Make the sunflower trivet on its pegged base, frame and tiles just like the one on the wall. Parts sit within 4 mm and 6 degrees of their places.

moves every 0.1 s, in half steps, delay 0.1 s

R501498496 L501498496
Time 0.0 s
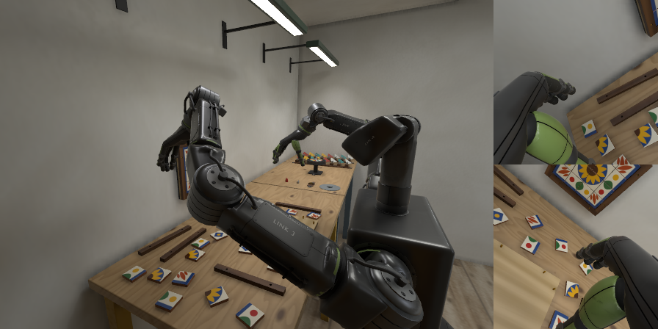C514 R541558489500600500413500549096t515488623i521606624m504606625r487607622l472604602e634536485 L451546426500600501588501452096t515512623i521394624m504394625r487393622l472396602e484540350

R501494496 L501494496
R502482498e500486500 L499484496e500486500
R500470498e500472500 L502470498e500472500
R499458496e500462500 L502458498e500462502
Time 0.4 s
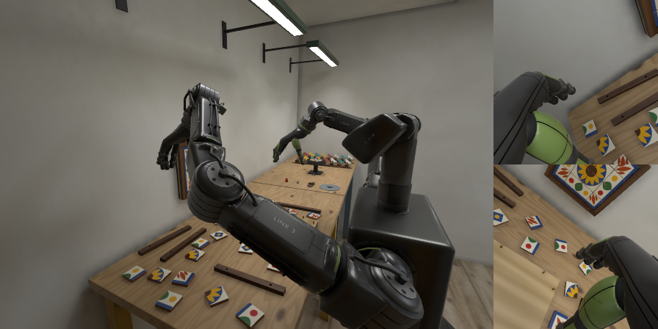C514 R541554489500600500413500549096t515488623i521606624m504606625r487607622l472604602e634533484 L451543426500600501588501452096t515512623i521394624m504394625r487393622l472396602e484536350

R501450496e498456498 L499450496e504456503
R502450498e500456498 L499450496e504456503
R502456498e500460500 L502456498e502458502
R502458498e500462502 L502460498e500460500
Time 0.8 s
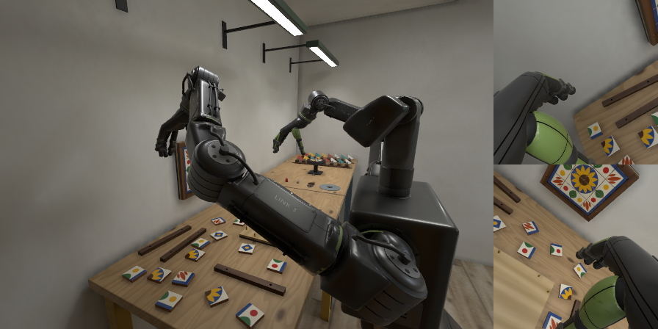C514 R542544489500600500413500549096t515488623i521606624m504606625r487607622l472604602e634523484 L451532426500600501588501452096t515512623i521394624m504394625r487393622l472396602e485527351

R499456496e500460500 L502456498e500460500
R499456496e500458500 L501454496e500458500
R501458496e500460500 L501458496e500460500
R502460498e500462500 L501462496e498462500
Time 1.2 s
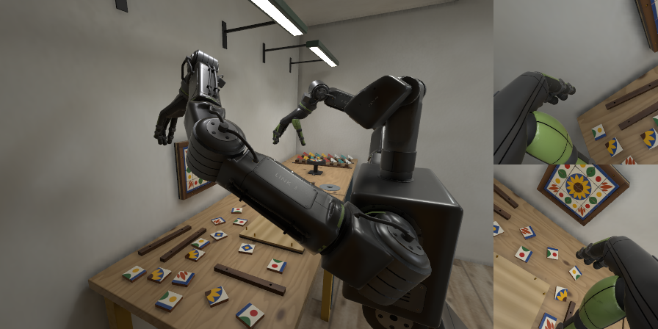C514 R541535489500600500413500549096t515488623i521606624m504606625r487607622l472604602e634514484 L451523426500600501588501452096t515512623i521394624m504394625r487393622l472396602e485517351

R502458498e500462500 L501460496e500462500
R501458496e500462500 L499460496e500462500
R501460496e500462500 L500460498e500462502
R501462496e500462502 L502462498e498462500
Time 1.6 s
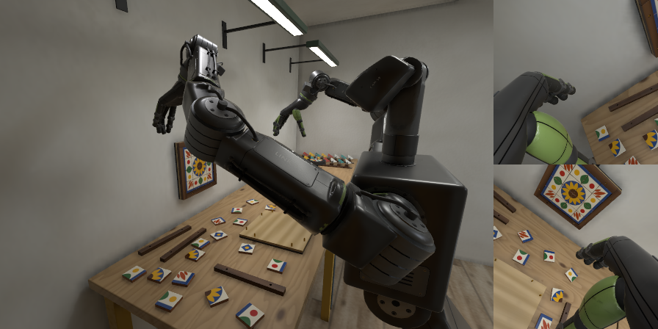C514 R541526489500600500413500549096t515488623i521606624m504606625r487607622l472604602e634505484 L451515426500600501588501452096t515512623i521394624m504394625r487393622l472396602e485509351

R501470496e501466506 L501470496e493466495
R502484498e501480504 L501484496e493480495
R500494498e500494502
hold
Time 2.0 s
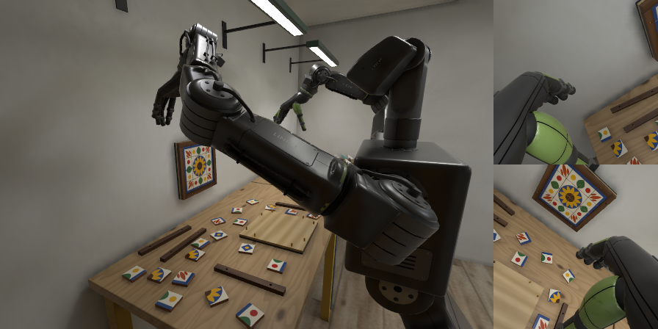C514 R541523489500600500413500549096t515488623i521606624m504606625r487607622l472604602e634501485 L451511426500600501588501452096t515512623i521394624m504394625r487393622l472396602e484504350

hold
hold
hold
B501498496
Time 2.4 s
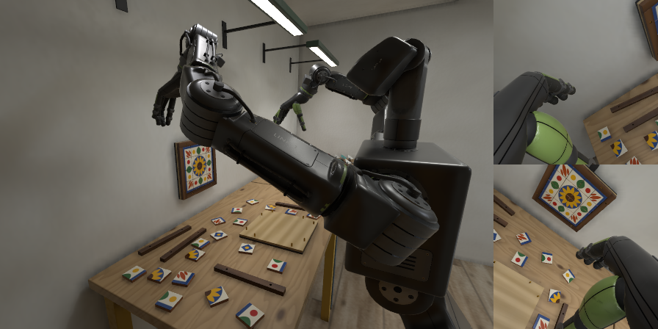C514 R541523489500600500413500549096t515488623i521606624m504606625r487607622l472604602e634501485 L451511426500600501588501452096t515512623i521394624m504394625r487393622l472396602e484504350

B503492485
B506484471
R505500505 B508477457
B510471446
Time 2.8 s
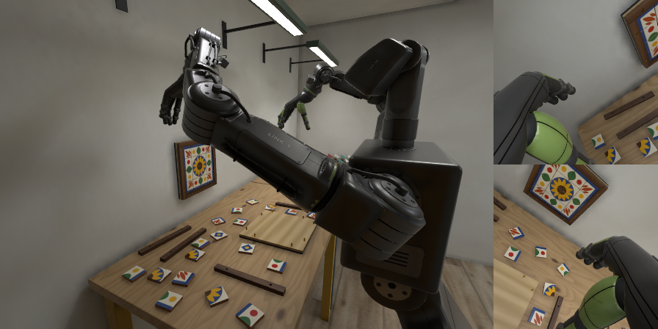C514 R551522497500600500417500556096t515488623i521606624m504606625r487607622l472604602e644501487 L456511442500600501583501445096t515512623i521394624m504394625r487393622l472396602e483504365

B511466437
B512462432
B512461429
B512461429
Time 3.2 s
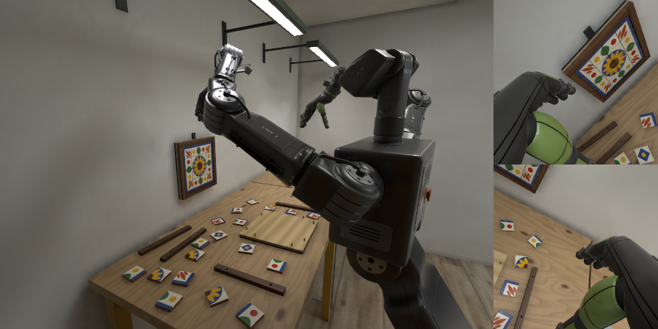C514 R582523519500600500430500572096t515488623i521606624m504606625r487607622l472604602e670501489 L477511485500600501570500429096t515512623i521394624m504394625r487393622l472396602e488504402

L501496494 B511464433
B510467439
R497496492 B509472449
B507479460
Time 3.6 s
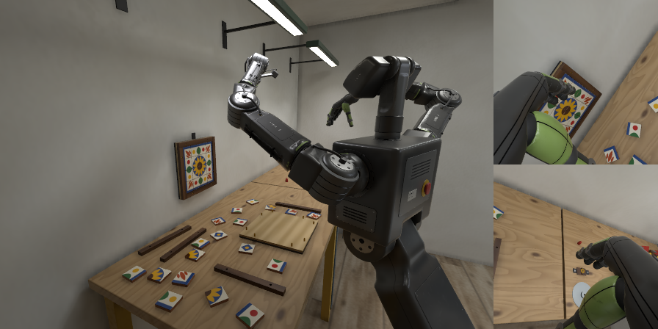C514 R614523532499600500445500584096t515488623i521606624m504606625r487607622l472604602e694501486 L504511518500600500556501417096t515512623i521394624m504394625r487393622l472396602e498504434

B505486474
B502494488
hold
hold
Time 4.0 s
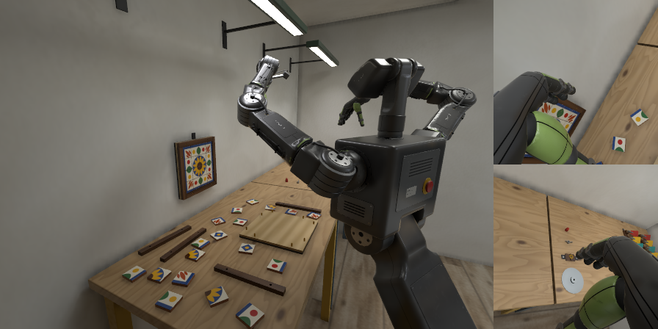C514 R622523534500600500449500586096t515488623i521606624m504606625r487607622l472604602e699500484 L512511525500600501551501414096t515512623i521394624m504394625r487393622l472396602e501504442

hold
hold
hold
hold
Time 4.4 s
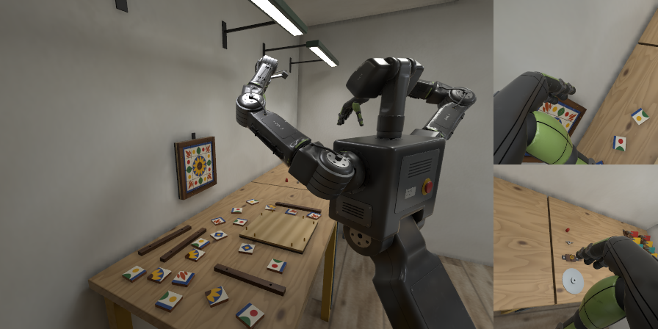C514 R621523534500600500449500586096t515488623i521606624m504606625r487607622l472604602e699501484 L512511525500600501551501414096t515512623i521394624m504394625r487393622l472396602e502504443

hold
hold
R497496494 L497498494
hold
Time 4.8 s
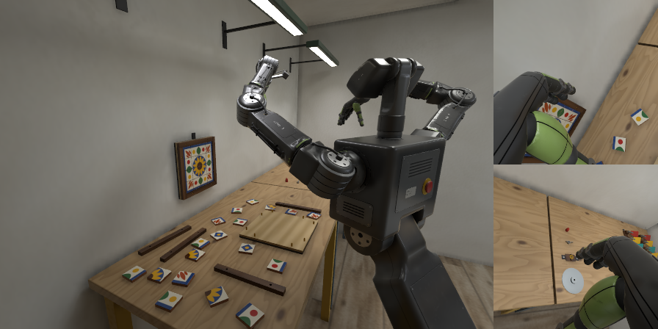C514 R621522534500600500449500586096t515488623i521606624m504606625r487607622l472604602e700500484 L511511525500600501552501414096t515512623i521394624m504394625r487393622l472396602e502504443

Li501500500m501500500r500516501l500505502
Li502500500r500543492l502529507
Li502500500m502500500r502561465l506557491
Lr503546448l507557463
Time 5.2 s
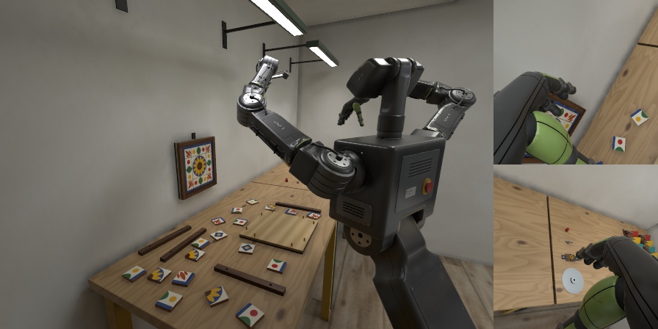C514 R622523534500600500449500586096t515488623i521606624m504606625r487607622l472604602e700501484 L512511526500600501551501414096t515512623i523395624m505394625r488441610l474430608e502504443

Ll504530455
Lr501503482l500506469
Ll500500490
L499500496t500497501i500504501m500504500r500499496l501500496
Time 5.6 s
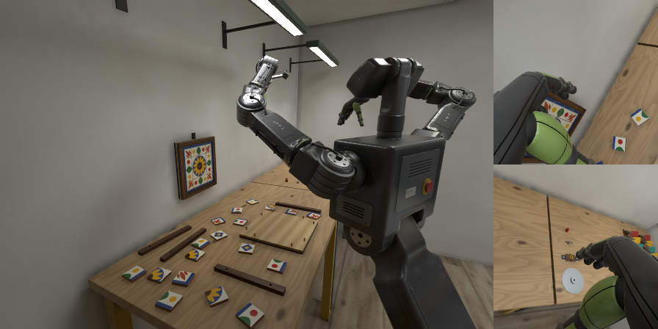C514 R622522534500600500449500586096t515488623i521606624m504606625r487607622l472604602e700501484 L512511525500600501552501414096t515512623i523394624m506394625r490461570l478461562e502504443

L493522493t500488501i500515501m500512500
L482552488m500512500
R497498496 L474578483t500488500i501511500m500512500
L469594480t500496500i501504500m500505500
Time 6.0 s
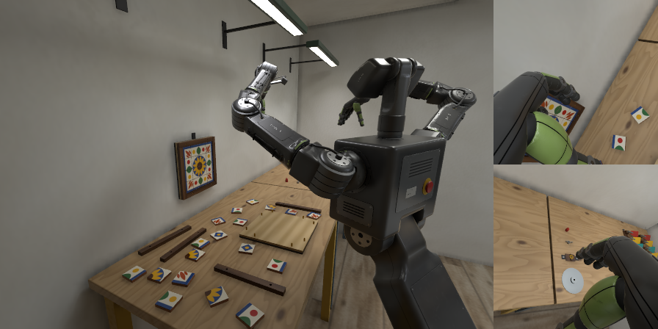C514 R622523534500600500449500586096t515488623i521606624m504606625r487607622l472604602e700501484 L509521524500600501552501414076t515499624i523410625m506407625r490460567l479461560e495511440

L467598478t500494500i500503500m500505500
L469598478t500493500i500502500m500502500r500500499l500500499e453554468
L469598480t500498500i500501500m500502500e459550465
L469598480t499500500m500501500
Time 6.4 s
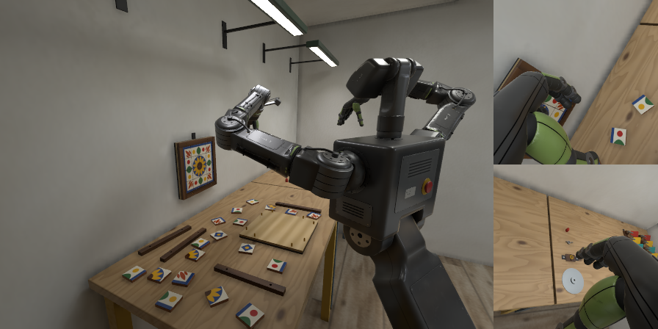C514 R621523534500600500449500586096t515488623i521606624m504606625r487607622l472604602e700501484 L501544520500600501552501414066t515493624i524413626m506411625r490460566l479461559e484524433

L469598478t500501500
L467598478
L465596478
L465596478e479546466
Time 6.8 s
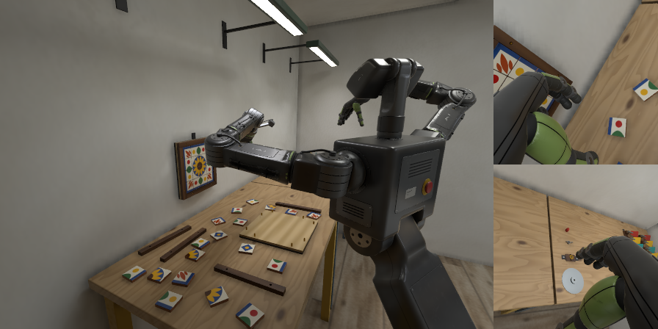C514 R621523534500600500449500586096t515488623i521606624m504606625r487607622l472604602e700501484 L494566516500600501552501414066t515494624i524413626m506412625r490460566l479461559e477536425

L465596476498502500500e481544462
L463594477e483544464
L463596477500500498500e487542463
L463594477
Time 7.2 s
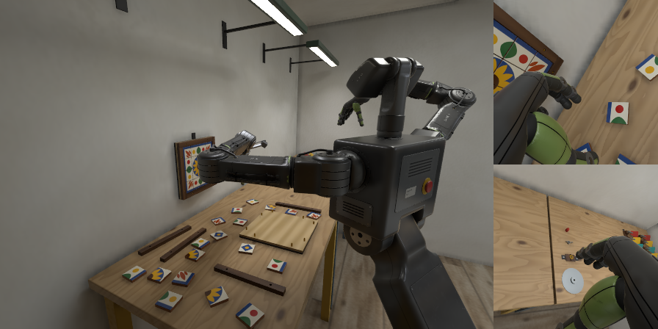C514 R621523534500600500449500586096t515488623i521606624m504606625r487607622l472604602e700501484 L486588512500600500551500414066t515494624i524413626m506412625r490460566l479461559e473546417

L458592475
L456590473
L450586470
L443578467
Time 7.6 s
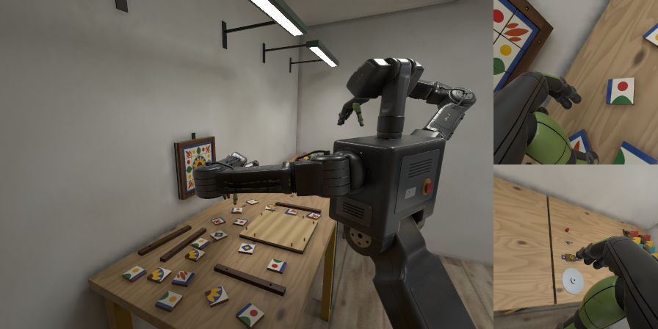C514 R621522534500600500449500586096t515488623i521606624m504606625r487607622l472604602e700501484 L476608506501600500551500414066t515494624i524413626m506412625r490460566l479461559e472554409

L445560469
L452538472e497504474
L469516482
hold
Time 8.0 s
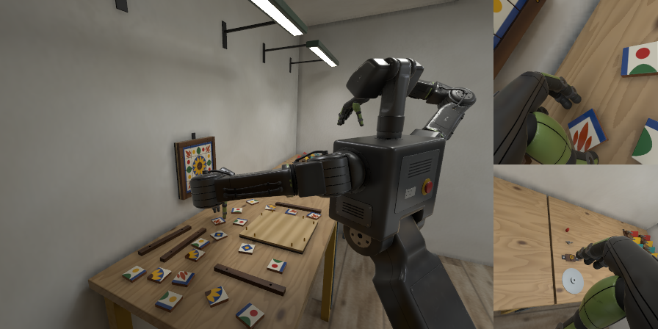C514 R621522534500600500449500586096t515488623i521606624m504606625r487607622l472604602e700501484 L466618501501600500551500414066t515494624i524413626m506412625r490460566l479461559e471557404

hold
hold
hold
hold
hold
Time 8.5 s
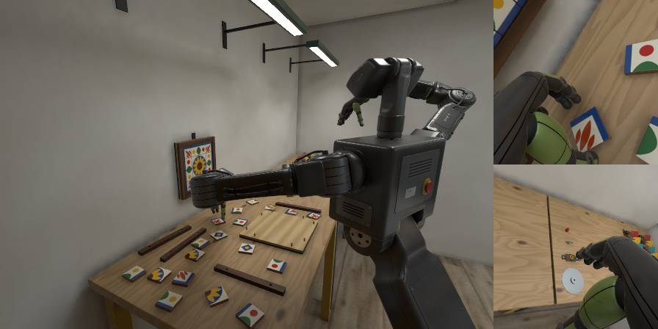C514 R621522534500600500449500586096t515488623i521606624m504606625r487607622l472604602e700501484 L466618501500600500551500414066t515494624i524413626m506412625r490460566l479461559e471557404

L501496496
hold
L500496498
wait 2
L502516502
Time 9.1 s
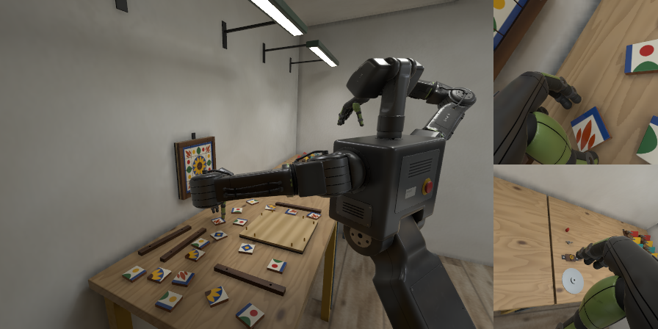C514 R621522534500600500449500586096t515488623i521606624m504606625r487607622l472604602e700501484 L466617501500600500551500414066t515494624i524413626m506412625r490460566l479461559e471557403

L503532506502500502500
L503532504
L502522500
L500516498
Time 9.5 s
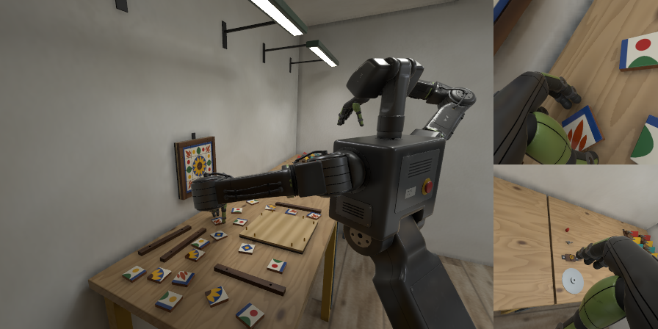C514 R621523534500600500449500586096t515488623i521606624m504606625r487607622l472604602e700501484 L466624502500600501551501414066t515494624i524413626m506412625r490460566l479461559e472560405

L500514498
L502508498
hold
hold
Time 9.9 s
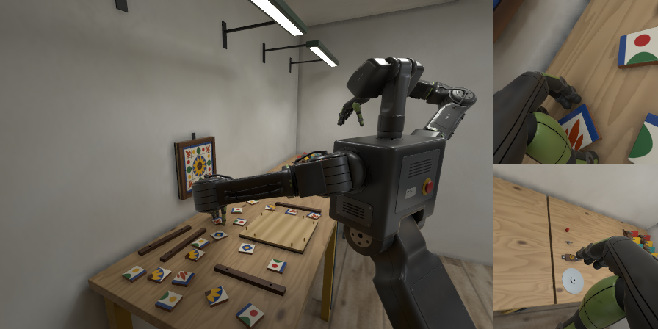C514 R621522534500600500449500586096t515488623i521606624m504606625r487607622l472604602e700501484 L466625502499600502551502414066t515493624i524413626m506412625r490460566l479461559e472560405

L502500498t500495500i500504500m501505500
L502496498
Lt500495500i500504500m500505500
Lt500496500i500505500m500505500
Lt500496500i500505500m500505500
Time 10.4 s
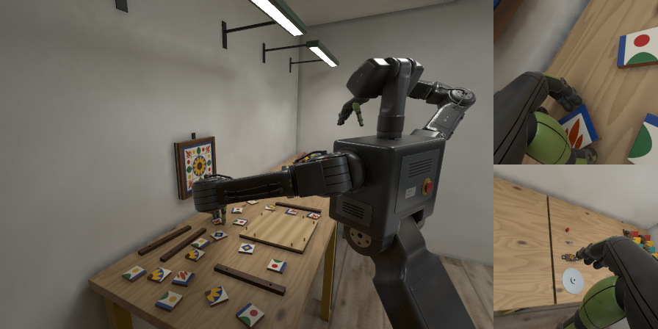C514 R621523534500600500449500586096t515488623i521606624m504606625r487607622l472604602e700501484 L466625502500600501551501414056t515488624i524417626m506417625r490460566l479461559e472560405

Lt500496500i500505500m500505500
Lt500496500i500505500m500505500
Lt500501500i500501500m499500500
L500494498t500495500i500501500m500501500
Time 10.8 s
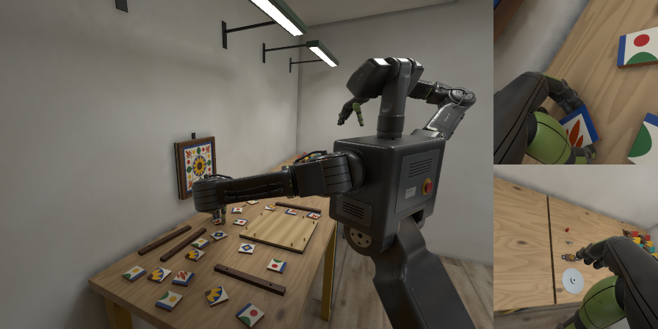C514 R621522534500600500449500586096t515488623i521606624m504606625r487607622l472604602e700501484 L466625502500600501551501414050t515487625i524422626m506422625r490460566l479461559e472560405

L502474498t500492499i499502499m500502499r500500497l500500498
L504454497500502500500i499503499m500503499
L511452492500512500500i500504499m500504499r500500497l501500497
L522458485500522500500i500504500r500500497
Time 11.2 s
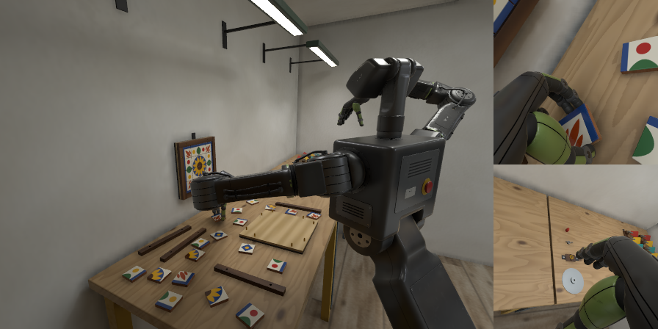C514 R621522534500600500449500586096t515488623i521606624m504606625r487607622l472604602e700501484 L467618501500600501548501412049t515485624i524422625m506422625r490460563l479461557e472557403

L529472478500530498500r500500497l501499498
L535482475500534498500l500499498
L537490473500536500500
L537494473500538500500r500499498l500499498e497486476
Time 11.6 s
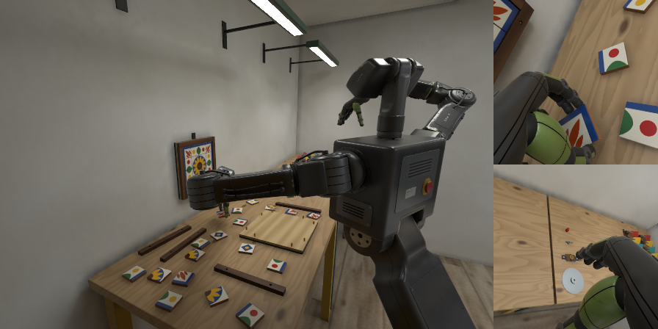C514 R621522534500600500449500586096t515488623i521606624m504606625r487607622l472604602e700501484 L474614496500600501524501403049t515485624i524422625m506422625r490460560l479460554e471555397

L537498473500538498500
L537498473500536498500
L537498471500536500500r499499499
L539496473500538500500
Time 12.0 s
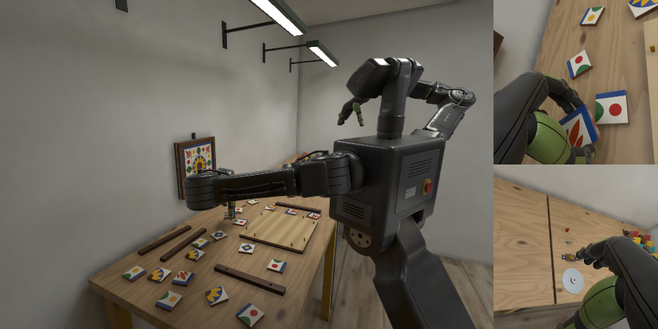C514 R621522534500600500449500586096t515488623i521606624m504606625r487607622l472604602e700501484 L482614491500600501496501400048t515485624i524422625m506422625r490459558l479459553e470553392

L537496473500538498500
L537498475500538498500
L537498473500538500500
L537498473500536500500
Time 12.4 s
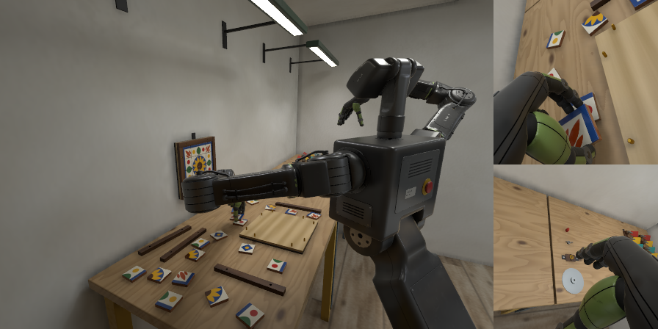C514 R621522534500600500449500586096t515488623i521606624m504606625r487607622l472604602e699501484 L490614485500600500468500405048t515485624i524422625m506422625r490459558l479459553e470553389

L537498473500536500500
L537498473500538500500
L539498473500538498500
L539498473500538498500
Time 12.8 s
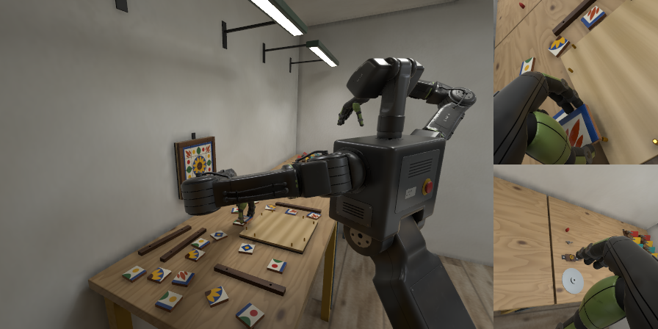C514 R621522534500600500449500586096t515488623i521606624m504606625r487607622l472604602e699501484 L498614479500600500442500418048t515485624i524422625m506422625r490458558l479459553e471554388

L537498473500536500500
L537496475500536500500
L537496475500538500500e499498508
L537498473500538500500e499496510
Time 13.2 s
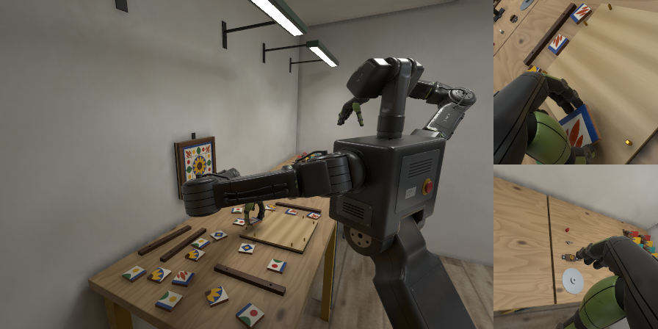C514 R621522534500600500449500586096t515488623i521606624m504606625r487607622l472604602e699501484 L506614474500600500422500438048t515485624i524422625m506422625r490458558l479459553e471555388

L537498473500536498500
L537498473498536498500
L537498473500536500500
L537498473500536500500
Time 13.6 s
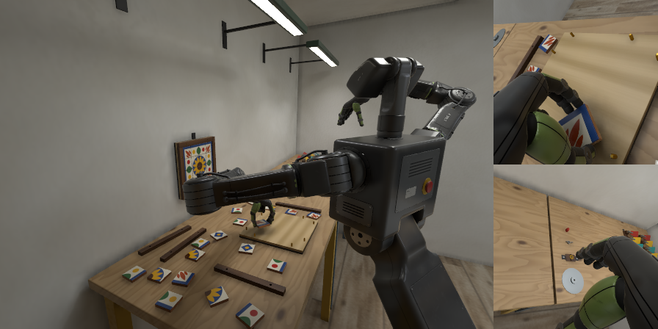C514 R621523534500600500449500586096t515488623i521606624m504606625r487607622l472604602e700501484 L515614468500600500407500462048t515486624i524422625m506422625r490458558l479459553e471555391

L537498473500536500500
L537496473500538500500
L537496473500538498500
L537498473500536498500
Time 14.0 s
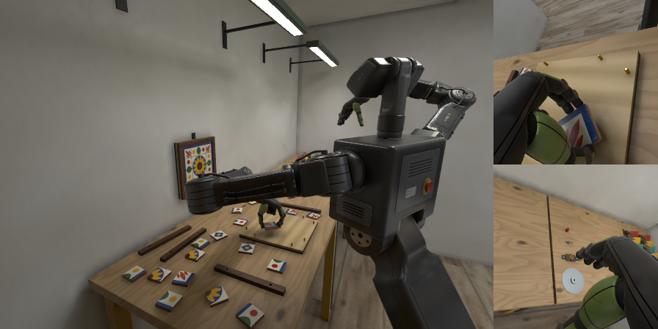C514 R621522534500600500449500586096t515488623i521606624m504606625r487607622l472604602e700501484 L523614463500600500400500490048t515486624i524422625m506422625r490458558l479459553e471557395

L537498473500536500500
L537498473500538500500e502500530
L535500473500536500500
L535500473500536500500
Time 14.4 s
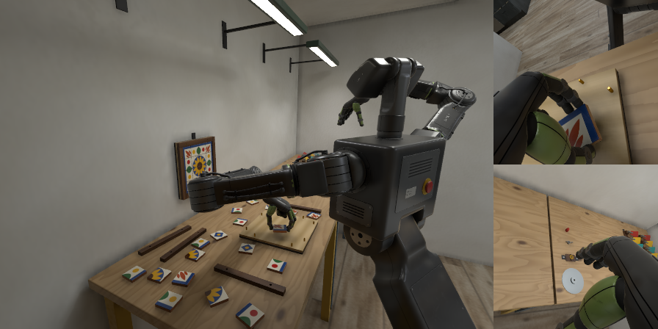C514 R621523534500600500449500586096t515488623i521606624m504606625r487607622l472604602e700501484 L531614457500600500402500518048t515486624i524422625m506422625r490458558l479459553e471558400

L537502473500536500500
L537504473498536500500
L529506476498530498500
L522508483500522498500
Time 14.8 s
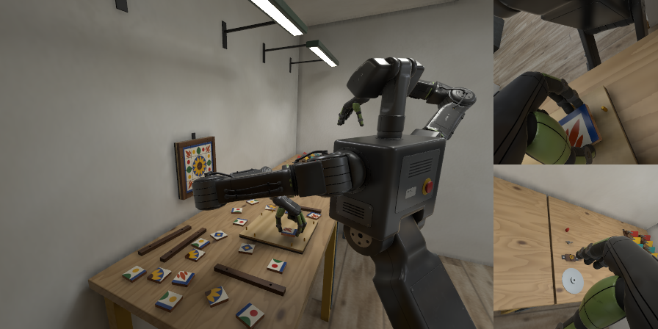C514 R621523534500600500449500586096t515488623i521606624m504606625r487607622l472604602e699501484 L538615452500600499410500543048t515485624i524422625m506422625r490458558l479459553e473560407

L511506491500512500500
hold
L500498498t501493500
hold
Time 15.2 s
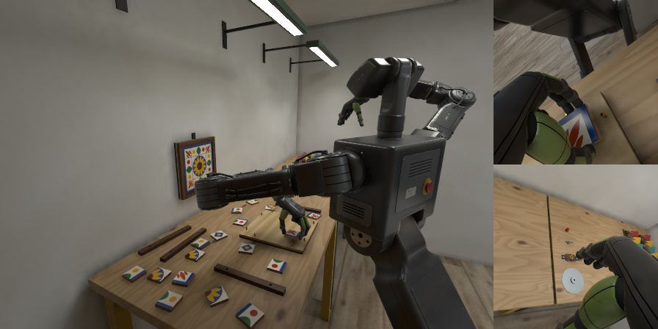C514 R621523534500600500449500586096t515488623i521606624m504606625r487607622l472604602e700501484 L540616451500600499412500548049t515486624i524422625m506422625r490458558l479459553e473561409

L502500498502498500500
L502510498508498497500
L502520498512498496500
L502520498510498497500
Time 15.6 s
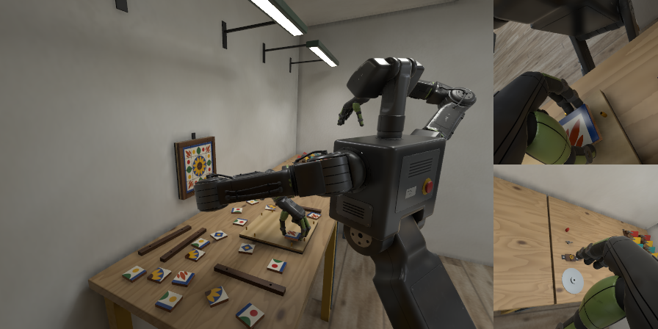C514 R621523534500600500449500586096t515488623i521606624m504606625r487607622l472604602e700501484 L540619451501600504412499547048t515485625i524422625m506422625r490458558l479459553e473562407

L500516498t501495500i500503500m500503500
L500510498t500498500i500501500m500501500
L500504498t500501500i500499500m500499500
Lt500503500i500497500m500496500
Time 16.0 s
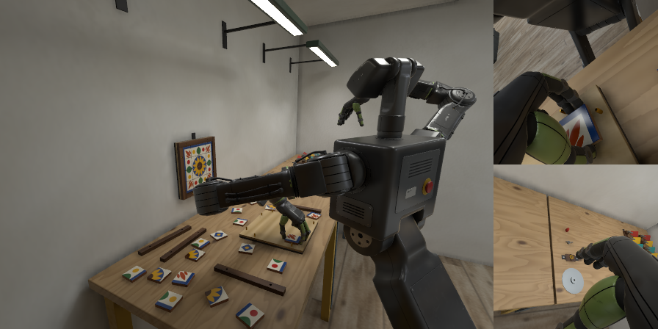C514 R621523534500600500449500586096t515488623i521606624m504606625r487607622l472604602e700501484 L540621451502600505412499547050t515487625i524422625m506421625r490458558l479459553e473563406

Lt500504500i500496500m500496500
hold
Li500497500
hold
hold
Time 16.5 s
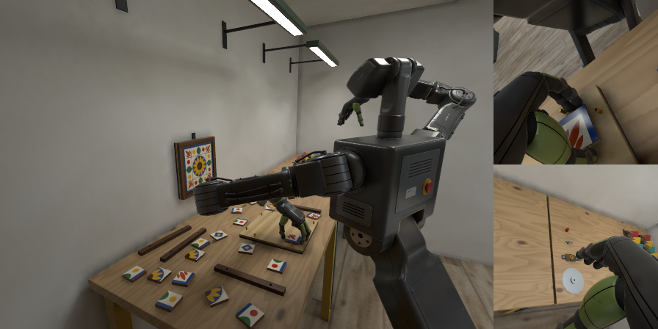C514 R621523534500600500449500586096t515488623i521606624m504606625r487607622l472604602e700501484 L540621451502600505412499547058t515490625i524417625m506418625r490458558l479459553e473563406

L500500498
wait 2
L500478498e496484503
L500452498
L500430500494500503500r500500502l500501502
L500424500488500504500t500499500r500500504l500501504
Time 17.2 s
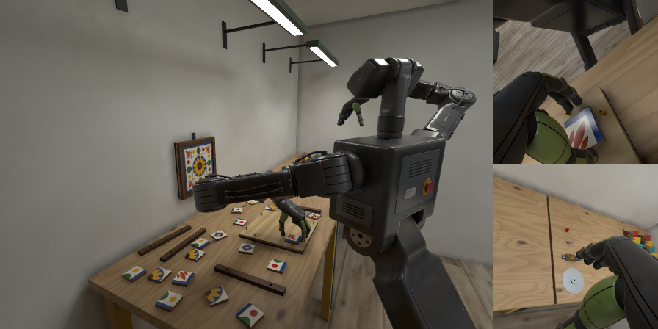C514 R621523534500600500449500586096t515488623i521606624m504606625r487607622l472604602e699501484 L540615451502600505412499547058t515490625i524417625m506418625r490459558l479459553e472559407

L502450500490500503500m500499500r500501503
Lr500500502l500500503
L500498498r500500502
Lr500500502l500500502
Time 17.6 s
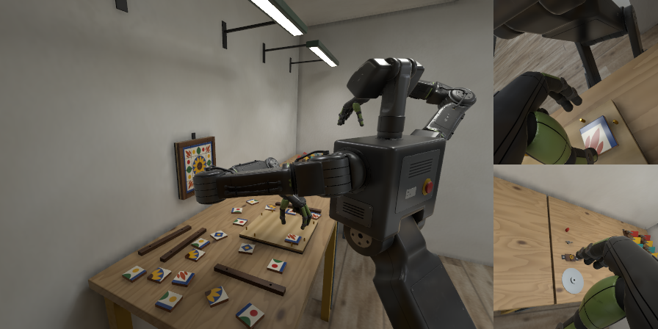C514 R622523534500600500449500586096t515488623i521606624m504606625r487607622l472604602e699501484 L540606451500600499412500547058t515490625i524417625m506417625r490459562l478460557e472556409

Lr500500502
Lr500500502e499476504
Le497452508
Ll501501501e497444508
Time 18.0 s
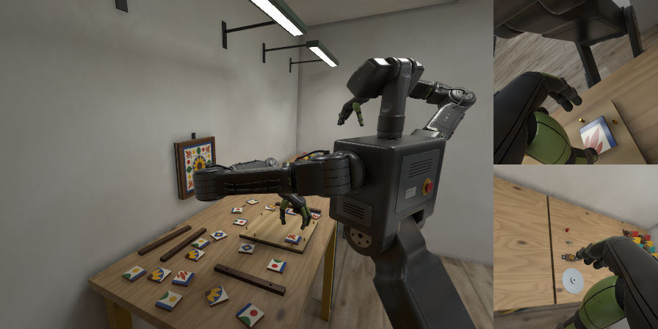C514 R621522534500600500449500586096t515488623i521606624m504606625r487607622l472604602e699501484 L540606451500600499412500547058t515490625i524417625m506417625r490459565l478460559e472551410

Lr500501501e499448510
Le501446508
Le503448510
Le506448511
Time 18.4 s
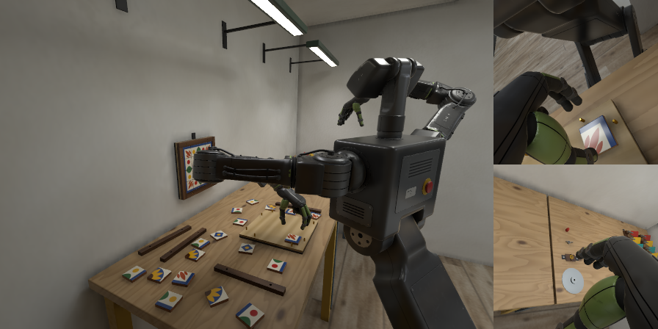C514 R621523534500600500449500586096t515488623i521606624m504606625r487607622l472604602e699501484 L540606451500600500412500547058t515490625i524417625m506417625r490460566l479461560e472539412

Le510448515
Le510452513
L500498498
hold
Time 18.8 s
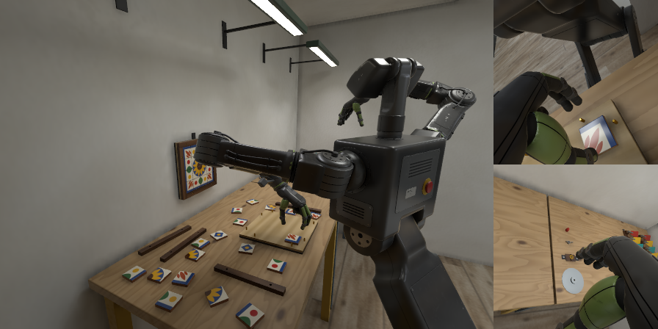C514 R622523534500600500449500586096t515488623i521606624m504606625r487607622l472604602e700501484 L540606451500600500412500547058t515490625i524417625m506417625r490460566l479461560e474530415

hold
L477502481500488500500t500504500i500496500m500496500
L453504464500476500500e481506418
L435506452502468500500e481520384
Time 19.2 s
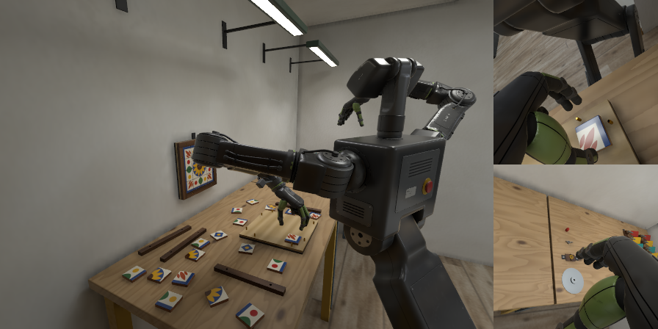C514 R622523534500600500449500586096t515488623i521606624m504606625r487607622l472604602e700501484 L535607448500600499408500539064t515492625i524414626m507414625r490460566l479461560e472531406

L426508445500464500500e486538361
L424508443500462500500
L424508445500462500500
L424508445500462500500
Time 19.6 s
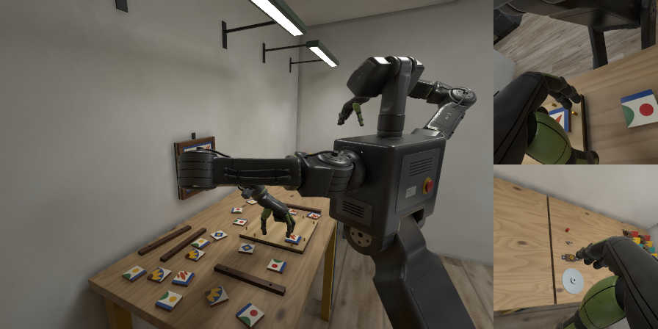C514 R621522534500600500449500586096t515488623i521606624m504606625r487607622l472604602e700500484 L518609436501600500401501511065t515493625i524413625m507413625r490460566l479461560e472539375

L424508445498464502500
L425508447498464502500
L425506449498462500500
L423506448498462500500
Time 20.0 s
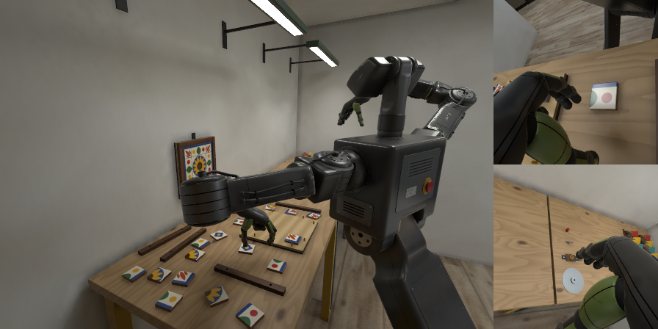C514 R621522534500600500449500586096t515488623i521606624m504606625r487607622l472604602e700500484 L501611424501600500402501482065t515493625i524413625m507413625r490460566l479461560e481546352

L422508446500462502500
L425508447500462502500e545526446
L425506449498464502500e539522457
L425506449498464500500e534516465
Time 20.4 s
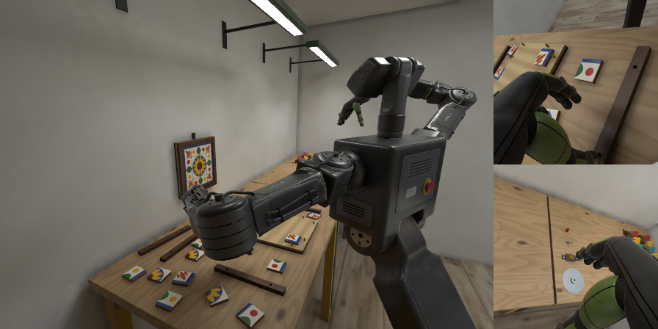C514 R621522533500600500449500586096t515488623i521606624m504606625r487607622l472604602e700501484 L484613412500600500411500455065t515493625i524413625m507413625r490460566l479461560e491551339

L425506447498462500500e529510472
L423504448498462502500e523508479
L423504448498462502500e520510483
L423504450500464502500
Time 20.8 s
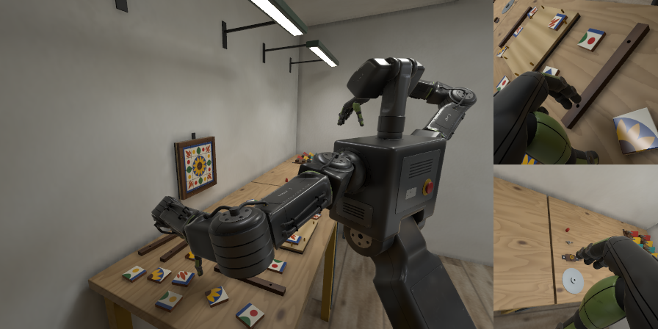C514 R621522533500600500449500586096t515488623i521606624m504606625r487607622l472604602e699501484 L466614400501600500428500431065t515493625i524413625m507413625r490460566l479461560e497554334

L425506447500464500500
L425506449498462500500
L425508451498462502500
L438510458498470502500
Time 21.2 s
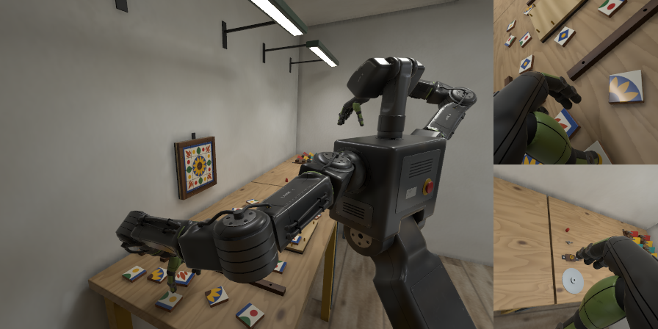C514 R621522533500600500449500586096t515488623i521606624m504606625r487607622l472604602e700501484 L449616388501600500451501413065t515493625i524413625m507413625r490460566l479461560e497554333

L456510470498478502500
L476506485500488502500
hold
hold
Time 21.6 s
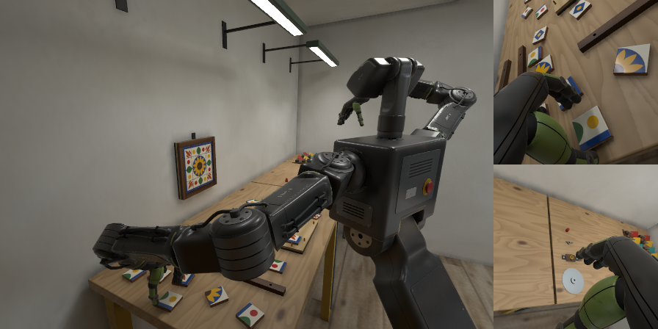C514 R621522533500600500449500586096t515488623i521606624m504606625r487607622l472604602e700501484 L443617384500600501460501408065t515493625i524413625m507413625r490460566l479461560e496554334

L503498504498500500500
hold
hold
hold
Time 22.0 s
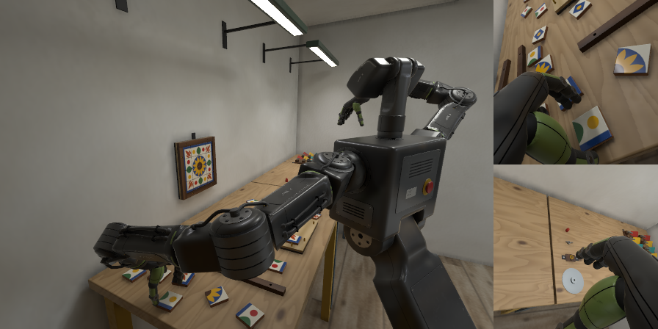C514 R621522533500600500449500586096t515488623i521606624m504606625r487607622l472604602e700501484 L443617384500600500460500408065t515493625i524413625m507413625r490460566l479461560e496554334

hold
L502498502
L503498504
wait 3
L503526504e497510504
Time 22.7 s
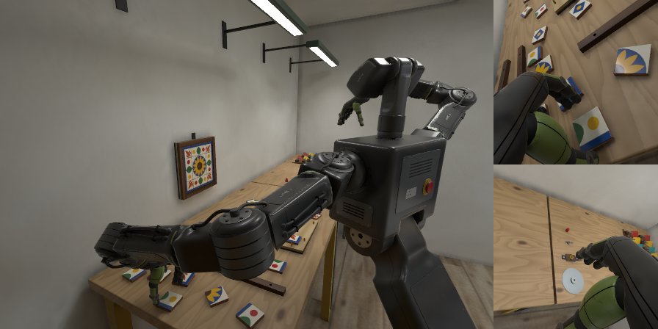C514 R621522533500600500449500586096t515488623i521606624m504606625r487607622l472604602e699501484 L443617384500600500460500408065t515493625i524413625m507413625r490460566l479461560e496554334

L503550506502500502500t500497500i500505500m500505500
L503540504
L502518502t500497500i500505500m500505500
Lt500497500i500505500m500505500
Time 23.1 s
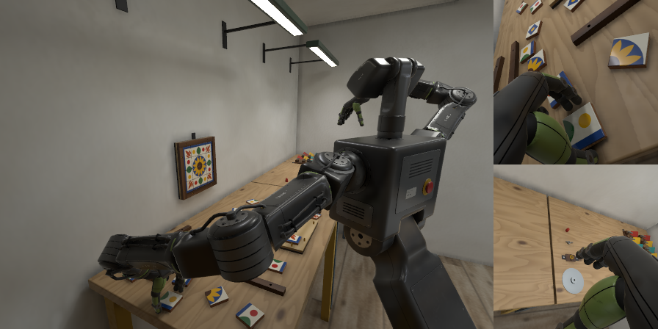C514 R621522533500600500449500586096t515488623i521606624m504606625r487607622l472604602e699501484 L443625385500600501460501408059t516491625i524417625m506417625r490460566l479461560e495555335

Li500505500m500505500
Lt499497500i500505500m500505500
Lt499497500i500505500m500505500
Lt500496500i500505500m500505500
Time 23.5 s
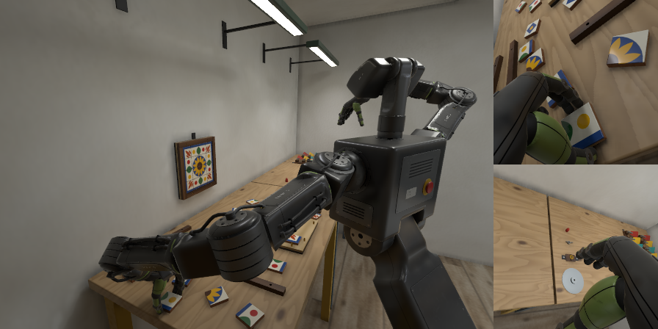C514 R621522533500600500449500586096t515488623i521606624m504606625r487607622l472604602e699501484 L443626385500600501460501408051t515489625i524423626m506423625r490460566l479461560e495555335

Lt500499500i500501500m500501500
L500494500t500494499i499502499m500502499r500500499l500500499
L500476500t500493499r500500497l501500497
L504456503t500492499i500504499m500504499
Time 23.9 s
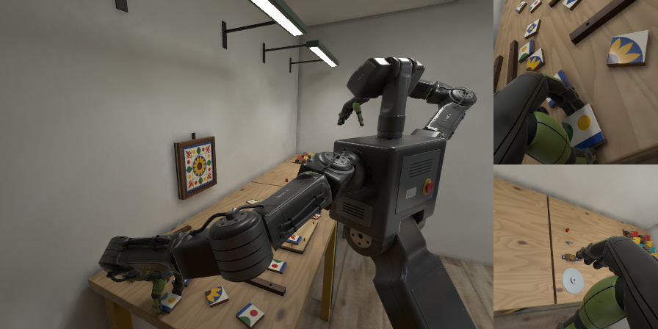C514 R621522533500600500449500586096t515488623i521606624m504606625r487607622l472604602e699501484 L443625385500600501460501408049t515488625i524424625m507424625r490460565l479461559e495555335

L521452519498502500500r500500497l501500497
L541460535r500500497
L559472551t501493500l500500498
L573482561
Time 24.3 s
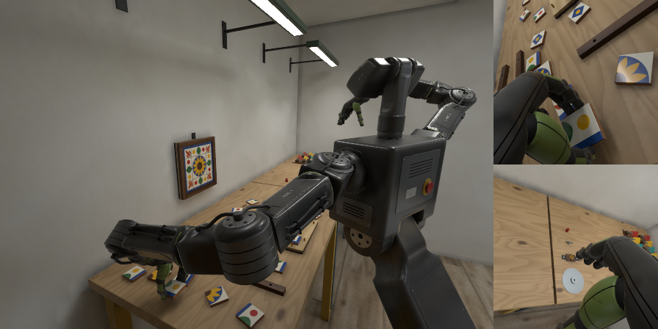C514 R621522533500600500449500586096t515488623i521606624m504606625r487607622l472604602e699501484 L449616390499600500459500409048t515488624i524425625m507425625r490460561l479461556e500554331

L577490567500502498500i499504500r500499498l500499498e517504488
L577494567e511506492
L575496567502502500500
L575498565502504500500r500499499l500499499
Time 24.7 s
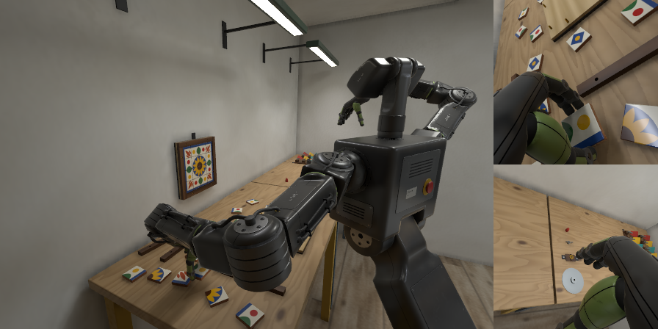C514 R621522533500600500449500586096t515488623i521606624m504606625r487607622l472604602e699501484 L466614404500600500458500409048t515488625i524425625m507425625r490459559l479460553e502554329

L577498565
L577498567500502498500e483496512
L577498567
L575498565500502500500
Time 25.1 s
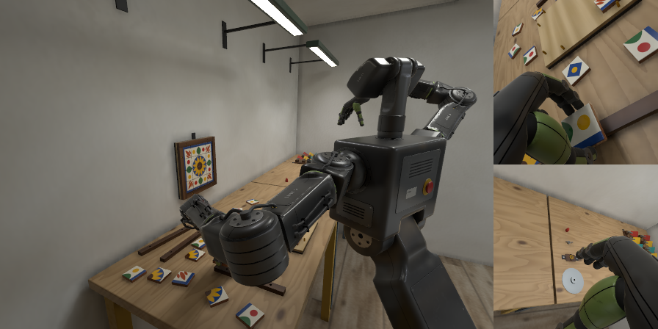C514 R621522533500600500449500586096t515488623i521606624m504606625r487607622l472604602e700500484 L483614419500600500456500410048t515488625i524425625m507425625r490459558l478459553e498552332

L575498565
L575498565502502500500
L577498565
L577498565500502500500
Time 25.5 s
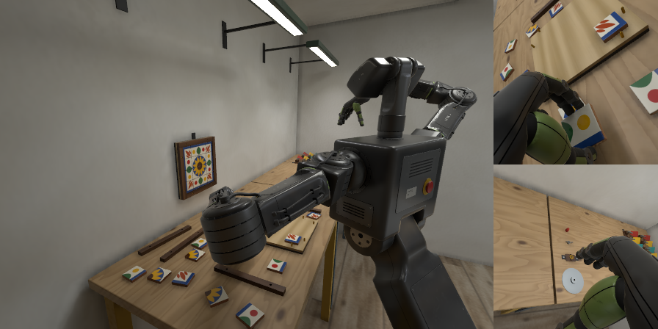C514 R621522534500600500449500586096t515488623i521606624m504606625r487607622l472604602e700501484 L500614433500600500455500411048t515488625i524425625m507425625r490459558l478459553e488548342

L575500565
L575500565500502500500
L573502563
L571502561e453486619
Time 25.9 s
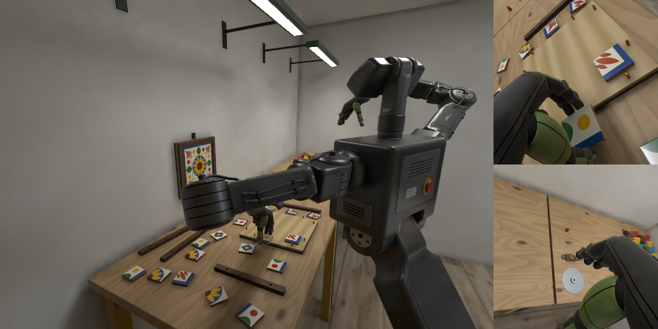C514 R621522534500600500449500586096t515488623i521606624m504606625r487607622l472604602e700500484 L517615448500600499453499412048t515488625i524425625m507425625r490459558l478459553e475545364

L559504551e470488607
L545506536502502500500
L525504519
hold
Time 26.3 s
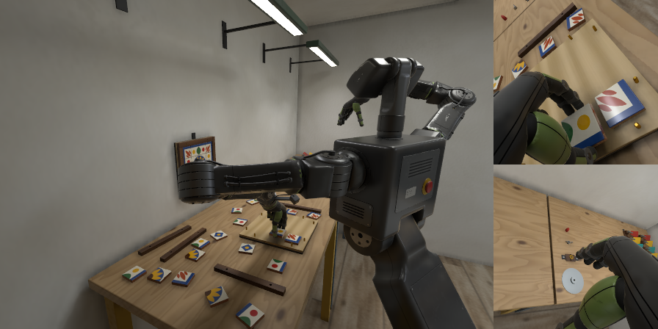C514 R621523534500600500449500586096t515488623i521606624m504606625r487607622l472604602e700501484 L529616458500600500452500412048t515488625i524425625m507425625r490459558l478459553e470544382

hold
hold
hold
hold
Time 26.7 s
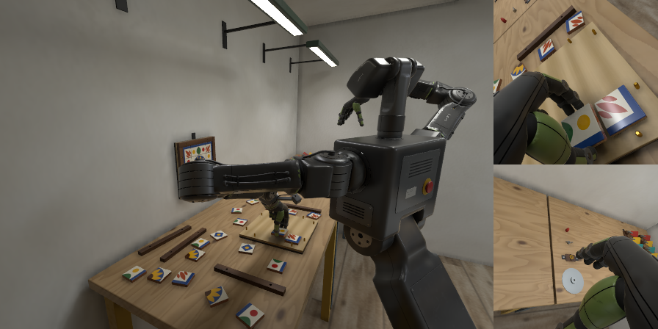C514 R621522534500600500449500586096t515488623i521606624m504606625r487607622l472604602e700501484 L529616458500600500452500412048t515488625i524425625m507425625r490459558l478459553e470544382

L500498498
L499498496
hold
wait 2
L501506506500498500500
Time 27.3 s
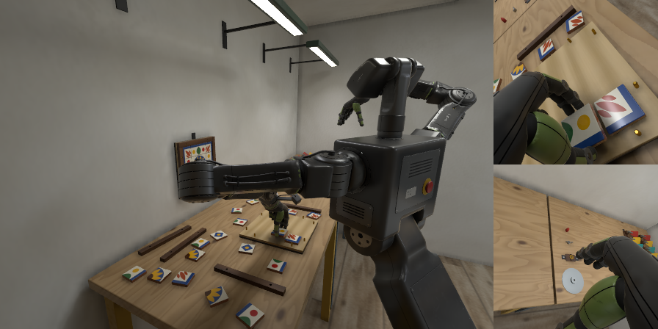C514 R621522534500600500449500586096t515488623i521606624m504606625r487607622l472604602e700501484 L529616458500600500452500412048t515488625i524425625m507425625r490459558l478459553e471544381

L500512514502498502500
L499516510
L502518502
L504514497t499493499r499499499
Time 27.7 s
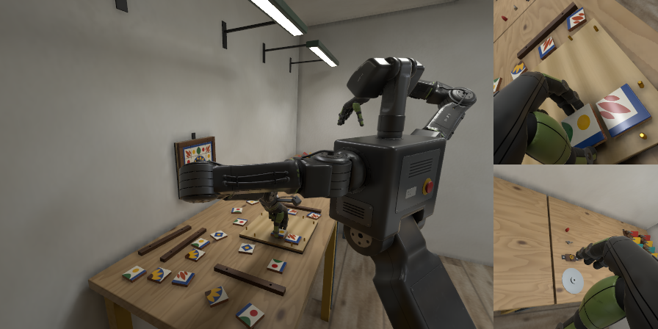C514 R621523534500600500449500586096t515488623i521606624m504606625r487607622l472604602e700501484 L529619460499600501453501412048t515488625i524425625m507425625r490459558l478459553e470546384

L503506496t499495500i500502500m499503500r500499500
L503502496t500498500i500501500m500501500r500500501
L502502498t501501500i500499500m500499500r500501500
Lt501503500i500497500m500497500
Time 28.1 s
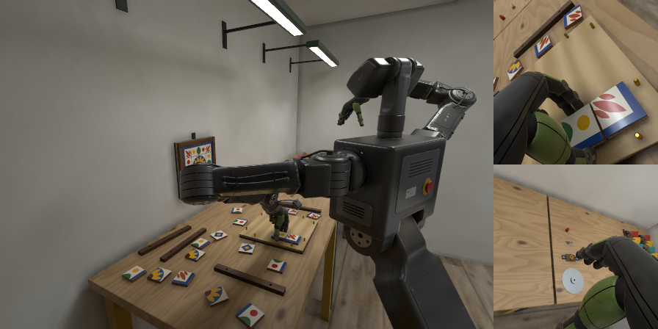C514 R621522534500600500449500586096t515488623i521606624m504606625r487607622l472604602e700501484 L530621460500600501453501412049t515489625i524425626m506425626r490458559l478459553e470547385

Lt500504500i500495500m500495500
L500500498
Lt500499500
L500496498t500499500m500498500
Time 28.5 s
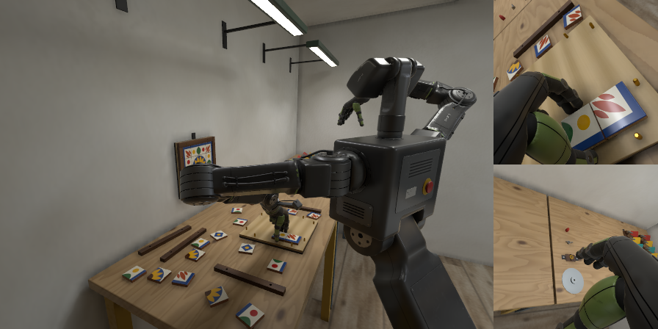C514 R621522534500600500449500586096t515488623i521606624m504606625r487607622l472604602e700501484 L530621460500600501453501412057t515493625i524420625m506421625r490459558l478459553e470547385

L500476500i500499500m501498500
L500458498498502500500t500503500i500493500m500492500r500500502l500500502
L495466480498512500500m500493500r500500504
L487482463500522500500t500502500l501502503
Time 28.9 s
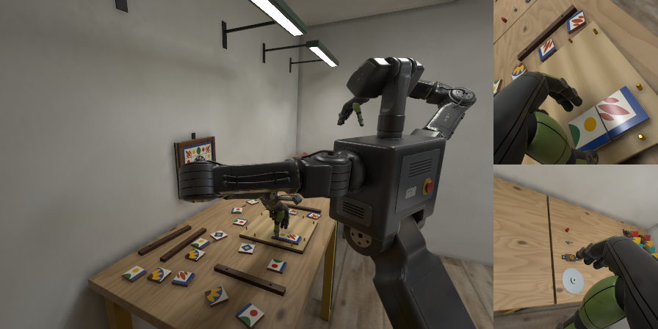C514 R621523534500600500449500586096t515488623i521606624m504606625r487607622l472604602e700501484 L529615458499600500449500414065t515494625i524414626m507414625r490459560l478459554e471544381

L481492450500530498500r500500504l501502503
L480496442500534498500r500500502l501501503
L480496440500536500500r500500502l500500502
L480498438500538500500r500500502l500500502
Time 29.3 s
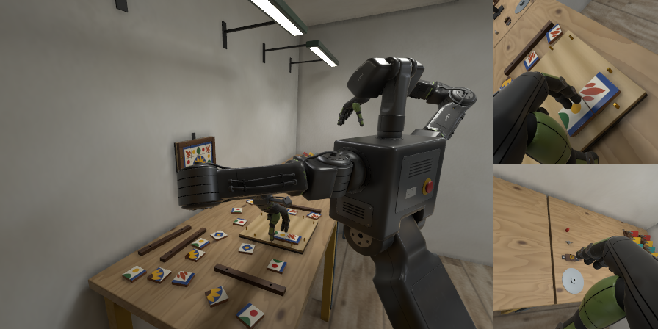C514 R621522534500600500449500586096t515488623i521606624m504606625r487607622l472604602e700501484 L524614446500600500430500428067t515494625i524413626m507412625r490459564l479461558e474544366

L478498440500538498500
L478498440500538498500
L480498440500538500500r500501501l500500501
L480498440500538500500
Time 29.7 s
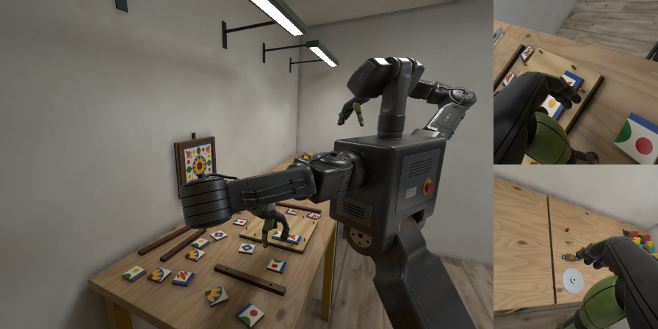C514 R621522534500600500449500586096t515488623i521606624m504606625r487607622l472604602e700501484 L520614433500600501413501451067t515494625i524413626m507412625r490459566l479461559e480546353

L478498440498538500500
L478500440498536500500
L478500440500536500500
L476500441500538500500
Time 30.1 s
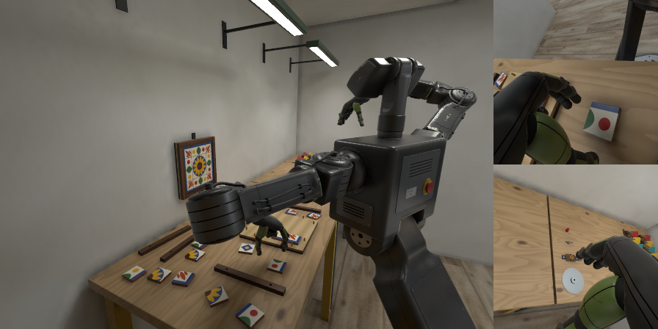C514 R621522534500600500449500586096t515488623i521606624m504606625r487607622l472604602e700501484 L515614419501600501403501476067t515494625i524413626m507412625r490460566l479461560e486548345

L476500441498538500500
L478500442498536500500
L478498442500536502500
L478498440498538502500
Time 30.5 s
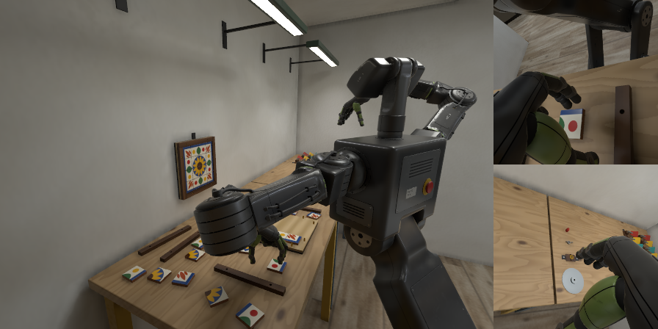C514 R621522534500600500449500586096t515488623i521606624m504606625r487607622l472604602e700501484 L510614406500600501400500504067t515494625i524413626m507412625r490460566l479461560e490549339

L478500442498536500500
L476500443500536500500e522508481
L476500441500536500500
L478500440498536502500
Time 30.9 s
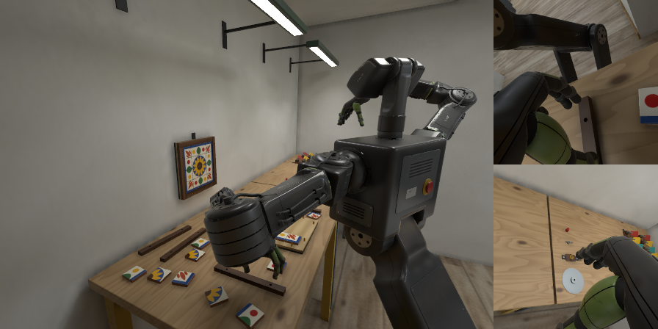C514 R621522534500600500449500586096t515488623i521606624m504606625r487607622l472604602e699501484 L505614393501600501405501532067t515494625i524413626m507412625r490460566l479461560e496550334

L478500442498538502500e519484479
L478502442498538500500e516470482
L478504442498536500500e514464486
Re502500500 L477508445500534500500e517462488
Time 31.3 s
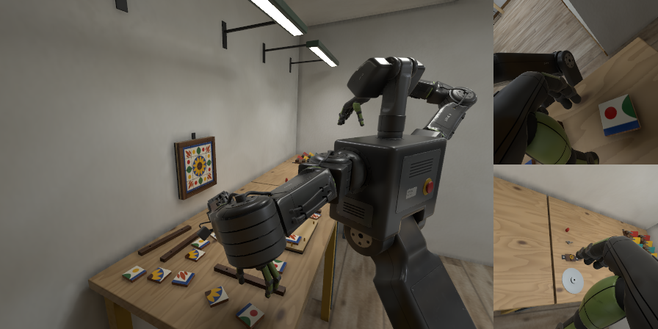C514 R621522533500600500449500586096t515488623i521606624m504606625r487607622l472604602e700500484 L500615380500600500418500557067t515494625i524413626m507412625r490460566l479461560e500545330

L480512454500530500500
L487512465500522500500
L493506481498512500500
L497502494
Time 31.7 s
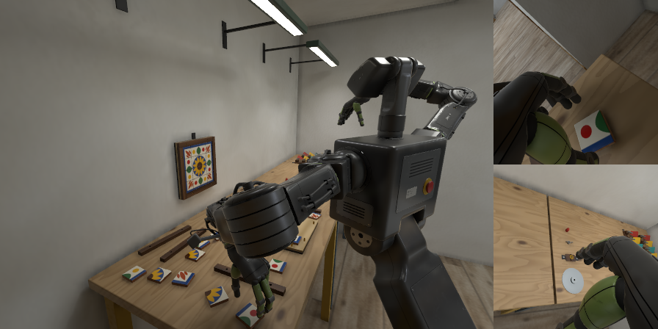C514 R622522533500600500449500586096t515488623i521606624m504606625r487607622l472604602e700500484 L497618372500600500429500570067t515494625i524413626m507412625r490460566l479461560e503541328

hold
hold
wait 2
L501498504
hold
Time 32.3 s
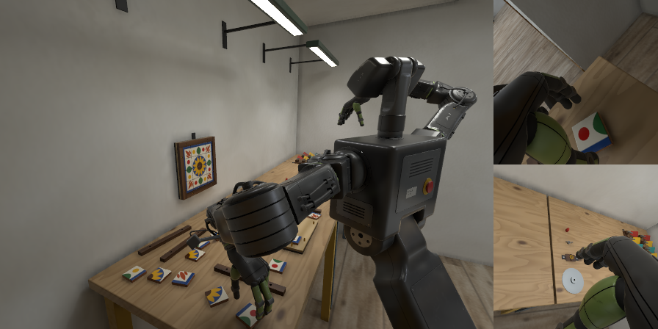C514 R621522533500600500449500586096t515488623i521606624m504606625r487607622l472604602e700500484 L497618372500600499429501570067t515494625i524413626m507412625r490460566l479461560e502541329

hold
L500500502
hold
hold
L503518504502500502500
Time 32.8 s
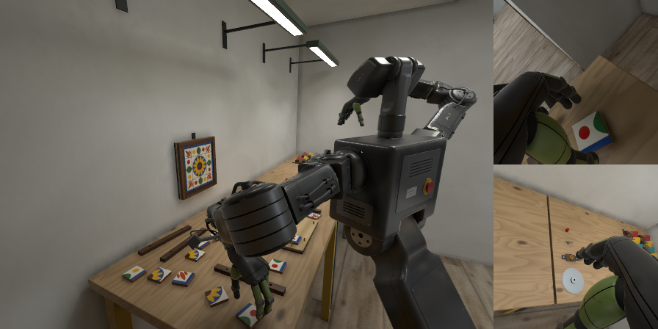C514 R621522533500600500449500586096t515488623i521606624m504606625r487607622l472604602e700500484 L497618372500600499429501570067t515494625i524413626m507412625r490460566l479461560e502541329

L505538505504500503500
L503536504
L500522502t500496500i500505500m500505500
L500512502
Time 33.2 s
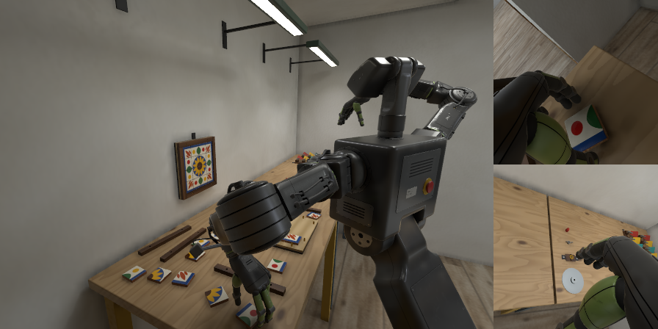C514 R621522533500600500449500586096t515488623i521606624m504606625r487607622l472604602e700500484 L497625373499600501429498570065t515494625i524414626m507414625r490460566l479461560e500541331

L500508502t500496500i500505500m500505500
L500504500t500496500i500505500m500505500
L500500500t500496500i500505500m500505500
Lt500496500i500505500m500505500
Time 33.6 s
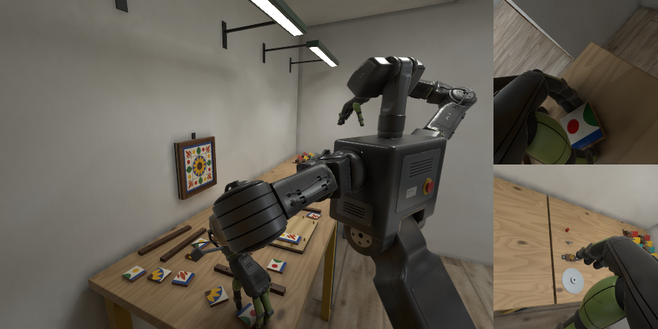C514 R621522533500600500449500586096t515488623i521606624m504606625r487607622l472604602e700500484 L497626373499600501429498570052t515488625i524421626m507420625r490460566l479461560e499541331

Lt500496500i500505500m500505500
Lt500501500i500501500m500505500
Lt500497500i500501500m500501500
L500496502t500492499i500503499m500501499r500500497l501499498
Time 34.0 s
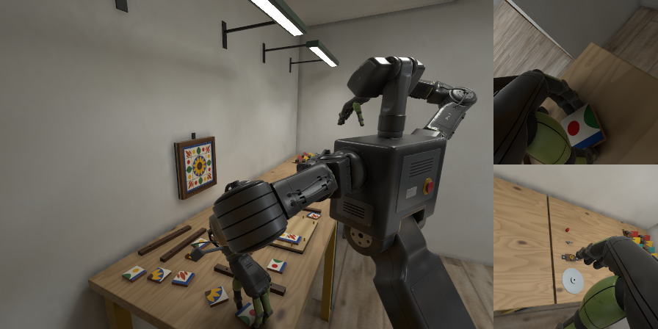C514 R621522533500600500449500586096t515488623i521606624m504606625r487607622l472604602e700500484 L497626373499600501429498570050t515489625i524423626m507424626r490460566l479461560e499541331

L500476502
L501456504498498500500t500492499i500504499m500503499r500500497l501500497
L505454520498490500500m500504500r500500497l500500498e509506491
L509460537500480498500i499505500r500500497l500500498
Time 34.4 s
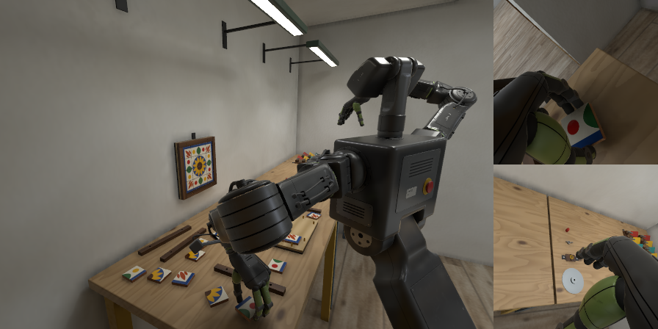C514 R621522533500600500449500586096t515488623i521606624m504606625r487607622l472604602e700500484 L498619374499600501426499568048t515487624i524423625m507423625r490460562l479461557e501541330

L511472553500470498500t501493500r500500497l500500498
L510486561498466500500
L510494563500464500500m499504499r500499498l500499498
L512496563500464500500
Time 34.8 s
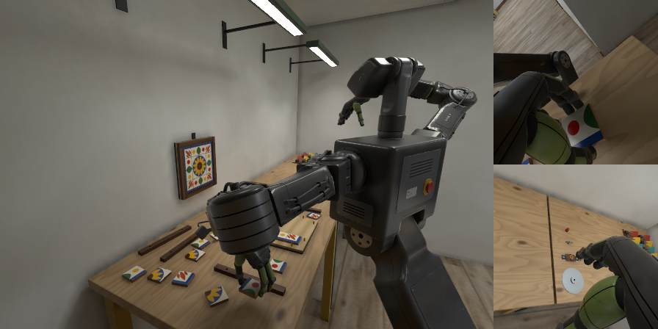C514 R621522534500600500449500586096t515488623i521606624m504606625r487607622l472604602e700501484 L500615387499600500412499547048t515487625i524424626m506424626r490460560l479460554e495543334

L514498563500464500500
L514498563500464500500m500503499r499499499
L514498563500464500500
L514500563502464500500
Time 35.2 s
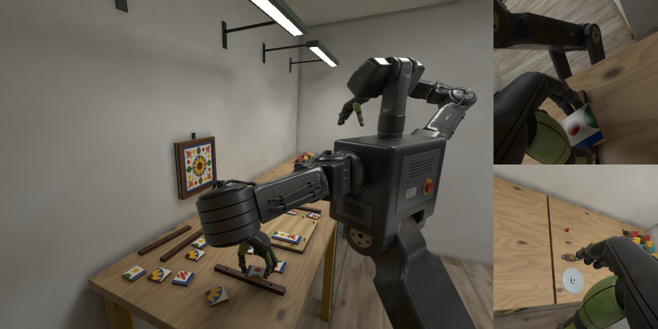C514 R621522533500600500449500586096t515488623i521606624m504606625r487607622l472604602e700501484 L503615401499600499402499521048t515487625i523424626m506424625r490459558l479459553e489544341

L512500563502464500500
L512498561500464500500
L514498561500464500500
L514498561500464500500
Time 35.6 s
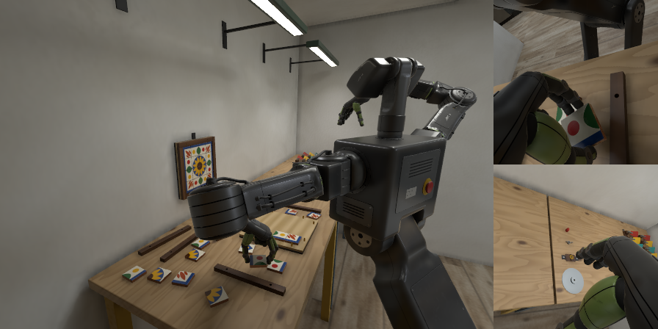C514 R621522534500600500449500586096t515488623i521606624m504606625r487607622l472604602e700501484 L506615415500600499400500494048t515487625i523424626m506424625r490459558l478459553e484545347

L514498563502464500500
L514500563502464500500
L514500561500464500500
L514498561500464500500
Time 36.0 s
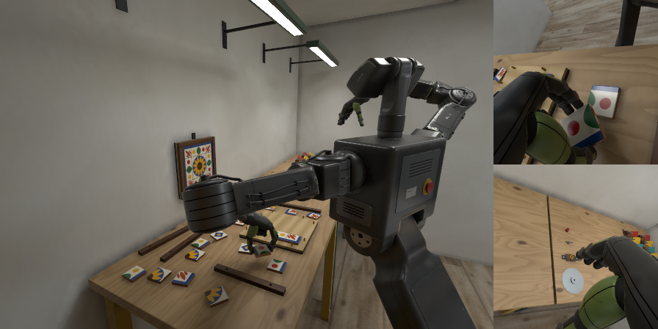C514 R621522534500600500449500586096t515488623i521606624m504606625r487607622l472604602e700501484 L509615429500600499406500466048t515487625i523424626m506424625r490459558l478459553e480546353

L514498561500464502500
L514498561500464502500
L514498561502464500500
L512500561502462500500
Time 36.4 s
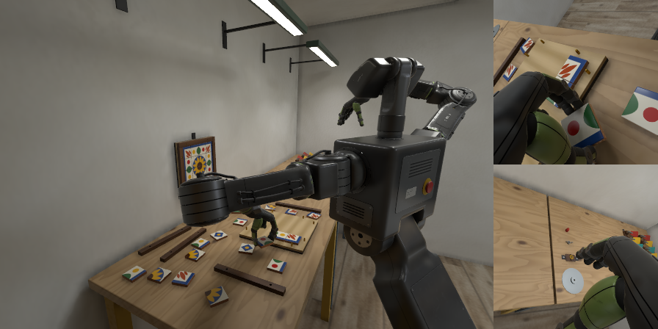C514 R621522534500600500449500586096t515488623i521606624m504606625r487607622l472604602e700501484 L512615442500600500419500442048t515487625i523424626m506424625r490459558l478459553e477546361

L512500561500462500500
L514500561500464500500e480498551
L514500563500464502500
L512502559500464502500
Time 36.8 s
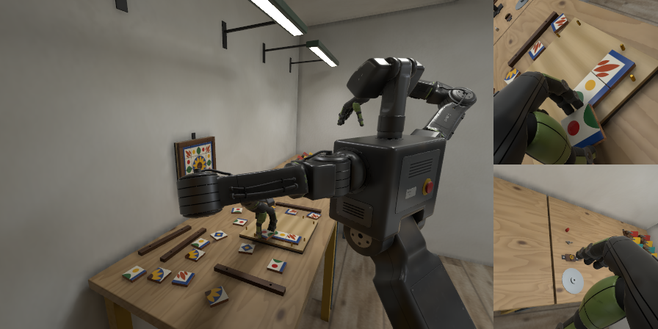C514 R621522534500600500449500586096t515488623i521606624m504606625r487607622l472604602e699501484 L515615457500600500438500422048t515487625i523424626m506424625r490459558l478459553e473546372

L512504547500470500500t499492499i500504499r500499500
L509504535500478500500
L504502518502488500500
L503500504
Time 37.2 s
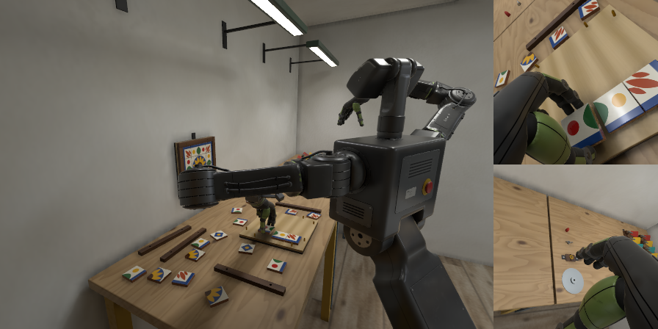C514 R621523534500600500449500586096t515488623i521606624m504606625r487607622l472604602e699501484 L517617465501600500452500412048t514487624i524424625m506424625r490458558l478459553e471547380

hold
hold
Lt501493499
hold
L499498496
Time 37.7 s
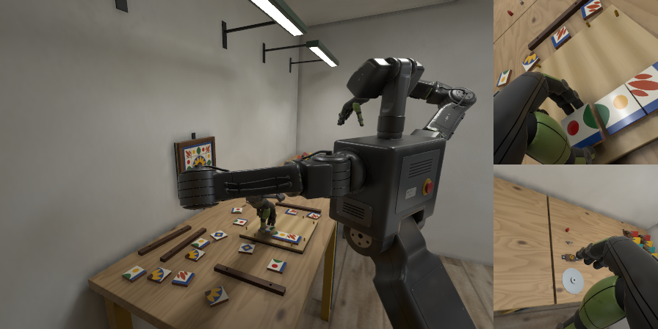C514 R621522534500600500449500586096t515488623i521606624m504606625r487607622l472604602e699501484 L517617465501600500452501412048t514487624i524424625m506424625r490458558l478459553e471547379

hold
L499498496
hold
hold
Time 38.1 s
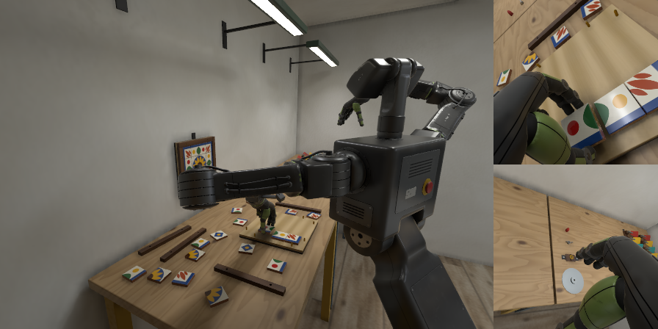C514 R621522534500600500449500586096t515488623i521606624m504606625r487607622l472604602e699501484 L517617464501600500452501412048t514487624i524424625m506424625r490458558l478459553e471547379

hold
L503504506501496504500t502492500
L506508511503494508500
L505512507
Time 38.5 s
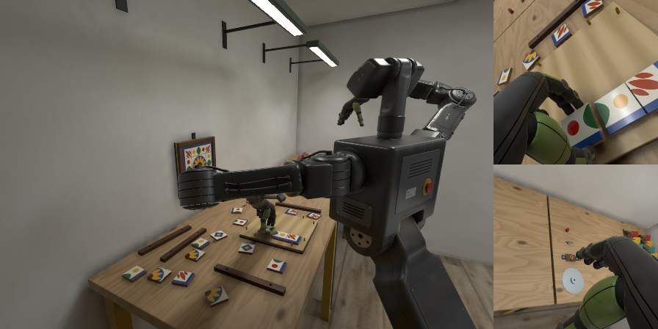C514 R621522534500600500449500586096t515488623i521606624m504606625r487607622l472604602e699501484 L517618466498600501454500411048t515487624i524424625m506424625r490458558l478459553e471548381

L502516502
L502514498
L503508496t500494500i500503500
L503504496t500498500i500501500m500501500
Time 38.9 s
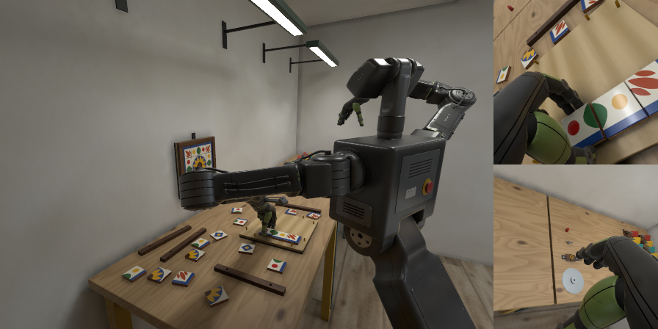C514 R621522534500600500449500586096t515488623i521606624m504606625r487607622l472604602e699501484 L518621466497600501454500411048t516487625i524424625m506424625r490458558l478459553e471549382

L504502497t500501500i500499500m500499500
Lt500503500i500497500m500497500
Lt500504500i500495500m500495500
hold
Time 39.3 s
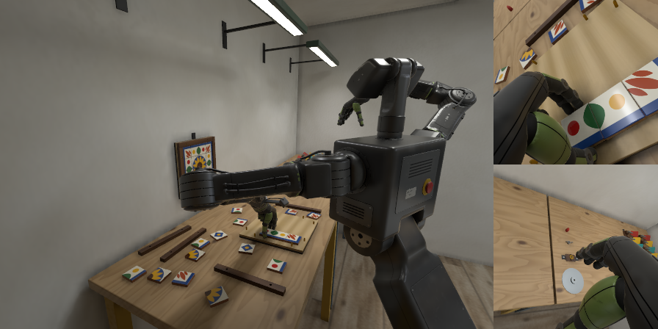C514 R621522534500600500449500586096t515488623i521606624m504606625r487607622l472604602e699501484 L518621466497600502454500411054t515490625i524422625m506421625r490458558l478459553e471549382

Lt500501500
L500496500i500498500
L500476500
L503458504500500498500t500502500i500495500m500495500r500500502l500500501
L513466522r500501504
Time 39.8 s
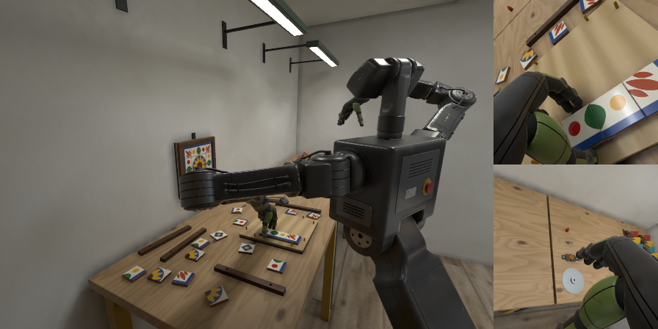C514 R621522534500600500449500586096t515488623i521606624m504606625r487607622l472604602e699501484 L518618466498600502454500411058t515491625i524418625m506418625r490458558l478459553e471548381

L528482545t500501500m500497500r500501505l500500502
L539494564r500501505
L546498575498500498500r500501503l500500502e502498605
L549498578r500500502
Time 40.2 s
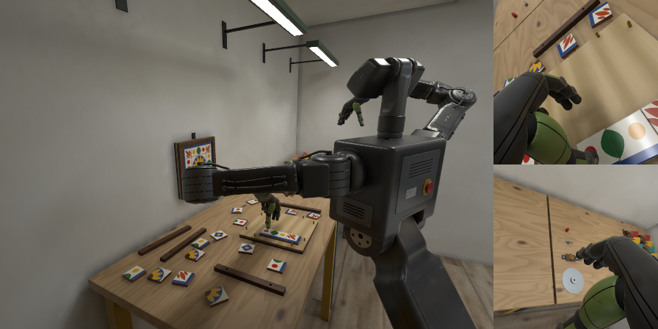C514 R621522534500600500449500586096t515488623i521606624m504606625r487607622l472604602e699501484 L525615477499600501454500411064t515493625i524414625m506414625r490460564l478459555e470548399

L549498578500502500500r500500501l500500502
L550498576
L548498574
L548498576502500498500l500500501
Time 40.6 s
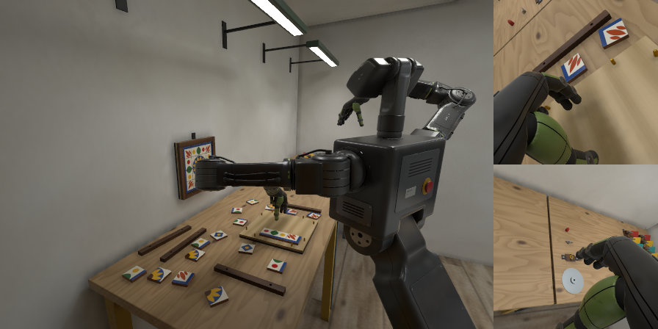C514 R621523534500600500449500586096t515488623i521606624m504606625r487607622l472604602e700501484 L536614495499600500453499412064t515493625i524414625m506414625r490460566l478459558e475550421

L548500574
L548504574l501501501e545504581
L546506573l501501501
L538508562502502500500
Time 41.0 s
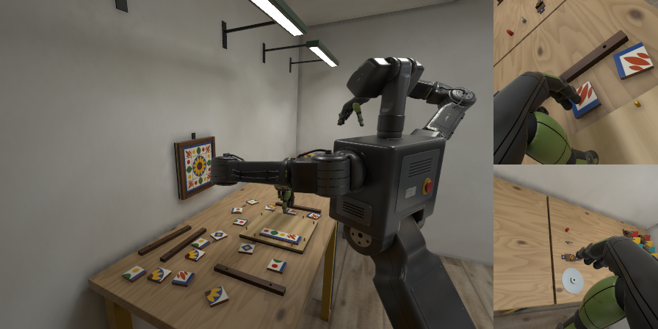C514 R622523534500600500449500586096t515488623i521606624m504606625r487607622l472604602e700501484 L547615512500600499453500412064t515493625i524414625m506414625r490460566l478460559e485551439

L528508543
L513504521
hold
hold
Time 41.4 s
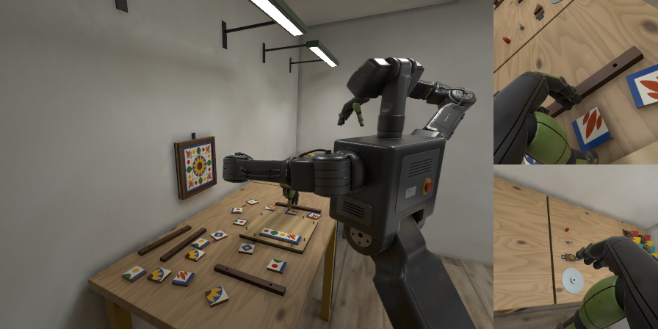C514 R622523534500600500449500586096t515488623i521606624m504606625r487607622l472604602e700501484 L552617520501600500453500412064t515493625i524414625m506414625r490460566l479460559e489553444

hold
hold
hold
L502528500500500502500
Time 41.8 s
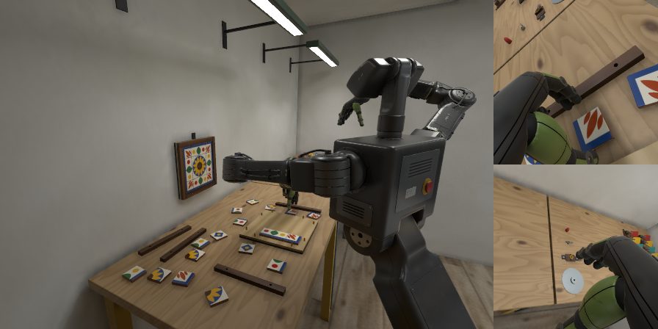C514 R622523534500600500449500586096t515488623i521606624m504606625r487607622l472604602e700501484 L552617520501600500453500412064t515493625i524414625m506414625r490460566l479460559e489553444

L504552499502500502500t500496500i500506500m500505500
L502542498
L498516498t500496500i500505500m500505500
L500502498t500496500i500505500m500505500
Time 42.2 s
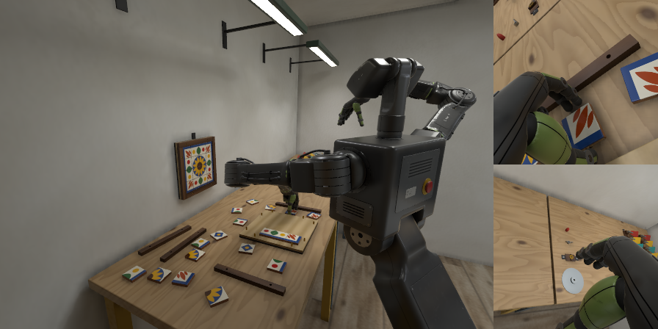C514 R622523534500600500449500586096t515488623i521606624m504606625r487607622l472604602e700501484 L553625521500600501453501412056t515490625i524419625m506419625r490460566l479460559e490558444

Lt500496500i500505500m500505500
Lt500496500i500505500m500505500
Lt500501500i500499500m500505500
Lt500496500i500501500m500501500
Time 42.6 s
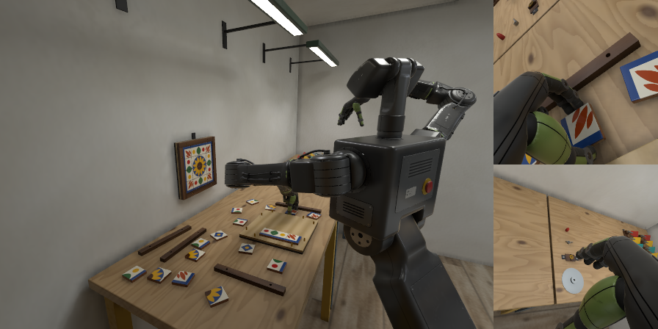C514 R622523534500600500449500586096t515488623i521606624m504606625r487607622l472604602e700501484 L553625521500600501453501412050t515488625i524423625m506423626r490460566l479460559e491558444

Lt500492499i499503500m500502499r500500497l500500498
L497496496
L498476498t500492499i500504499m500504499r500500497l501500497
L496454497r500500497e494468501
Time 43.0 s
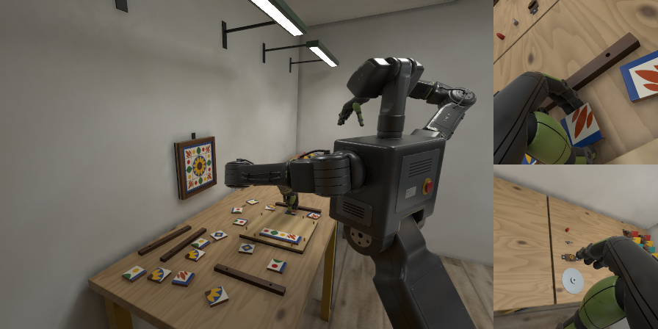C514 R622523534500600500449500586096t515488623i521606624m504606625r487607622l472604602e700501484 L553625520500600501453501412049t515486624i523423626m506423625r490460563l479460557e490557444

L481450480l500499498
L464460458498500500500r500500497l500500498
L448472440
L436482430500500498500i499504500r500499498l500499498
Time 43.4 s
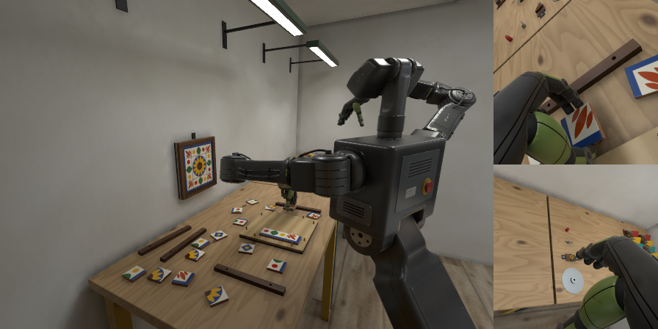C514 R622523534500600500449500586096t515488623i521606624m504606625r487607622l472604602e700501484 L547616515500600500453500412048t515487624i524423625m506423625r490460560l479460554e483551436

L432490424
L432494424e458484413
L432498424r500499499
L432498424
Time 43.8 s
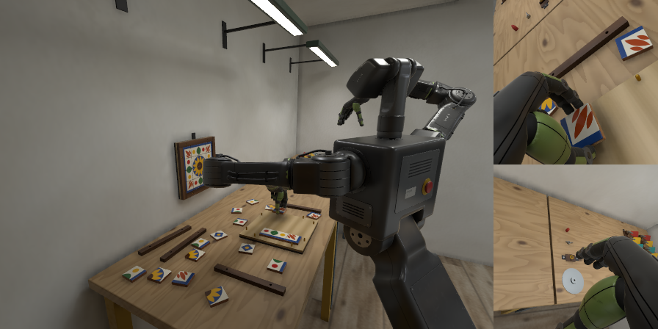C514 R621522534500600500449500586096t515488623i521606624m504606625r487607622l472604602e700501484 L532614499500600501453501412048t515487624i524423625m506423625r490459559l478459553e473548416

L432498426
L432500426
L432502424498502498500
L436506428
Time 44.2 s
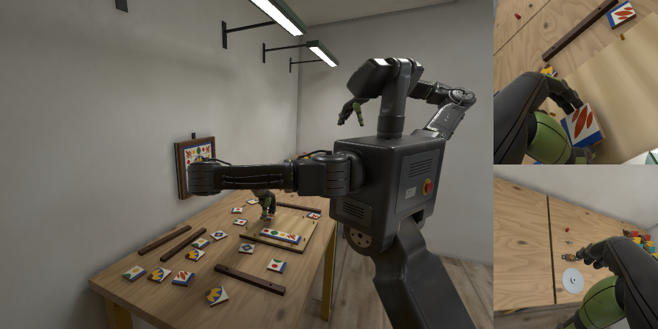C514 R621523534500600500449500586096t515488623i521606624m504606625r487607622l472604602e700501484 L516614483500600501453501412048t515487624i524423625m506423625r490458558l478459553e470548393

L448508440
L462508457e503492449
L479504477
L493500493
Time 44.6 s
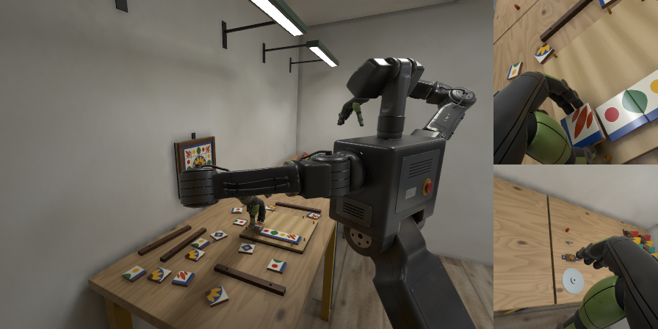C514 R621522534500600500449500586096t515488623i521606624m504606625r487607622l472604602e699501484 L506616471501600500452500412048t515487624i524423625m506423625r490458558l478459553e471547381

hold
hold
hold
hold
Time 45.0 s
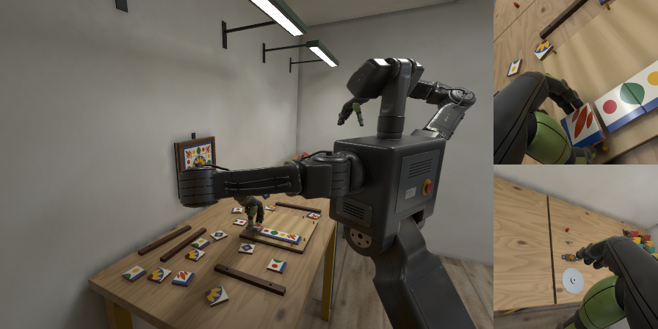C514 R621522534500600500449500586096t515488623i521606624m504606625r487607622l472604602e699501484 L505616471501600500452500412048t515487624i524423625m506423625r490458558l478459553e471547381

L503502506502498502500
L506508511
L505514507502498502500
L500516502
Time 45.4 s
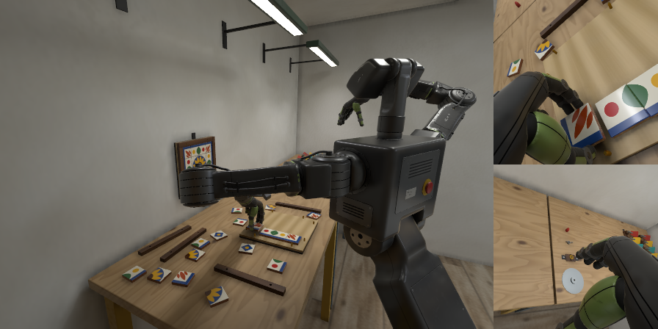C514 R621522534500600500449500586096t515488623i521606624m504606625r487607622l472604602e699501484 L506619472500600501453501412048t515487624i524423625m506423625r490458558l478459553e470548383

L503512496
L505508493t501495500i500503500m500503500
L503504496t500498500i500501500m500501500
L502502500t500501500i500499500m500499500
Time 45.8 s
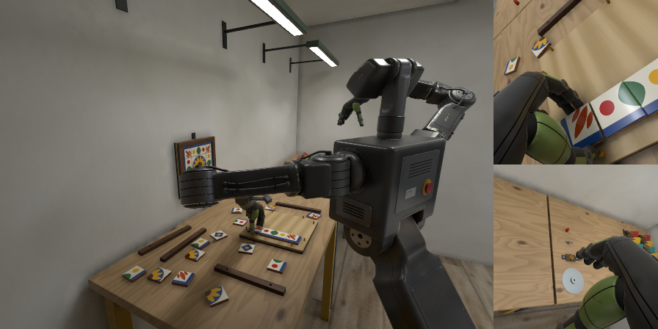C514 R621522534500600500449500586096t515488623i521606624m504606625r487607622l472604602e699501484 L506621472499600501453501412049t515487624i524423626m506423626r490458558l478459553e470548383

Lt500503500i500497500m500497500
Lt500504500i500495500m500495500
L500500498i500496500
Lt500501500
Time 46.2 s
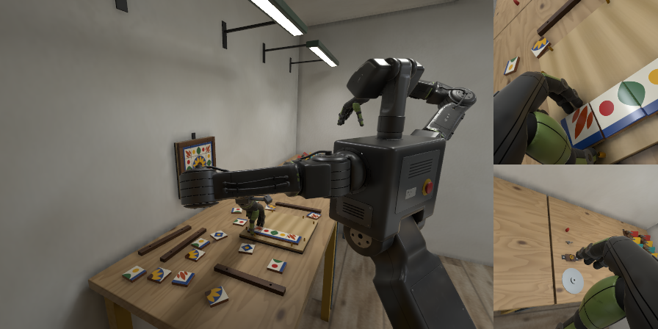C514 R621522534500600500449500586096t515488623i521606624m504606625r487607622l472604602e699501484 L507621472499600501453501412057t515491624i524419625m506420625r490458558l478459553e470549383

L500496498t500499500m500498500
L502476498t500499500m500498500
L502456498500502500500t500504500i500494500m500493500r500500502l500501501
L504464487498510498500t500504500m500494500r500502503l501502503
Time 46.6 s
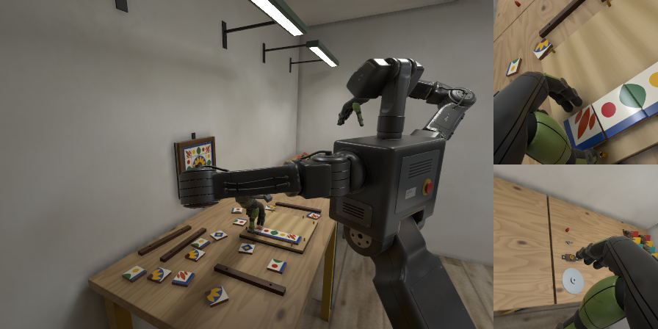C514 R621522534500600500449500586096t515488623i521606624m504606625r487607622l472604602e699501484 L507617472500600501453501412060t515491624i524417626m506416625r490458558l478459553e470547382

L507482475498522498500t500503500m500496500r500502504
L509494462500530500500r500502503l501501503
L510496456500534500500r500500502l500500502
L512496456500536500500r500500502l500500502
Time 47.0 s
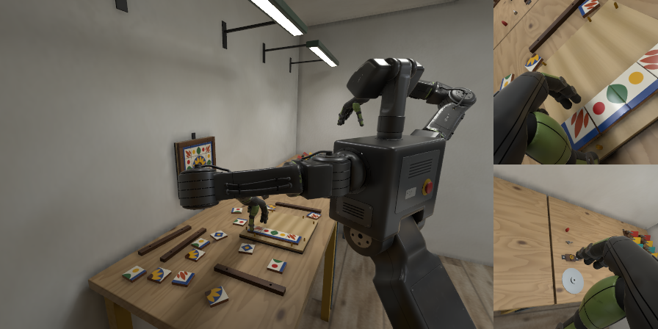C514 R621522534500600500449500586096t515488623i521606624m504606625r487607622l472604602e699501484 L508614465500600500436500423067t515494624i524413625m506412625r490461563l479461557e471547377

L513496458500536498500r500500502l500500502
L513498458500536498500t500499500
L510500456500536500500r500499502l500500502
L510498456500536500500l500500501
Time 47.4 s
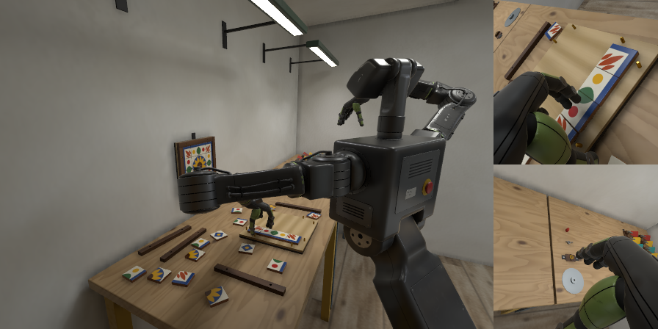C514 R621522534500600500449500586096t515488623i521606624m504606625r487607622l472604602e699501484 L511614455500600501417500444066t515494624i524413625m506412625r490460565l479461559e472547373

L512498456500536500500
L512498456498536500500
L511498458498534500500
L511498458500534498500
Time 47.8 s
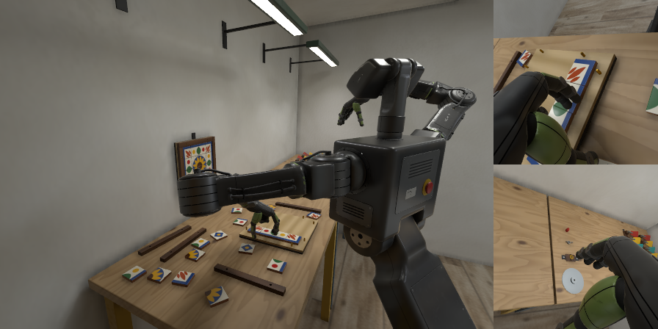C514 R621522534500600500449500586096t515488623i521606624m504606625r487607622l472604602e699501484 L513614446500600500405500468066t515494624i524413625m506412625r491460566l479461559e473548371

L512498456500536498500e502496498
L512498456500536500500e501494496
L511500458500536500500e499494496
L510500456498536500500e501500496
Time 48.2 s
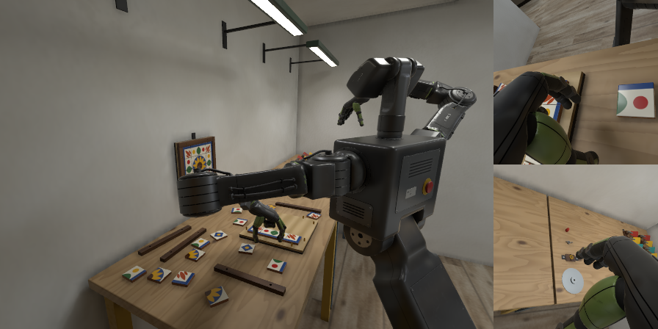C514 R621522534500600500449500586096t515488623i521606624m504606625r487607622l472604602e700501484 L516614436500600500400500495066t515494624i524413625m506412625r491460566l479461559e473547369

L513498458498536500500
L513500458500534500500
L511502458500534500500
L510504456500536500500
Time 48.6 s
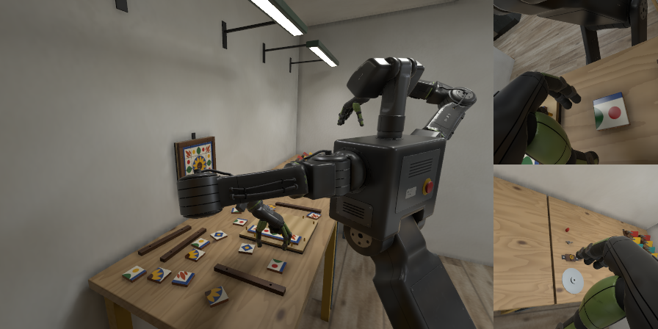C514 R621522534500600500449500586096t515488623i521606624m504606625r487607622l472604602e700501484 L518615427500600500403500522066t515494624i524413625m506412625r491460566l479461559e474547368

L511508458500534498500
L509512464500528500500
L509512475498520500500
L504508487498512500500
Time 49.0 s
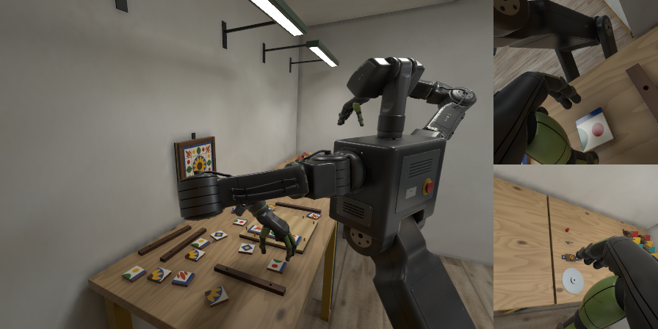C514 R621522534500600500449500586096t515488623i521606624m504606625r487607622l472604602e700501484 L520617419500600500410500543066t515494624i524413625m506412625r491460566l479461559e474548368

L501502496
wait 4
L500498502
hold
hold
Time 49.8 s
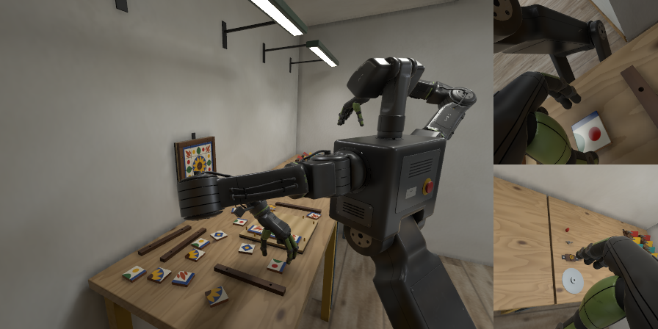C514 R621522534500600500449500586096t515488623i521606624m504606625r487607622l472604602e700501484 L520618419500600499411500545066t515494624i524413625m506412625r491460566l479461559e474548369

hold
L502520502502500500500
L504538501504500501500
L504536499
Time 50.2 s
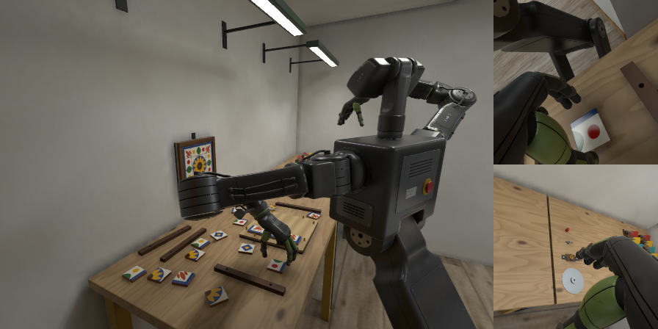C514 R621522534500600500449500586096t515488623i521606624m504606625r487607622l472604602e700501484 L521622420499600501411499545066t515494624i524413625m506412625r491460566l479461559e473549370

L500524500t500495500i500505500m500505500
L500514500
L502508500i500505500m500505500
Lt500496500i500505500m500505500
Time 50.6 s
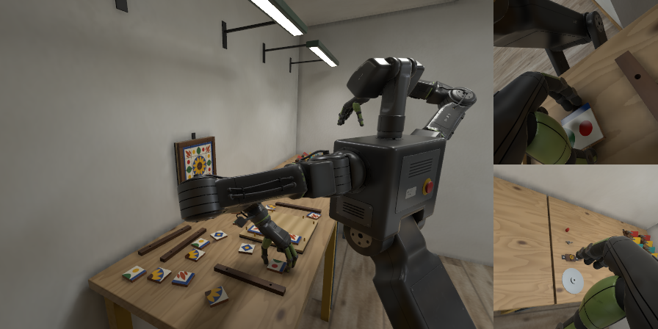C514 R621522534500600500449500586096t515488623i521606624m504606625r487607622l472604602e700501484 L521626420499600501411499545057t515489624i524418625m506417625r490460566l479461559e473550371

Lt500496500i500505500m500505500
Lt500496500i500505500m500505500
Lt500496500i500505500m500505500
Lt500501500i500501500m500501500
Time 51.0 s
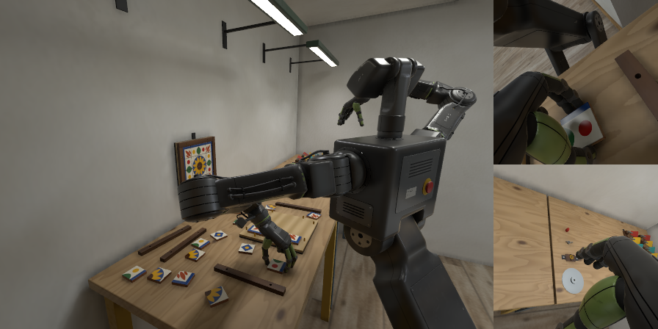C514 R621522534500600500449500586096t515488623i521606624m504606625r487607622l472604602e700501484 L521626420499600501411499545049t515487625i524423626m506423625r491460566l479461559e473550371

Lt500495500i500502500m500501500r500500499l500500499
L500496500t500492499m500502499r500500497l501500497
L500476500i500503499
L502456502i499504499m500504499r500500497l501500497
L513456519i499505499r500500497
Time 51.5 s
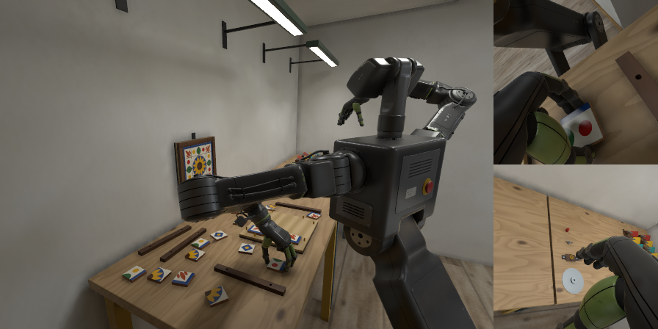C514 R621522534500600500449500586096t515488623i521606624m504606625r487607622l472604602e700501484 L521623420499600501411499545049t515486624i524422625m506422625r491460563l479461557e473549370

L523464539498500498500l500500498e486494548
L532474558t501493500i500504500r499499497l500499498e482492581
L540482571498502500500e485500599
L544490575e491506604
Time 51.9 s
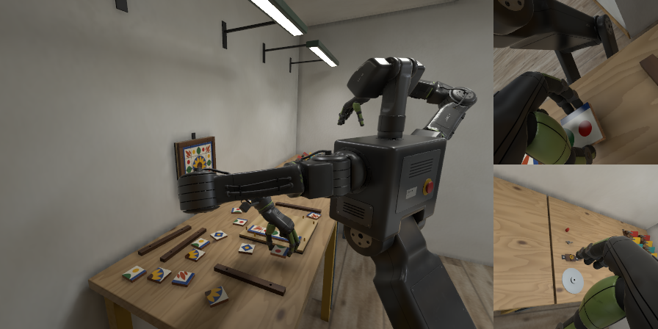C514 R621522534500600500449500586096t515488623i521606624m504606625r487607622l472604602e699501484 L527616430500600500411500545048t515486624i524423625m506423625r490459560l479460554e470548386

L546496575500502500500r500499499l500499499e500506605
L544498577
L544500575500502500500
L546502573
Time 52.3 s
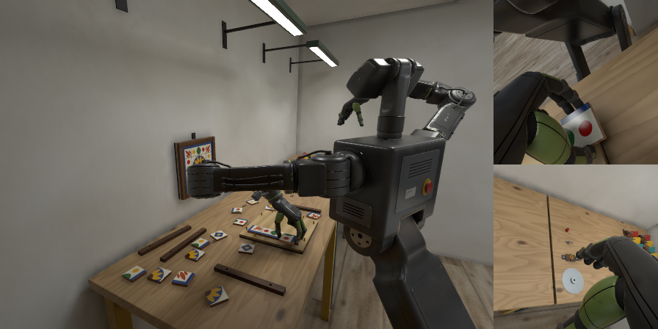C514 R621522534500600500449500586096t515488623i521606624m504606625r487607622l472604602e699501484 L537615447500600499411500546048t515486625i524423625m506423625r490459559l478459553e472550409

L544504571502502500500
L536506558e525506569
L526506543e521504550
L513502522e512498527
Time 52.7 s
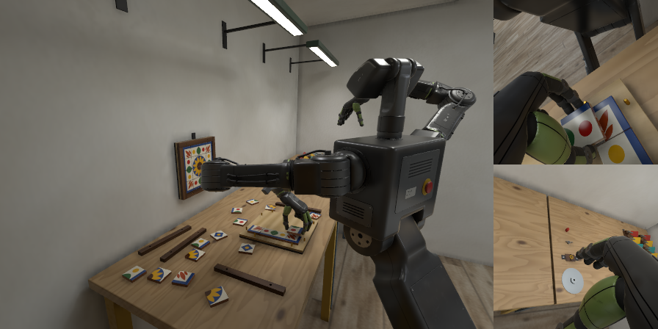C514 R622523534500600500449500586096t515488623i521606624m504606625r487607622l472604602e700501484 L546616462500600499412500548048t515486625i524423625m506423625r490458559l479459553e477552425

Le503502506
hold
hold
hold
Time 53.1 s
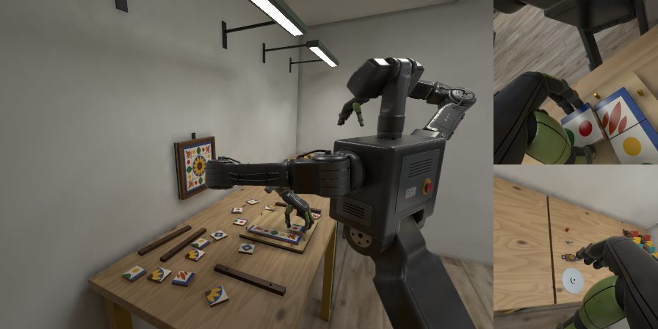C514 R622522534500600500449500586096t515488623i521606624m504606625r487607622l472604602e700501484 L547617464500600500412500547048t515486625i524423625m506423625r490458559l479459553e477552426

hold
hold
L499498496
hold
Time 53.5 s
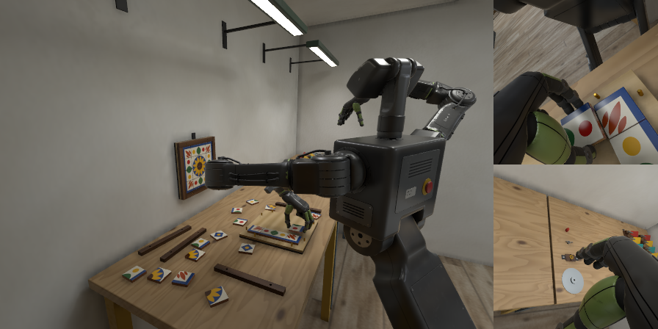C514 R622523534500600500449500586096t515488623i521606624m504606625r487607622l472604602e700501484 L547617464500600500412500548048t515486625i524423625m506423625r490458559l479459553e477552426

hold
hold
L502504502
L505510505502500502500
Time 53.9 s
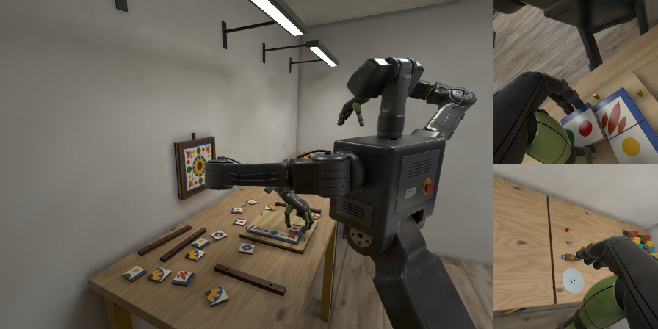C514 R622523534500600500449500586096t515488623i521606624m504606625r487607622l472604602e700501484 L547617464500600500412500547048t515486625i524423625m506423625r490458559l479459553e477553426

L504514503
L502516500
L499514494
L497508492t500494500i500503500m500502500
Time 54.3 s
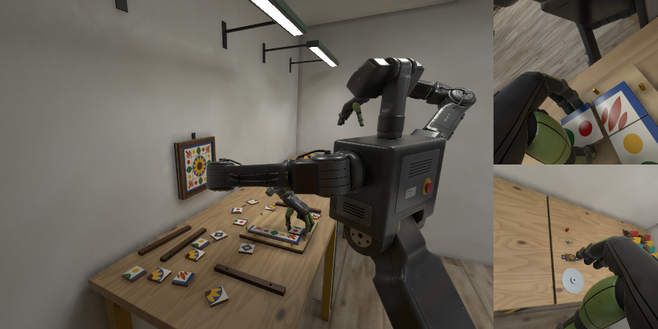C514 R622523534500600500449500586096t515488623i521606624m504606625r487607622l472604602e700501484 L547621464499600500412499547048t515486625i524423625m506423625r490458559l479459553e478554427

L497504494t500498500i500501500m500501500
L497502496t500501500i500499500m500499500
Lt500503500i500497500m500497500
Lt500504500i500496500m500496500
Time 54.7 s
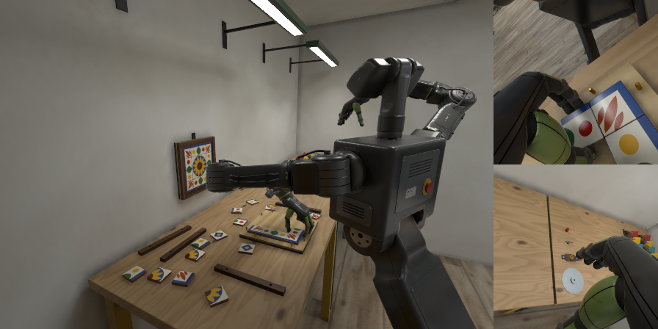C514 R622523534500600500449500586096t515488623i521606624m504606625r487607622l472604602e700501484 L547621464499600501412499547052t515488625i524421626m506421625r490458559l479459553e478555426

hold
Lt500501500i500497500m500497500
L499496496
L501476496m500498500
L498458498t500504500i500495500m500494500r500500502l500500502e496472499
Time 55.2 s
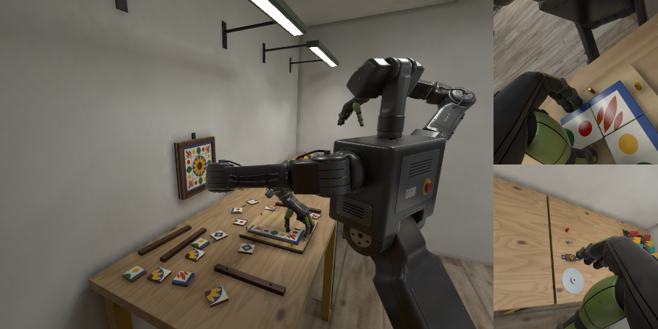C514 R622523534500600500449500586096t515488623i521606624m504606625r487607622l472604602e700501484 L547621464499600500412499547058t515490625i524418626m506418625r490458559l479459553e478554426

L487466496500490500500m500495500r500500503l500501504
L477482491500478498500r500500504
L468492488500470498500l501502503
L462496487500466500500r500500502l501501503
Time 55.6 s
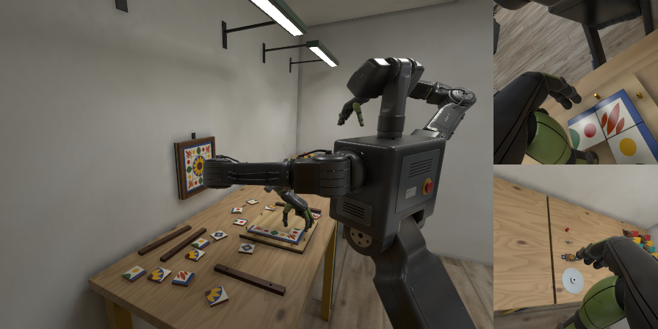C514 R622523534500600500449500586096t515488623i521606624m504606625r487607622l472604602e700501484 L544615463500600500407500537066t515494625i524413626m506413625r490459562l478460557e474551418

L462498487500464500500r500500502l500500502
L462498487500462500500
L462498487500462500500r500501501l500500501
L460498487500464500500r500501501
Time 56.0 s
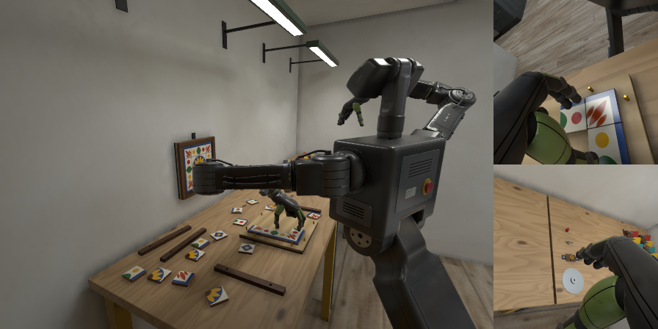C514 R621522534500600500449500586096t515488623i521606624m504606625r487607622l472604602e700501484 L535614460500600500401500510066t515494625i524413626m506413625r490459565l478461559e471550404

L462500487500464500500r500501501
L462500487500464500500e496490438
L462498487500464500500r500500501e498486440
L462498487500464500500
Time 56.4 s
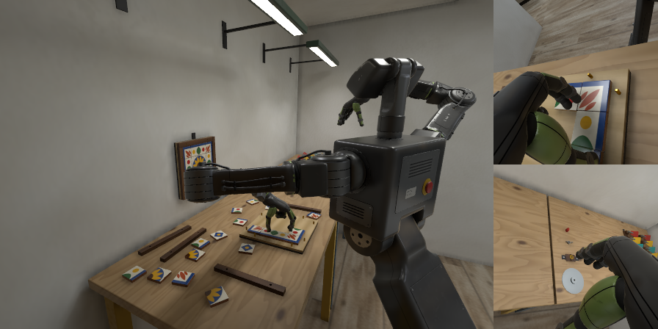C514 R621523534500600500449500586096t515488623i521606624m504606625r487607622l472604602e699501484 L526615458500600500402500482066t515494625i524413626m506413625r490460566l479461560e470548390

L462498487500464502500
L462498487500464500500
L462498489500464500500
L462500489500464500500
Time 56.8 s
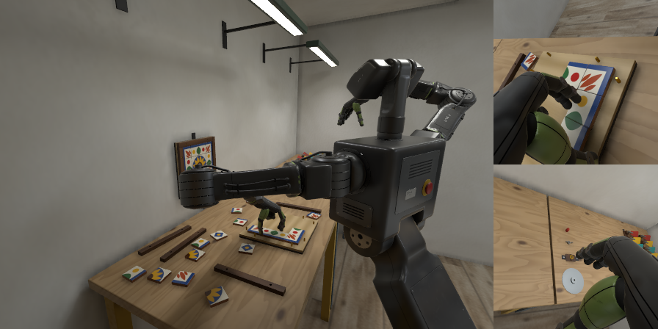C514 R621522534500600500449500586096t515488623i521606624m504606625r487607622l472604602e699501484 L517614455501600500411501455066t515494625i524413626m506413625r490460566l479461560e471548377

L462500489500464500500
L462498487500464500500
L462498487500464502500
L462498489498462502500
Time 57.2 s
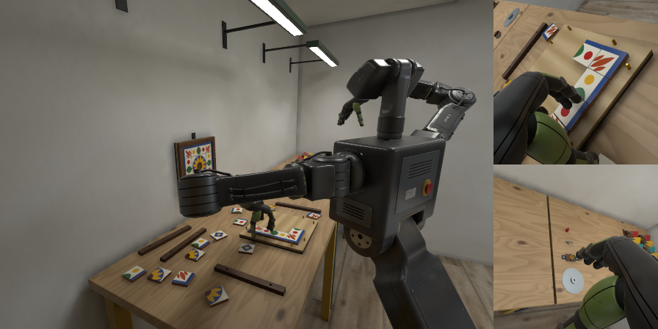C514 R621522534500600500449500586096t515488623i521606624m504606625r487607622l472604602e699501484 L509615453501600500426501432066t515494625i524413626m506413625r490460566l479461560e474547366

L462498489498462500500
L462500489500464500500
L462500489500464500500
L462498489500464502500
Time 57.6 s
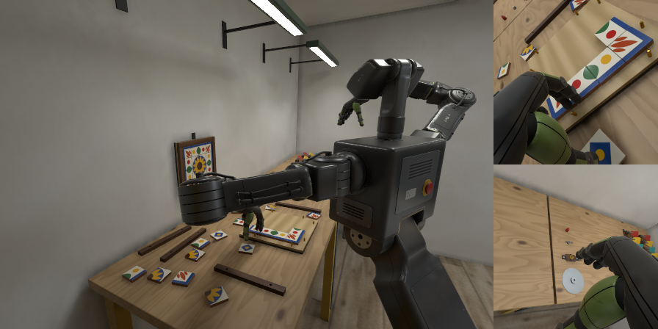C514 R621522534500600500449500586096t515488623i521606624m504606625r487607622l472604602e699501484 L500615450501600500449500414066t515494625i524413626m506413625r490460566l479461560e478547358

L460498489500464502500
L462498489500464500500
L462498489500464500500
L462498489500464502500
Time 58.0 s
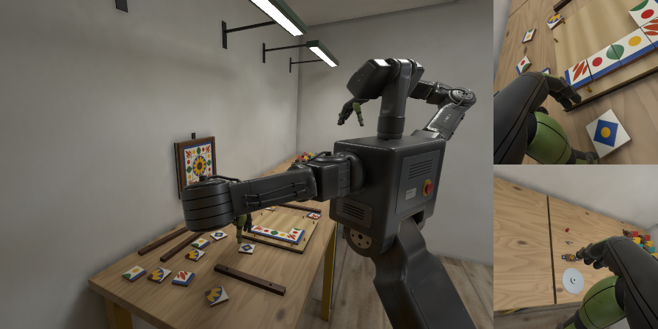C514 R621522534500600500449500586096t515488623i521606624m504606625r487607622l472604602e699501484 L491615448501600500474500403066t515494625i524413626m506413625r490460566l479461560e481546352

L460500489498462502500
L462500489500462500500
L462498489500464500500
L462498489500464500500
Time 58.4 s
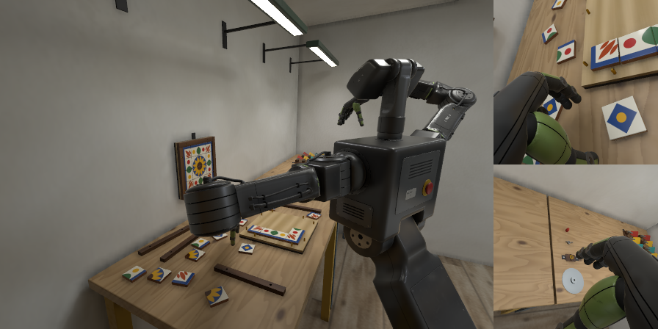C514 R621522534500600500449500586096t515488623i521606624m504606625r487607622l472604602e699501484 L483615446501600501503501400066t515494625i524413626m506413625r490460566l479461560e483545348

L460500487498462500500
L462500489498464502500
L462498489500464502500
L462498489500464500500
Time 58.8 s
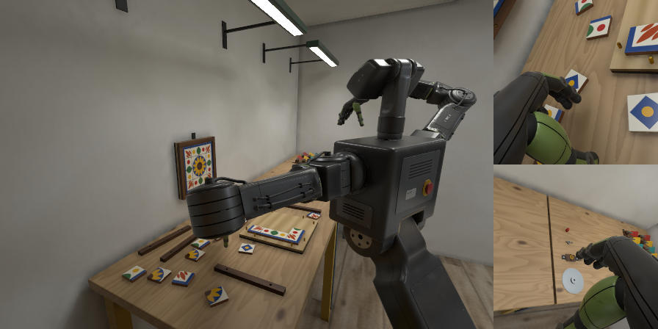C514 R621522534500600500449500586096t515488623i521606624m504606625r487607622l472604602e699501484 L474615443500600500530500405066t515494625i524413626m506413625r490460566l479461560e485545346

L460498489500462500500
L460498489500462502500
L462500489498464500500
L462500489498464500500
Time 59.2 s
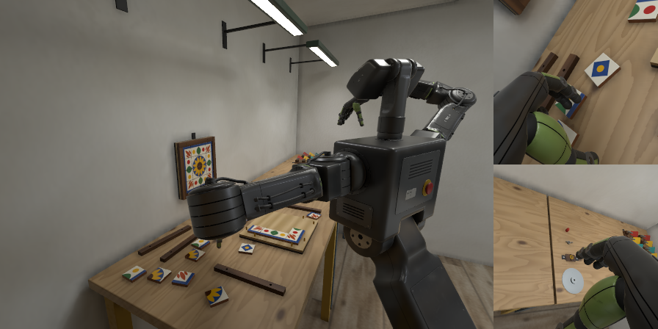C514 R621522534500600500449500586096t515488623i521606624m504606625r487607622l472604602e699501484 L465615440500600501556500417066t515494625i524413626m506413625r490460566l479461560e485545346

L462500491500462502500
L462500491500462502500
L462502489500464500500
L462506489500466500500
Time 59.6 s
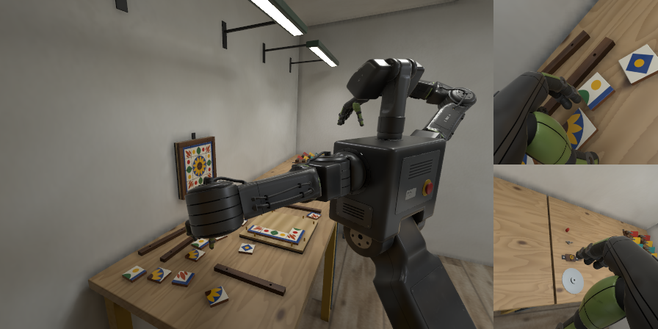C514 R621522534500600500449500586096t515488623i521606624m504606625r487607622l472604602e699501484 L456615438500600501577500436066t515494625i524413626m506413625r490460566l479461560e483545348

L469508492498470500500
L479508493498478500500
L489504495500488502500
hold
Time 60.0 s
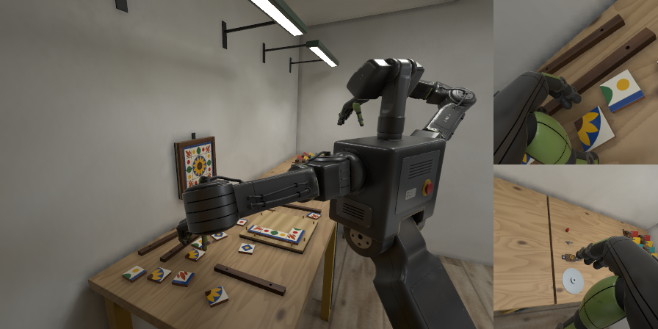C514 R621522534500600500449500586096t515488623i521606624m504606625r487607622l472604602e699501484 L450617436500600500588500453066t515494625i524413626m506413625r490460566l479461560e482546351

hold
hold
hold
L502498502
L503498504
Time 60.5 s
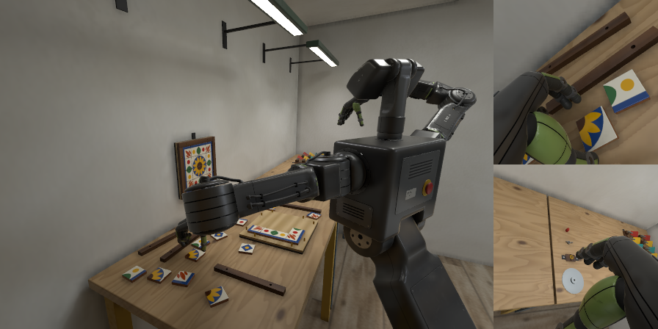C514 R621522534500600500449500586096t515488623i521606624m504606625r487607622l472604602e699501484 L450617436500600501588500453066t515494625i524413626m506413625r490460566l479461560e482546351

hold
hold
hold
L502528500
L504552501t500497500i500504500m500505501
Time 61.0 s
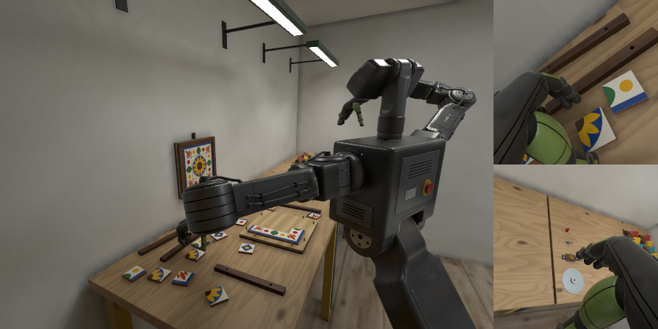C514 R621522534500600500449500586096t515488623i521606624m504606625r487607622l472604602e699501484 L450618437500600501588501453066t515494625i524413626m506413625r490460566l479461560e481546352

L504542501500502500500
L500518502i500504500m500505500
L500504500t500497500i500504500m500506500
Li500505500m500506500
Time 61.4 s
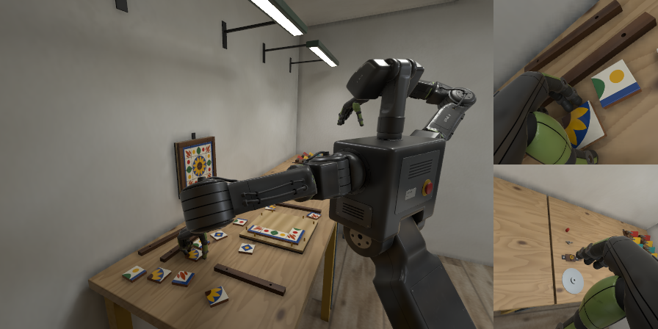C514 R621522534500600500449500586096t515488623i521606624m504606625r487607622l472604602e699501484 L450625437500600501588501453059t515492625i524417626m506418626r490460566l479461560e480547354

Lt500497500i500505500m500505500
Lt500497500i500505500m500506500
Lt500497500i500506500m500506500
Lt500501500i500506500m500501500
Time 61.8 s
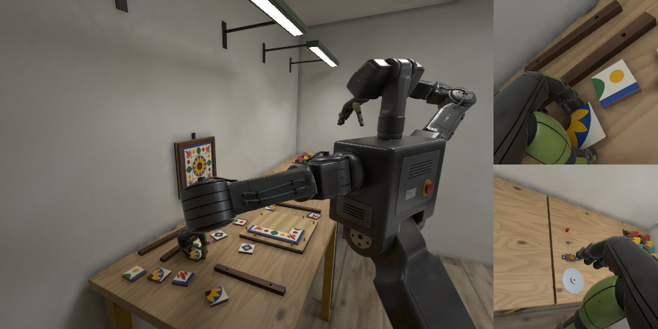C514 R621522534500600500449500586096t515488623i521606624m504606625r487607622l472604602e699501484 L451625437500600501588501453050t515489625i524423626m506424626r490460566l479461560e480547354

L502496500t500498499i500501499m500501499
L502476500t500492499i499501499m500503499r500500498l500500498
L504454501r500500497l501500497
L521452509500510500500t500492500i499504500m500504499r500500497
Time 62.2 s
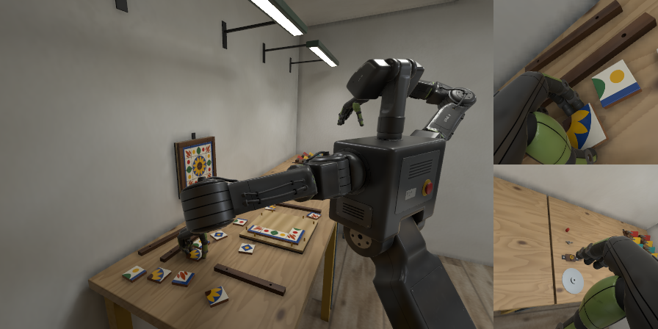C514 R621522534500600500449500586096t515488623i521606624m504606625r487607622l472604602e699501484 L451622437500600501588501453049t515489624i524424625m506425625r490460565l478461559e481546352

L543460519500522500500m500505499r500500497l501499497
L558472525500530500500i500504500r500500497
L566482530500534500500r500500497l500500498
L571490531500536500500l500500498
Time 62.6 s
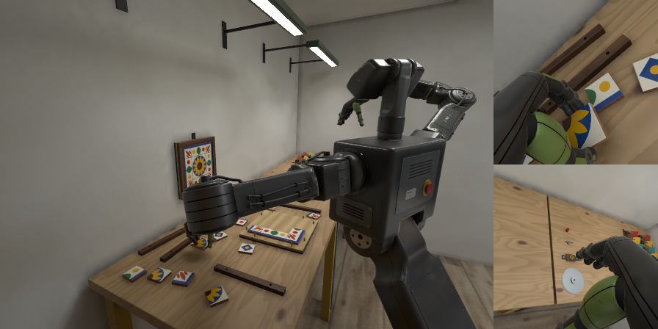C514 R621522534500600500449500586096t515488623i521606624m504606625r487607622l472604602e699501484 L461615441500600501579501438048t515489625i524425626m506426625r490460561l479460555e481546351

L571496531500538498500
L573498531500538498500r500499498l500499499
L570498529500536498500
L570498529502536500500
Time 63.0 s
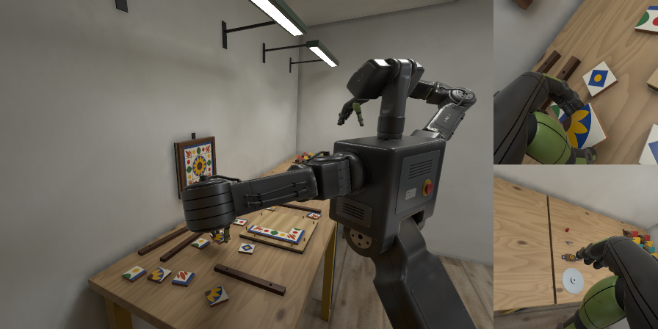C514 R621522534500600500449500586096t515488623i521606624m504606625r487607622l472604602e699501484 L476614448500600500558500418048t515489625i524425626m507426625r490459559l479460553e479546355

L570498529502536500500
L571498531500536498500
L569498531500536498500
L571498531500536500500
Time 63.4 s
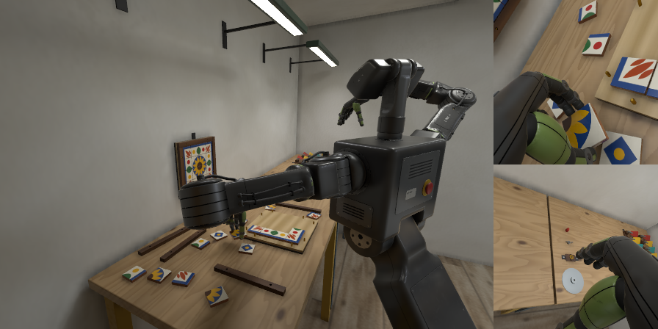C514 R621522534500600500449500586096t515488623i521606624m504606625r487607622l472604602e699501484 L492614455500600500533500406048t515489625i524425626m507426625r490459558l479459553e476548361

L570498529500536500500e480502545
L570498529500536498500
L568498529500536500500
L570500529500536500500
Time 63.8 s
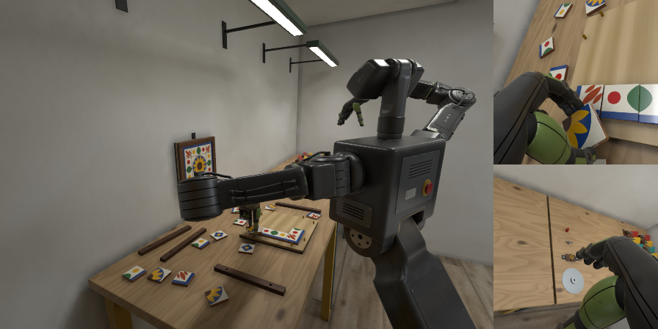C514 R621522534500600500449500586096t515488623i521606624m504606625r487607622l472604602e699501484 L507614462500600500506500400048t515489625i524425626m507426625r490459558l479459553e472549373

L570498529502536498500
L570498529502536498500
L568500529500536500500
L570502529500536500500e496504579
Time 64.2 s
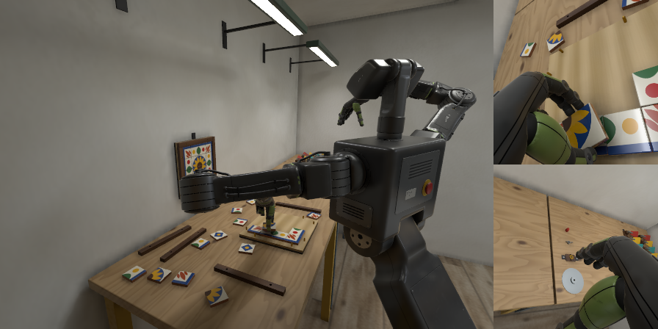C514 R621522534500600500449500586096t515488623i521606624m504606625r487607622l472604602e699501484 L523614468500600500478500402048t515489625i524425626m507426625r490459558l479459553e470551388

L568504527500536500500e498500575
L555506523500530500500e502502564
L541508517502522498500e504502546
L521504507e503500524
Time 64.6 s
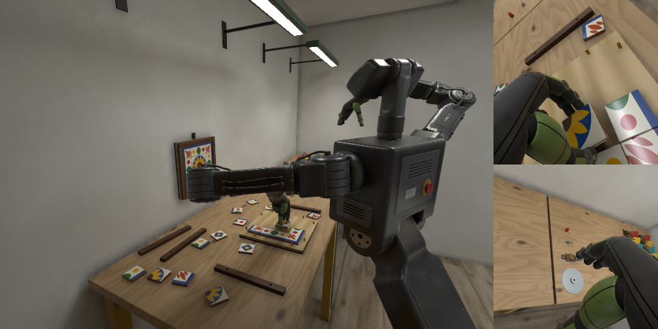C514 R621523534500600500449500586096t515488623i521606624m504606625r487607622l472604602e699501484 L537616475500600500455500411048t515489625i524425626m507426625r490459558l479459553e471552403

L506500499500502500500e499502504
Lt501493499r499499500
hold
hold
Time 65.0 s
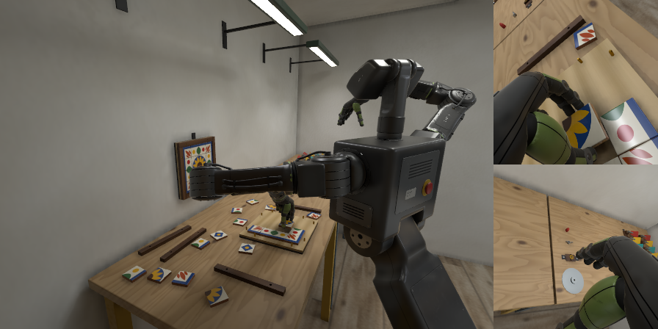C514 R621522534500600500449500586096t515488623i521606624m504606625r487607622l472604602e699501484 L538616475500600500452500412048t515489624i524425626m507426625r490459558l479459553e471552404

hold
hold
L499498496
hold
hold
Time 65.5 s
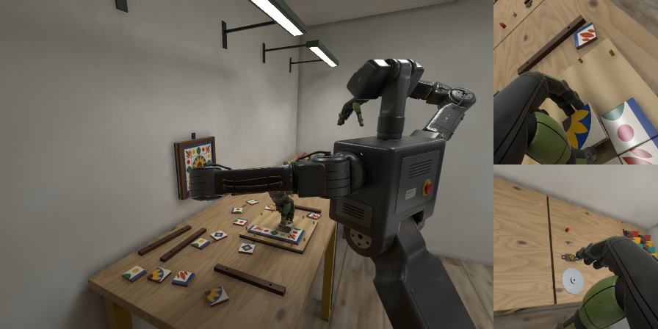C514 R621523534500600500449500586096t515488623i521606624m504606625r487607622l472604602e699501484 L538617475500600500453500412048t515489624i524425626m507426625r490458558l478459553e471552403

hold
L499498506502504500500
L498498514504508501500
L499502510
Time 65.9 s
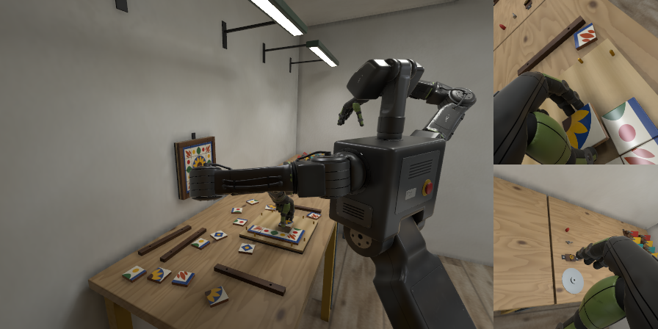C514 R621523534500600500449500586096t515488623i521606624m504606625r487607622l472604602e699501484 L538617477500600501450501413048t515489624i524425626m507426625r490458558l478459553e471552404

L500508502
L500514498502500500500
L499516496
L501512494
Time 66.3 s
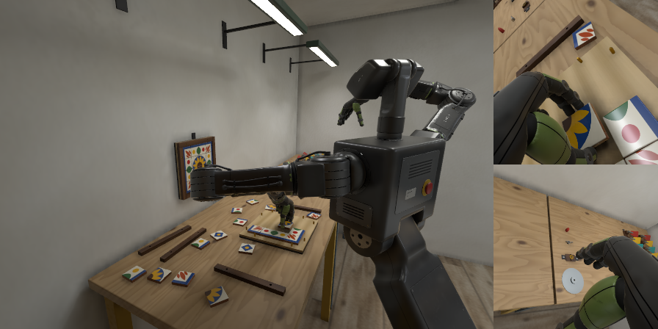C514 R621523534500600500449500586096t515488623i521606624m504606625r487607622l472604602e699501484 L538620477500600502449502414048t515489624i524425626m507426625r490458558l478459553e471554405

L503508496t500494500i500502499m500503499
L504504497t500498500i500501500m500501500
L502502498t500501500i500499500m500499500
Lt500503500i500497500m500497500
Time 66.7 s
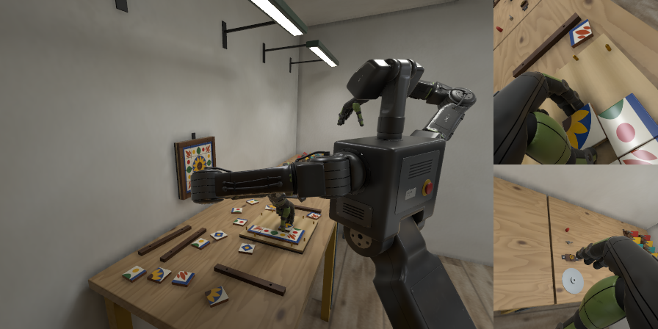C514 R621523534500600500449500586096t515488623i521606624m504606625r487607622l472604602e699501484 L538621477500600502449502414050t515490624i524425626m507425625r490458558l478459553e471555405

L500498498498500500500t500505500i500495500m500495500
L502492500487500506500
L504486501475500511500t501500500m500496500
L504484503474500514500t500497500i500496500m500495500r500500502l500500501
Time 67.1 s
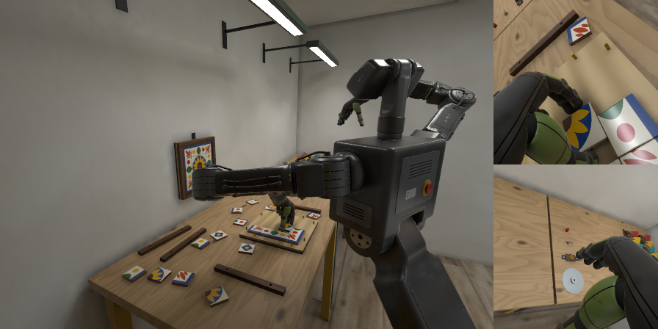C514 R621522534500600500449500586096t515488623i521606624m504606625r487607622l472604602e699501484 L539620477496600493450491414059t515494624i524420625m507420625r490458558l478459553e472552411

L502488502476500513500r500500503
L496494486487498508500t499497500i500498500m500498500r500500504l500500502
L488496473498496502500
L486498472502496502500r500500502l501502503
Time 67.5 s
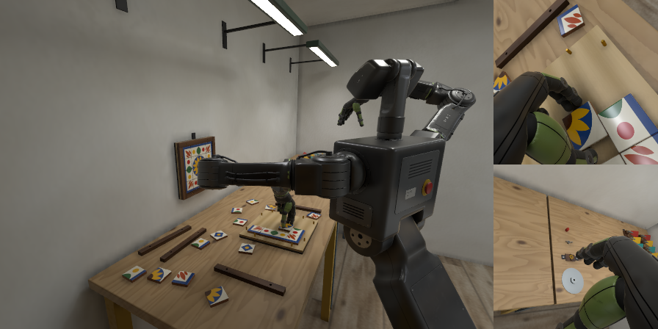C514 R622523534500600500449500586096t515488623i521606624m504606625r487607622l472604602e699501484 L538618475490598482452479415059t515490624i524417625m507417625r490458562l478459555e473549415

L489500479r500500502l501502503
L494500489l501501503
Lr500501501
Lr500501501
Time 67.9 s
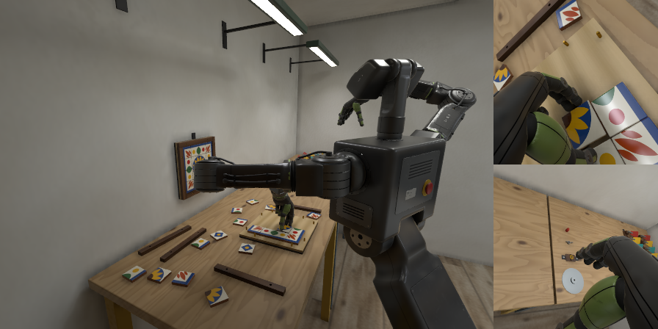C514 R621522534500600500449500586096t515488623i521606624m504606625r487607622l472604602e699501484 L536619472489598482453479414058t515490624i524417625m507417625r490459565l479461559e472549412

hold
Lr500501501
L499498492
L499498490500498500500r500500501
L499498492
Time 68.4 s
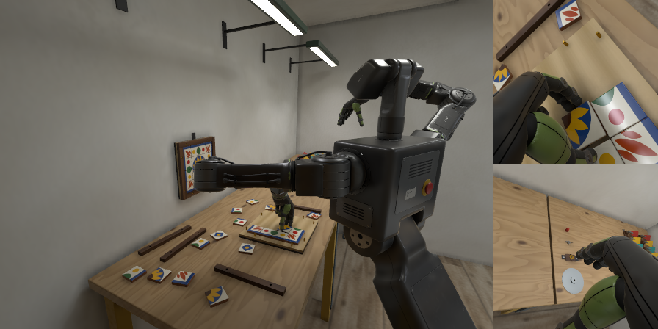C514 R621523534500600500449500586096t515488623i521606624m504606625r487607622l472604602e699501484 L536619471489598482453479414058t515490624i524417625m507417625r490460566l479461559e472549411

hold
hold
L499498496502496500500
L499498496502494500500
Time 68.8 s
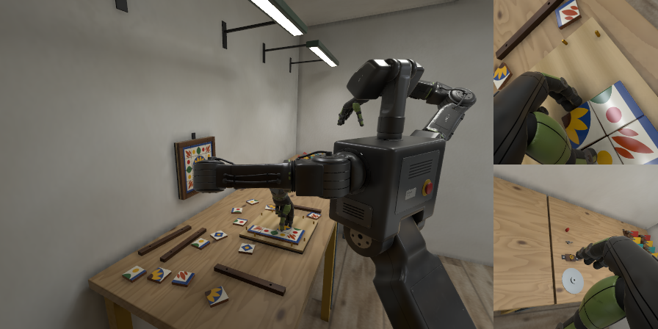C514 R621523534500600500449500586096t515488623i521606624m504606625r487607622l472604602e699501484 L536619471490598482454479414058t515490624i524417625m507417625r490460566l479461559e472549410

L499498496500496500500
Le498492500
hold
hold
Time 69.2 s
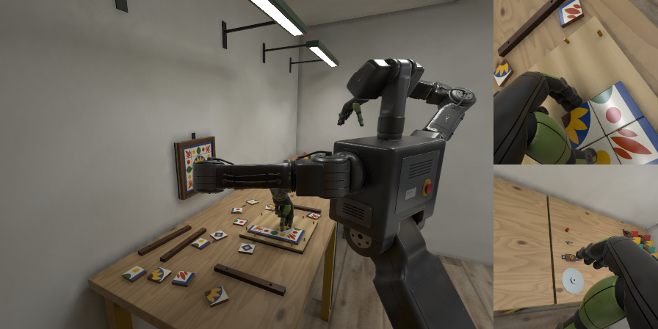C514 R621522534500600500449500586096t515488623i521606624m504606625r487607622l472604602e699501484 L536618470490598482456480413058t515490624i524417625m507417625r490460566l479461559e472549410

L500476500506500497500
L501456504511498494500t500504500i500496500m500496500
L500466512512490496500
L497488523508480499500
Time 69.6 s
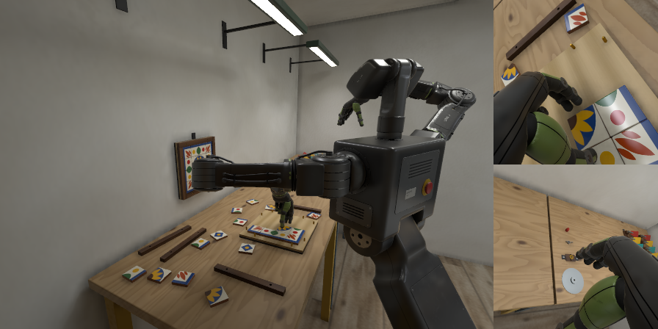C514 R621523534500600500449500586096t515488623i521606624m504606625r487607622l472604602e699501484 L536613472493599487457485411062t515492624i524415626m507415625r490460566l479461559e471547408

L494500533506470499500
L495502541506466501500
L493502541506464503500
L493500541506464501500
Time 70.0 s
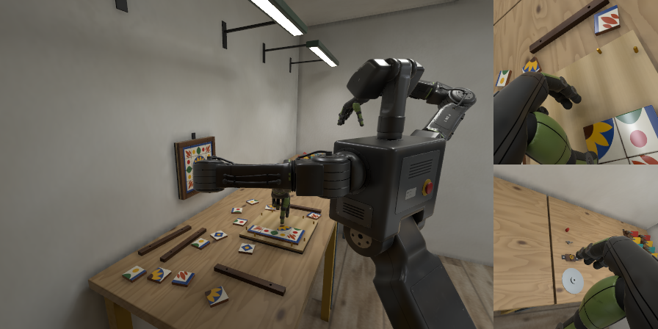C514 R621523534500600500449500586096t515488623i521606624m504606625r487607622l472604602e699501484 L535613480495599490478490403066t515494624i524413626m507413625r490460566l479461559e473550414

L493500541506464501500e513506541
L493500539506466501500
L493500539506466501500
L495500541504464501500
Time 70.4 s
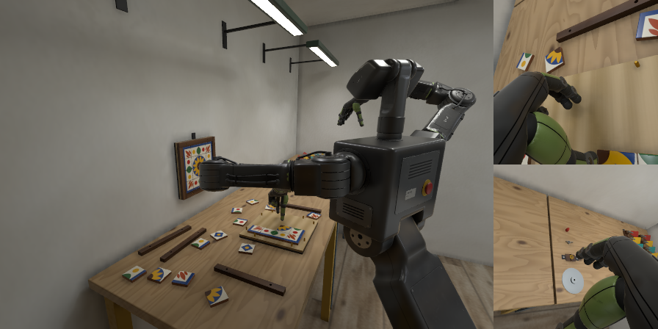C514 R622523534500600500449500586096t515488623i521606624m504606625r487607622l472604602e699501484 L534613489497600494505494400066t515494624i524413626m507413625r490460566l479461559e476552422

L495500541504464501500
L493500541504464501500
L493500539504466501500
L493500539504466501500
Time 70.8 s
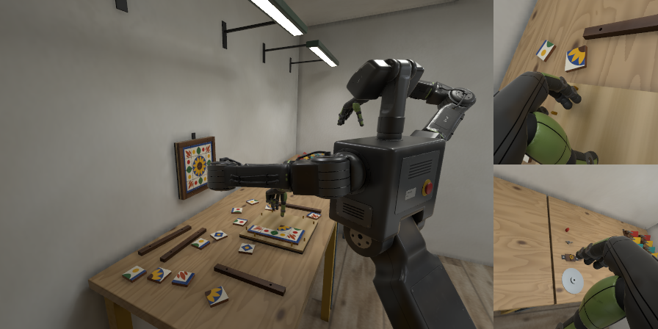C514 R622523534500600500449500586096t515488623i521606624m504606625r487607622l472604602e699501484 L533614499499600496532496405066t515494624i524413626m507413625r490460566l479461559e481555432

L493500541504464501500
L493500541504464501500e530506542
L493500539504466499500e529504539
L493498539502466500500e531506538
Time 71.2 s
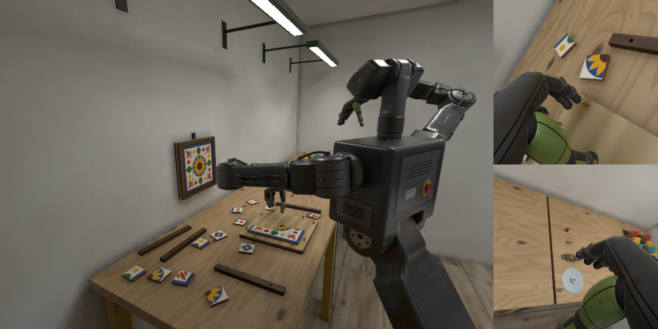C514 R622522534500600500449500586096t515488623i521606624m504606625r487607622l472604602e699501484 L531614509499600498557499418066t515494624i524413626m507413625r490460566l479461559e487557441

L495500541502466500500e536504542
L493500541502464502500
L491498541502464502500
L493498541502466500500
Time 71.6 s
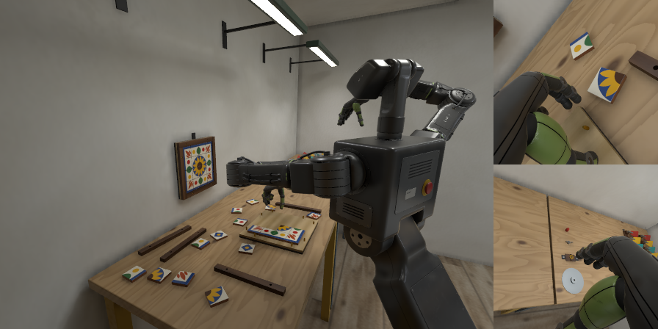C514 R622523534500600500449500586096t515488623i521606624m504606625r487607622l472604602e699501484 L530614518500600499577500436066t515494624i524413625m507413625r490460566l479461559e495558450

L495500541502466500500
L493500541502464502500
L493502541502464502500
L495506539502466500500
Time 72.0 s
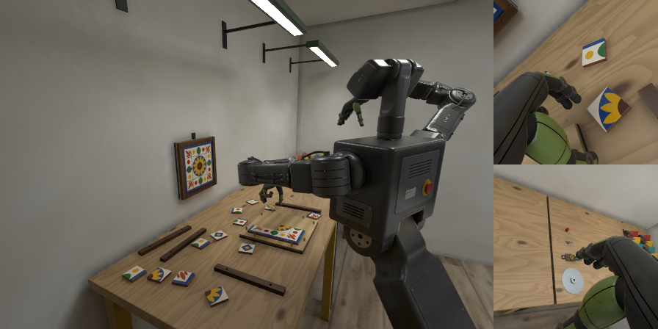C514 R622523534500600500449500586096t515488623i521606624m504606625r487607622l472604602e699501484 L529615528500600500591500459066t515494624i524413625m507413625r490460566l479461559e506560458

L496508531502472500500
L495508523502478502500
L497504510
hold
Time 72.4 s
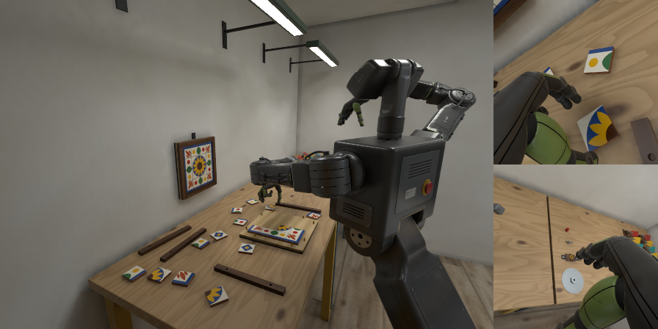C514 R622523534500600500449500586096t515488623i521606624m504606625r487607622l472604602e699501484 L528617535500600500598500478066t515494624i524413625m507413625r490460566l479461559e514561462

L497498496500500500500
hold
hold
L502516500502500500500
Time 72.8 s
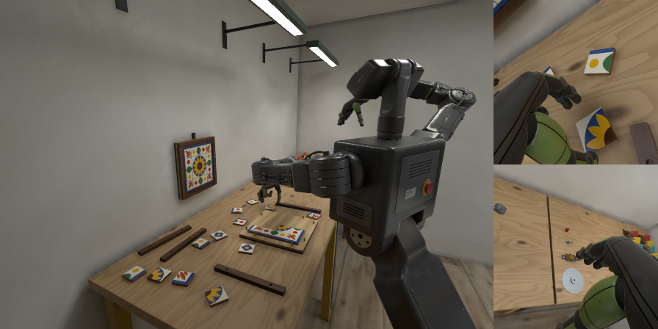C514 R621522534500600500449500586096t515488623i521606624m504606625r487607622l472604602e699501484 L528617535500600500598500478066t515494624i524413625m507413625r490460566l479461559e514561462

L504534501504500499500
L502534500
L500522500t500494500i500505500m500505500e508506503
L500514498
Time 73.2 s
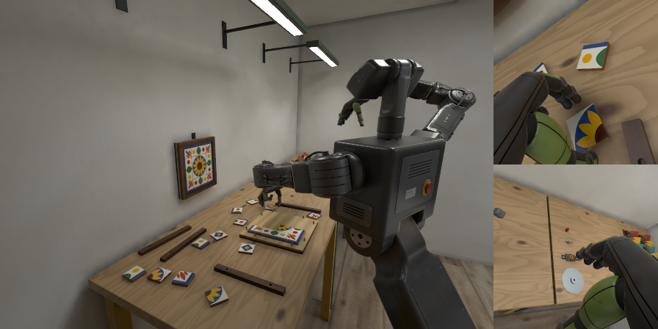C514 R622523534500600500449500586096t515488623i521606624m504606625r487607622l472604602e699501484 L528624536500600502598500478065t515493624i524413626m507413625r490460566l479461559e516565462

L500506498t500494500i500505500m500505500
L499502496t500495500i500505500m500505500
Lt500496500i500505500m500505500
Lt500496500i500505500m500505500
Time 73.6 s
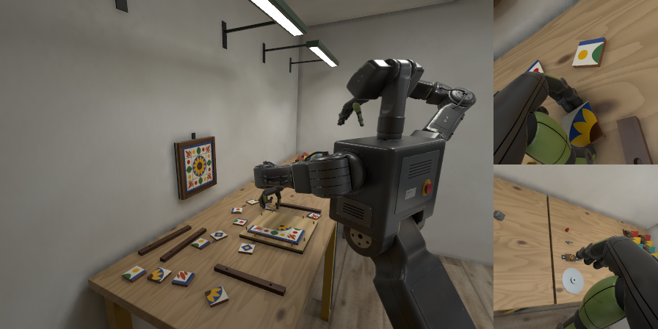C514 R622523534500600500449500586096t515488623i521606624m504606625r487607622l472604602e699501484 L528625536500600502598500478051t515486624i524420626m507420625r490460566l479461559e516565462

Lt501500500i500501500m500501500
L500498498t501495500i499502500m500502500r500500499
Lt501493499m500502499r500500497l500500497
L500494498t500492499i500503499m500503499
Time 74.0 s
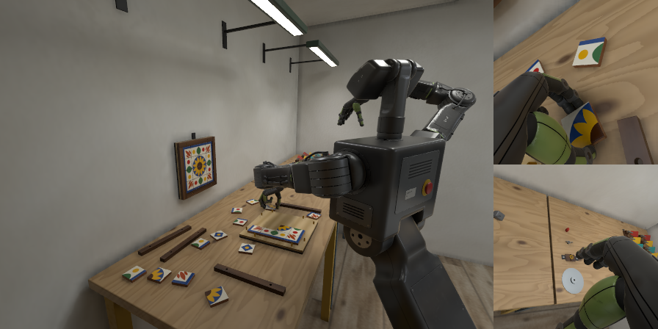C514 R622523534500600500449500586096t515488623i521606624m504606625r487607622l472604602e699501484 L528625536500600502598500478049t515486624i524422626m507422626r490460566l479461559e516565462

L500474498i500504499m500504499r500500497
L499454492r500500497l501499498
L494454471500504500500l501499498
L489462445498508500500r500500497l500499498
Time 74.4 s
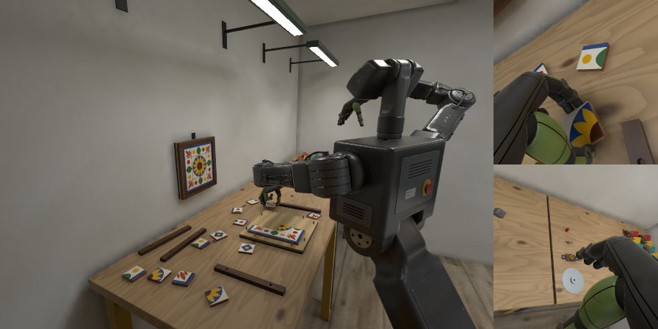C514 R622523534500600500449500586096t515488623i521606624m504606625r487607622l472604602e699501484 L528619535500600502597500477048t515485624i524422625m507422625r490460562l479460555e512562461

L486472421498510500500
L484482405498512498500e427492449
L482492397498514498500r500499499l500499499e428496441
L483496399498514500500e433496438
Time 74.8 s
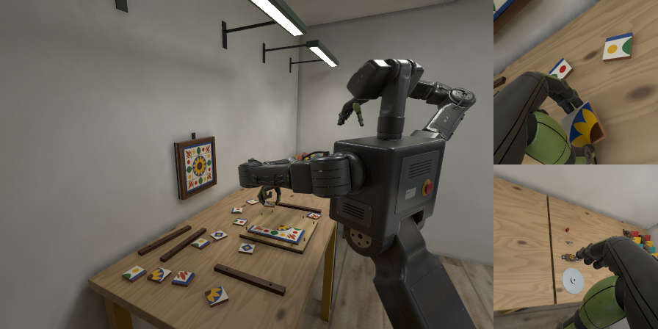C514 R621522534500600500449500586096t515488623i521606624m504606625r487607622l472604602e699501484 L525614517500600501595500469048t515485624i524422625m507422625r490460559l478460554e496560449

L485498399500514500500e440486439
L484500397498514500500r500499499e444476439
L482502397498514500500e449482434
L483506401498514498500e454494429
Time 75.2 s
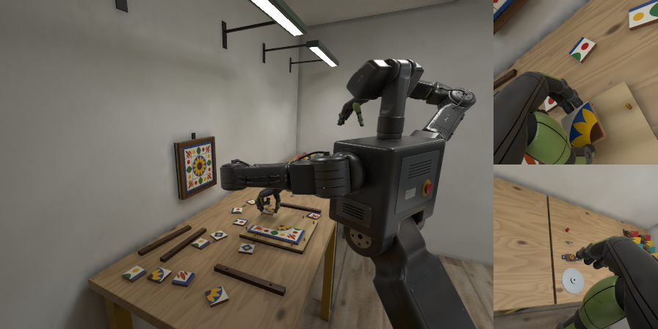C514 R622523534500600500449500586096t515488623i521606624m504606625r487607622l472604602e699501484 L522614495499600501591501459048t515485624i524422625m507422625r490459558l478459553e483557435

L487508417498510498500e466500440
L490508441498508500500
L494506469
L499502490
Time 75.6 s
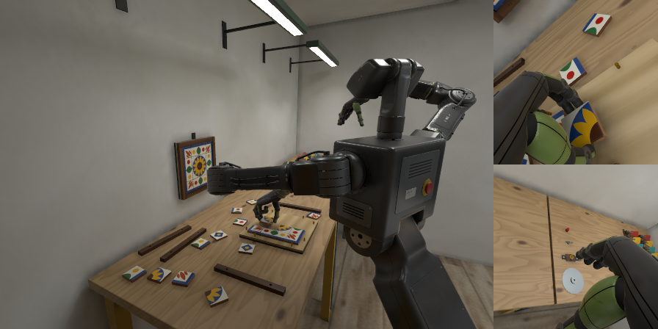C514 R621522534500600500449500586096t515488623i521606624m504606625r487607622l472604602e699501484 L519616480500600501588500452048t515485624i524422625m507422625r490458558l478459553e478557425

hold
hold
L503502504
L505508507
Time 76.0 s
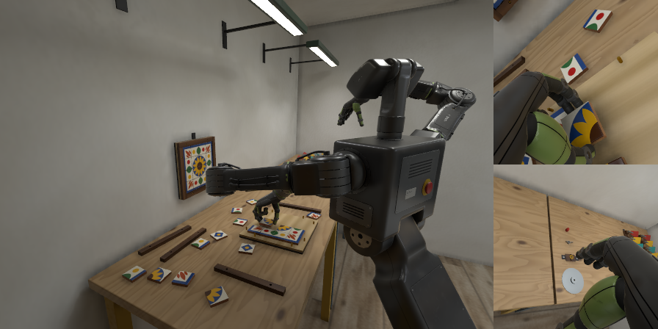C514 R622523534500600500449500586096t515488623i521606624m504606625r487607622l472604602e699501484 L519617480500600500588500452048t515485624i524422625m507422625r490458558l478459553e478558426

L503514506
L500516502
L499514496
L497508492t500495500i500503500m500503500
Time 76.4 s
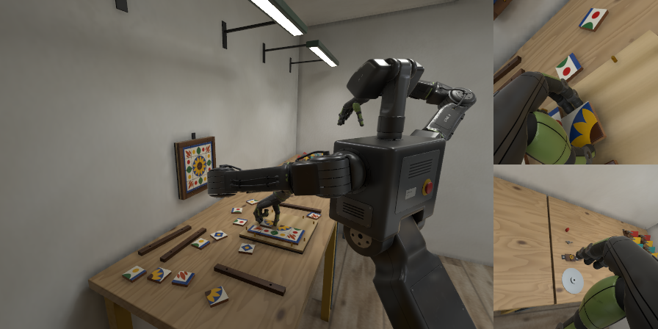C514 R622523534500600500449500586096t515488623i521606624m504606625r487607622l472604602e699501484 L519620481500600500588500452048t515485624i524422625m507422625r490458558l478459553e479560426

L497504494t500498500i500501500m500501500
L499502496t500501500i500499500m500499500
Lt500503500i500497500m500497500
L500498498499500496500t500504500i500496500m500496500
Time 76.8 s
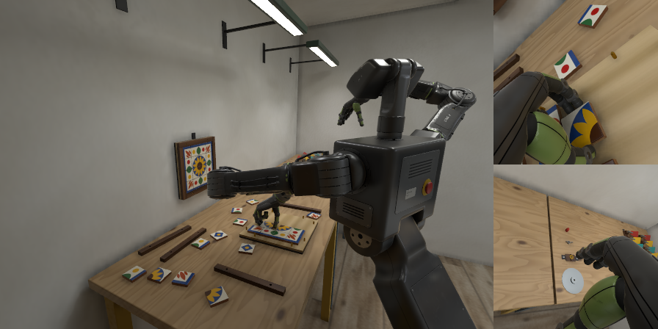C514 R622523534500600500449500586096t515488623i521606624m504606625r487607622l472604602e699501484 L519621480500600500588500452051t515487624i524421625m507421625r490458558l478459553e479560426

L496492499494500489500t500503500
L494486499489500479500t500501500m500497500
L494486499487500476500m500498500r500500502l500500501
L497490496489500477500r500502503
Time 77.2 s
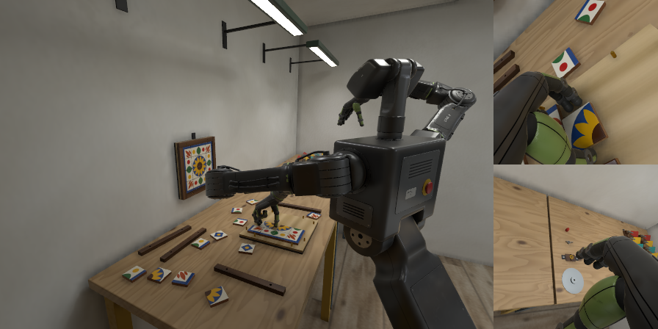C514 R622523534500600500449500586096t515488623i521606624m504606625r487607622l472604602e699501484 L519619480511599494587488452057t515490624i524418625m507417625r490458558l478459553e476558422

L507494493494500485500r500503504l501503503
L515496490499500494500r500502503l501502504
L519498487r500500502e503498508
L517498490r500500502l500500502e503496510
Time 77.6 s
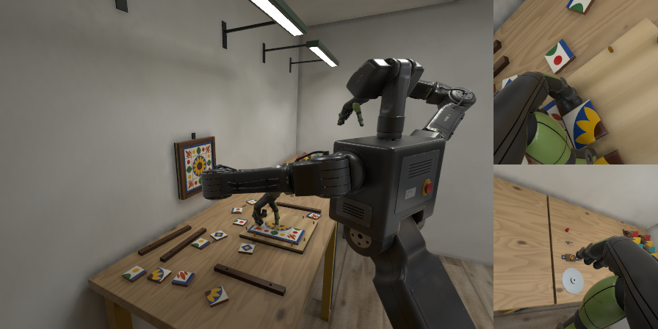C514 R621523534500600500449500586096t515488623i521606624m504606625r487607622l472604602e699501484 L521619479520598491586478453058t515490624i524417625m507417625r490461563l479461557e476558421

L509498493r500500502l500500502
Lr500499501
Lr500499501
hold
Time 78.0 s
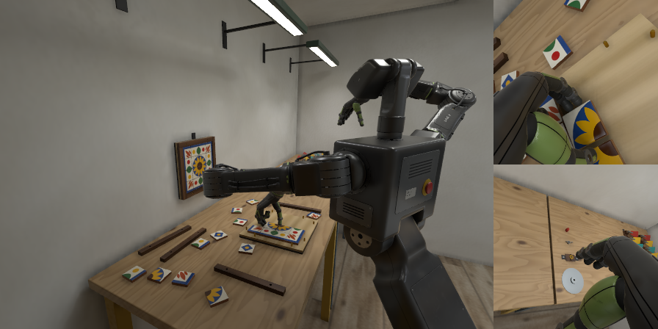C514 R622523534500600500449500586096t515488623i521606624m504606625r487607622l472604602e699501484 L523619478519598491586478453058t515490624i524417625m507417625r490460565l479461559e476557421

L502498498500498500500r500500501
L505498495500496500500
L509498493502494500500
hold
L501500496500498500500
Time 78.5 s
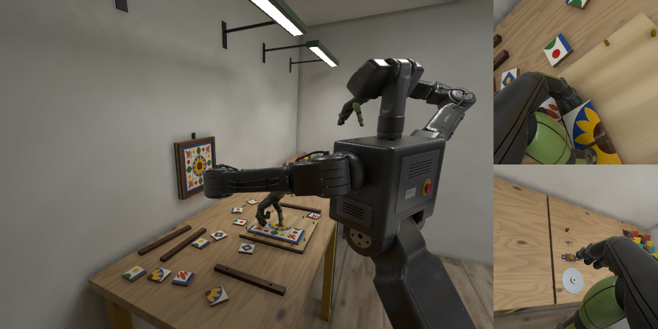C514 R622523534500600500449500586096t515488623i521606624m504606625r487607622l472604602e699501484 L524619477520598492587479456058t515490624i524417625m507416625r490460566l479461559e477558422

hold
L500498498
L500494498500500502500
L498474500503500508500
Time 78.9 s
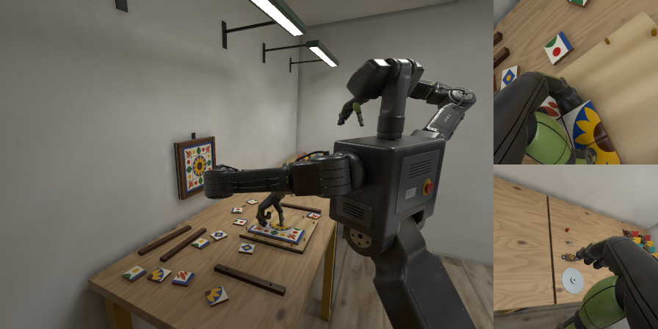C514 R622523534500600500449500586096t515488623i521606624m504606625r487607622l472604602e699501484 L524619477520598492587479456058t515490624i524417625m507416625r490460566l479461559e477558423

L494458497506498511500t500504500i500495500m500496500
L472468484503490510500
L445490467501480508500
L423500454499472508500e478490440
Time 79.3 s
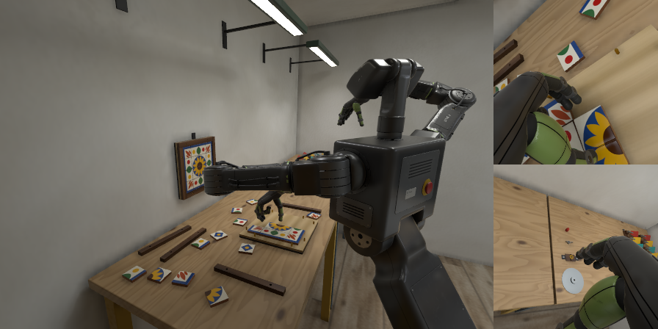C514 R622523534500600500449500586096t515488623i521606624m504606625r487607622l472604602e699501484 L519613475513599495591486461065t515493624i524413625m507413625r490460566l479461559e475555419

L410500447499468506500e476484424
L406500446499466506500
L408500445499466508500
L410500445499466508500
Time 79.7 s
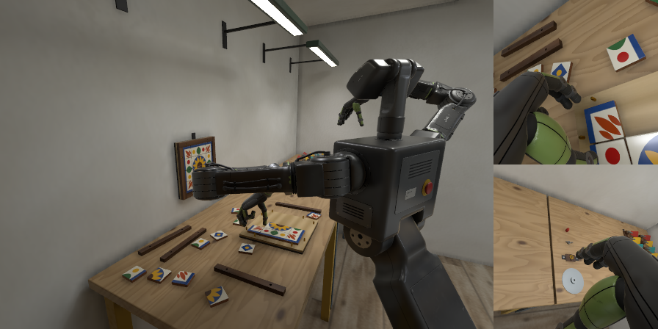C514 R621522534500600500449500586096t515488623i521606624m504606625r487607622l472604602e699501484 L500613464509600497598490484066t515493624i524413625m507413625r490460566l479461559e471553402

L408500445499466506500
L408500445499466506500
L408500447499466506500e502488439
L408500447499466504500e505488443
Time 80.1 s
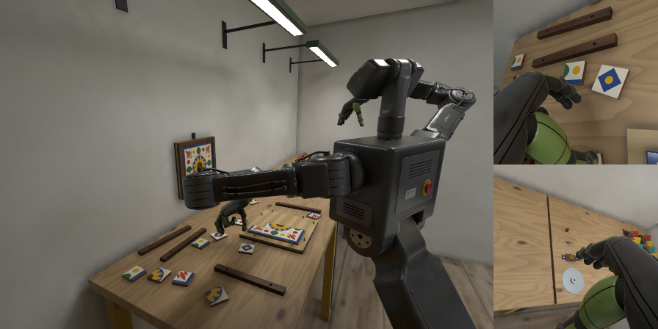C514 R621522534500600500449500586096t515488623i521606624m504606625r487607622l472604602e699501484 L479614453505600498599495511066t515493624i524413625m507413625r490460566l479461559e470551386

L410500447501468504500e507492447
L410500447501466506500e508494451
L410500447501466506500e507494463
L408500447501466504500e506492471
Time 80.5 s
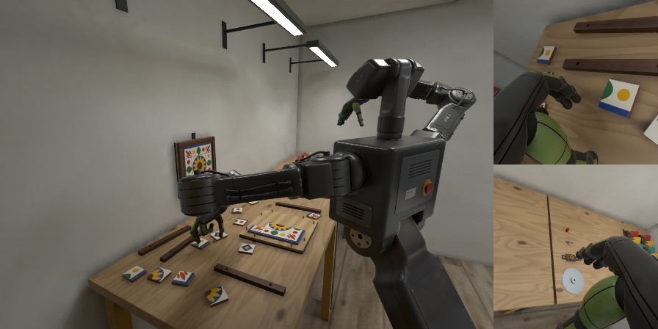C514 R621522534500600500449500586096t515488623i521606624m504606625r487607622l472604602e699501484 L458614441503600499593498536066t515493624i524413625m507413625r490460566l479461559e472549375

L408500447501466504500
L408498447501466504500
L408500447498468502500
L409500449500466502500
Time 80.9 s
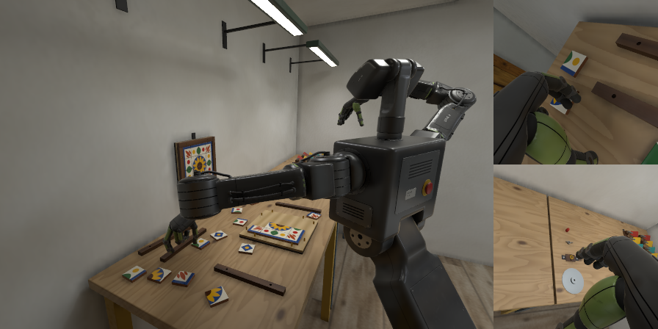C514 R621522534500600500449500586096t515488623i521606624m504606625r487607622l472604602e699501484 L437614430501600500581499559066t515493624i524413625m507413625r490460566l479461559e473549371

L409500449501466504500
L408502447499466504500
L413506451500468502500
L428508459500474502500e492500531
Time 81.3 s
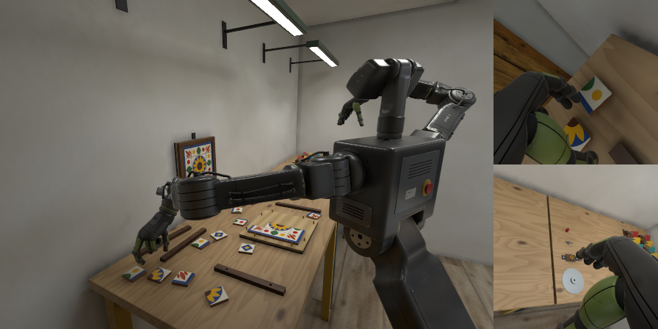C514 R621522534500600500449500586096t515488623i521606624m504606625r487607622l472604602e699501484 L416615418500600500563500578066t515493624i524413625m507413625r490460566l479461559e472550375

L448510471498480502500
L472504486
L495500495500498502500
hold
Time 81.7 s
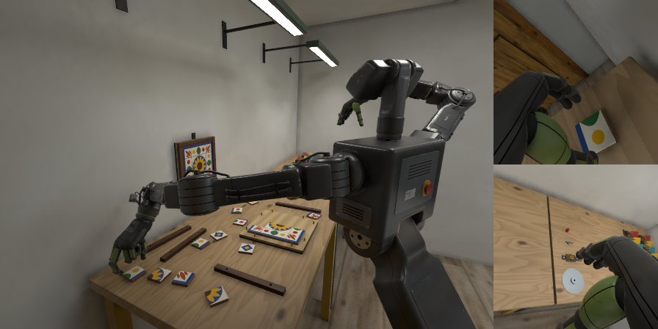C514 R621522534500600500449500586096t515488623i521606624m504606625r487607622l472604602e699501484 L406618413500600500553500585066t515493624i524412625m507413625r490460566l479461559e471550379

hold
hold
hold
L502498502
hold
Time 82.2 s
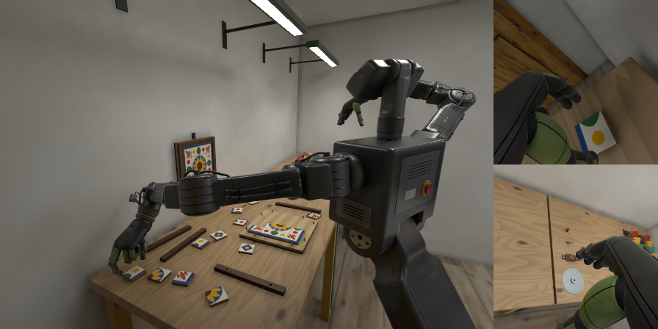C514 R621522534500600500449500586096t515488623i521606624m504606625r487607622l472604602e699501484 L407617413499600500553500585066t515493624i524412625m507413625r490460566l479461559e471550379

L504496501
hold
L502496500
hold
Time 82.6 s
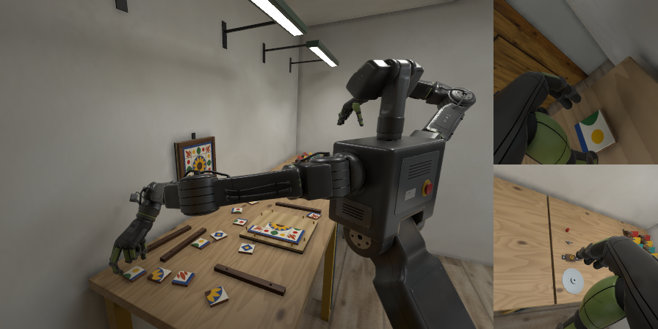C514 R621522534500600500449500586096t515488623i521606624m504606625r487607622l472604602e699501484 L407617413499600500553500585066t515493624i524412625m507413625r490460566l479461559e471550379

L502512500
L504540501502498500500
L504546501t500494500i500506500m499505500
L502528500
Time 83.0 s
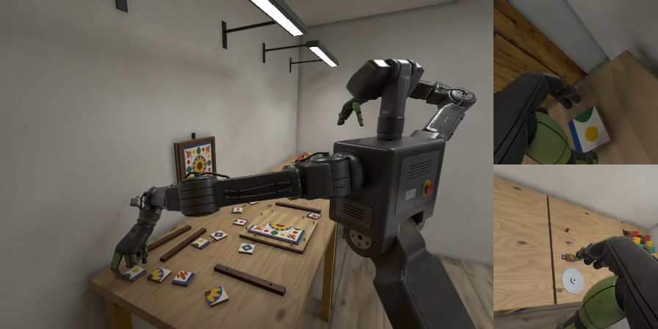C514 R621522534500600500449500586096t515488623i521606624m504606625r487607622l472604602e699501484 L407624413500600501552499585063t515492624i524414625m507414625r490460566l479461559e471553381

L502508500t500494500i500506500m500505500
Lt500496500i500505500m500505500
Lt500496500i500505500m500505500
Lt500496500i500505500m500505500
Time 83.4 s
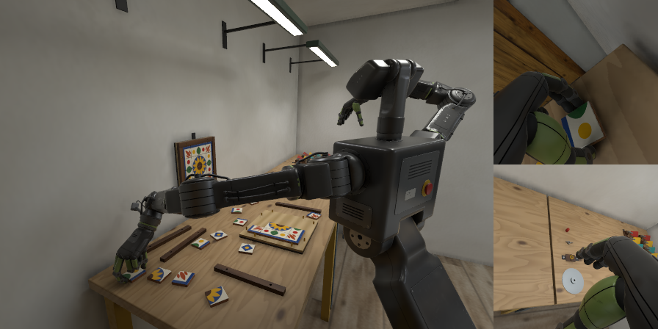C514 R621522534500600500449500586096t515488623i521606624m504606625r487607622l472604602e699501484 L407626414500600501552499585050t515486624i524421625m506420625r490460566l479461559e471553381

Lt500501500i499500500m500505500
Lt501497500i499501500m500501500
Lt501492499i500502500m500502499r500499498l500500498
L502486500i500503500m500501499r500500497
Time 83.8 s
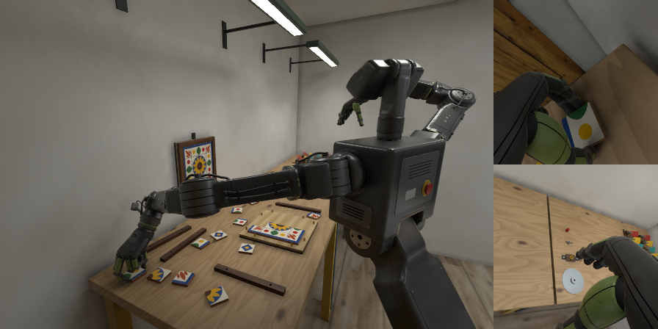C514 R621522534500600500449500586096t515488623i521606624m504606625r487607622l472604602e699501484 L407626414500600501552499585049t515486624i524422625m506422625r490460565l479461559e471553381

L502464500i500504499m500503499l501500497
L509450505500506500500m500504499r500500497
L524454513500516500500t500494500r500500497l501499498
L535464520500526500500i500504500l500499498
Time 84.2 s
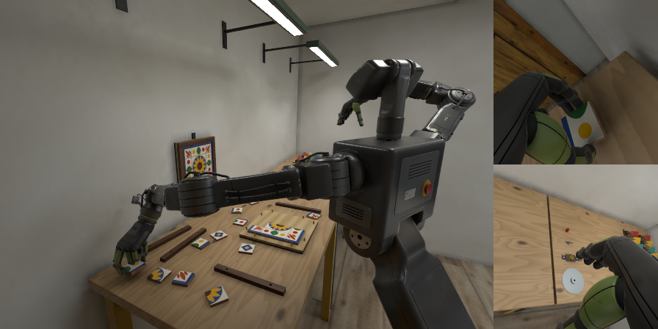C514 R621522534500600500449500586096t515488623i521606624m504606625r487607622l472604602e699501484 L409617415500600501557499582049t515486624i524422625m506422625r491460561l479461556e471550377

L542478527500534500500r500499498
L546488530500538500500
L548494530500538500500t500493499m500503500r499499498l500499498
L548496530500538500500
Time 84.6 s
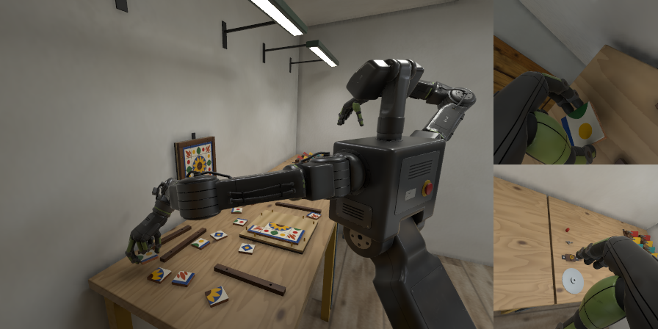C514 R621522534500600500449500586096t515488623i521606624m504606625r487607622l472604602e699501484 L419615421499600501577500563049t515486625i524422625m506422625r490459559l479460554e473549370

L549496532500538500500
L549498532502536500500
L546498530502536498500
L546498530500538498500
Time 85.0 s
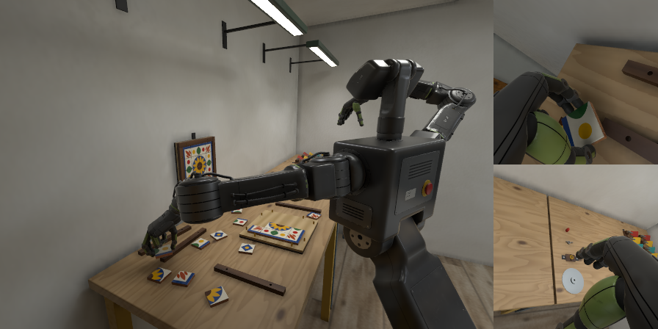C514 R621522534500600500449500586096t515488623i521606624m504606625r487607622l472604602e699501484 L429614429500600501592500539048t515486624i524422625m506422625r490459558l478459553e475548366

L546498530500538500500
L548498530500538500500
L546498530500538500500
L546498530500538500500
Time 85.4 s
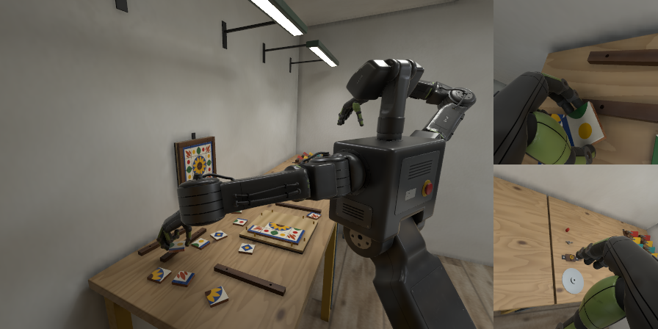C514 R621522534500600500449500586096t515488623i521606624m504606625r487607622l472604602e699501484 L439614435499600500599501510048t515486624i524422625m506422625r490459558l478459553e475548363

L546498530502536498500
L549498532502536498500
L547498532500538500500
L546498530500538500500
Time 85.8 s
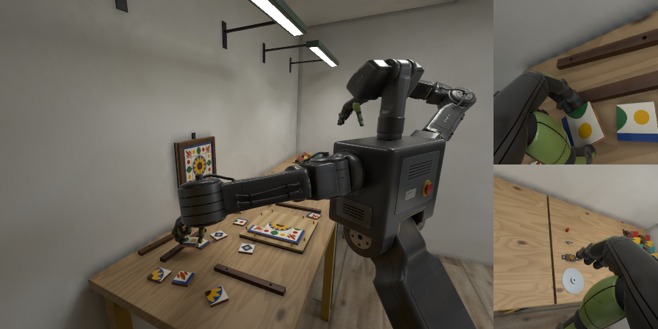C514 R621522534500600500449500586096t515488623i521606624m504606625r487607622l472604602e699501484 L449614442500600500598500482048t515486624i524422625m506422625r490459558l478459553e476548362

L546498530500538500500
L546496530502538500500
L547498532502538498500
L546498530500536498500e495496509
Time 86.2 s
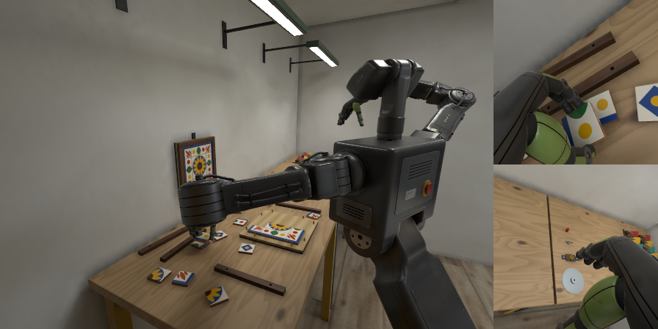C514 R621522534500600500449500586096t515488623i521606624m504606625r487607622l472604602e699501484 L459614449500600501589500454048t515486624i524422625m506422625r490459558l478459553e476548362

L546498530500536500500e495496511
L547496532502538500500e497498508
L546498530500538498500
L546498530500538500500
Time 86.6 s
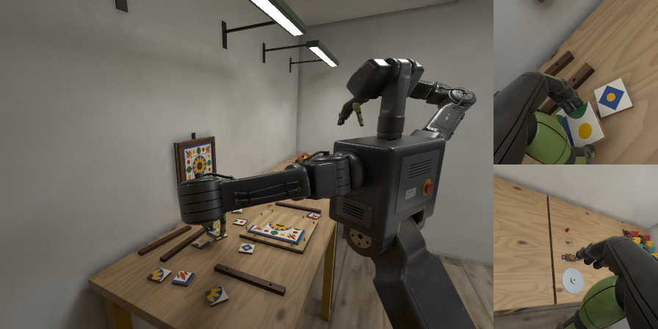C514 R621522534500600500449500586096t515488623i521606624m504606625r487607622l472604602e699501484 L470614456500600500572500431048t515486624i524422625m506422625r490459558l478459553e475548365

L546498530502538500500
L546498530502538498500
L546498530500536500500
L546498530500536500500
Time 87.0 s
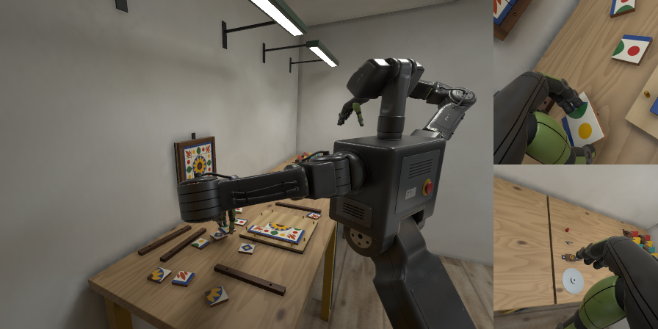C514 R621522534500600500449500586096t515488623i521606624m504606625r487607622l472604602e699501484 L480614463500600500549500413048t515486624i524422625m506422625r490459558l478459553e474549369

L546498530500538500500
L547498532502538498500
L544496530502538498500e492496531
L544496530500538500500
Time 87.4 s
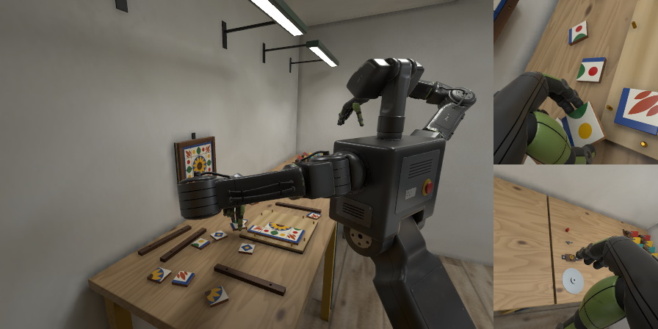C514 R621522534500600500449500586096t515488623i521606624m504606625r487607622l472604602e699501484 L490614470501600500522500402048t515486624i524422625m506422625r490459558l478459553e472549375

L546498530500538500500
L548500530500538500500
L546498528502536500500t502493500i499504500r500499500
L544498529502536498500
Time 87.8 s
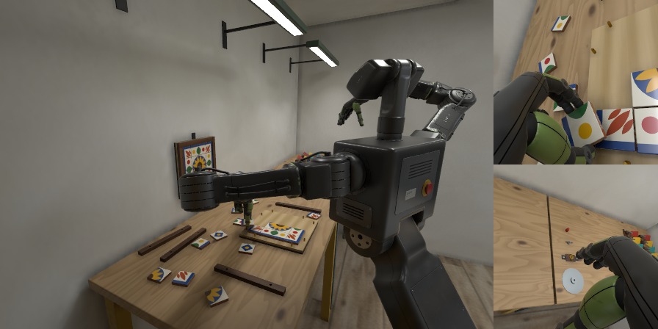C514 R621522534500600500449500586096t515488623i521606624m504606625r487607622l472604602e699501484 L500614477500600500493500400048t515486624i524422625m506422625r490459558l478459553e470550384

L544498530500538498500
L546500530500538500500
L546502530500538500500
L542504525500534500500t499493499
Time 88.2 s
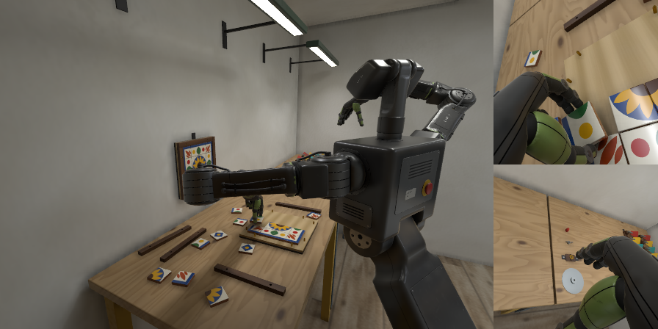C514 R621522534500600500449500586096t515488623i521606624m504606625r487607622l472604602e699501484 L510615484500600499465500406048t516486625i524422626m506422625r490458558l479459552e470550395

L533504520502526500500e503498542
L522504511502516500500
hold
L502500498
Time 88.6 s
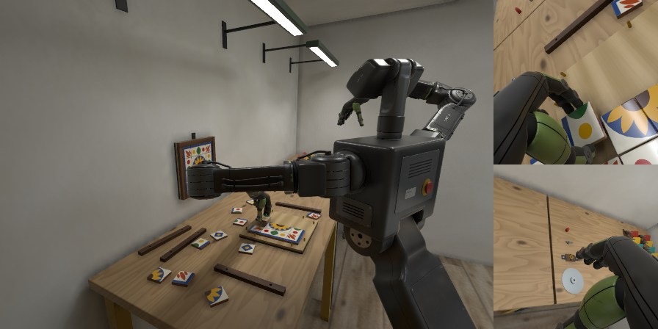C514 R621523534500600500449500586096t515488623i521606624m504606625r487607622l472604602e699501484 L515616488500600500452500412048t515486624i524422626m506422626r490458558l479459552e470550401

hold
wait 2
L500498498
L497498496
hold
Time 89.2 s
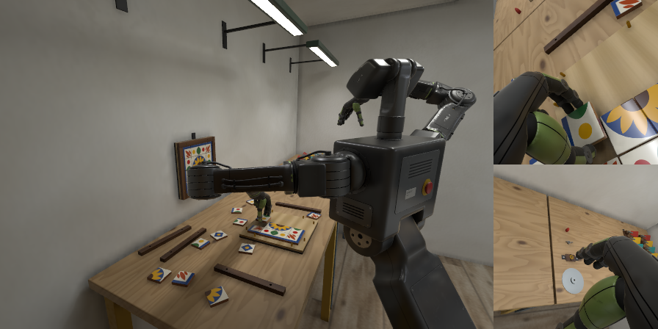C514 R621523534500600500449500586096t515488623i521606624m504606625r487607622l472604602e699501484 L515616488500600500453500412048t515486624i524422626m506422626r490458558l479459552e470550400

hold
hold
L499502504500500498500
L497508508
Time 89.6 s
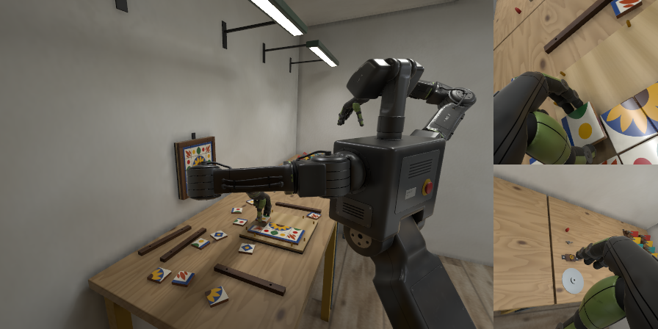C514 R621522534500600500449500586096t515488623i521606624m504606625r487607622l472604602e699501484 L515617488501600500453500412048t515486624i524422626m506422626r490458558l479459552e470550401

L497514506
L500516500
L503512496
L505508495t500495500i500503500
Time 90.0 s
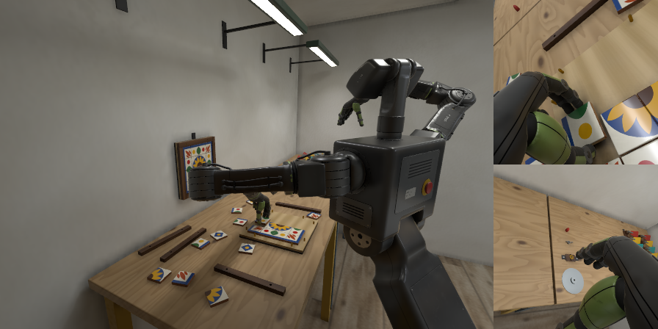C514 R621523534500600500449500586096t515488623i521606624m504606625r487607622l472604602e699501484 L515620489501600500453500412048t515486624i524422626m506422626r490458558l479459552e471552402

L503504496t500498500i500501500m500501500
L502502498t500501500i500499500m500499500
L500500498t500503500i500497500m500496500
L500498498t500504500i500495500m500495500
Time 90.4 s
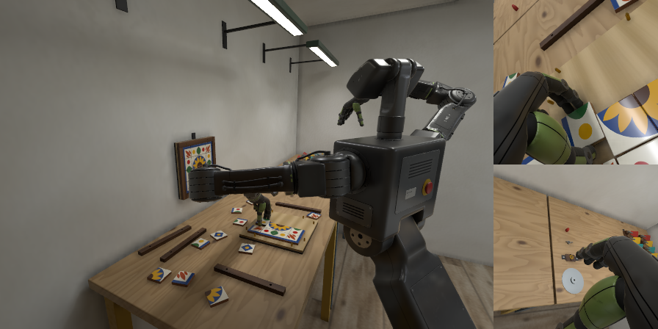C514 R621522534500600500449500586096t515488623i521606624m504606625r487607622l472604602e699501484 L515621489501600500453501412052t515488625i524421626m506421625r490458558l479459552e471552402

L502492500489500506500
L504486501478500513500t500501500i500498500m500497500
L504484503476500515500i500499500r500500502l500500502
L502488502478500515500r500502503l500500503
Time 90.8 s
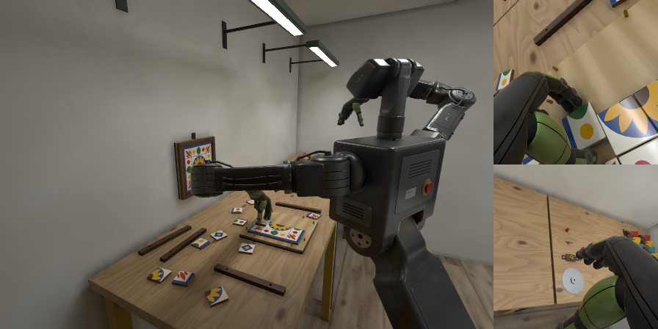C514 R621523534500600500449500586096t515488623i521606624m504606625r487607622l472604602e699501484 L515619489494599487453486413058t515490625i524417626m506417625r490458559l478459553e472549409

L497494490487502508500r500503504l500500503
L491496479496502503500r500502503l501502503
L489498475r500500502l501502503
L491500479r500500502l501501503
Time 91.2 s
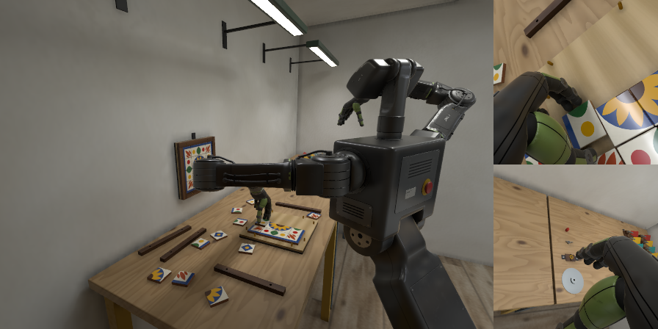C514 R622523534500600500449500586096t515488623i521606624m504606625r487607622l472604602e699501484 L514618486490598481453479414058t515490625i524417626m506416625r490461563l479461557e472548409

Ll500500502
Lr500499501
L500498500r500499501
Lr500499501
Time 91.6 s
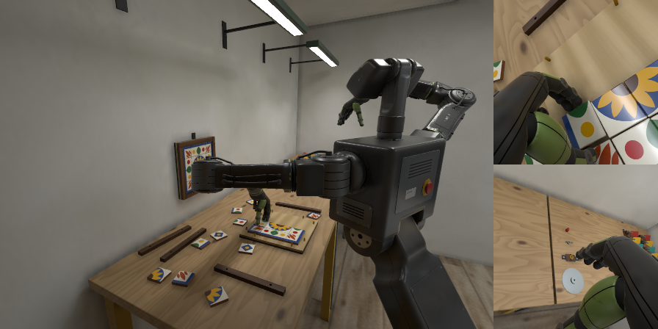C514 R621523534500600500449500586096t515488623i521606624m504606625r487607622l472604602e699501484 L513619485490598481453479414058t515490625i524417626m506416625r490460565l479461559e471548408

L499496496m500501500
L497498492500498500500r500500501
L494498489500494500500
hold
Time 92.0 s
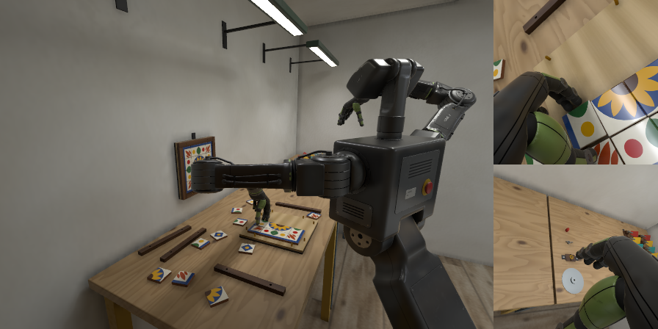C514 R621523534500600500449500586096t515488623i521606624m504606625r487607622l472604602e699501484 L513618483490598481455479413058t515490625i524417626m506417625r490460566l479461559e471548407

hold
hold
L502474500508500497500
L498456498513500494500t500504500i500496500m500496500e494482471
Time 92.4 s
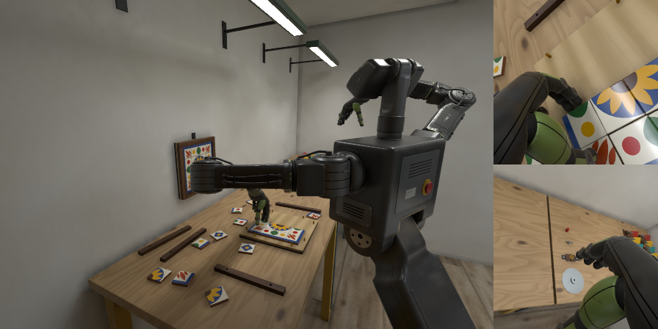C514 R621523534500600500449500586096t515488623i521606624m504606625r487607622l472604602e699501484 L513616483491598483455481413058t515490625i524417626m506417625r490460566l479461559e471548405

L474468485511500494500
L450490472507502495500
L429500463507504493500
L415504455509506493500
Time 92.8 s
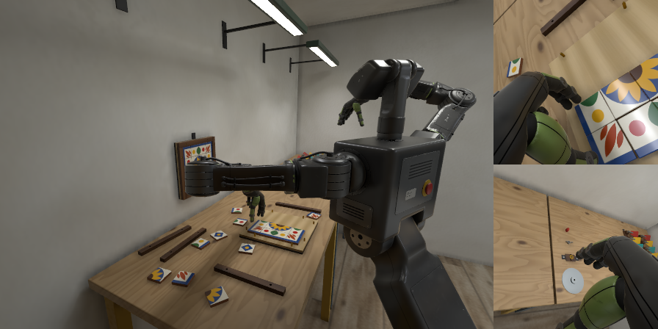C514 R622522534500600500449500586096t515488623i521606624m504606625r487607622l472604602e699501484 L503613479495599490453489412065t515493625i524413626m506413625r490460566l479461559e470547393

L411502453509506495500
L413502453507506495500
L415502455506506497500
L416502457504504497500
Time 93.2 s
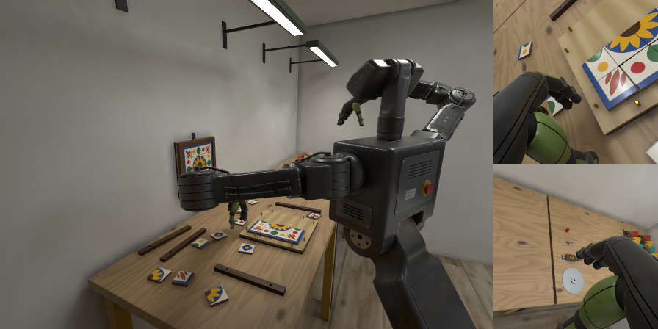C514 R621522534500600500449500586096t515488623i521606624m504606625r487607622l472604602e699501484 L483614469499600497449497414066t515494625i524413626m506413625r490460566l479461559e471549378

L414502457504504497500e506494469
L414502457504506499500
L413504455504506499500
L416510457502506500500
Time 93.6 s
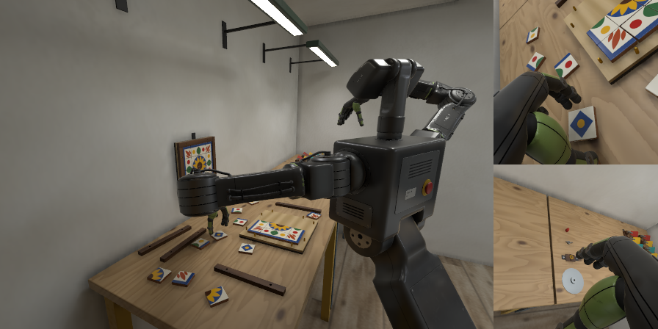C514 R621522534500600500449500586096t515488623i521606624m504606625r487607622l472604602e699501484 L464615460501600500446500416066t515494625i524413626m506413625r490460566l479461559e472548373

L431512465
L452510474500504500500
L476504487
L494500497
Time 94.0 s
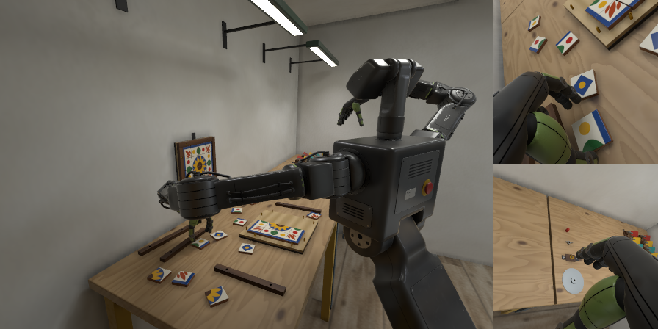C514 R621522534500600500449500586096t515488623i521606624m504606625r487607622l472604602e699501484 L452617454501600500444501417066t515494625i524413626m506413625r490460566l479461559e472550374

hold
hold
hold
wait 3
L504518503500500502500
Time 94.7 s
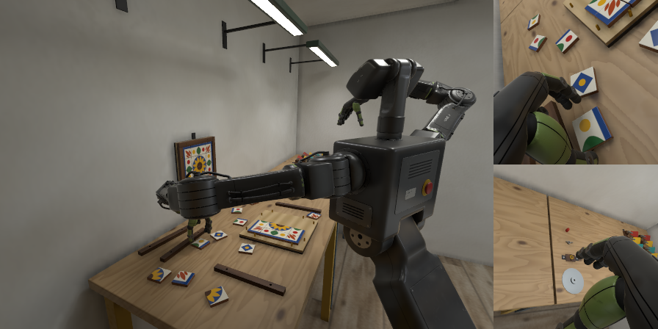C514 R621522534500600500449500586096t515488623i521606624m504606625r487607622l472604602e699501484 L452617454501600500444500417066t515494625i524413626m506413625r490460566l479461559e472550374

L507536505503500504500
L504534503
L502522500t500495500i500503500m500505500
L502512498
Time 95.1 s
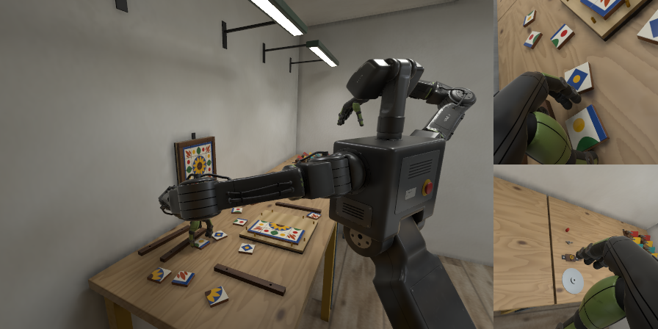C514 R621522534500600500449500586096t515488623i521606624m504606625r487607622l472604602e699501484 L453624455499600501444500417065t515493625i524413626m506413625r490460566l479461559e472552375

L502508498i500504500m500505500
Lt500496500i500504500m500505500
Lt500496500i500504500m500505500
Lt500496500i500504500m500505500
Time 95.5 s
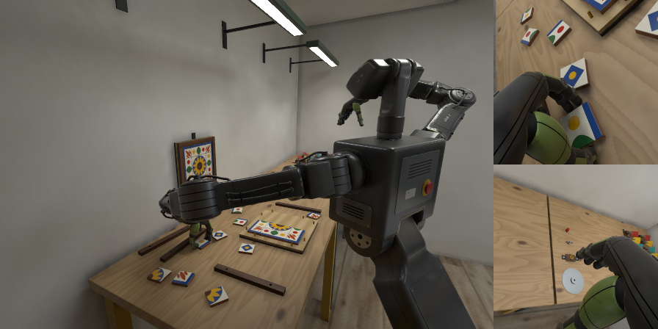C514 R621522534500600500449500586096t515488623i521606624m504606625r487607622l472604602e699501484 L453626455499600501444500417053t515488625i524418626m506420625r490460566l479461559e472552375

Lt500496500i500505500m500505500
Lt500501500i500505500m500500499
Li500506500
L502494500t500496499i500501499m500502499
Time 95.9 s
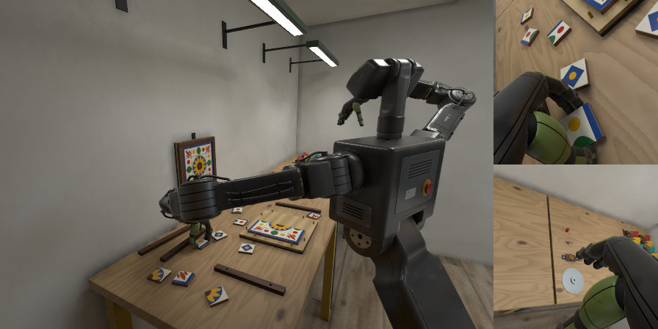C514 R621522534500600500449500586096t515488623i521606624m504606625r487607622l472604602e699501484 L453626455499600501444500417050t515488625i524423626m506422625r490460566l479461559e472552375

L502474500t501491499i500502499m500505500r500500497l500500498
L506454501m500504500
L527452507500498500500r500500497l501500497
L556460511m500504499r500500497
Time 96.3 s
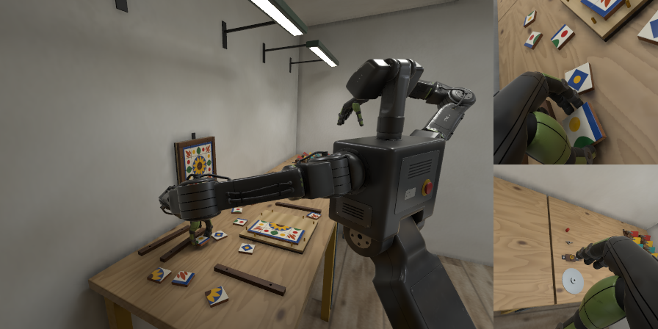C514 R621522534500600500449500586096t515488623i521606624m504606625r487607622l472604602e699501484 L454619455499600501444500417049t515486624i524423625m506423625r490460563l478461557e472550373

L581470518500498498500r500500497l501499498
L596482524l500500498e502488486
L602490525500498500500e500490498
L602494525498496500500t500493500r500499498l500499498
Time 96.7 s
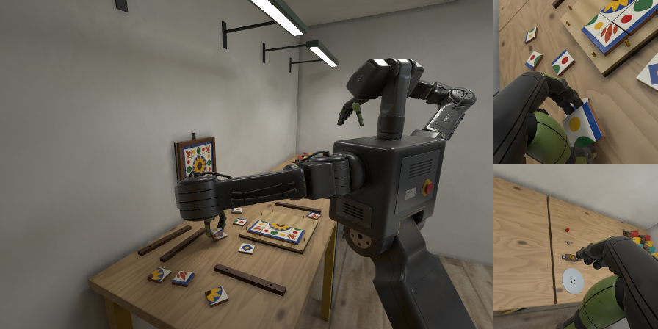C514 R621522534500600500449500586096t515488623i521606624m504606625r487607622l472604602e699501484 L472614460500600501445500416049t515486624i524423625m506423625r490460560l479460555e473548370

L604496523
L604498523500498498500
L602498523500496498500i499503500r499499499
L602498525
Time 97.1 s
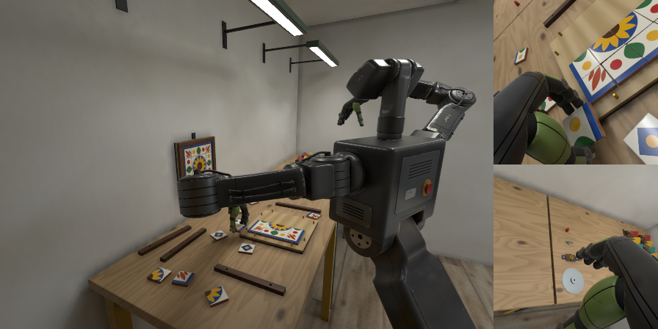C514 R621522534500600500449500586096t515488623i521606624m504606625r487607622l472604602e699501484 L495614465500600500447500415049t515486625i524423625m506423625r490459559l479459553e472548374

L602498525500498500500e491502552
L602498523500496500500e492502560
L602498523e492508566
L602498525e496512579
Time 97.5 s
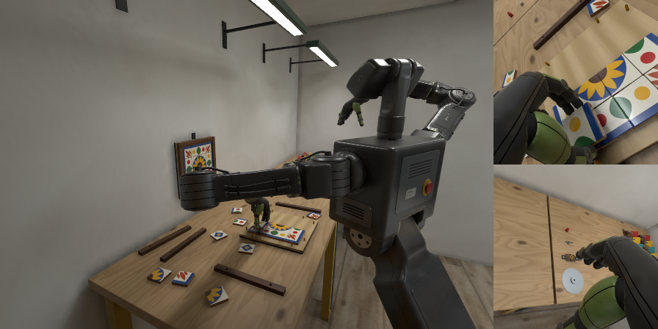C514 R621522534500600500449500586096t515488623i521606624m504606625r487607622l472604602e699501484 L517614471500600499449499414048t515486625i523423625m506423625r490459558l478459553e470550387

L602498525500496500500e502518591
L600498523e508522594
L600502523502496498500e517528597
L596504524502496498500
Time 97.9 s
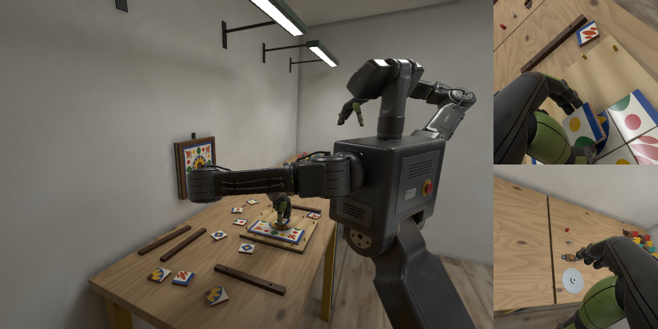C514 R621522534500600500449500586096t515488623i521606624m504606625r487607622l472604602e699501484 L540614476500600499450500413048t515486625i523423625m506423625r490459558l478459553e472554408

L581506518
L560506512500498500500
L531504504
hold
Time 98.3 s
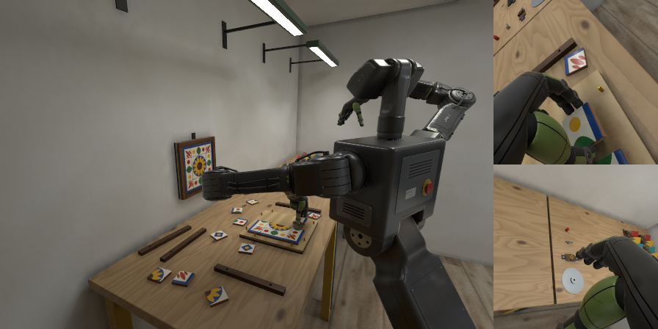C514 R622523534500600500449500586096t515488623i521606624m504606625r487607622l472604602e699501484 L556616480501600499452500412048t515486625i523423625m506423625r490459558l478459553e477560422

L498498498502500500500
L498498498
hold
hold
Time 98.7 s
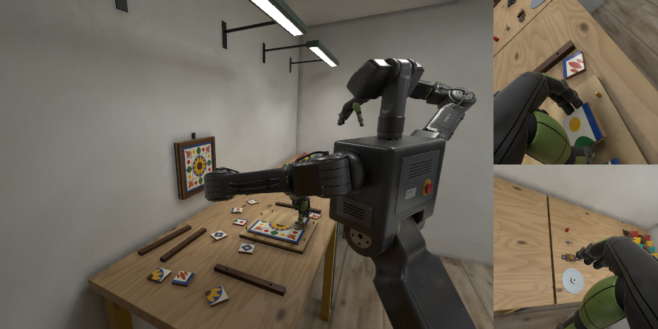C514 R621523534500600500449500586096t515488623i521606624m504606625r487607622l472604602e699501484 L556616481501600500452500412048t515486625i523423625m506423625r490459558l478459553e477560422

hold
L499498496
L497500494
hold
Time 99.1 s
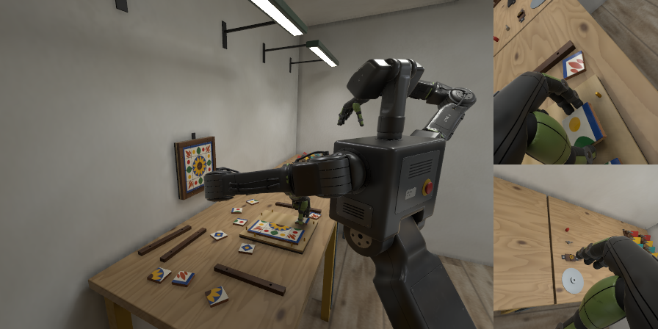C514 R622523534500600500449500586096t515488623i521606624m504606625r487607622l472604602e699501484 L556616480501600500452500412048t515486625i523423625m506423625r490459558l478459553e477560422

hold
hold
L504508501505502509500t499493499i500503500r500499500
L506516503510504515500
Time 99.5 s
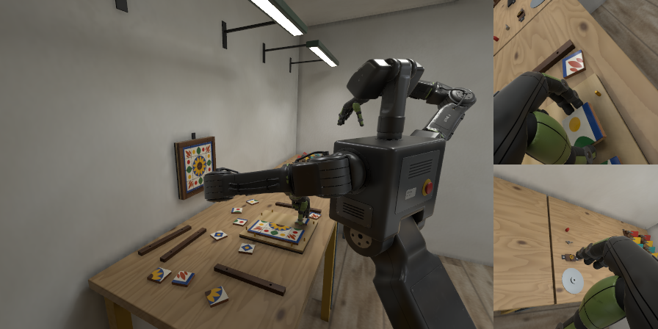C514 R621523534500600500449500586096t515488623i521606624m504606625r487607622l472604602e699501484 L556617481498600502452500412048t515486625i524423626m506423625r490459558l478459553e477561423

L506518501508502511500
L502514500t500495500i500502500m500503499
L500508498t500498500i500501500m500501500
L499504496t500501500i500499500m500499500
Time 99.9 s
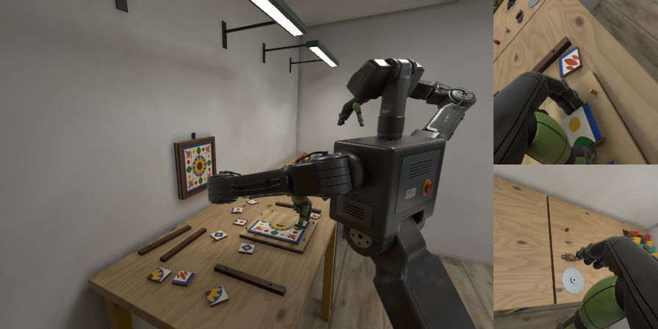C514 R622523534500600500449500586096t515488623i521606624m504606625r487607622l472604602e699501484 L557621481493600505451501413049t514487625i524423626m506423625r490458558l478459553e479564425

Lt500503500i500496500m500497500
Lt500504500i500495500m500495500
L500496500492500499500
L498492502484500498500t500501500i500496500m500498500
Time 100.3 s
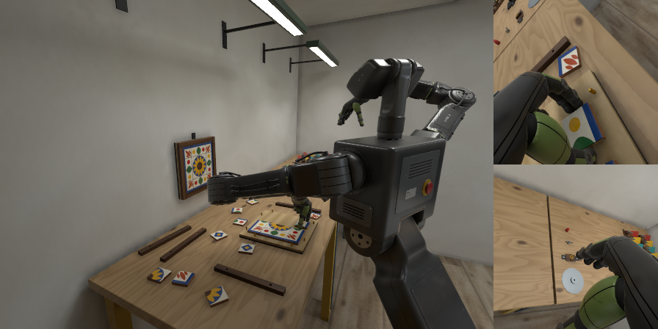C514 R622522534500600500449500586096t515488623i521606624m504606625r487607622l472604602e699501484 L557621481494600502451499413057t514491625i524419626m507418625r490458558l478459553e479563425

L498490502482500498500i500497500m500499500r500501501l500500501
L500490502480500499500t501499500m500499500r500500503l500500502
L500490502478498505500r500500504l500500503e513468537
L500490500479498511500r500500504l501502504
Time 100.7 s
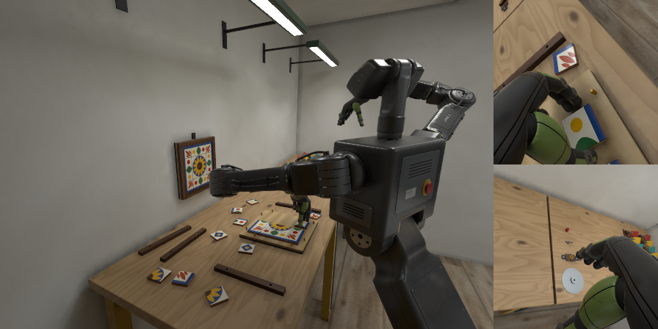C514 R621523534500600500449500586096t515488623i521606624m504606625r487607622l472604602e699501484 L557619482493599487451485414059t515490624i524416626m507417625r490458561l478459555e481558431

L494494489t500499500r500500502
L489496479499498504500i500501500r500500502l501501503
L487498476r500500502l500500502
L489500479
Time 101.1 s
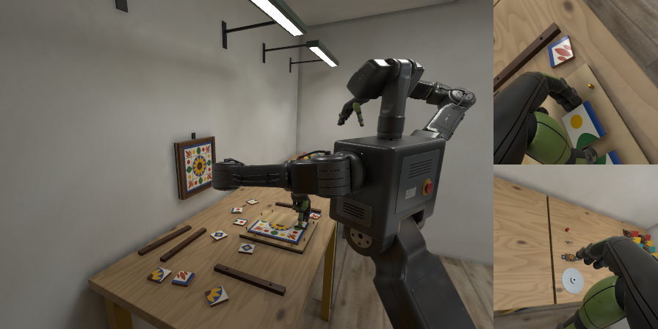C514 R622523534500600500449500586096t515488623i521606624m504606625r487607622l472604602e699501484 L555618478489598482453479414058t515490624i524417626m507417625r490459564l479461559e481556431

L494500489r500501501
Lr500501501
L500498498
hold
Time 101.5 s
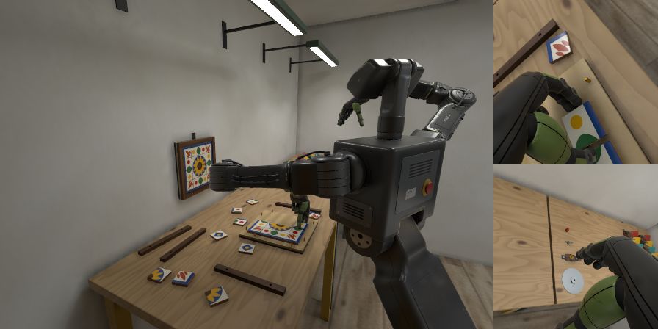C514 R622523534500600500449500586096t515488623i521606624m504606625r487607622l472604602e699501484 L555619477489598482453479414058t515490624i524417626m507417625r490460566l478461559e480556430

L499498496
L497498492500498500500
L494498489
L497498490
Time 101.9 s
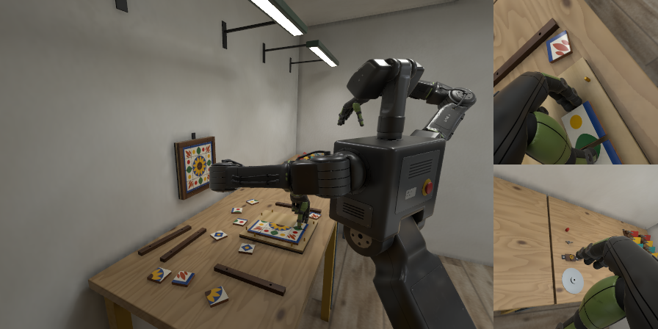C514 R622523534500600500449500586096t515488623i521606624m504606625r487607622l472604602e699501484 L554618476489598482454479414058t515490624i524417626m507417625r490460566l478461559e480556429

hold
hold
hold
L500476498505500495500
L496456497511500492500t500504500i500495500m500496500
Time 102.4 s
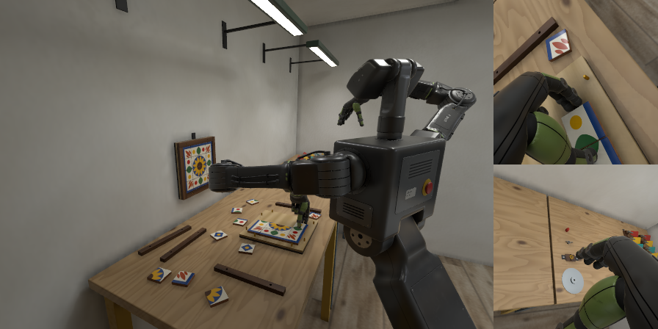C514 R622523534500600500449500586096t515488623i521606624m504606625r487607622l472604602e699501484 L554618476490598482454479414058t515490624i524417626m507417625r490460566l478461559e479555428

L473466481511504492500
L449488462507510495500i500497500
L426500447503512496500
L416502440503514494500e470480363
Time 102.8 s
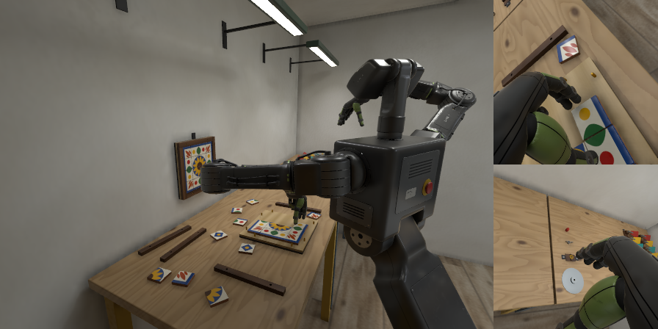C514 R622523534500600500449500586096t515488623i521606624m504606625r487607622l472604602e699501484 L547613471494599489449488415065t515493625i524413626m507413625r490460566l478461559e472552410

L413500437505516493500e483476353
L415500435505516495500
L416500432503518496500
L418500430503518496500
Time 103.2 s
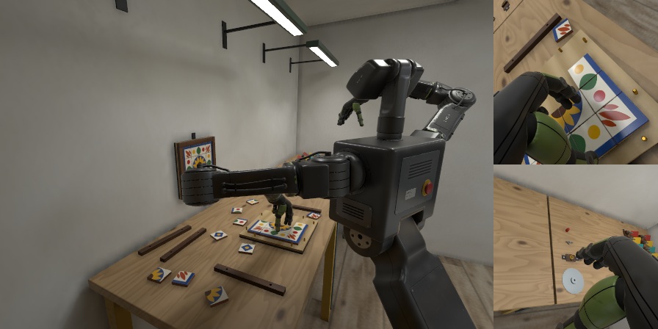C514 R621522534500600500449500586096t515488623i521606624m504606625r487607622l472604602e699501484 L527613457497600493439493421065t515493625i524413626m507413625r490460566l478461559e471548378

L422500428504516497500
L423502423504516497500
L427502423502518498500
L431500420502518498500
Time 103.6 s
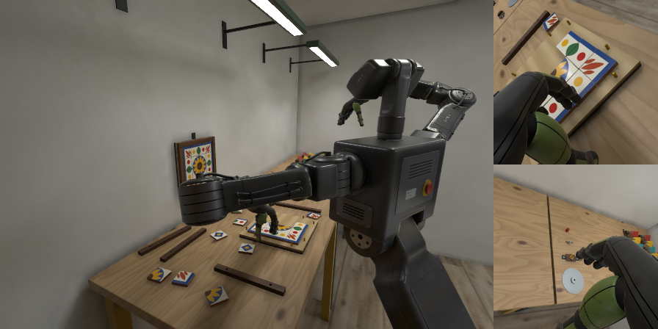C514 R621522534500600500449500586096t515488623i521606624m504606625r487607622l472604602e699501484 L510614441499600497430497429065t515493625i524413626m507413625r490460566l478461559e480546354

L433500418502518498500
L436500416502518498500e543496440
L440500413502516500500e541498446
L442502411502516500500e538498455
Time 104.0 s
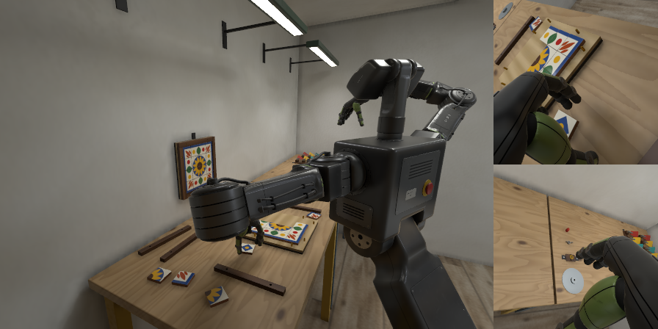C514 R621523534500600500449500586096t515488623i521606624m504606625r487607622l472604602e699501484 L495614423500600499422499438065t515493625i524413626m507413625r490460566l478461559e490545340

L444502409500516500500e535500463
L446504408500516500500
L448506410500516500500
L450508412500516500500
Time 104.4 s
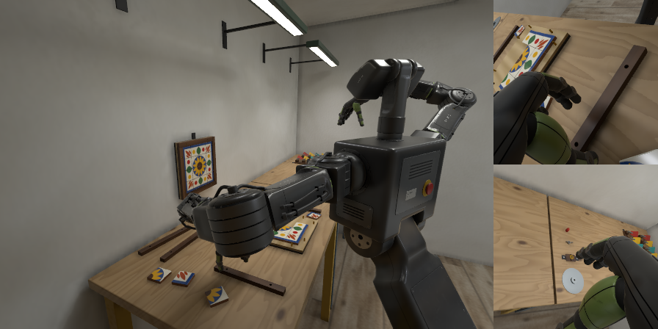C514 R621522533500600500449500586096t515488623i521606624m504606625r487607622l472604602e699501484 L483615402500600500415501447065t515493625i524413626m507413625r490460566l478461559e498544332

L460512427498514500500
L473514447498510500500
L484508474
L495502495
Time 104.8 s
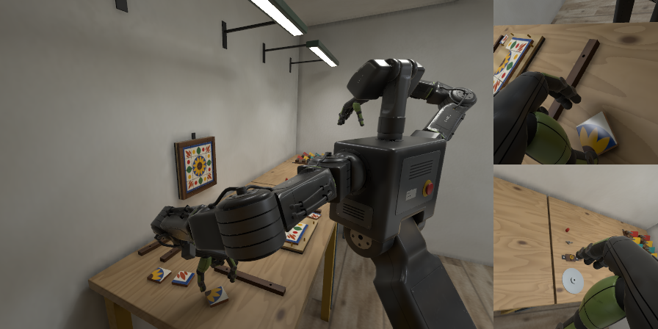C514 R621522533500600500449500586096t515488623i521606624m504606625r487607622l472604602e699501484 L475618388501600500411501455065t515493625i524413626m507413625r490460566l478461559e499544331

hold
hold
L500498502
hold
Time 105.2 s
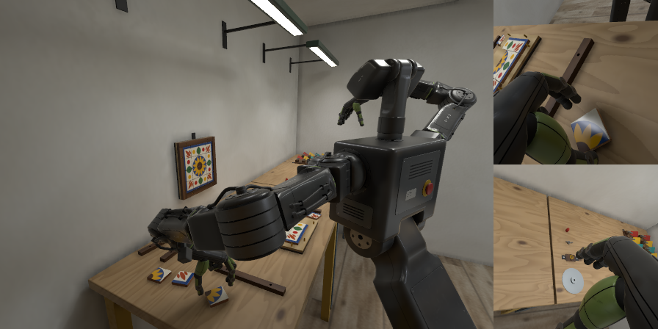C514 R621522533500600500449500586096t515488623i521606624m504606625r487607622l472604602e699501484 L475618387501600500411500455065t515493625i524413626m507413625r490460566l478461559e499544331

L500498502
L501498504
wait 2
L500498502
hold
L502510502
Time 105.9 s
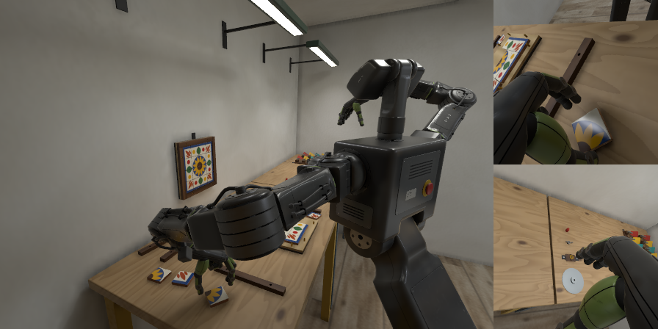C514 R621522533500600500449500586096t515488623i521606624m504606625r487607622l472604602e699501484 L475618388500600500411500455065t515493625i524413626m507413625r490460566l478461559e499544331

L503528506500500502500
L503534506501500504500
L502528502
L502518502t500495500i500504500m500505500
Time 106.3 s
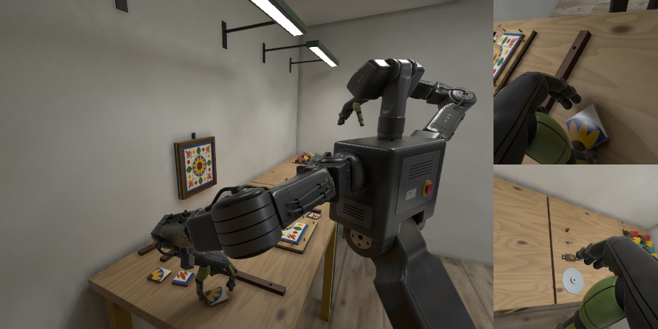C514 R621522533500600500449500586096t515488623i521606624m504606625r487607622l472604602e699501484 L475624389499600500411499455065t515493625i524413626m507413625r490460566l478461559e497544332

L500510502
L500506500t500495500i500504500m500505500
Lt500496500i500504500m500505500
Lt500496500i500504500m500505500
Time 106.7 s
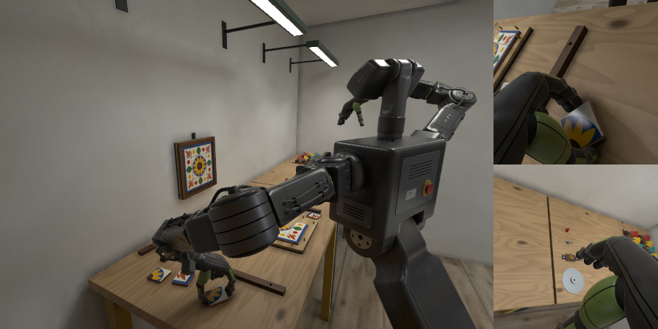C514 R621522533500600500449500586096t515488623i521606624m504606625r487607622l472604602e699501484 L475626389499600500411499455054t515488625i524418626m507419625r490460566l478461559e497544333

Lt500496500i500504500m500505500
Lt500501500i500505500m500501500
Li500505500
Lt500499500i500501500m500501500
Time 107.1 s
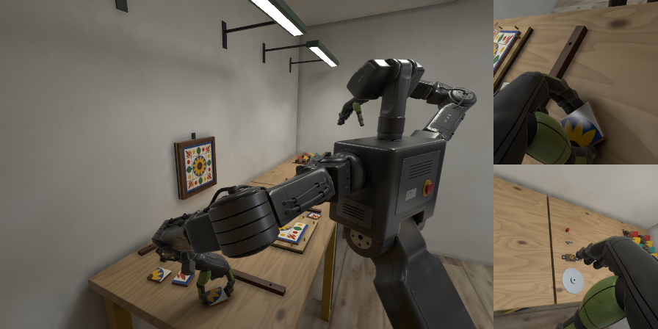C514 R621522533500600500449500586096t515488623i521606624m504606625r487607622l472604602e699501484 L475626389499600500411499455051t515488625i524423626m507422625r490460566l478461559e497544333

L502486502t500492499i500501499m500503499r500500499l501500499e505504493
L500464502t501491499m500504499r500500497l501500497e513506488
L508452513500498498500i500503499
L525456535500494498500i500504500r500500497l500500497
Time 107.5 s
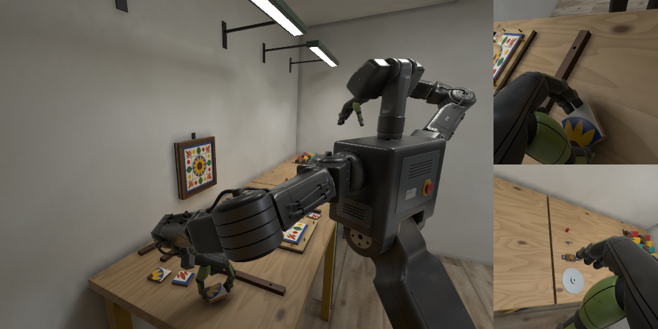C514 R621522533500600500449500586096t515488623i521606624m504606625r487607622l472604602e699501484 L475620390499600500411499454049t516486624i524422625m507422625r490460563l479461557e499545331

L542468559500490500500r500500497
L554480576500488500500t500494500l500500498
L560488587500486498500r500499498l500499498
L562492589500484498500
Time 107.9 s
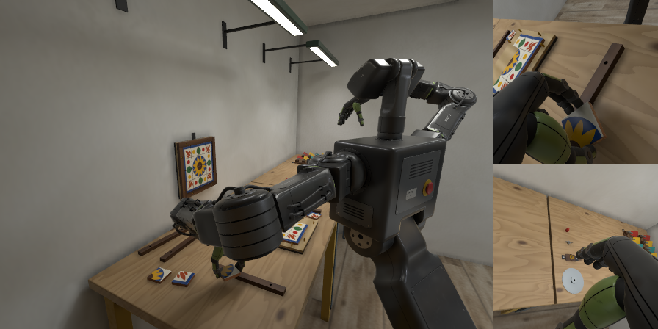C514 R621522533500600500449500586096t515488623i521606624m504606625r487607622l472604602e699501484 L486615405500600500415500447049t515486625i524423625m507423625r490460560l479460554e497544333

L562496587500484500500
L562498587500484500500t500493499r500499498l500499499
L562498589500484500500
L562500589502484500500
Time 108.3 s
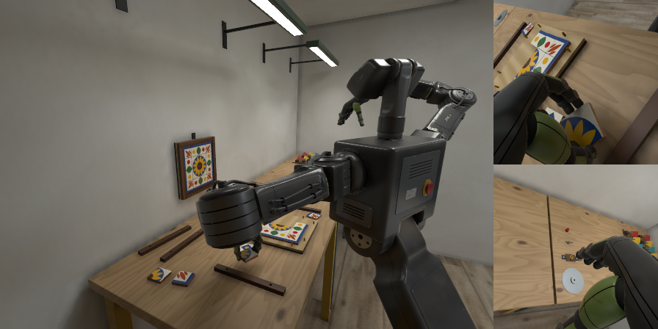C514 R621522533500600500449500586096t515488623i521606624m504606625r487607622l472604602e699501484 L500615424500600499422499437048t515486624i524423625m507423625r490458558l478459553e488544341

L562500587502484500500
L562498587500484500500
L560498587500484500500
L560500587502484500500
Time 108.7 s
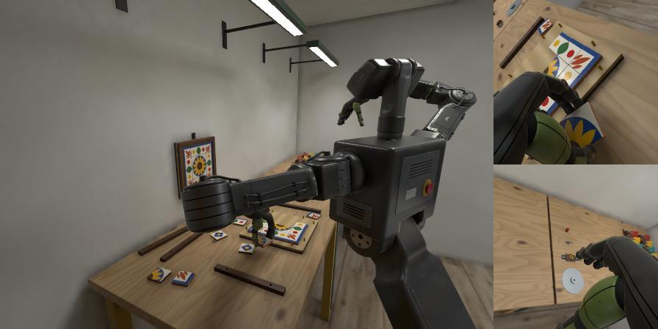C514 R621522534500600500449500586096t515488623i521606624m504606625r487607622l472604602e699501484 L514615444500600499430500428048t515486624i524423625m507423625r490458558l478459553e478547358

L562500587502484500500e460510608
L562500589500484500500
L560498587500482502500
L560500585500482502500
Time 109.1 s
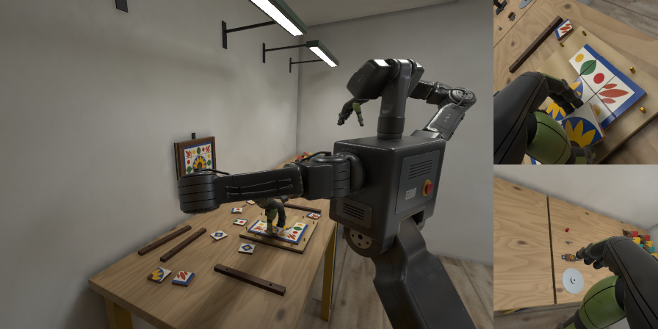C514 R621522534500600500449500586096t515488623i521606624m504606625r487607622l472604602e699501484 L528615463500600499439500420048t515486624i524423625m507423625r490458558l478459553e470550384

L560500587500484500500
L562502587502484500500
L554504576502484500500
L542506559502488500500e521514582
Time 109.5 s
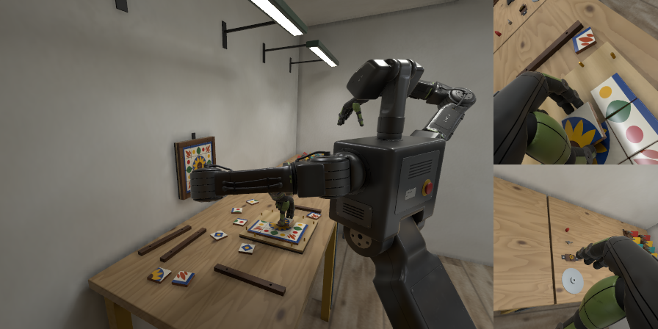C514 R621523534500600500449500586096t515488623i521606624m504606625r487607622l472604602e699501484 L541616482501600499449500414048t515486624i524423625m507423625r490458558l478459553e472555410

L525504537502492500500e517508552
L510500515
hold
hold
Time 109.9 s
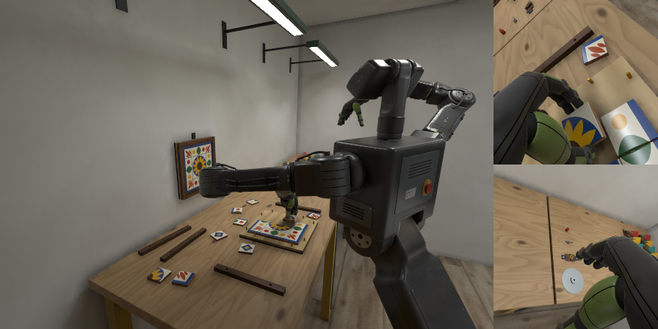C514 R622523534500600500449500586096t515488623i521606624m504606625r487607622l472604602e699501484 L545616487501600500452500412048t515486624i524423625m507423625r490458558l478459553e474556417

hold
hold
L499500494
hold
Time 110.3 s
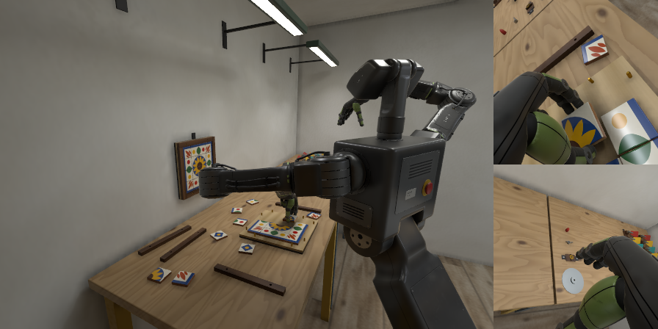C514 R622523534500600500449500586096t515488623i521606624m504606625r487607622l472604602e699501484 L545616487501600500452501412048t515486624i524423625m507423625r490458558l478459553e474556417

hold
hold
L498502502503500506500
L497506506505500509500
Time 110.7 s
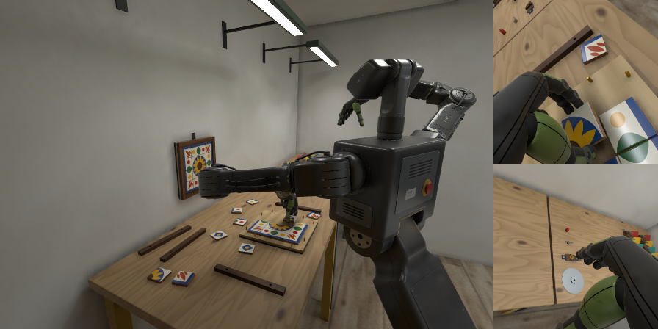C514 R622522534500600500449500586096t515488623i521606624m504606625r487607622l472604602e699501484 L544617487499600501452500412048t515486624i524423625m507423625r490458558l478459553e474556417

L499512504505500507500
L500516500
L503512496
L503506496t501495500i499503500
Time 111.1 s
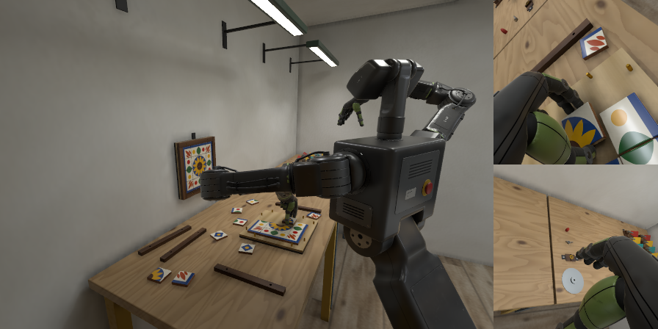C514 R622523534500600500449500586096t515488623i521606624m504606625r487607622l472604602e699501484 L544620488496600503452501412048t515486624i524423625m507423625r490458558l478459553e475558418

L503504496t500498500i500501500m500501500
Lt500501500i500499500m500499500
L500500498t500503500i500497500m500496500
L498498498498500500500t500504500i500496500m500496500
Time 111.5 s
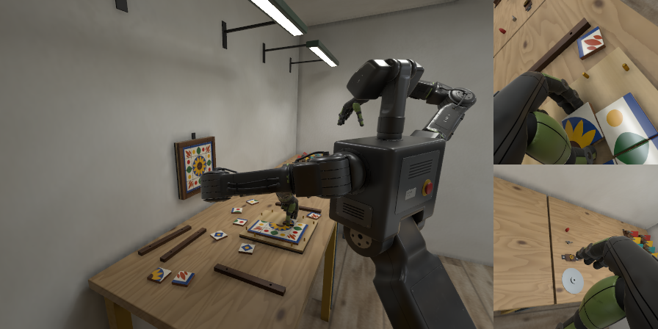C514 R622523534500600500449500586096t515488623i521606624m504606625r487607622l472604602e699501484 L545621488496600503452501412052t515488624i524421626m507421625r490458558l478459553e475559418

L500492500486500502500m500497500
L501486504474500503500t500501500i500497500m500498500r500501502l500501501
L503484504471500506500l500501502
L502488500475500509500t500499500l501502503
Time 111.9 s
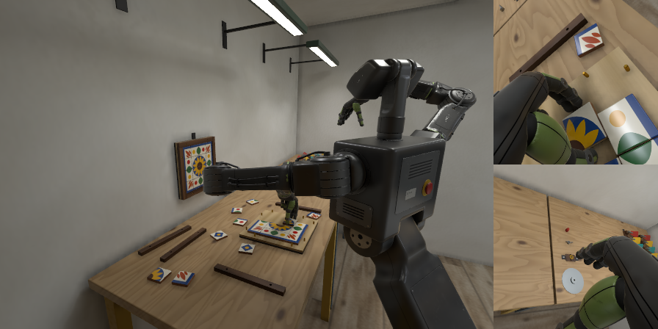C514 R621523534500600500449500586096t515488623i521606624m504606625r487607622l472604602e699501484 L545619488493599487453486413058t515490624i524417626m507418625r490459560l478460554e477554425

L496492488487500508500r500500502l501502503
L491496477497500504500l501501503
L487498476r500500502
L489500481r500500502l500500502
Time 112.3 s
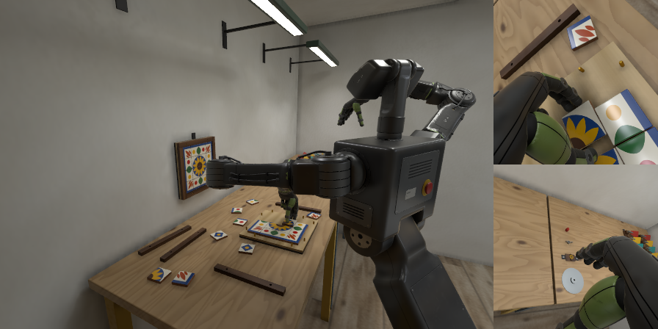C514 R622523534500600500449500586096t515488623i521606624m504606625r487607622l472604602e699501484 L543618485489598481453478414058t515490624i524417626m507417625r490459562l479461557e477552426

L494500489r500500502
Lr500500502
Lr500500502
Ll500499501
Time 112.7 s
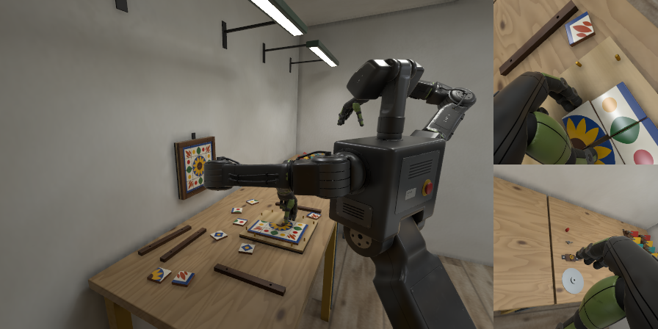C514 R622523534500600500449500586096t515488623i521606624m504606625r487607622l472604602e699501484 L542618483489598481453478414058t515490624i524417626m507417625r490459564l479461559e477552425

Lr500500501
hold
L499498496
L497498492
L497498490
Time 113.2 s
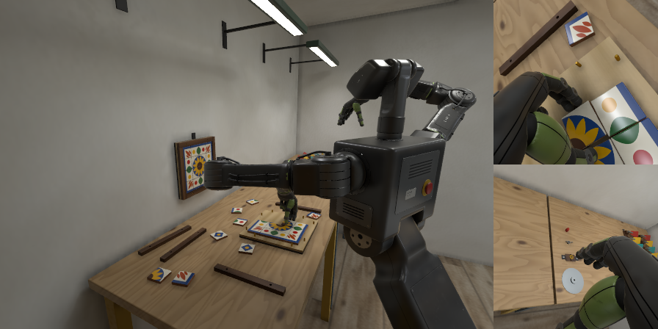C514 R622523534500600500449500586096t515488623i521606624m504606625r487607622l472604602e699501484 L542618483489598481453478414058t515490624i524417626m507417625r490459565l478461560e477552424

hold
hold
hold
L500476500508502497500e492486487
L496456499513500492500t500504500i500496500m500495500e488478473
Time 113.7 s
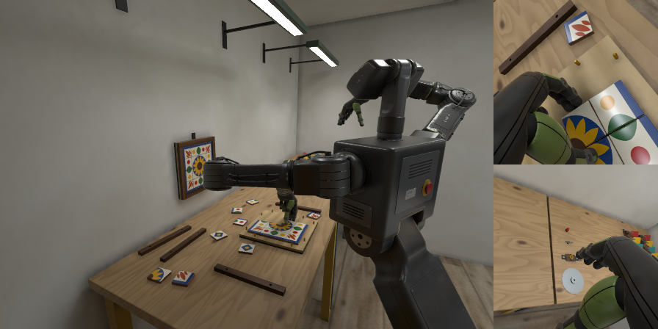C514 R622523534500600500449500586096t515488623i521606624m504606625r487607622l472604602e699501484 L542618482490598482453479414058t515490624i524417626m507417625r490459565l478461560e476551423

L473466481509498493500
L447488463505498495500
L425498449506498497500
L412502441506498497500
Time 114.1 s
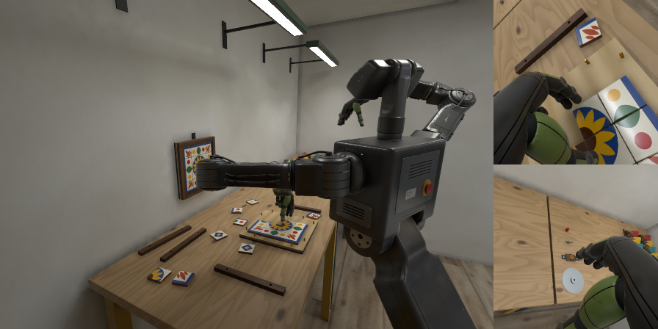C514 R622523534500600500449500586096t515488623i521606624m504606625r487607622l472604602e699501484 L534612478494599489453487413065t515493624i524413626m507413625r490459565l478461560e471549406

L407502438506498497500
L409502439504498497500
L412500441504498497500
L410500441504498497500
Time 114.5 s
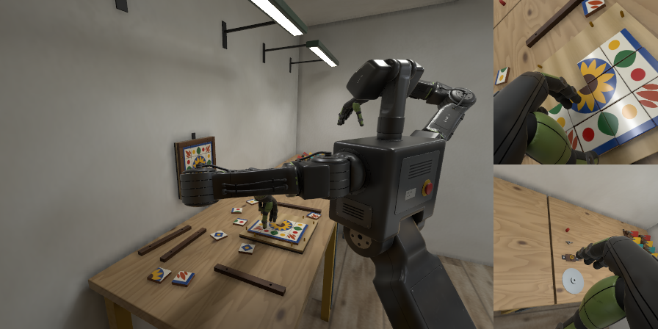C514 R621522534500600500449500586096t515488623i521606624m504606625r487607622l472604602e699501484 L514613465496600493454492411066t515493624i524413626m507413625r490459565l478461560e471548378

L410500441504498497500
L410502441504498497500
L408502442
L410500441502500500500
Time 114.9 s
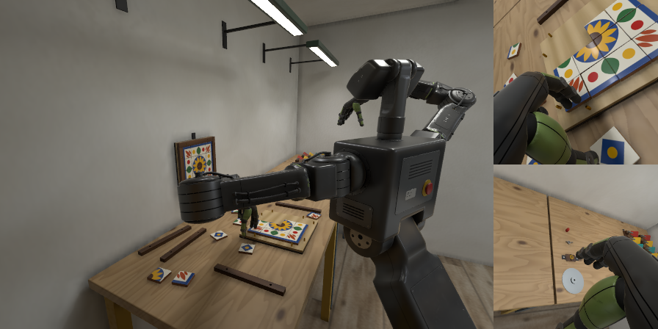C514 R621522534500600500449500586096t515488623i521606624m504606625r487607622l472604602e699501484 L493614452498600496456496410066t515493624i524413626m507413625r490459565l478461560e477547359

L410500441504498499500
L410500443504498499500
L408500442502498498500
L408502442
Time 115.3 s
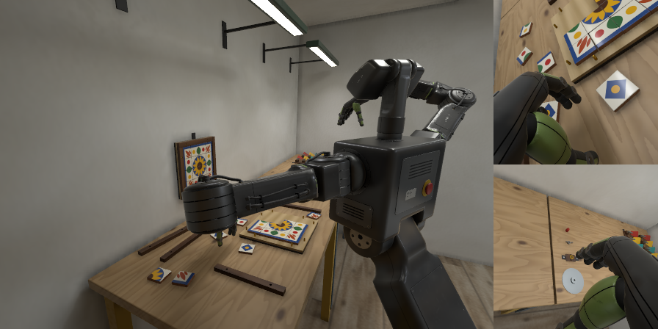C514 R621522534500600500449500586096t515488623i521606624m504606625r487607622l472604602e699501484 L473614439499600498458498409066t515493624i524413626m507413625r490459565l478461560e482545350

L408502442502498500500
L410500443
L410500443500498500500
L410502443500498500500
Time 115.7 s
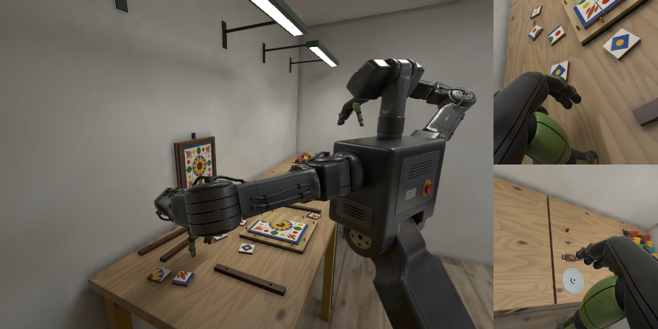C514 R621522534500600500449500586096t515488623i521606624m504606625r487607622l472604602e699501484 L452614426501600500459500409066t515493624i524413626m507413625r490459565l478461560e483545349

L410504443500498502500
L412508443500498502500
L428510455
L447510467498498500500
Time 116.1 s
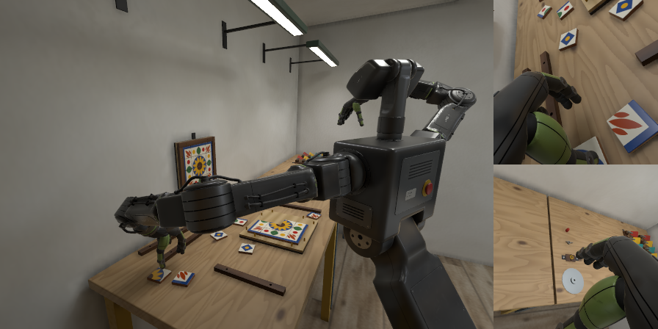C514 R621522534500600500449500586096t515488623i521606624m504606625r487607622l472604602e699501484 L433616413501600501460501408066t515493624i524413626m507413625r490459565l478461560e479547355

L473506481
L493500495
hold
hold
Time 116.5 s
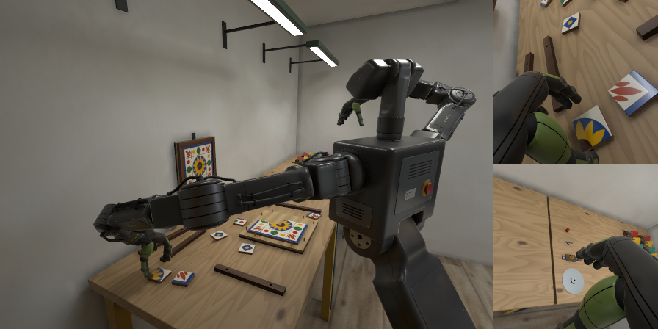C514 R621522534500600500449500586096t515488623i521606624m504606625r487607622l472604602e699501484 L427617410501600500461500408066t515493624i524413626m507413625r490459565l478461560e478547358

L502498500
hold
L504498501
hold
hold
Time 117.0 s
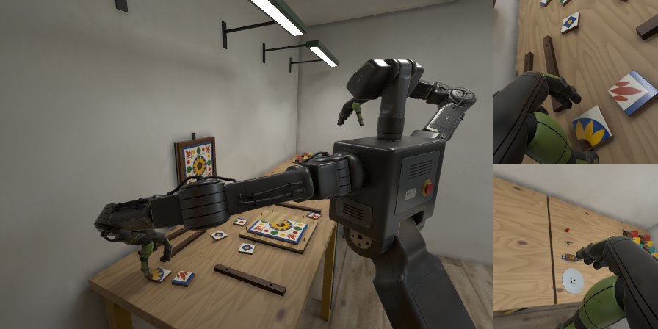C514 R621522534500600500449500586096t515488623i521606624m504606625r487607622l472604602e699501484 L428618410501600500461500408066t515493624i524413626m507413625r490459565l478461560e478547358

L502496502
hold
L502500502
L504518503502500502500
L505534505503500504500
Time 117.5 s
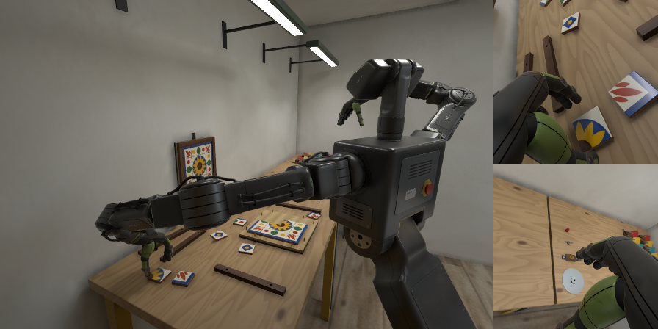C514 R621522534500600500449500586096t515488623i521606624m504606625r487607622l472604602e699501484 L428619411500600500461501408066t515493624i524413626m507413625r490459565l478461560e478548358

L504532503
L502522502t500494500i500504500m500505500
L502514500
L502508500i500504500m500505500
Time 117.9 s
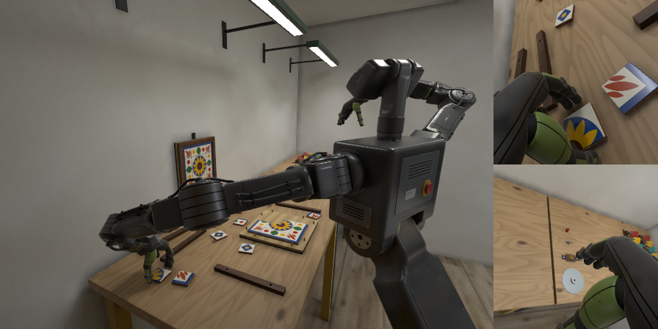C514 R621522534500600500449500586096t515488623i521606624m504606625r487607622l472604602e699501484 L428625411499600501461501408058t515489624i524416626m507416625r490459565l478461560e477549359

Lt500496500i500505500m500505500
Lt500496500i500505500m500505500
Lt500496500i500505500m500505500
Lt500501500i500505500m500502500
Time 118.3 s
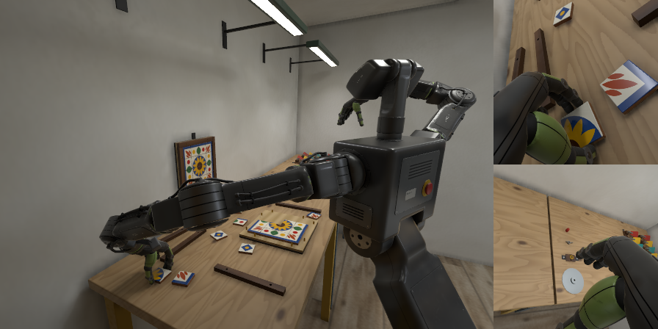C514 R621522534500600500449500586096t515488623i521606624m504606625r487607622l472604602e699501484 L428626411499600501461501408050t515486625i524422626m507422625r490459565l478461560e477549360

Lt500498500i500501500
Lt500493499i500502499m499502499r500500498l501500498
L502494500t500492499r500500497
L502474500t500492499i499503499m500504499l501500497
L504454503500498500500i499504500r500500497
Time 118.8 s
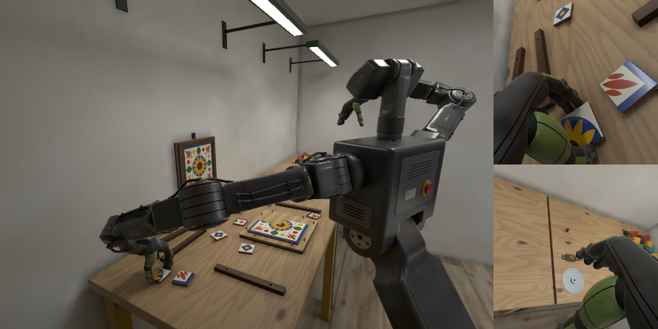C514 R621522534500600500449500586096t515488623i521606624m504606625r487607622l472604602e699501484 L428625411499600501461500408049t515485624i524422625m506422625r490459563l479461558e477548359

L522452517500490500500t500494500l500500498
L543460535500482498500r499500497l500500498
L563472550500474498500
L574484559500468500500i500503500r500499498l500499498
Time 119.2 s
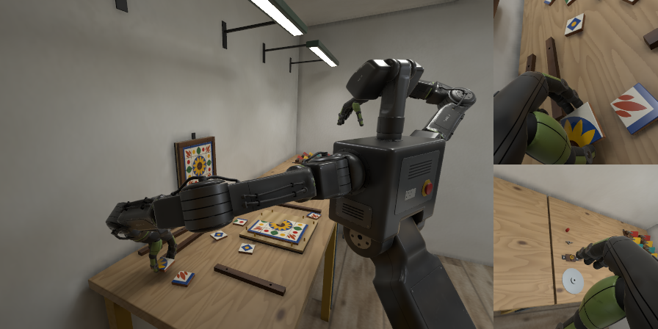C514 R621522533500600500449500586096t515488623i521606624m504606625r487607622l472604602e699501484 L434616417500600501470501405049t515486625i523422625m507422625r490459560l479460555e482545351

L579490562498466500500
L581494566500466500500
L581496566500466500500
L581498564500466498500
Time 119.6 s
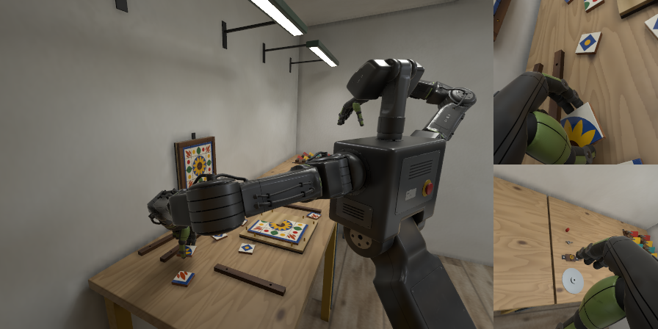C514 R621522534500600500449500586096t515488623i521606624m504606625r487607622l472604602e699501484 L451615430499600500495500400049t515486625i524422626m507422625r490459559l479459553e485543346

L579498564500466498500
L577498561500466500500
L572498559500466500500
L573498561502468500500
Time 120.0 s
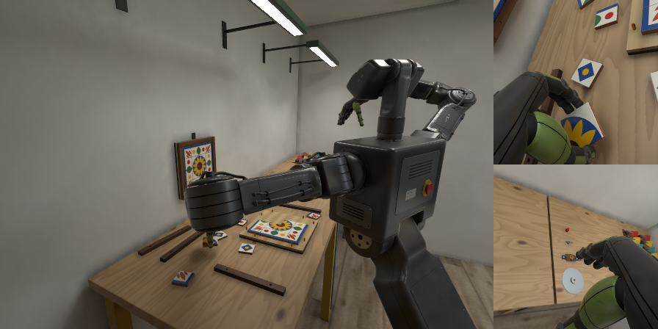C514 R621522534500600500449500586096t515488623i521606624m504606625r487607622l472604602e699501484 L469615444500600500520500402049t515486625i524422626m507422625r490459559l479459553e482544350

L575498563500466500500
L577498563500464500500
L575498565500464502500e460534598
L575498565500464502500
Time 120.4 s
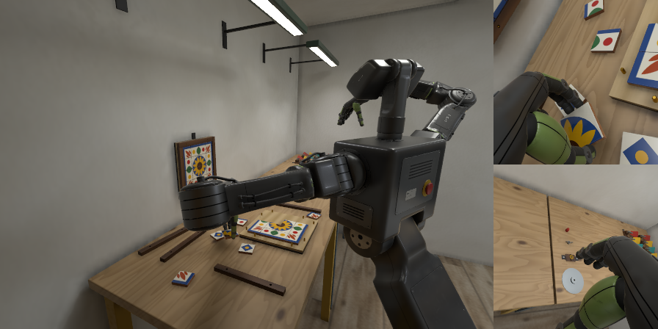C514 R621522534500600500449500586096t515488623i521606624m504606625r487607622l472604602e699501484 L486615458501600500544500410049t515486625i524422626m507422625r490459559l479459553e474551366

L575496567502464500500
L579500564500464500500
L577498563500464500500e504544655
L577500561500466500500t501493499m500503500r499499499e520536653
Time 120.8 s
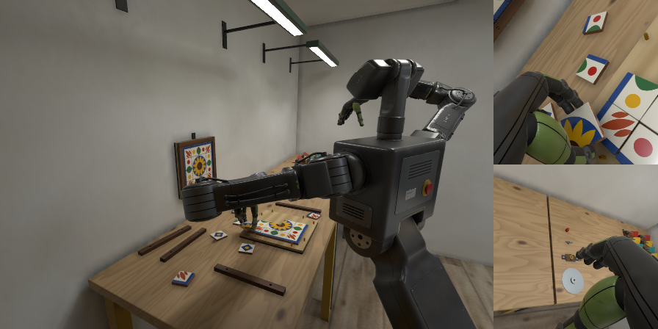C514 R621522534500600500449500586096t515488623i521606624m504606625r487607622l472604602e699501484 L503615473500600501567500425049t515486625i524422626m507422625r490459559l479459553e471560397

L577502563498466502500e536536653
L579502562498466502500e551536645
L570504553500470500500
L554506539500478500500e547518583
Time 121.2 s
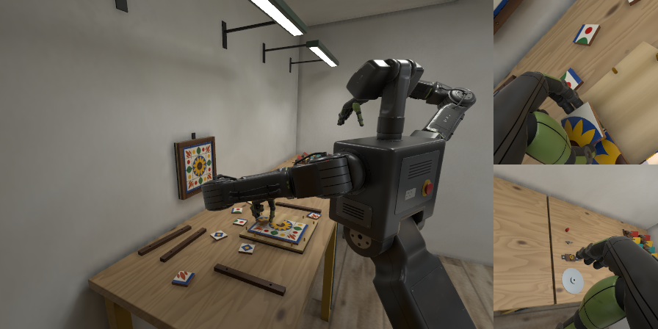C514 R621523534500600500449500586096t515488623i521606624m504606625r487607622l472604602e699501484 L520615487500600500583500445048t515485624i524422626m507422626r490458558l479459553e481568427

L531506522500488500500e529502549
hold
hold
hold
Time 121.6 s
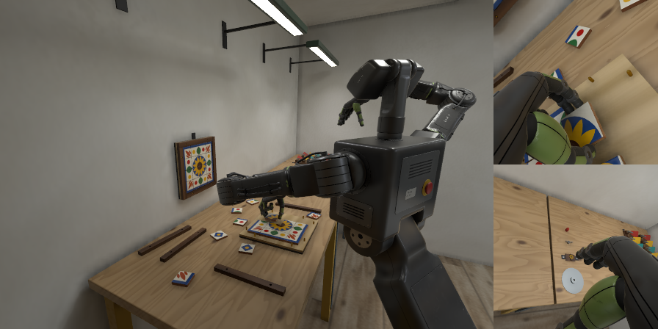C514 R622523534500600500449500586096t515488623i521606624m504606625r487607622l472604602e699501484 L525617491500600500588500452048t515485624i524422626m507422626r490458558l479459553e485568433

hold
hold
hold
hold
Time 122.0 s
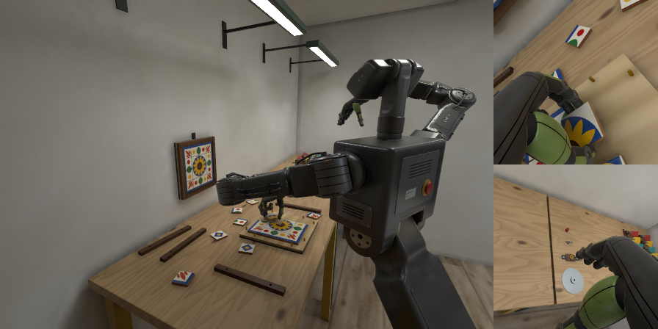C514 R622523534500600500449500586096t515488623i521606624m504606625r487607622l472604602e699501484 L525617491500600500588500452048t515485624i524422626m507422626r490458558l479459553e485568433

hold
L500502502500498502500
L501506508e506492513
L501514506e504486512
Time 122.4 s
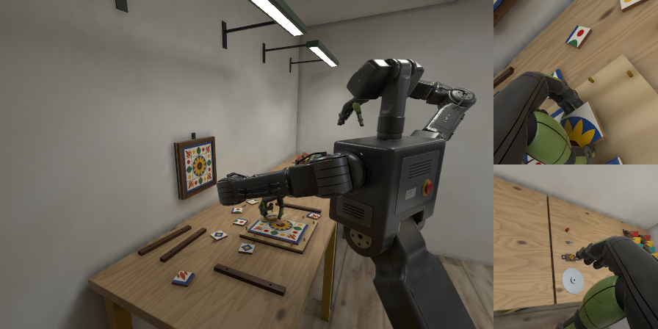C514 R622523534500600500449500586096t515488623i521606624m504606625r487607622l472604602e699501484 L525617492499600500588501453048t515485624i524422626m507422626r490458558l479459553e486568435

L500516500e501490506
L497514494
L497508492t500495500i500502500
L497504492t500498500i500501500m500501500
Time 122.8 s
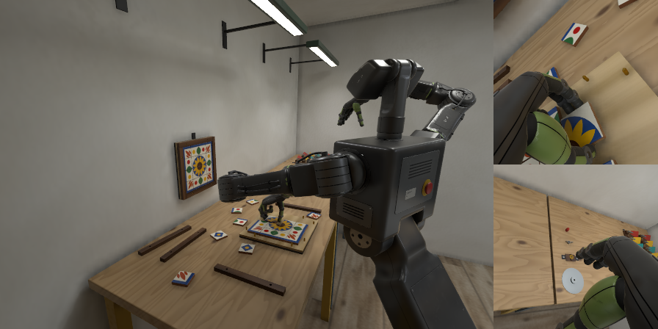C514 R622523534500600500449500586096t515488623i521606624m504606625r487607622l472604602e699501484 L525621492499600500588501453049t515486624i524422626m507422626r490458558l479459553e486567435

Lt500501500i500499500m500499500
L500500498t500503500i500497500m500497500
L500498498500500498500t500504500i500495500m500495500
L496492497494500489500
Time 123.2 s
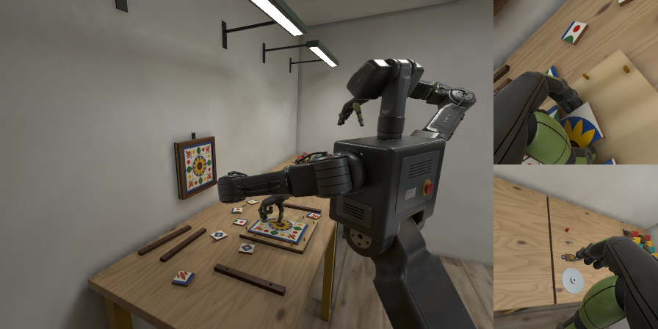C514 R622523534500600500449500586096t515488623i521606624m504606625r487607622l472604602e699501484 L525621492500600500588500452055t515489624i524419626m507419626r490458558l479459553e485567435

L494486497489500477500t500501500r500500501l500500501
L494484499486498474500r500502503l500501502
L496488499489498475500r500501505l500501504
L507494493494500485500r500501505l501501504
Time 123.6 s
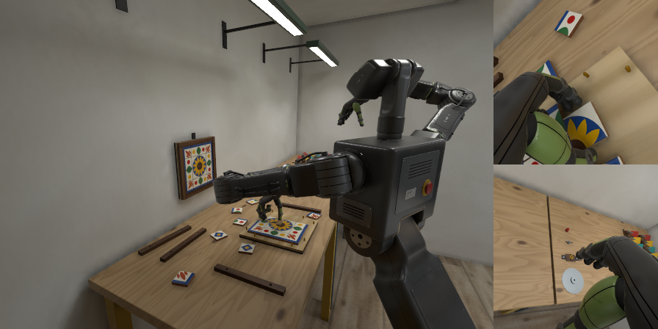C514 R621523534500600500449500586096t515488623i521606624m504606625r487607622l472604602e699501484 L525618492517598491587481454058t515490624i524417626m507417626r490459561l478460556e482566431

L517498488499500496500r500500504l501501503
L519498487l500500502
L515498490l500500501
L509498493r500500501
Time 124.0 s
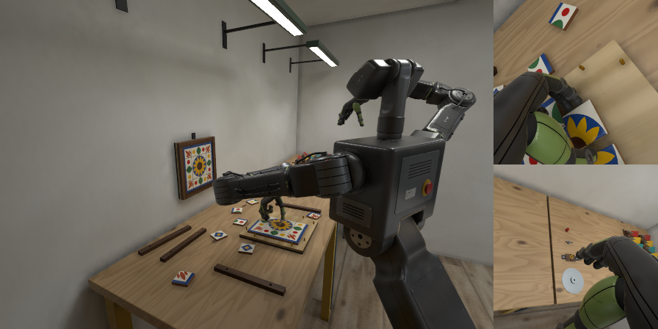C514 R622523534500600500449500586096t515488623i521606624m504606625r487607622l472604602e699501484 L528618490519598491586479454058t515490624i524417626m507416626r490459565l478461559e483567431

hold
hold
hold
L505498495
L509498493500502500500
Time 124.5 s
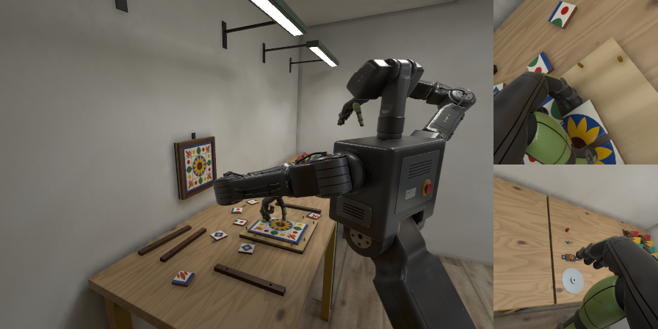C514 R622523534500600500449500586096t515488623i521606624m504606625r487607622l472604602e699501484 L529618489519598491586479454058t515490624i524417626m507416626r490460566l478461559e483567431

L507500493
hold
L499498496
hold
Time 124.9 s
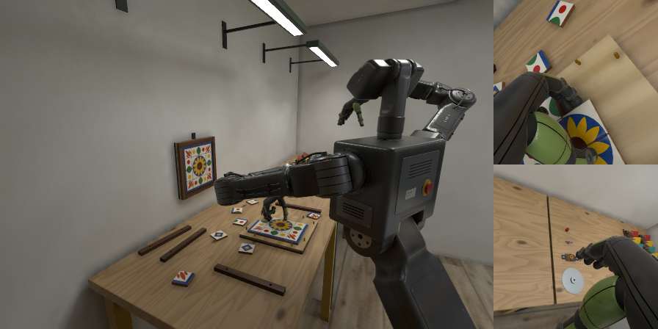C514 R622523534500600500449500586096t515488623i521606624m504606625r487607622l472604602e699501484 L530619489519598491586479453058t515490624i524417626m507416626r490460566l478461559e484567432

hold
L500498498
L498486498503500504500e499480508
L498464500505500509500e496456517
L491460505508504511500t500504500i500496500m500496500e496454513
L480478515507514507500e489472493
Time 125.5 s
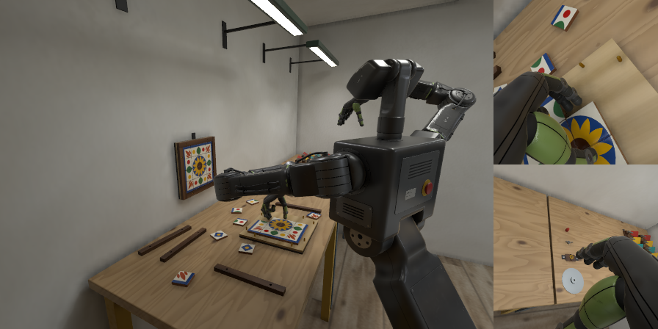C514 R622523534500600500449500586096t515488623i521606624m504606625r487607622l472604602e699501484 L530614489515599493586484452058t515490624i524416626m507416626r490460566l478461559e483560434

L467496525504522503500e485482482
L460502532506528503500
L456502534507532505500
L456502534507532505500
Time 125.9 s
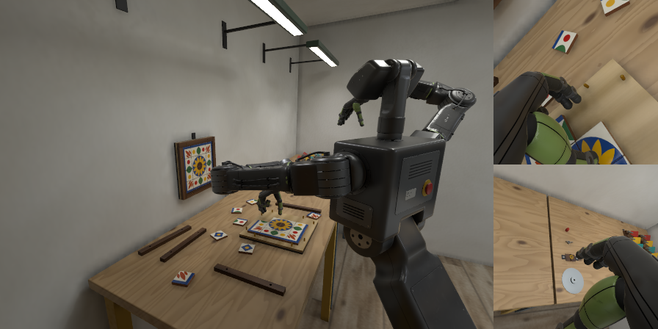C514 R621523534500600500449500586096t515488623i521606624m504606625r487607622l472604602e699501484 L522613496510599495577490437066t515493624i524413626m507413626r490460566l478461559e479557429

L458500534506532503500
L458500534506532503500
L456500536506532503500
L456500536504532503500
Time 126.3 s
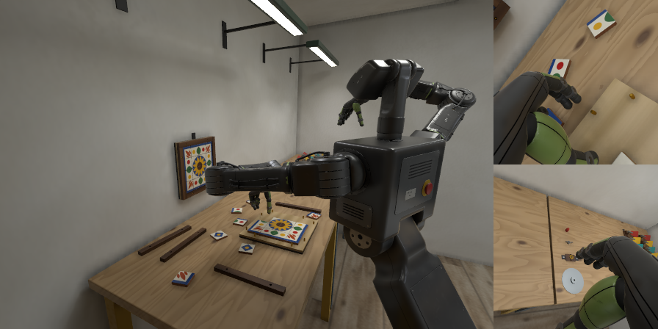C514 R622523534500600500449500586096t515488623i521606624m504606625r487607622l472604602e699501484 L513614504505600497559495420066t515493624i524413626m507413626r490460566l478461559e477556423

L456500534504532503500e494490489
L456500534504532501500
L456500534504532501500
L456502534504532501500
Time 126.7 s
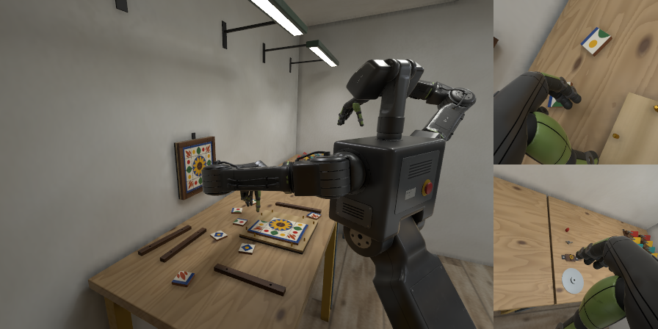C514 R621523534500600500449500586096t515488623i521606624m504606625r487607622l472604602e699501484 L503614512503600499538498407066t515493624i524413626m507413626r490460566l478461559e476555421

L456500536502532502500
L458500536502532502500
L458502536502532502500
L456506534502532502500
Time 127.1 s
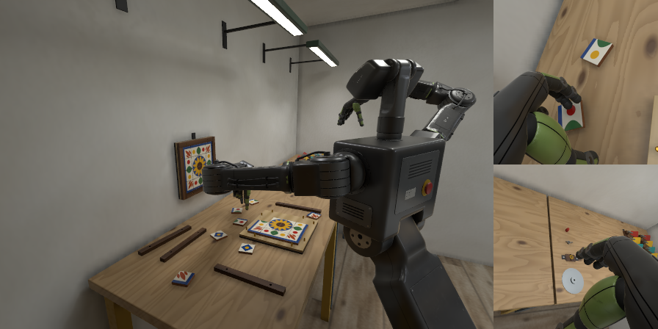C514 R621523534500600500449500586096t515488623i521606624m504606625r487607622l472604602e699501484 L493615521501600500514499401066t515493624i524413626m507413626r490460566l478461559e477555424

L462506531502530502500
L469508524502524502500
L482506515502516500500
hold
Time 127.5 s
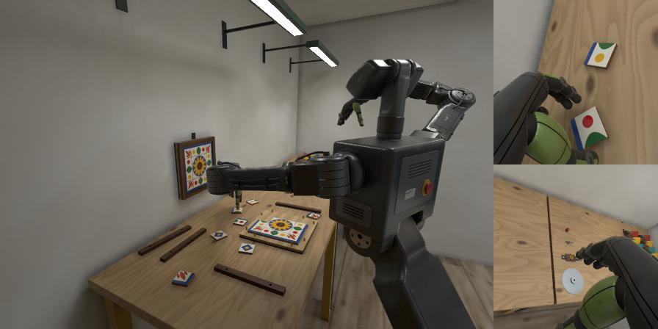C514 R621523534500600500449500586096t515488623i521606624m504606625r487607622l472604602e699501484 L485617527501600500494500400066t515493624i524413626m507413626r490460566l478461559e479557428

hold
L499498496
hold
L500514498500500502500e503502504
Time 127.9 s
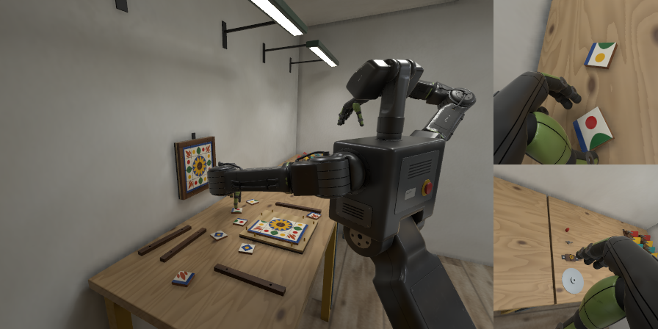C514 R622522534500600500449500586096t515488623i521606624m504606625r487607622l472604602e699501484 L485617528501600501493501400066t515493624i524413626m507413626r490460566l478461559e479558428

L500542500e507512509
L500546500500498502500t500495500i500504500m500505500
L500528498
L502508498t500495500i500504500m500505500
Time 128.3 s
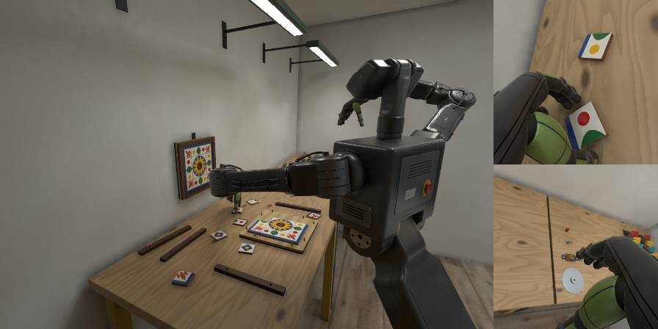C514 R621523534500600500449500586096t515488623i521606624m504606625r487607622l472604602e699501484 L485624528500600501493501400061t515491624i524415626m507415626r490460566l478461559e480560430

Lt500496500i500504500m500505500
Lt500496500i500505500m500505500
Lt500496500i500505500m500506500
Lt500496500i500505500m500506500
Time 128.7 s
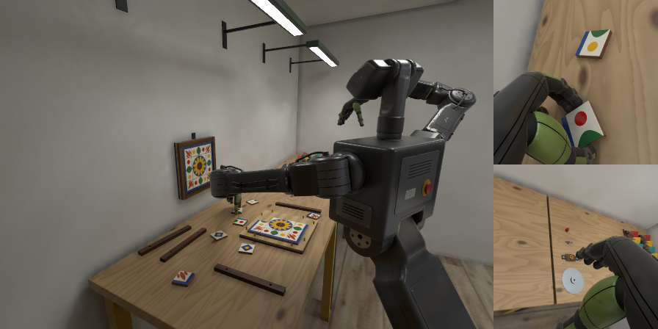C514 R622522534500600500449500586096t515488623i521606624m504606625r487607622l472604602e699501484 L485625528499600501494501400051t515486624i524420626m507421626r490460566l478461559e480560430

Lt500501500i500506500m500500499
Lt500497499i500502499m500502499
Lt500492499i499502499m500503499r500500498l501500498
L500496498r500500497
L500476498m500504500r500500497l501500497
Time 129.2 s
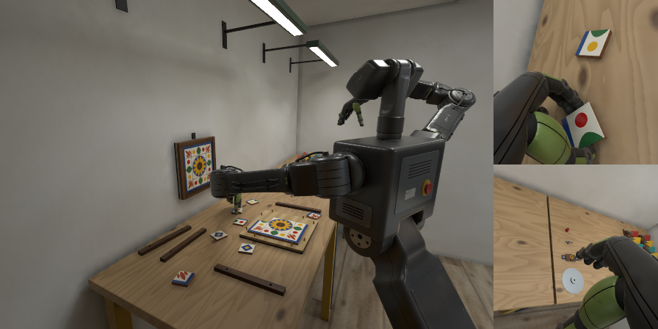C514 R621523534500600500449500586096t515488623i521606624m504606625r487607622l472604602e699501484 L485625528499600501494501400049t515486624i524423625m507423625r490460564l479461558e480560430

L503454496500502500500i500503500r500500497
L520450481500508500500r500500497l500500498
L542458464500514498500r500500497l500499498
L560472450500520498500
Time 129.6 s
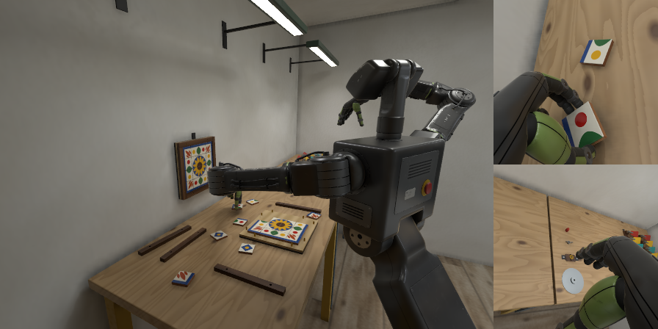C514 R621523534500600500449500586096t515488623i521606624m504606625r487607622l472604602e699501484 L488617526500600501489501401049t515486624i524422625m507423626r490460561l479461555e478556425

L573482440500524498500
L580490435500528498500m499504499r500499499l500499499e485492466
L580496435498528498500e488492467
L580502435498528498500e490498471
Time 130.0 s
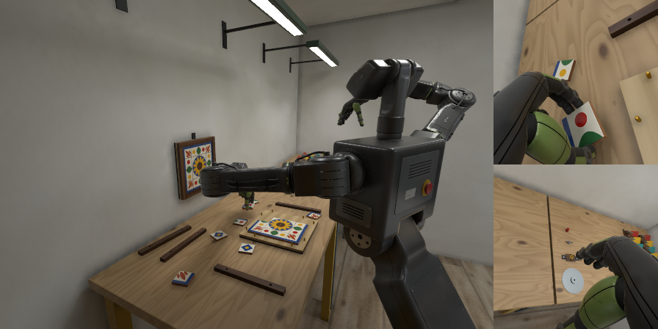C514 R621522534500600500449500586096t515488623i521606624m504606625r487607622l472604602e699501484 L504614513500600501471501404048t515486624i524422625m506423626r490459559l478459554e474554417

L576506436500526498500e493502475
L564508447500522500500
L547508460500516500500
L525504479500508498500
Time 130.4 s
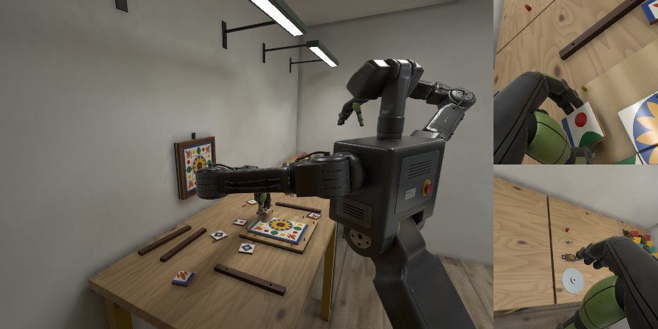C514 R622522534500600500449500586096t515488623i521606624m504606625r487607622l472604602e699501484 L519616501500600500454500411048t515486624i524422625m506423626r490459559l478459553e473555413

L507500493
hold
hold
L499502504503502504500
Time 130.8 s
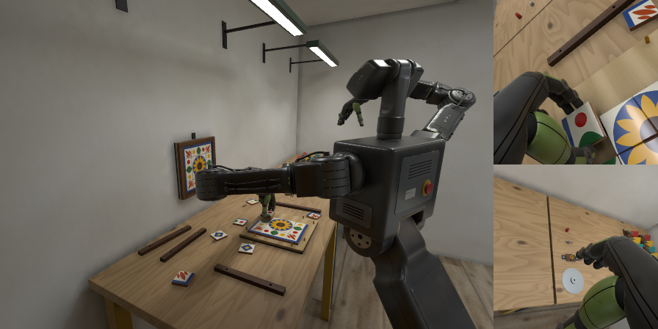C514 R621523534500600500449500586096t515488623i521606624m504606625r487607622l472604602e699501484 L521616499501600500452501412048t515486624i524422625m506423626r490459559l478459553e473555412

L499508508505502507500
L499514504505502505500
L500516500
L502512498500500502500
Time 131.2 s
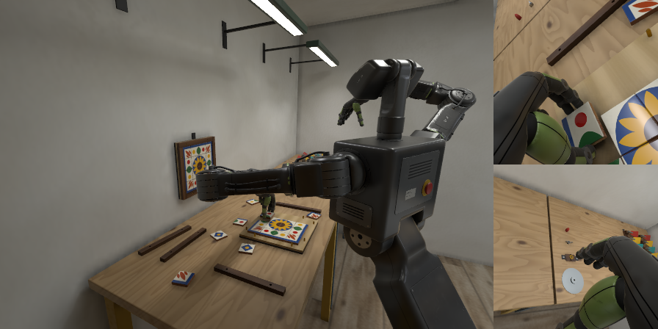C514 R622523534500600500449500586096t515488623i521606624m504606625r487607622l472604602e699501484 L521619501497600503451501413048t515486624i524422625m506423626r490459559l478459553e473557413

L503508496t500495500i500502500m500503499r500499499
L503504496t500498500i500501500m500501500r500500499
L501502496t500501500i500499500m500499500r500501500
Lt500503500i500497500m500497500r500500501
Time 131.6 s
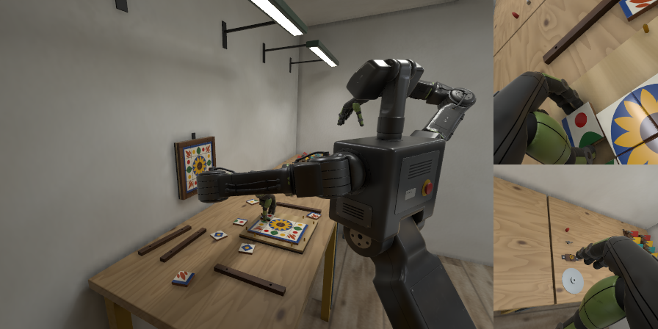C514 R621523534500600500449500586096t515488623i521606624m504606625r487607622l472604602e699501484 L522621500496600503451501413050t515487624i524422626m506422626r490459558l478459553e474558414

L500498498498500500500t500504500i500495500m500496500
L500492502486498502500
L501486504474498503500t500501500m500498500
L503486504471500508500m500498500r500501501l500500501
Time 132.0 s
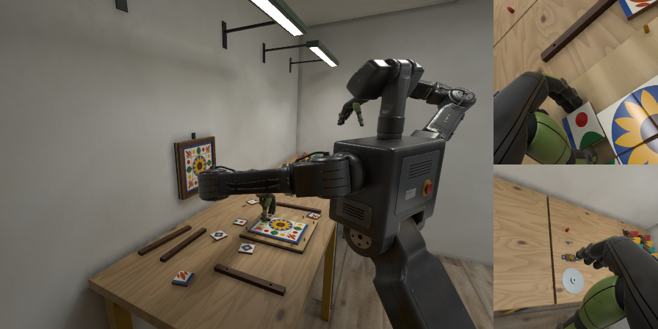C514 R621522534500600500449500586096t515488623i521606624m504606625r487607622l472604602e699501484 L521620501495600493452491413058t515490624i524418626m506418626r490458559l478459553e475556418

L502488500475500511500t500499500r500502503l501502503
L499492490487500508500r500501505
L491496479499500504500l501501503
L489498475r500499503l500500502
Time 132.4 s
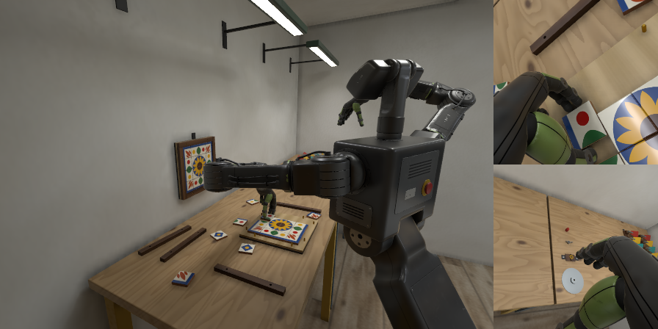C514 R622523534500600500449500586096t515488623i521606624m504606625r487607622l472604602e699501484 L521618499489598481453479414058t515490624i524417626m506417626r490460564l479461557e476553422

L489498479r500500502l500500502
L494500489
Ll500500501
hold
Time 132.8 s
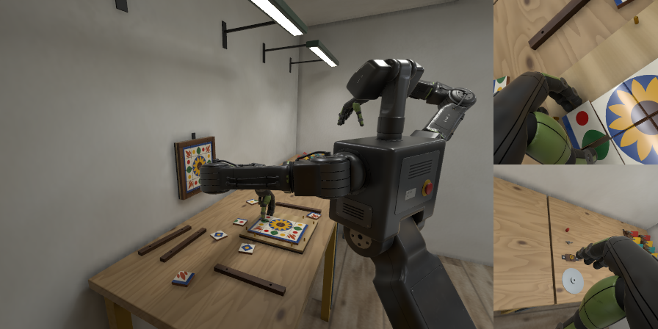C514 R621522534500600500449500586096t515488623i521606624m504606625r487607622l472604602e699501484 L519618496489598482453479414058t515490624i524417626m506417626r490460566l479461559e475553420

Ll500500501
hold
L497498492500498500500
L496498488500496500500
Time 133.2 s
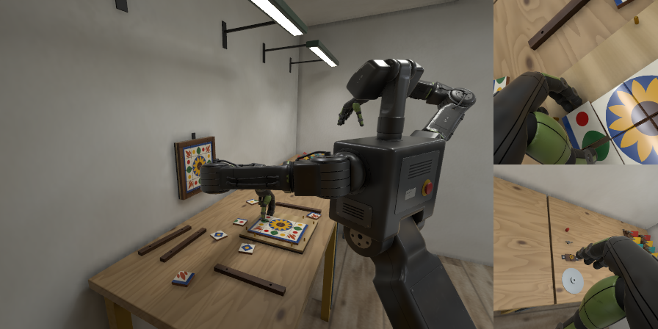C514 R622523534500600500449500586096t515488623i521606624m504606625r487607622l472604602e699501484 L519618496489598482454479414058t515490624i524417626m506417626r490460566l479461559e475553419

L497498490
Le500492502
hold
hold
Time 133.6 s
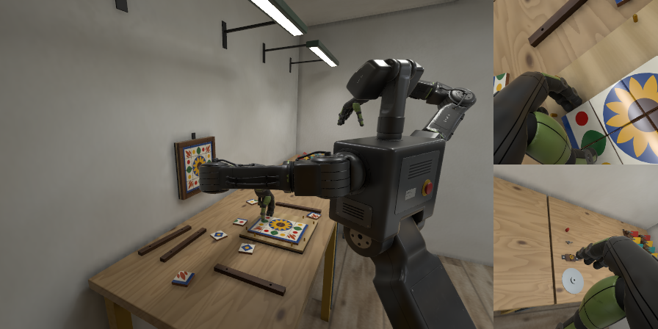C514 R621522534500600500449500586096t515488623i521606624m504606625r487607622l472604602e699501484 L519618495490598481455479413058t515490624i524417626m506417626r490460566l479461559e474552419

L500474500505500495500
L497454496511500492500t500504500i500496500m500496500
L480466474511498494500
L463490450508496497500
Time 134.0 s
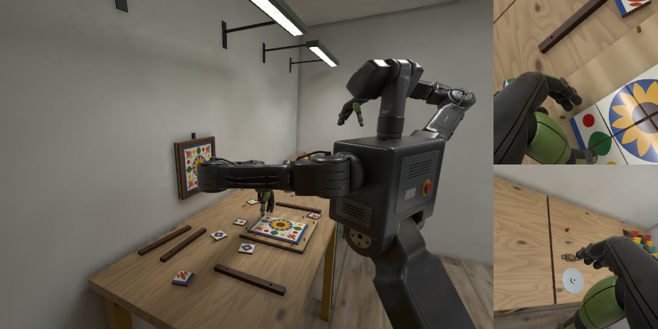C514 R622523534500600500449500586096t515488623i521606624m504606625r487607622l472604602e699501484 L517612493493599487454486412063t515492624i524414626m506414626r490460566l479461559e472550412

L449500432506494497500
L439500423506494497500i500499500
L435500420506496497500
L437502420506496497500
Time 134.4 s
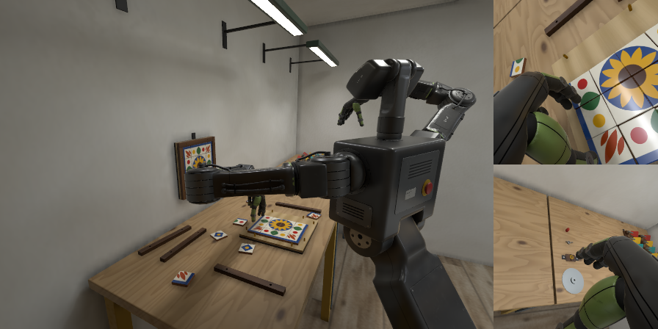C514 R621522534500600500449500586096t515488623i521606624m504606625r487607622l472604602e699501484 L505613478495600492458491410066t515493624i524413626m506413626r490460566l479461559e470551390

L437500420505494495500
L437500420503494496500
L437500420504494497500
L437500420504494499500
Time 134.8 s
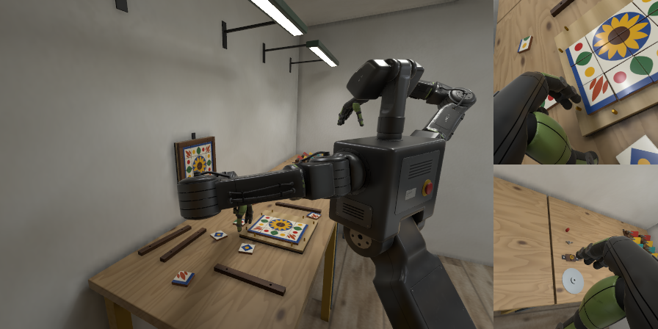C514 R621522534500600500449500586096t515488623i521606624m504606625r487607622l472604602e699501484 L490613460498600496462495408066t515494624i524413626m506413626r490460566l479461559e474549367

L437500421502494500500
L437500421502494498500
L437500421502496498500
L435500422502496498500
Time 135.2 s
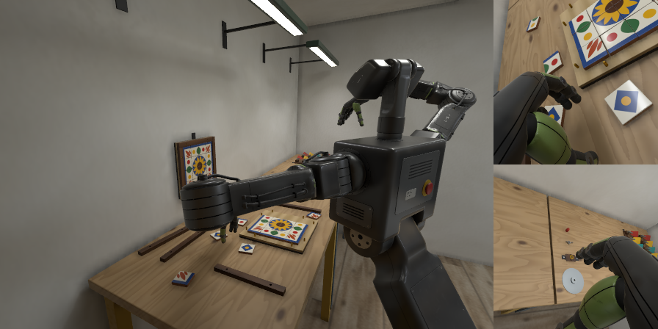C514 R621522534500600500449500586096t515488623i521606624m504606625r487607622l472604602e699501484 L476614443499600498466498406066t515494624i524413626m506413626r490460566l479461559e481545351

L437502421502494500500e532494449
L437502421502494500500e529500456
L437500421502496500500
L436500424502496500500
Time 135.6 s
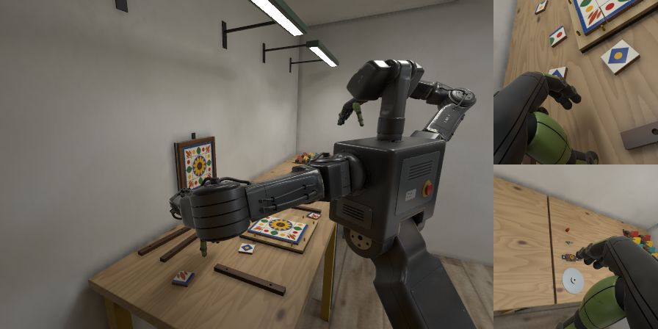C514 R621522533500600500449500586096t515488623i521606624m504606625r487607622l472604602e699501484 L462614425500600500470500405066t515494624i524413626m506413626r490460566l479461559e488544342

L438506423500494500500
L440508427500494500500
L450512438
L464512456498498500500
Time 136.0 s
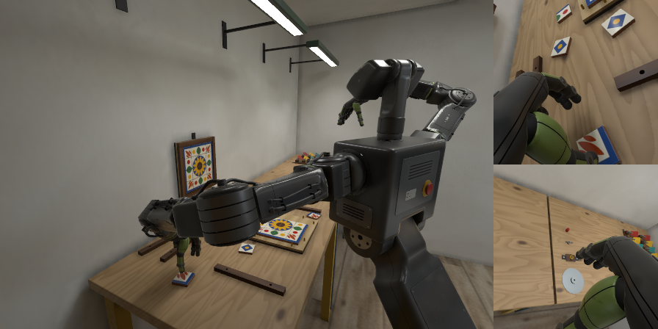C514 R621522533500600500449500586096t515488623i521606624m504606625r487607622l472604602e699501484 L449616409501600501473501404066t515494624i524413626m506413626r490460566l479461559e491544339

L481506478498498500500
hold
L502498502
hold
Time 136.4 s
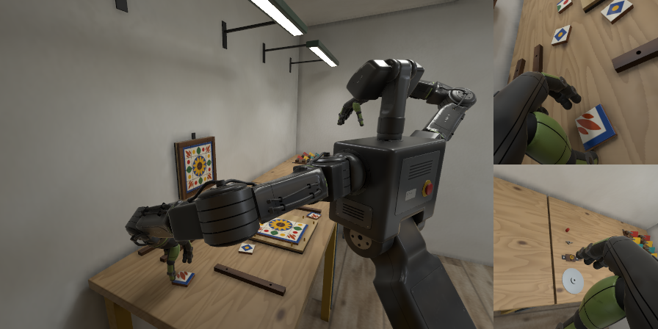C514 R621522533500600500449500586096t515488623i521606624m504606625r487607622l472604602e699501484 L446617406501600500474500403066t515494624i524413626m506413626r490460566l479461559e490544339

hold
hold
hold
L502498502
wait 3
L503520504500500502500
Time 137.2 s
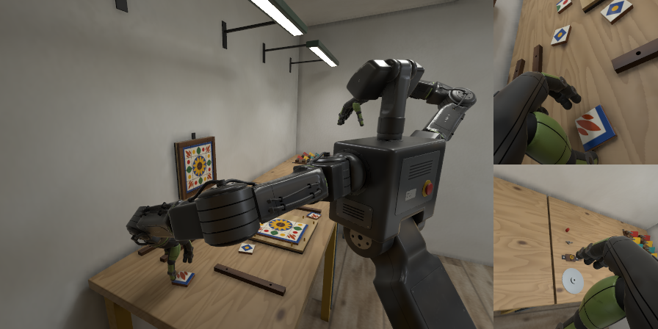C514 R621522533500600500449500586096t515488623i521606624m504606625r487607622l472604602e699501484 L446617406501600500474500403066t515494624i524413626m506413626r490460566l479461559e490544339

L503538506501498504500
L503534506
L502522502t500495500i500505500m500505500
L502514500
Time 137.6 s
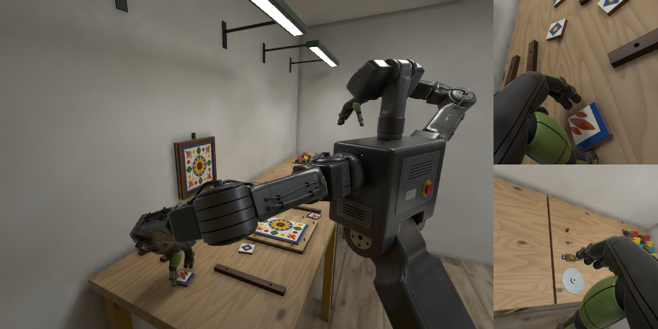C514 R621522533500600500449500586096t515488623i521606624m504606625r487607622l472604602e699501484 L447624407499600500475500403065t515493624i524413626m506413626r490460566l479461560e489544341

L502508502t500495500i500504500m500505500
Lt500496500i500505500m500505500
Lt500496500i500505500m500505500
Lt500496500i500505500m500505500
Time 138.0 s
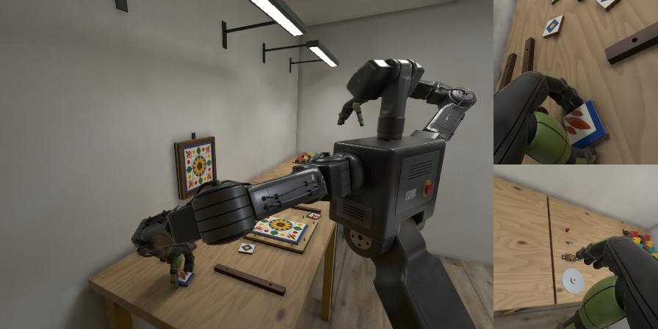C514 R621522533500600500449500586096t515488623i521606624m504606625r487607622l472604602e699501484 L447626407499600500475500403052t515487624i524420626m506420626r490460566l479461559e489544341

L500500500t500496500i500505500m500506500
Lt500499500i500501500m500501500
Lt500494500i500502500m500502499r500500499l500500499
L500496500t500493499m500502499r500500497l501500497
L500476500t501492499i499503499m500504499
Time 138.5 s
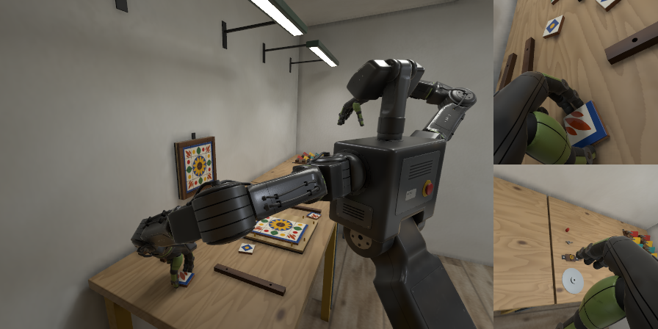C514 R621522533500600500449500586096t515488623i521606624m504606625r487607622l472604602e699501484 L447626407499600500475500403049t515486625i524422626m506422625r490460564l479461558e489544341

L503456504i499504499r500500497l501500497
L517452524500494498500r500500497
L533458548500486498500r500500497l500500498
L546472571500478500500e505498493
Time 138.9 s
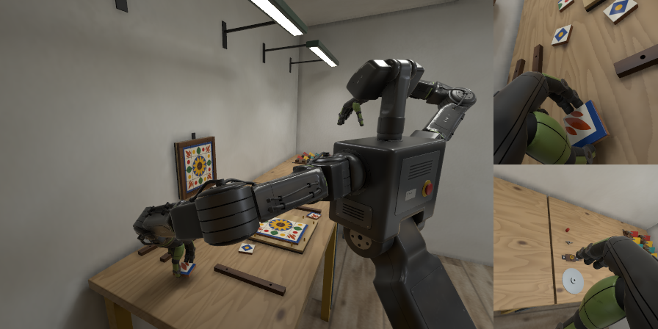C514 R621522533500600500449500586096t515488623i521606624m504606625r487607622l472604602e699501484 L450617412500600500480500402048t515486624i523422625m506422625r491460561l479461555e491543339

L555482584500472500500
L560490587500472500500t500493500r499499499l500499499
L562496585500472500500
L563498582500470500500
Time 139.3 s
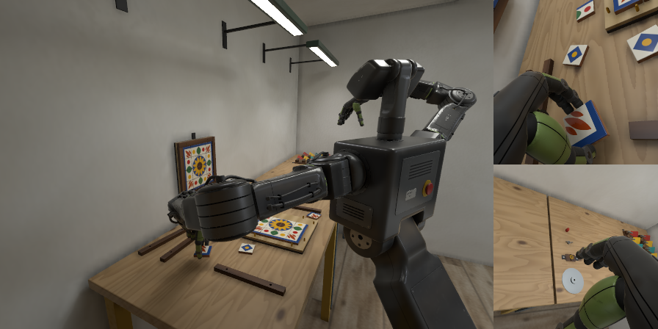C514 R621522534500600500449500586096t515488623i521606624m504606625r487607622l472604602e699501484 L463615431500600500500500400048t515486625i523423625m506423625r490460559l479460554e489542341

L565498580500470500500r500499499l500499499
L566498576500472500500
L568498574500472500500
L574498571500470500500
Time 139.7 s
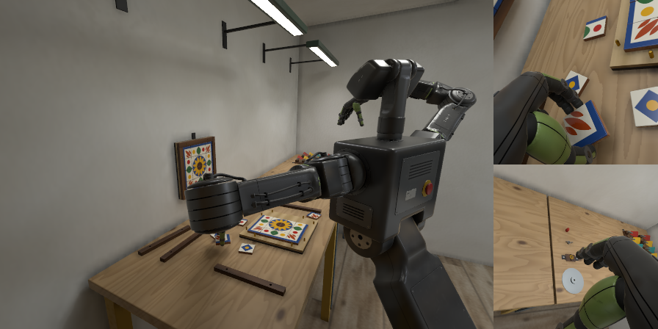C514 R621522534500600500449500586096t515488623i521606624m504606625r487607622l472604602e699501484 L478615448500600500521500402048t515486625i523423625m506423625r490459558l478459553e481545351

L576496569500468500500
L581496566502468500500e460530596
L585498561502468502500e462530610
L586496555500470502500
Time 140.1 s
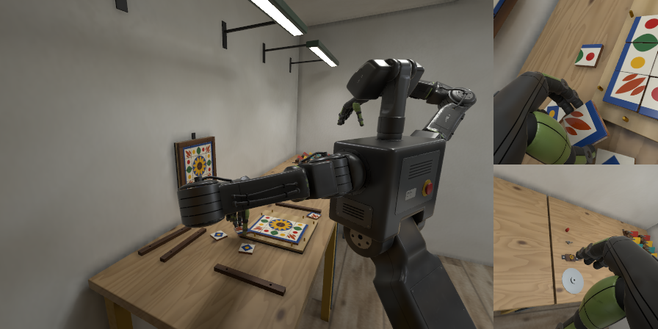C514 R621522534500600500449500586096t515488623i521606624m504606625r487607622l472604602e699501484 L496615463500600500543500410048t515486625i523423625m506423625r490459558l478459553e473552372

L591498551500470500500
L593498546500470500500
L596498542500470500500
L600500537500472500500e537544659
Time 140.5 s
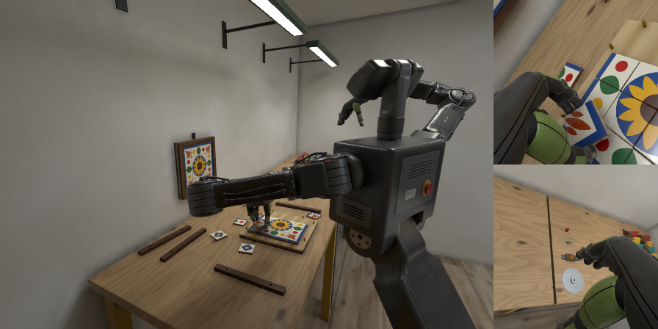C514 R621522534500600500449500586096t515488623i521606624m504606625r487607622l472604602e699501484 L517614473501600501562500422048t515486625i523423625m506422625r490459558l478459553e472562404

L597498536500472502500e555540654
L601498533498472502500e571522654
L603500529498472500500t499493499i500503500r500499500e582498645
L600500527500474500500e590482629
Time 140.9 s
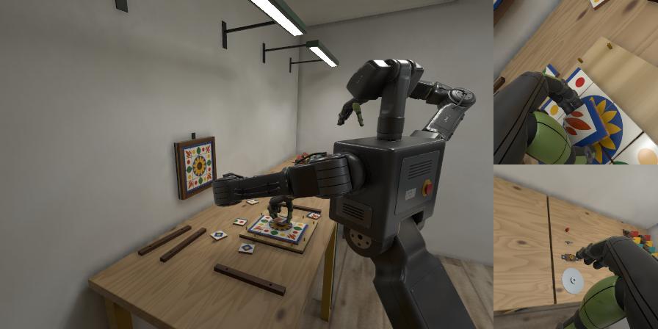C514 R622523534500600500449500586096t515488623i521606624m504606625r487607622l472604602e699501484 L539615481500600500578500437048t515486625i524422625m506422625r490459558l478459553e487567437

L600504523500474500500e598466618
L585506519500478500500e591464593
L564506514502482500500e575472563
L537504505e543482533
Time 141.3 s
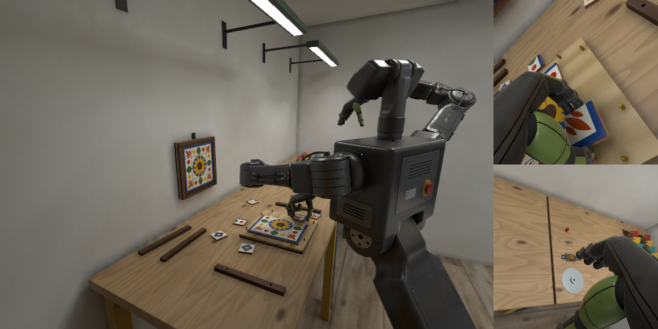C514 R622523534500600500449500586096t515488623i521606624m504606625r487607622l472604602e699501484 L558616486499600501587501451048t514486624i524423625m506422625r490458558l478459553e506560458

hold
L500498498500500498500
hold
hold
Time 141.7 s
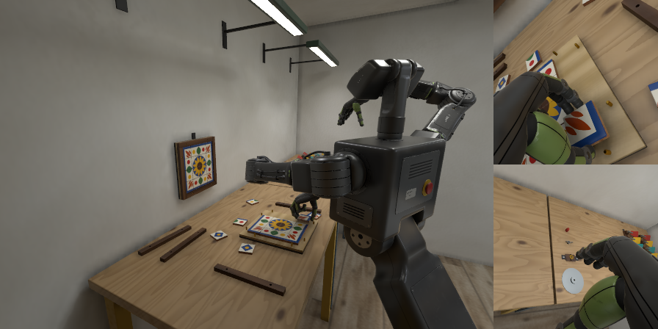C514 R621522534500600500449500586096t515488623i521606624m504606625r487607622l472604602e699501484 L559617486500600501588500452048t514486624i524423625m506422625r490458558l478459553e508559459

L500502502502498498500
L501506508502496498500e503492504
L499512506502496498500e505486505
L498516500e507490505
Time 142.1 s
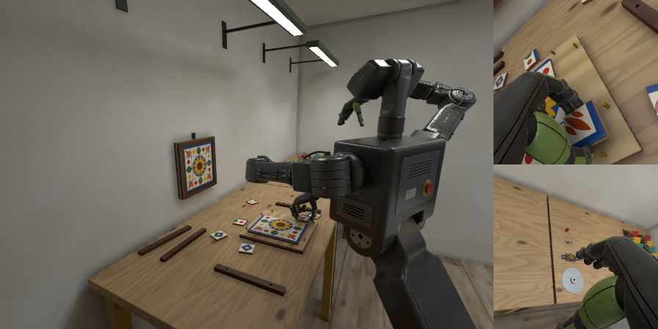C514 R622523534500600500449500586096t515488623i521606624m504606625r487607622l472604602e699501484 L560618488502600501589499454048t514486624i524423625m506422625r490458558l478459553e508558460

L499514494t501493499
L497508492t501494500
L497504494t500497500i500501500m500501500
Lt500501500i500499500m500499500
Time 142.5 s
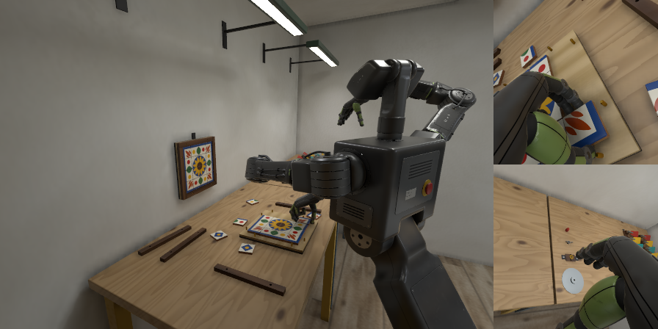C514 R622523534500600500449500586096t515488623i521606624m504606625r487607622l472604602e699501484 L559621487502600502589499454049t515486625i524422625m506422625r490458558l478459553e508558460

L499500496t500503500i500497500m500497500
Lt500504500i500495500m500495500
Lm500496500
Li500498500
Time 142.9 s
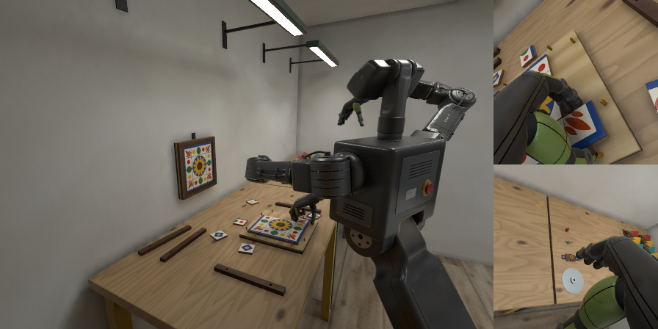C514 R622523534500600500449500586096t515488623i521606624m504606625r487607622l472604602e699501484 L559621487502600502589499454057t514490625i524418625m506419625r490458558l478459553e508558460

Lm500498500
hold
Lm500498501
L497500496
L497500494m500498501
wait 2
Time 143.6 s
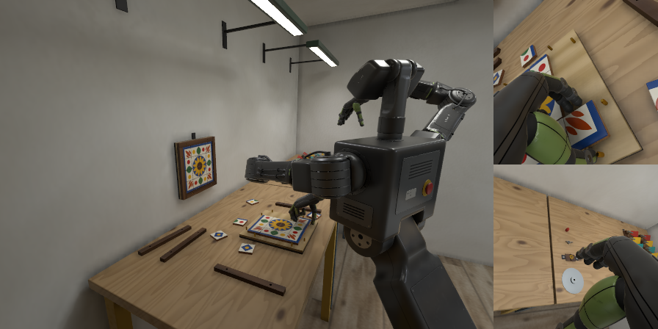C514 R622523534500600500449500586096t515488623i521606624m504606625r487607622l472604602e699501484 L559621487502600502589499454058t514491625i524417625m506418625r490458558l478459553e508558459

L500478498m500498500e501472506
L494458499t500504500i500495500m500492500r500500502l500500502e497446506
L470464502500500500500m500495500r500501504l501502503e477452491
L440482506498498502500t500502500m500498500r500501504e456470473
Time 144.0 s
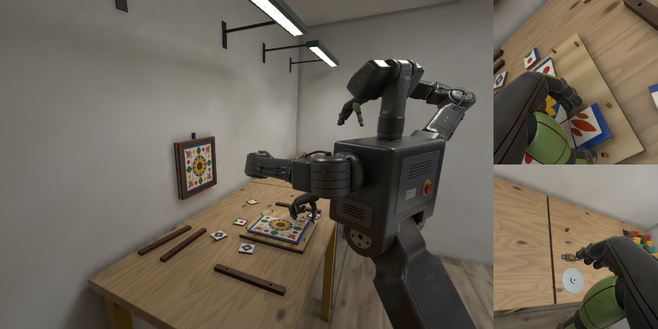C514 R622523534500600500449500586096t515488623i521606624m504606625r487607622l472604602e699501484 L558616487502600502589499454064t514493625i524415626m506413626r490458560l478459554e506550459

L414492509r500501504l501501503e440472457
L403496513r500501503l500500502e437454450
L399498513500498500500r500500502l500500502e443456447
L401498511r500500502l500500502e448472444
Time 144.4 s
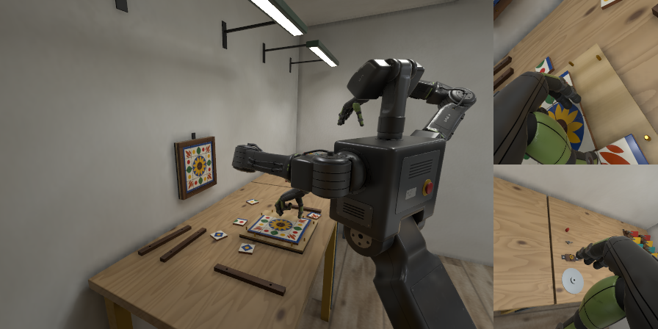C514 R621523534500600500449500586096t515488623i521606624m504606625r487607622l472604602e699501484 L539615490501600501589500455066t514494625i524413625m506412626r490460564l479461558e493542449

L401498513500498500500e450484440
L399498513e451500436
L401498513500498500500
L399500513
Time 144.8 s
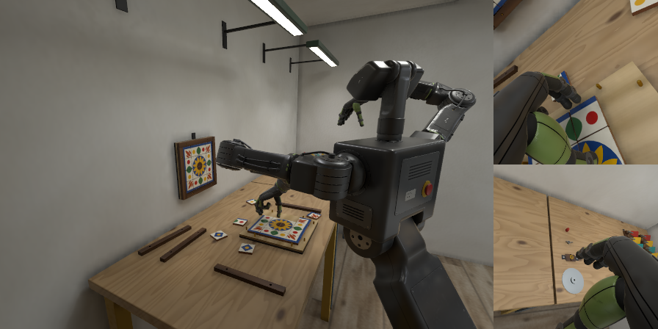C514 R622523534500600500449500586096t515488623i521606624m504606625r487607622l472604602e699501484 L517615493501600500590499456066t514494625i524413625m506412626r490460566l479461559e482541435

L399504513500498502500
L405506511
L422510508502498500500e486500472
L442510506502498500500
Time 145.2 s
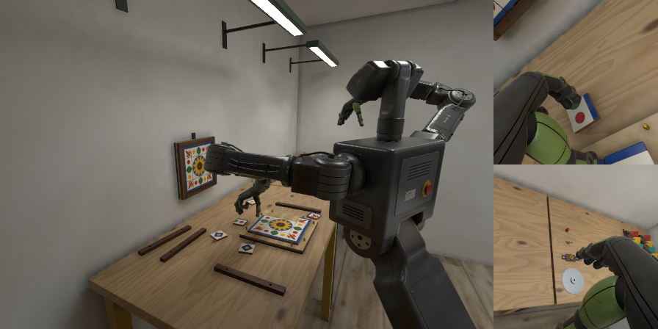C514 R621523534500600500449500586096t515488623i521606624m504606625r487607622l472604602e699501484 L495616496500600500590500457066t514494625i524413625m506412626r490459566l479461559e477541425

L468504504
hold
hold
hold
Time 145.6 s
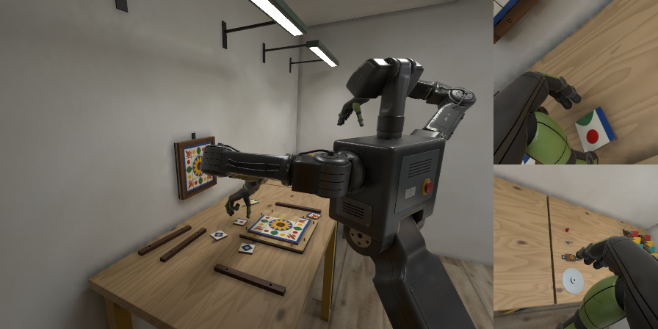C514 R621523534500600500449500586096t515488623i521606624m504606625r487607622l472604602e700501484 L489617497500600500591500458066t514494625i524413625m506412626r490459566l479461559e476541424

hold
hold
hold
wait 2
L502526500
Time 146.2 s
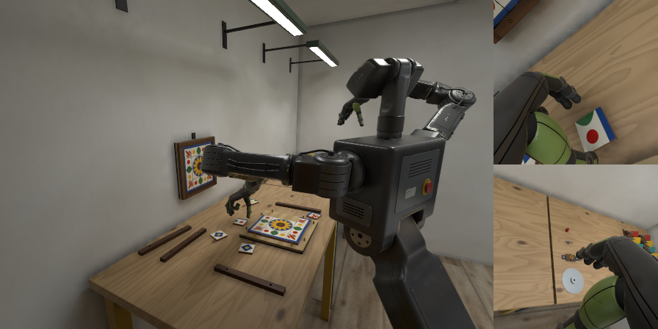C514 R621523534500600500449500586096t515488623i521606624m504606625r487607622l472604602e700501484 L490617497500600501591500458066t514494625i524413625m506412626r490459566l479461559e476541424

L502550502t501496500i500505500m500505500
L502542502
L502518500t500496500i500505500m500505500
Lt500496500i500505500m500505500
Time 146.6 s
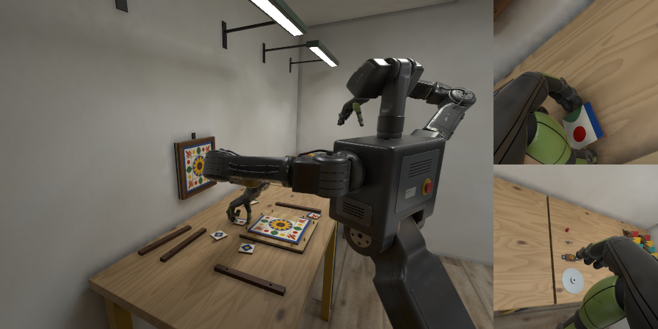C514 R621523534500600500449500586096t515488623i521606624m504606625r487607622l472604602e700501484 L490625498500600501591500458058t515490625i524418626m506417626r490459566l479461559e477546426

Lt500496500i500505500m500505500
Lt500496500i500505500m500505500
Lt500496500i500505500m500506500
Lt500501500i500501500m500501500
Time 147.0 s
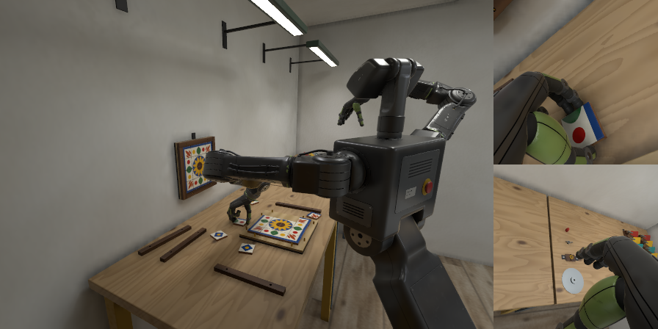C514 R622523534500600500449500586096t515488623i521606624m504606625r487607622l472604602e700501484 L490625498500600501591500458049t515487625i524423626m506423626r490459566l479461559e477546426

Lt500495499i500502499m500502499r500500499
L500496498t500492499r500500497l500500497
L500476498i500503500m500503499l501500497
L504454497t501493500m500504499r500500497
L524452497i499504500r500500497l501499498e503474504
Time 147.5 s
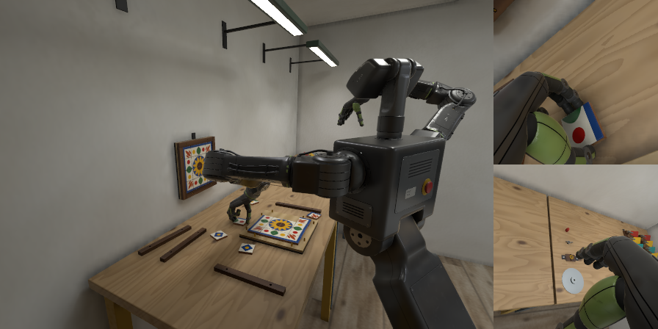C514 R621523534500600500449500586096t515488623i521606624m504606625r487607622l472604602e700501484 L490622498500600501591500458049t515486624i524423625m506423625r490460563l479461557e477544425

L548462498l500500498e511476521
L572472497500502500500r500500497l500500498
L586480497500504500500
L592490496500504500500
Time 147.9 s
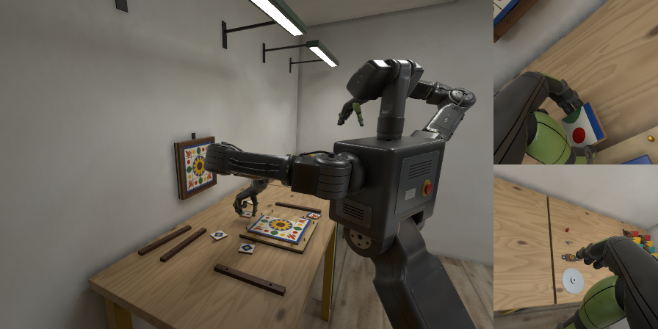C514 R621522534500600500449500586096t515488623i521606624m504606625r487607622l472604602e699501484 L502615498500600501590500457049t515486625i523423626m506423625r490460560l479461554e480541431

L592496494t500493499r499499499l500499499e533502554
L592498494500504500500e540504557
L592500494e544506559
L592502494500504500500
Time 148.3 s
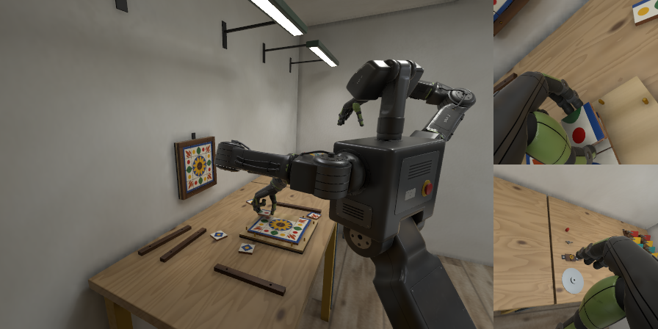C514 R622523534500600500449500586096t515488623i521606624m504606625r487607622l472604602e699501484 L523614497500600501589500454048t515486624i523423626m506423625r490459559l478460553e488542443

L590504496
L574508496
L554508495500502500500
L528504494
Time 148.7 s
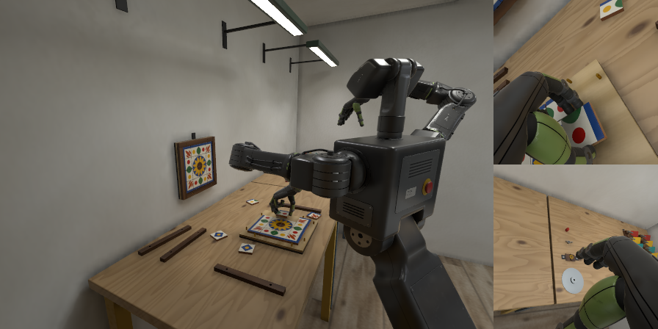C514 R622523534500600500449500586096t515488623i521606624m504606625r487607622l472604602e699501484 L541616496500600501588501453048t515486624i523423626m506423625r490459559l478460553e498546454

L508500497
L498498498500500498500
hold
L500498498
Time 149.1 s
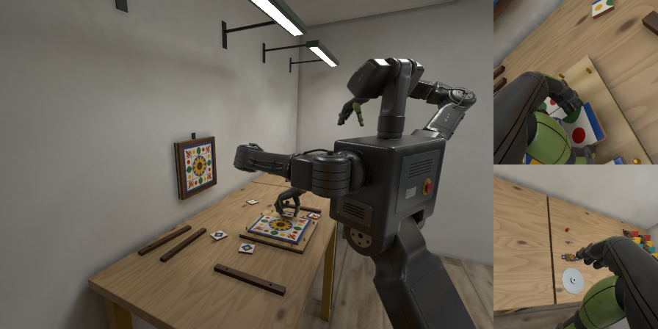C514 R621523534500600500449500586096t515488623i521606624m504606625r487607622l472604602e699501484 L543616496500600501588500452048t515486624i523423626m506423625r490459559l478460553e499546454

L501502504502502500500
L499508508502502498500
L499514506e504502503
L500518500502500500500
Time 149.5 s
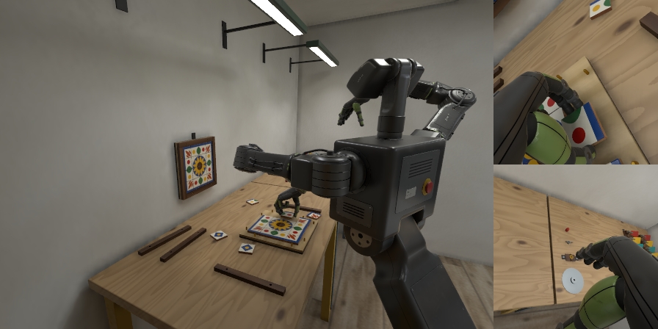C514 R622523534500600500449500586096t515488623i521606624m504606625r487607622l472604602e699501484 L543618498501600501588499452048t515486624i523423626m506423625r490459559l478460553e499547454

L499512494
L497506492t500495500i500503500m500502500r500499499
L497504494t500498500i500501500m500501500r500499500
L499504496t500501500i500499500m500499500r500501500
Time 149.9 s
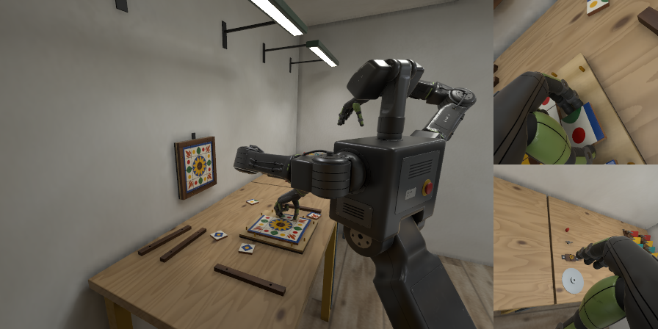C514 R622522534500600500449500586096t515488623i521606624m504606625r487607622l472604602e699501484 L543621497501600502588500452049t515487624i524423626m506423625r490458558l478460553e499548454

Lt500503500i500497500m500497500r500501500
L500500498498500498500t500504500i500496500m500495500
L496494499492500489500i500496500m500496500
L492488499485500482500t500501500m500497500
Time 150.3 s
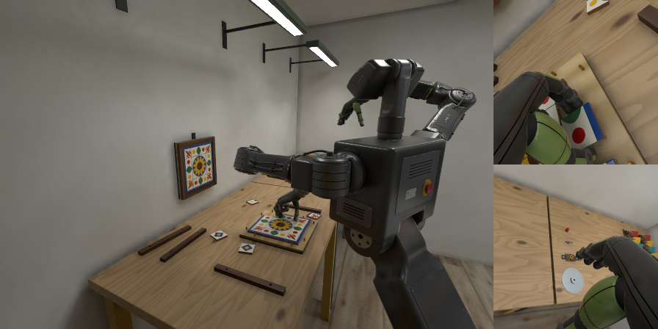C514 R622523534500600500449500586096t515488623i521606624m504606625r487607622l472604602e699501484 L543621497502600501587498452055t515490624i523420626m506420625r490459559l478460553e498548453

L492486499485500478500i500497500m500498500r500500501l500500501
L498486498489500477500t500499500r500500503l500501502
L509492493494500485500i500499500r500500504l501502503
L519498487497498494500r500500504l501502503
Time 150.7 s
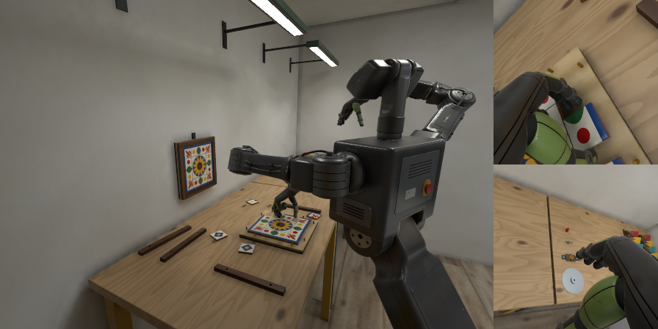C514 R621523534500600500449500586096t515488623i521606624m504606625r487607622l472604602e699501484 L543619497518598491586480453058t515490624i524417626m506417625r490459561l478460555e493548449

L521500487500498498500r500500504
L517500490r500500502l500500502
L507498493r500500502
L501498494
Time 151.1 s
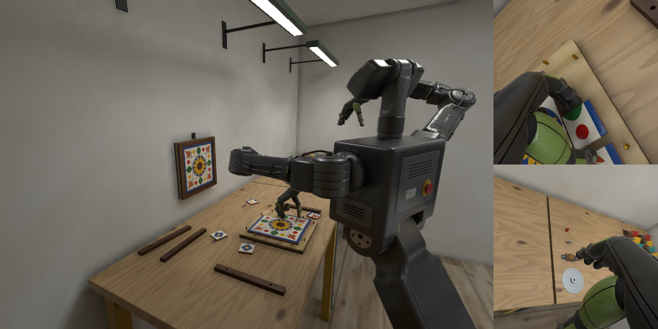C514 R622523534500600500449500586096t515488623i521606624m504606625r487607622l472604602e699501484 L547619495520598491586478453058t515490624i524417626m506417625r490460565l479462558e494549450

Ll500499501
hold
hold
Ll501500501
L501498496500502500500
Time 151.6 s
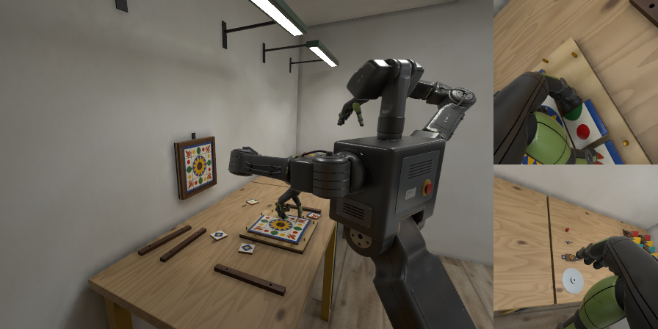C514 R622523534500600500449500586096t515488623i521606624m504606625r487607622l472604602e699501484 L547619495520598491586478453058t515490624i524417626m506417625r490460566l478461559e494549450

L507498493500504500500
L507498491500504500500
L503498494
hold
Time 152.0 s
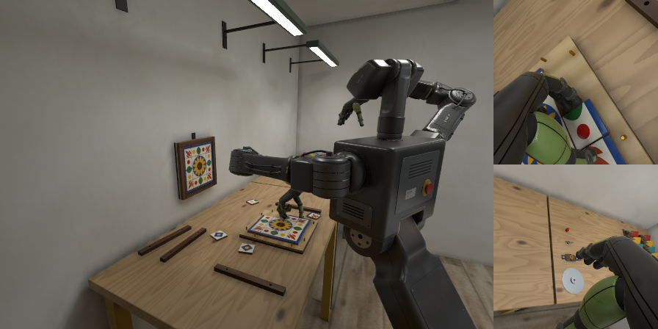C514 R622523534500600500449500586096t515488623i521606624m504606625r487607622l472604602e699501484 L548619494519598490585478452058t515490624i524417626m506417625r490460566l479461560e495549450

hold
L498474498505500505500e505478505
L500456502508502513500t500504500i500496500m500496500
L524468513508506515500
L552492525508510513500
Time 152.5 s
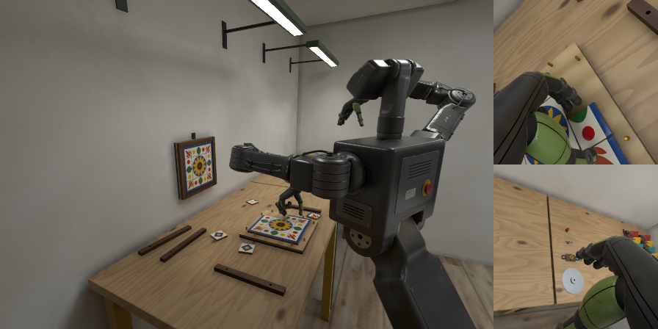C514 R621523534500600500449500586096t515488623i521606624m504606625r487607622l472604602e699501484 L549613495513599493585485450062t515492624i524414626m506415625r490460566l479461560e498544454

L571504537510514513500
L582506544510518513500
L587508545508518511500e585528545
L584510541505518507500e577556532
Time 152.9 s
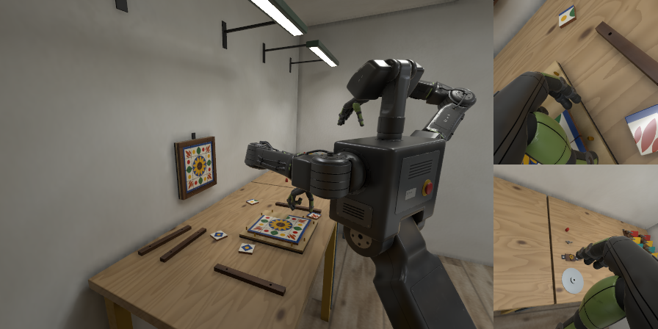C514 R622523534500600500449500586096t515488623i521606624m504606625r487607622l472604602e699501484 L565614504503600499580497440066t515493624i524413626m506413625r490460566l479461560e516548465

L569510533504516503500e559560518
L548510524504510501500e541546509
L524508511502506500500e521526503
hold
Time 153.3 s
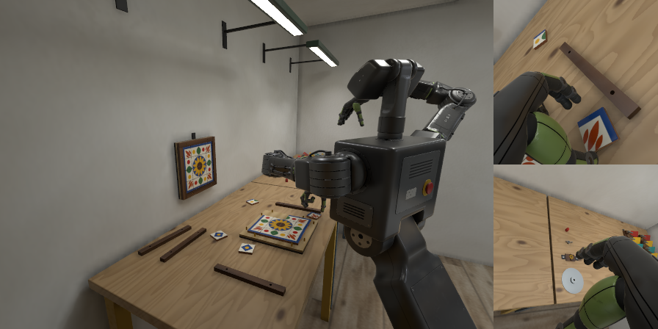C514 R622523534500600500449500586096t515488623i521606624m504606625r487607622l472604602e699501484 L578617511500600500574500432066t515493624i524413626m506413625r490460566l479461560e525557467

hold
L498498498
L500502498
L500526500e503536494
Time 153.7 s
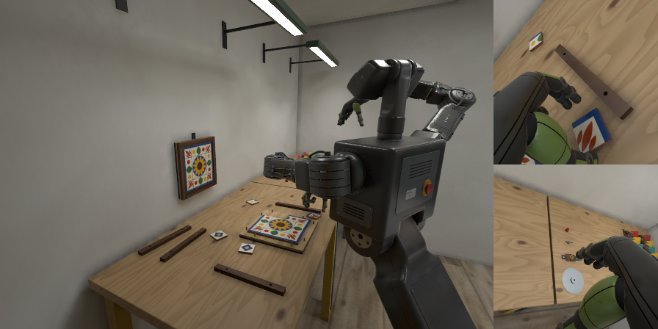C514 R622523534500600500449500586096t515488623i521606624m504606625r487607622l472604602e699501484 L578617511500600501573500432066t515493624i524413626m506413625r490460566l479461560e525558467

L498548502502500498500t500494500i500504500m500505500e502566486
L498540500e502558486
L498518498i500504500m500505500e503532492
L499504496t500496500i500504500m500505500
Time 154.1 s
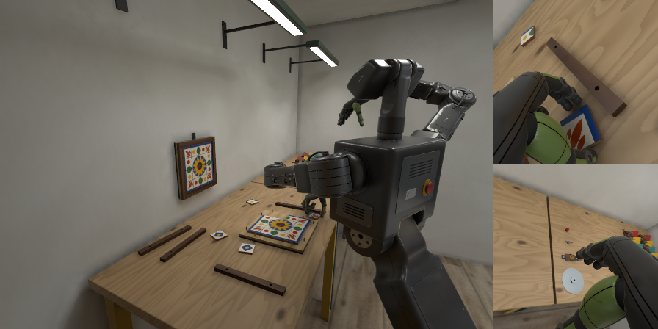C514 R622523534500600500449500586096t515488623i521606624m504606625r487607622l472604602e699501484 L578625512501600501573500432057t515489624i524416626m506417625r490460566l479461560e525569465

Lt500496500i500505500m500505500
Lt500496500i500505500m500505500
Lt500501500i500505500m500499500
Li500502500m500499500
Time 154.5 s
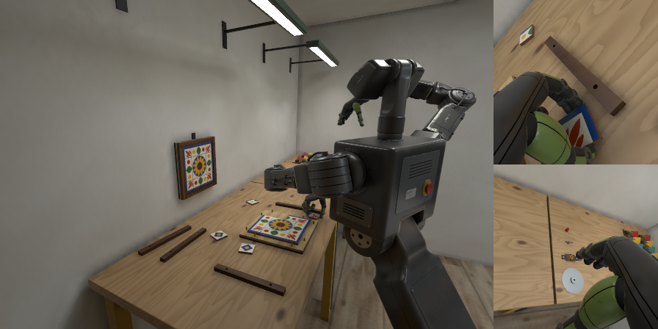C514 R622523534500600500449500586096t515488623i521606624m504606625r487607622l472604602e699501484 L578626512501600501573500432050t515486624i524421626m506421625r490460566l479461560e525569465

Lt500495500m500502500l500500499
L500494498t501491499i500502499m500504499r500500497l500500497
L500474498t501492499e500500500
L496454499i500504499m500504499r500500497l501500497
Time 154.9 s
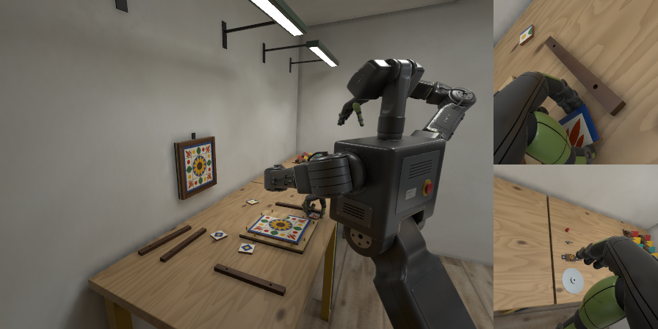C514 R622523534500600500449500586096t515488623i521606624m504606625r487607622l472604602e699501484 L578625512501600501573500432049t515485624i524422625m506422625r490460564l479461558e525569465

L475454495500496500500r500500497l501499498
L451464492500492502500t500494500l501499498
L428474491498490500500r500500497l500499498
L414482491498488500500e437460482
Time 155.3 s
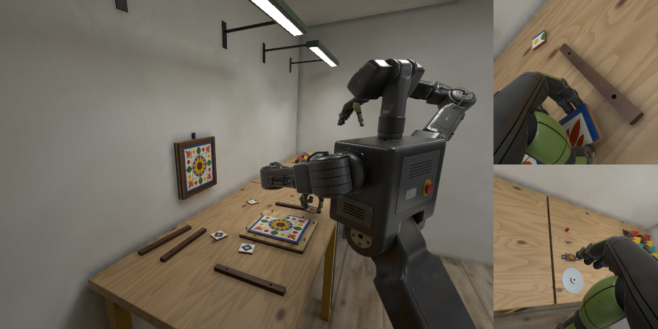C514 R622523534500600500449500586096t515488623i521606624m504606625r487607622l472604602e699501484 L571616511500600501576500435049t515486624i524422625m507422625r490460561l479460555e517566462

L408490490500488500500e437448480
L408494490500488500500t500493499i499503500r500499499l500499499e438468470
L408496490500488500500e441486463
L410498490500488502500e444492461
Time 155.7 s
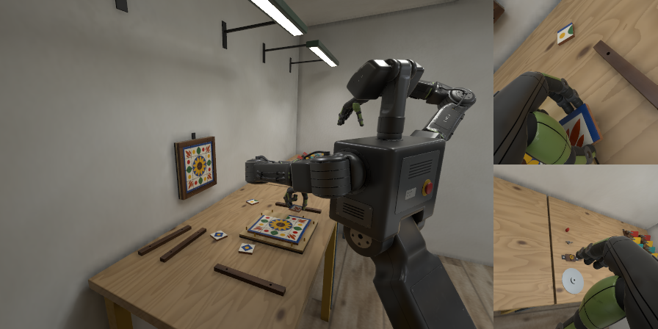C514 R621523534500600500449500586096t515488623i521606624m504606625r487607622l472604602e699501484 L551614510501600501581500442049t515486624i524422625m507422625r490459559l479459553e503558456

L408502488498486502500e448494458
L412504489498486500500e452496458
L426506492500490500500e463498465
L447506493500492500500
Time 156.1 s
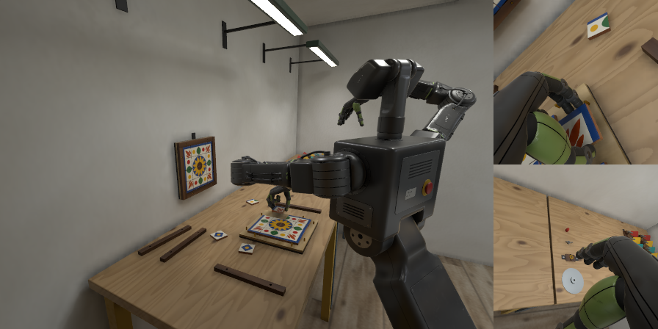C514 R622523534500600500449500586096t515488623i521606624m504606625r487607622l472604602e699501484 L531615508500600500587500450048t515486624i523422625m507422625r490459559l479459553e492557447

L471502496
L492500497
hold
hold
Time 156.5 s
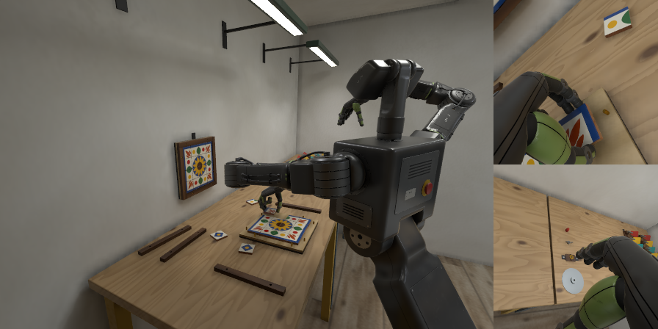C514 R622523534500600500449500586096t515488623i521606624m504606625r487607622l472604602e699501484 L526616507500600500588500453048t515486624i523422625m507422625r490459559l479459553e490558445

L500504502500502502500
L501510506498502502500
L501514506
L500516500
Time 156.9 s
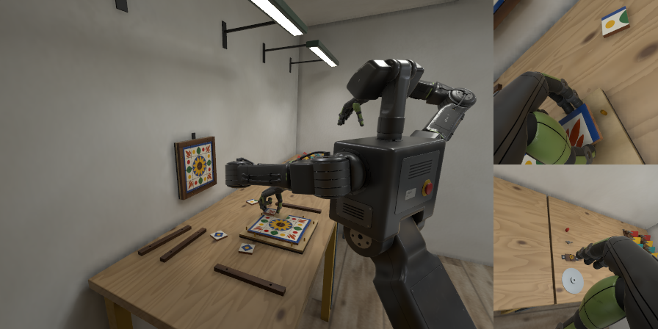C514 R622523534500600500449500586096t515488623i521606624m504606625r487607622l472604602e699501484 L526618508499600499588500452048t515486624i523422625m507422625r490459559l479459553e492559446

L497514494
L497508492t500495500i500502500m500503500r500499499
L497504494t500498500i500501500m500501500r500499500
Lt500501500i500499500m500499500r500501500
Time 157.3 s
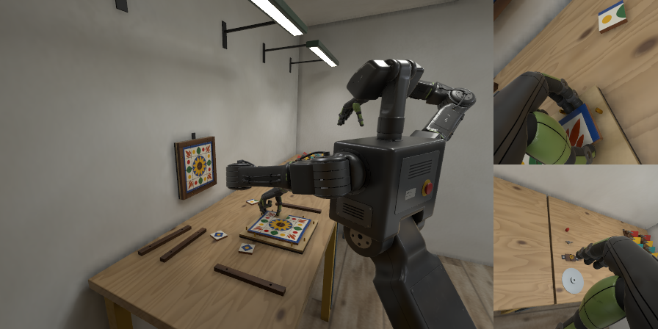C514 R622523534500600500449500586096t515488623i521606624m504606625r487607622l472604602e699501484 L526621508499600499588500452049t515486624i524422625m507422625r490458558l479459553e491560445

Lt500503500i500496500m500497500r500501500
Lt500504500i500496500m500496500
Lt500503500
Li500497500
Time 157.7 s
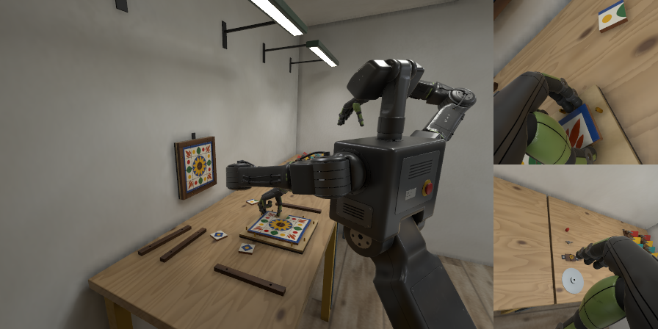C514 R622523534500600500449500586096t515488623i521606624m504606625r487607622l472604602e699501484 L526621508499600499588500452056t515490624i524419625m507418625r490459558l479459553e491560445

L500496498
L500478498i500497500
L498458502500502498500t500504500i500495500m500495500r500500502l500501501
L489464522502506498500r500500503l500501504e496472503
L478482545502512500500r500500504l500501504
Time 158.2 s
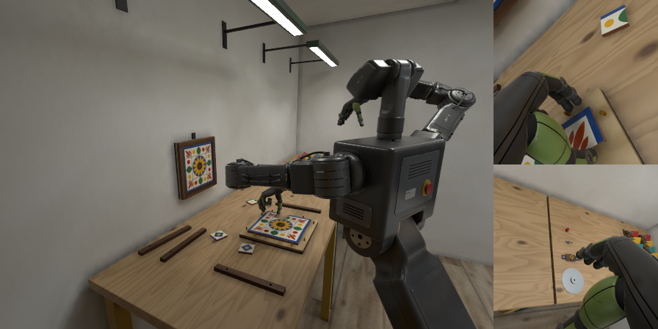C514 R622523534500600500449500586096t515488623i521606624m504606625r487607622l472604602e699501484 L525616509500600499587500451062t515492624i524414625m507415625r490459560l478459553e491556445

L472492562500518500500r499500504l500501504
L467496575500520500500l501501503
L464498581502520500500r500500502l500500502
L464498581504520497500r500500502l500500501
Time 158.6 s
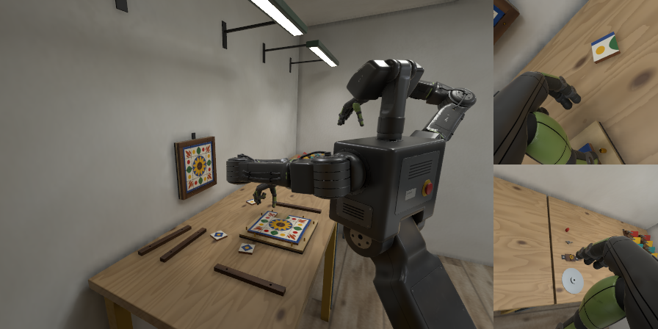C514 R622523534500600500449500586096t515488623i521606624m504606625r487607622l472604602e699501484 L519615524500600499580500440066t515494624i524413625m507413625r490459564l479461559e493555448

L464498579502522498500e523494523
L464500579502522500500
L464502579504520501500
L466508577502520500500
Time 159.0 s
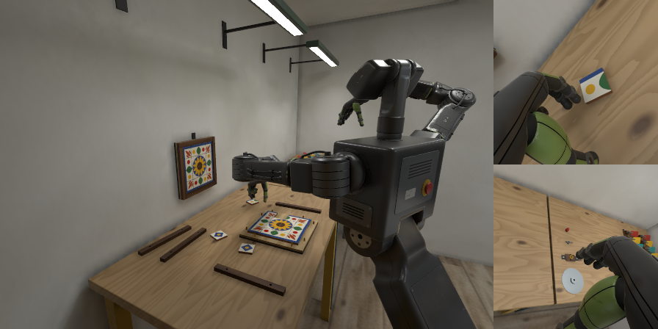C514 R622523534500600500449500586096t515488623i521606624m504606625r487607622l472604602e699501484 L511615543500600499569499428066t515494624i524413625m507413625r490459566l478461559e500555454

L472510562502516500500
L480508545504512499500
L489504524
L497500504502502502500
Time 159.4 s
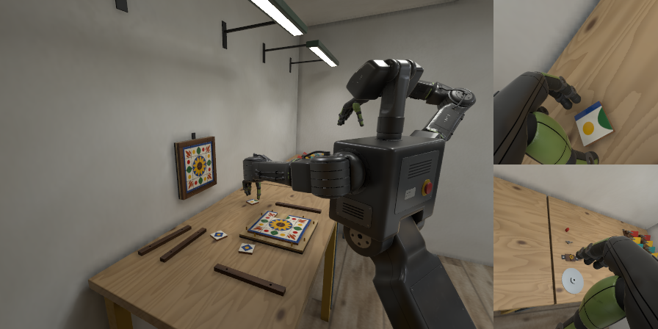C514 R622523534500600500449500586096t515488623i521606624m504606625r487607622l472604602e699501484 L506617555501600500561499421066t515494624i524413625m507413625r490459566l478461559e508557459

hold
L499498496500500500500
hold
hold
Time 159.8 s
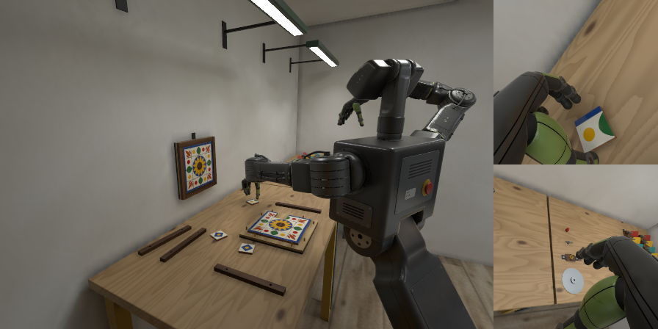C514 R622522534500600500449500586096t515488623i521606624m504606625r487607622l472604602e699501484 L505617556500600500560500420066t515494624i524413625m507413625r490459566l478461559e508558460

L502526500502500500500
L502552500t500495500i500506500m500505500
L500542498
L498516498t500495500i500506500m500505500
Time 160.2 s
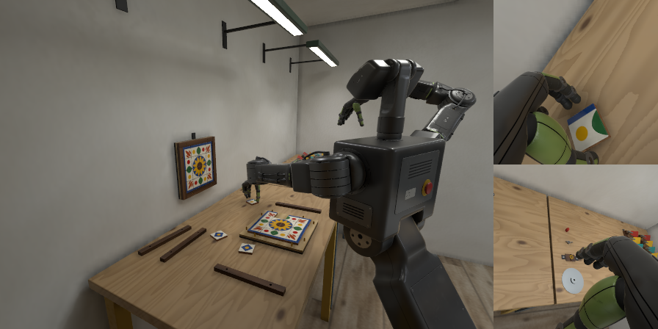C514 R622523534500600500449500586096t515488623i521606624m504606625r487607622l472604602e699501484 L506624556501600501560500420061t515492624i524416625m507416625r490459566l478461559e511562460

L500502498t500496500i500505500m500505500
Lt500496500i500505500m500505500
Lt500496500i500505500m500505500
Lt500501500i500500501m500505500
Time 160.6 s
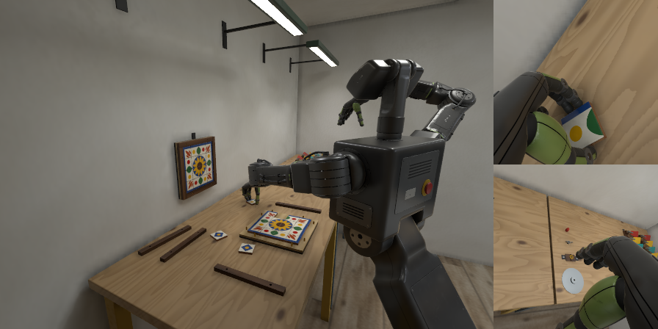C514 R622523534500600500449500586096t515488623i521606624m504606625r487607622l472604602e699501484 L506625556500600501560501420050t515487624i524422625m507421625r490459566l478461559e511562460

Lt500499500m500501500
Lt500494500i500502500m500501500r500500499l501500499
L499496496t500492499i500503499m500501499r500500497l501500497
L499476496t500492499i500504499m500503499
L501454496500502500500i500504499m500504499r500500497l501500497e485470496
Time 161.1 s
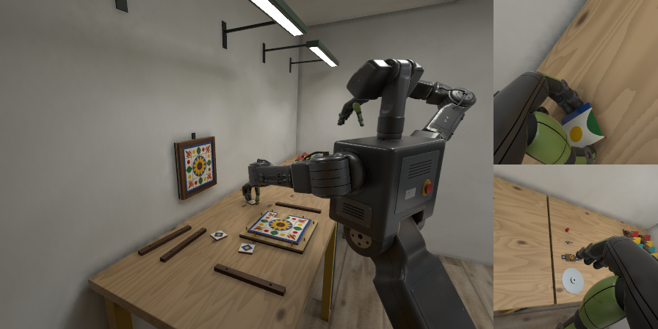C514 R622523534500600500449500586096t515488623i521606624m504606625r487607622l472604602e699501484 L506625556500600501560500420049t515486624i524423625m507422625r490459564l479461557e510562460

L510450481500510500500r500500497
L519458463500520500500l500500498
L528470450500530498500r500499497l500499498
L535482441500534498500
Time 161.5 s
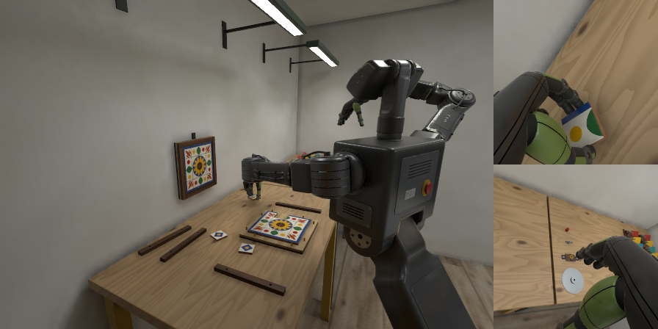C514 R622523534500600500449500586096t515488623i521606624m504606625r487607622l472604602e699501484 L509616551500600501551501414048t515486624i524423625m507423625r490460560l479461555e499556454

L537490441500536500500
L537494441500538500500e456492457
L537498441498538498500
L539498440498536498500
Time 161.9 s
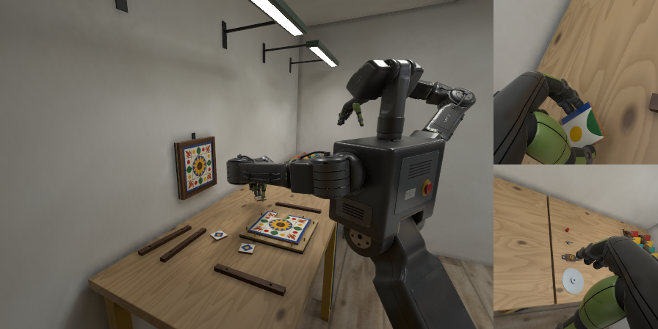C514 R622522534500600500449500586096t515488623i521606624m504606625r487607622l472604602e699501484 L517614539500600501526501403048t515486624i524423625m507423625r490459559l479460553e489555444

L539498440500536498500
L537498441500536498500
L535498441500536500500
L535498441498536500500e480492470
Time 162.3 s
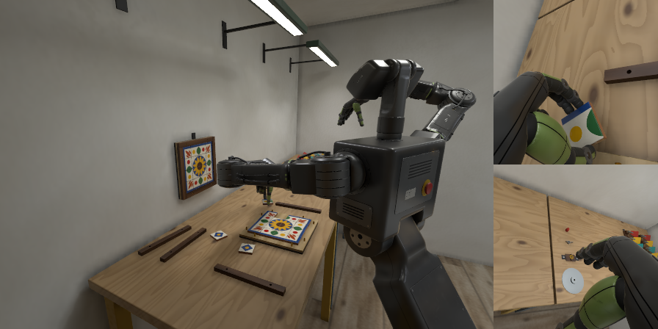C514 R622523534500600500449500586096t515488623i521606624m504606625r487607622l472604602e699501484 L525614526500600501498501400048t515486624i524423625m507423625r490459559l479460553e483555435

L537498443498536498500e482488474
L537498443500536498500
L537502441500536498500t502493500i499504500r500499499l500499499
L535504443500534498500
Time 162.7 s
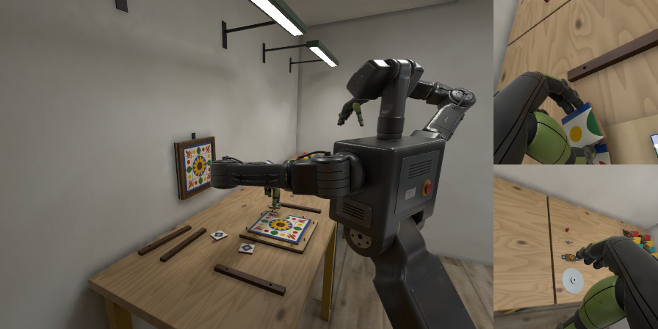C514 R622523534500600500449500586096t515488623i521606624m504606625r487607622l472604602e699501484 L534614514500600501471501404048t515486624i524423625m507423625r490459559l479460553e479554429

L530508452500528500500
L521508463500522500500
L512504480
L503498494498504498500t499493499
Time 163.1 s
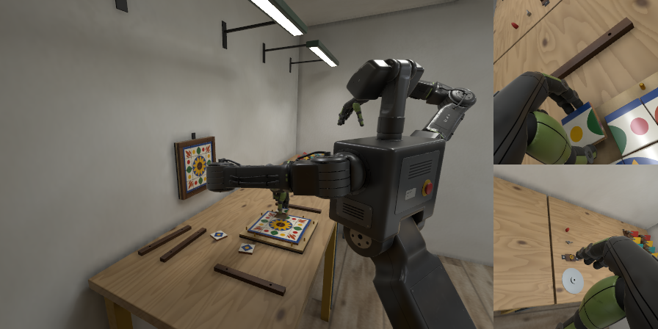C514 R622523534500600500449500586096t515488623i521606624m504606625r487607622l472604602e699501484 L539616505500600500453501412048t516486625i523423625m507423625r490458558l478459552e478555426

hold
L498498498500500500500
hold
hold
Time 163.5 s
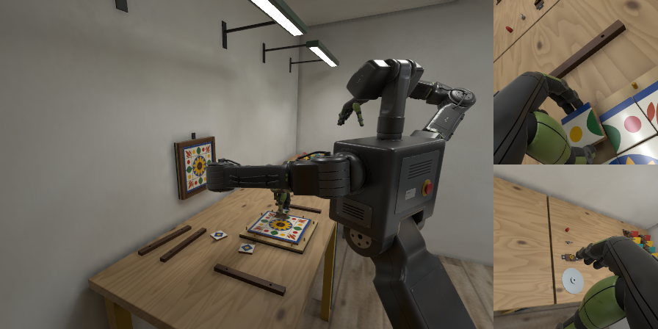C514 R622523534500600500449500586096t515488623i521606624m504606625r487607622l472604602e699501484 L539616504501600500452500412048t515486624i523423625m507423625r490458558l478459552e478554426

hold
hold
L500502502502498502500
L501506506
L501512504502498502500
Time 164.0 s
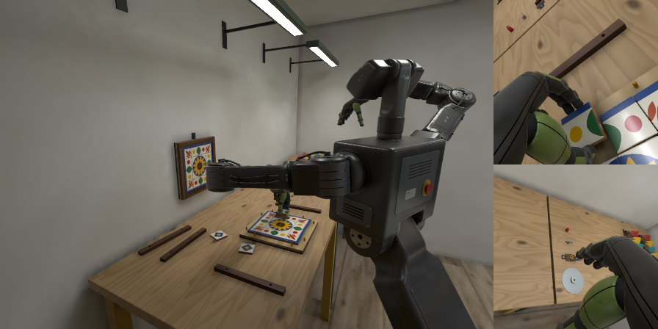C514 R622523534500600500449500586096t515488623i521606624m504606625r487607622l472604602e699501484 L540617505500600500453500412048t515486624i523423625m507423625r490458558l478459552e478555427

L500512500
L500508498
hold
hold
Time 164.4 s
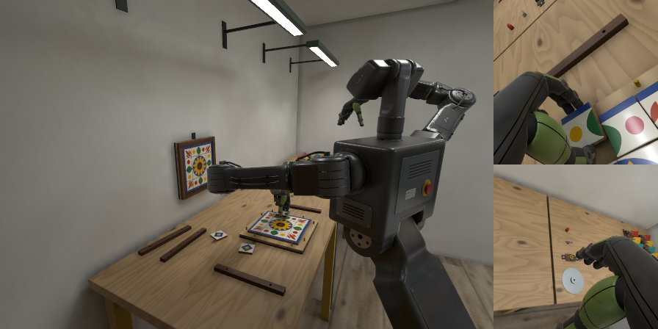C514 R622523534500600500449500586096t515488623i521606624m504606625r487607622l472604602e699501484 L540619506499600501453501411048t515486624i523423625m507423625r490458558l478459552e479556427

hold
L501502496
L501508496500500498500t500494500i500503500m500502500
Lt500498500i500501500m500501500
L498502498t500501500i500499500m500499500
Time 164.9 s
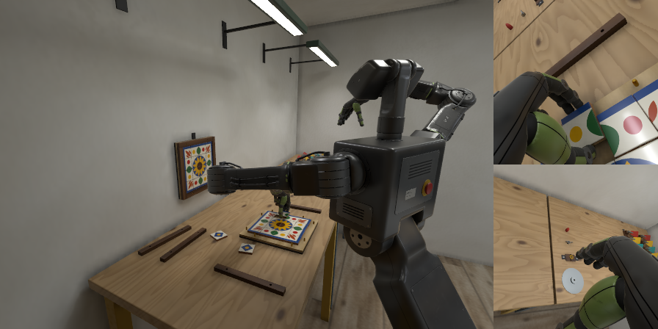C514 R622523534500600500449500586096t515488623i521606624m504606625r487607622l472604602e699501484 L540621506500600501453501412049t515487624i524423626m507423625r490458558l478459552e479557427

Lt500503500i500497500m500497500
L500498498498500502500t500504500i500496500m500496500
L502492500489500506500e509476525
L502484502477500509500t500501500i500497500m500497500r500500502l500502502e518464542
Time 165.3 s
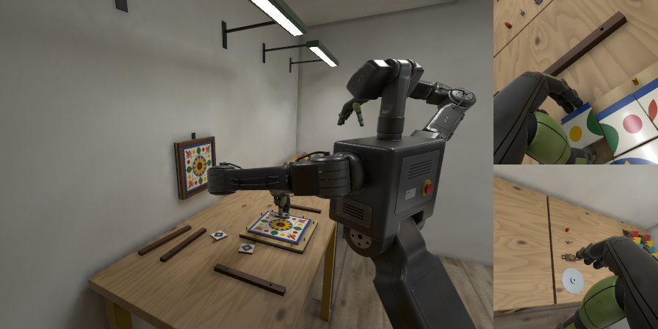C514 R622523534500600500449500586096t515488623i521606624m504606625r487607622l472604602e699501484 L540621505499600499453499412056t515490624i524419626m507419625r490458558l478459552e480555429

L503482504473500512500t500499500r500500504l500501504
L502488500478502513500
L494494489487502508500r500500503l500500503
L489496477496502503500
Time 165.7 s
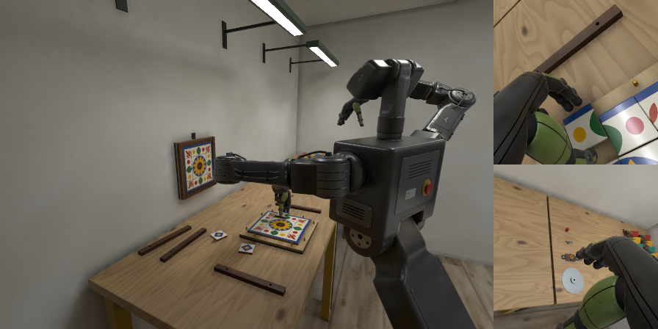C514 R622523534500600500449500586096t515488623i521606624m504606625r487607622l472604602e699501484 L540618506491598482454480414058t515490624i524417626m507417625r490458562l478460556e483550437

L486498474r500500502l500500502
L489500479
L494500489r500501501l501500501
Lr500501501
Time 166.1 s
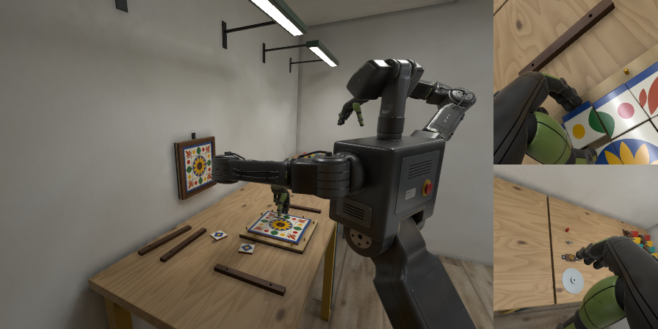C514 R621522534500600500449500586096t515488623i521606624m504606625r487607622l472604602e699501484 L537618501490598481453479414058t515490624i524417626m507417625r490458564l478460558e481550433

Ll501501501
Lr500501501
Lr500501501
L497498492502498500500
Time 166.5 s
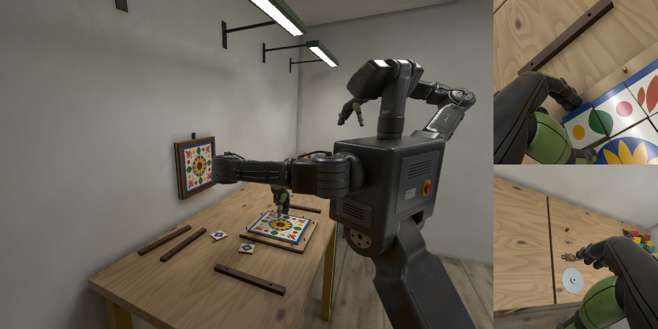C514 R622523534500600500449500586096t515488623i521606624m504606625r487607622l472604602e699501484 L538618501490598481453479414058t515490624i524417626m507417625r490459565l479461559e481550433

L494498489502496500500
hold
L499498496
hold
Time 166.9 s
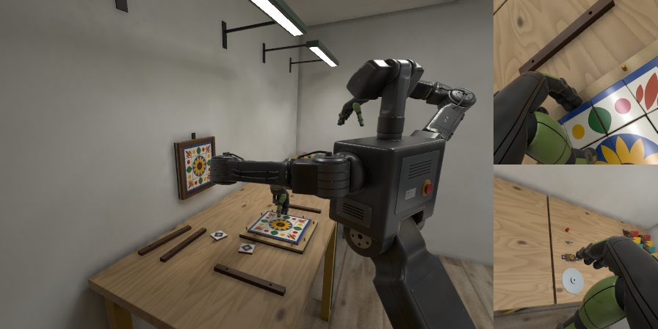C514 R622523534500600500449500586096t515488623i521606624m504606625r487607622l472604602e699501484 L537618500491598482455480413058t515490624i524417626m507417625r490460566l479461559e480550432

hold
L500474500506500497500
L504456503511500494500t500494500i500506500m499506500
L517468520513500492500t500498500i500501500m499501500
L531490538511500492500t500494500i500502500m500503500r500500499l500500499
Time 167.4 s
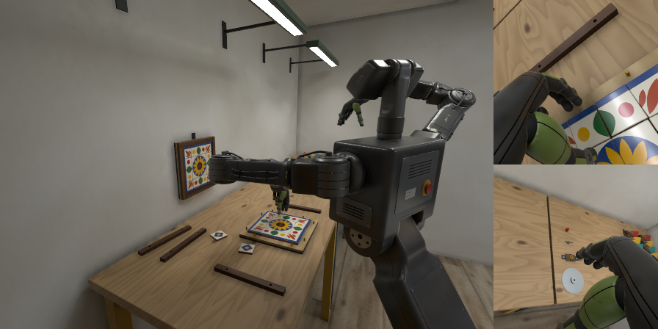C514 R622523534500600500449500586096t515488623i521606624m504606625r487607622l472604602e699501484 L538613501493599487454485412052t515487625i524420626m506420625r490460566l479461559e480549431

L544502555511500494500i500505500m500505500r500500501l500500501e528510545
L549506566511500494500t500496500m500505500r500500501l500500501e535512552
L551506568509502495500t500496500i500506500m500505500e542514555
L553506566509502495500t500496500m500504500
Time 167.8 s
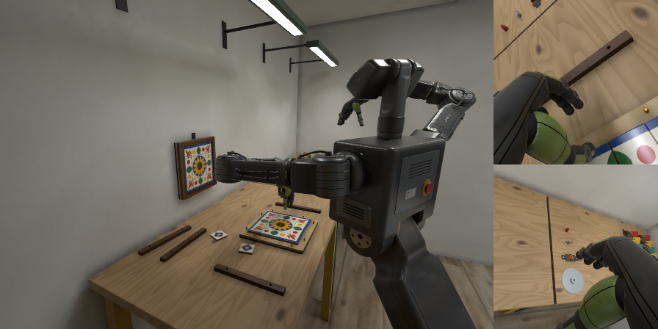C514 R622523534500600500449500586096t515488623i521606624m504606625r487607622l472604602e699501484 L548614515498600495454494412043t515482625i524425626m506424625r490460566l479461560e487552442

L553504566t500496499i500503499m500502499r500500499l500500499
L550508562506500499500t500498500i500501500m500501500r499500500
L543508553
L531508538504500499500
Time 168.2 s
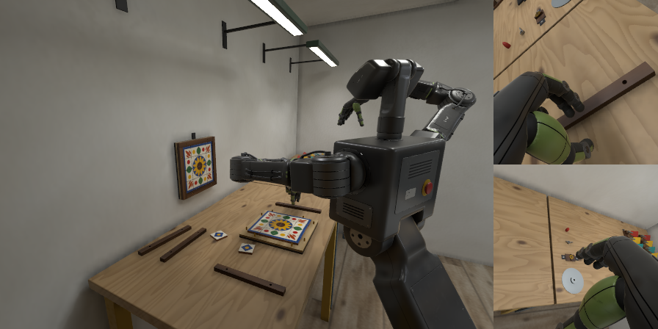C514 R622523534500600500449500586096t515488623i521606624m504606625r487607622l472604602e699501484 L560616530500600499453499412036t515478624i524428625m506427625r490460566l479461559e499556453

L517504520
Lr501500500
hold
hold
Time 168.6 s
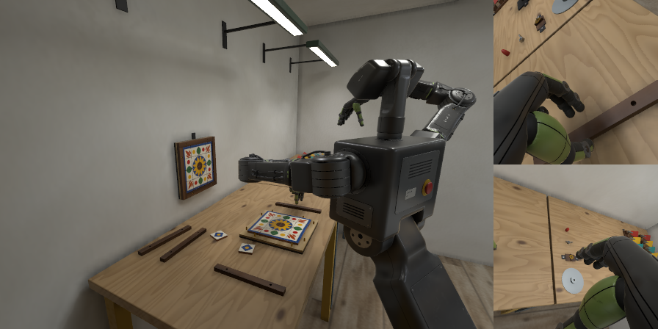C514 R622523534500600500449500586096t515488623i521606624m504606625r487607622l472604602e699501484 L563617534500600500453500412036t515479625i524428626m506427625r490460566l478461559e501557455

hold
hold
L500526500
L498550502502502500500t500495500i500506500m500505500e510524503
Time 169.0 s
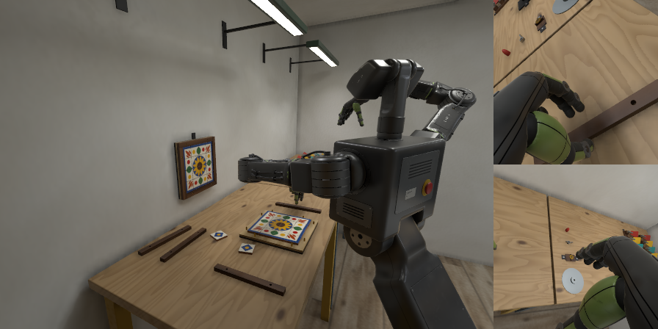C514 R622523534500600500449500586096t515488623i521606624m504606625r487607622l472604602e699501484 L563617534500600500453500412036t515479625i524428626m506427625r491460566l479461559e502558455

L500540500
L500516498t500495500i500506500m500505500
L499504496t500495500i500506500m500505500
Lt500495500i500506500m500505500
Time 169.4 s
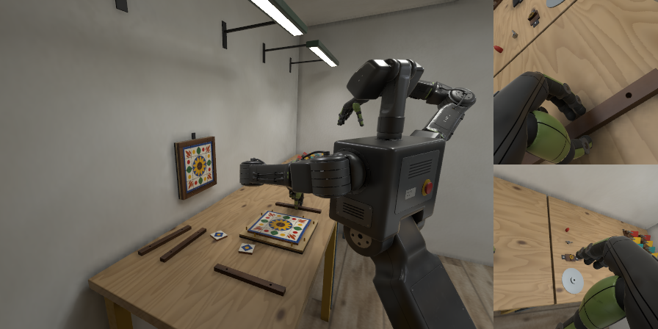C514 R622523534500600500449500586096t515488623i521606624m504606625r487607622l472604602e699501484 L563625535500600501452501412025t515473625i524434626m506433625r491460566l479461559e503561455

Lt500495500i500507500m500505500
Lt499500500i500502500m500505500
Lt500497499i500504499m500501500
Lt500492498i499505498m500502499r500500499
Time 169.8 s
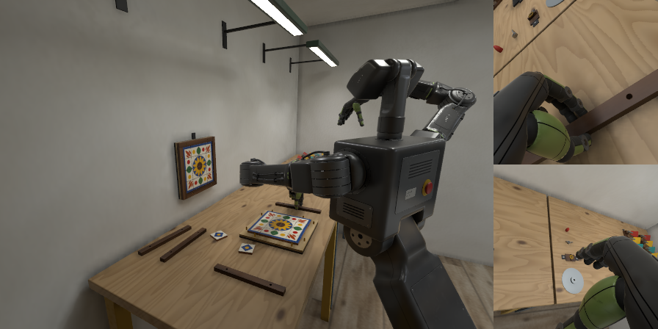C514 R622523534500600500449500586096t515488623i521606624m504606625r487607622l472604602e699501484 L563625535500600501452501412020t515473625i524438626m506438626r491460566l479461559e503561455

Lt501489497i499505498r500500497l501500497
Lt501490498
L499486496t501491498m500503499r500500497
L499462496t501492498m500503498r500500497l500500498
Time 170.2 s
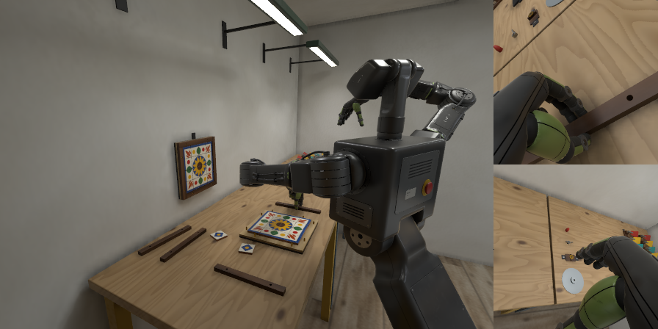C514 R622523534500600500449500586096t515488623i521606624m504606625r487607622l472604602e699501484 L563625534500600501452501412018t515471625i524438626m506437626r491460563l479461557e503560455

L492448489
L482450470r499500497l500499498
L467458446498500498500
L454470427e443476451
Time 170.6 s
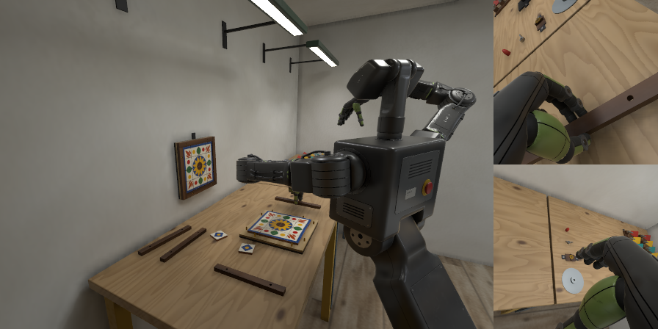C514 R622523534500600500449500586096t515488623i521606624m504606625r487607622l472604602e699501484 L560615530500600501452501412018t515471625i524438626m506437625r490460560l479460554e495555450

L449484418r500499499l500499499
L446496414
L453504421
L464510438498500500500t502492498r500498499
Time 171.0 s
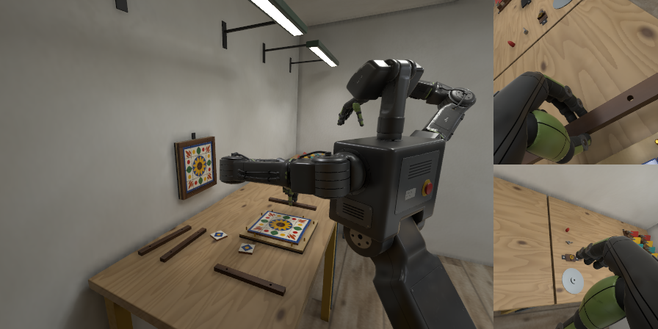C514 R621522534500600500449500586096t515488623i521606624m504606625r487607622l472604602e699501484 L549612513501600501452501412018t515471625i524438626m506437625r490459559l478459553e482553435

L477508461
L490502483
hold
L500498498
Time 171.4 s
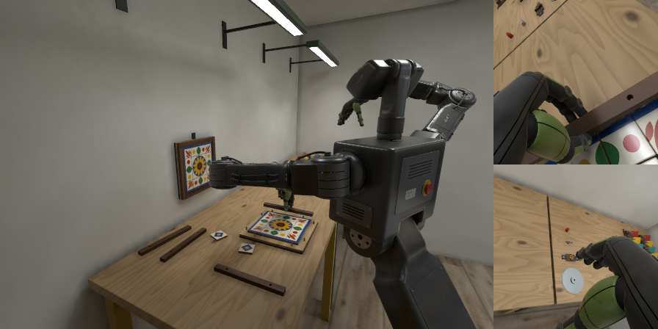C514 R622523534500600500449500586096t515488623i521606624m504606625r487607622l472604602e699501484 L545614506501600500452500412018t515471625i524438626m506437625r490458558l478459553e480553431

hold
hold
hold
L497498496
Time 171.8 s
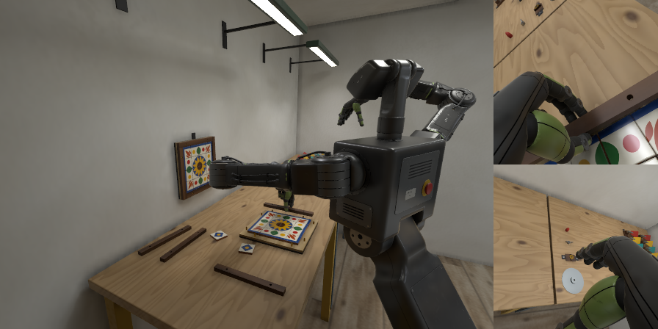C514 R622523534500600500449500586096t515488623i521606624m504606625r487607622l472604602e699501484 L545614506501600500452500412018t515471625i524438626m506437625r490458558l478459553e480553431

hold
hold
hold
L500504502500496498500
L503510506500494498500
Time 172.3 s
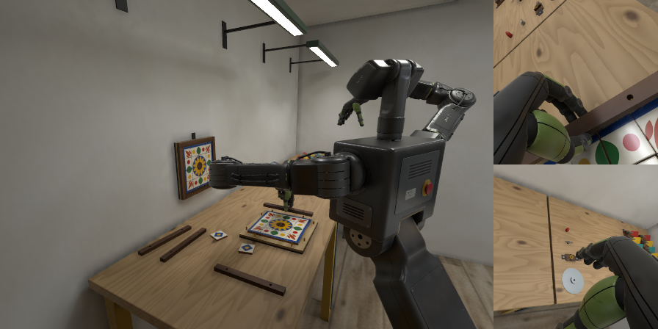C514 R622523534500600500449500586096t515488623i521606624m504606625r487607622l472604602e699501484 L545614506501600500452500412018t515471625i524438626m506437625r490458558l478459553e480554431

L503508504
L500504500
hold
hold
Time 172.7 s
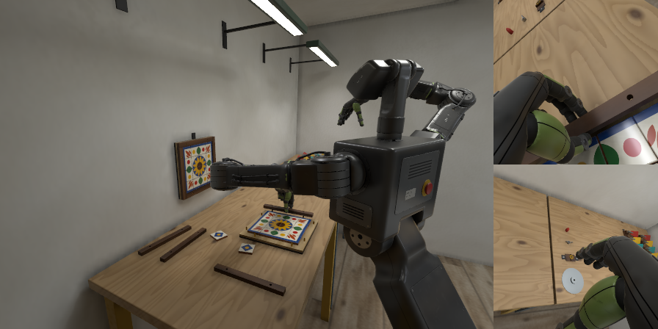C514 R622523534500600500449500586096t515488623i521606624m504606625r487607622l472604602e699501484 L545616507502600499454500411018t515471625i524438626m506437625r490458558l478459553e480555431

hold
L500500498
L502502498
L502504498
L500504498
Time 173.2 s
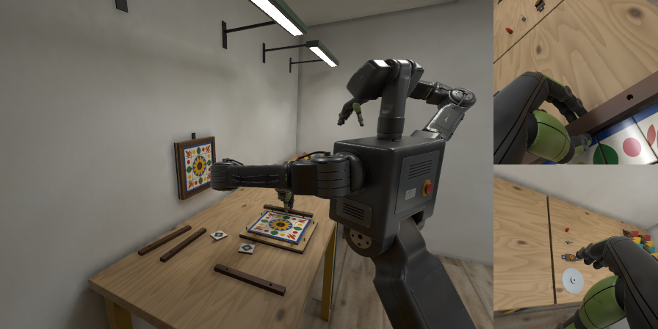C514 R622523534500600500449500586096t515488623i521606624m504606625r487607622l472604602e699501484 L545617507501600500454500411018t515471625i524438626m506437625r490458558l478459553e481555431

L499504496
L499502496
hold
L500500498
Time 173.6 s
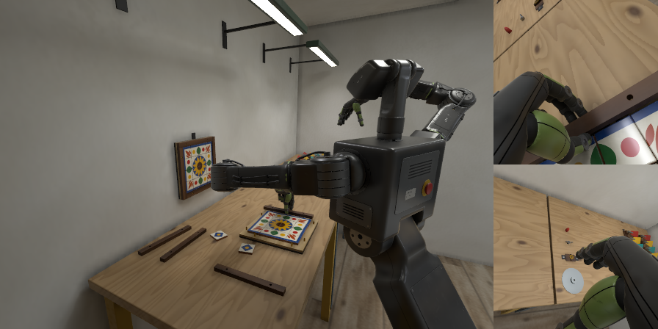C514 R622523534500600500449500586096t515488623i521606624m504606625r487607622l472604602e699501484 L545618507501600500454500411018t515471625i524438626m506437625r490458558l478459553e481556431

hold
hold
hold
L500500498t501494499i499504499m500502500
Lt500498500i500501500m500501500
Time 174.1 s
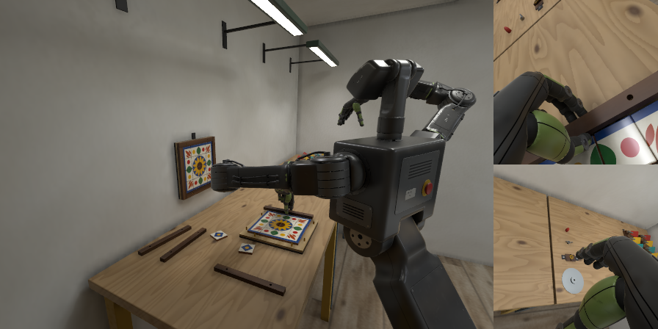C514 R622523534500600500449500586096t515488623i521606624m504606625r487607622l472604602e699501484 L545618507501600499454500411018t515471625i524438626m506437625r490458558l478459553e481556432

L500500498t500501500i500499500m500499500
Lt500503500i500497500m500497500
Lt500505500i500495500m500495500
hold
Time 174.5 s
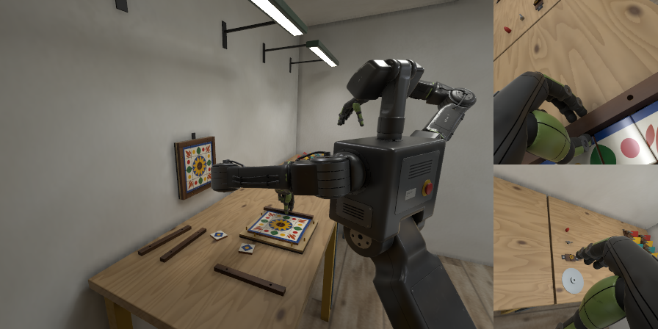C514 R622523534500600500449500586096t515488623i521606624m504606625r487607622l472604602e699501484 L545618507501600499454500411024t515473625i524435626m506434625r490458558l478459553e481556432

Lt500504500m500498500
hold
Lt500503500
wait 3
L498476498e496480499
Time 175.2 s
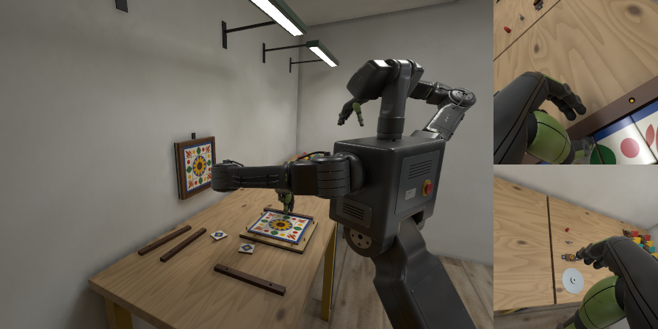C514 R622523534500600500449500586096t515488623i521606624m504606625r487607622l472604602e699501484 L545619507501600499454500411029t515477624i524433626m506432625r490458558l478459553e481556432

L494456497500498500500t500506500i500494500m500496500r500500502l500500501
L474466485502490500500t500502500i500495499r500500503l501502503
L450488472500480500500r500502506
L429498463500470500500l501501503
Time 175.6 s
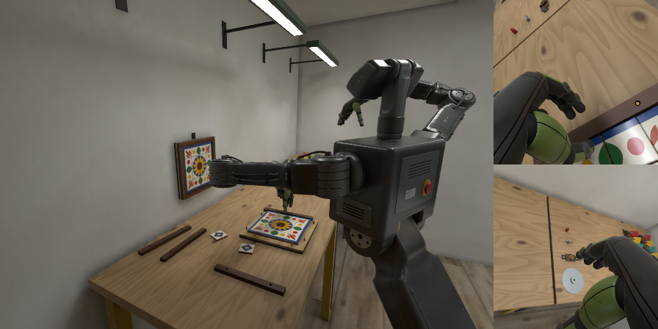C514 R622523534500600500449500586096t515488623i521606624m504606625r487607622l472604602e699501484 L541613505501600500459500409037t515480624i524428625m507429625r490458561l479460555e478552426

L418500458500466502500t500499500m500499500l500500502
L413500455500464502500r500500502l500500502
L415500455500464500500l500500502e480494428
L414500457500464500500e482488426
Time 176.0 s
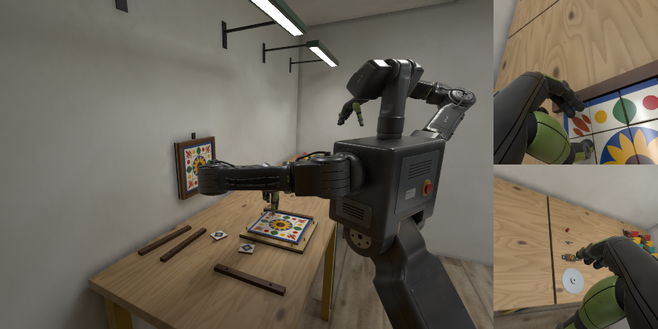C514 R621522534500600500449500586096t515488623i521606624m504606625r487607622l472604602e699501484 L523613497501600500484500401037t515479624i524428625m507428625r490460565l479461558e472552410

L414500457500464500500l500500501
L416500457498464500500
L416500457498464502500
L414500457500464502500
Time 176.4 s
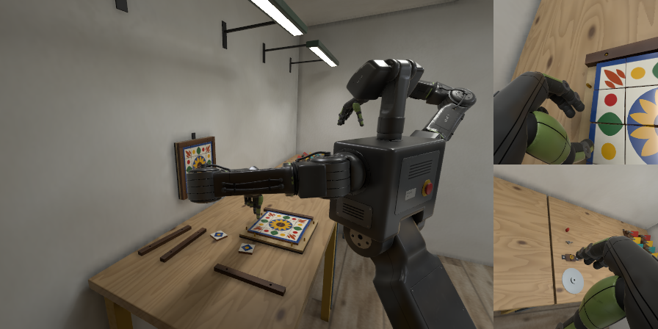C514 R621522534500600500449500586096t515488623i521606624m504606625r487607622l472604602e699501484 L504613487501600500512500401037t515479624i524428625m507428625r490459566l479461559e470552394

L416500457500464500500
L416498457498464500500
L416498457498466502500
L414500457500464502500
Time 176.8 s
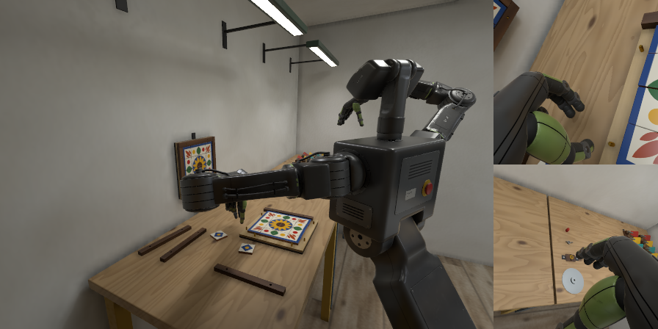C514 R621522534500600500449500586096t515488623i521606624m504606625r487607622l472604602e699501484 L485613478501600500539500408037t515479624i524428625m507428625r490459566l479461559e471551381

L416500459500464500500
L416500459500464500500e506488467
L416500457500464502500
L416500457500464502500
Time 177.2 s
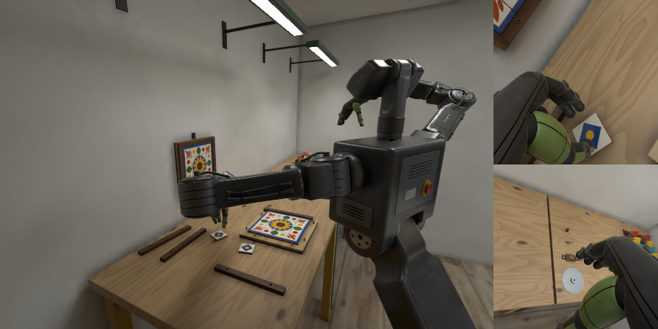C514 R621522534500600500449500586096t515488623i521606624m504606625r487607622l472604602e699501484 L465614469501600501562500422037t515479624i524428625m507428625r490459566l479461559e472549373

L416502457498464502500
L416502459498466502500
L418504460500466500500
L433508466500472500500
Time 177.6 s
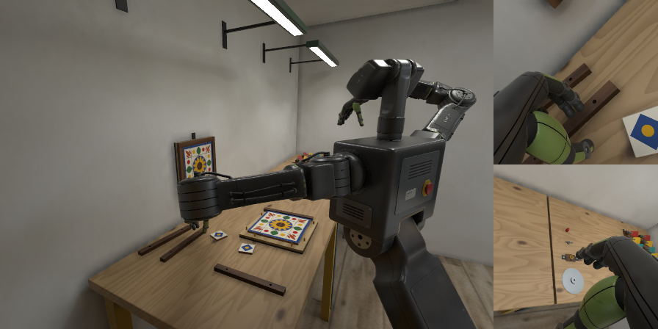C514 R621522534500600500449500586096t515488623i521606624m504606625r487607622l472604602e699501484 L446615460500600500581500442037t515479624i524428625m507428625r490459566l479461559e473549369

L450510474500478502500
L474504485500488502500
hold
hold
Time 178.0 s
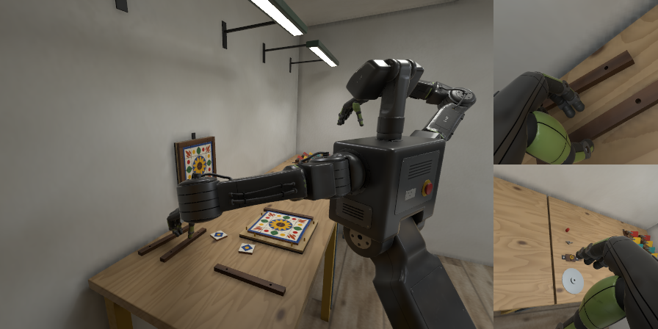C514 R621522534500600500449500586096t515488623i521606624m504606625r487607622l472604602e699501484 L437617455500600501588500453037t515479624i524428625m507428625r490459566l479461559e473549369

hold
L502498500
hold
L502498502
L504498501
L504498501
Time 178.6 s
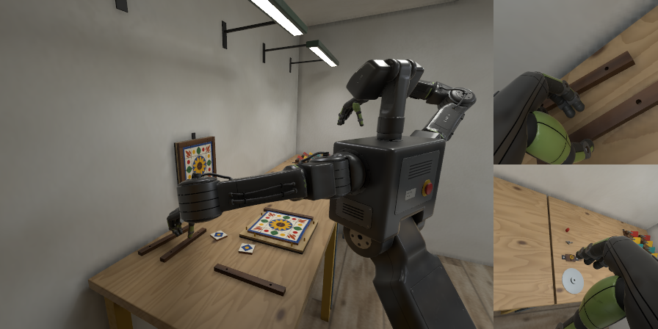C514 R621522534500600500449500586096t515488623i521606624m504606625r487607622l472604602e699501484 L437617455500600501588500453037t515479624i524428625m507428625r490459566l479461559e473549369

hold
hold
hold
L502526500
L502550502t500495500i500504500m500505500
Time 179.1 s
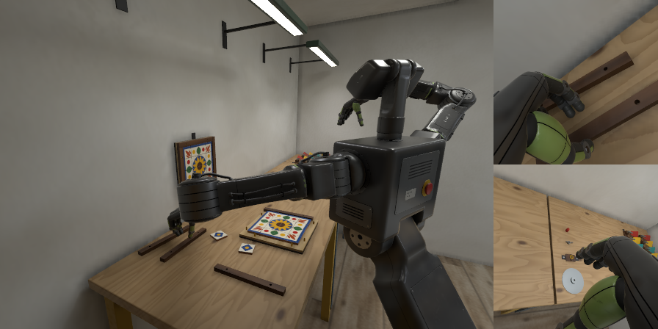C514 R621522534500600500449500586096t515488623i521606624m504606625r487607622l472604602e699501484 L437617456500600501588501453037t515479624i524428625m507428625r490459566l479461559e473550370

L502542502
L502518500t500495500i500504500m500505500
Lt500496500i500504500m500505500
Lt500496500i500504500m500505500
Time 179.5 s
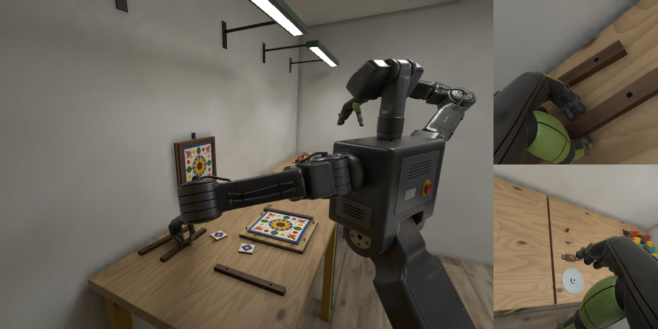C514 R621522534500600500449500586096t515488623i521606624m504606625r487607622l472604602e699501484 L438625456500600501588500453026t515474624i524432625m507433625r490459566l479461559e473552372

Lt500496500i500504500m500505500
Lt499496500i500504500m500506500
Lt499501499i500504500m500500499
Lt500501499i499505500
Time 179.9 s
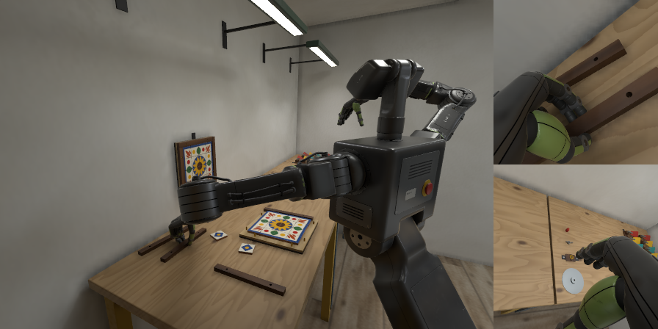C514 R621522534500600500449500586096t515488623i521606624m504606625r487607622l472604602e699501484 L438625456500600501588500453019t515472625i524437625m507438626r490459566l479461559e473552372

L502494498t500494499i499501500m500504499
L502476500t501489498i499501499m499506499r500500498l500499498
L504454501r500500497l501500497
L519446510t500492498l501500497
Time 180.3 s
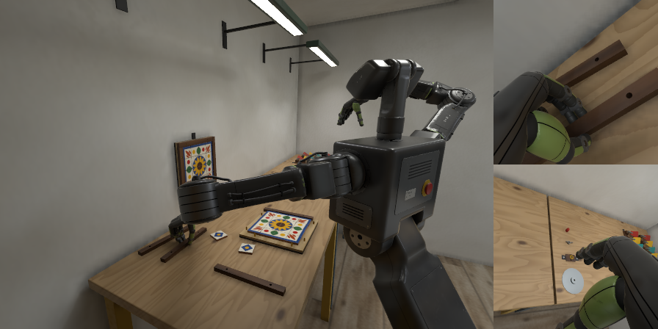C514 R621522534500600500449500586096t515488623i521606624m504606625r487607622l472604602e699501484 L438622456500600501588500453018t515471624i523437625m506438626r490459564l478461558e473551370

L541452521i500503499m500505498r500500497l501499498e497488506
L563464532r500500497l500500498e494492519
L580474540e492500531
L587486545r500499498l500499498e490502544
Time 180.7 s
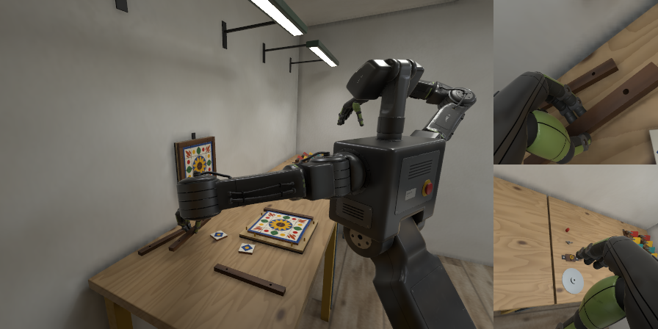C514 R621522534500600500449500586096t515488623i521606624m504606625r487607622l472604602e699501484 L448613461500600501588501453018t515471624i524437625m506438626r490460561l479460555e472549374

L587492545
L586496543
L588498543r499499498
L589498545
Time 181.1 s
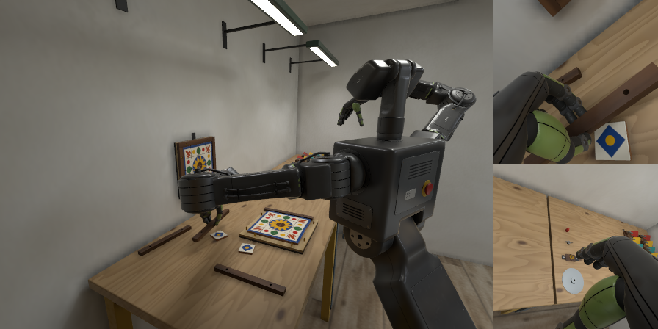C514 R621522534500600500449500586096t515488623i521606624m504606625r487607622l472604602e699501484 L467612471500600501588500453018t515471624i524437625m506438626r490459559l479459553e470551387

L589498545e500508581
L588500543498502500500e505506586
L586500543e509510586
L586504543e515514587
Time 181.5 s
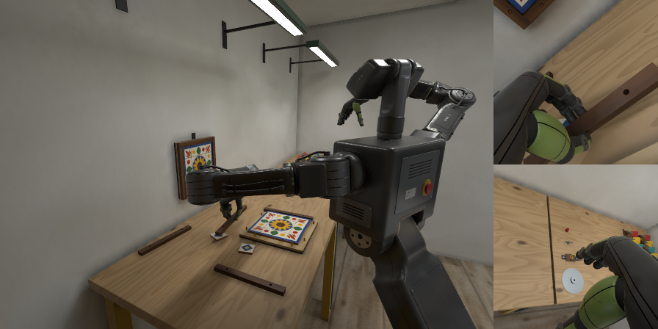C514 R621523534500600500449500586096t515488623i521606624m504606625r487607622l472604602e699501484 L487612481500600500588500452018t515471624i524437625m506438626r490458558l479459553e471553405

L584504541e521516586
L567508532e524514572
L551510523
L526504511
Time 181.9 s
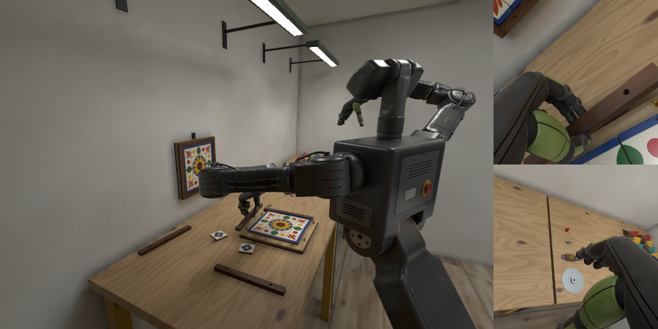C514 R622523534500600500449500586096t515488623i521606624m504606625r487607622l472604602e699501484 L504614490500600500588500452018t515471624i524437625m506438626r490458558l479459553e476556421

L506500501
hold
hold
L500498498
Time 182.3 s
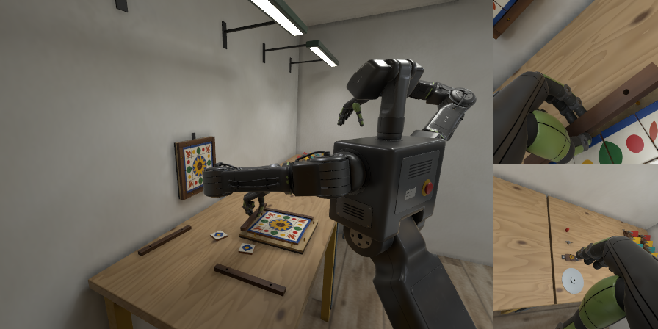C514 R621522534500600500449500586096t515488623i521606624m504606625r487607622l472604602e699501484 L506614491500600500588500452018t515471624i524437625m506438626r490458558l479459553e476557422

hold
L500500500499502504500
L500506502495508509500t499493499m500506498
L500508502493508509500
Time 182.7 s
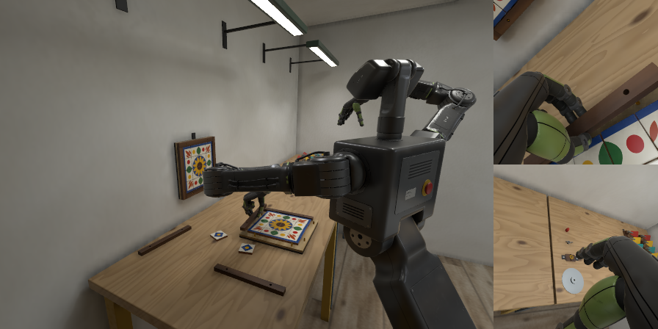C514 R622523534500600500449500586096t515488623i521606624m504606625r487607622l472604602e699501484 L506615491497600498587502450018t515471624i524437625m506438626r490458558l479459553e477557423

L500506500497504506500
hold
L500500498
hold
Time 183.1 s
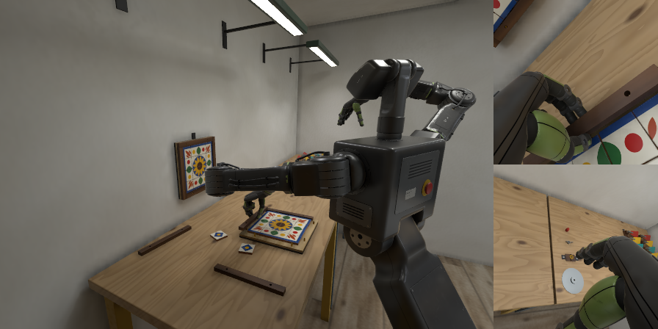C514 R622523534500600500449500586096t515488623i521606624m504606625r487607622l472604602e699501484 L505616492494600497586503448018t515471625i524438625m507439626r490458558l479459553e477557425

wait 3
L499498496
hold
hold
L499498496
hold
hold
L498498498499498496500
L498500500497496494500i500501500
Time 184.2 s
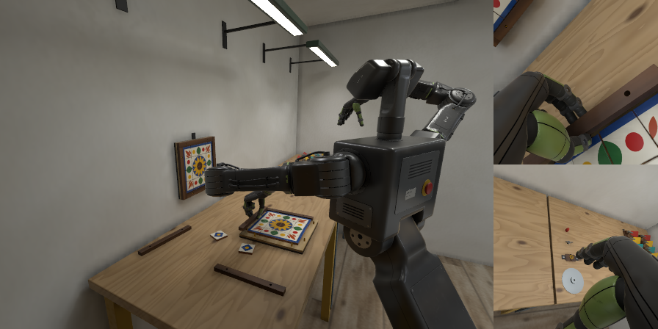C514 R622523534500600500449500586096t515488623i521606624m504606625r487607622l472604602e699501484 L505616491495600497586502449018t515471625i524438625m507439626r490458558l479459553e477557424

L500502500
L500504498500500498500
L500504498
L500502498
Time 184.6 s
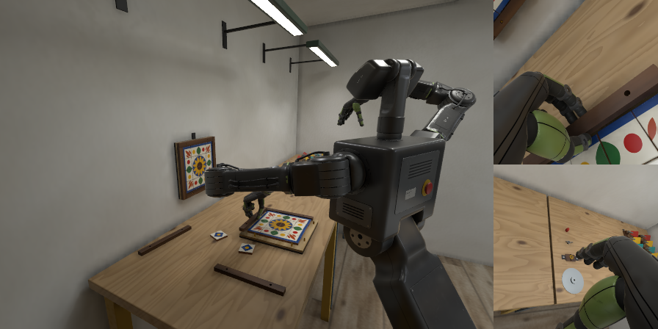C514 R622523534500600500449500586096t515488623i521606624m504606625r487607622l472604602e699501484 L505618492497600495587500450018t515471625i524437625m507439626r490458558l479459553e477558424

hold
L500500498
hold
hold
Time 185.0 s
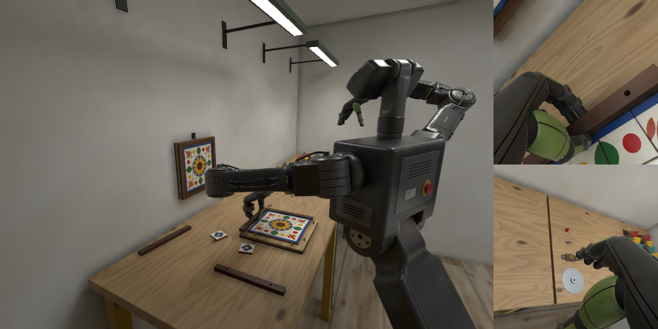C514 R622523534500600500449500586096t515488623i521606624m504606625r487607622l472604602e699501484 L505618492497600495586500450018t515471625i524437625m507439626r490458558l479459553e477558424

L499500496
L497502496t500494499m500504498
Lt500498500i500501500m500501500
Lt500501500i500499500m500499500
Lt500503500i500496500m500497500
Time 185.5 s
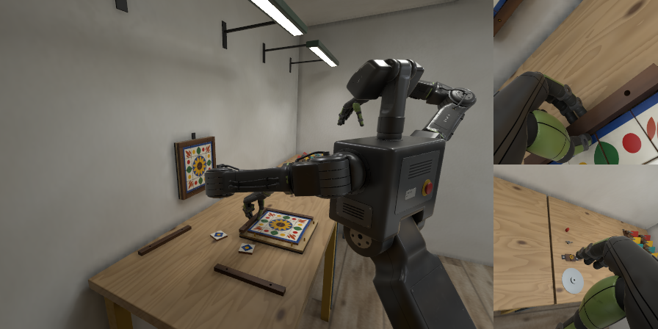C514 R622523534500600500449500586096t515488623i521606624m504606625r487607622l472604602e699501484 L505618492497600495586500450019t515472625i524437625m507438626r490458558l479459553e477558424

Lt500505500i500494500m500495500
Lt499505499i500496500m500493499r500500502l500500502
Lm500496499r500500504l500500503
Lt500502499r500500504l500502505
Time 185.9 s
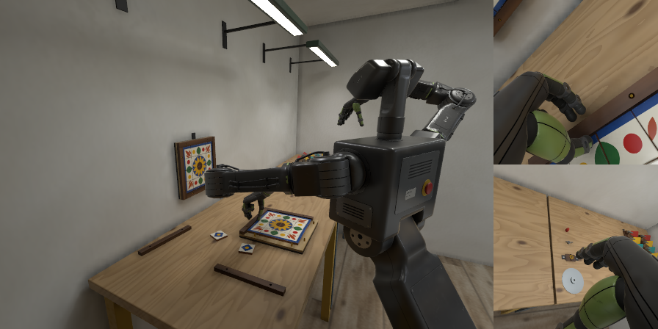C514 R621523534500600500449500586096t515488623i521606624m504606625r487607622l472604602e699501484 L505618492497600495587500450030t515476625i524432625m507432625r490458559l478459554e477558424

Lt500499500r500500503l501502503
Lt500498500r500500502l501501503
Lr500500502
hold
Lt500499500r500501501
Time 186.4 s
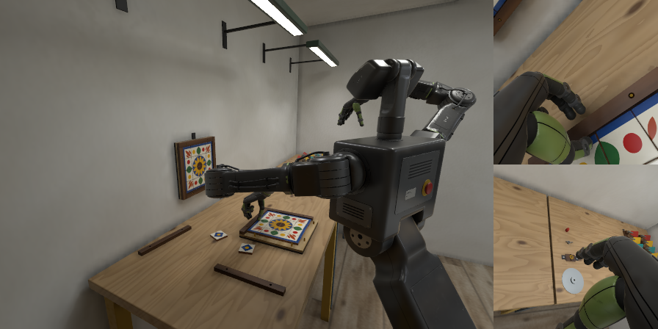C514 R622523534500600500449500586096t515488623i521606624m504606625r487607622l472604602e699501484 L505618492497600495587500450029t515475624i524432625m507431625r490458564l479461559e477558424

L500494498r500501501
L500474498502500500500
L496458497504500497500t500504500i500496500m500497500r500501501
L472470488
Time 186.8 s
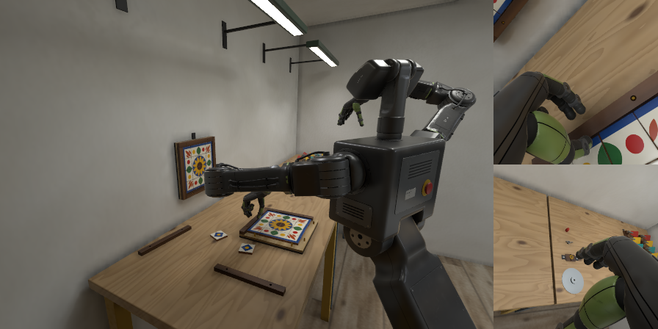C514 R622523534500600500449500586096t515488623i521606624m504606625r487607622l472604602e699501484 L505614492498600497586500450030t515476624i524431625m507430625r490459565l479461559e477556423

L443490477502502498500e479484446
L420498472e474484427
L409502468502502500500e477486420
L405502466502502500500
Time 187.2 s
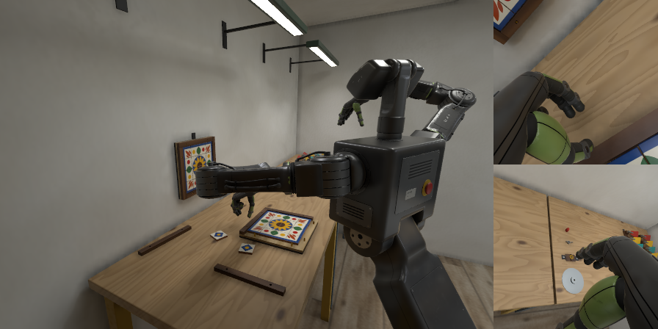C514 R621523534500600500449500586096t515488623i521606624m504606625r487607622l472604602e699501484 L489613486499600498586500449036t515479624i524428625m507428625r490460566l479461559e472553408

L403502466502504498500
L405500466
L407500466502502500500
L405500468504502499500
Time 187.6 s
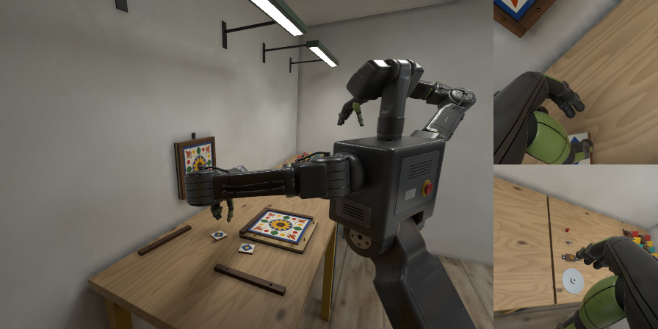C514 R621522534500600500449500586096t515488623i521606624m504606625r487607622l472604602e699501484 L467613479500600499584500447036t515479624i524428625m507428625r490460566l479461559e470552392

L405502468504504499500e501488449
L405502468
L405500468500502500500
L407500468500502500500
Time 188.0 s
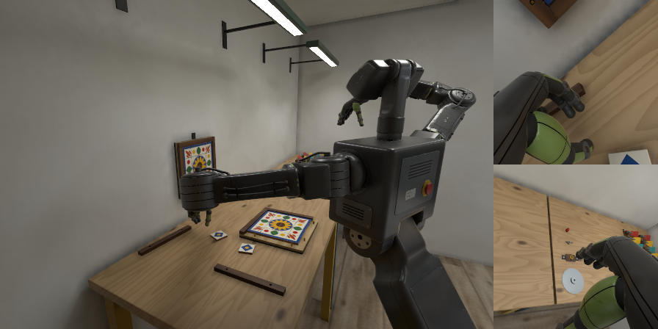C514 R621522534500600500449500586096t515488623i521606624m504606625r487607622l472604602e699501484 L446614473500600500583499444036t515479624i524428625m507428625r490460566l479461559e470550383

L405500466502502500500
L405502466502502500500
L409504470502504502500
L426506473
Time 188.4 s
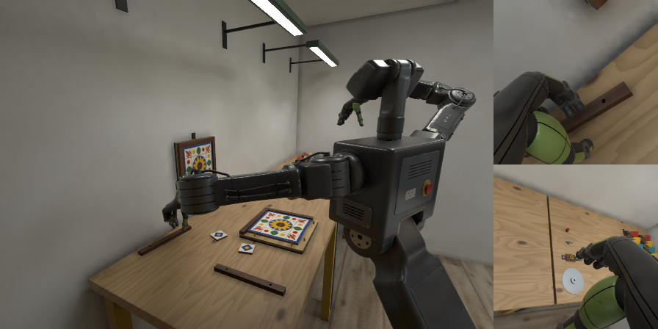C514 R621522534500600500449500586096t515488623i521606624m504606625r487607622l472604602e699501484 L425615466501600501582500443036t515479624i524428625m507428625r490460566l479461559e471551380

L447506481e497498510
L472502490
L494498497
hold
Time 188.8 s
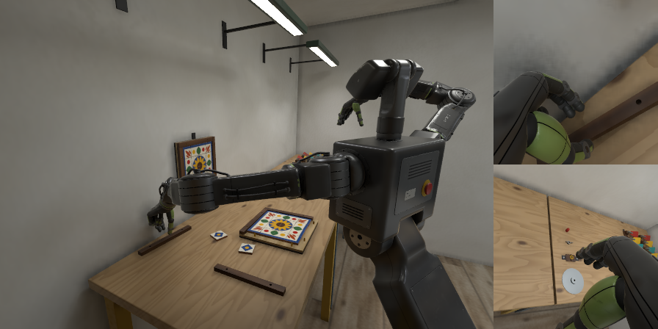C514 R621522534500600500449500586096t515488623i521606624m504606625r487607622l472604602e699501484 L417617463500600501582500442036t515479624i524428625m507428625r490460566l479461559e471550382

hold
hold
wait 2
L504498501
hold
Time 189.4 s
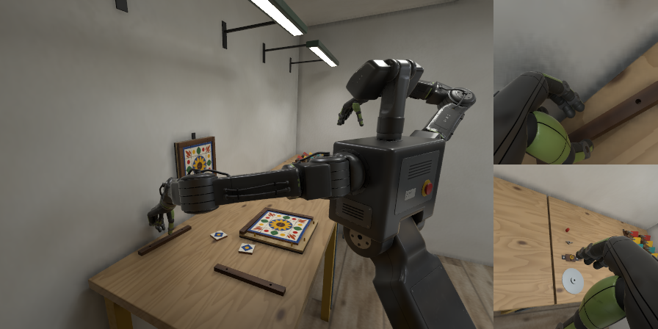C514 R621522534500600500449500586096t515488623i521606624m504606625r487607622l472604602e699501484 L417617463500600501582500442036t515479624i524428625m507428625r490460566l479461559e471550382

hold
L502496498
hold
L502510500500502500500
L502538502
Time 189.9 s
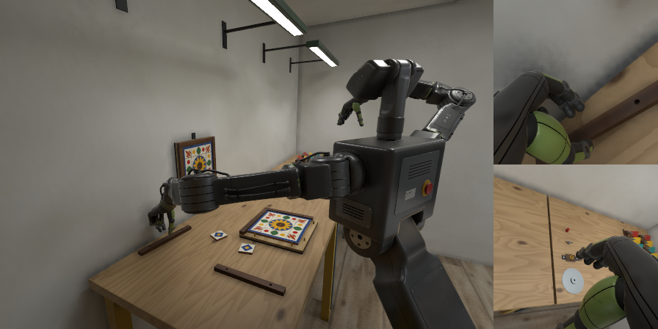C514 R621522534500600500449500586096t515488623i521606624m504606625r487607622l472604602e699501484 L417618464500600501581500442036t515479624i524428625m507428625r490460566l479461559e471551382

L502544502t500495500i500505500m500505500
L502526500
L502508498t500495500i500505500m500505500
Lt500496500i500505500m500505500
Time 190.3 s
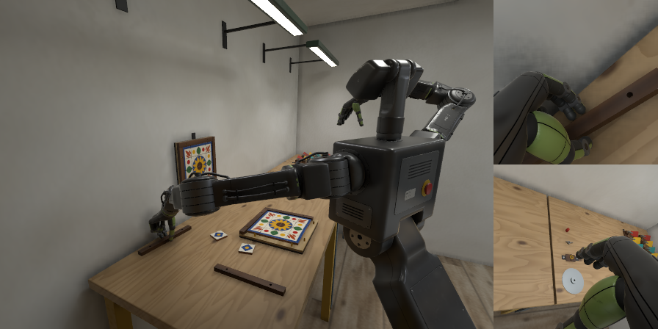C514 R621522534500600500449500586096t515488623i521606624m504606625r487607622l472604602e699501484 L417625464500600501581500442026t515474624i524433625m507433625r490460566l479461559e471553384

Lt500496500i500505500m500505500
Lt500496500i500506500m500505500
Lt500501500i500506500m500505500
Lt500498499i499502499m499501499
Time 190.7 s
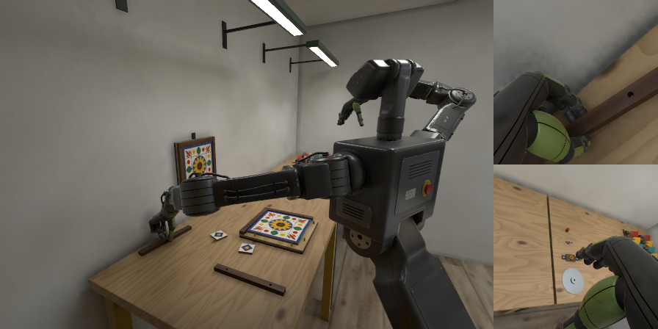C514 R621522534500600500449500586096t515488623i521606624m504606625r487607622l472604602e699501484 L417625464500600501581500442020t515473625i524438626m507438626r490460566l479461559e471553384

Lt501492498i499501499m499501499r500500497l500500498
L502484500
L502462500i500503499m500503499r500500497l501500497
L516448498500506500500t500494499r500500497
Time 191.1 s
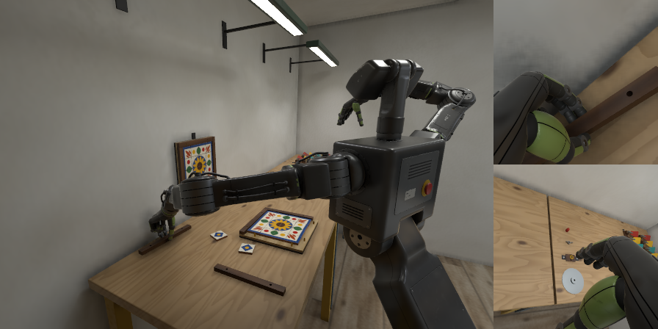C514 R621522534500600500449500586096t515488623i521606624m504606625r487607622l472604602e699501484 L417621464500600501581500442019t515471624i524437626m506437625r490460563l479461557e471552383

L540448495500516500500l501499498
L563458492500524500500i499504499r500500497l500500498
L581470489500532500500
L591482488500536500500r500499498l500499498
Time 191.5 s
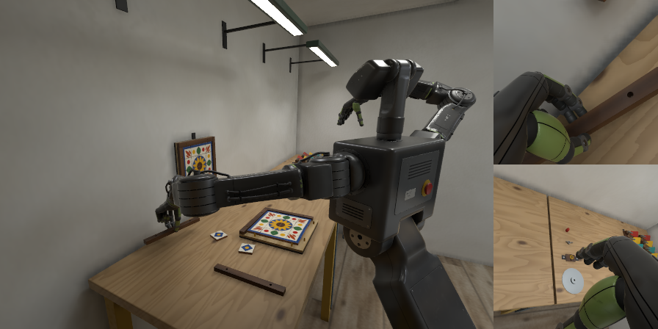C514 R621522534500600500449500586096t515488623i521606624m504606625r487607622l472604602e699501484 L430613462500600501570501428019t515471624i524438625m506438625r490460560l479461555e472549373

L593490488500536498500
L593496488500538498500
L593498490500538498500r500499499
L593496490500538498500
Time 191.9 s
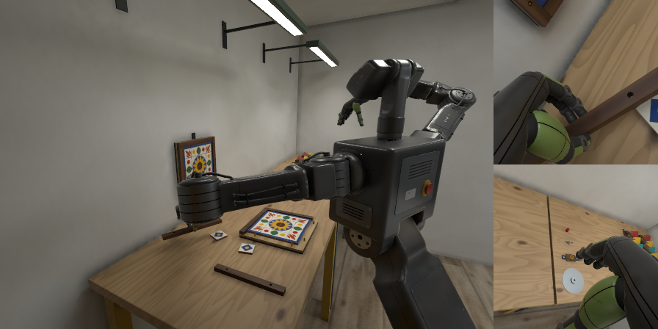C514 R621522534500600500449500586096t515488623i521606624m504606625r487607622l472604602e699501484 L450612460500600500547500412019t515471624i524438625m506438625r490459559l479459553e475548364

L595496488500536498500
L593498488500536498500
L593498490500538498500
L591498490502536498500
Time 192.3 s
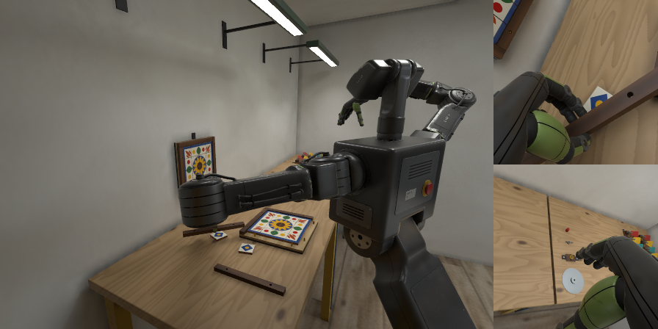C514 R621522534500600500449500586096t515488623i521606624m504606625r487607622l472604602e699501484 L471611458500600500520500402019t515471624i524438625m506438625r490458558l479459553e477547359

L591498488500536498500
L593500488500538498500
L593498490500538498500
L591498490500536500500
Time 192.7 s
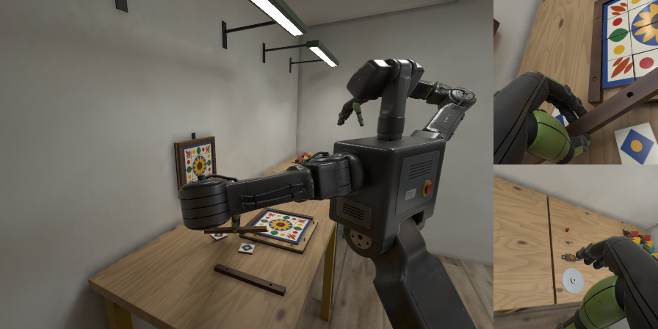C514 R621522534500600500449500586096t515488623i521606624m504606625r487607622l472604602e699501484 L491612455500600500492500400019t515471624i524438625m506438625r490458558l479459553e478547358

L593500488500536500500
L593502488500536498500
L591504488500536498500
L581508489500534498500e486504528
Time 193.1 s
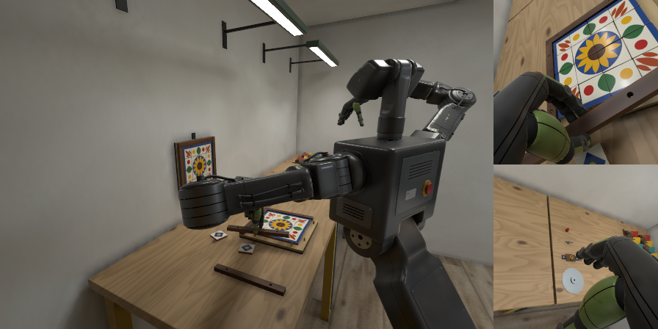C514 R621522534500600500449500586096t515488623i521606624m504606625r487607622l472604602e699501484 L511612453500600500465500406019t515471624i524438625m506438625r490458558l479459553e476548361

L565512491500526498500e488502530
L542508497500516500500
L518504498
L504500497500502498500
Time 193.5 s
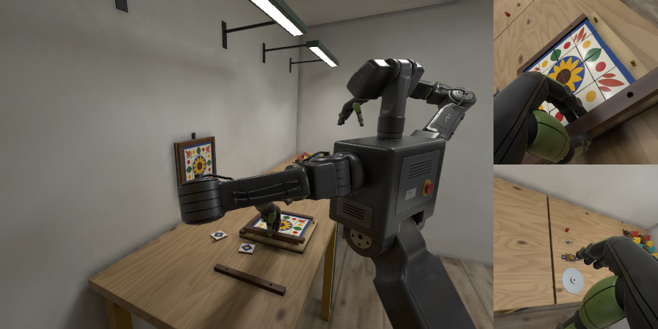C514 R621522534500600500449500586096t515488623i521606624m504606625r487607622l472604602e699501484 L521614451500600500452500412019t515471624i524438625m506438625r490458558l479459553e475549366

hold
hold
hold
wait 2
L498500500
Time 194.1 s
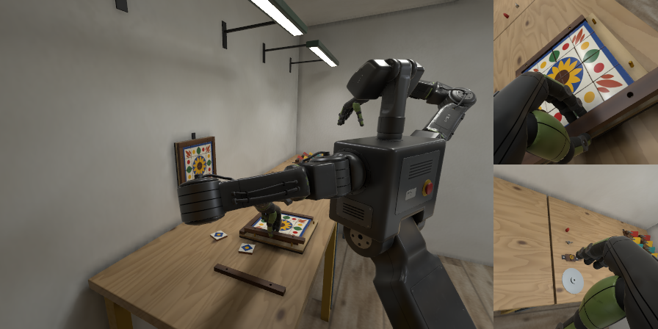C514 R621522534500600500449500586096t515488623i521606624m504606625r487607622l472604602e699501484 L521614451501600500452500412019t515471624i524438625m506438625r490458558l479459553e475549365

hold
L498498500
hold
L500498500
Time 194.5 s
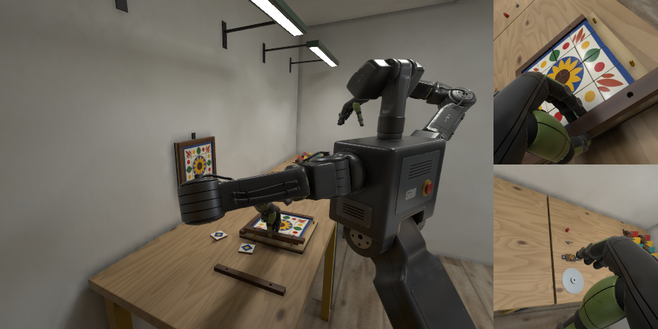C514 R621522534500600500449500586096t515488623i521606624m504606625r487607622l472604602e699501484 L521615452501600500452500412019t515471624i524438625m506438625r490458558l479459553e475549365

L500500500500500502500
L503504504501500504500
L503506508501500506500
L503506506
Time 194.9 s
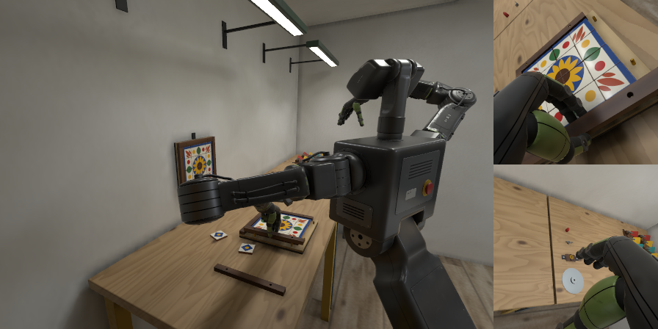C514 R621522534500600500449500586096t515488623i521606624m504606625r487607622l472604602e699501484 L521616453498600500452499412019t515471624i524438625m506438625r490458558l479459553e474549367

L502504502500500502500
L500502500
L500500498
hold
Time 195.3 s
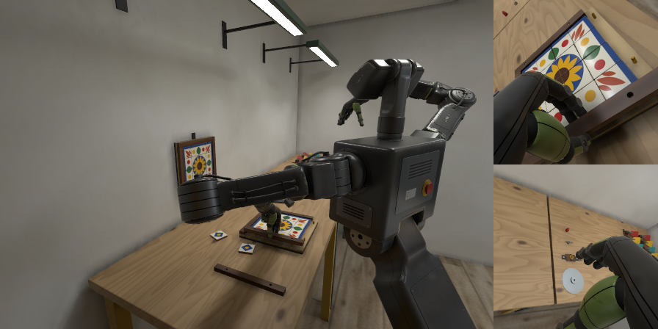C514 R621522534500600500449500586096t515488623i521606624m504606625r487607622l472604602e699501484 L521616453497600500452499412019t515471624i524438625m506438625r490458558l479459553e474550368

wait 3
L502500500
L502502500500500498500
L502504498
L500504498
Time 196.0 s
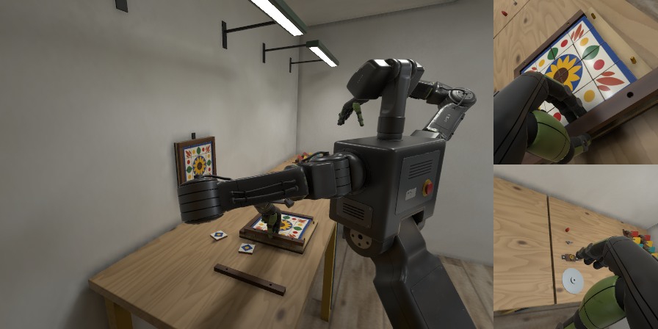C514 R621522534500600500449500586096t515488623i521606624m504606625r487607622l472604602e699501484 L521617453498600500452499412019t515471624i524438625m506438625r490458558l479459553e474550368

L498504500
L500504500
hold
hold
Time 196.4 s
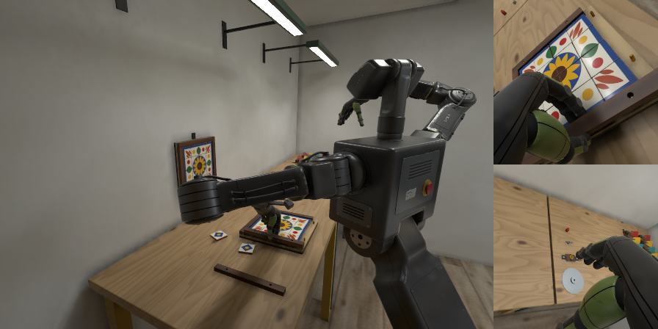C514 R621522534500600500449500586096t515488623i521606624m504606625r487607622l472604602e699501484 L521618453498600500452499412019t515471624i524438625m506438625r490458558l479459553e474550368

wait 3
L500500498t500495499i500502500m500502500
Lt500498500i500501500m500501500
Lt500501500i500499500m500499500
Lt500503500i500497500m500497500
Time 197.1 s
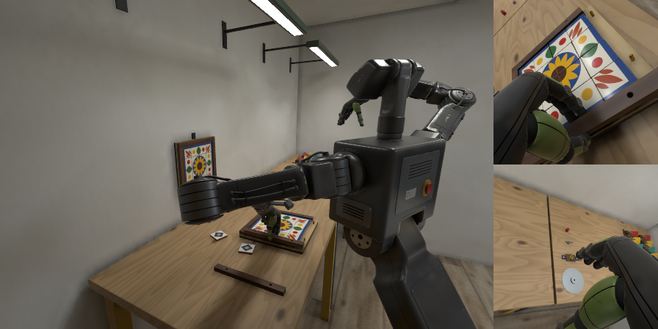C514 R621522534500600500449500586096t515488623i521606624m504606625r487607622l472604602e699501484 L521618453498600500452499412020t515472625i524437626m506437626r490458558l479459553e474550368

Lt500504500i500496500m500496500
Lt500503500i500496500m500496500r500500501l500500501
Lt500501500r500501504l500501502
Lr500501504l501502503
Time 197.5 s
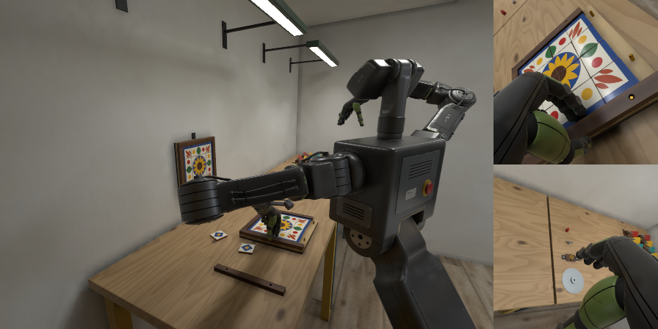C514 R621522534500600500449500586096t515488623i521606624m504606625r487607622l472604602e699501484 L521618453498600500452499412028t514475624i524433626m506433626r490459559l478459554e474550368

Lr500501504l501502503
Lr500500504l501501503
Lr500500502l500500502
Lr500500502
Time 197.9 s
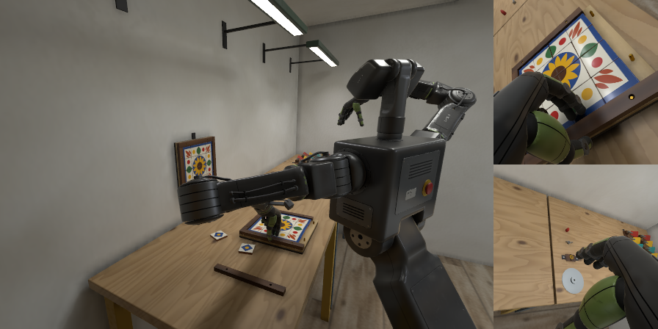C514 R621522534500600500449500586096t515488623i521606624m504606625r487607622l472604602e699501484 L521618453498600500452499412028t514475624i524432626m506432626r490460564l479462558e474550368

Ll500500501
L502494500
L502474500l500500501
L497458494500500498500t501504500i500496500m500496500
L479472479
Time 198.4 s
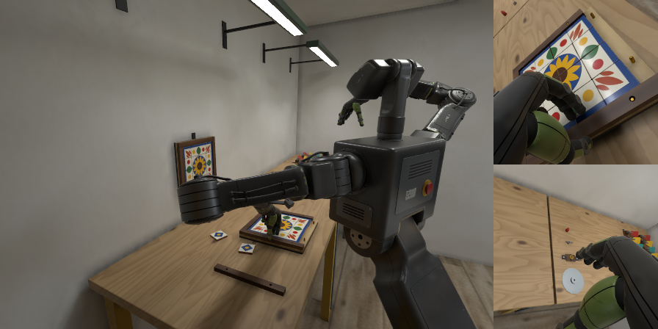C514 R621522534500600500449500586096t515488623i521606624m504606625r487607622l472604602e699501484 L521615453498600500452499412028t514475624i524432626m506432626r490460566l479461559e474549366

L462492459
L450502440502500498500t500501500
L444504429
L445504422500500498500
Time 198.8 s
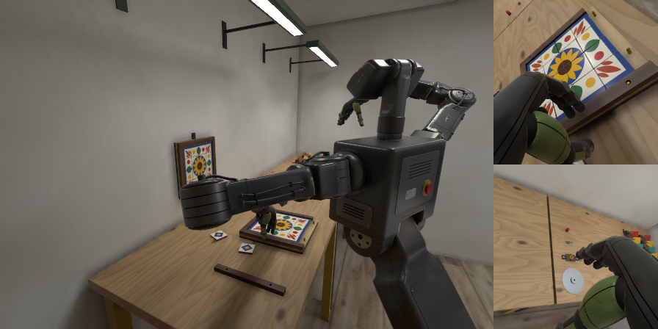C514 R621522534500600500449500586096t515488623i521606624m504606625r487607622l472604602e699501484 L512613442500600501452500412036t515479624i524428626m506428626r490460566l479461559e483545349

L453504419e562482419
L459504417e567488429
L465504416e572490430
L470506413
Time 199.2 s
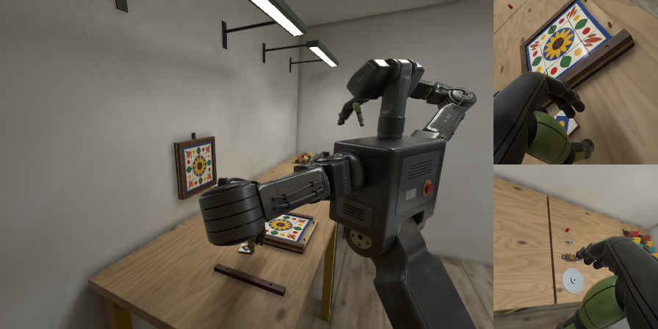C514 R621522534500600500449500586096t515488623i521606624m504606625r487607622l472604602e699501484 L502614424500600500453500412036t515479625i524428626m506428626r490460566l479461559e498542332

L477510414
L482512428
L487510449
L492506473500500498500
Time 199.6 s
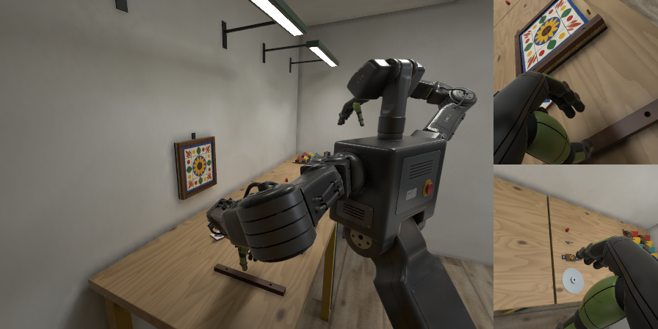C514 R622522533500600500449500586096t515488623i521606624m504606625r487607622l472604602e699501484 L497617407500600500452500412036t515479625i524428626m506428626r490460566l479461559e511540323

hold
hold
hold
hold
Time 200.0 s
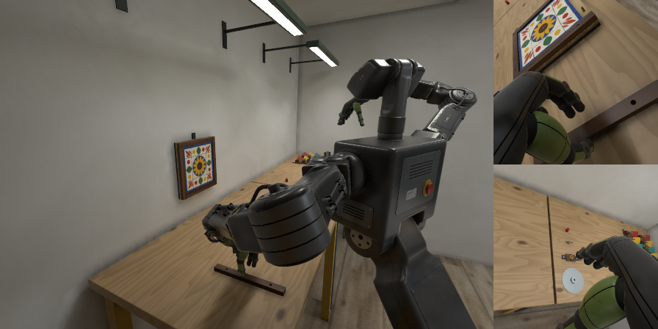C514 R621522533500600500449500586096t515488623i521606624m504606625r487607622l472604602e699501484 L496617404501600500452501412036t515479625i524428626m506428626r490460566l479461559e511540323

hold
L503518504500502502500
L503538506501502504500
L503536504
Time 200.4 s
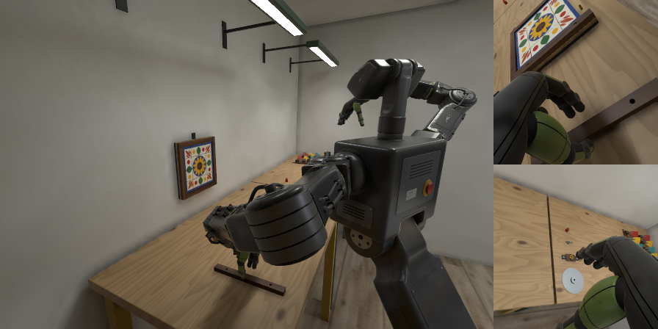C514 R622522533500600500449500586096t515488623i521606624m504606625r487607622l472604602e699501484 L497621405500600500452500412036t515479625i524428626m506428626r490460566l479461559e509540324

L500524502t500494500i500506500m500506500
L500514502
L500508502t500495500i500507500m500506500
Lt500495500i500507500m500506500
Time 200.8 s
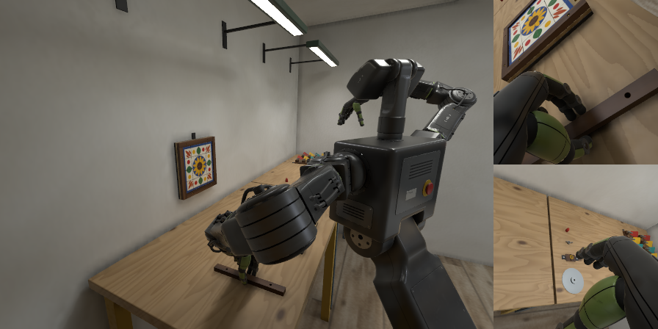C514 R621522533500600500449500586096t515488623i521606624m504606625r487607622l472604602e699501484 L497626405499600500452500413024t515474625i524434626m506434626r490460566l479461559e507541325

Lt500496500i500507500m500506500
Lt500495500i500507500m500506500
Lt500497499i499503499m500502499
L500500500t500492498i499504498m500502498r500500498l500499499
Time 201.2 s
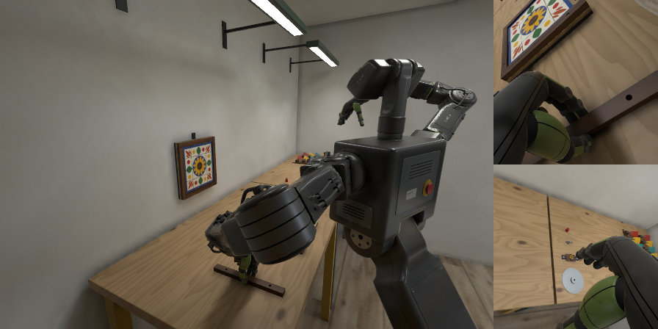C514 R622522533500600500449500586096t515488623i521606624m504606625r487607622l472604602e699501484 L497626405499600500452500412019t515473625i524439626m506439626r490460566l479461559e507541325

Lt501491497i499503498r500500497l501500497
L500496500t501490498i499505499m500504499l501500497
L500476502t501492498r500500497l501500497
L503454504m499505498r500500497
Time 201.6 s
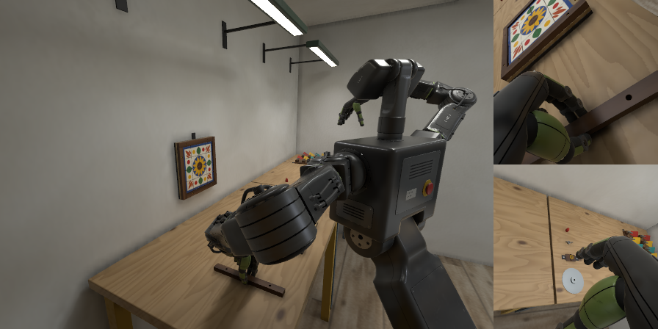C514 R621522533500600500449500586096t515488623i521606624m504606625r487607622l472604602e699501484 L497624405499600501452500412018t515471624i524439626m507438626r491460562l479461556e508540325

L514448514498510500500
L528452529498520500500r499499498l500499498
L540464541500530498500e465510523
L547478548500534498500e450516533
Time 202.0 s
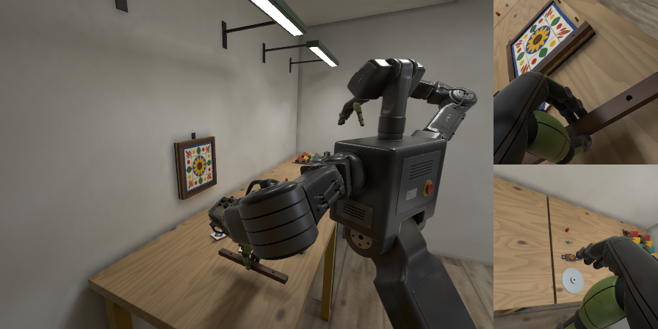C514 R622522533500600500449500586096t515488623i521606624m504606625r487607622l472604602e699501484 L502614410499600500440500420018t515472625i524439626m506439625r490459560l479460554e506540326

L549488550500536498500t501491498m500503499r500499499l500499499
L551494550500536498500
L551498550500536500500
L549498550500536500500
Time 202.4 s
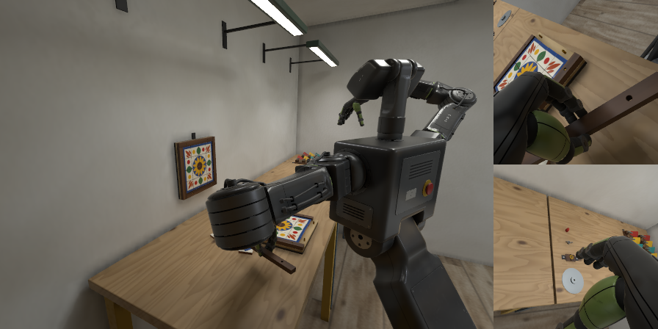C514 R621522533500600500449500586096t515488623i521606624m504606625r487607622l472604602e699501484 L514612422500600500421499439018t515472625i524439626m506439626r490459559l479459553e491543338

L551498550500536498500
L551498550500536498500
L549500550500536500500
L549500550502536500500
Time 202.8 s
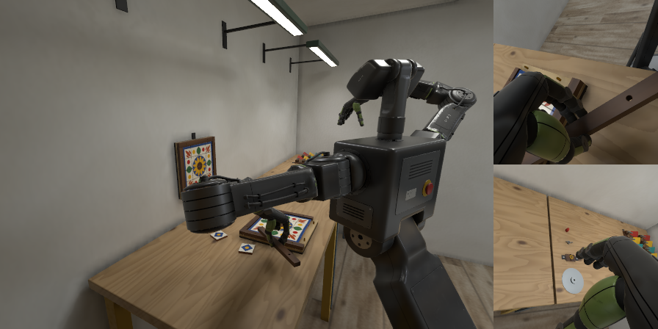C514 R621522534500600500449500586096t515488623i521606624m504606625r487607622l472604602e699501484 L525612433500600499407499464018t515472625i524439626m506439626r490459559l479459553e477547359

L551498548502536500500
L549498548500536500500e469512617
L549498548500536500500e480508624
L551498550500536498500
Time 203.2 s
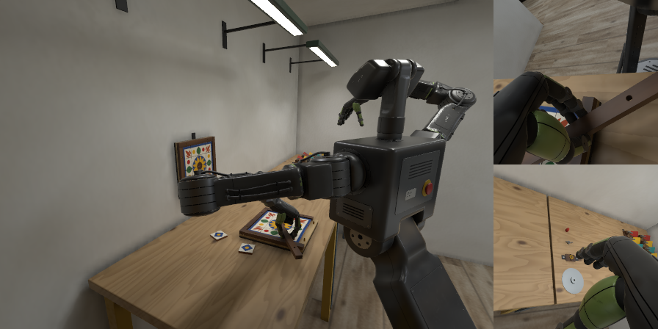C514 R621522534500600500449500586096t515488623i521606624m504606625r487607622l472604602e699501484 L536612444499600499400499491018t515472625i524439626m506439626r490459559l479459553e470551385

L551500548500536498500
L551500548502536500500
L551498548502536500500
L551498548502536500500e529506611
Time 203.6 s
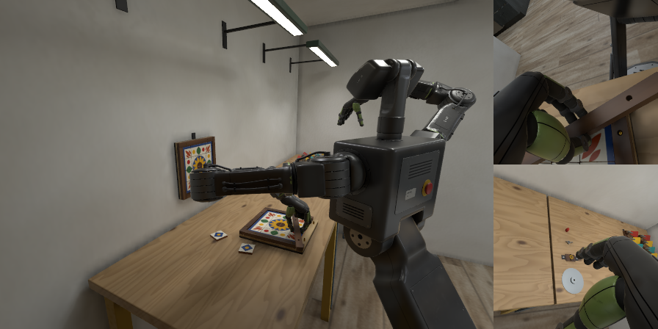C514 R621523534500600500449500586096t515488623i521606624m504606625r487607622l472604602e699501484 L547612455500600499402500519018t515472625i524439626m506439626r490459559l479459553e472554411

L549502548502534500500e536506604
L548506546500534500500e543510599
L541508537500530498500e541510579
L530506526502522498500e531508552
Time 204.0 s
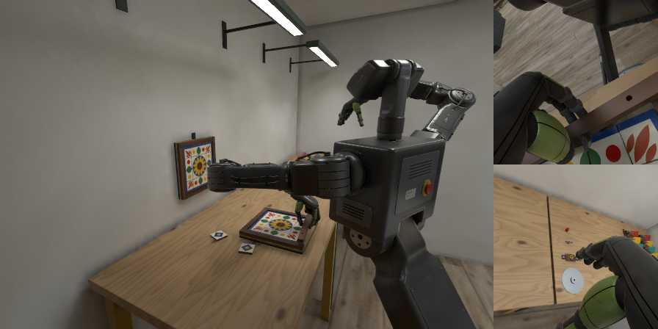C514 R622523534500600500449500586096t515488623i521606624m504606625r487607622l472604602e699501484 L558614465500600499410500543018t515472625i524439626m506439626r490459559l479459553e481555432

L514504512502510500500
hold
hold
hold
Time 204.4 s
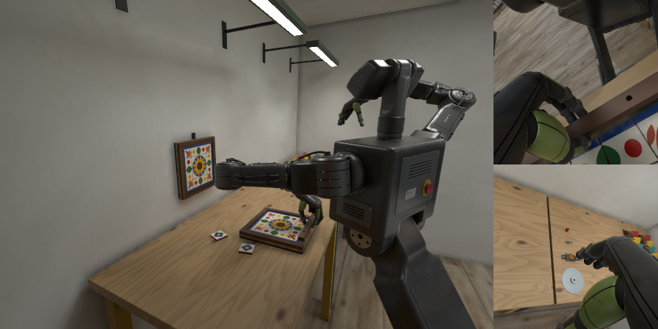C514 R622522534500600500449500586096t515488623i521606624m504606625r487607622l472604602e699501484 L560615467500600500412500547018t515472625i524439626m506439626r490459559l479459553e483556435

hold
hold
hold
L499498496
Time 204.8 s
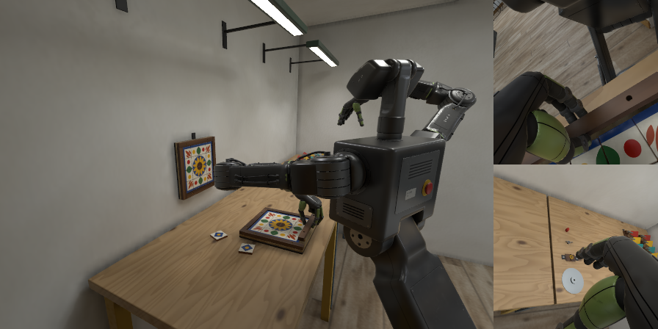C514 R622523534500600500449500586096t515488623i521606624m504606625r487607622l472604602e699501484 L560615467500600500412500547018t515472625i524439626m506439626r490459559l479459553e483556435

hold
hold
hold
L502504498498500500500
L504510499496500501500
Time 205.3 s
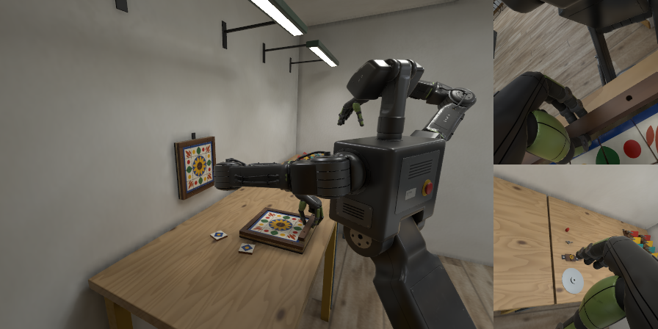C514 R622523534500600500449500586096t515488623i521606624m504606625r487607622l472604602e699501484 L560615467500600499412500547018t515472625i524439626m506439626r490459559l479459553e483556435

L504508499
L502504498
hold
hold
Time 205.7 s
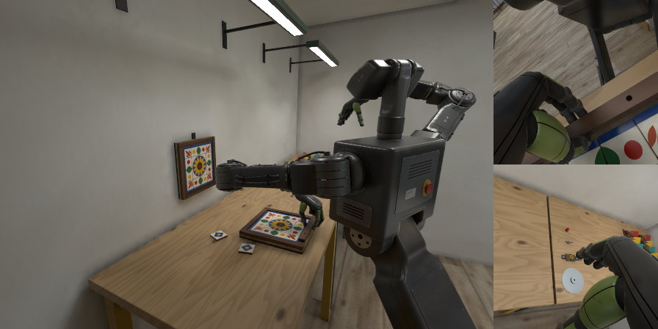C514 R622523534500600500449500586096t515488623i521606624m504606625r487607622l472604602e699501484 L561617467500600498412501547018t515472625i524439626m506439626r490459559l479459553e484557436

hold
L500500498
L500502498502500502500
L500504498
L498504498
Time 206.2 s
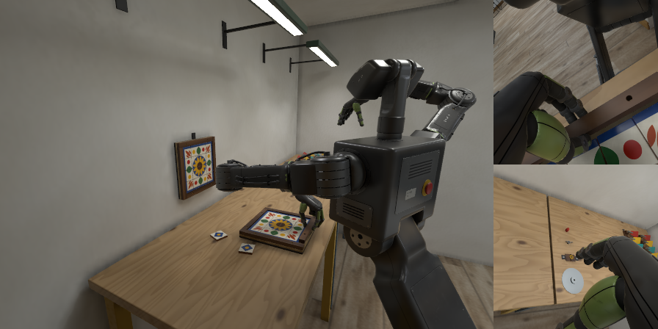C514 R622523534500600500449500586096t515488623i521606624m504606625r487607622l472604602e699501484 L561617467499600498412500547018t515472625i524439626m506439626r490459559l479459553e484558436

L497504496
L499504496
hold
hold
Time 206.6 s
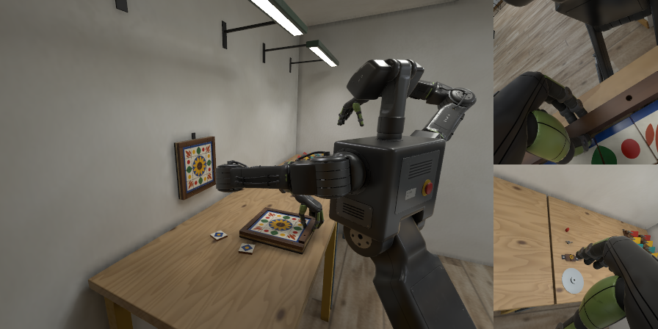C514 R622523534500600500449500586096t515488623i521606624m504606625r487607622l472604602e699501484 L561619467499600498412500547018t515472625i524439626m506439626r490459559l479459553e484558436

Li499506498m500503499r500499499
hold
hold
L498500498
L498502498t501493499i500504499m500502500
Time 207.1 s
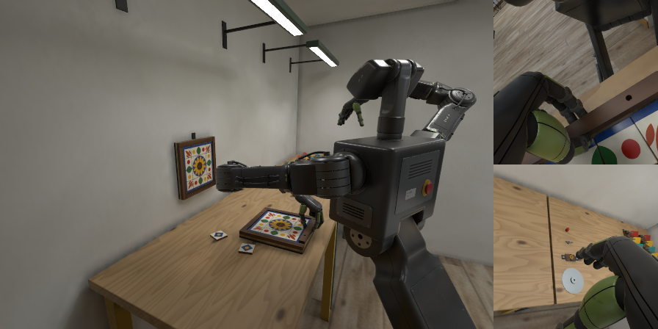C514 R622523534500600500449500586096t515488623i521606624m504606625r487607622l472604602e699501484 L561619467499600499412500547018t515472625i524439626m506439626r490458558l479459553e484558436

L499502496t500498500i500501500m500501500
Lt500501500i500499500m500499500
Lt500503500i499497500m500497500
Lt500505500i499495500m500495500
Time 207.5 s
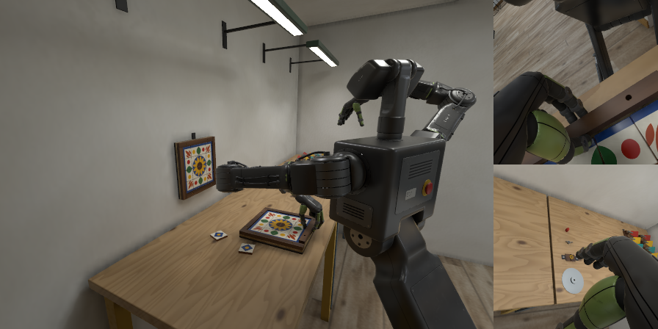C514 R622523534500600500449500586096t515488623i521606624m504606625r487607622l472604602e699501484 L561619467499600499412500547020t515473625i524438626m506438626r490458558l479459553e484558436

Lt500506500i500492499m500494499r500502503l500501502
Li500495499m500496499r500501505l500500503
Lt500505500l500500503
Li500501500r500499503l500500503
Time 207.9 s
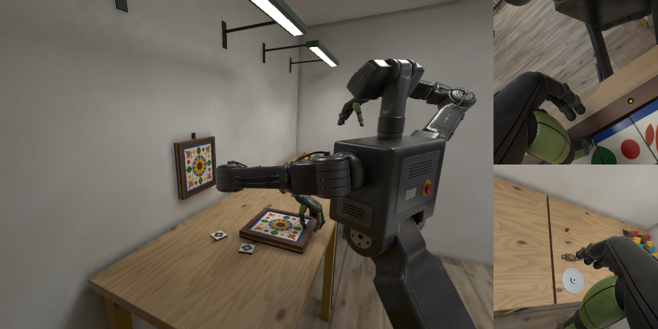C514 R622523534500600500449500586096t515488623i521606624m504606625r487607622l472604602e699501484 L561619467499600499412500547030t515477624i523431625m506432625r490459562l478459555e484558436

Li500501500r500500502
Lr500500502
Ll500500501
Lt501501500r500501501
L500496498r500501501
L498476498l501501501
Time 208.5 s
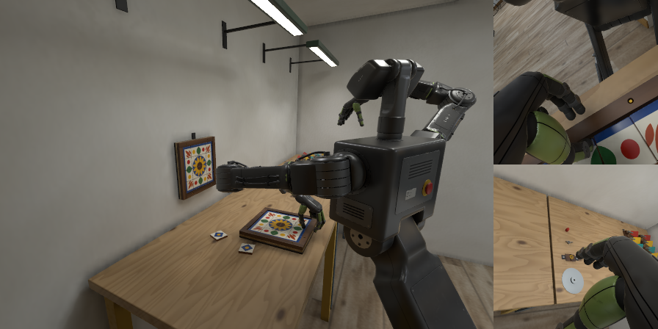C514 R622523534500600500449500586096t515488623i521606624m504606625r487607622l472604602e699501484 L561619467499600499412500547032t515478624i523432625m506431625r490459565l478460558e484558436

L498452498t500508500i500492500m500492500
L491438493500498500500t499518500i500480500m500480500
L481428490500496500500t499521500i500476500m500477500e484460482
L464420485500492500500t500514500m500484500e475452465
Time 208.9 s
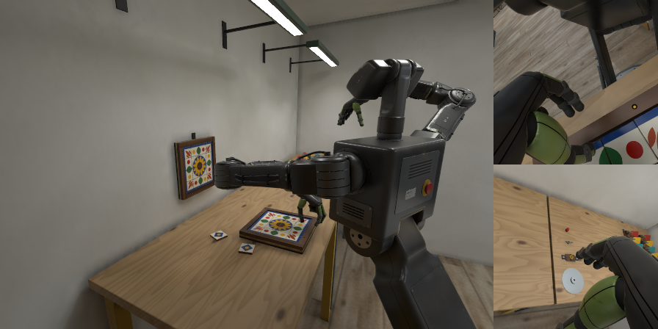C514 R622523534500600500449500586096t515488623i521606624m504606625r487607622l472604602e699501484 L559608467499600499411500546059t515491624i524417626m506417626r490460566l479461559e482552434

L447418479500490498500e466454444
L427436469500488498500
L412458463500484500500m500499500
L404478460500482500500
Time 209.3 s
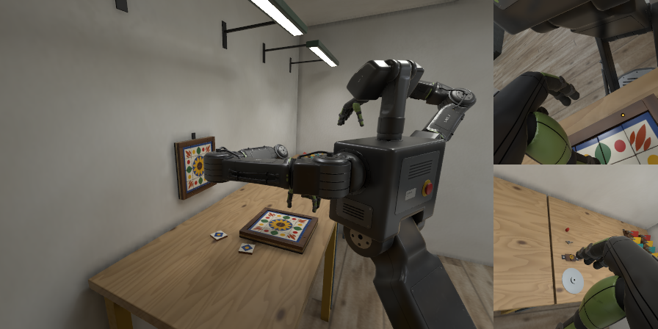C514 R622523534500600500449500586096t515488623i521606624m504606625r487607622l472604602e699501484 L546593462500600499408500539080t515501624i524406626m506406626r490460566l479461559e473545417

L400490459500482500500
L400496461500482500500e484498395
L402498462500480502500e495494402
L402500460500480502500e500496407
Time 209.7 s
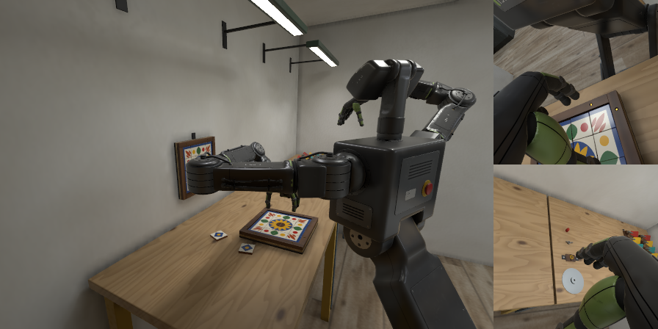C514 R621522534500600500449500586096t515488623i521606624m504606625r487607622l472604602e699501484 L523591453501600500403501525080t515501624i524406625m506406626r490460566l479461559e470545393

L402500460498482500500
L402498460498482500500
L400498461500482502500
L400500461500482502500
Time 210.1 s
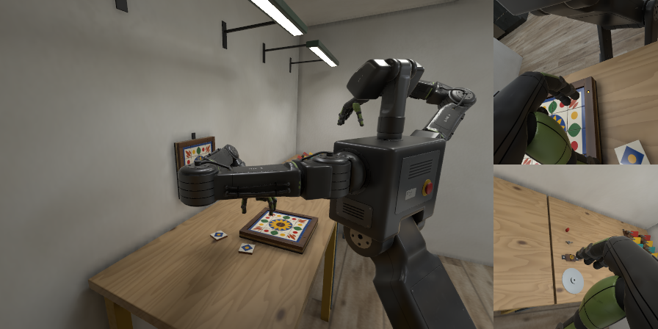C514 R621522534500600500449500586096t515488623i521606624m504606625r487607622l472604602e699501484 L501591445501600499401501510080t515501624i524406625m506406626r490460566l479461559e472545376

L404500462500482500500
L421498470500486500500
L443498477498490502500
L470498488498494502500
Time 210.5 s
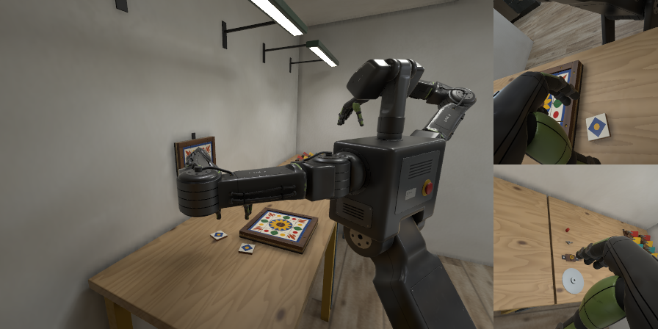C514 R621522534500600500449500586096t515488623i521606624m504606625r487607622l472604602e699501484 L482591437501600500400501498080t515501624i524406625m506406626r490460566l479461559e473545369

hold
hold
hold
hold
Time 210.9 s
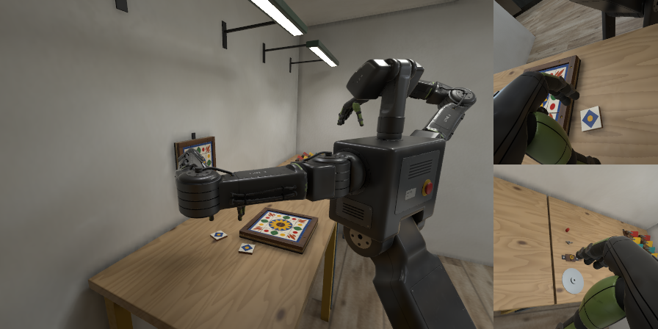C514 R621522534500600500449500586096t515488623i521606624m504606625r487607622l472604602e699501484 L479591436501600499400501496080t515501624i524406625m506406626r490460566l479461559e474545368

hold
L502498502
hold
hold
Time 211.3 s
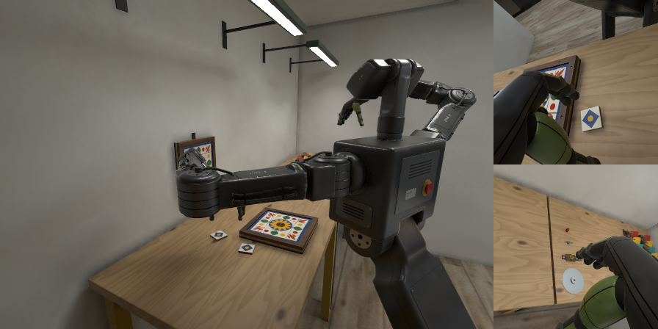C514 R621522534500600500449500586096t515488623i521606624m504606625r487607622l472604602e699501484 L480591437500600499400500496080t515501624i524406625m506406626r490460566l479461559e473545369

hold
hold
hold
hold
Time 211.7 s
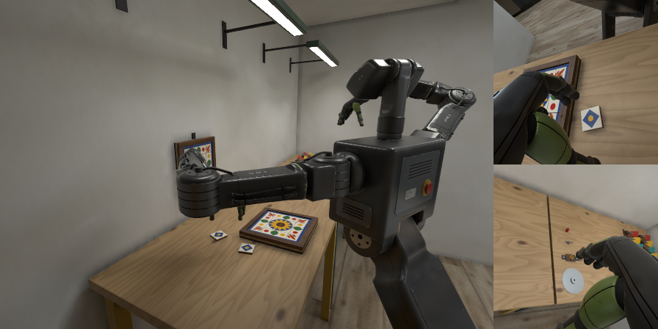C514 R621522534500600500449500586096t515488623i521606624m504606625r487607622l472604602e699501484 L480591437500600499400500496080t515501624i523406625m506406626r490460566l479461559e473545369

hold
hold
hold
hold
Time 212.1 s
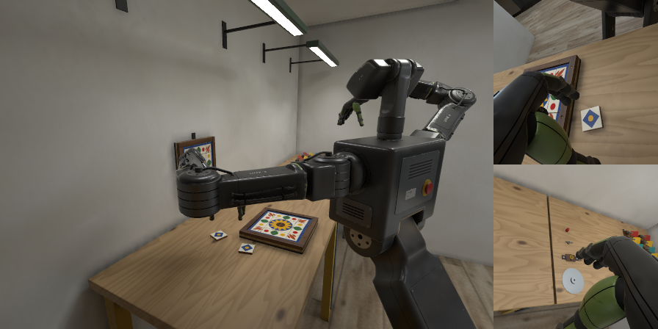C514 R621522534500600500449500586096t515488623i521606624m504606625r487607622l472604602e699501484 L480591437500600499400500496080t515501624i524406625m506406626r490460566l479461559e473545369

done
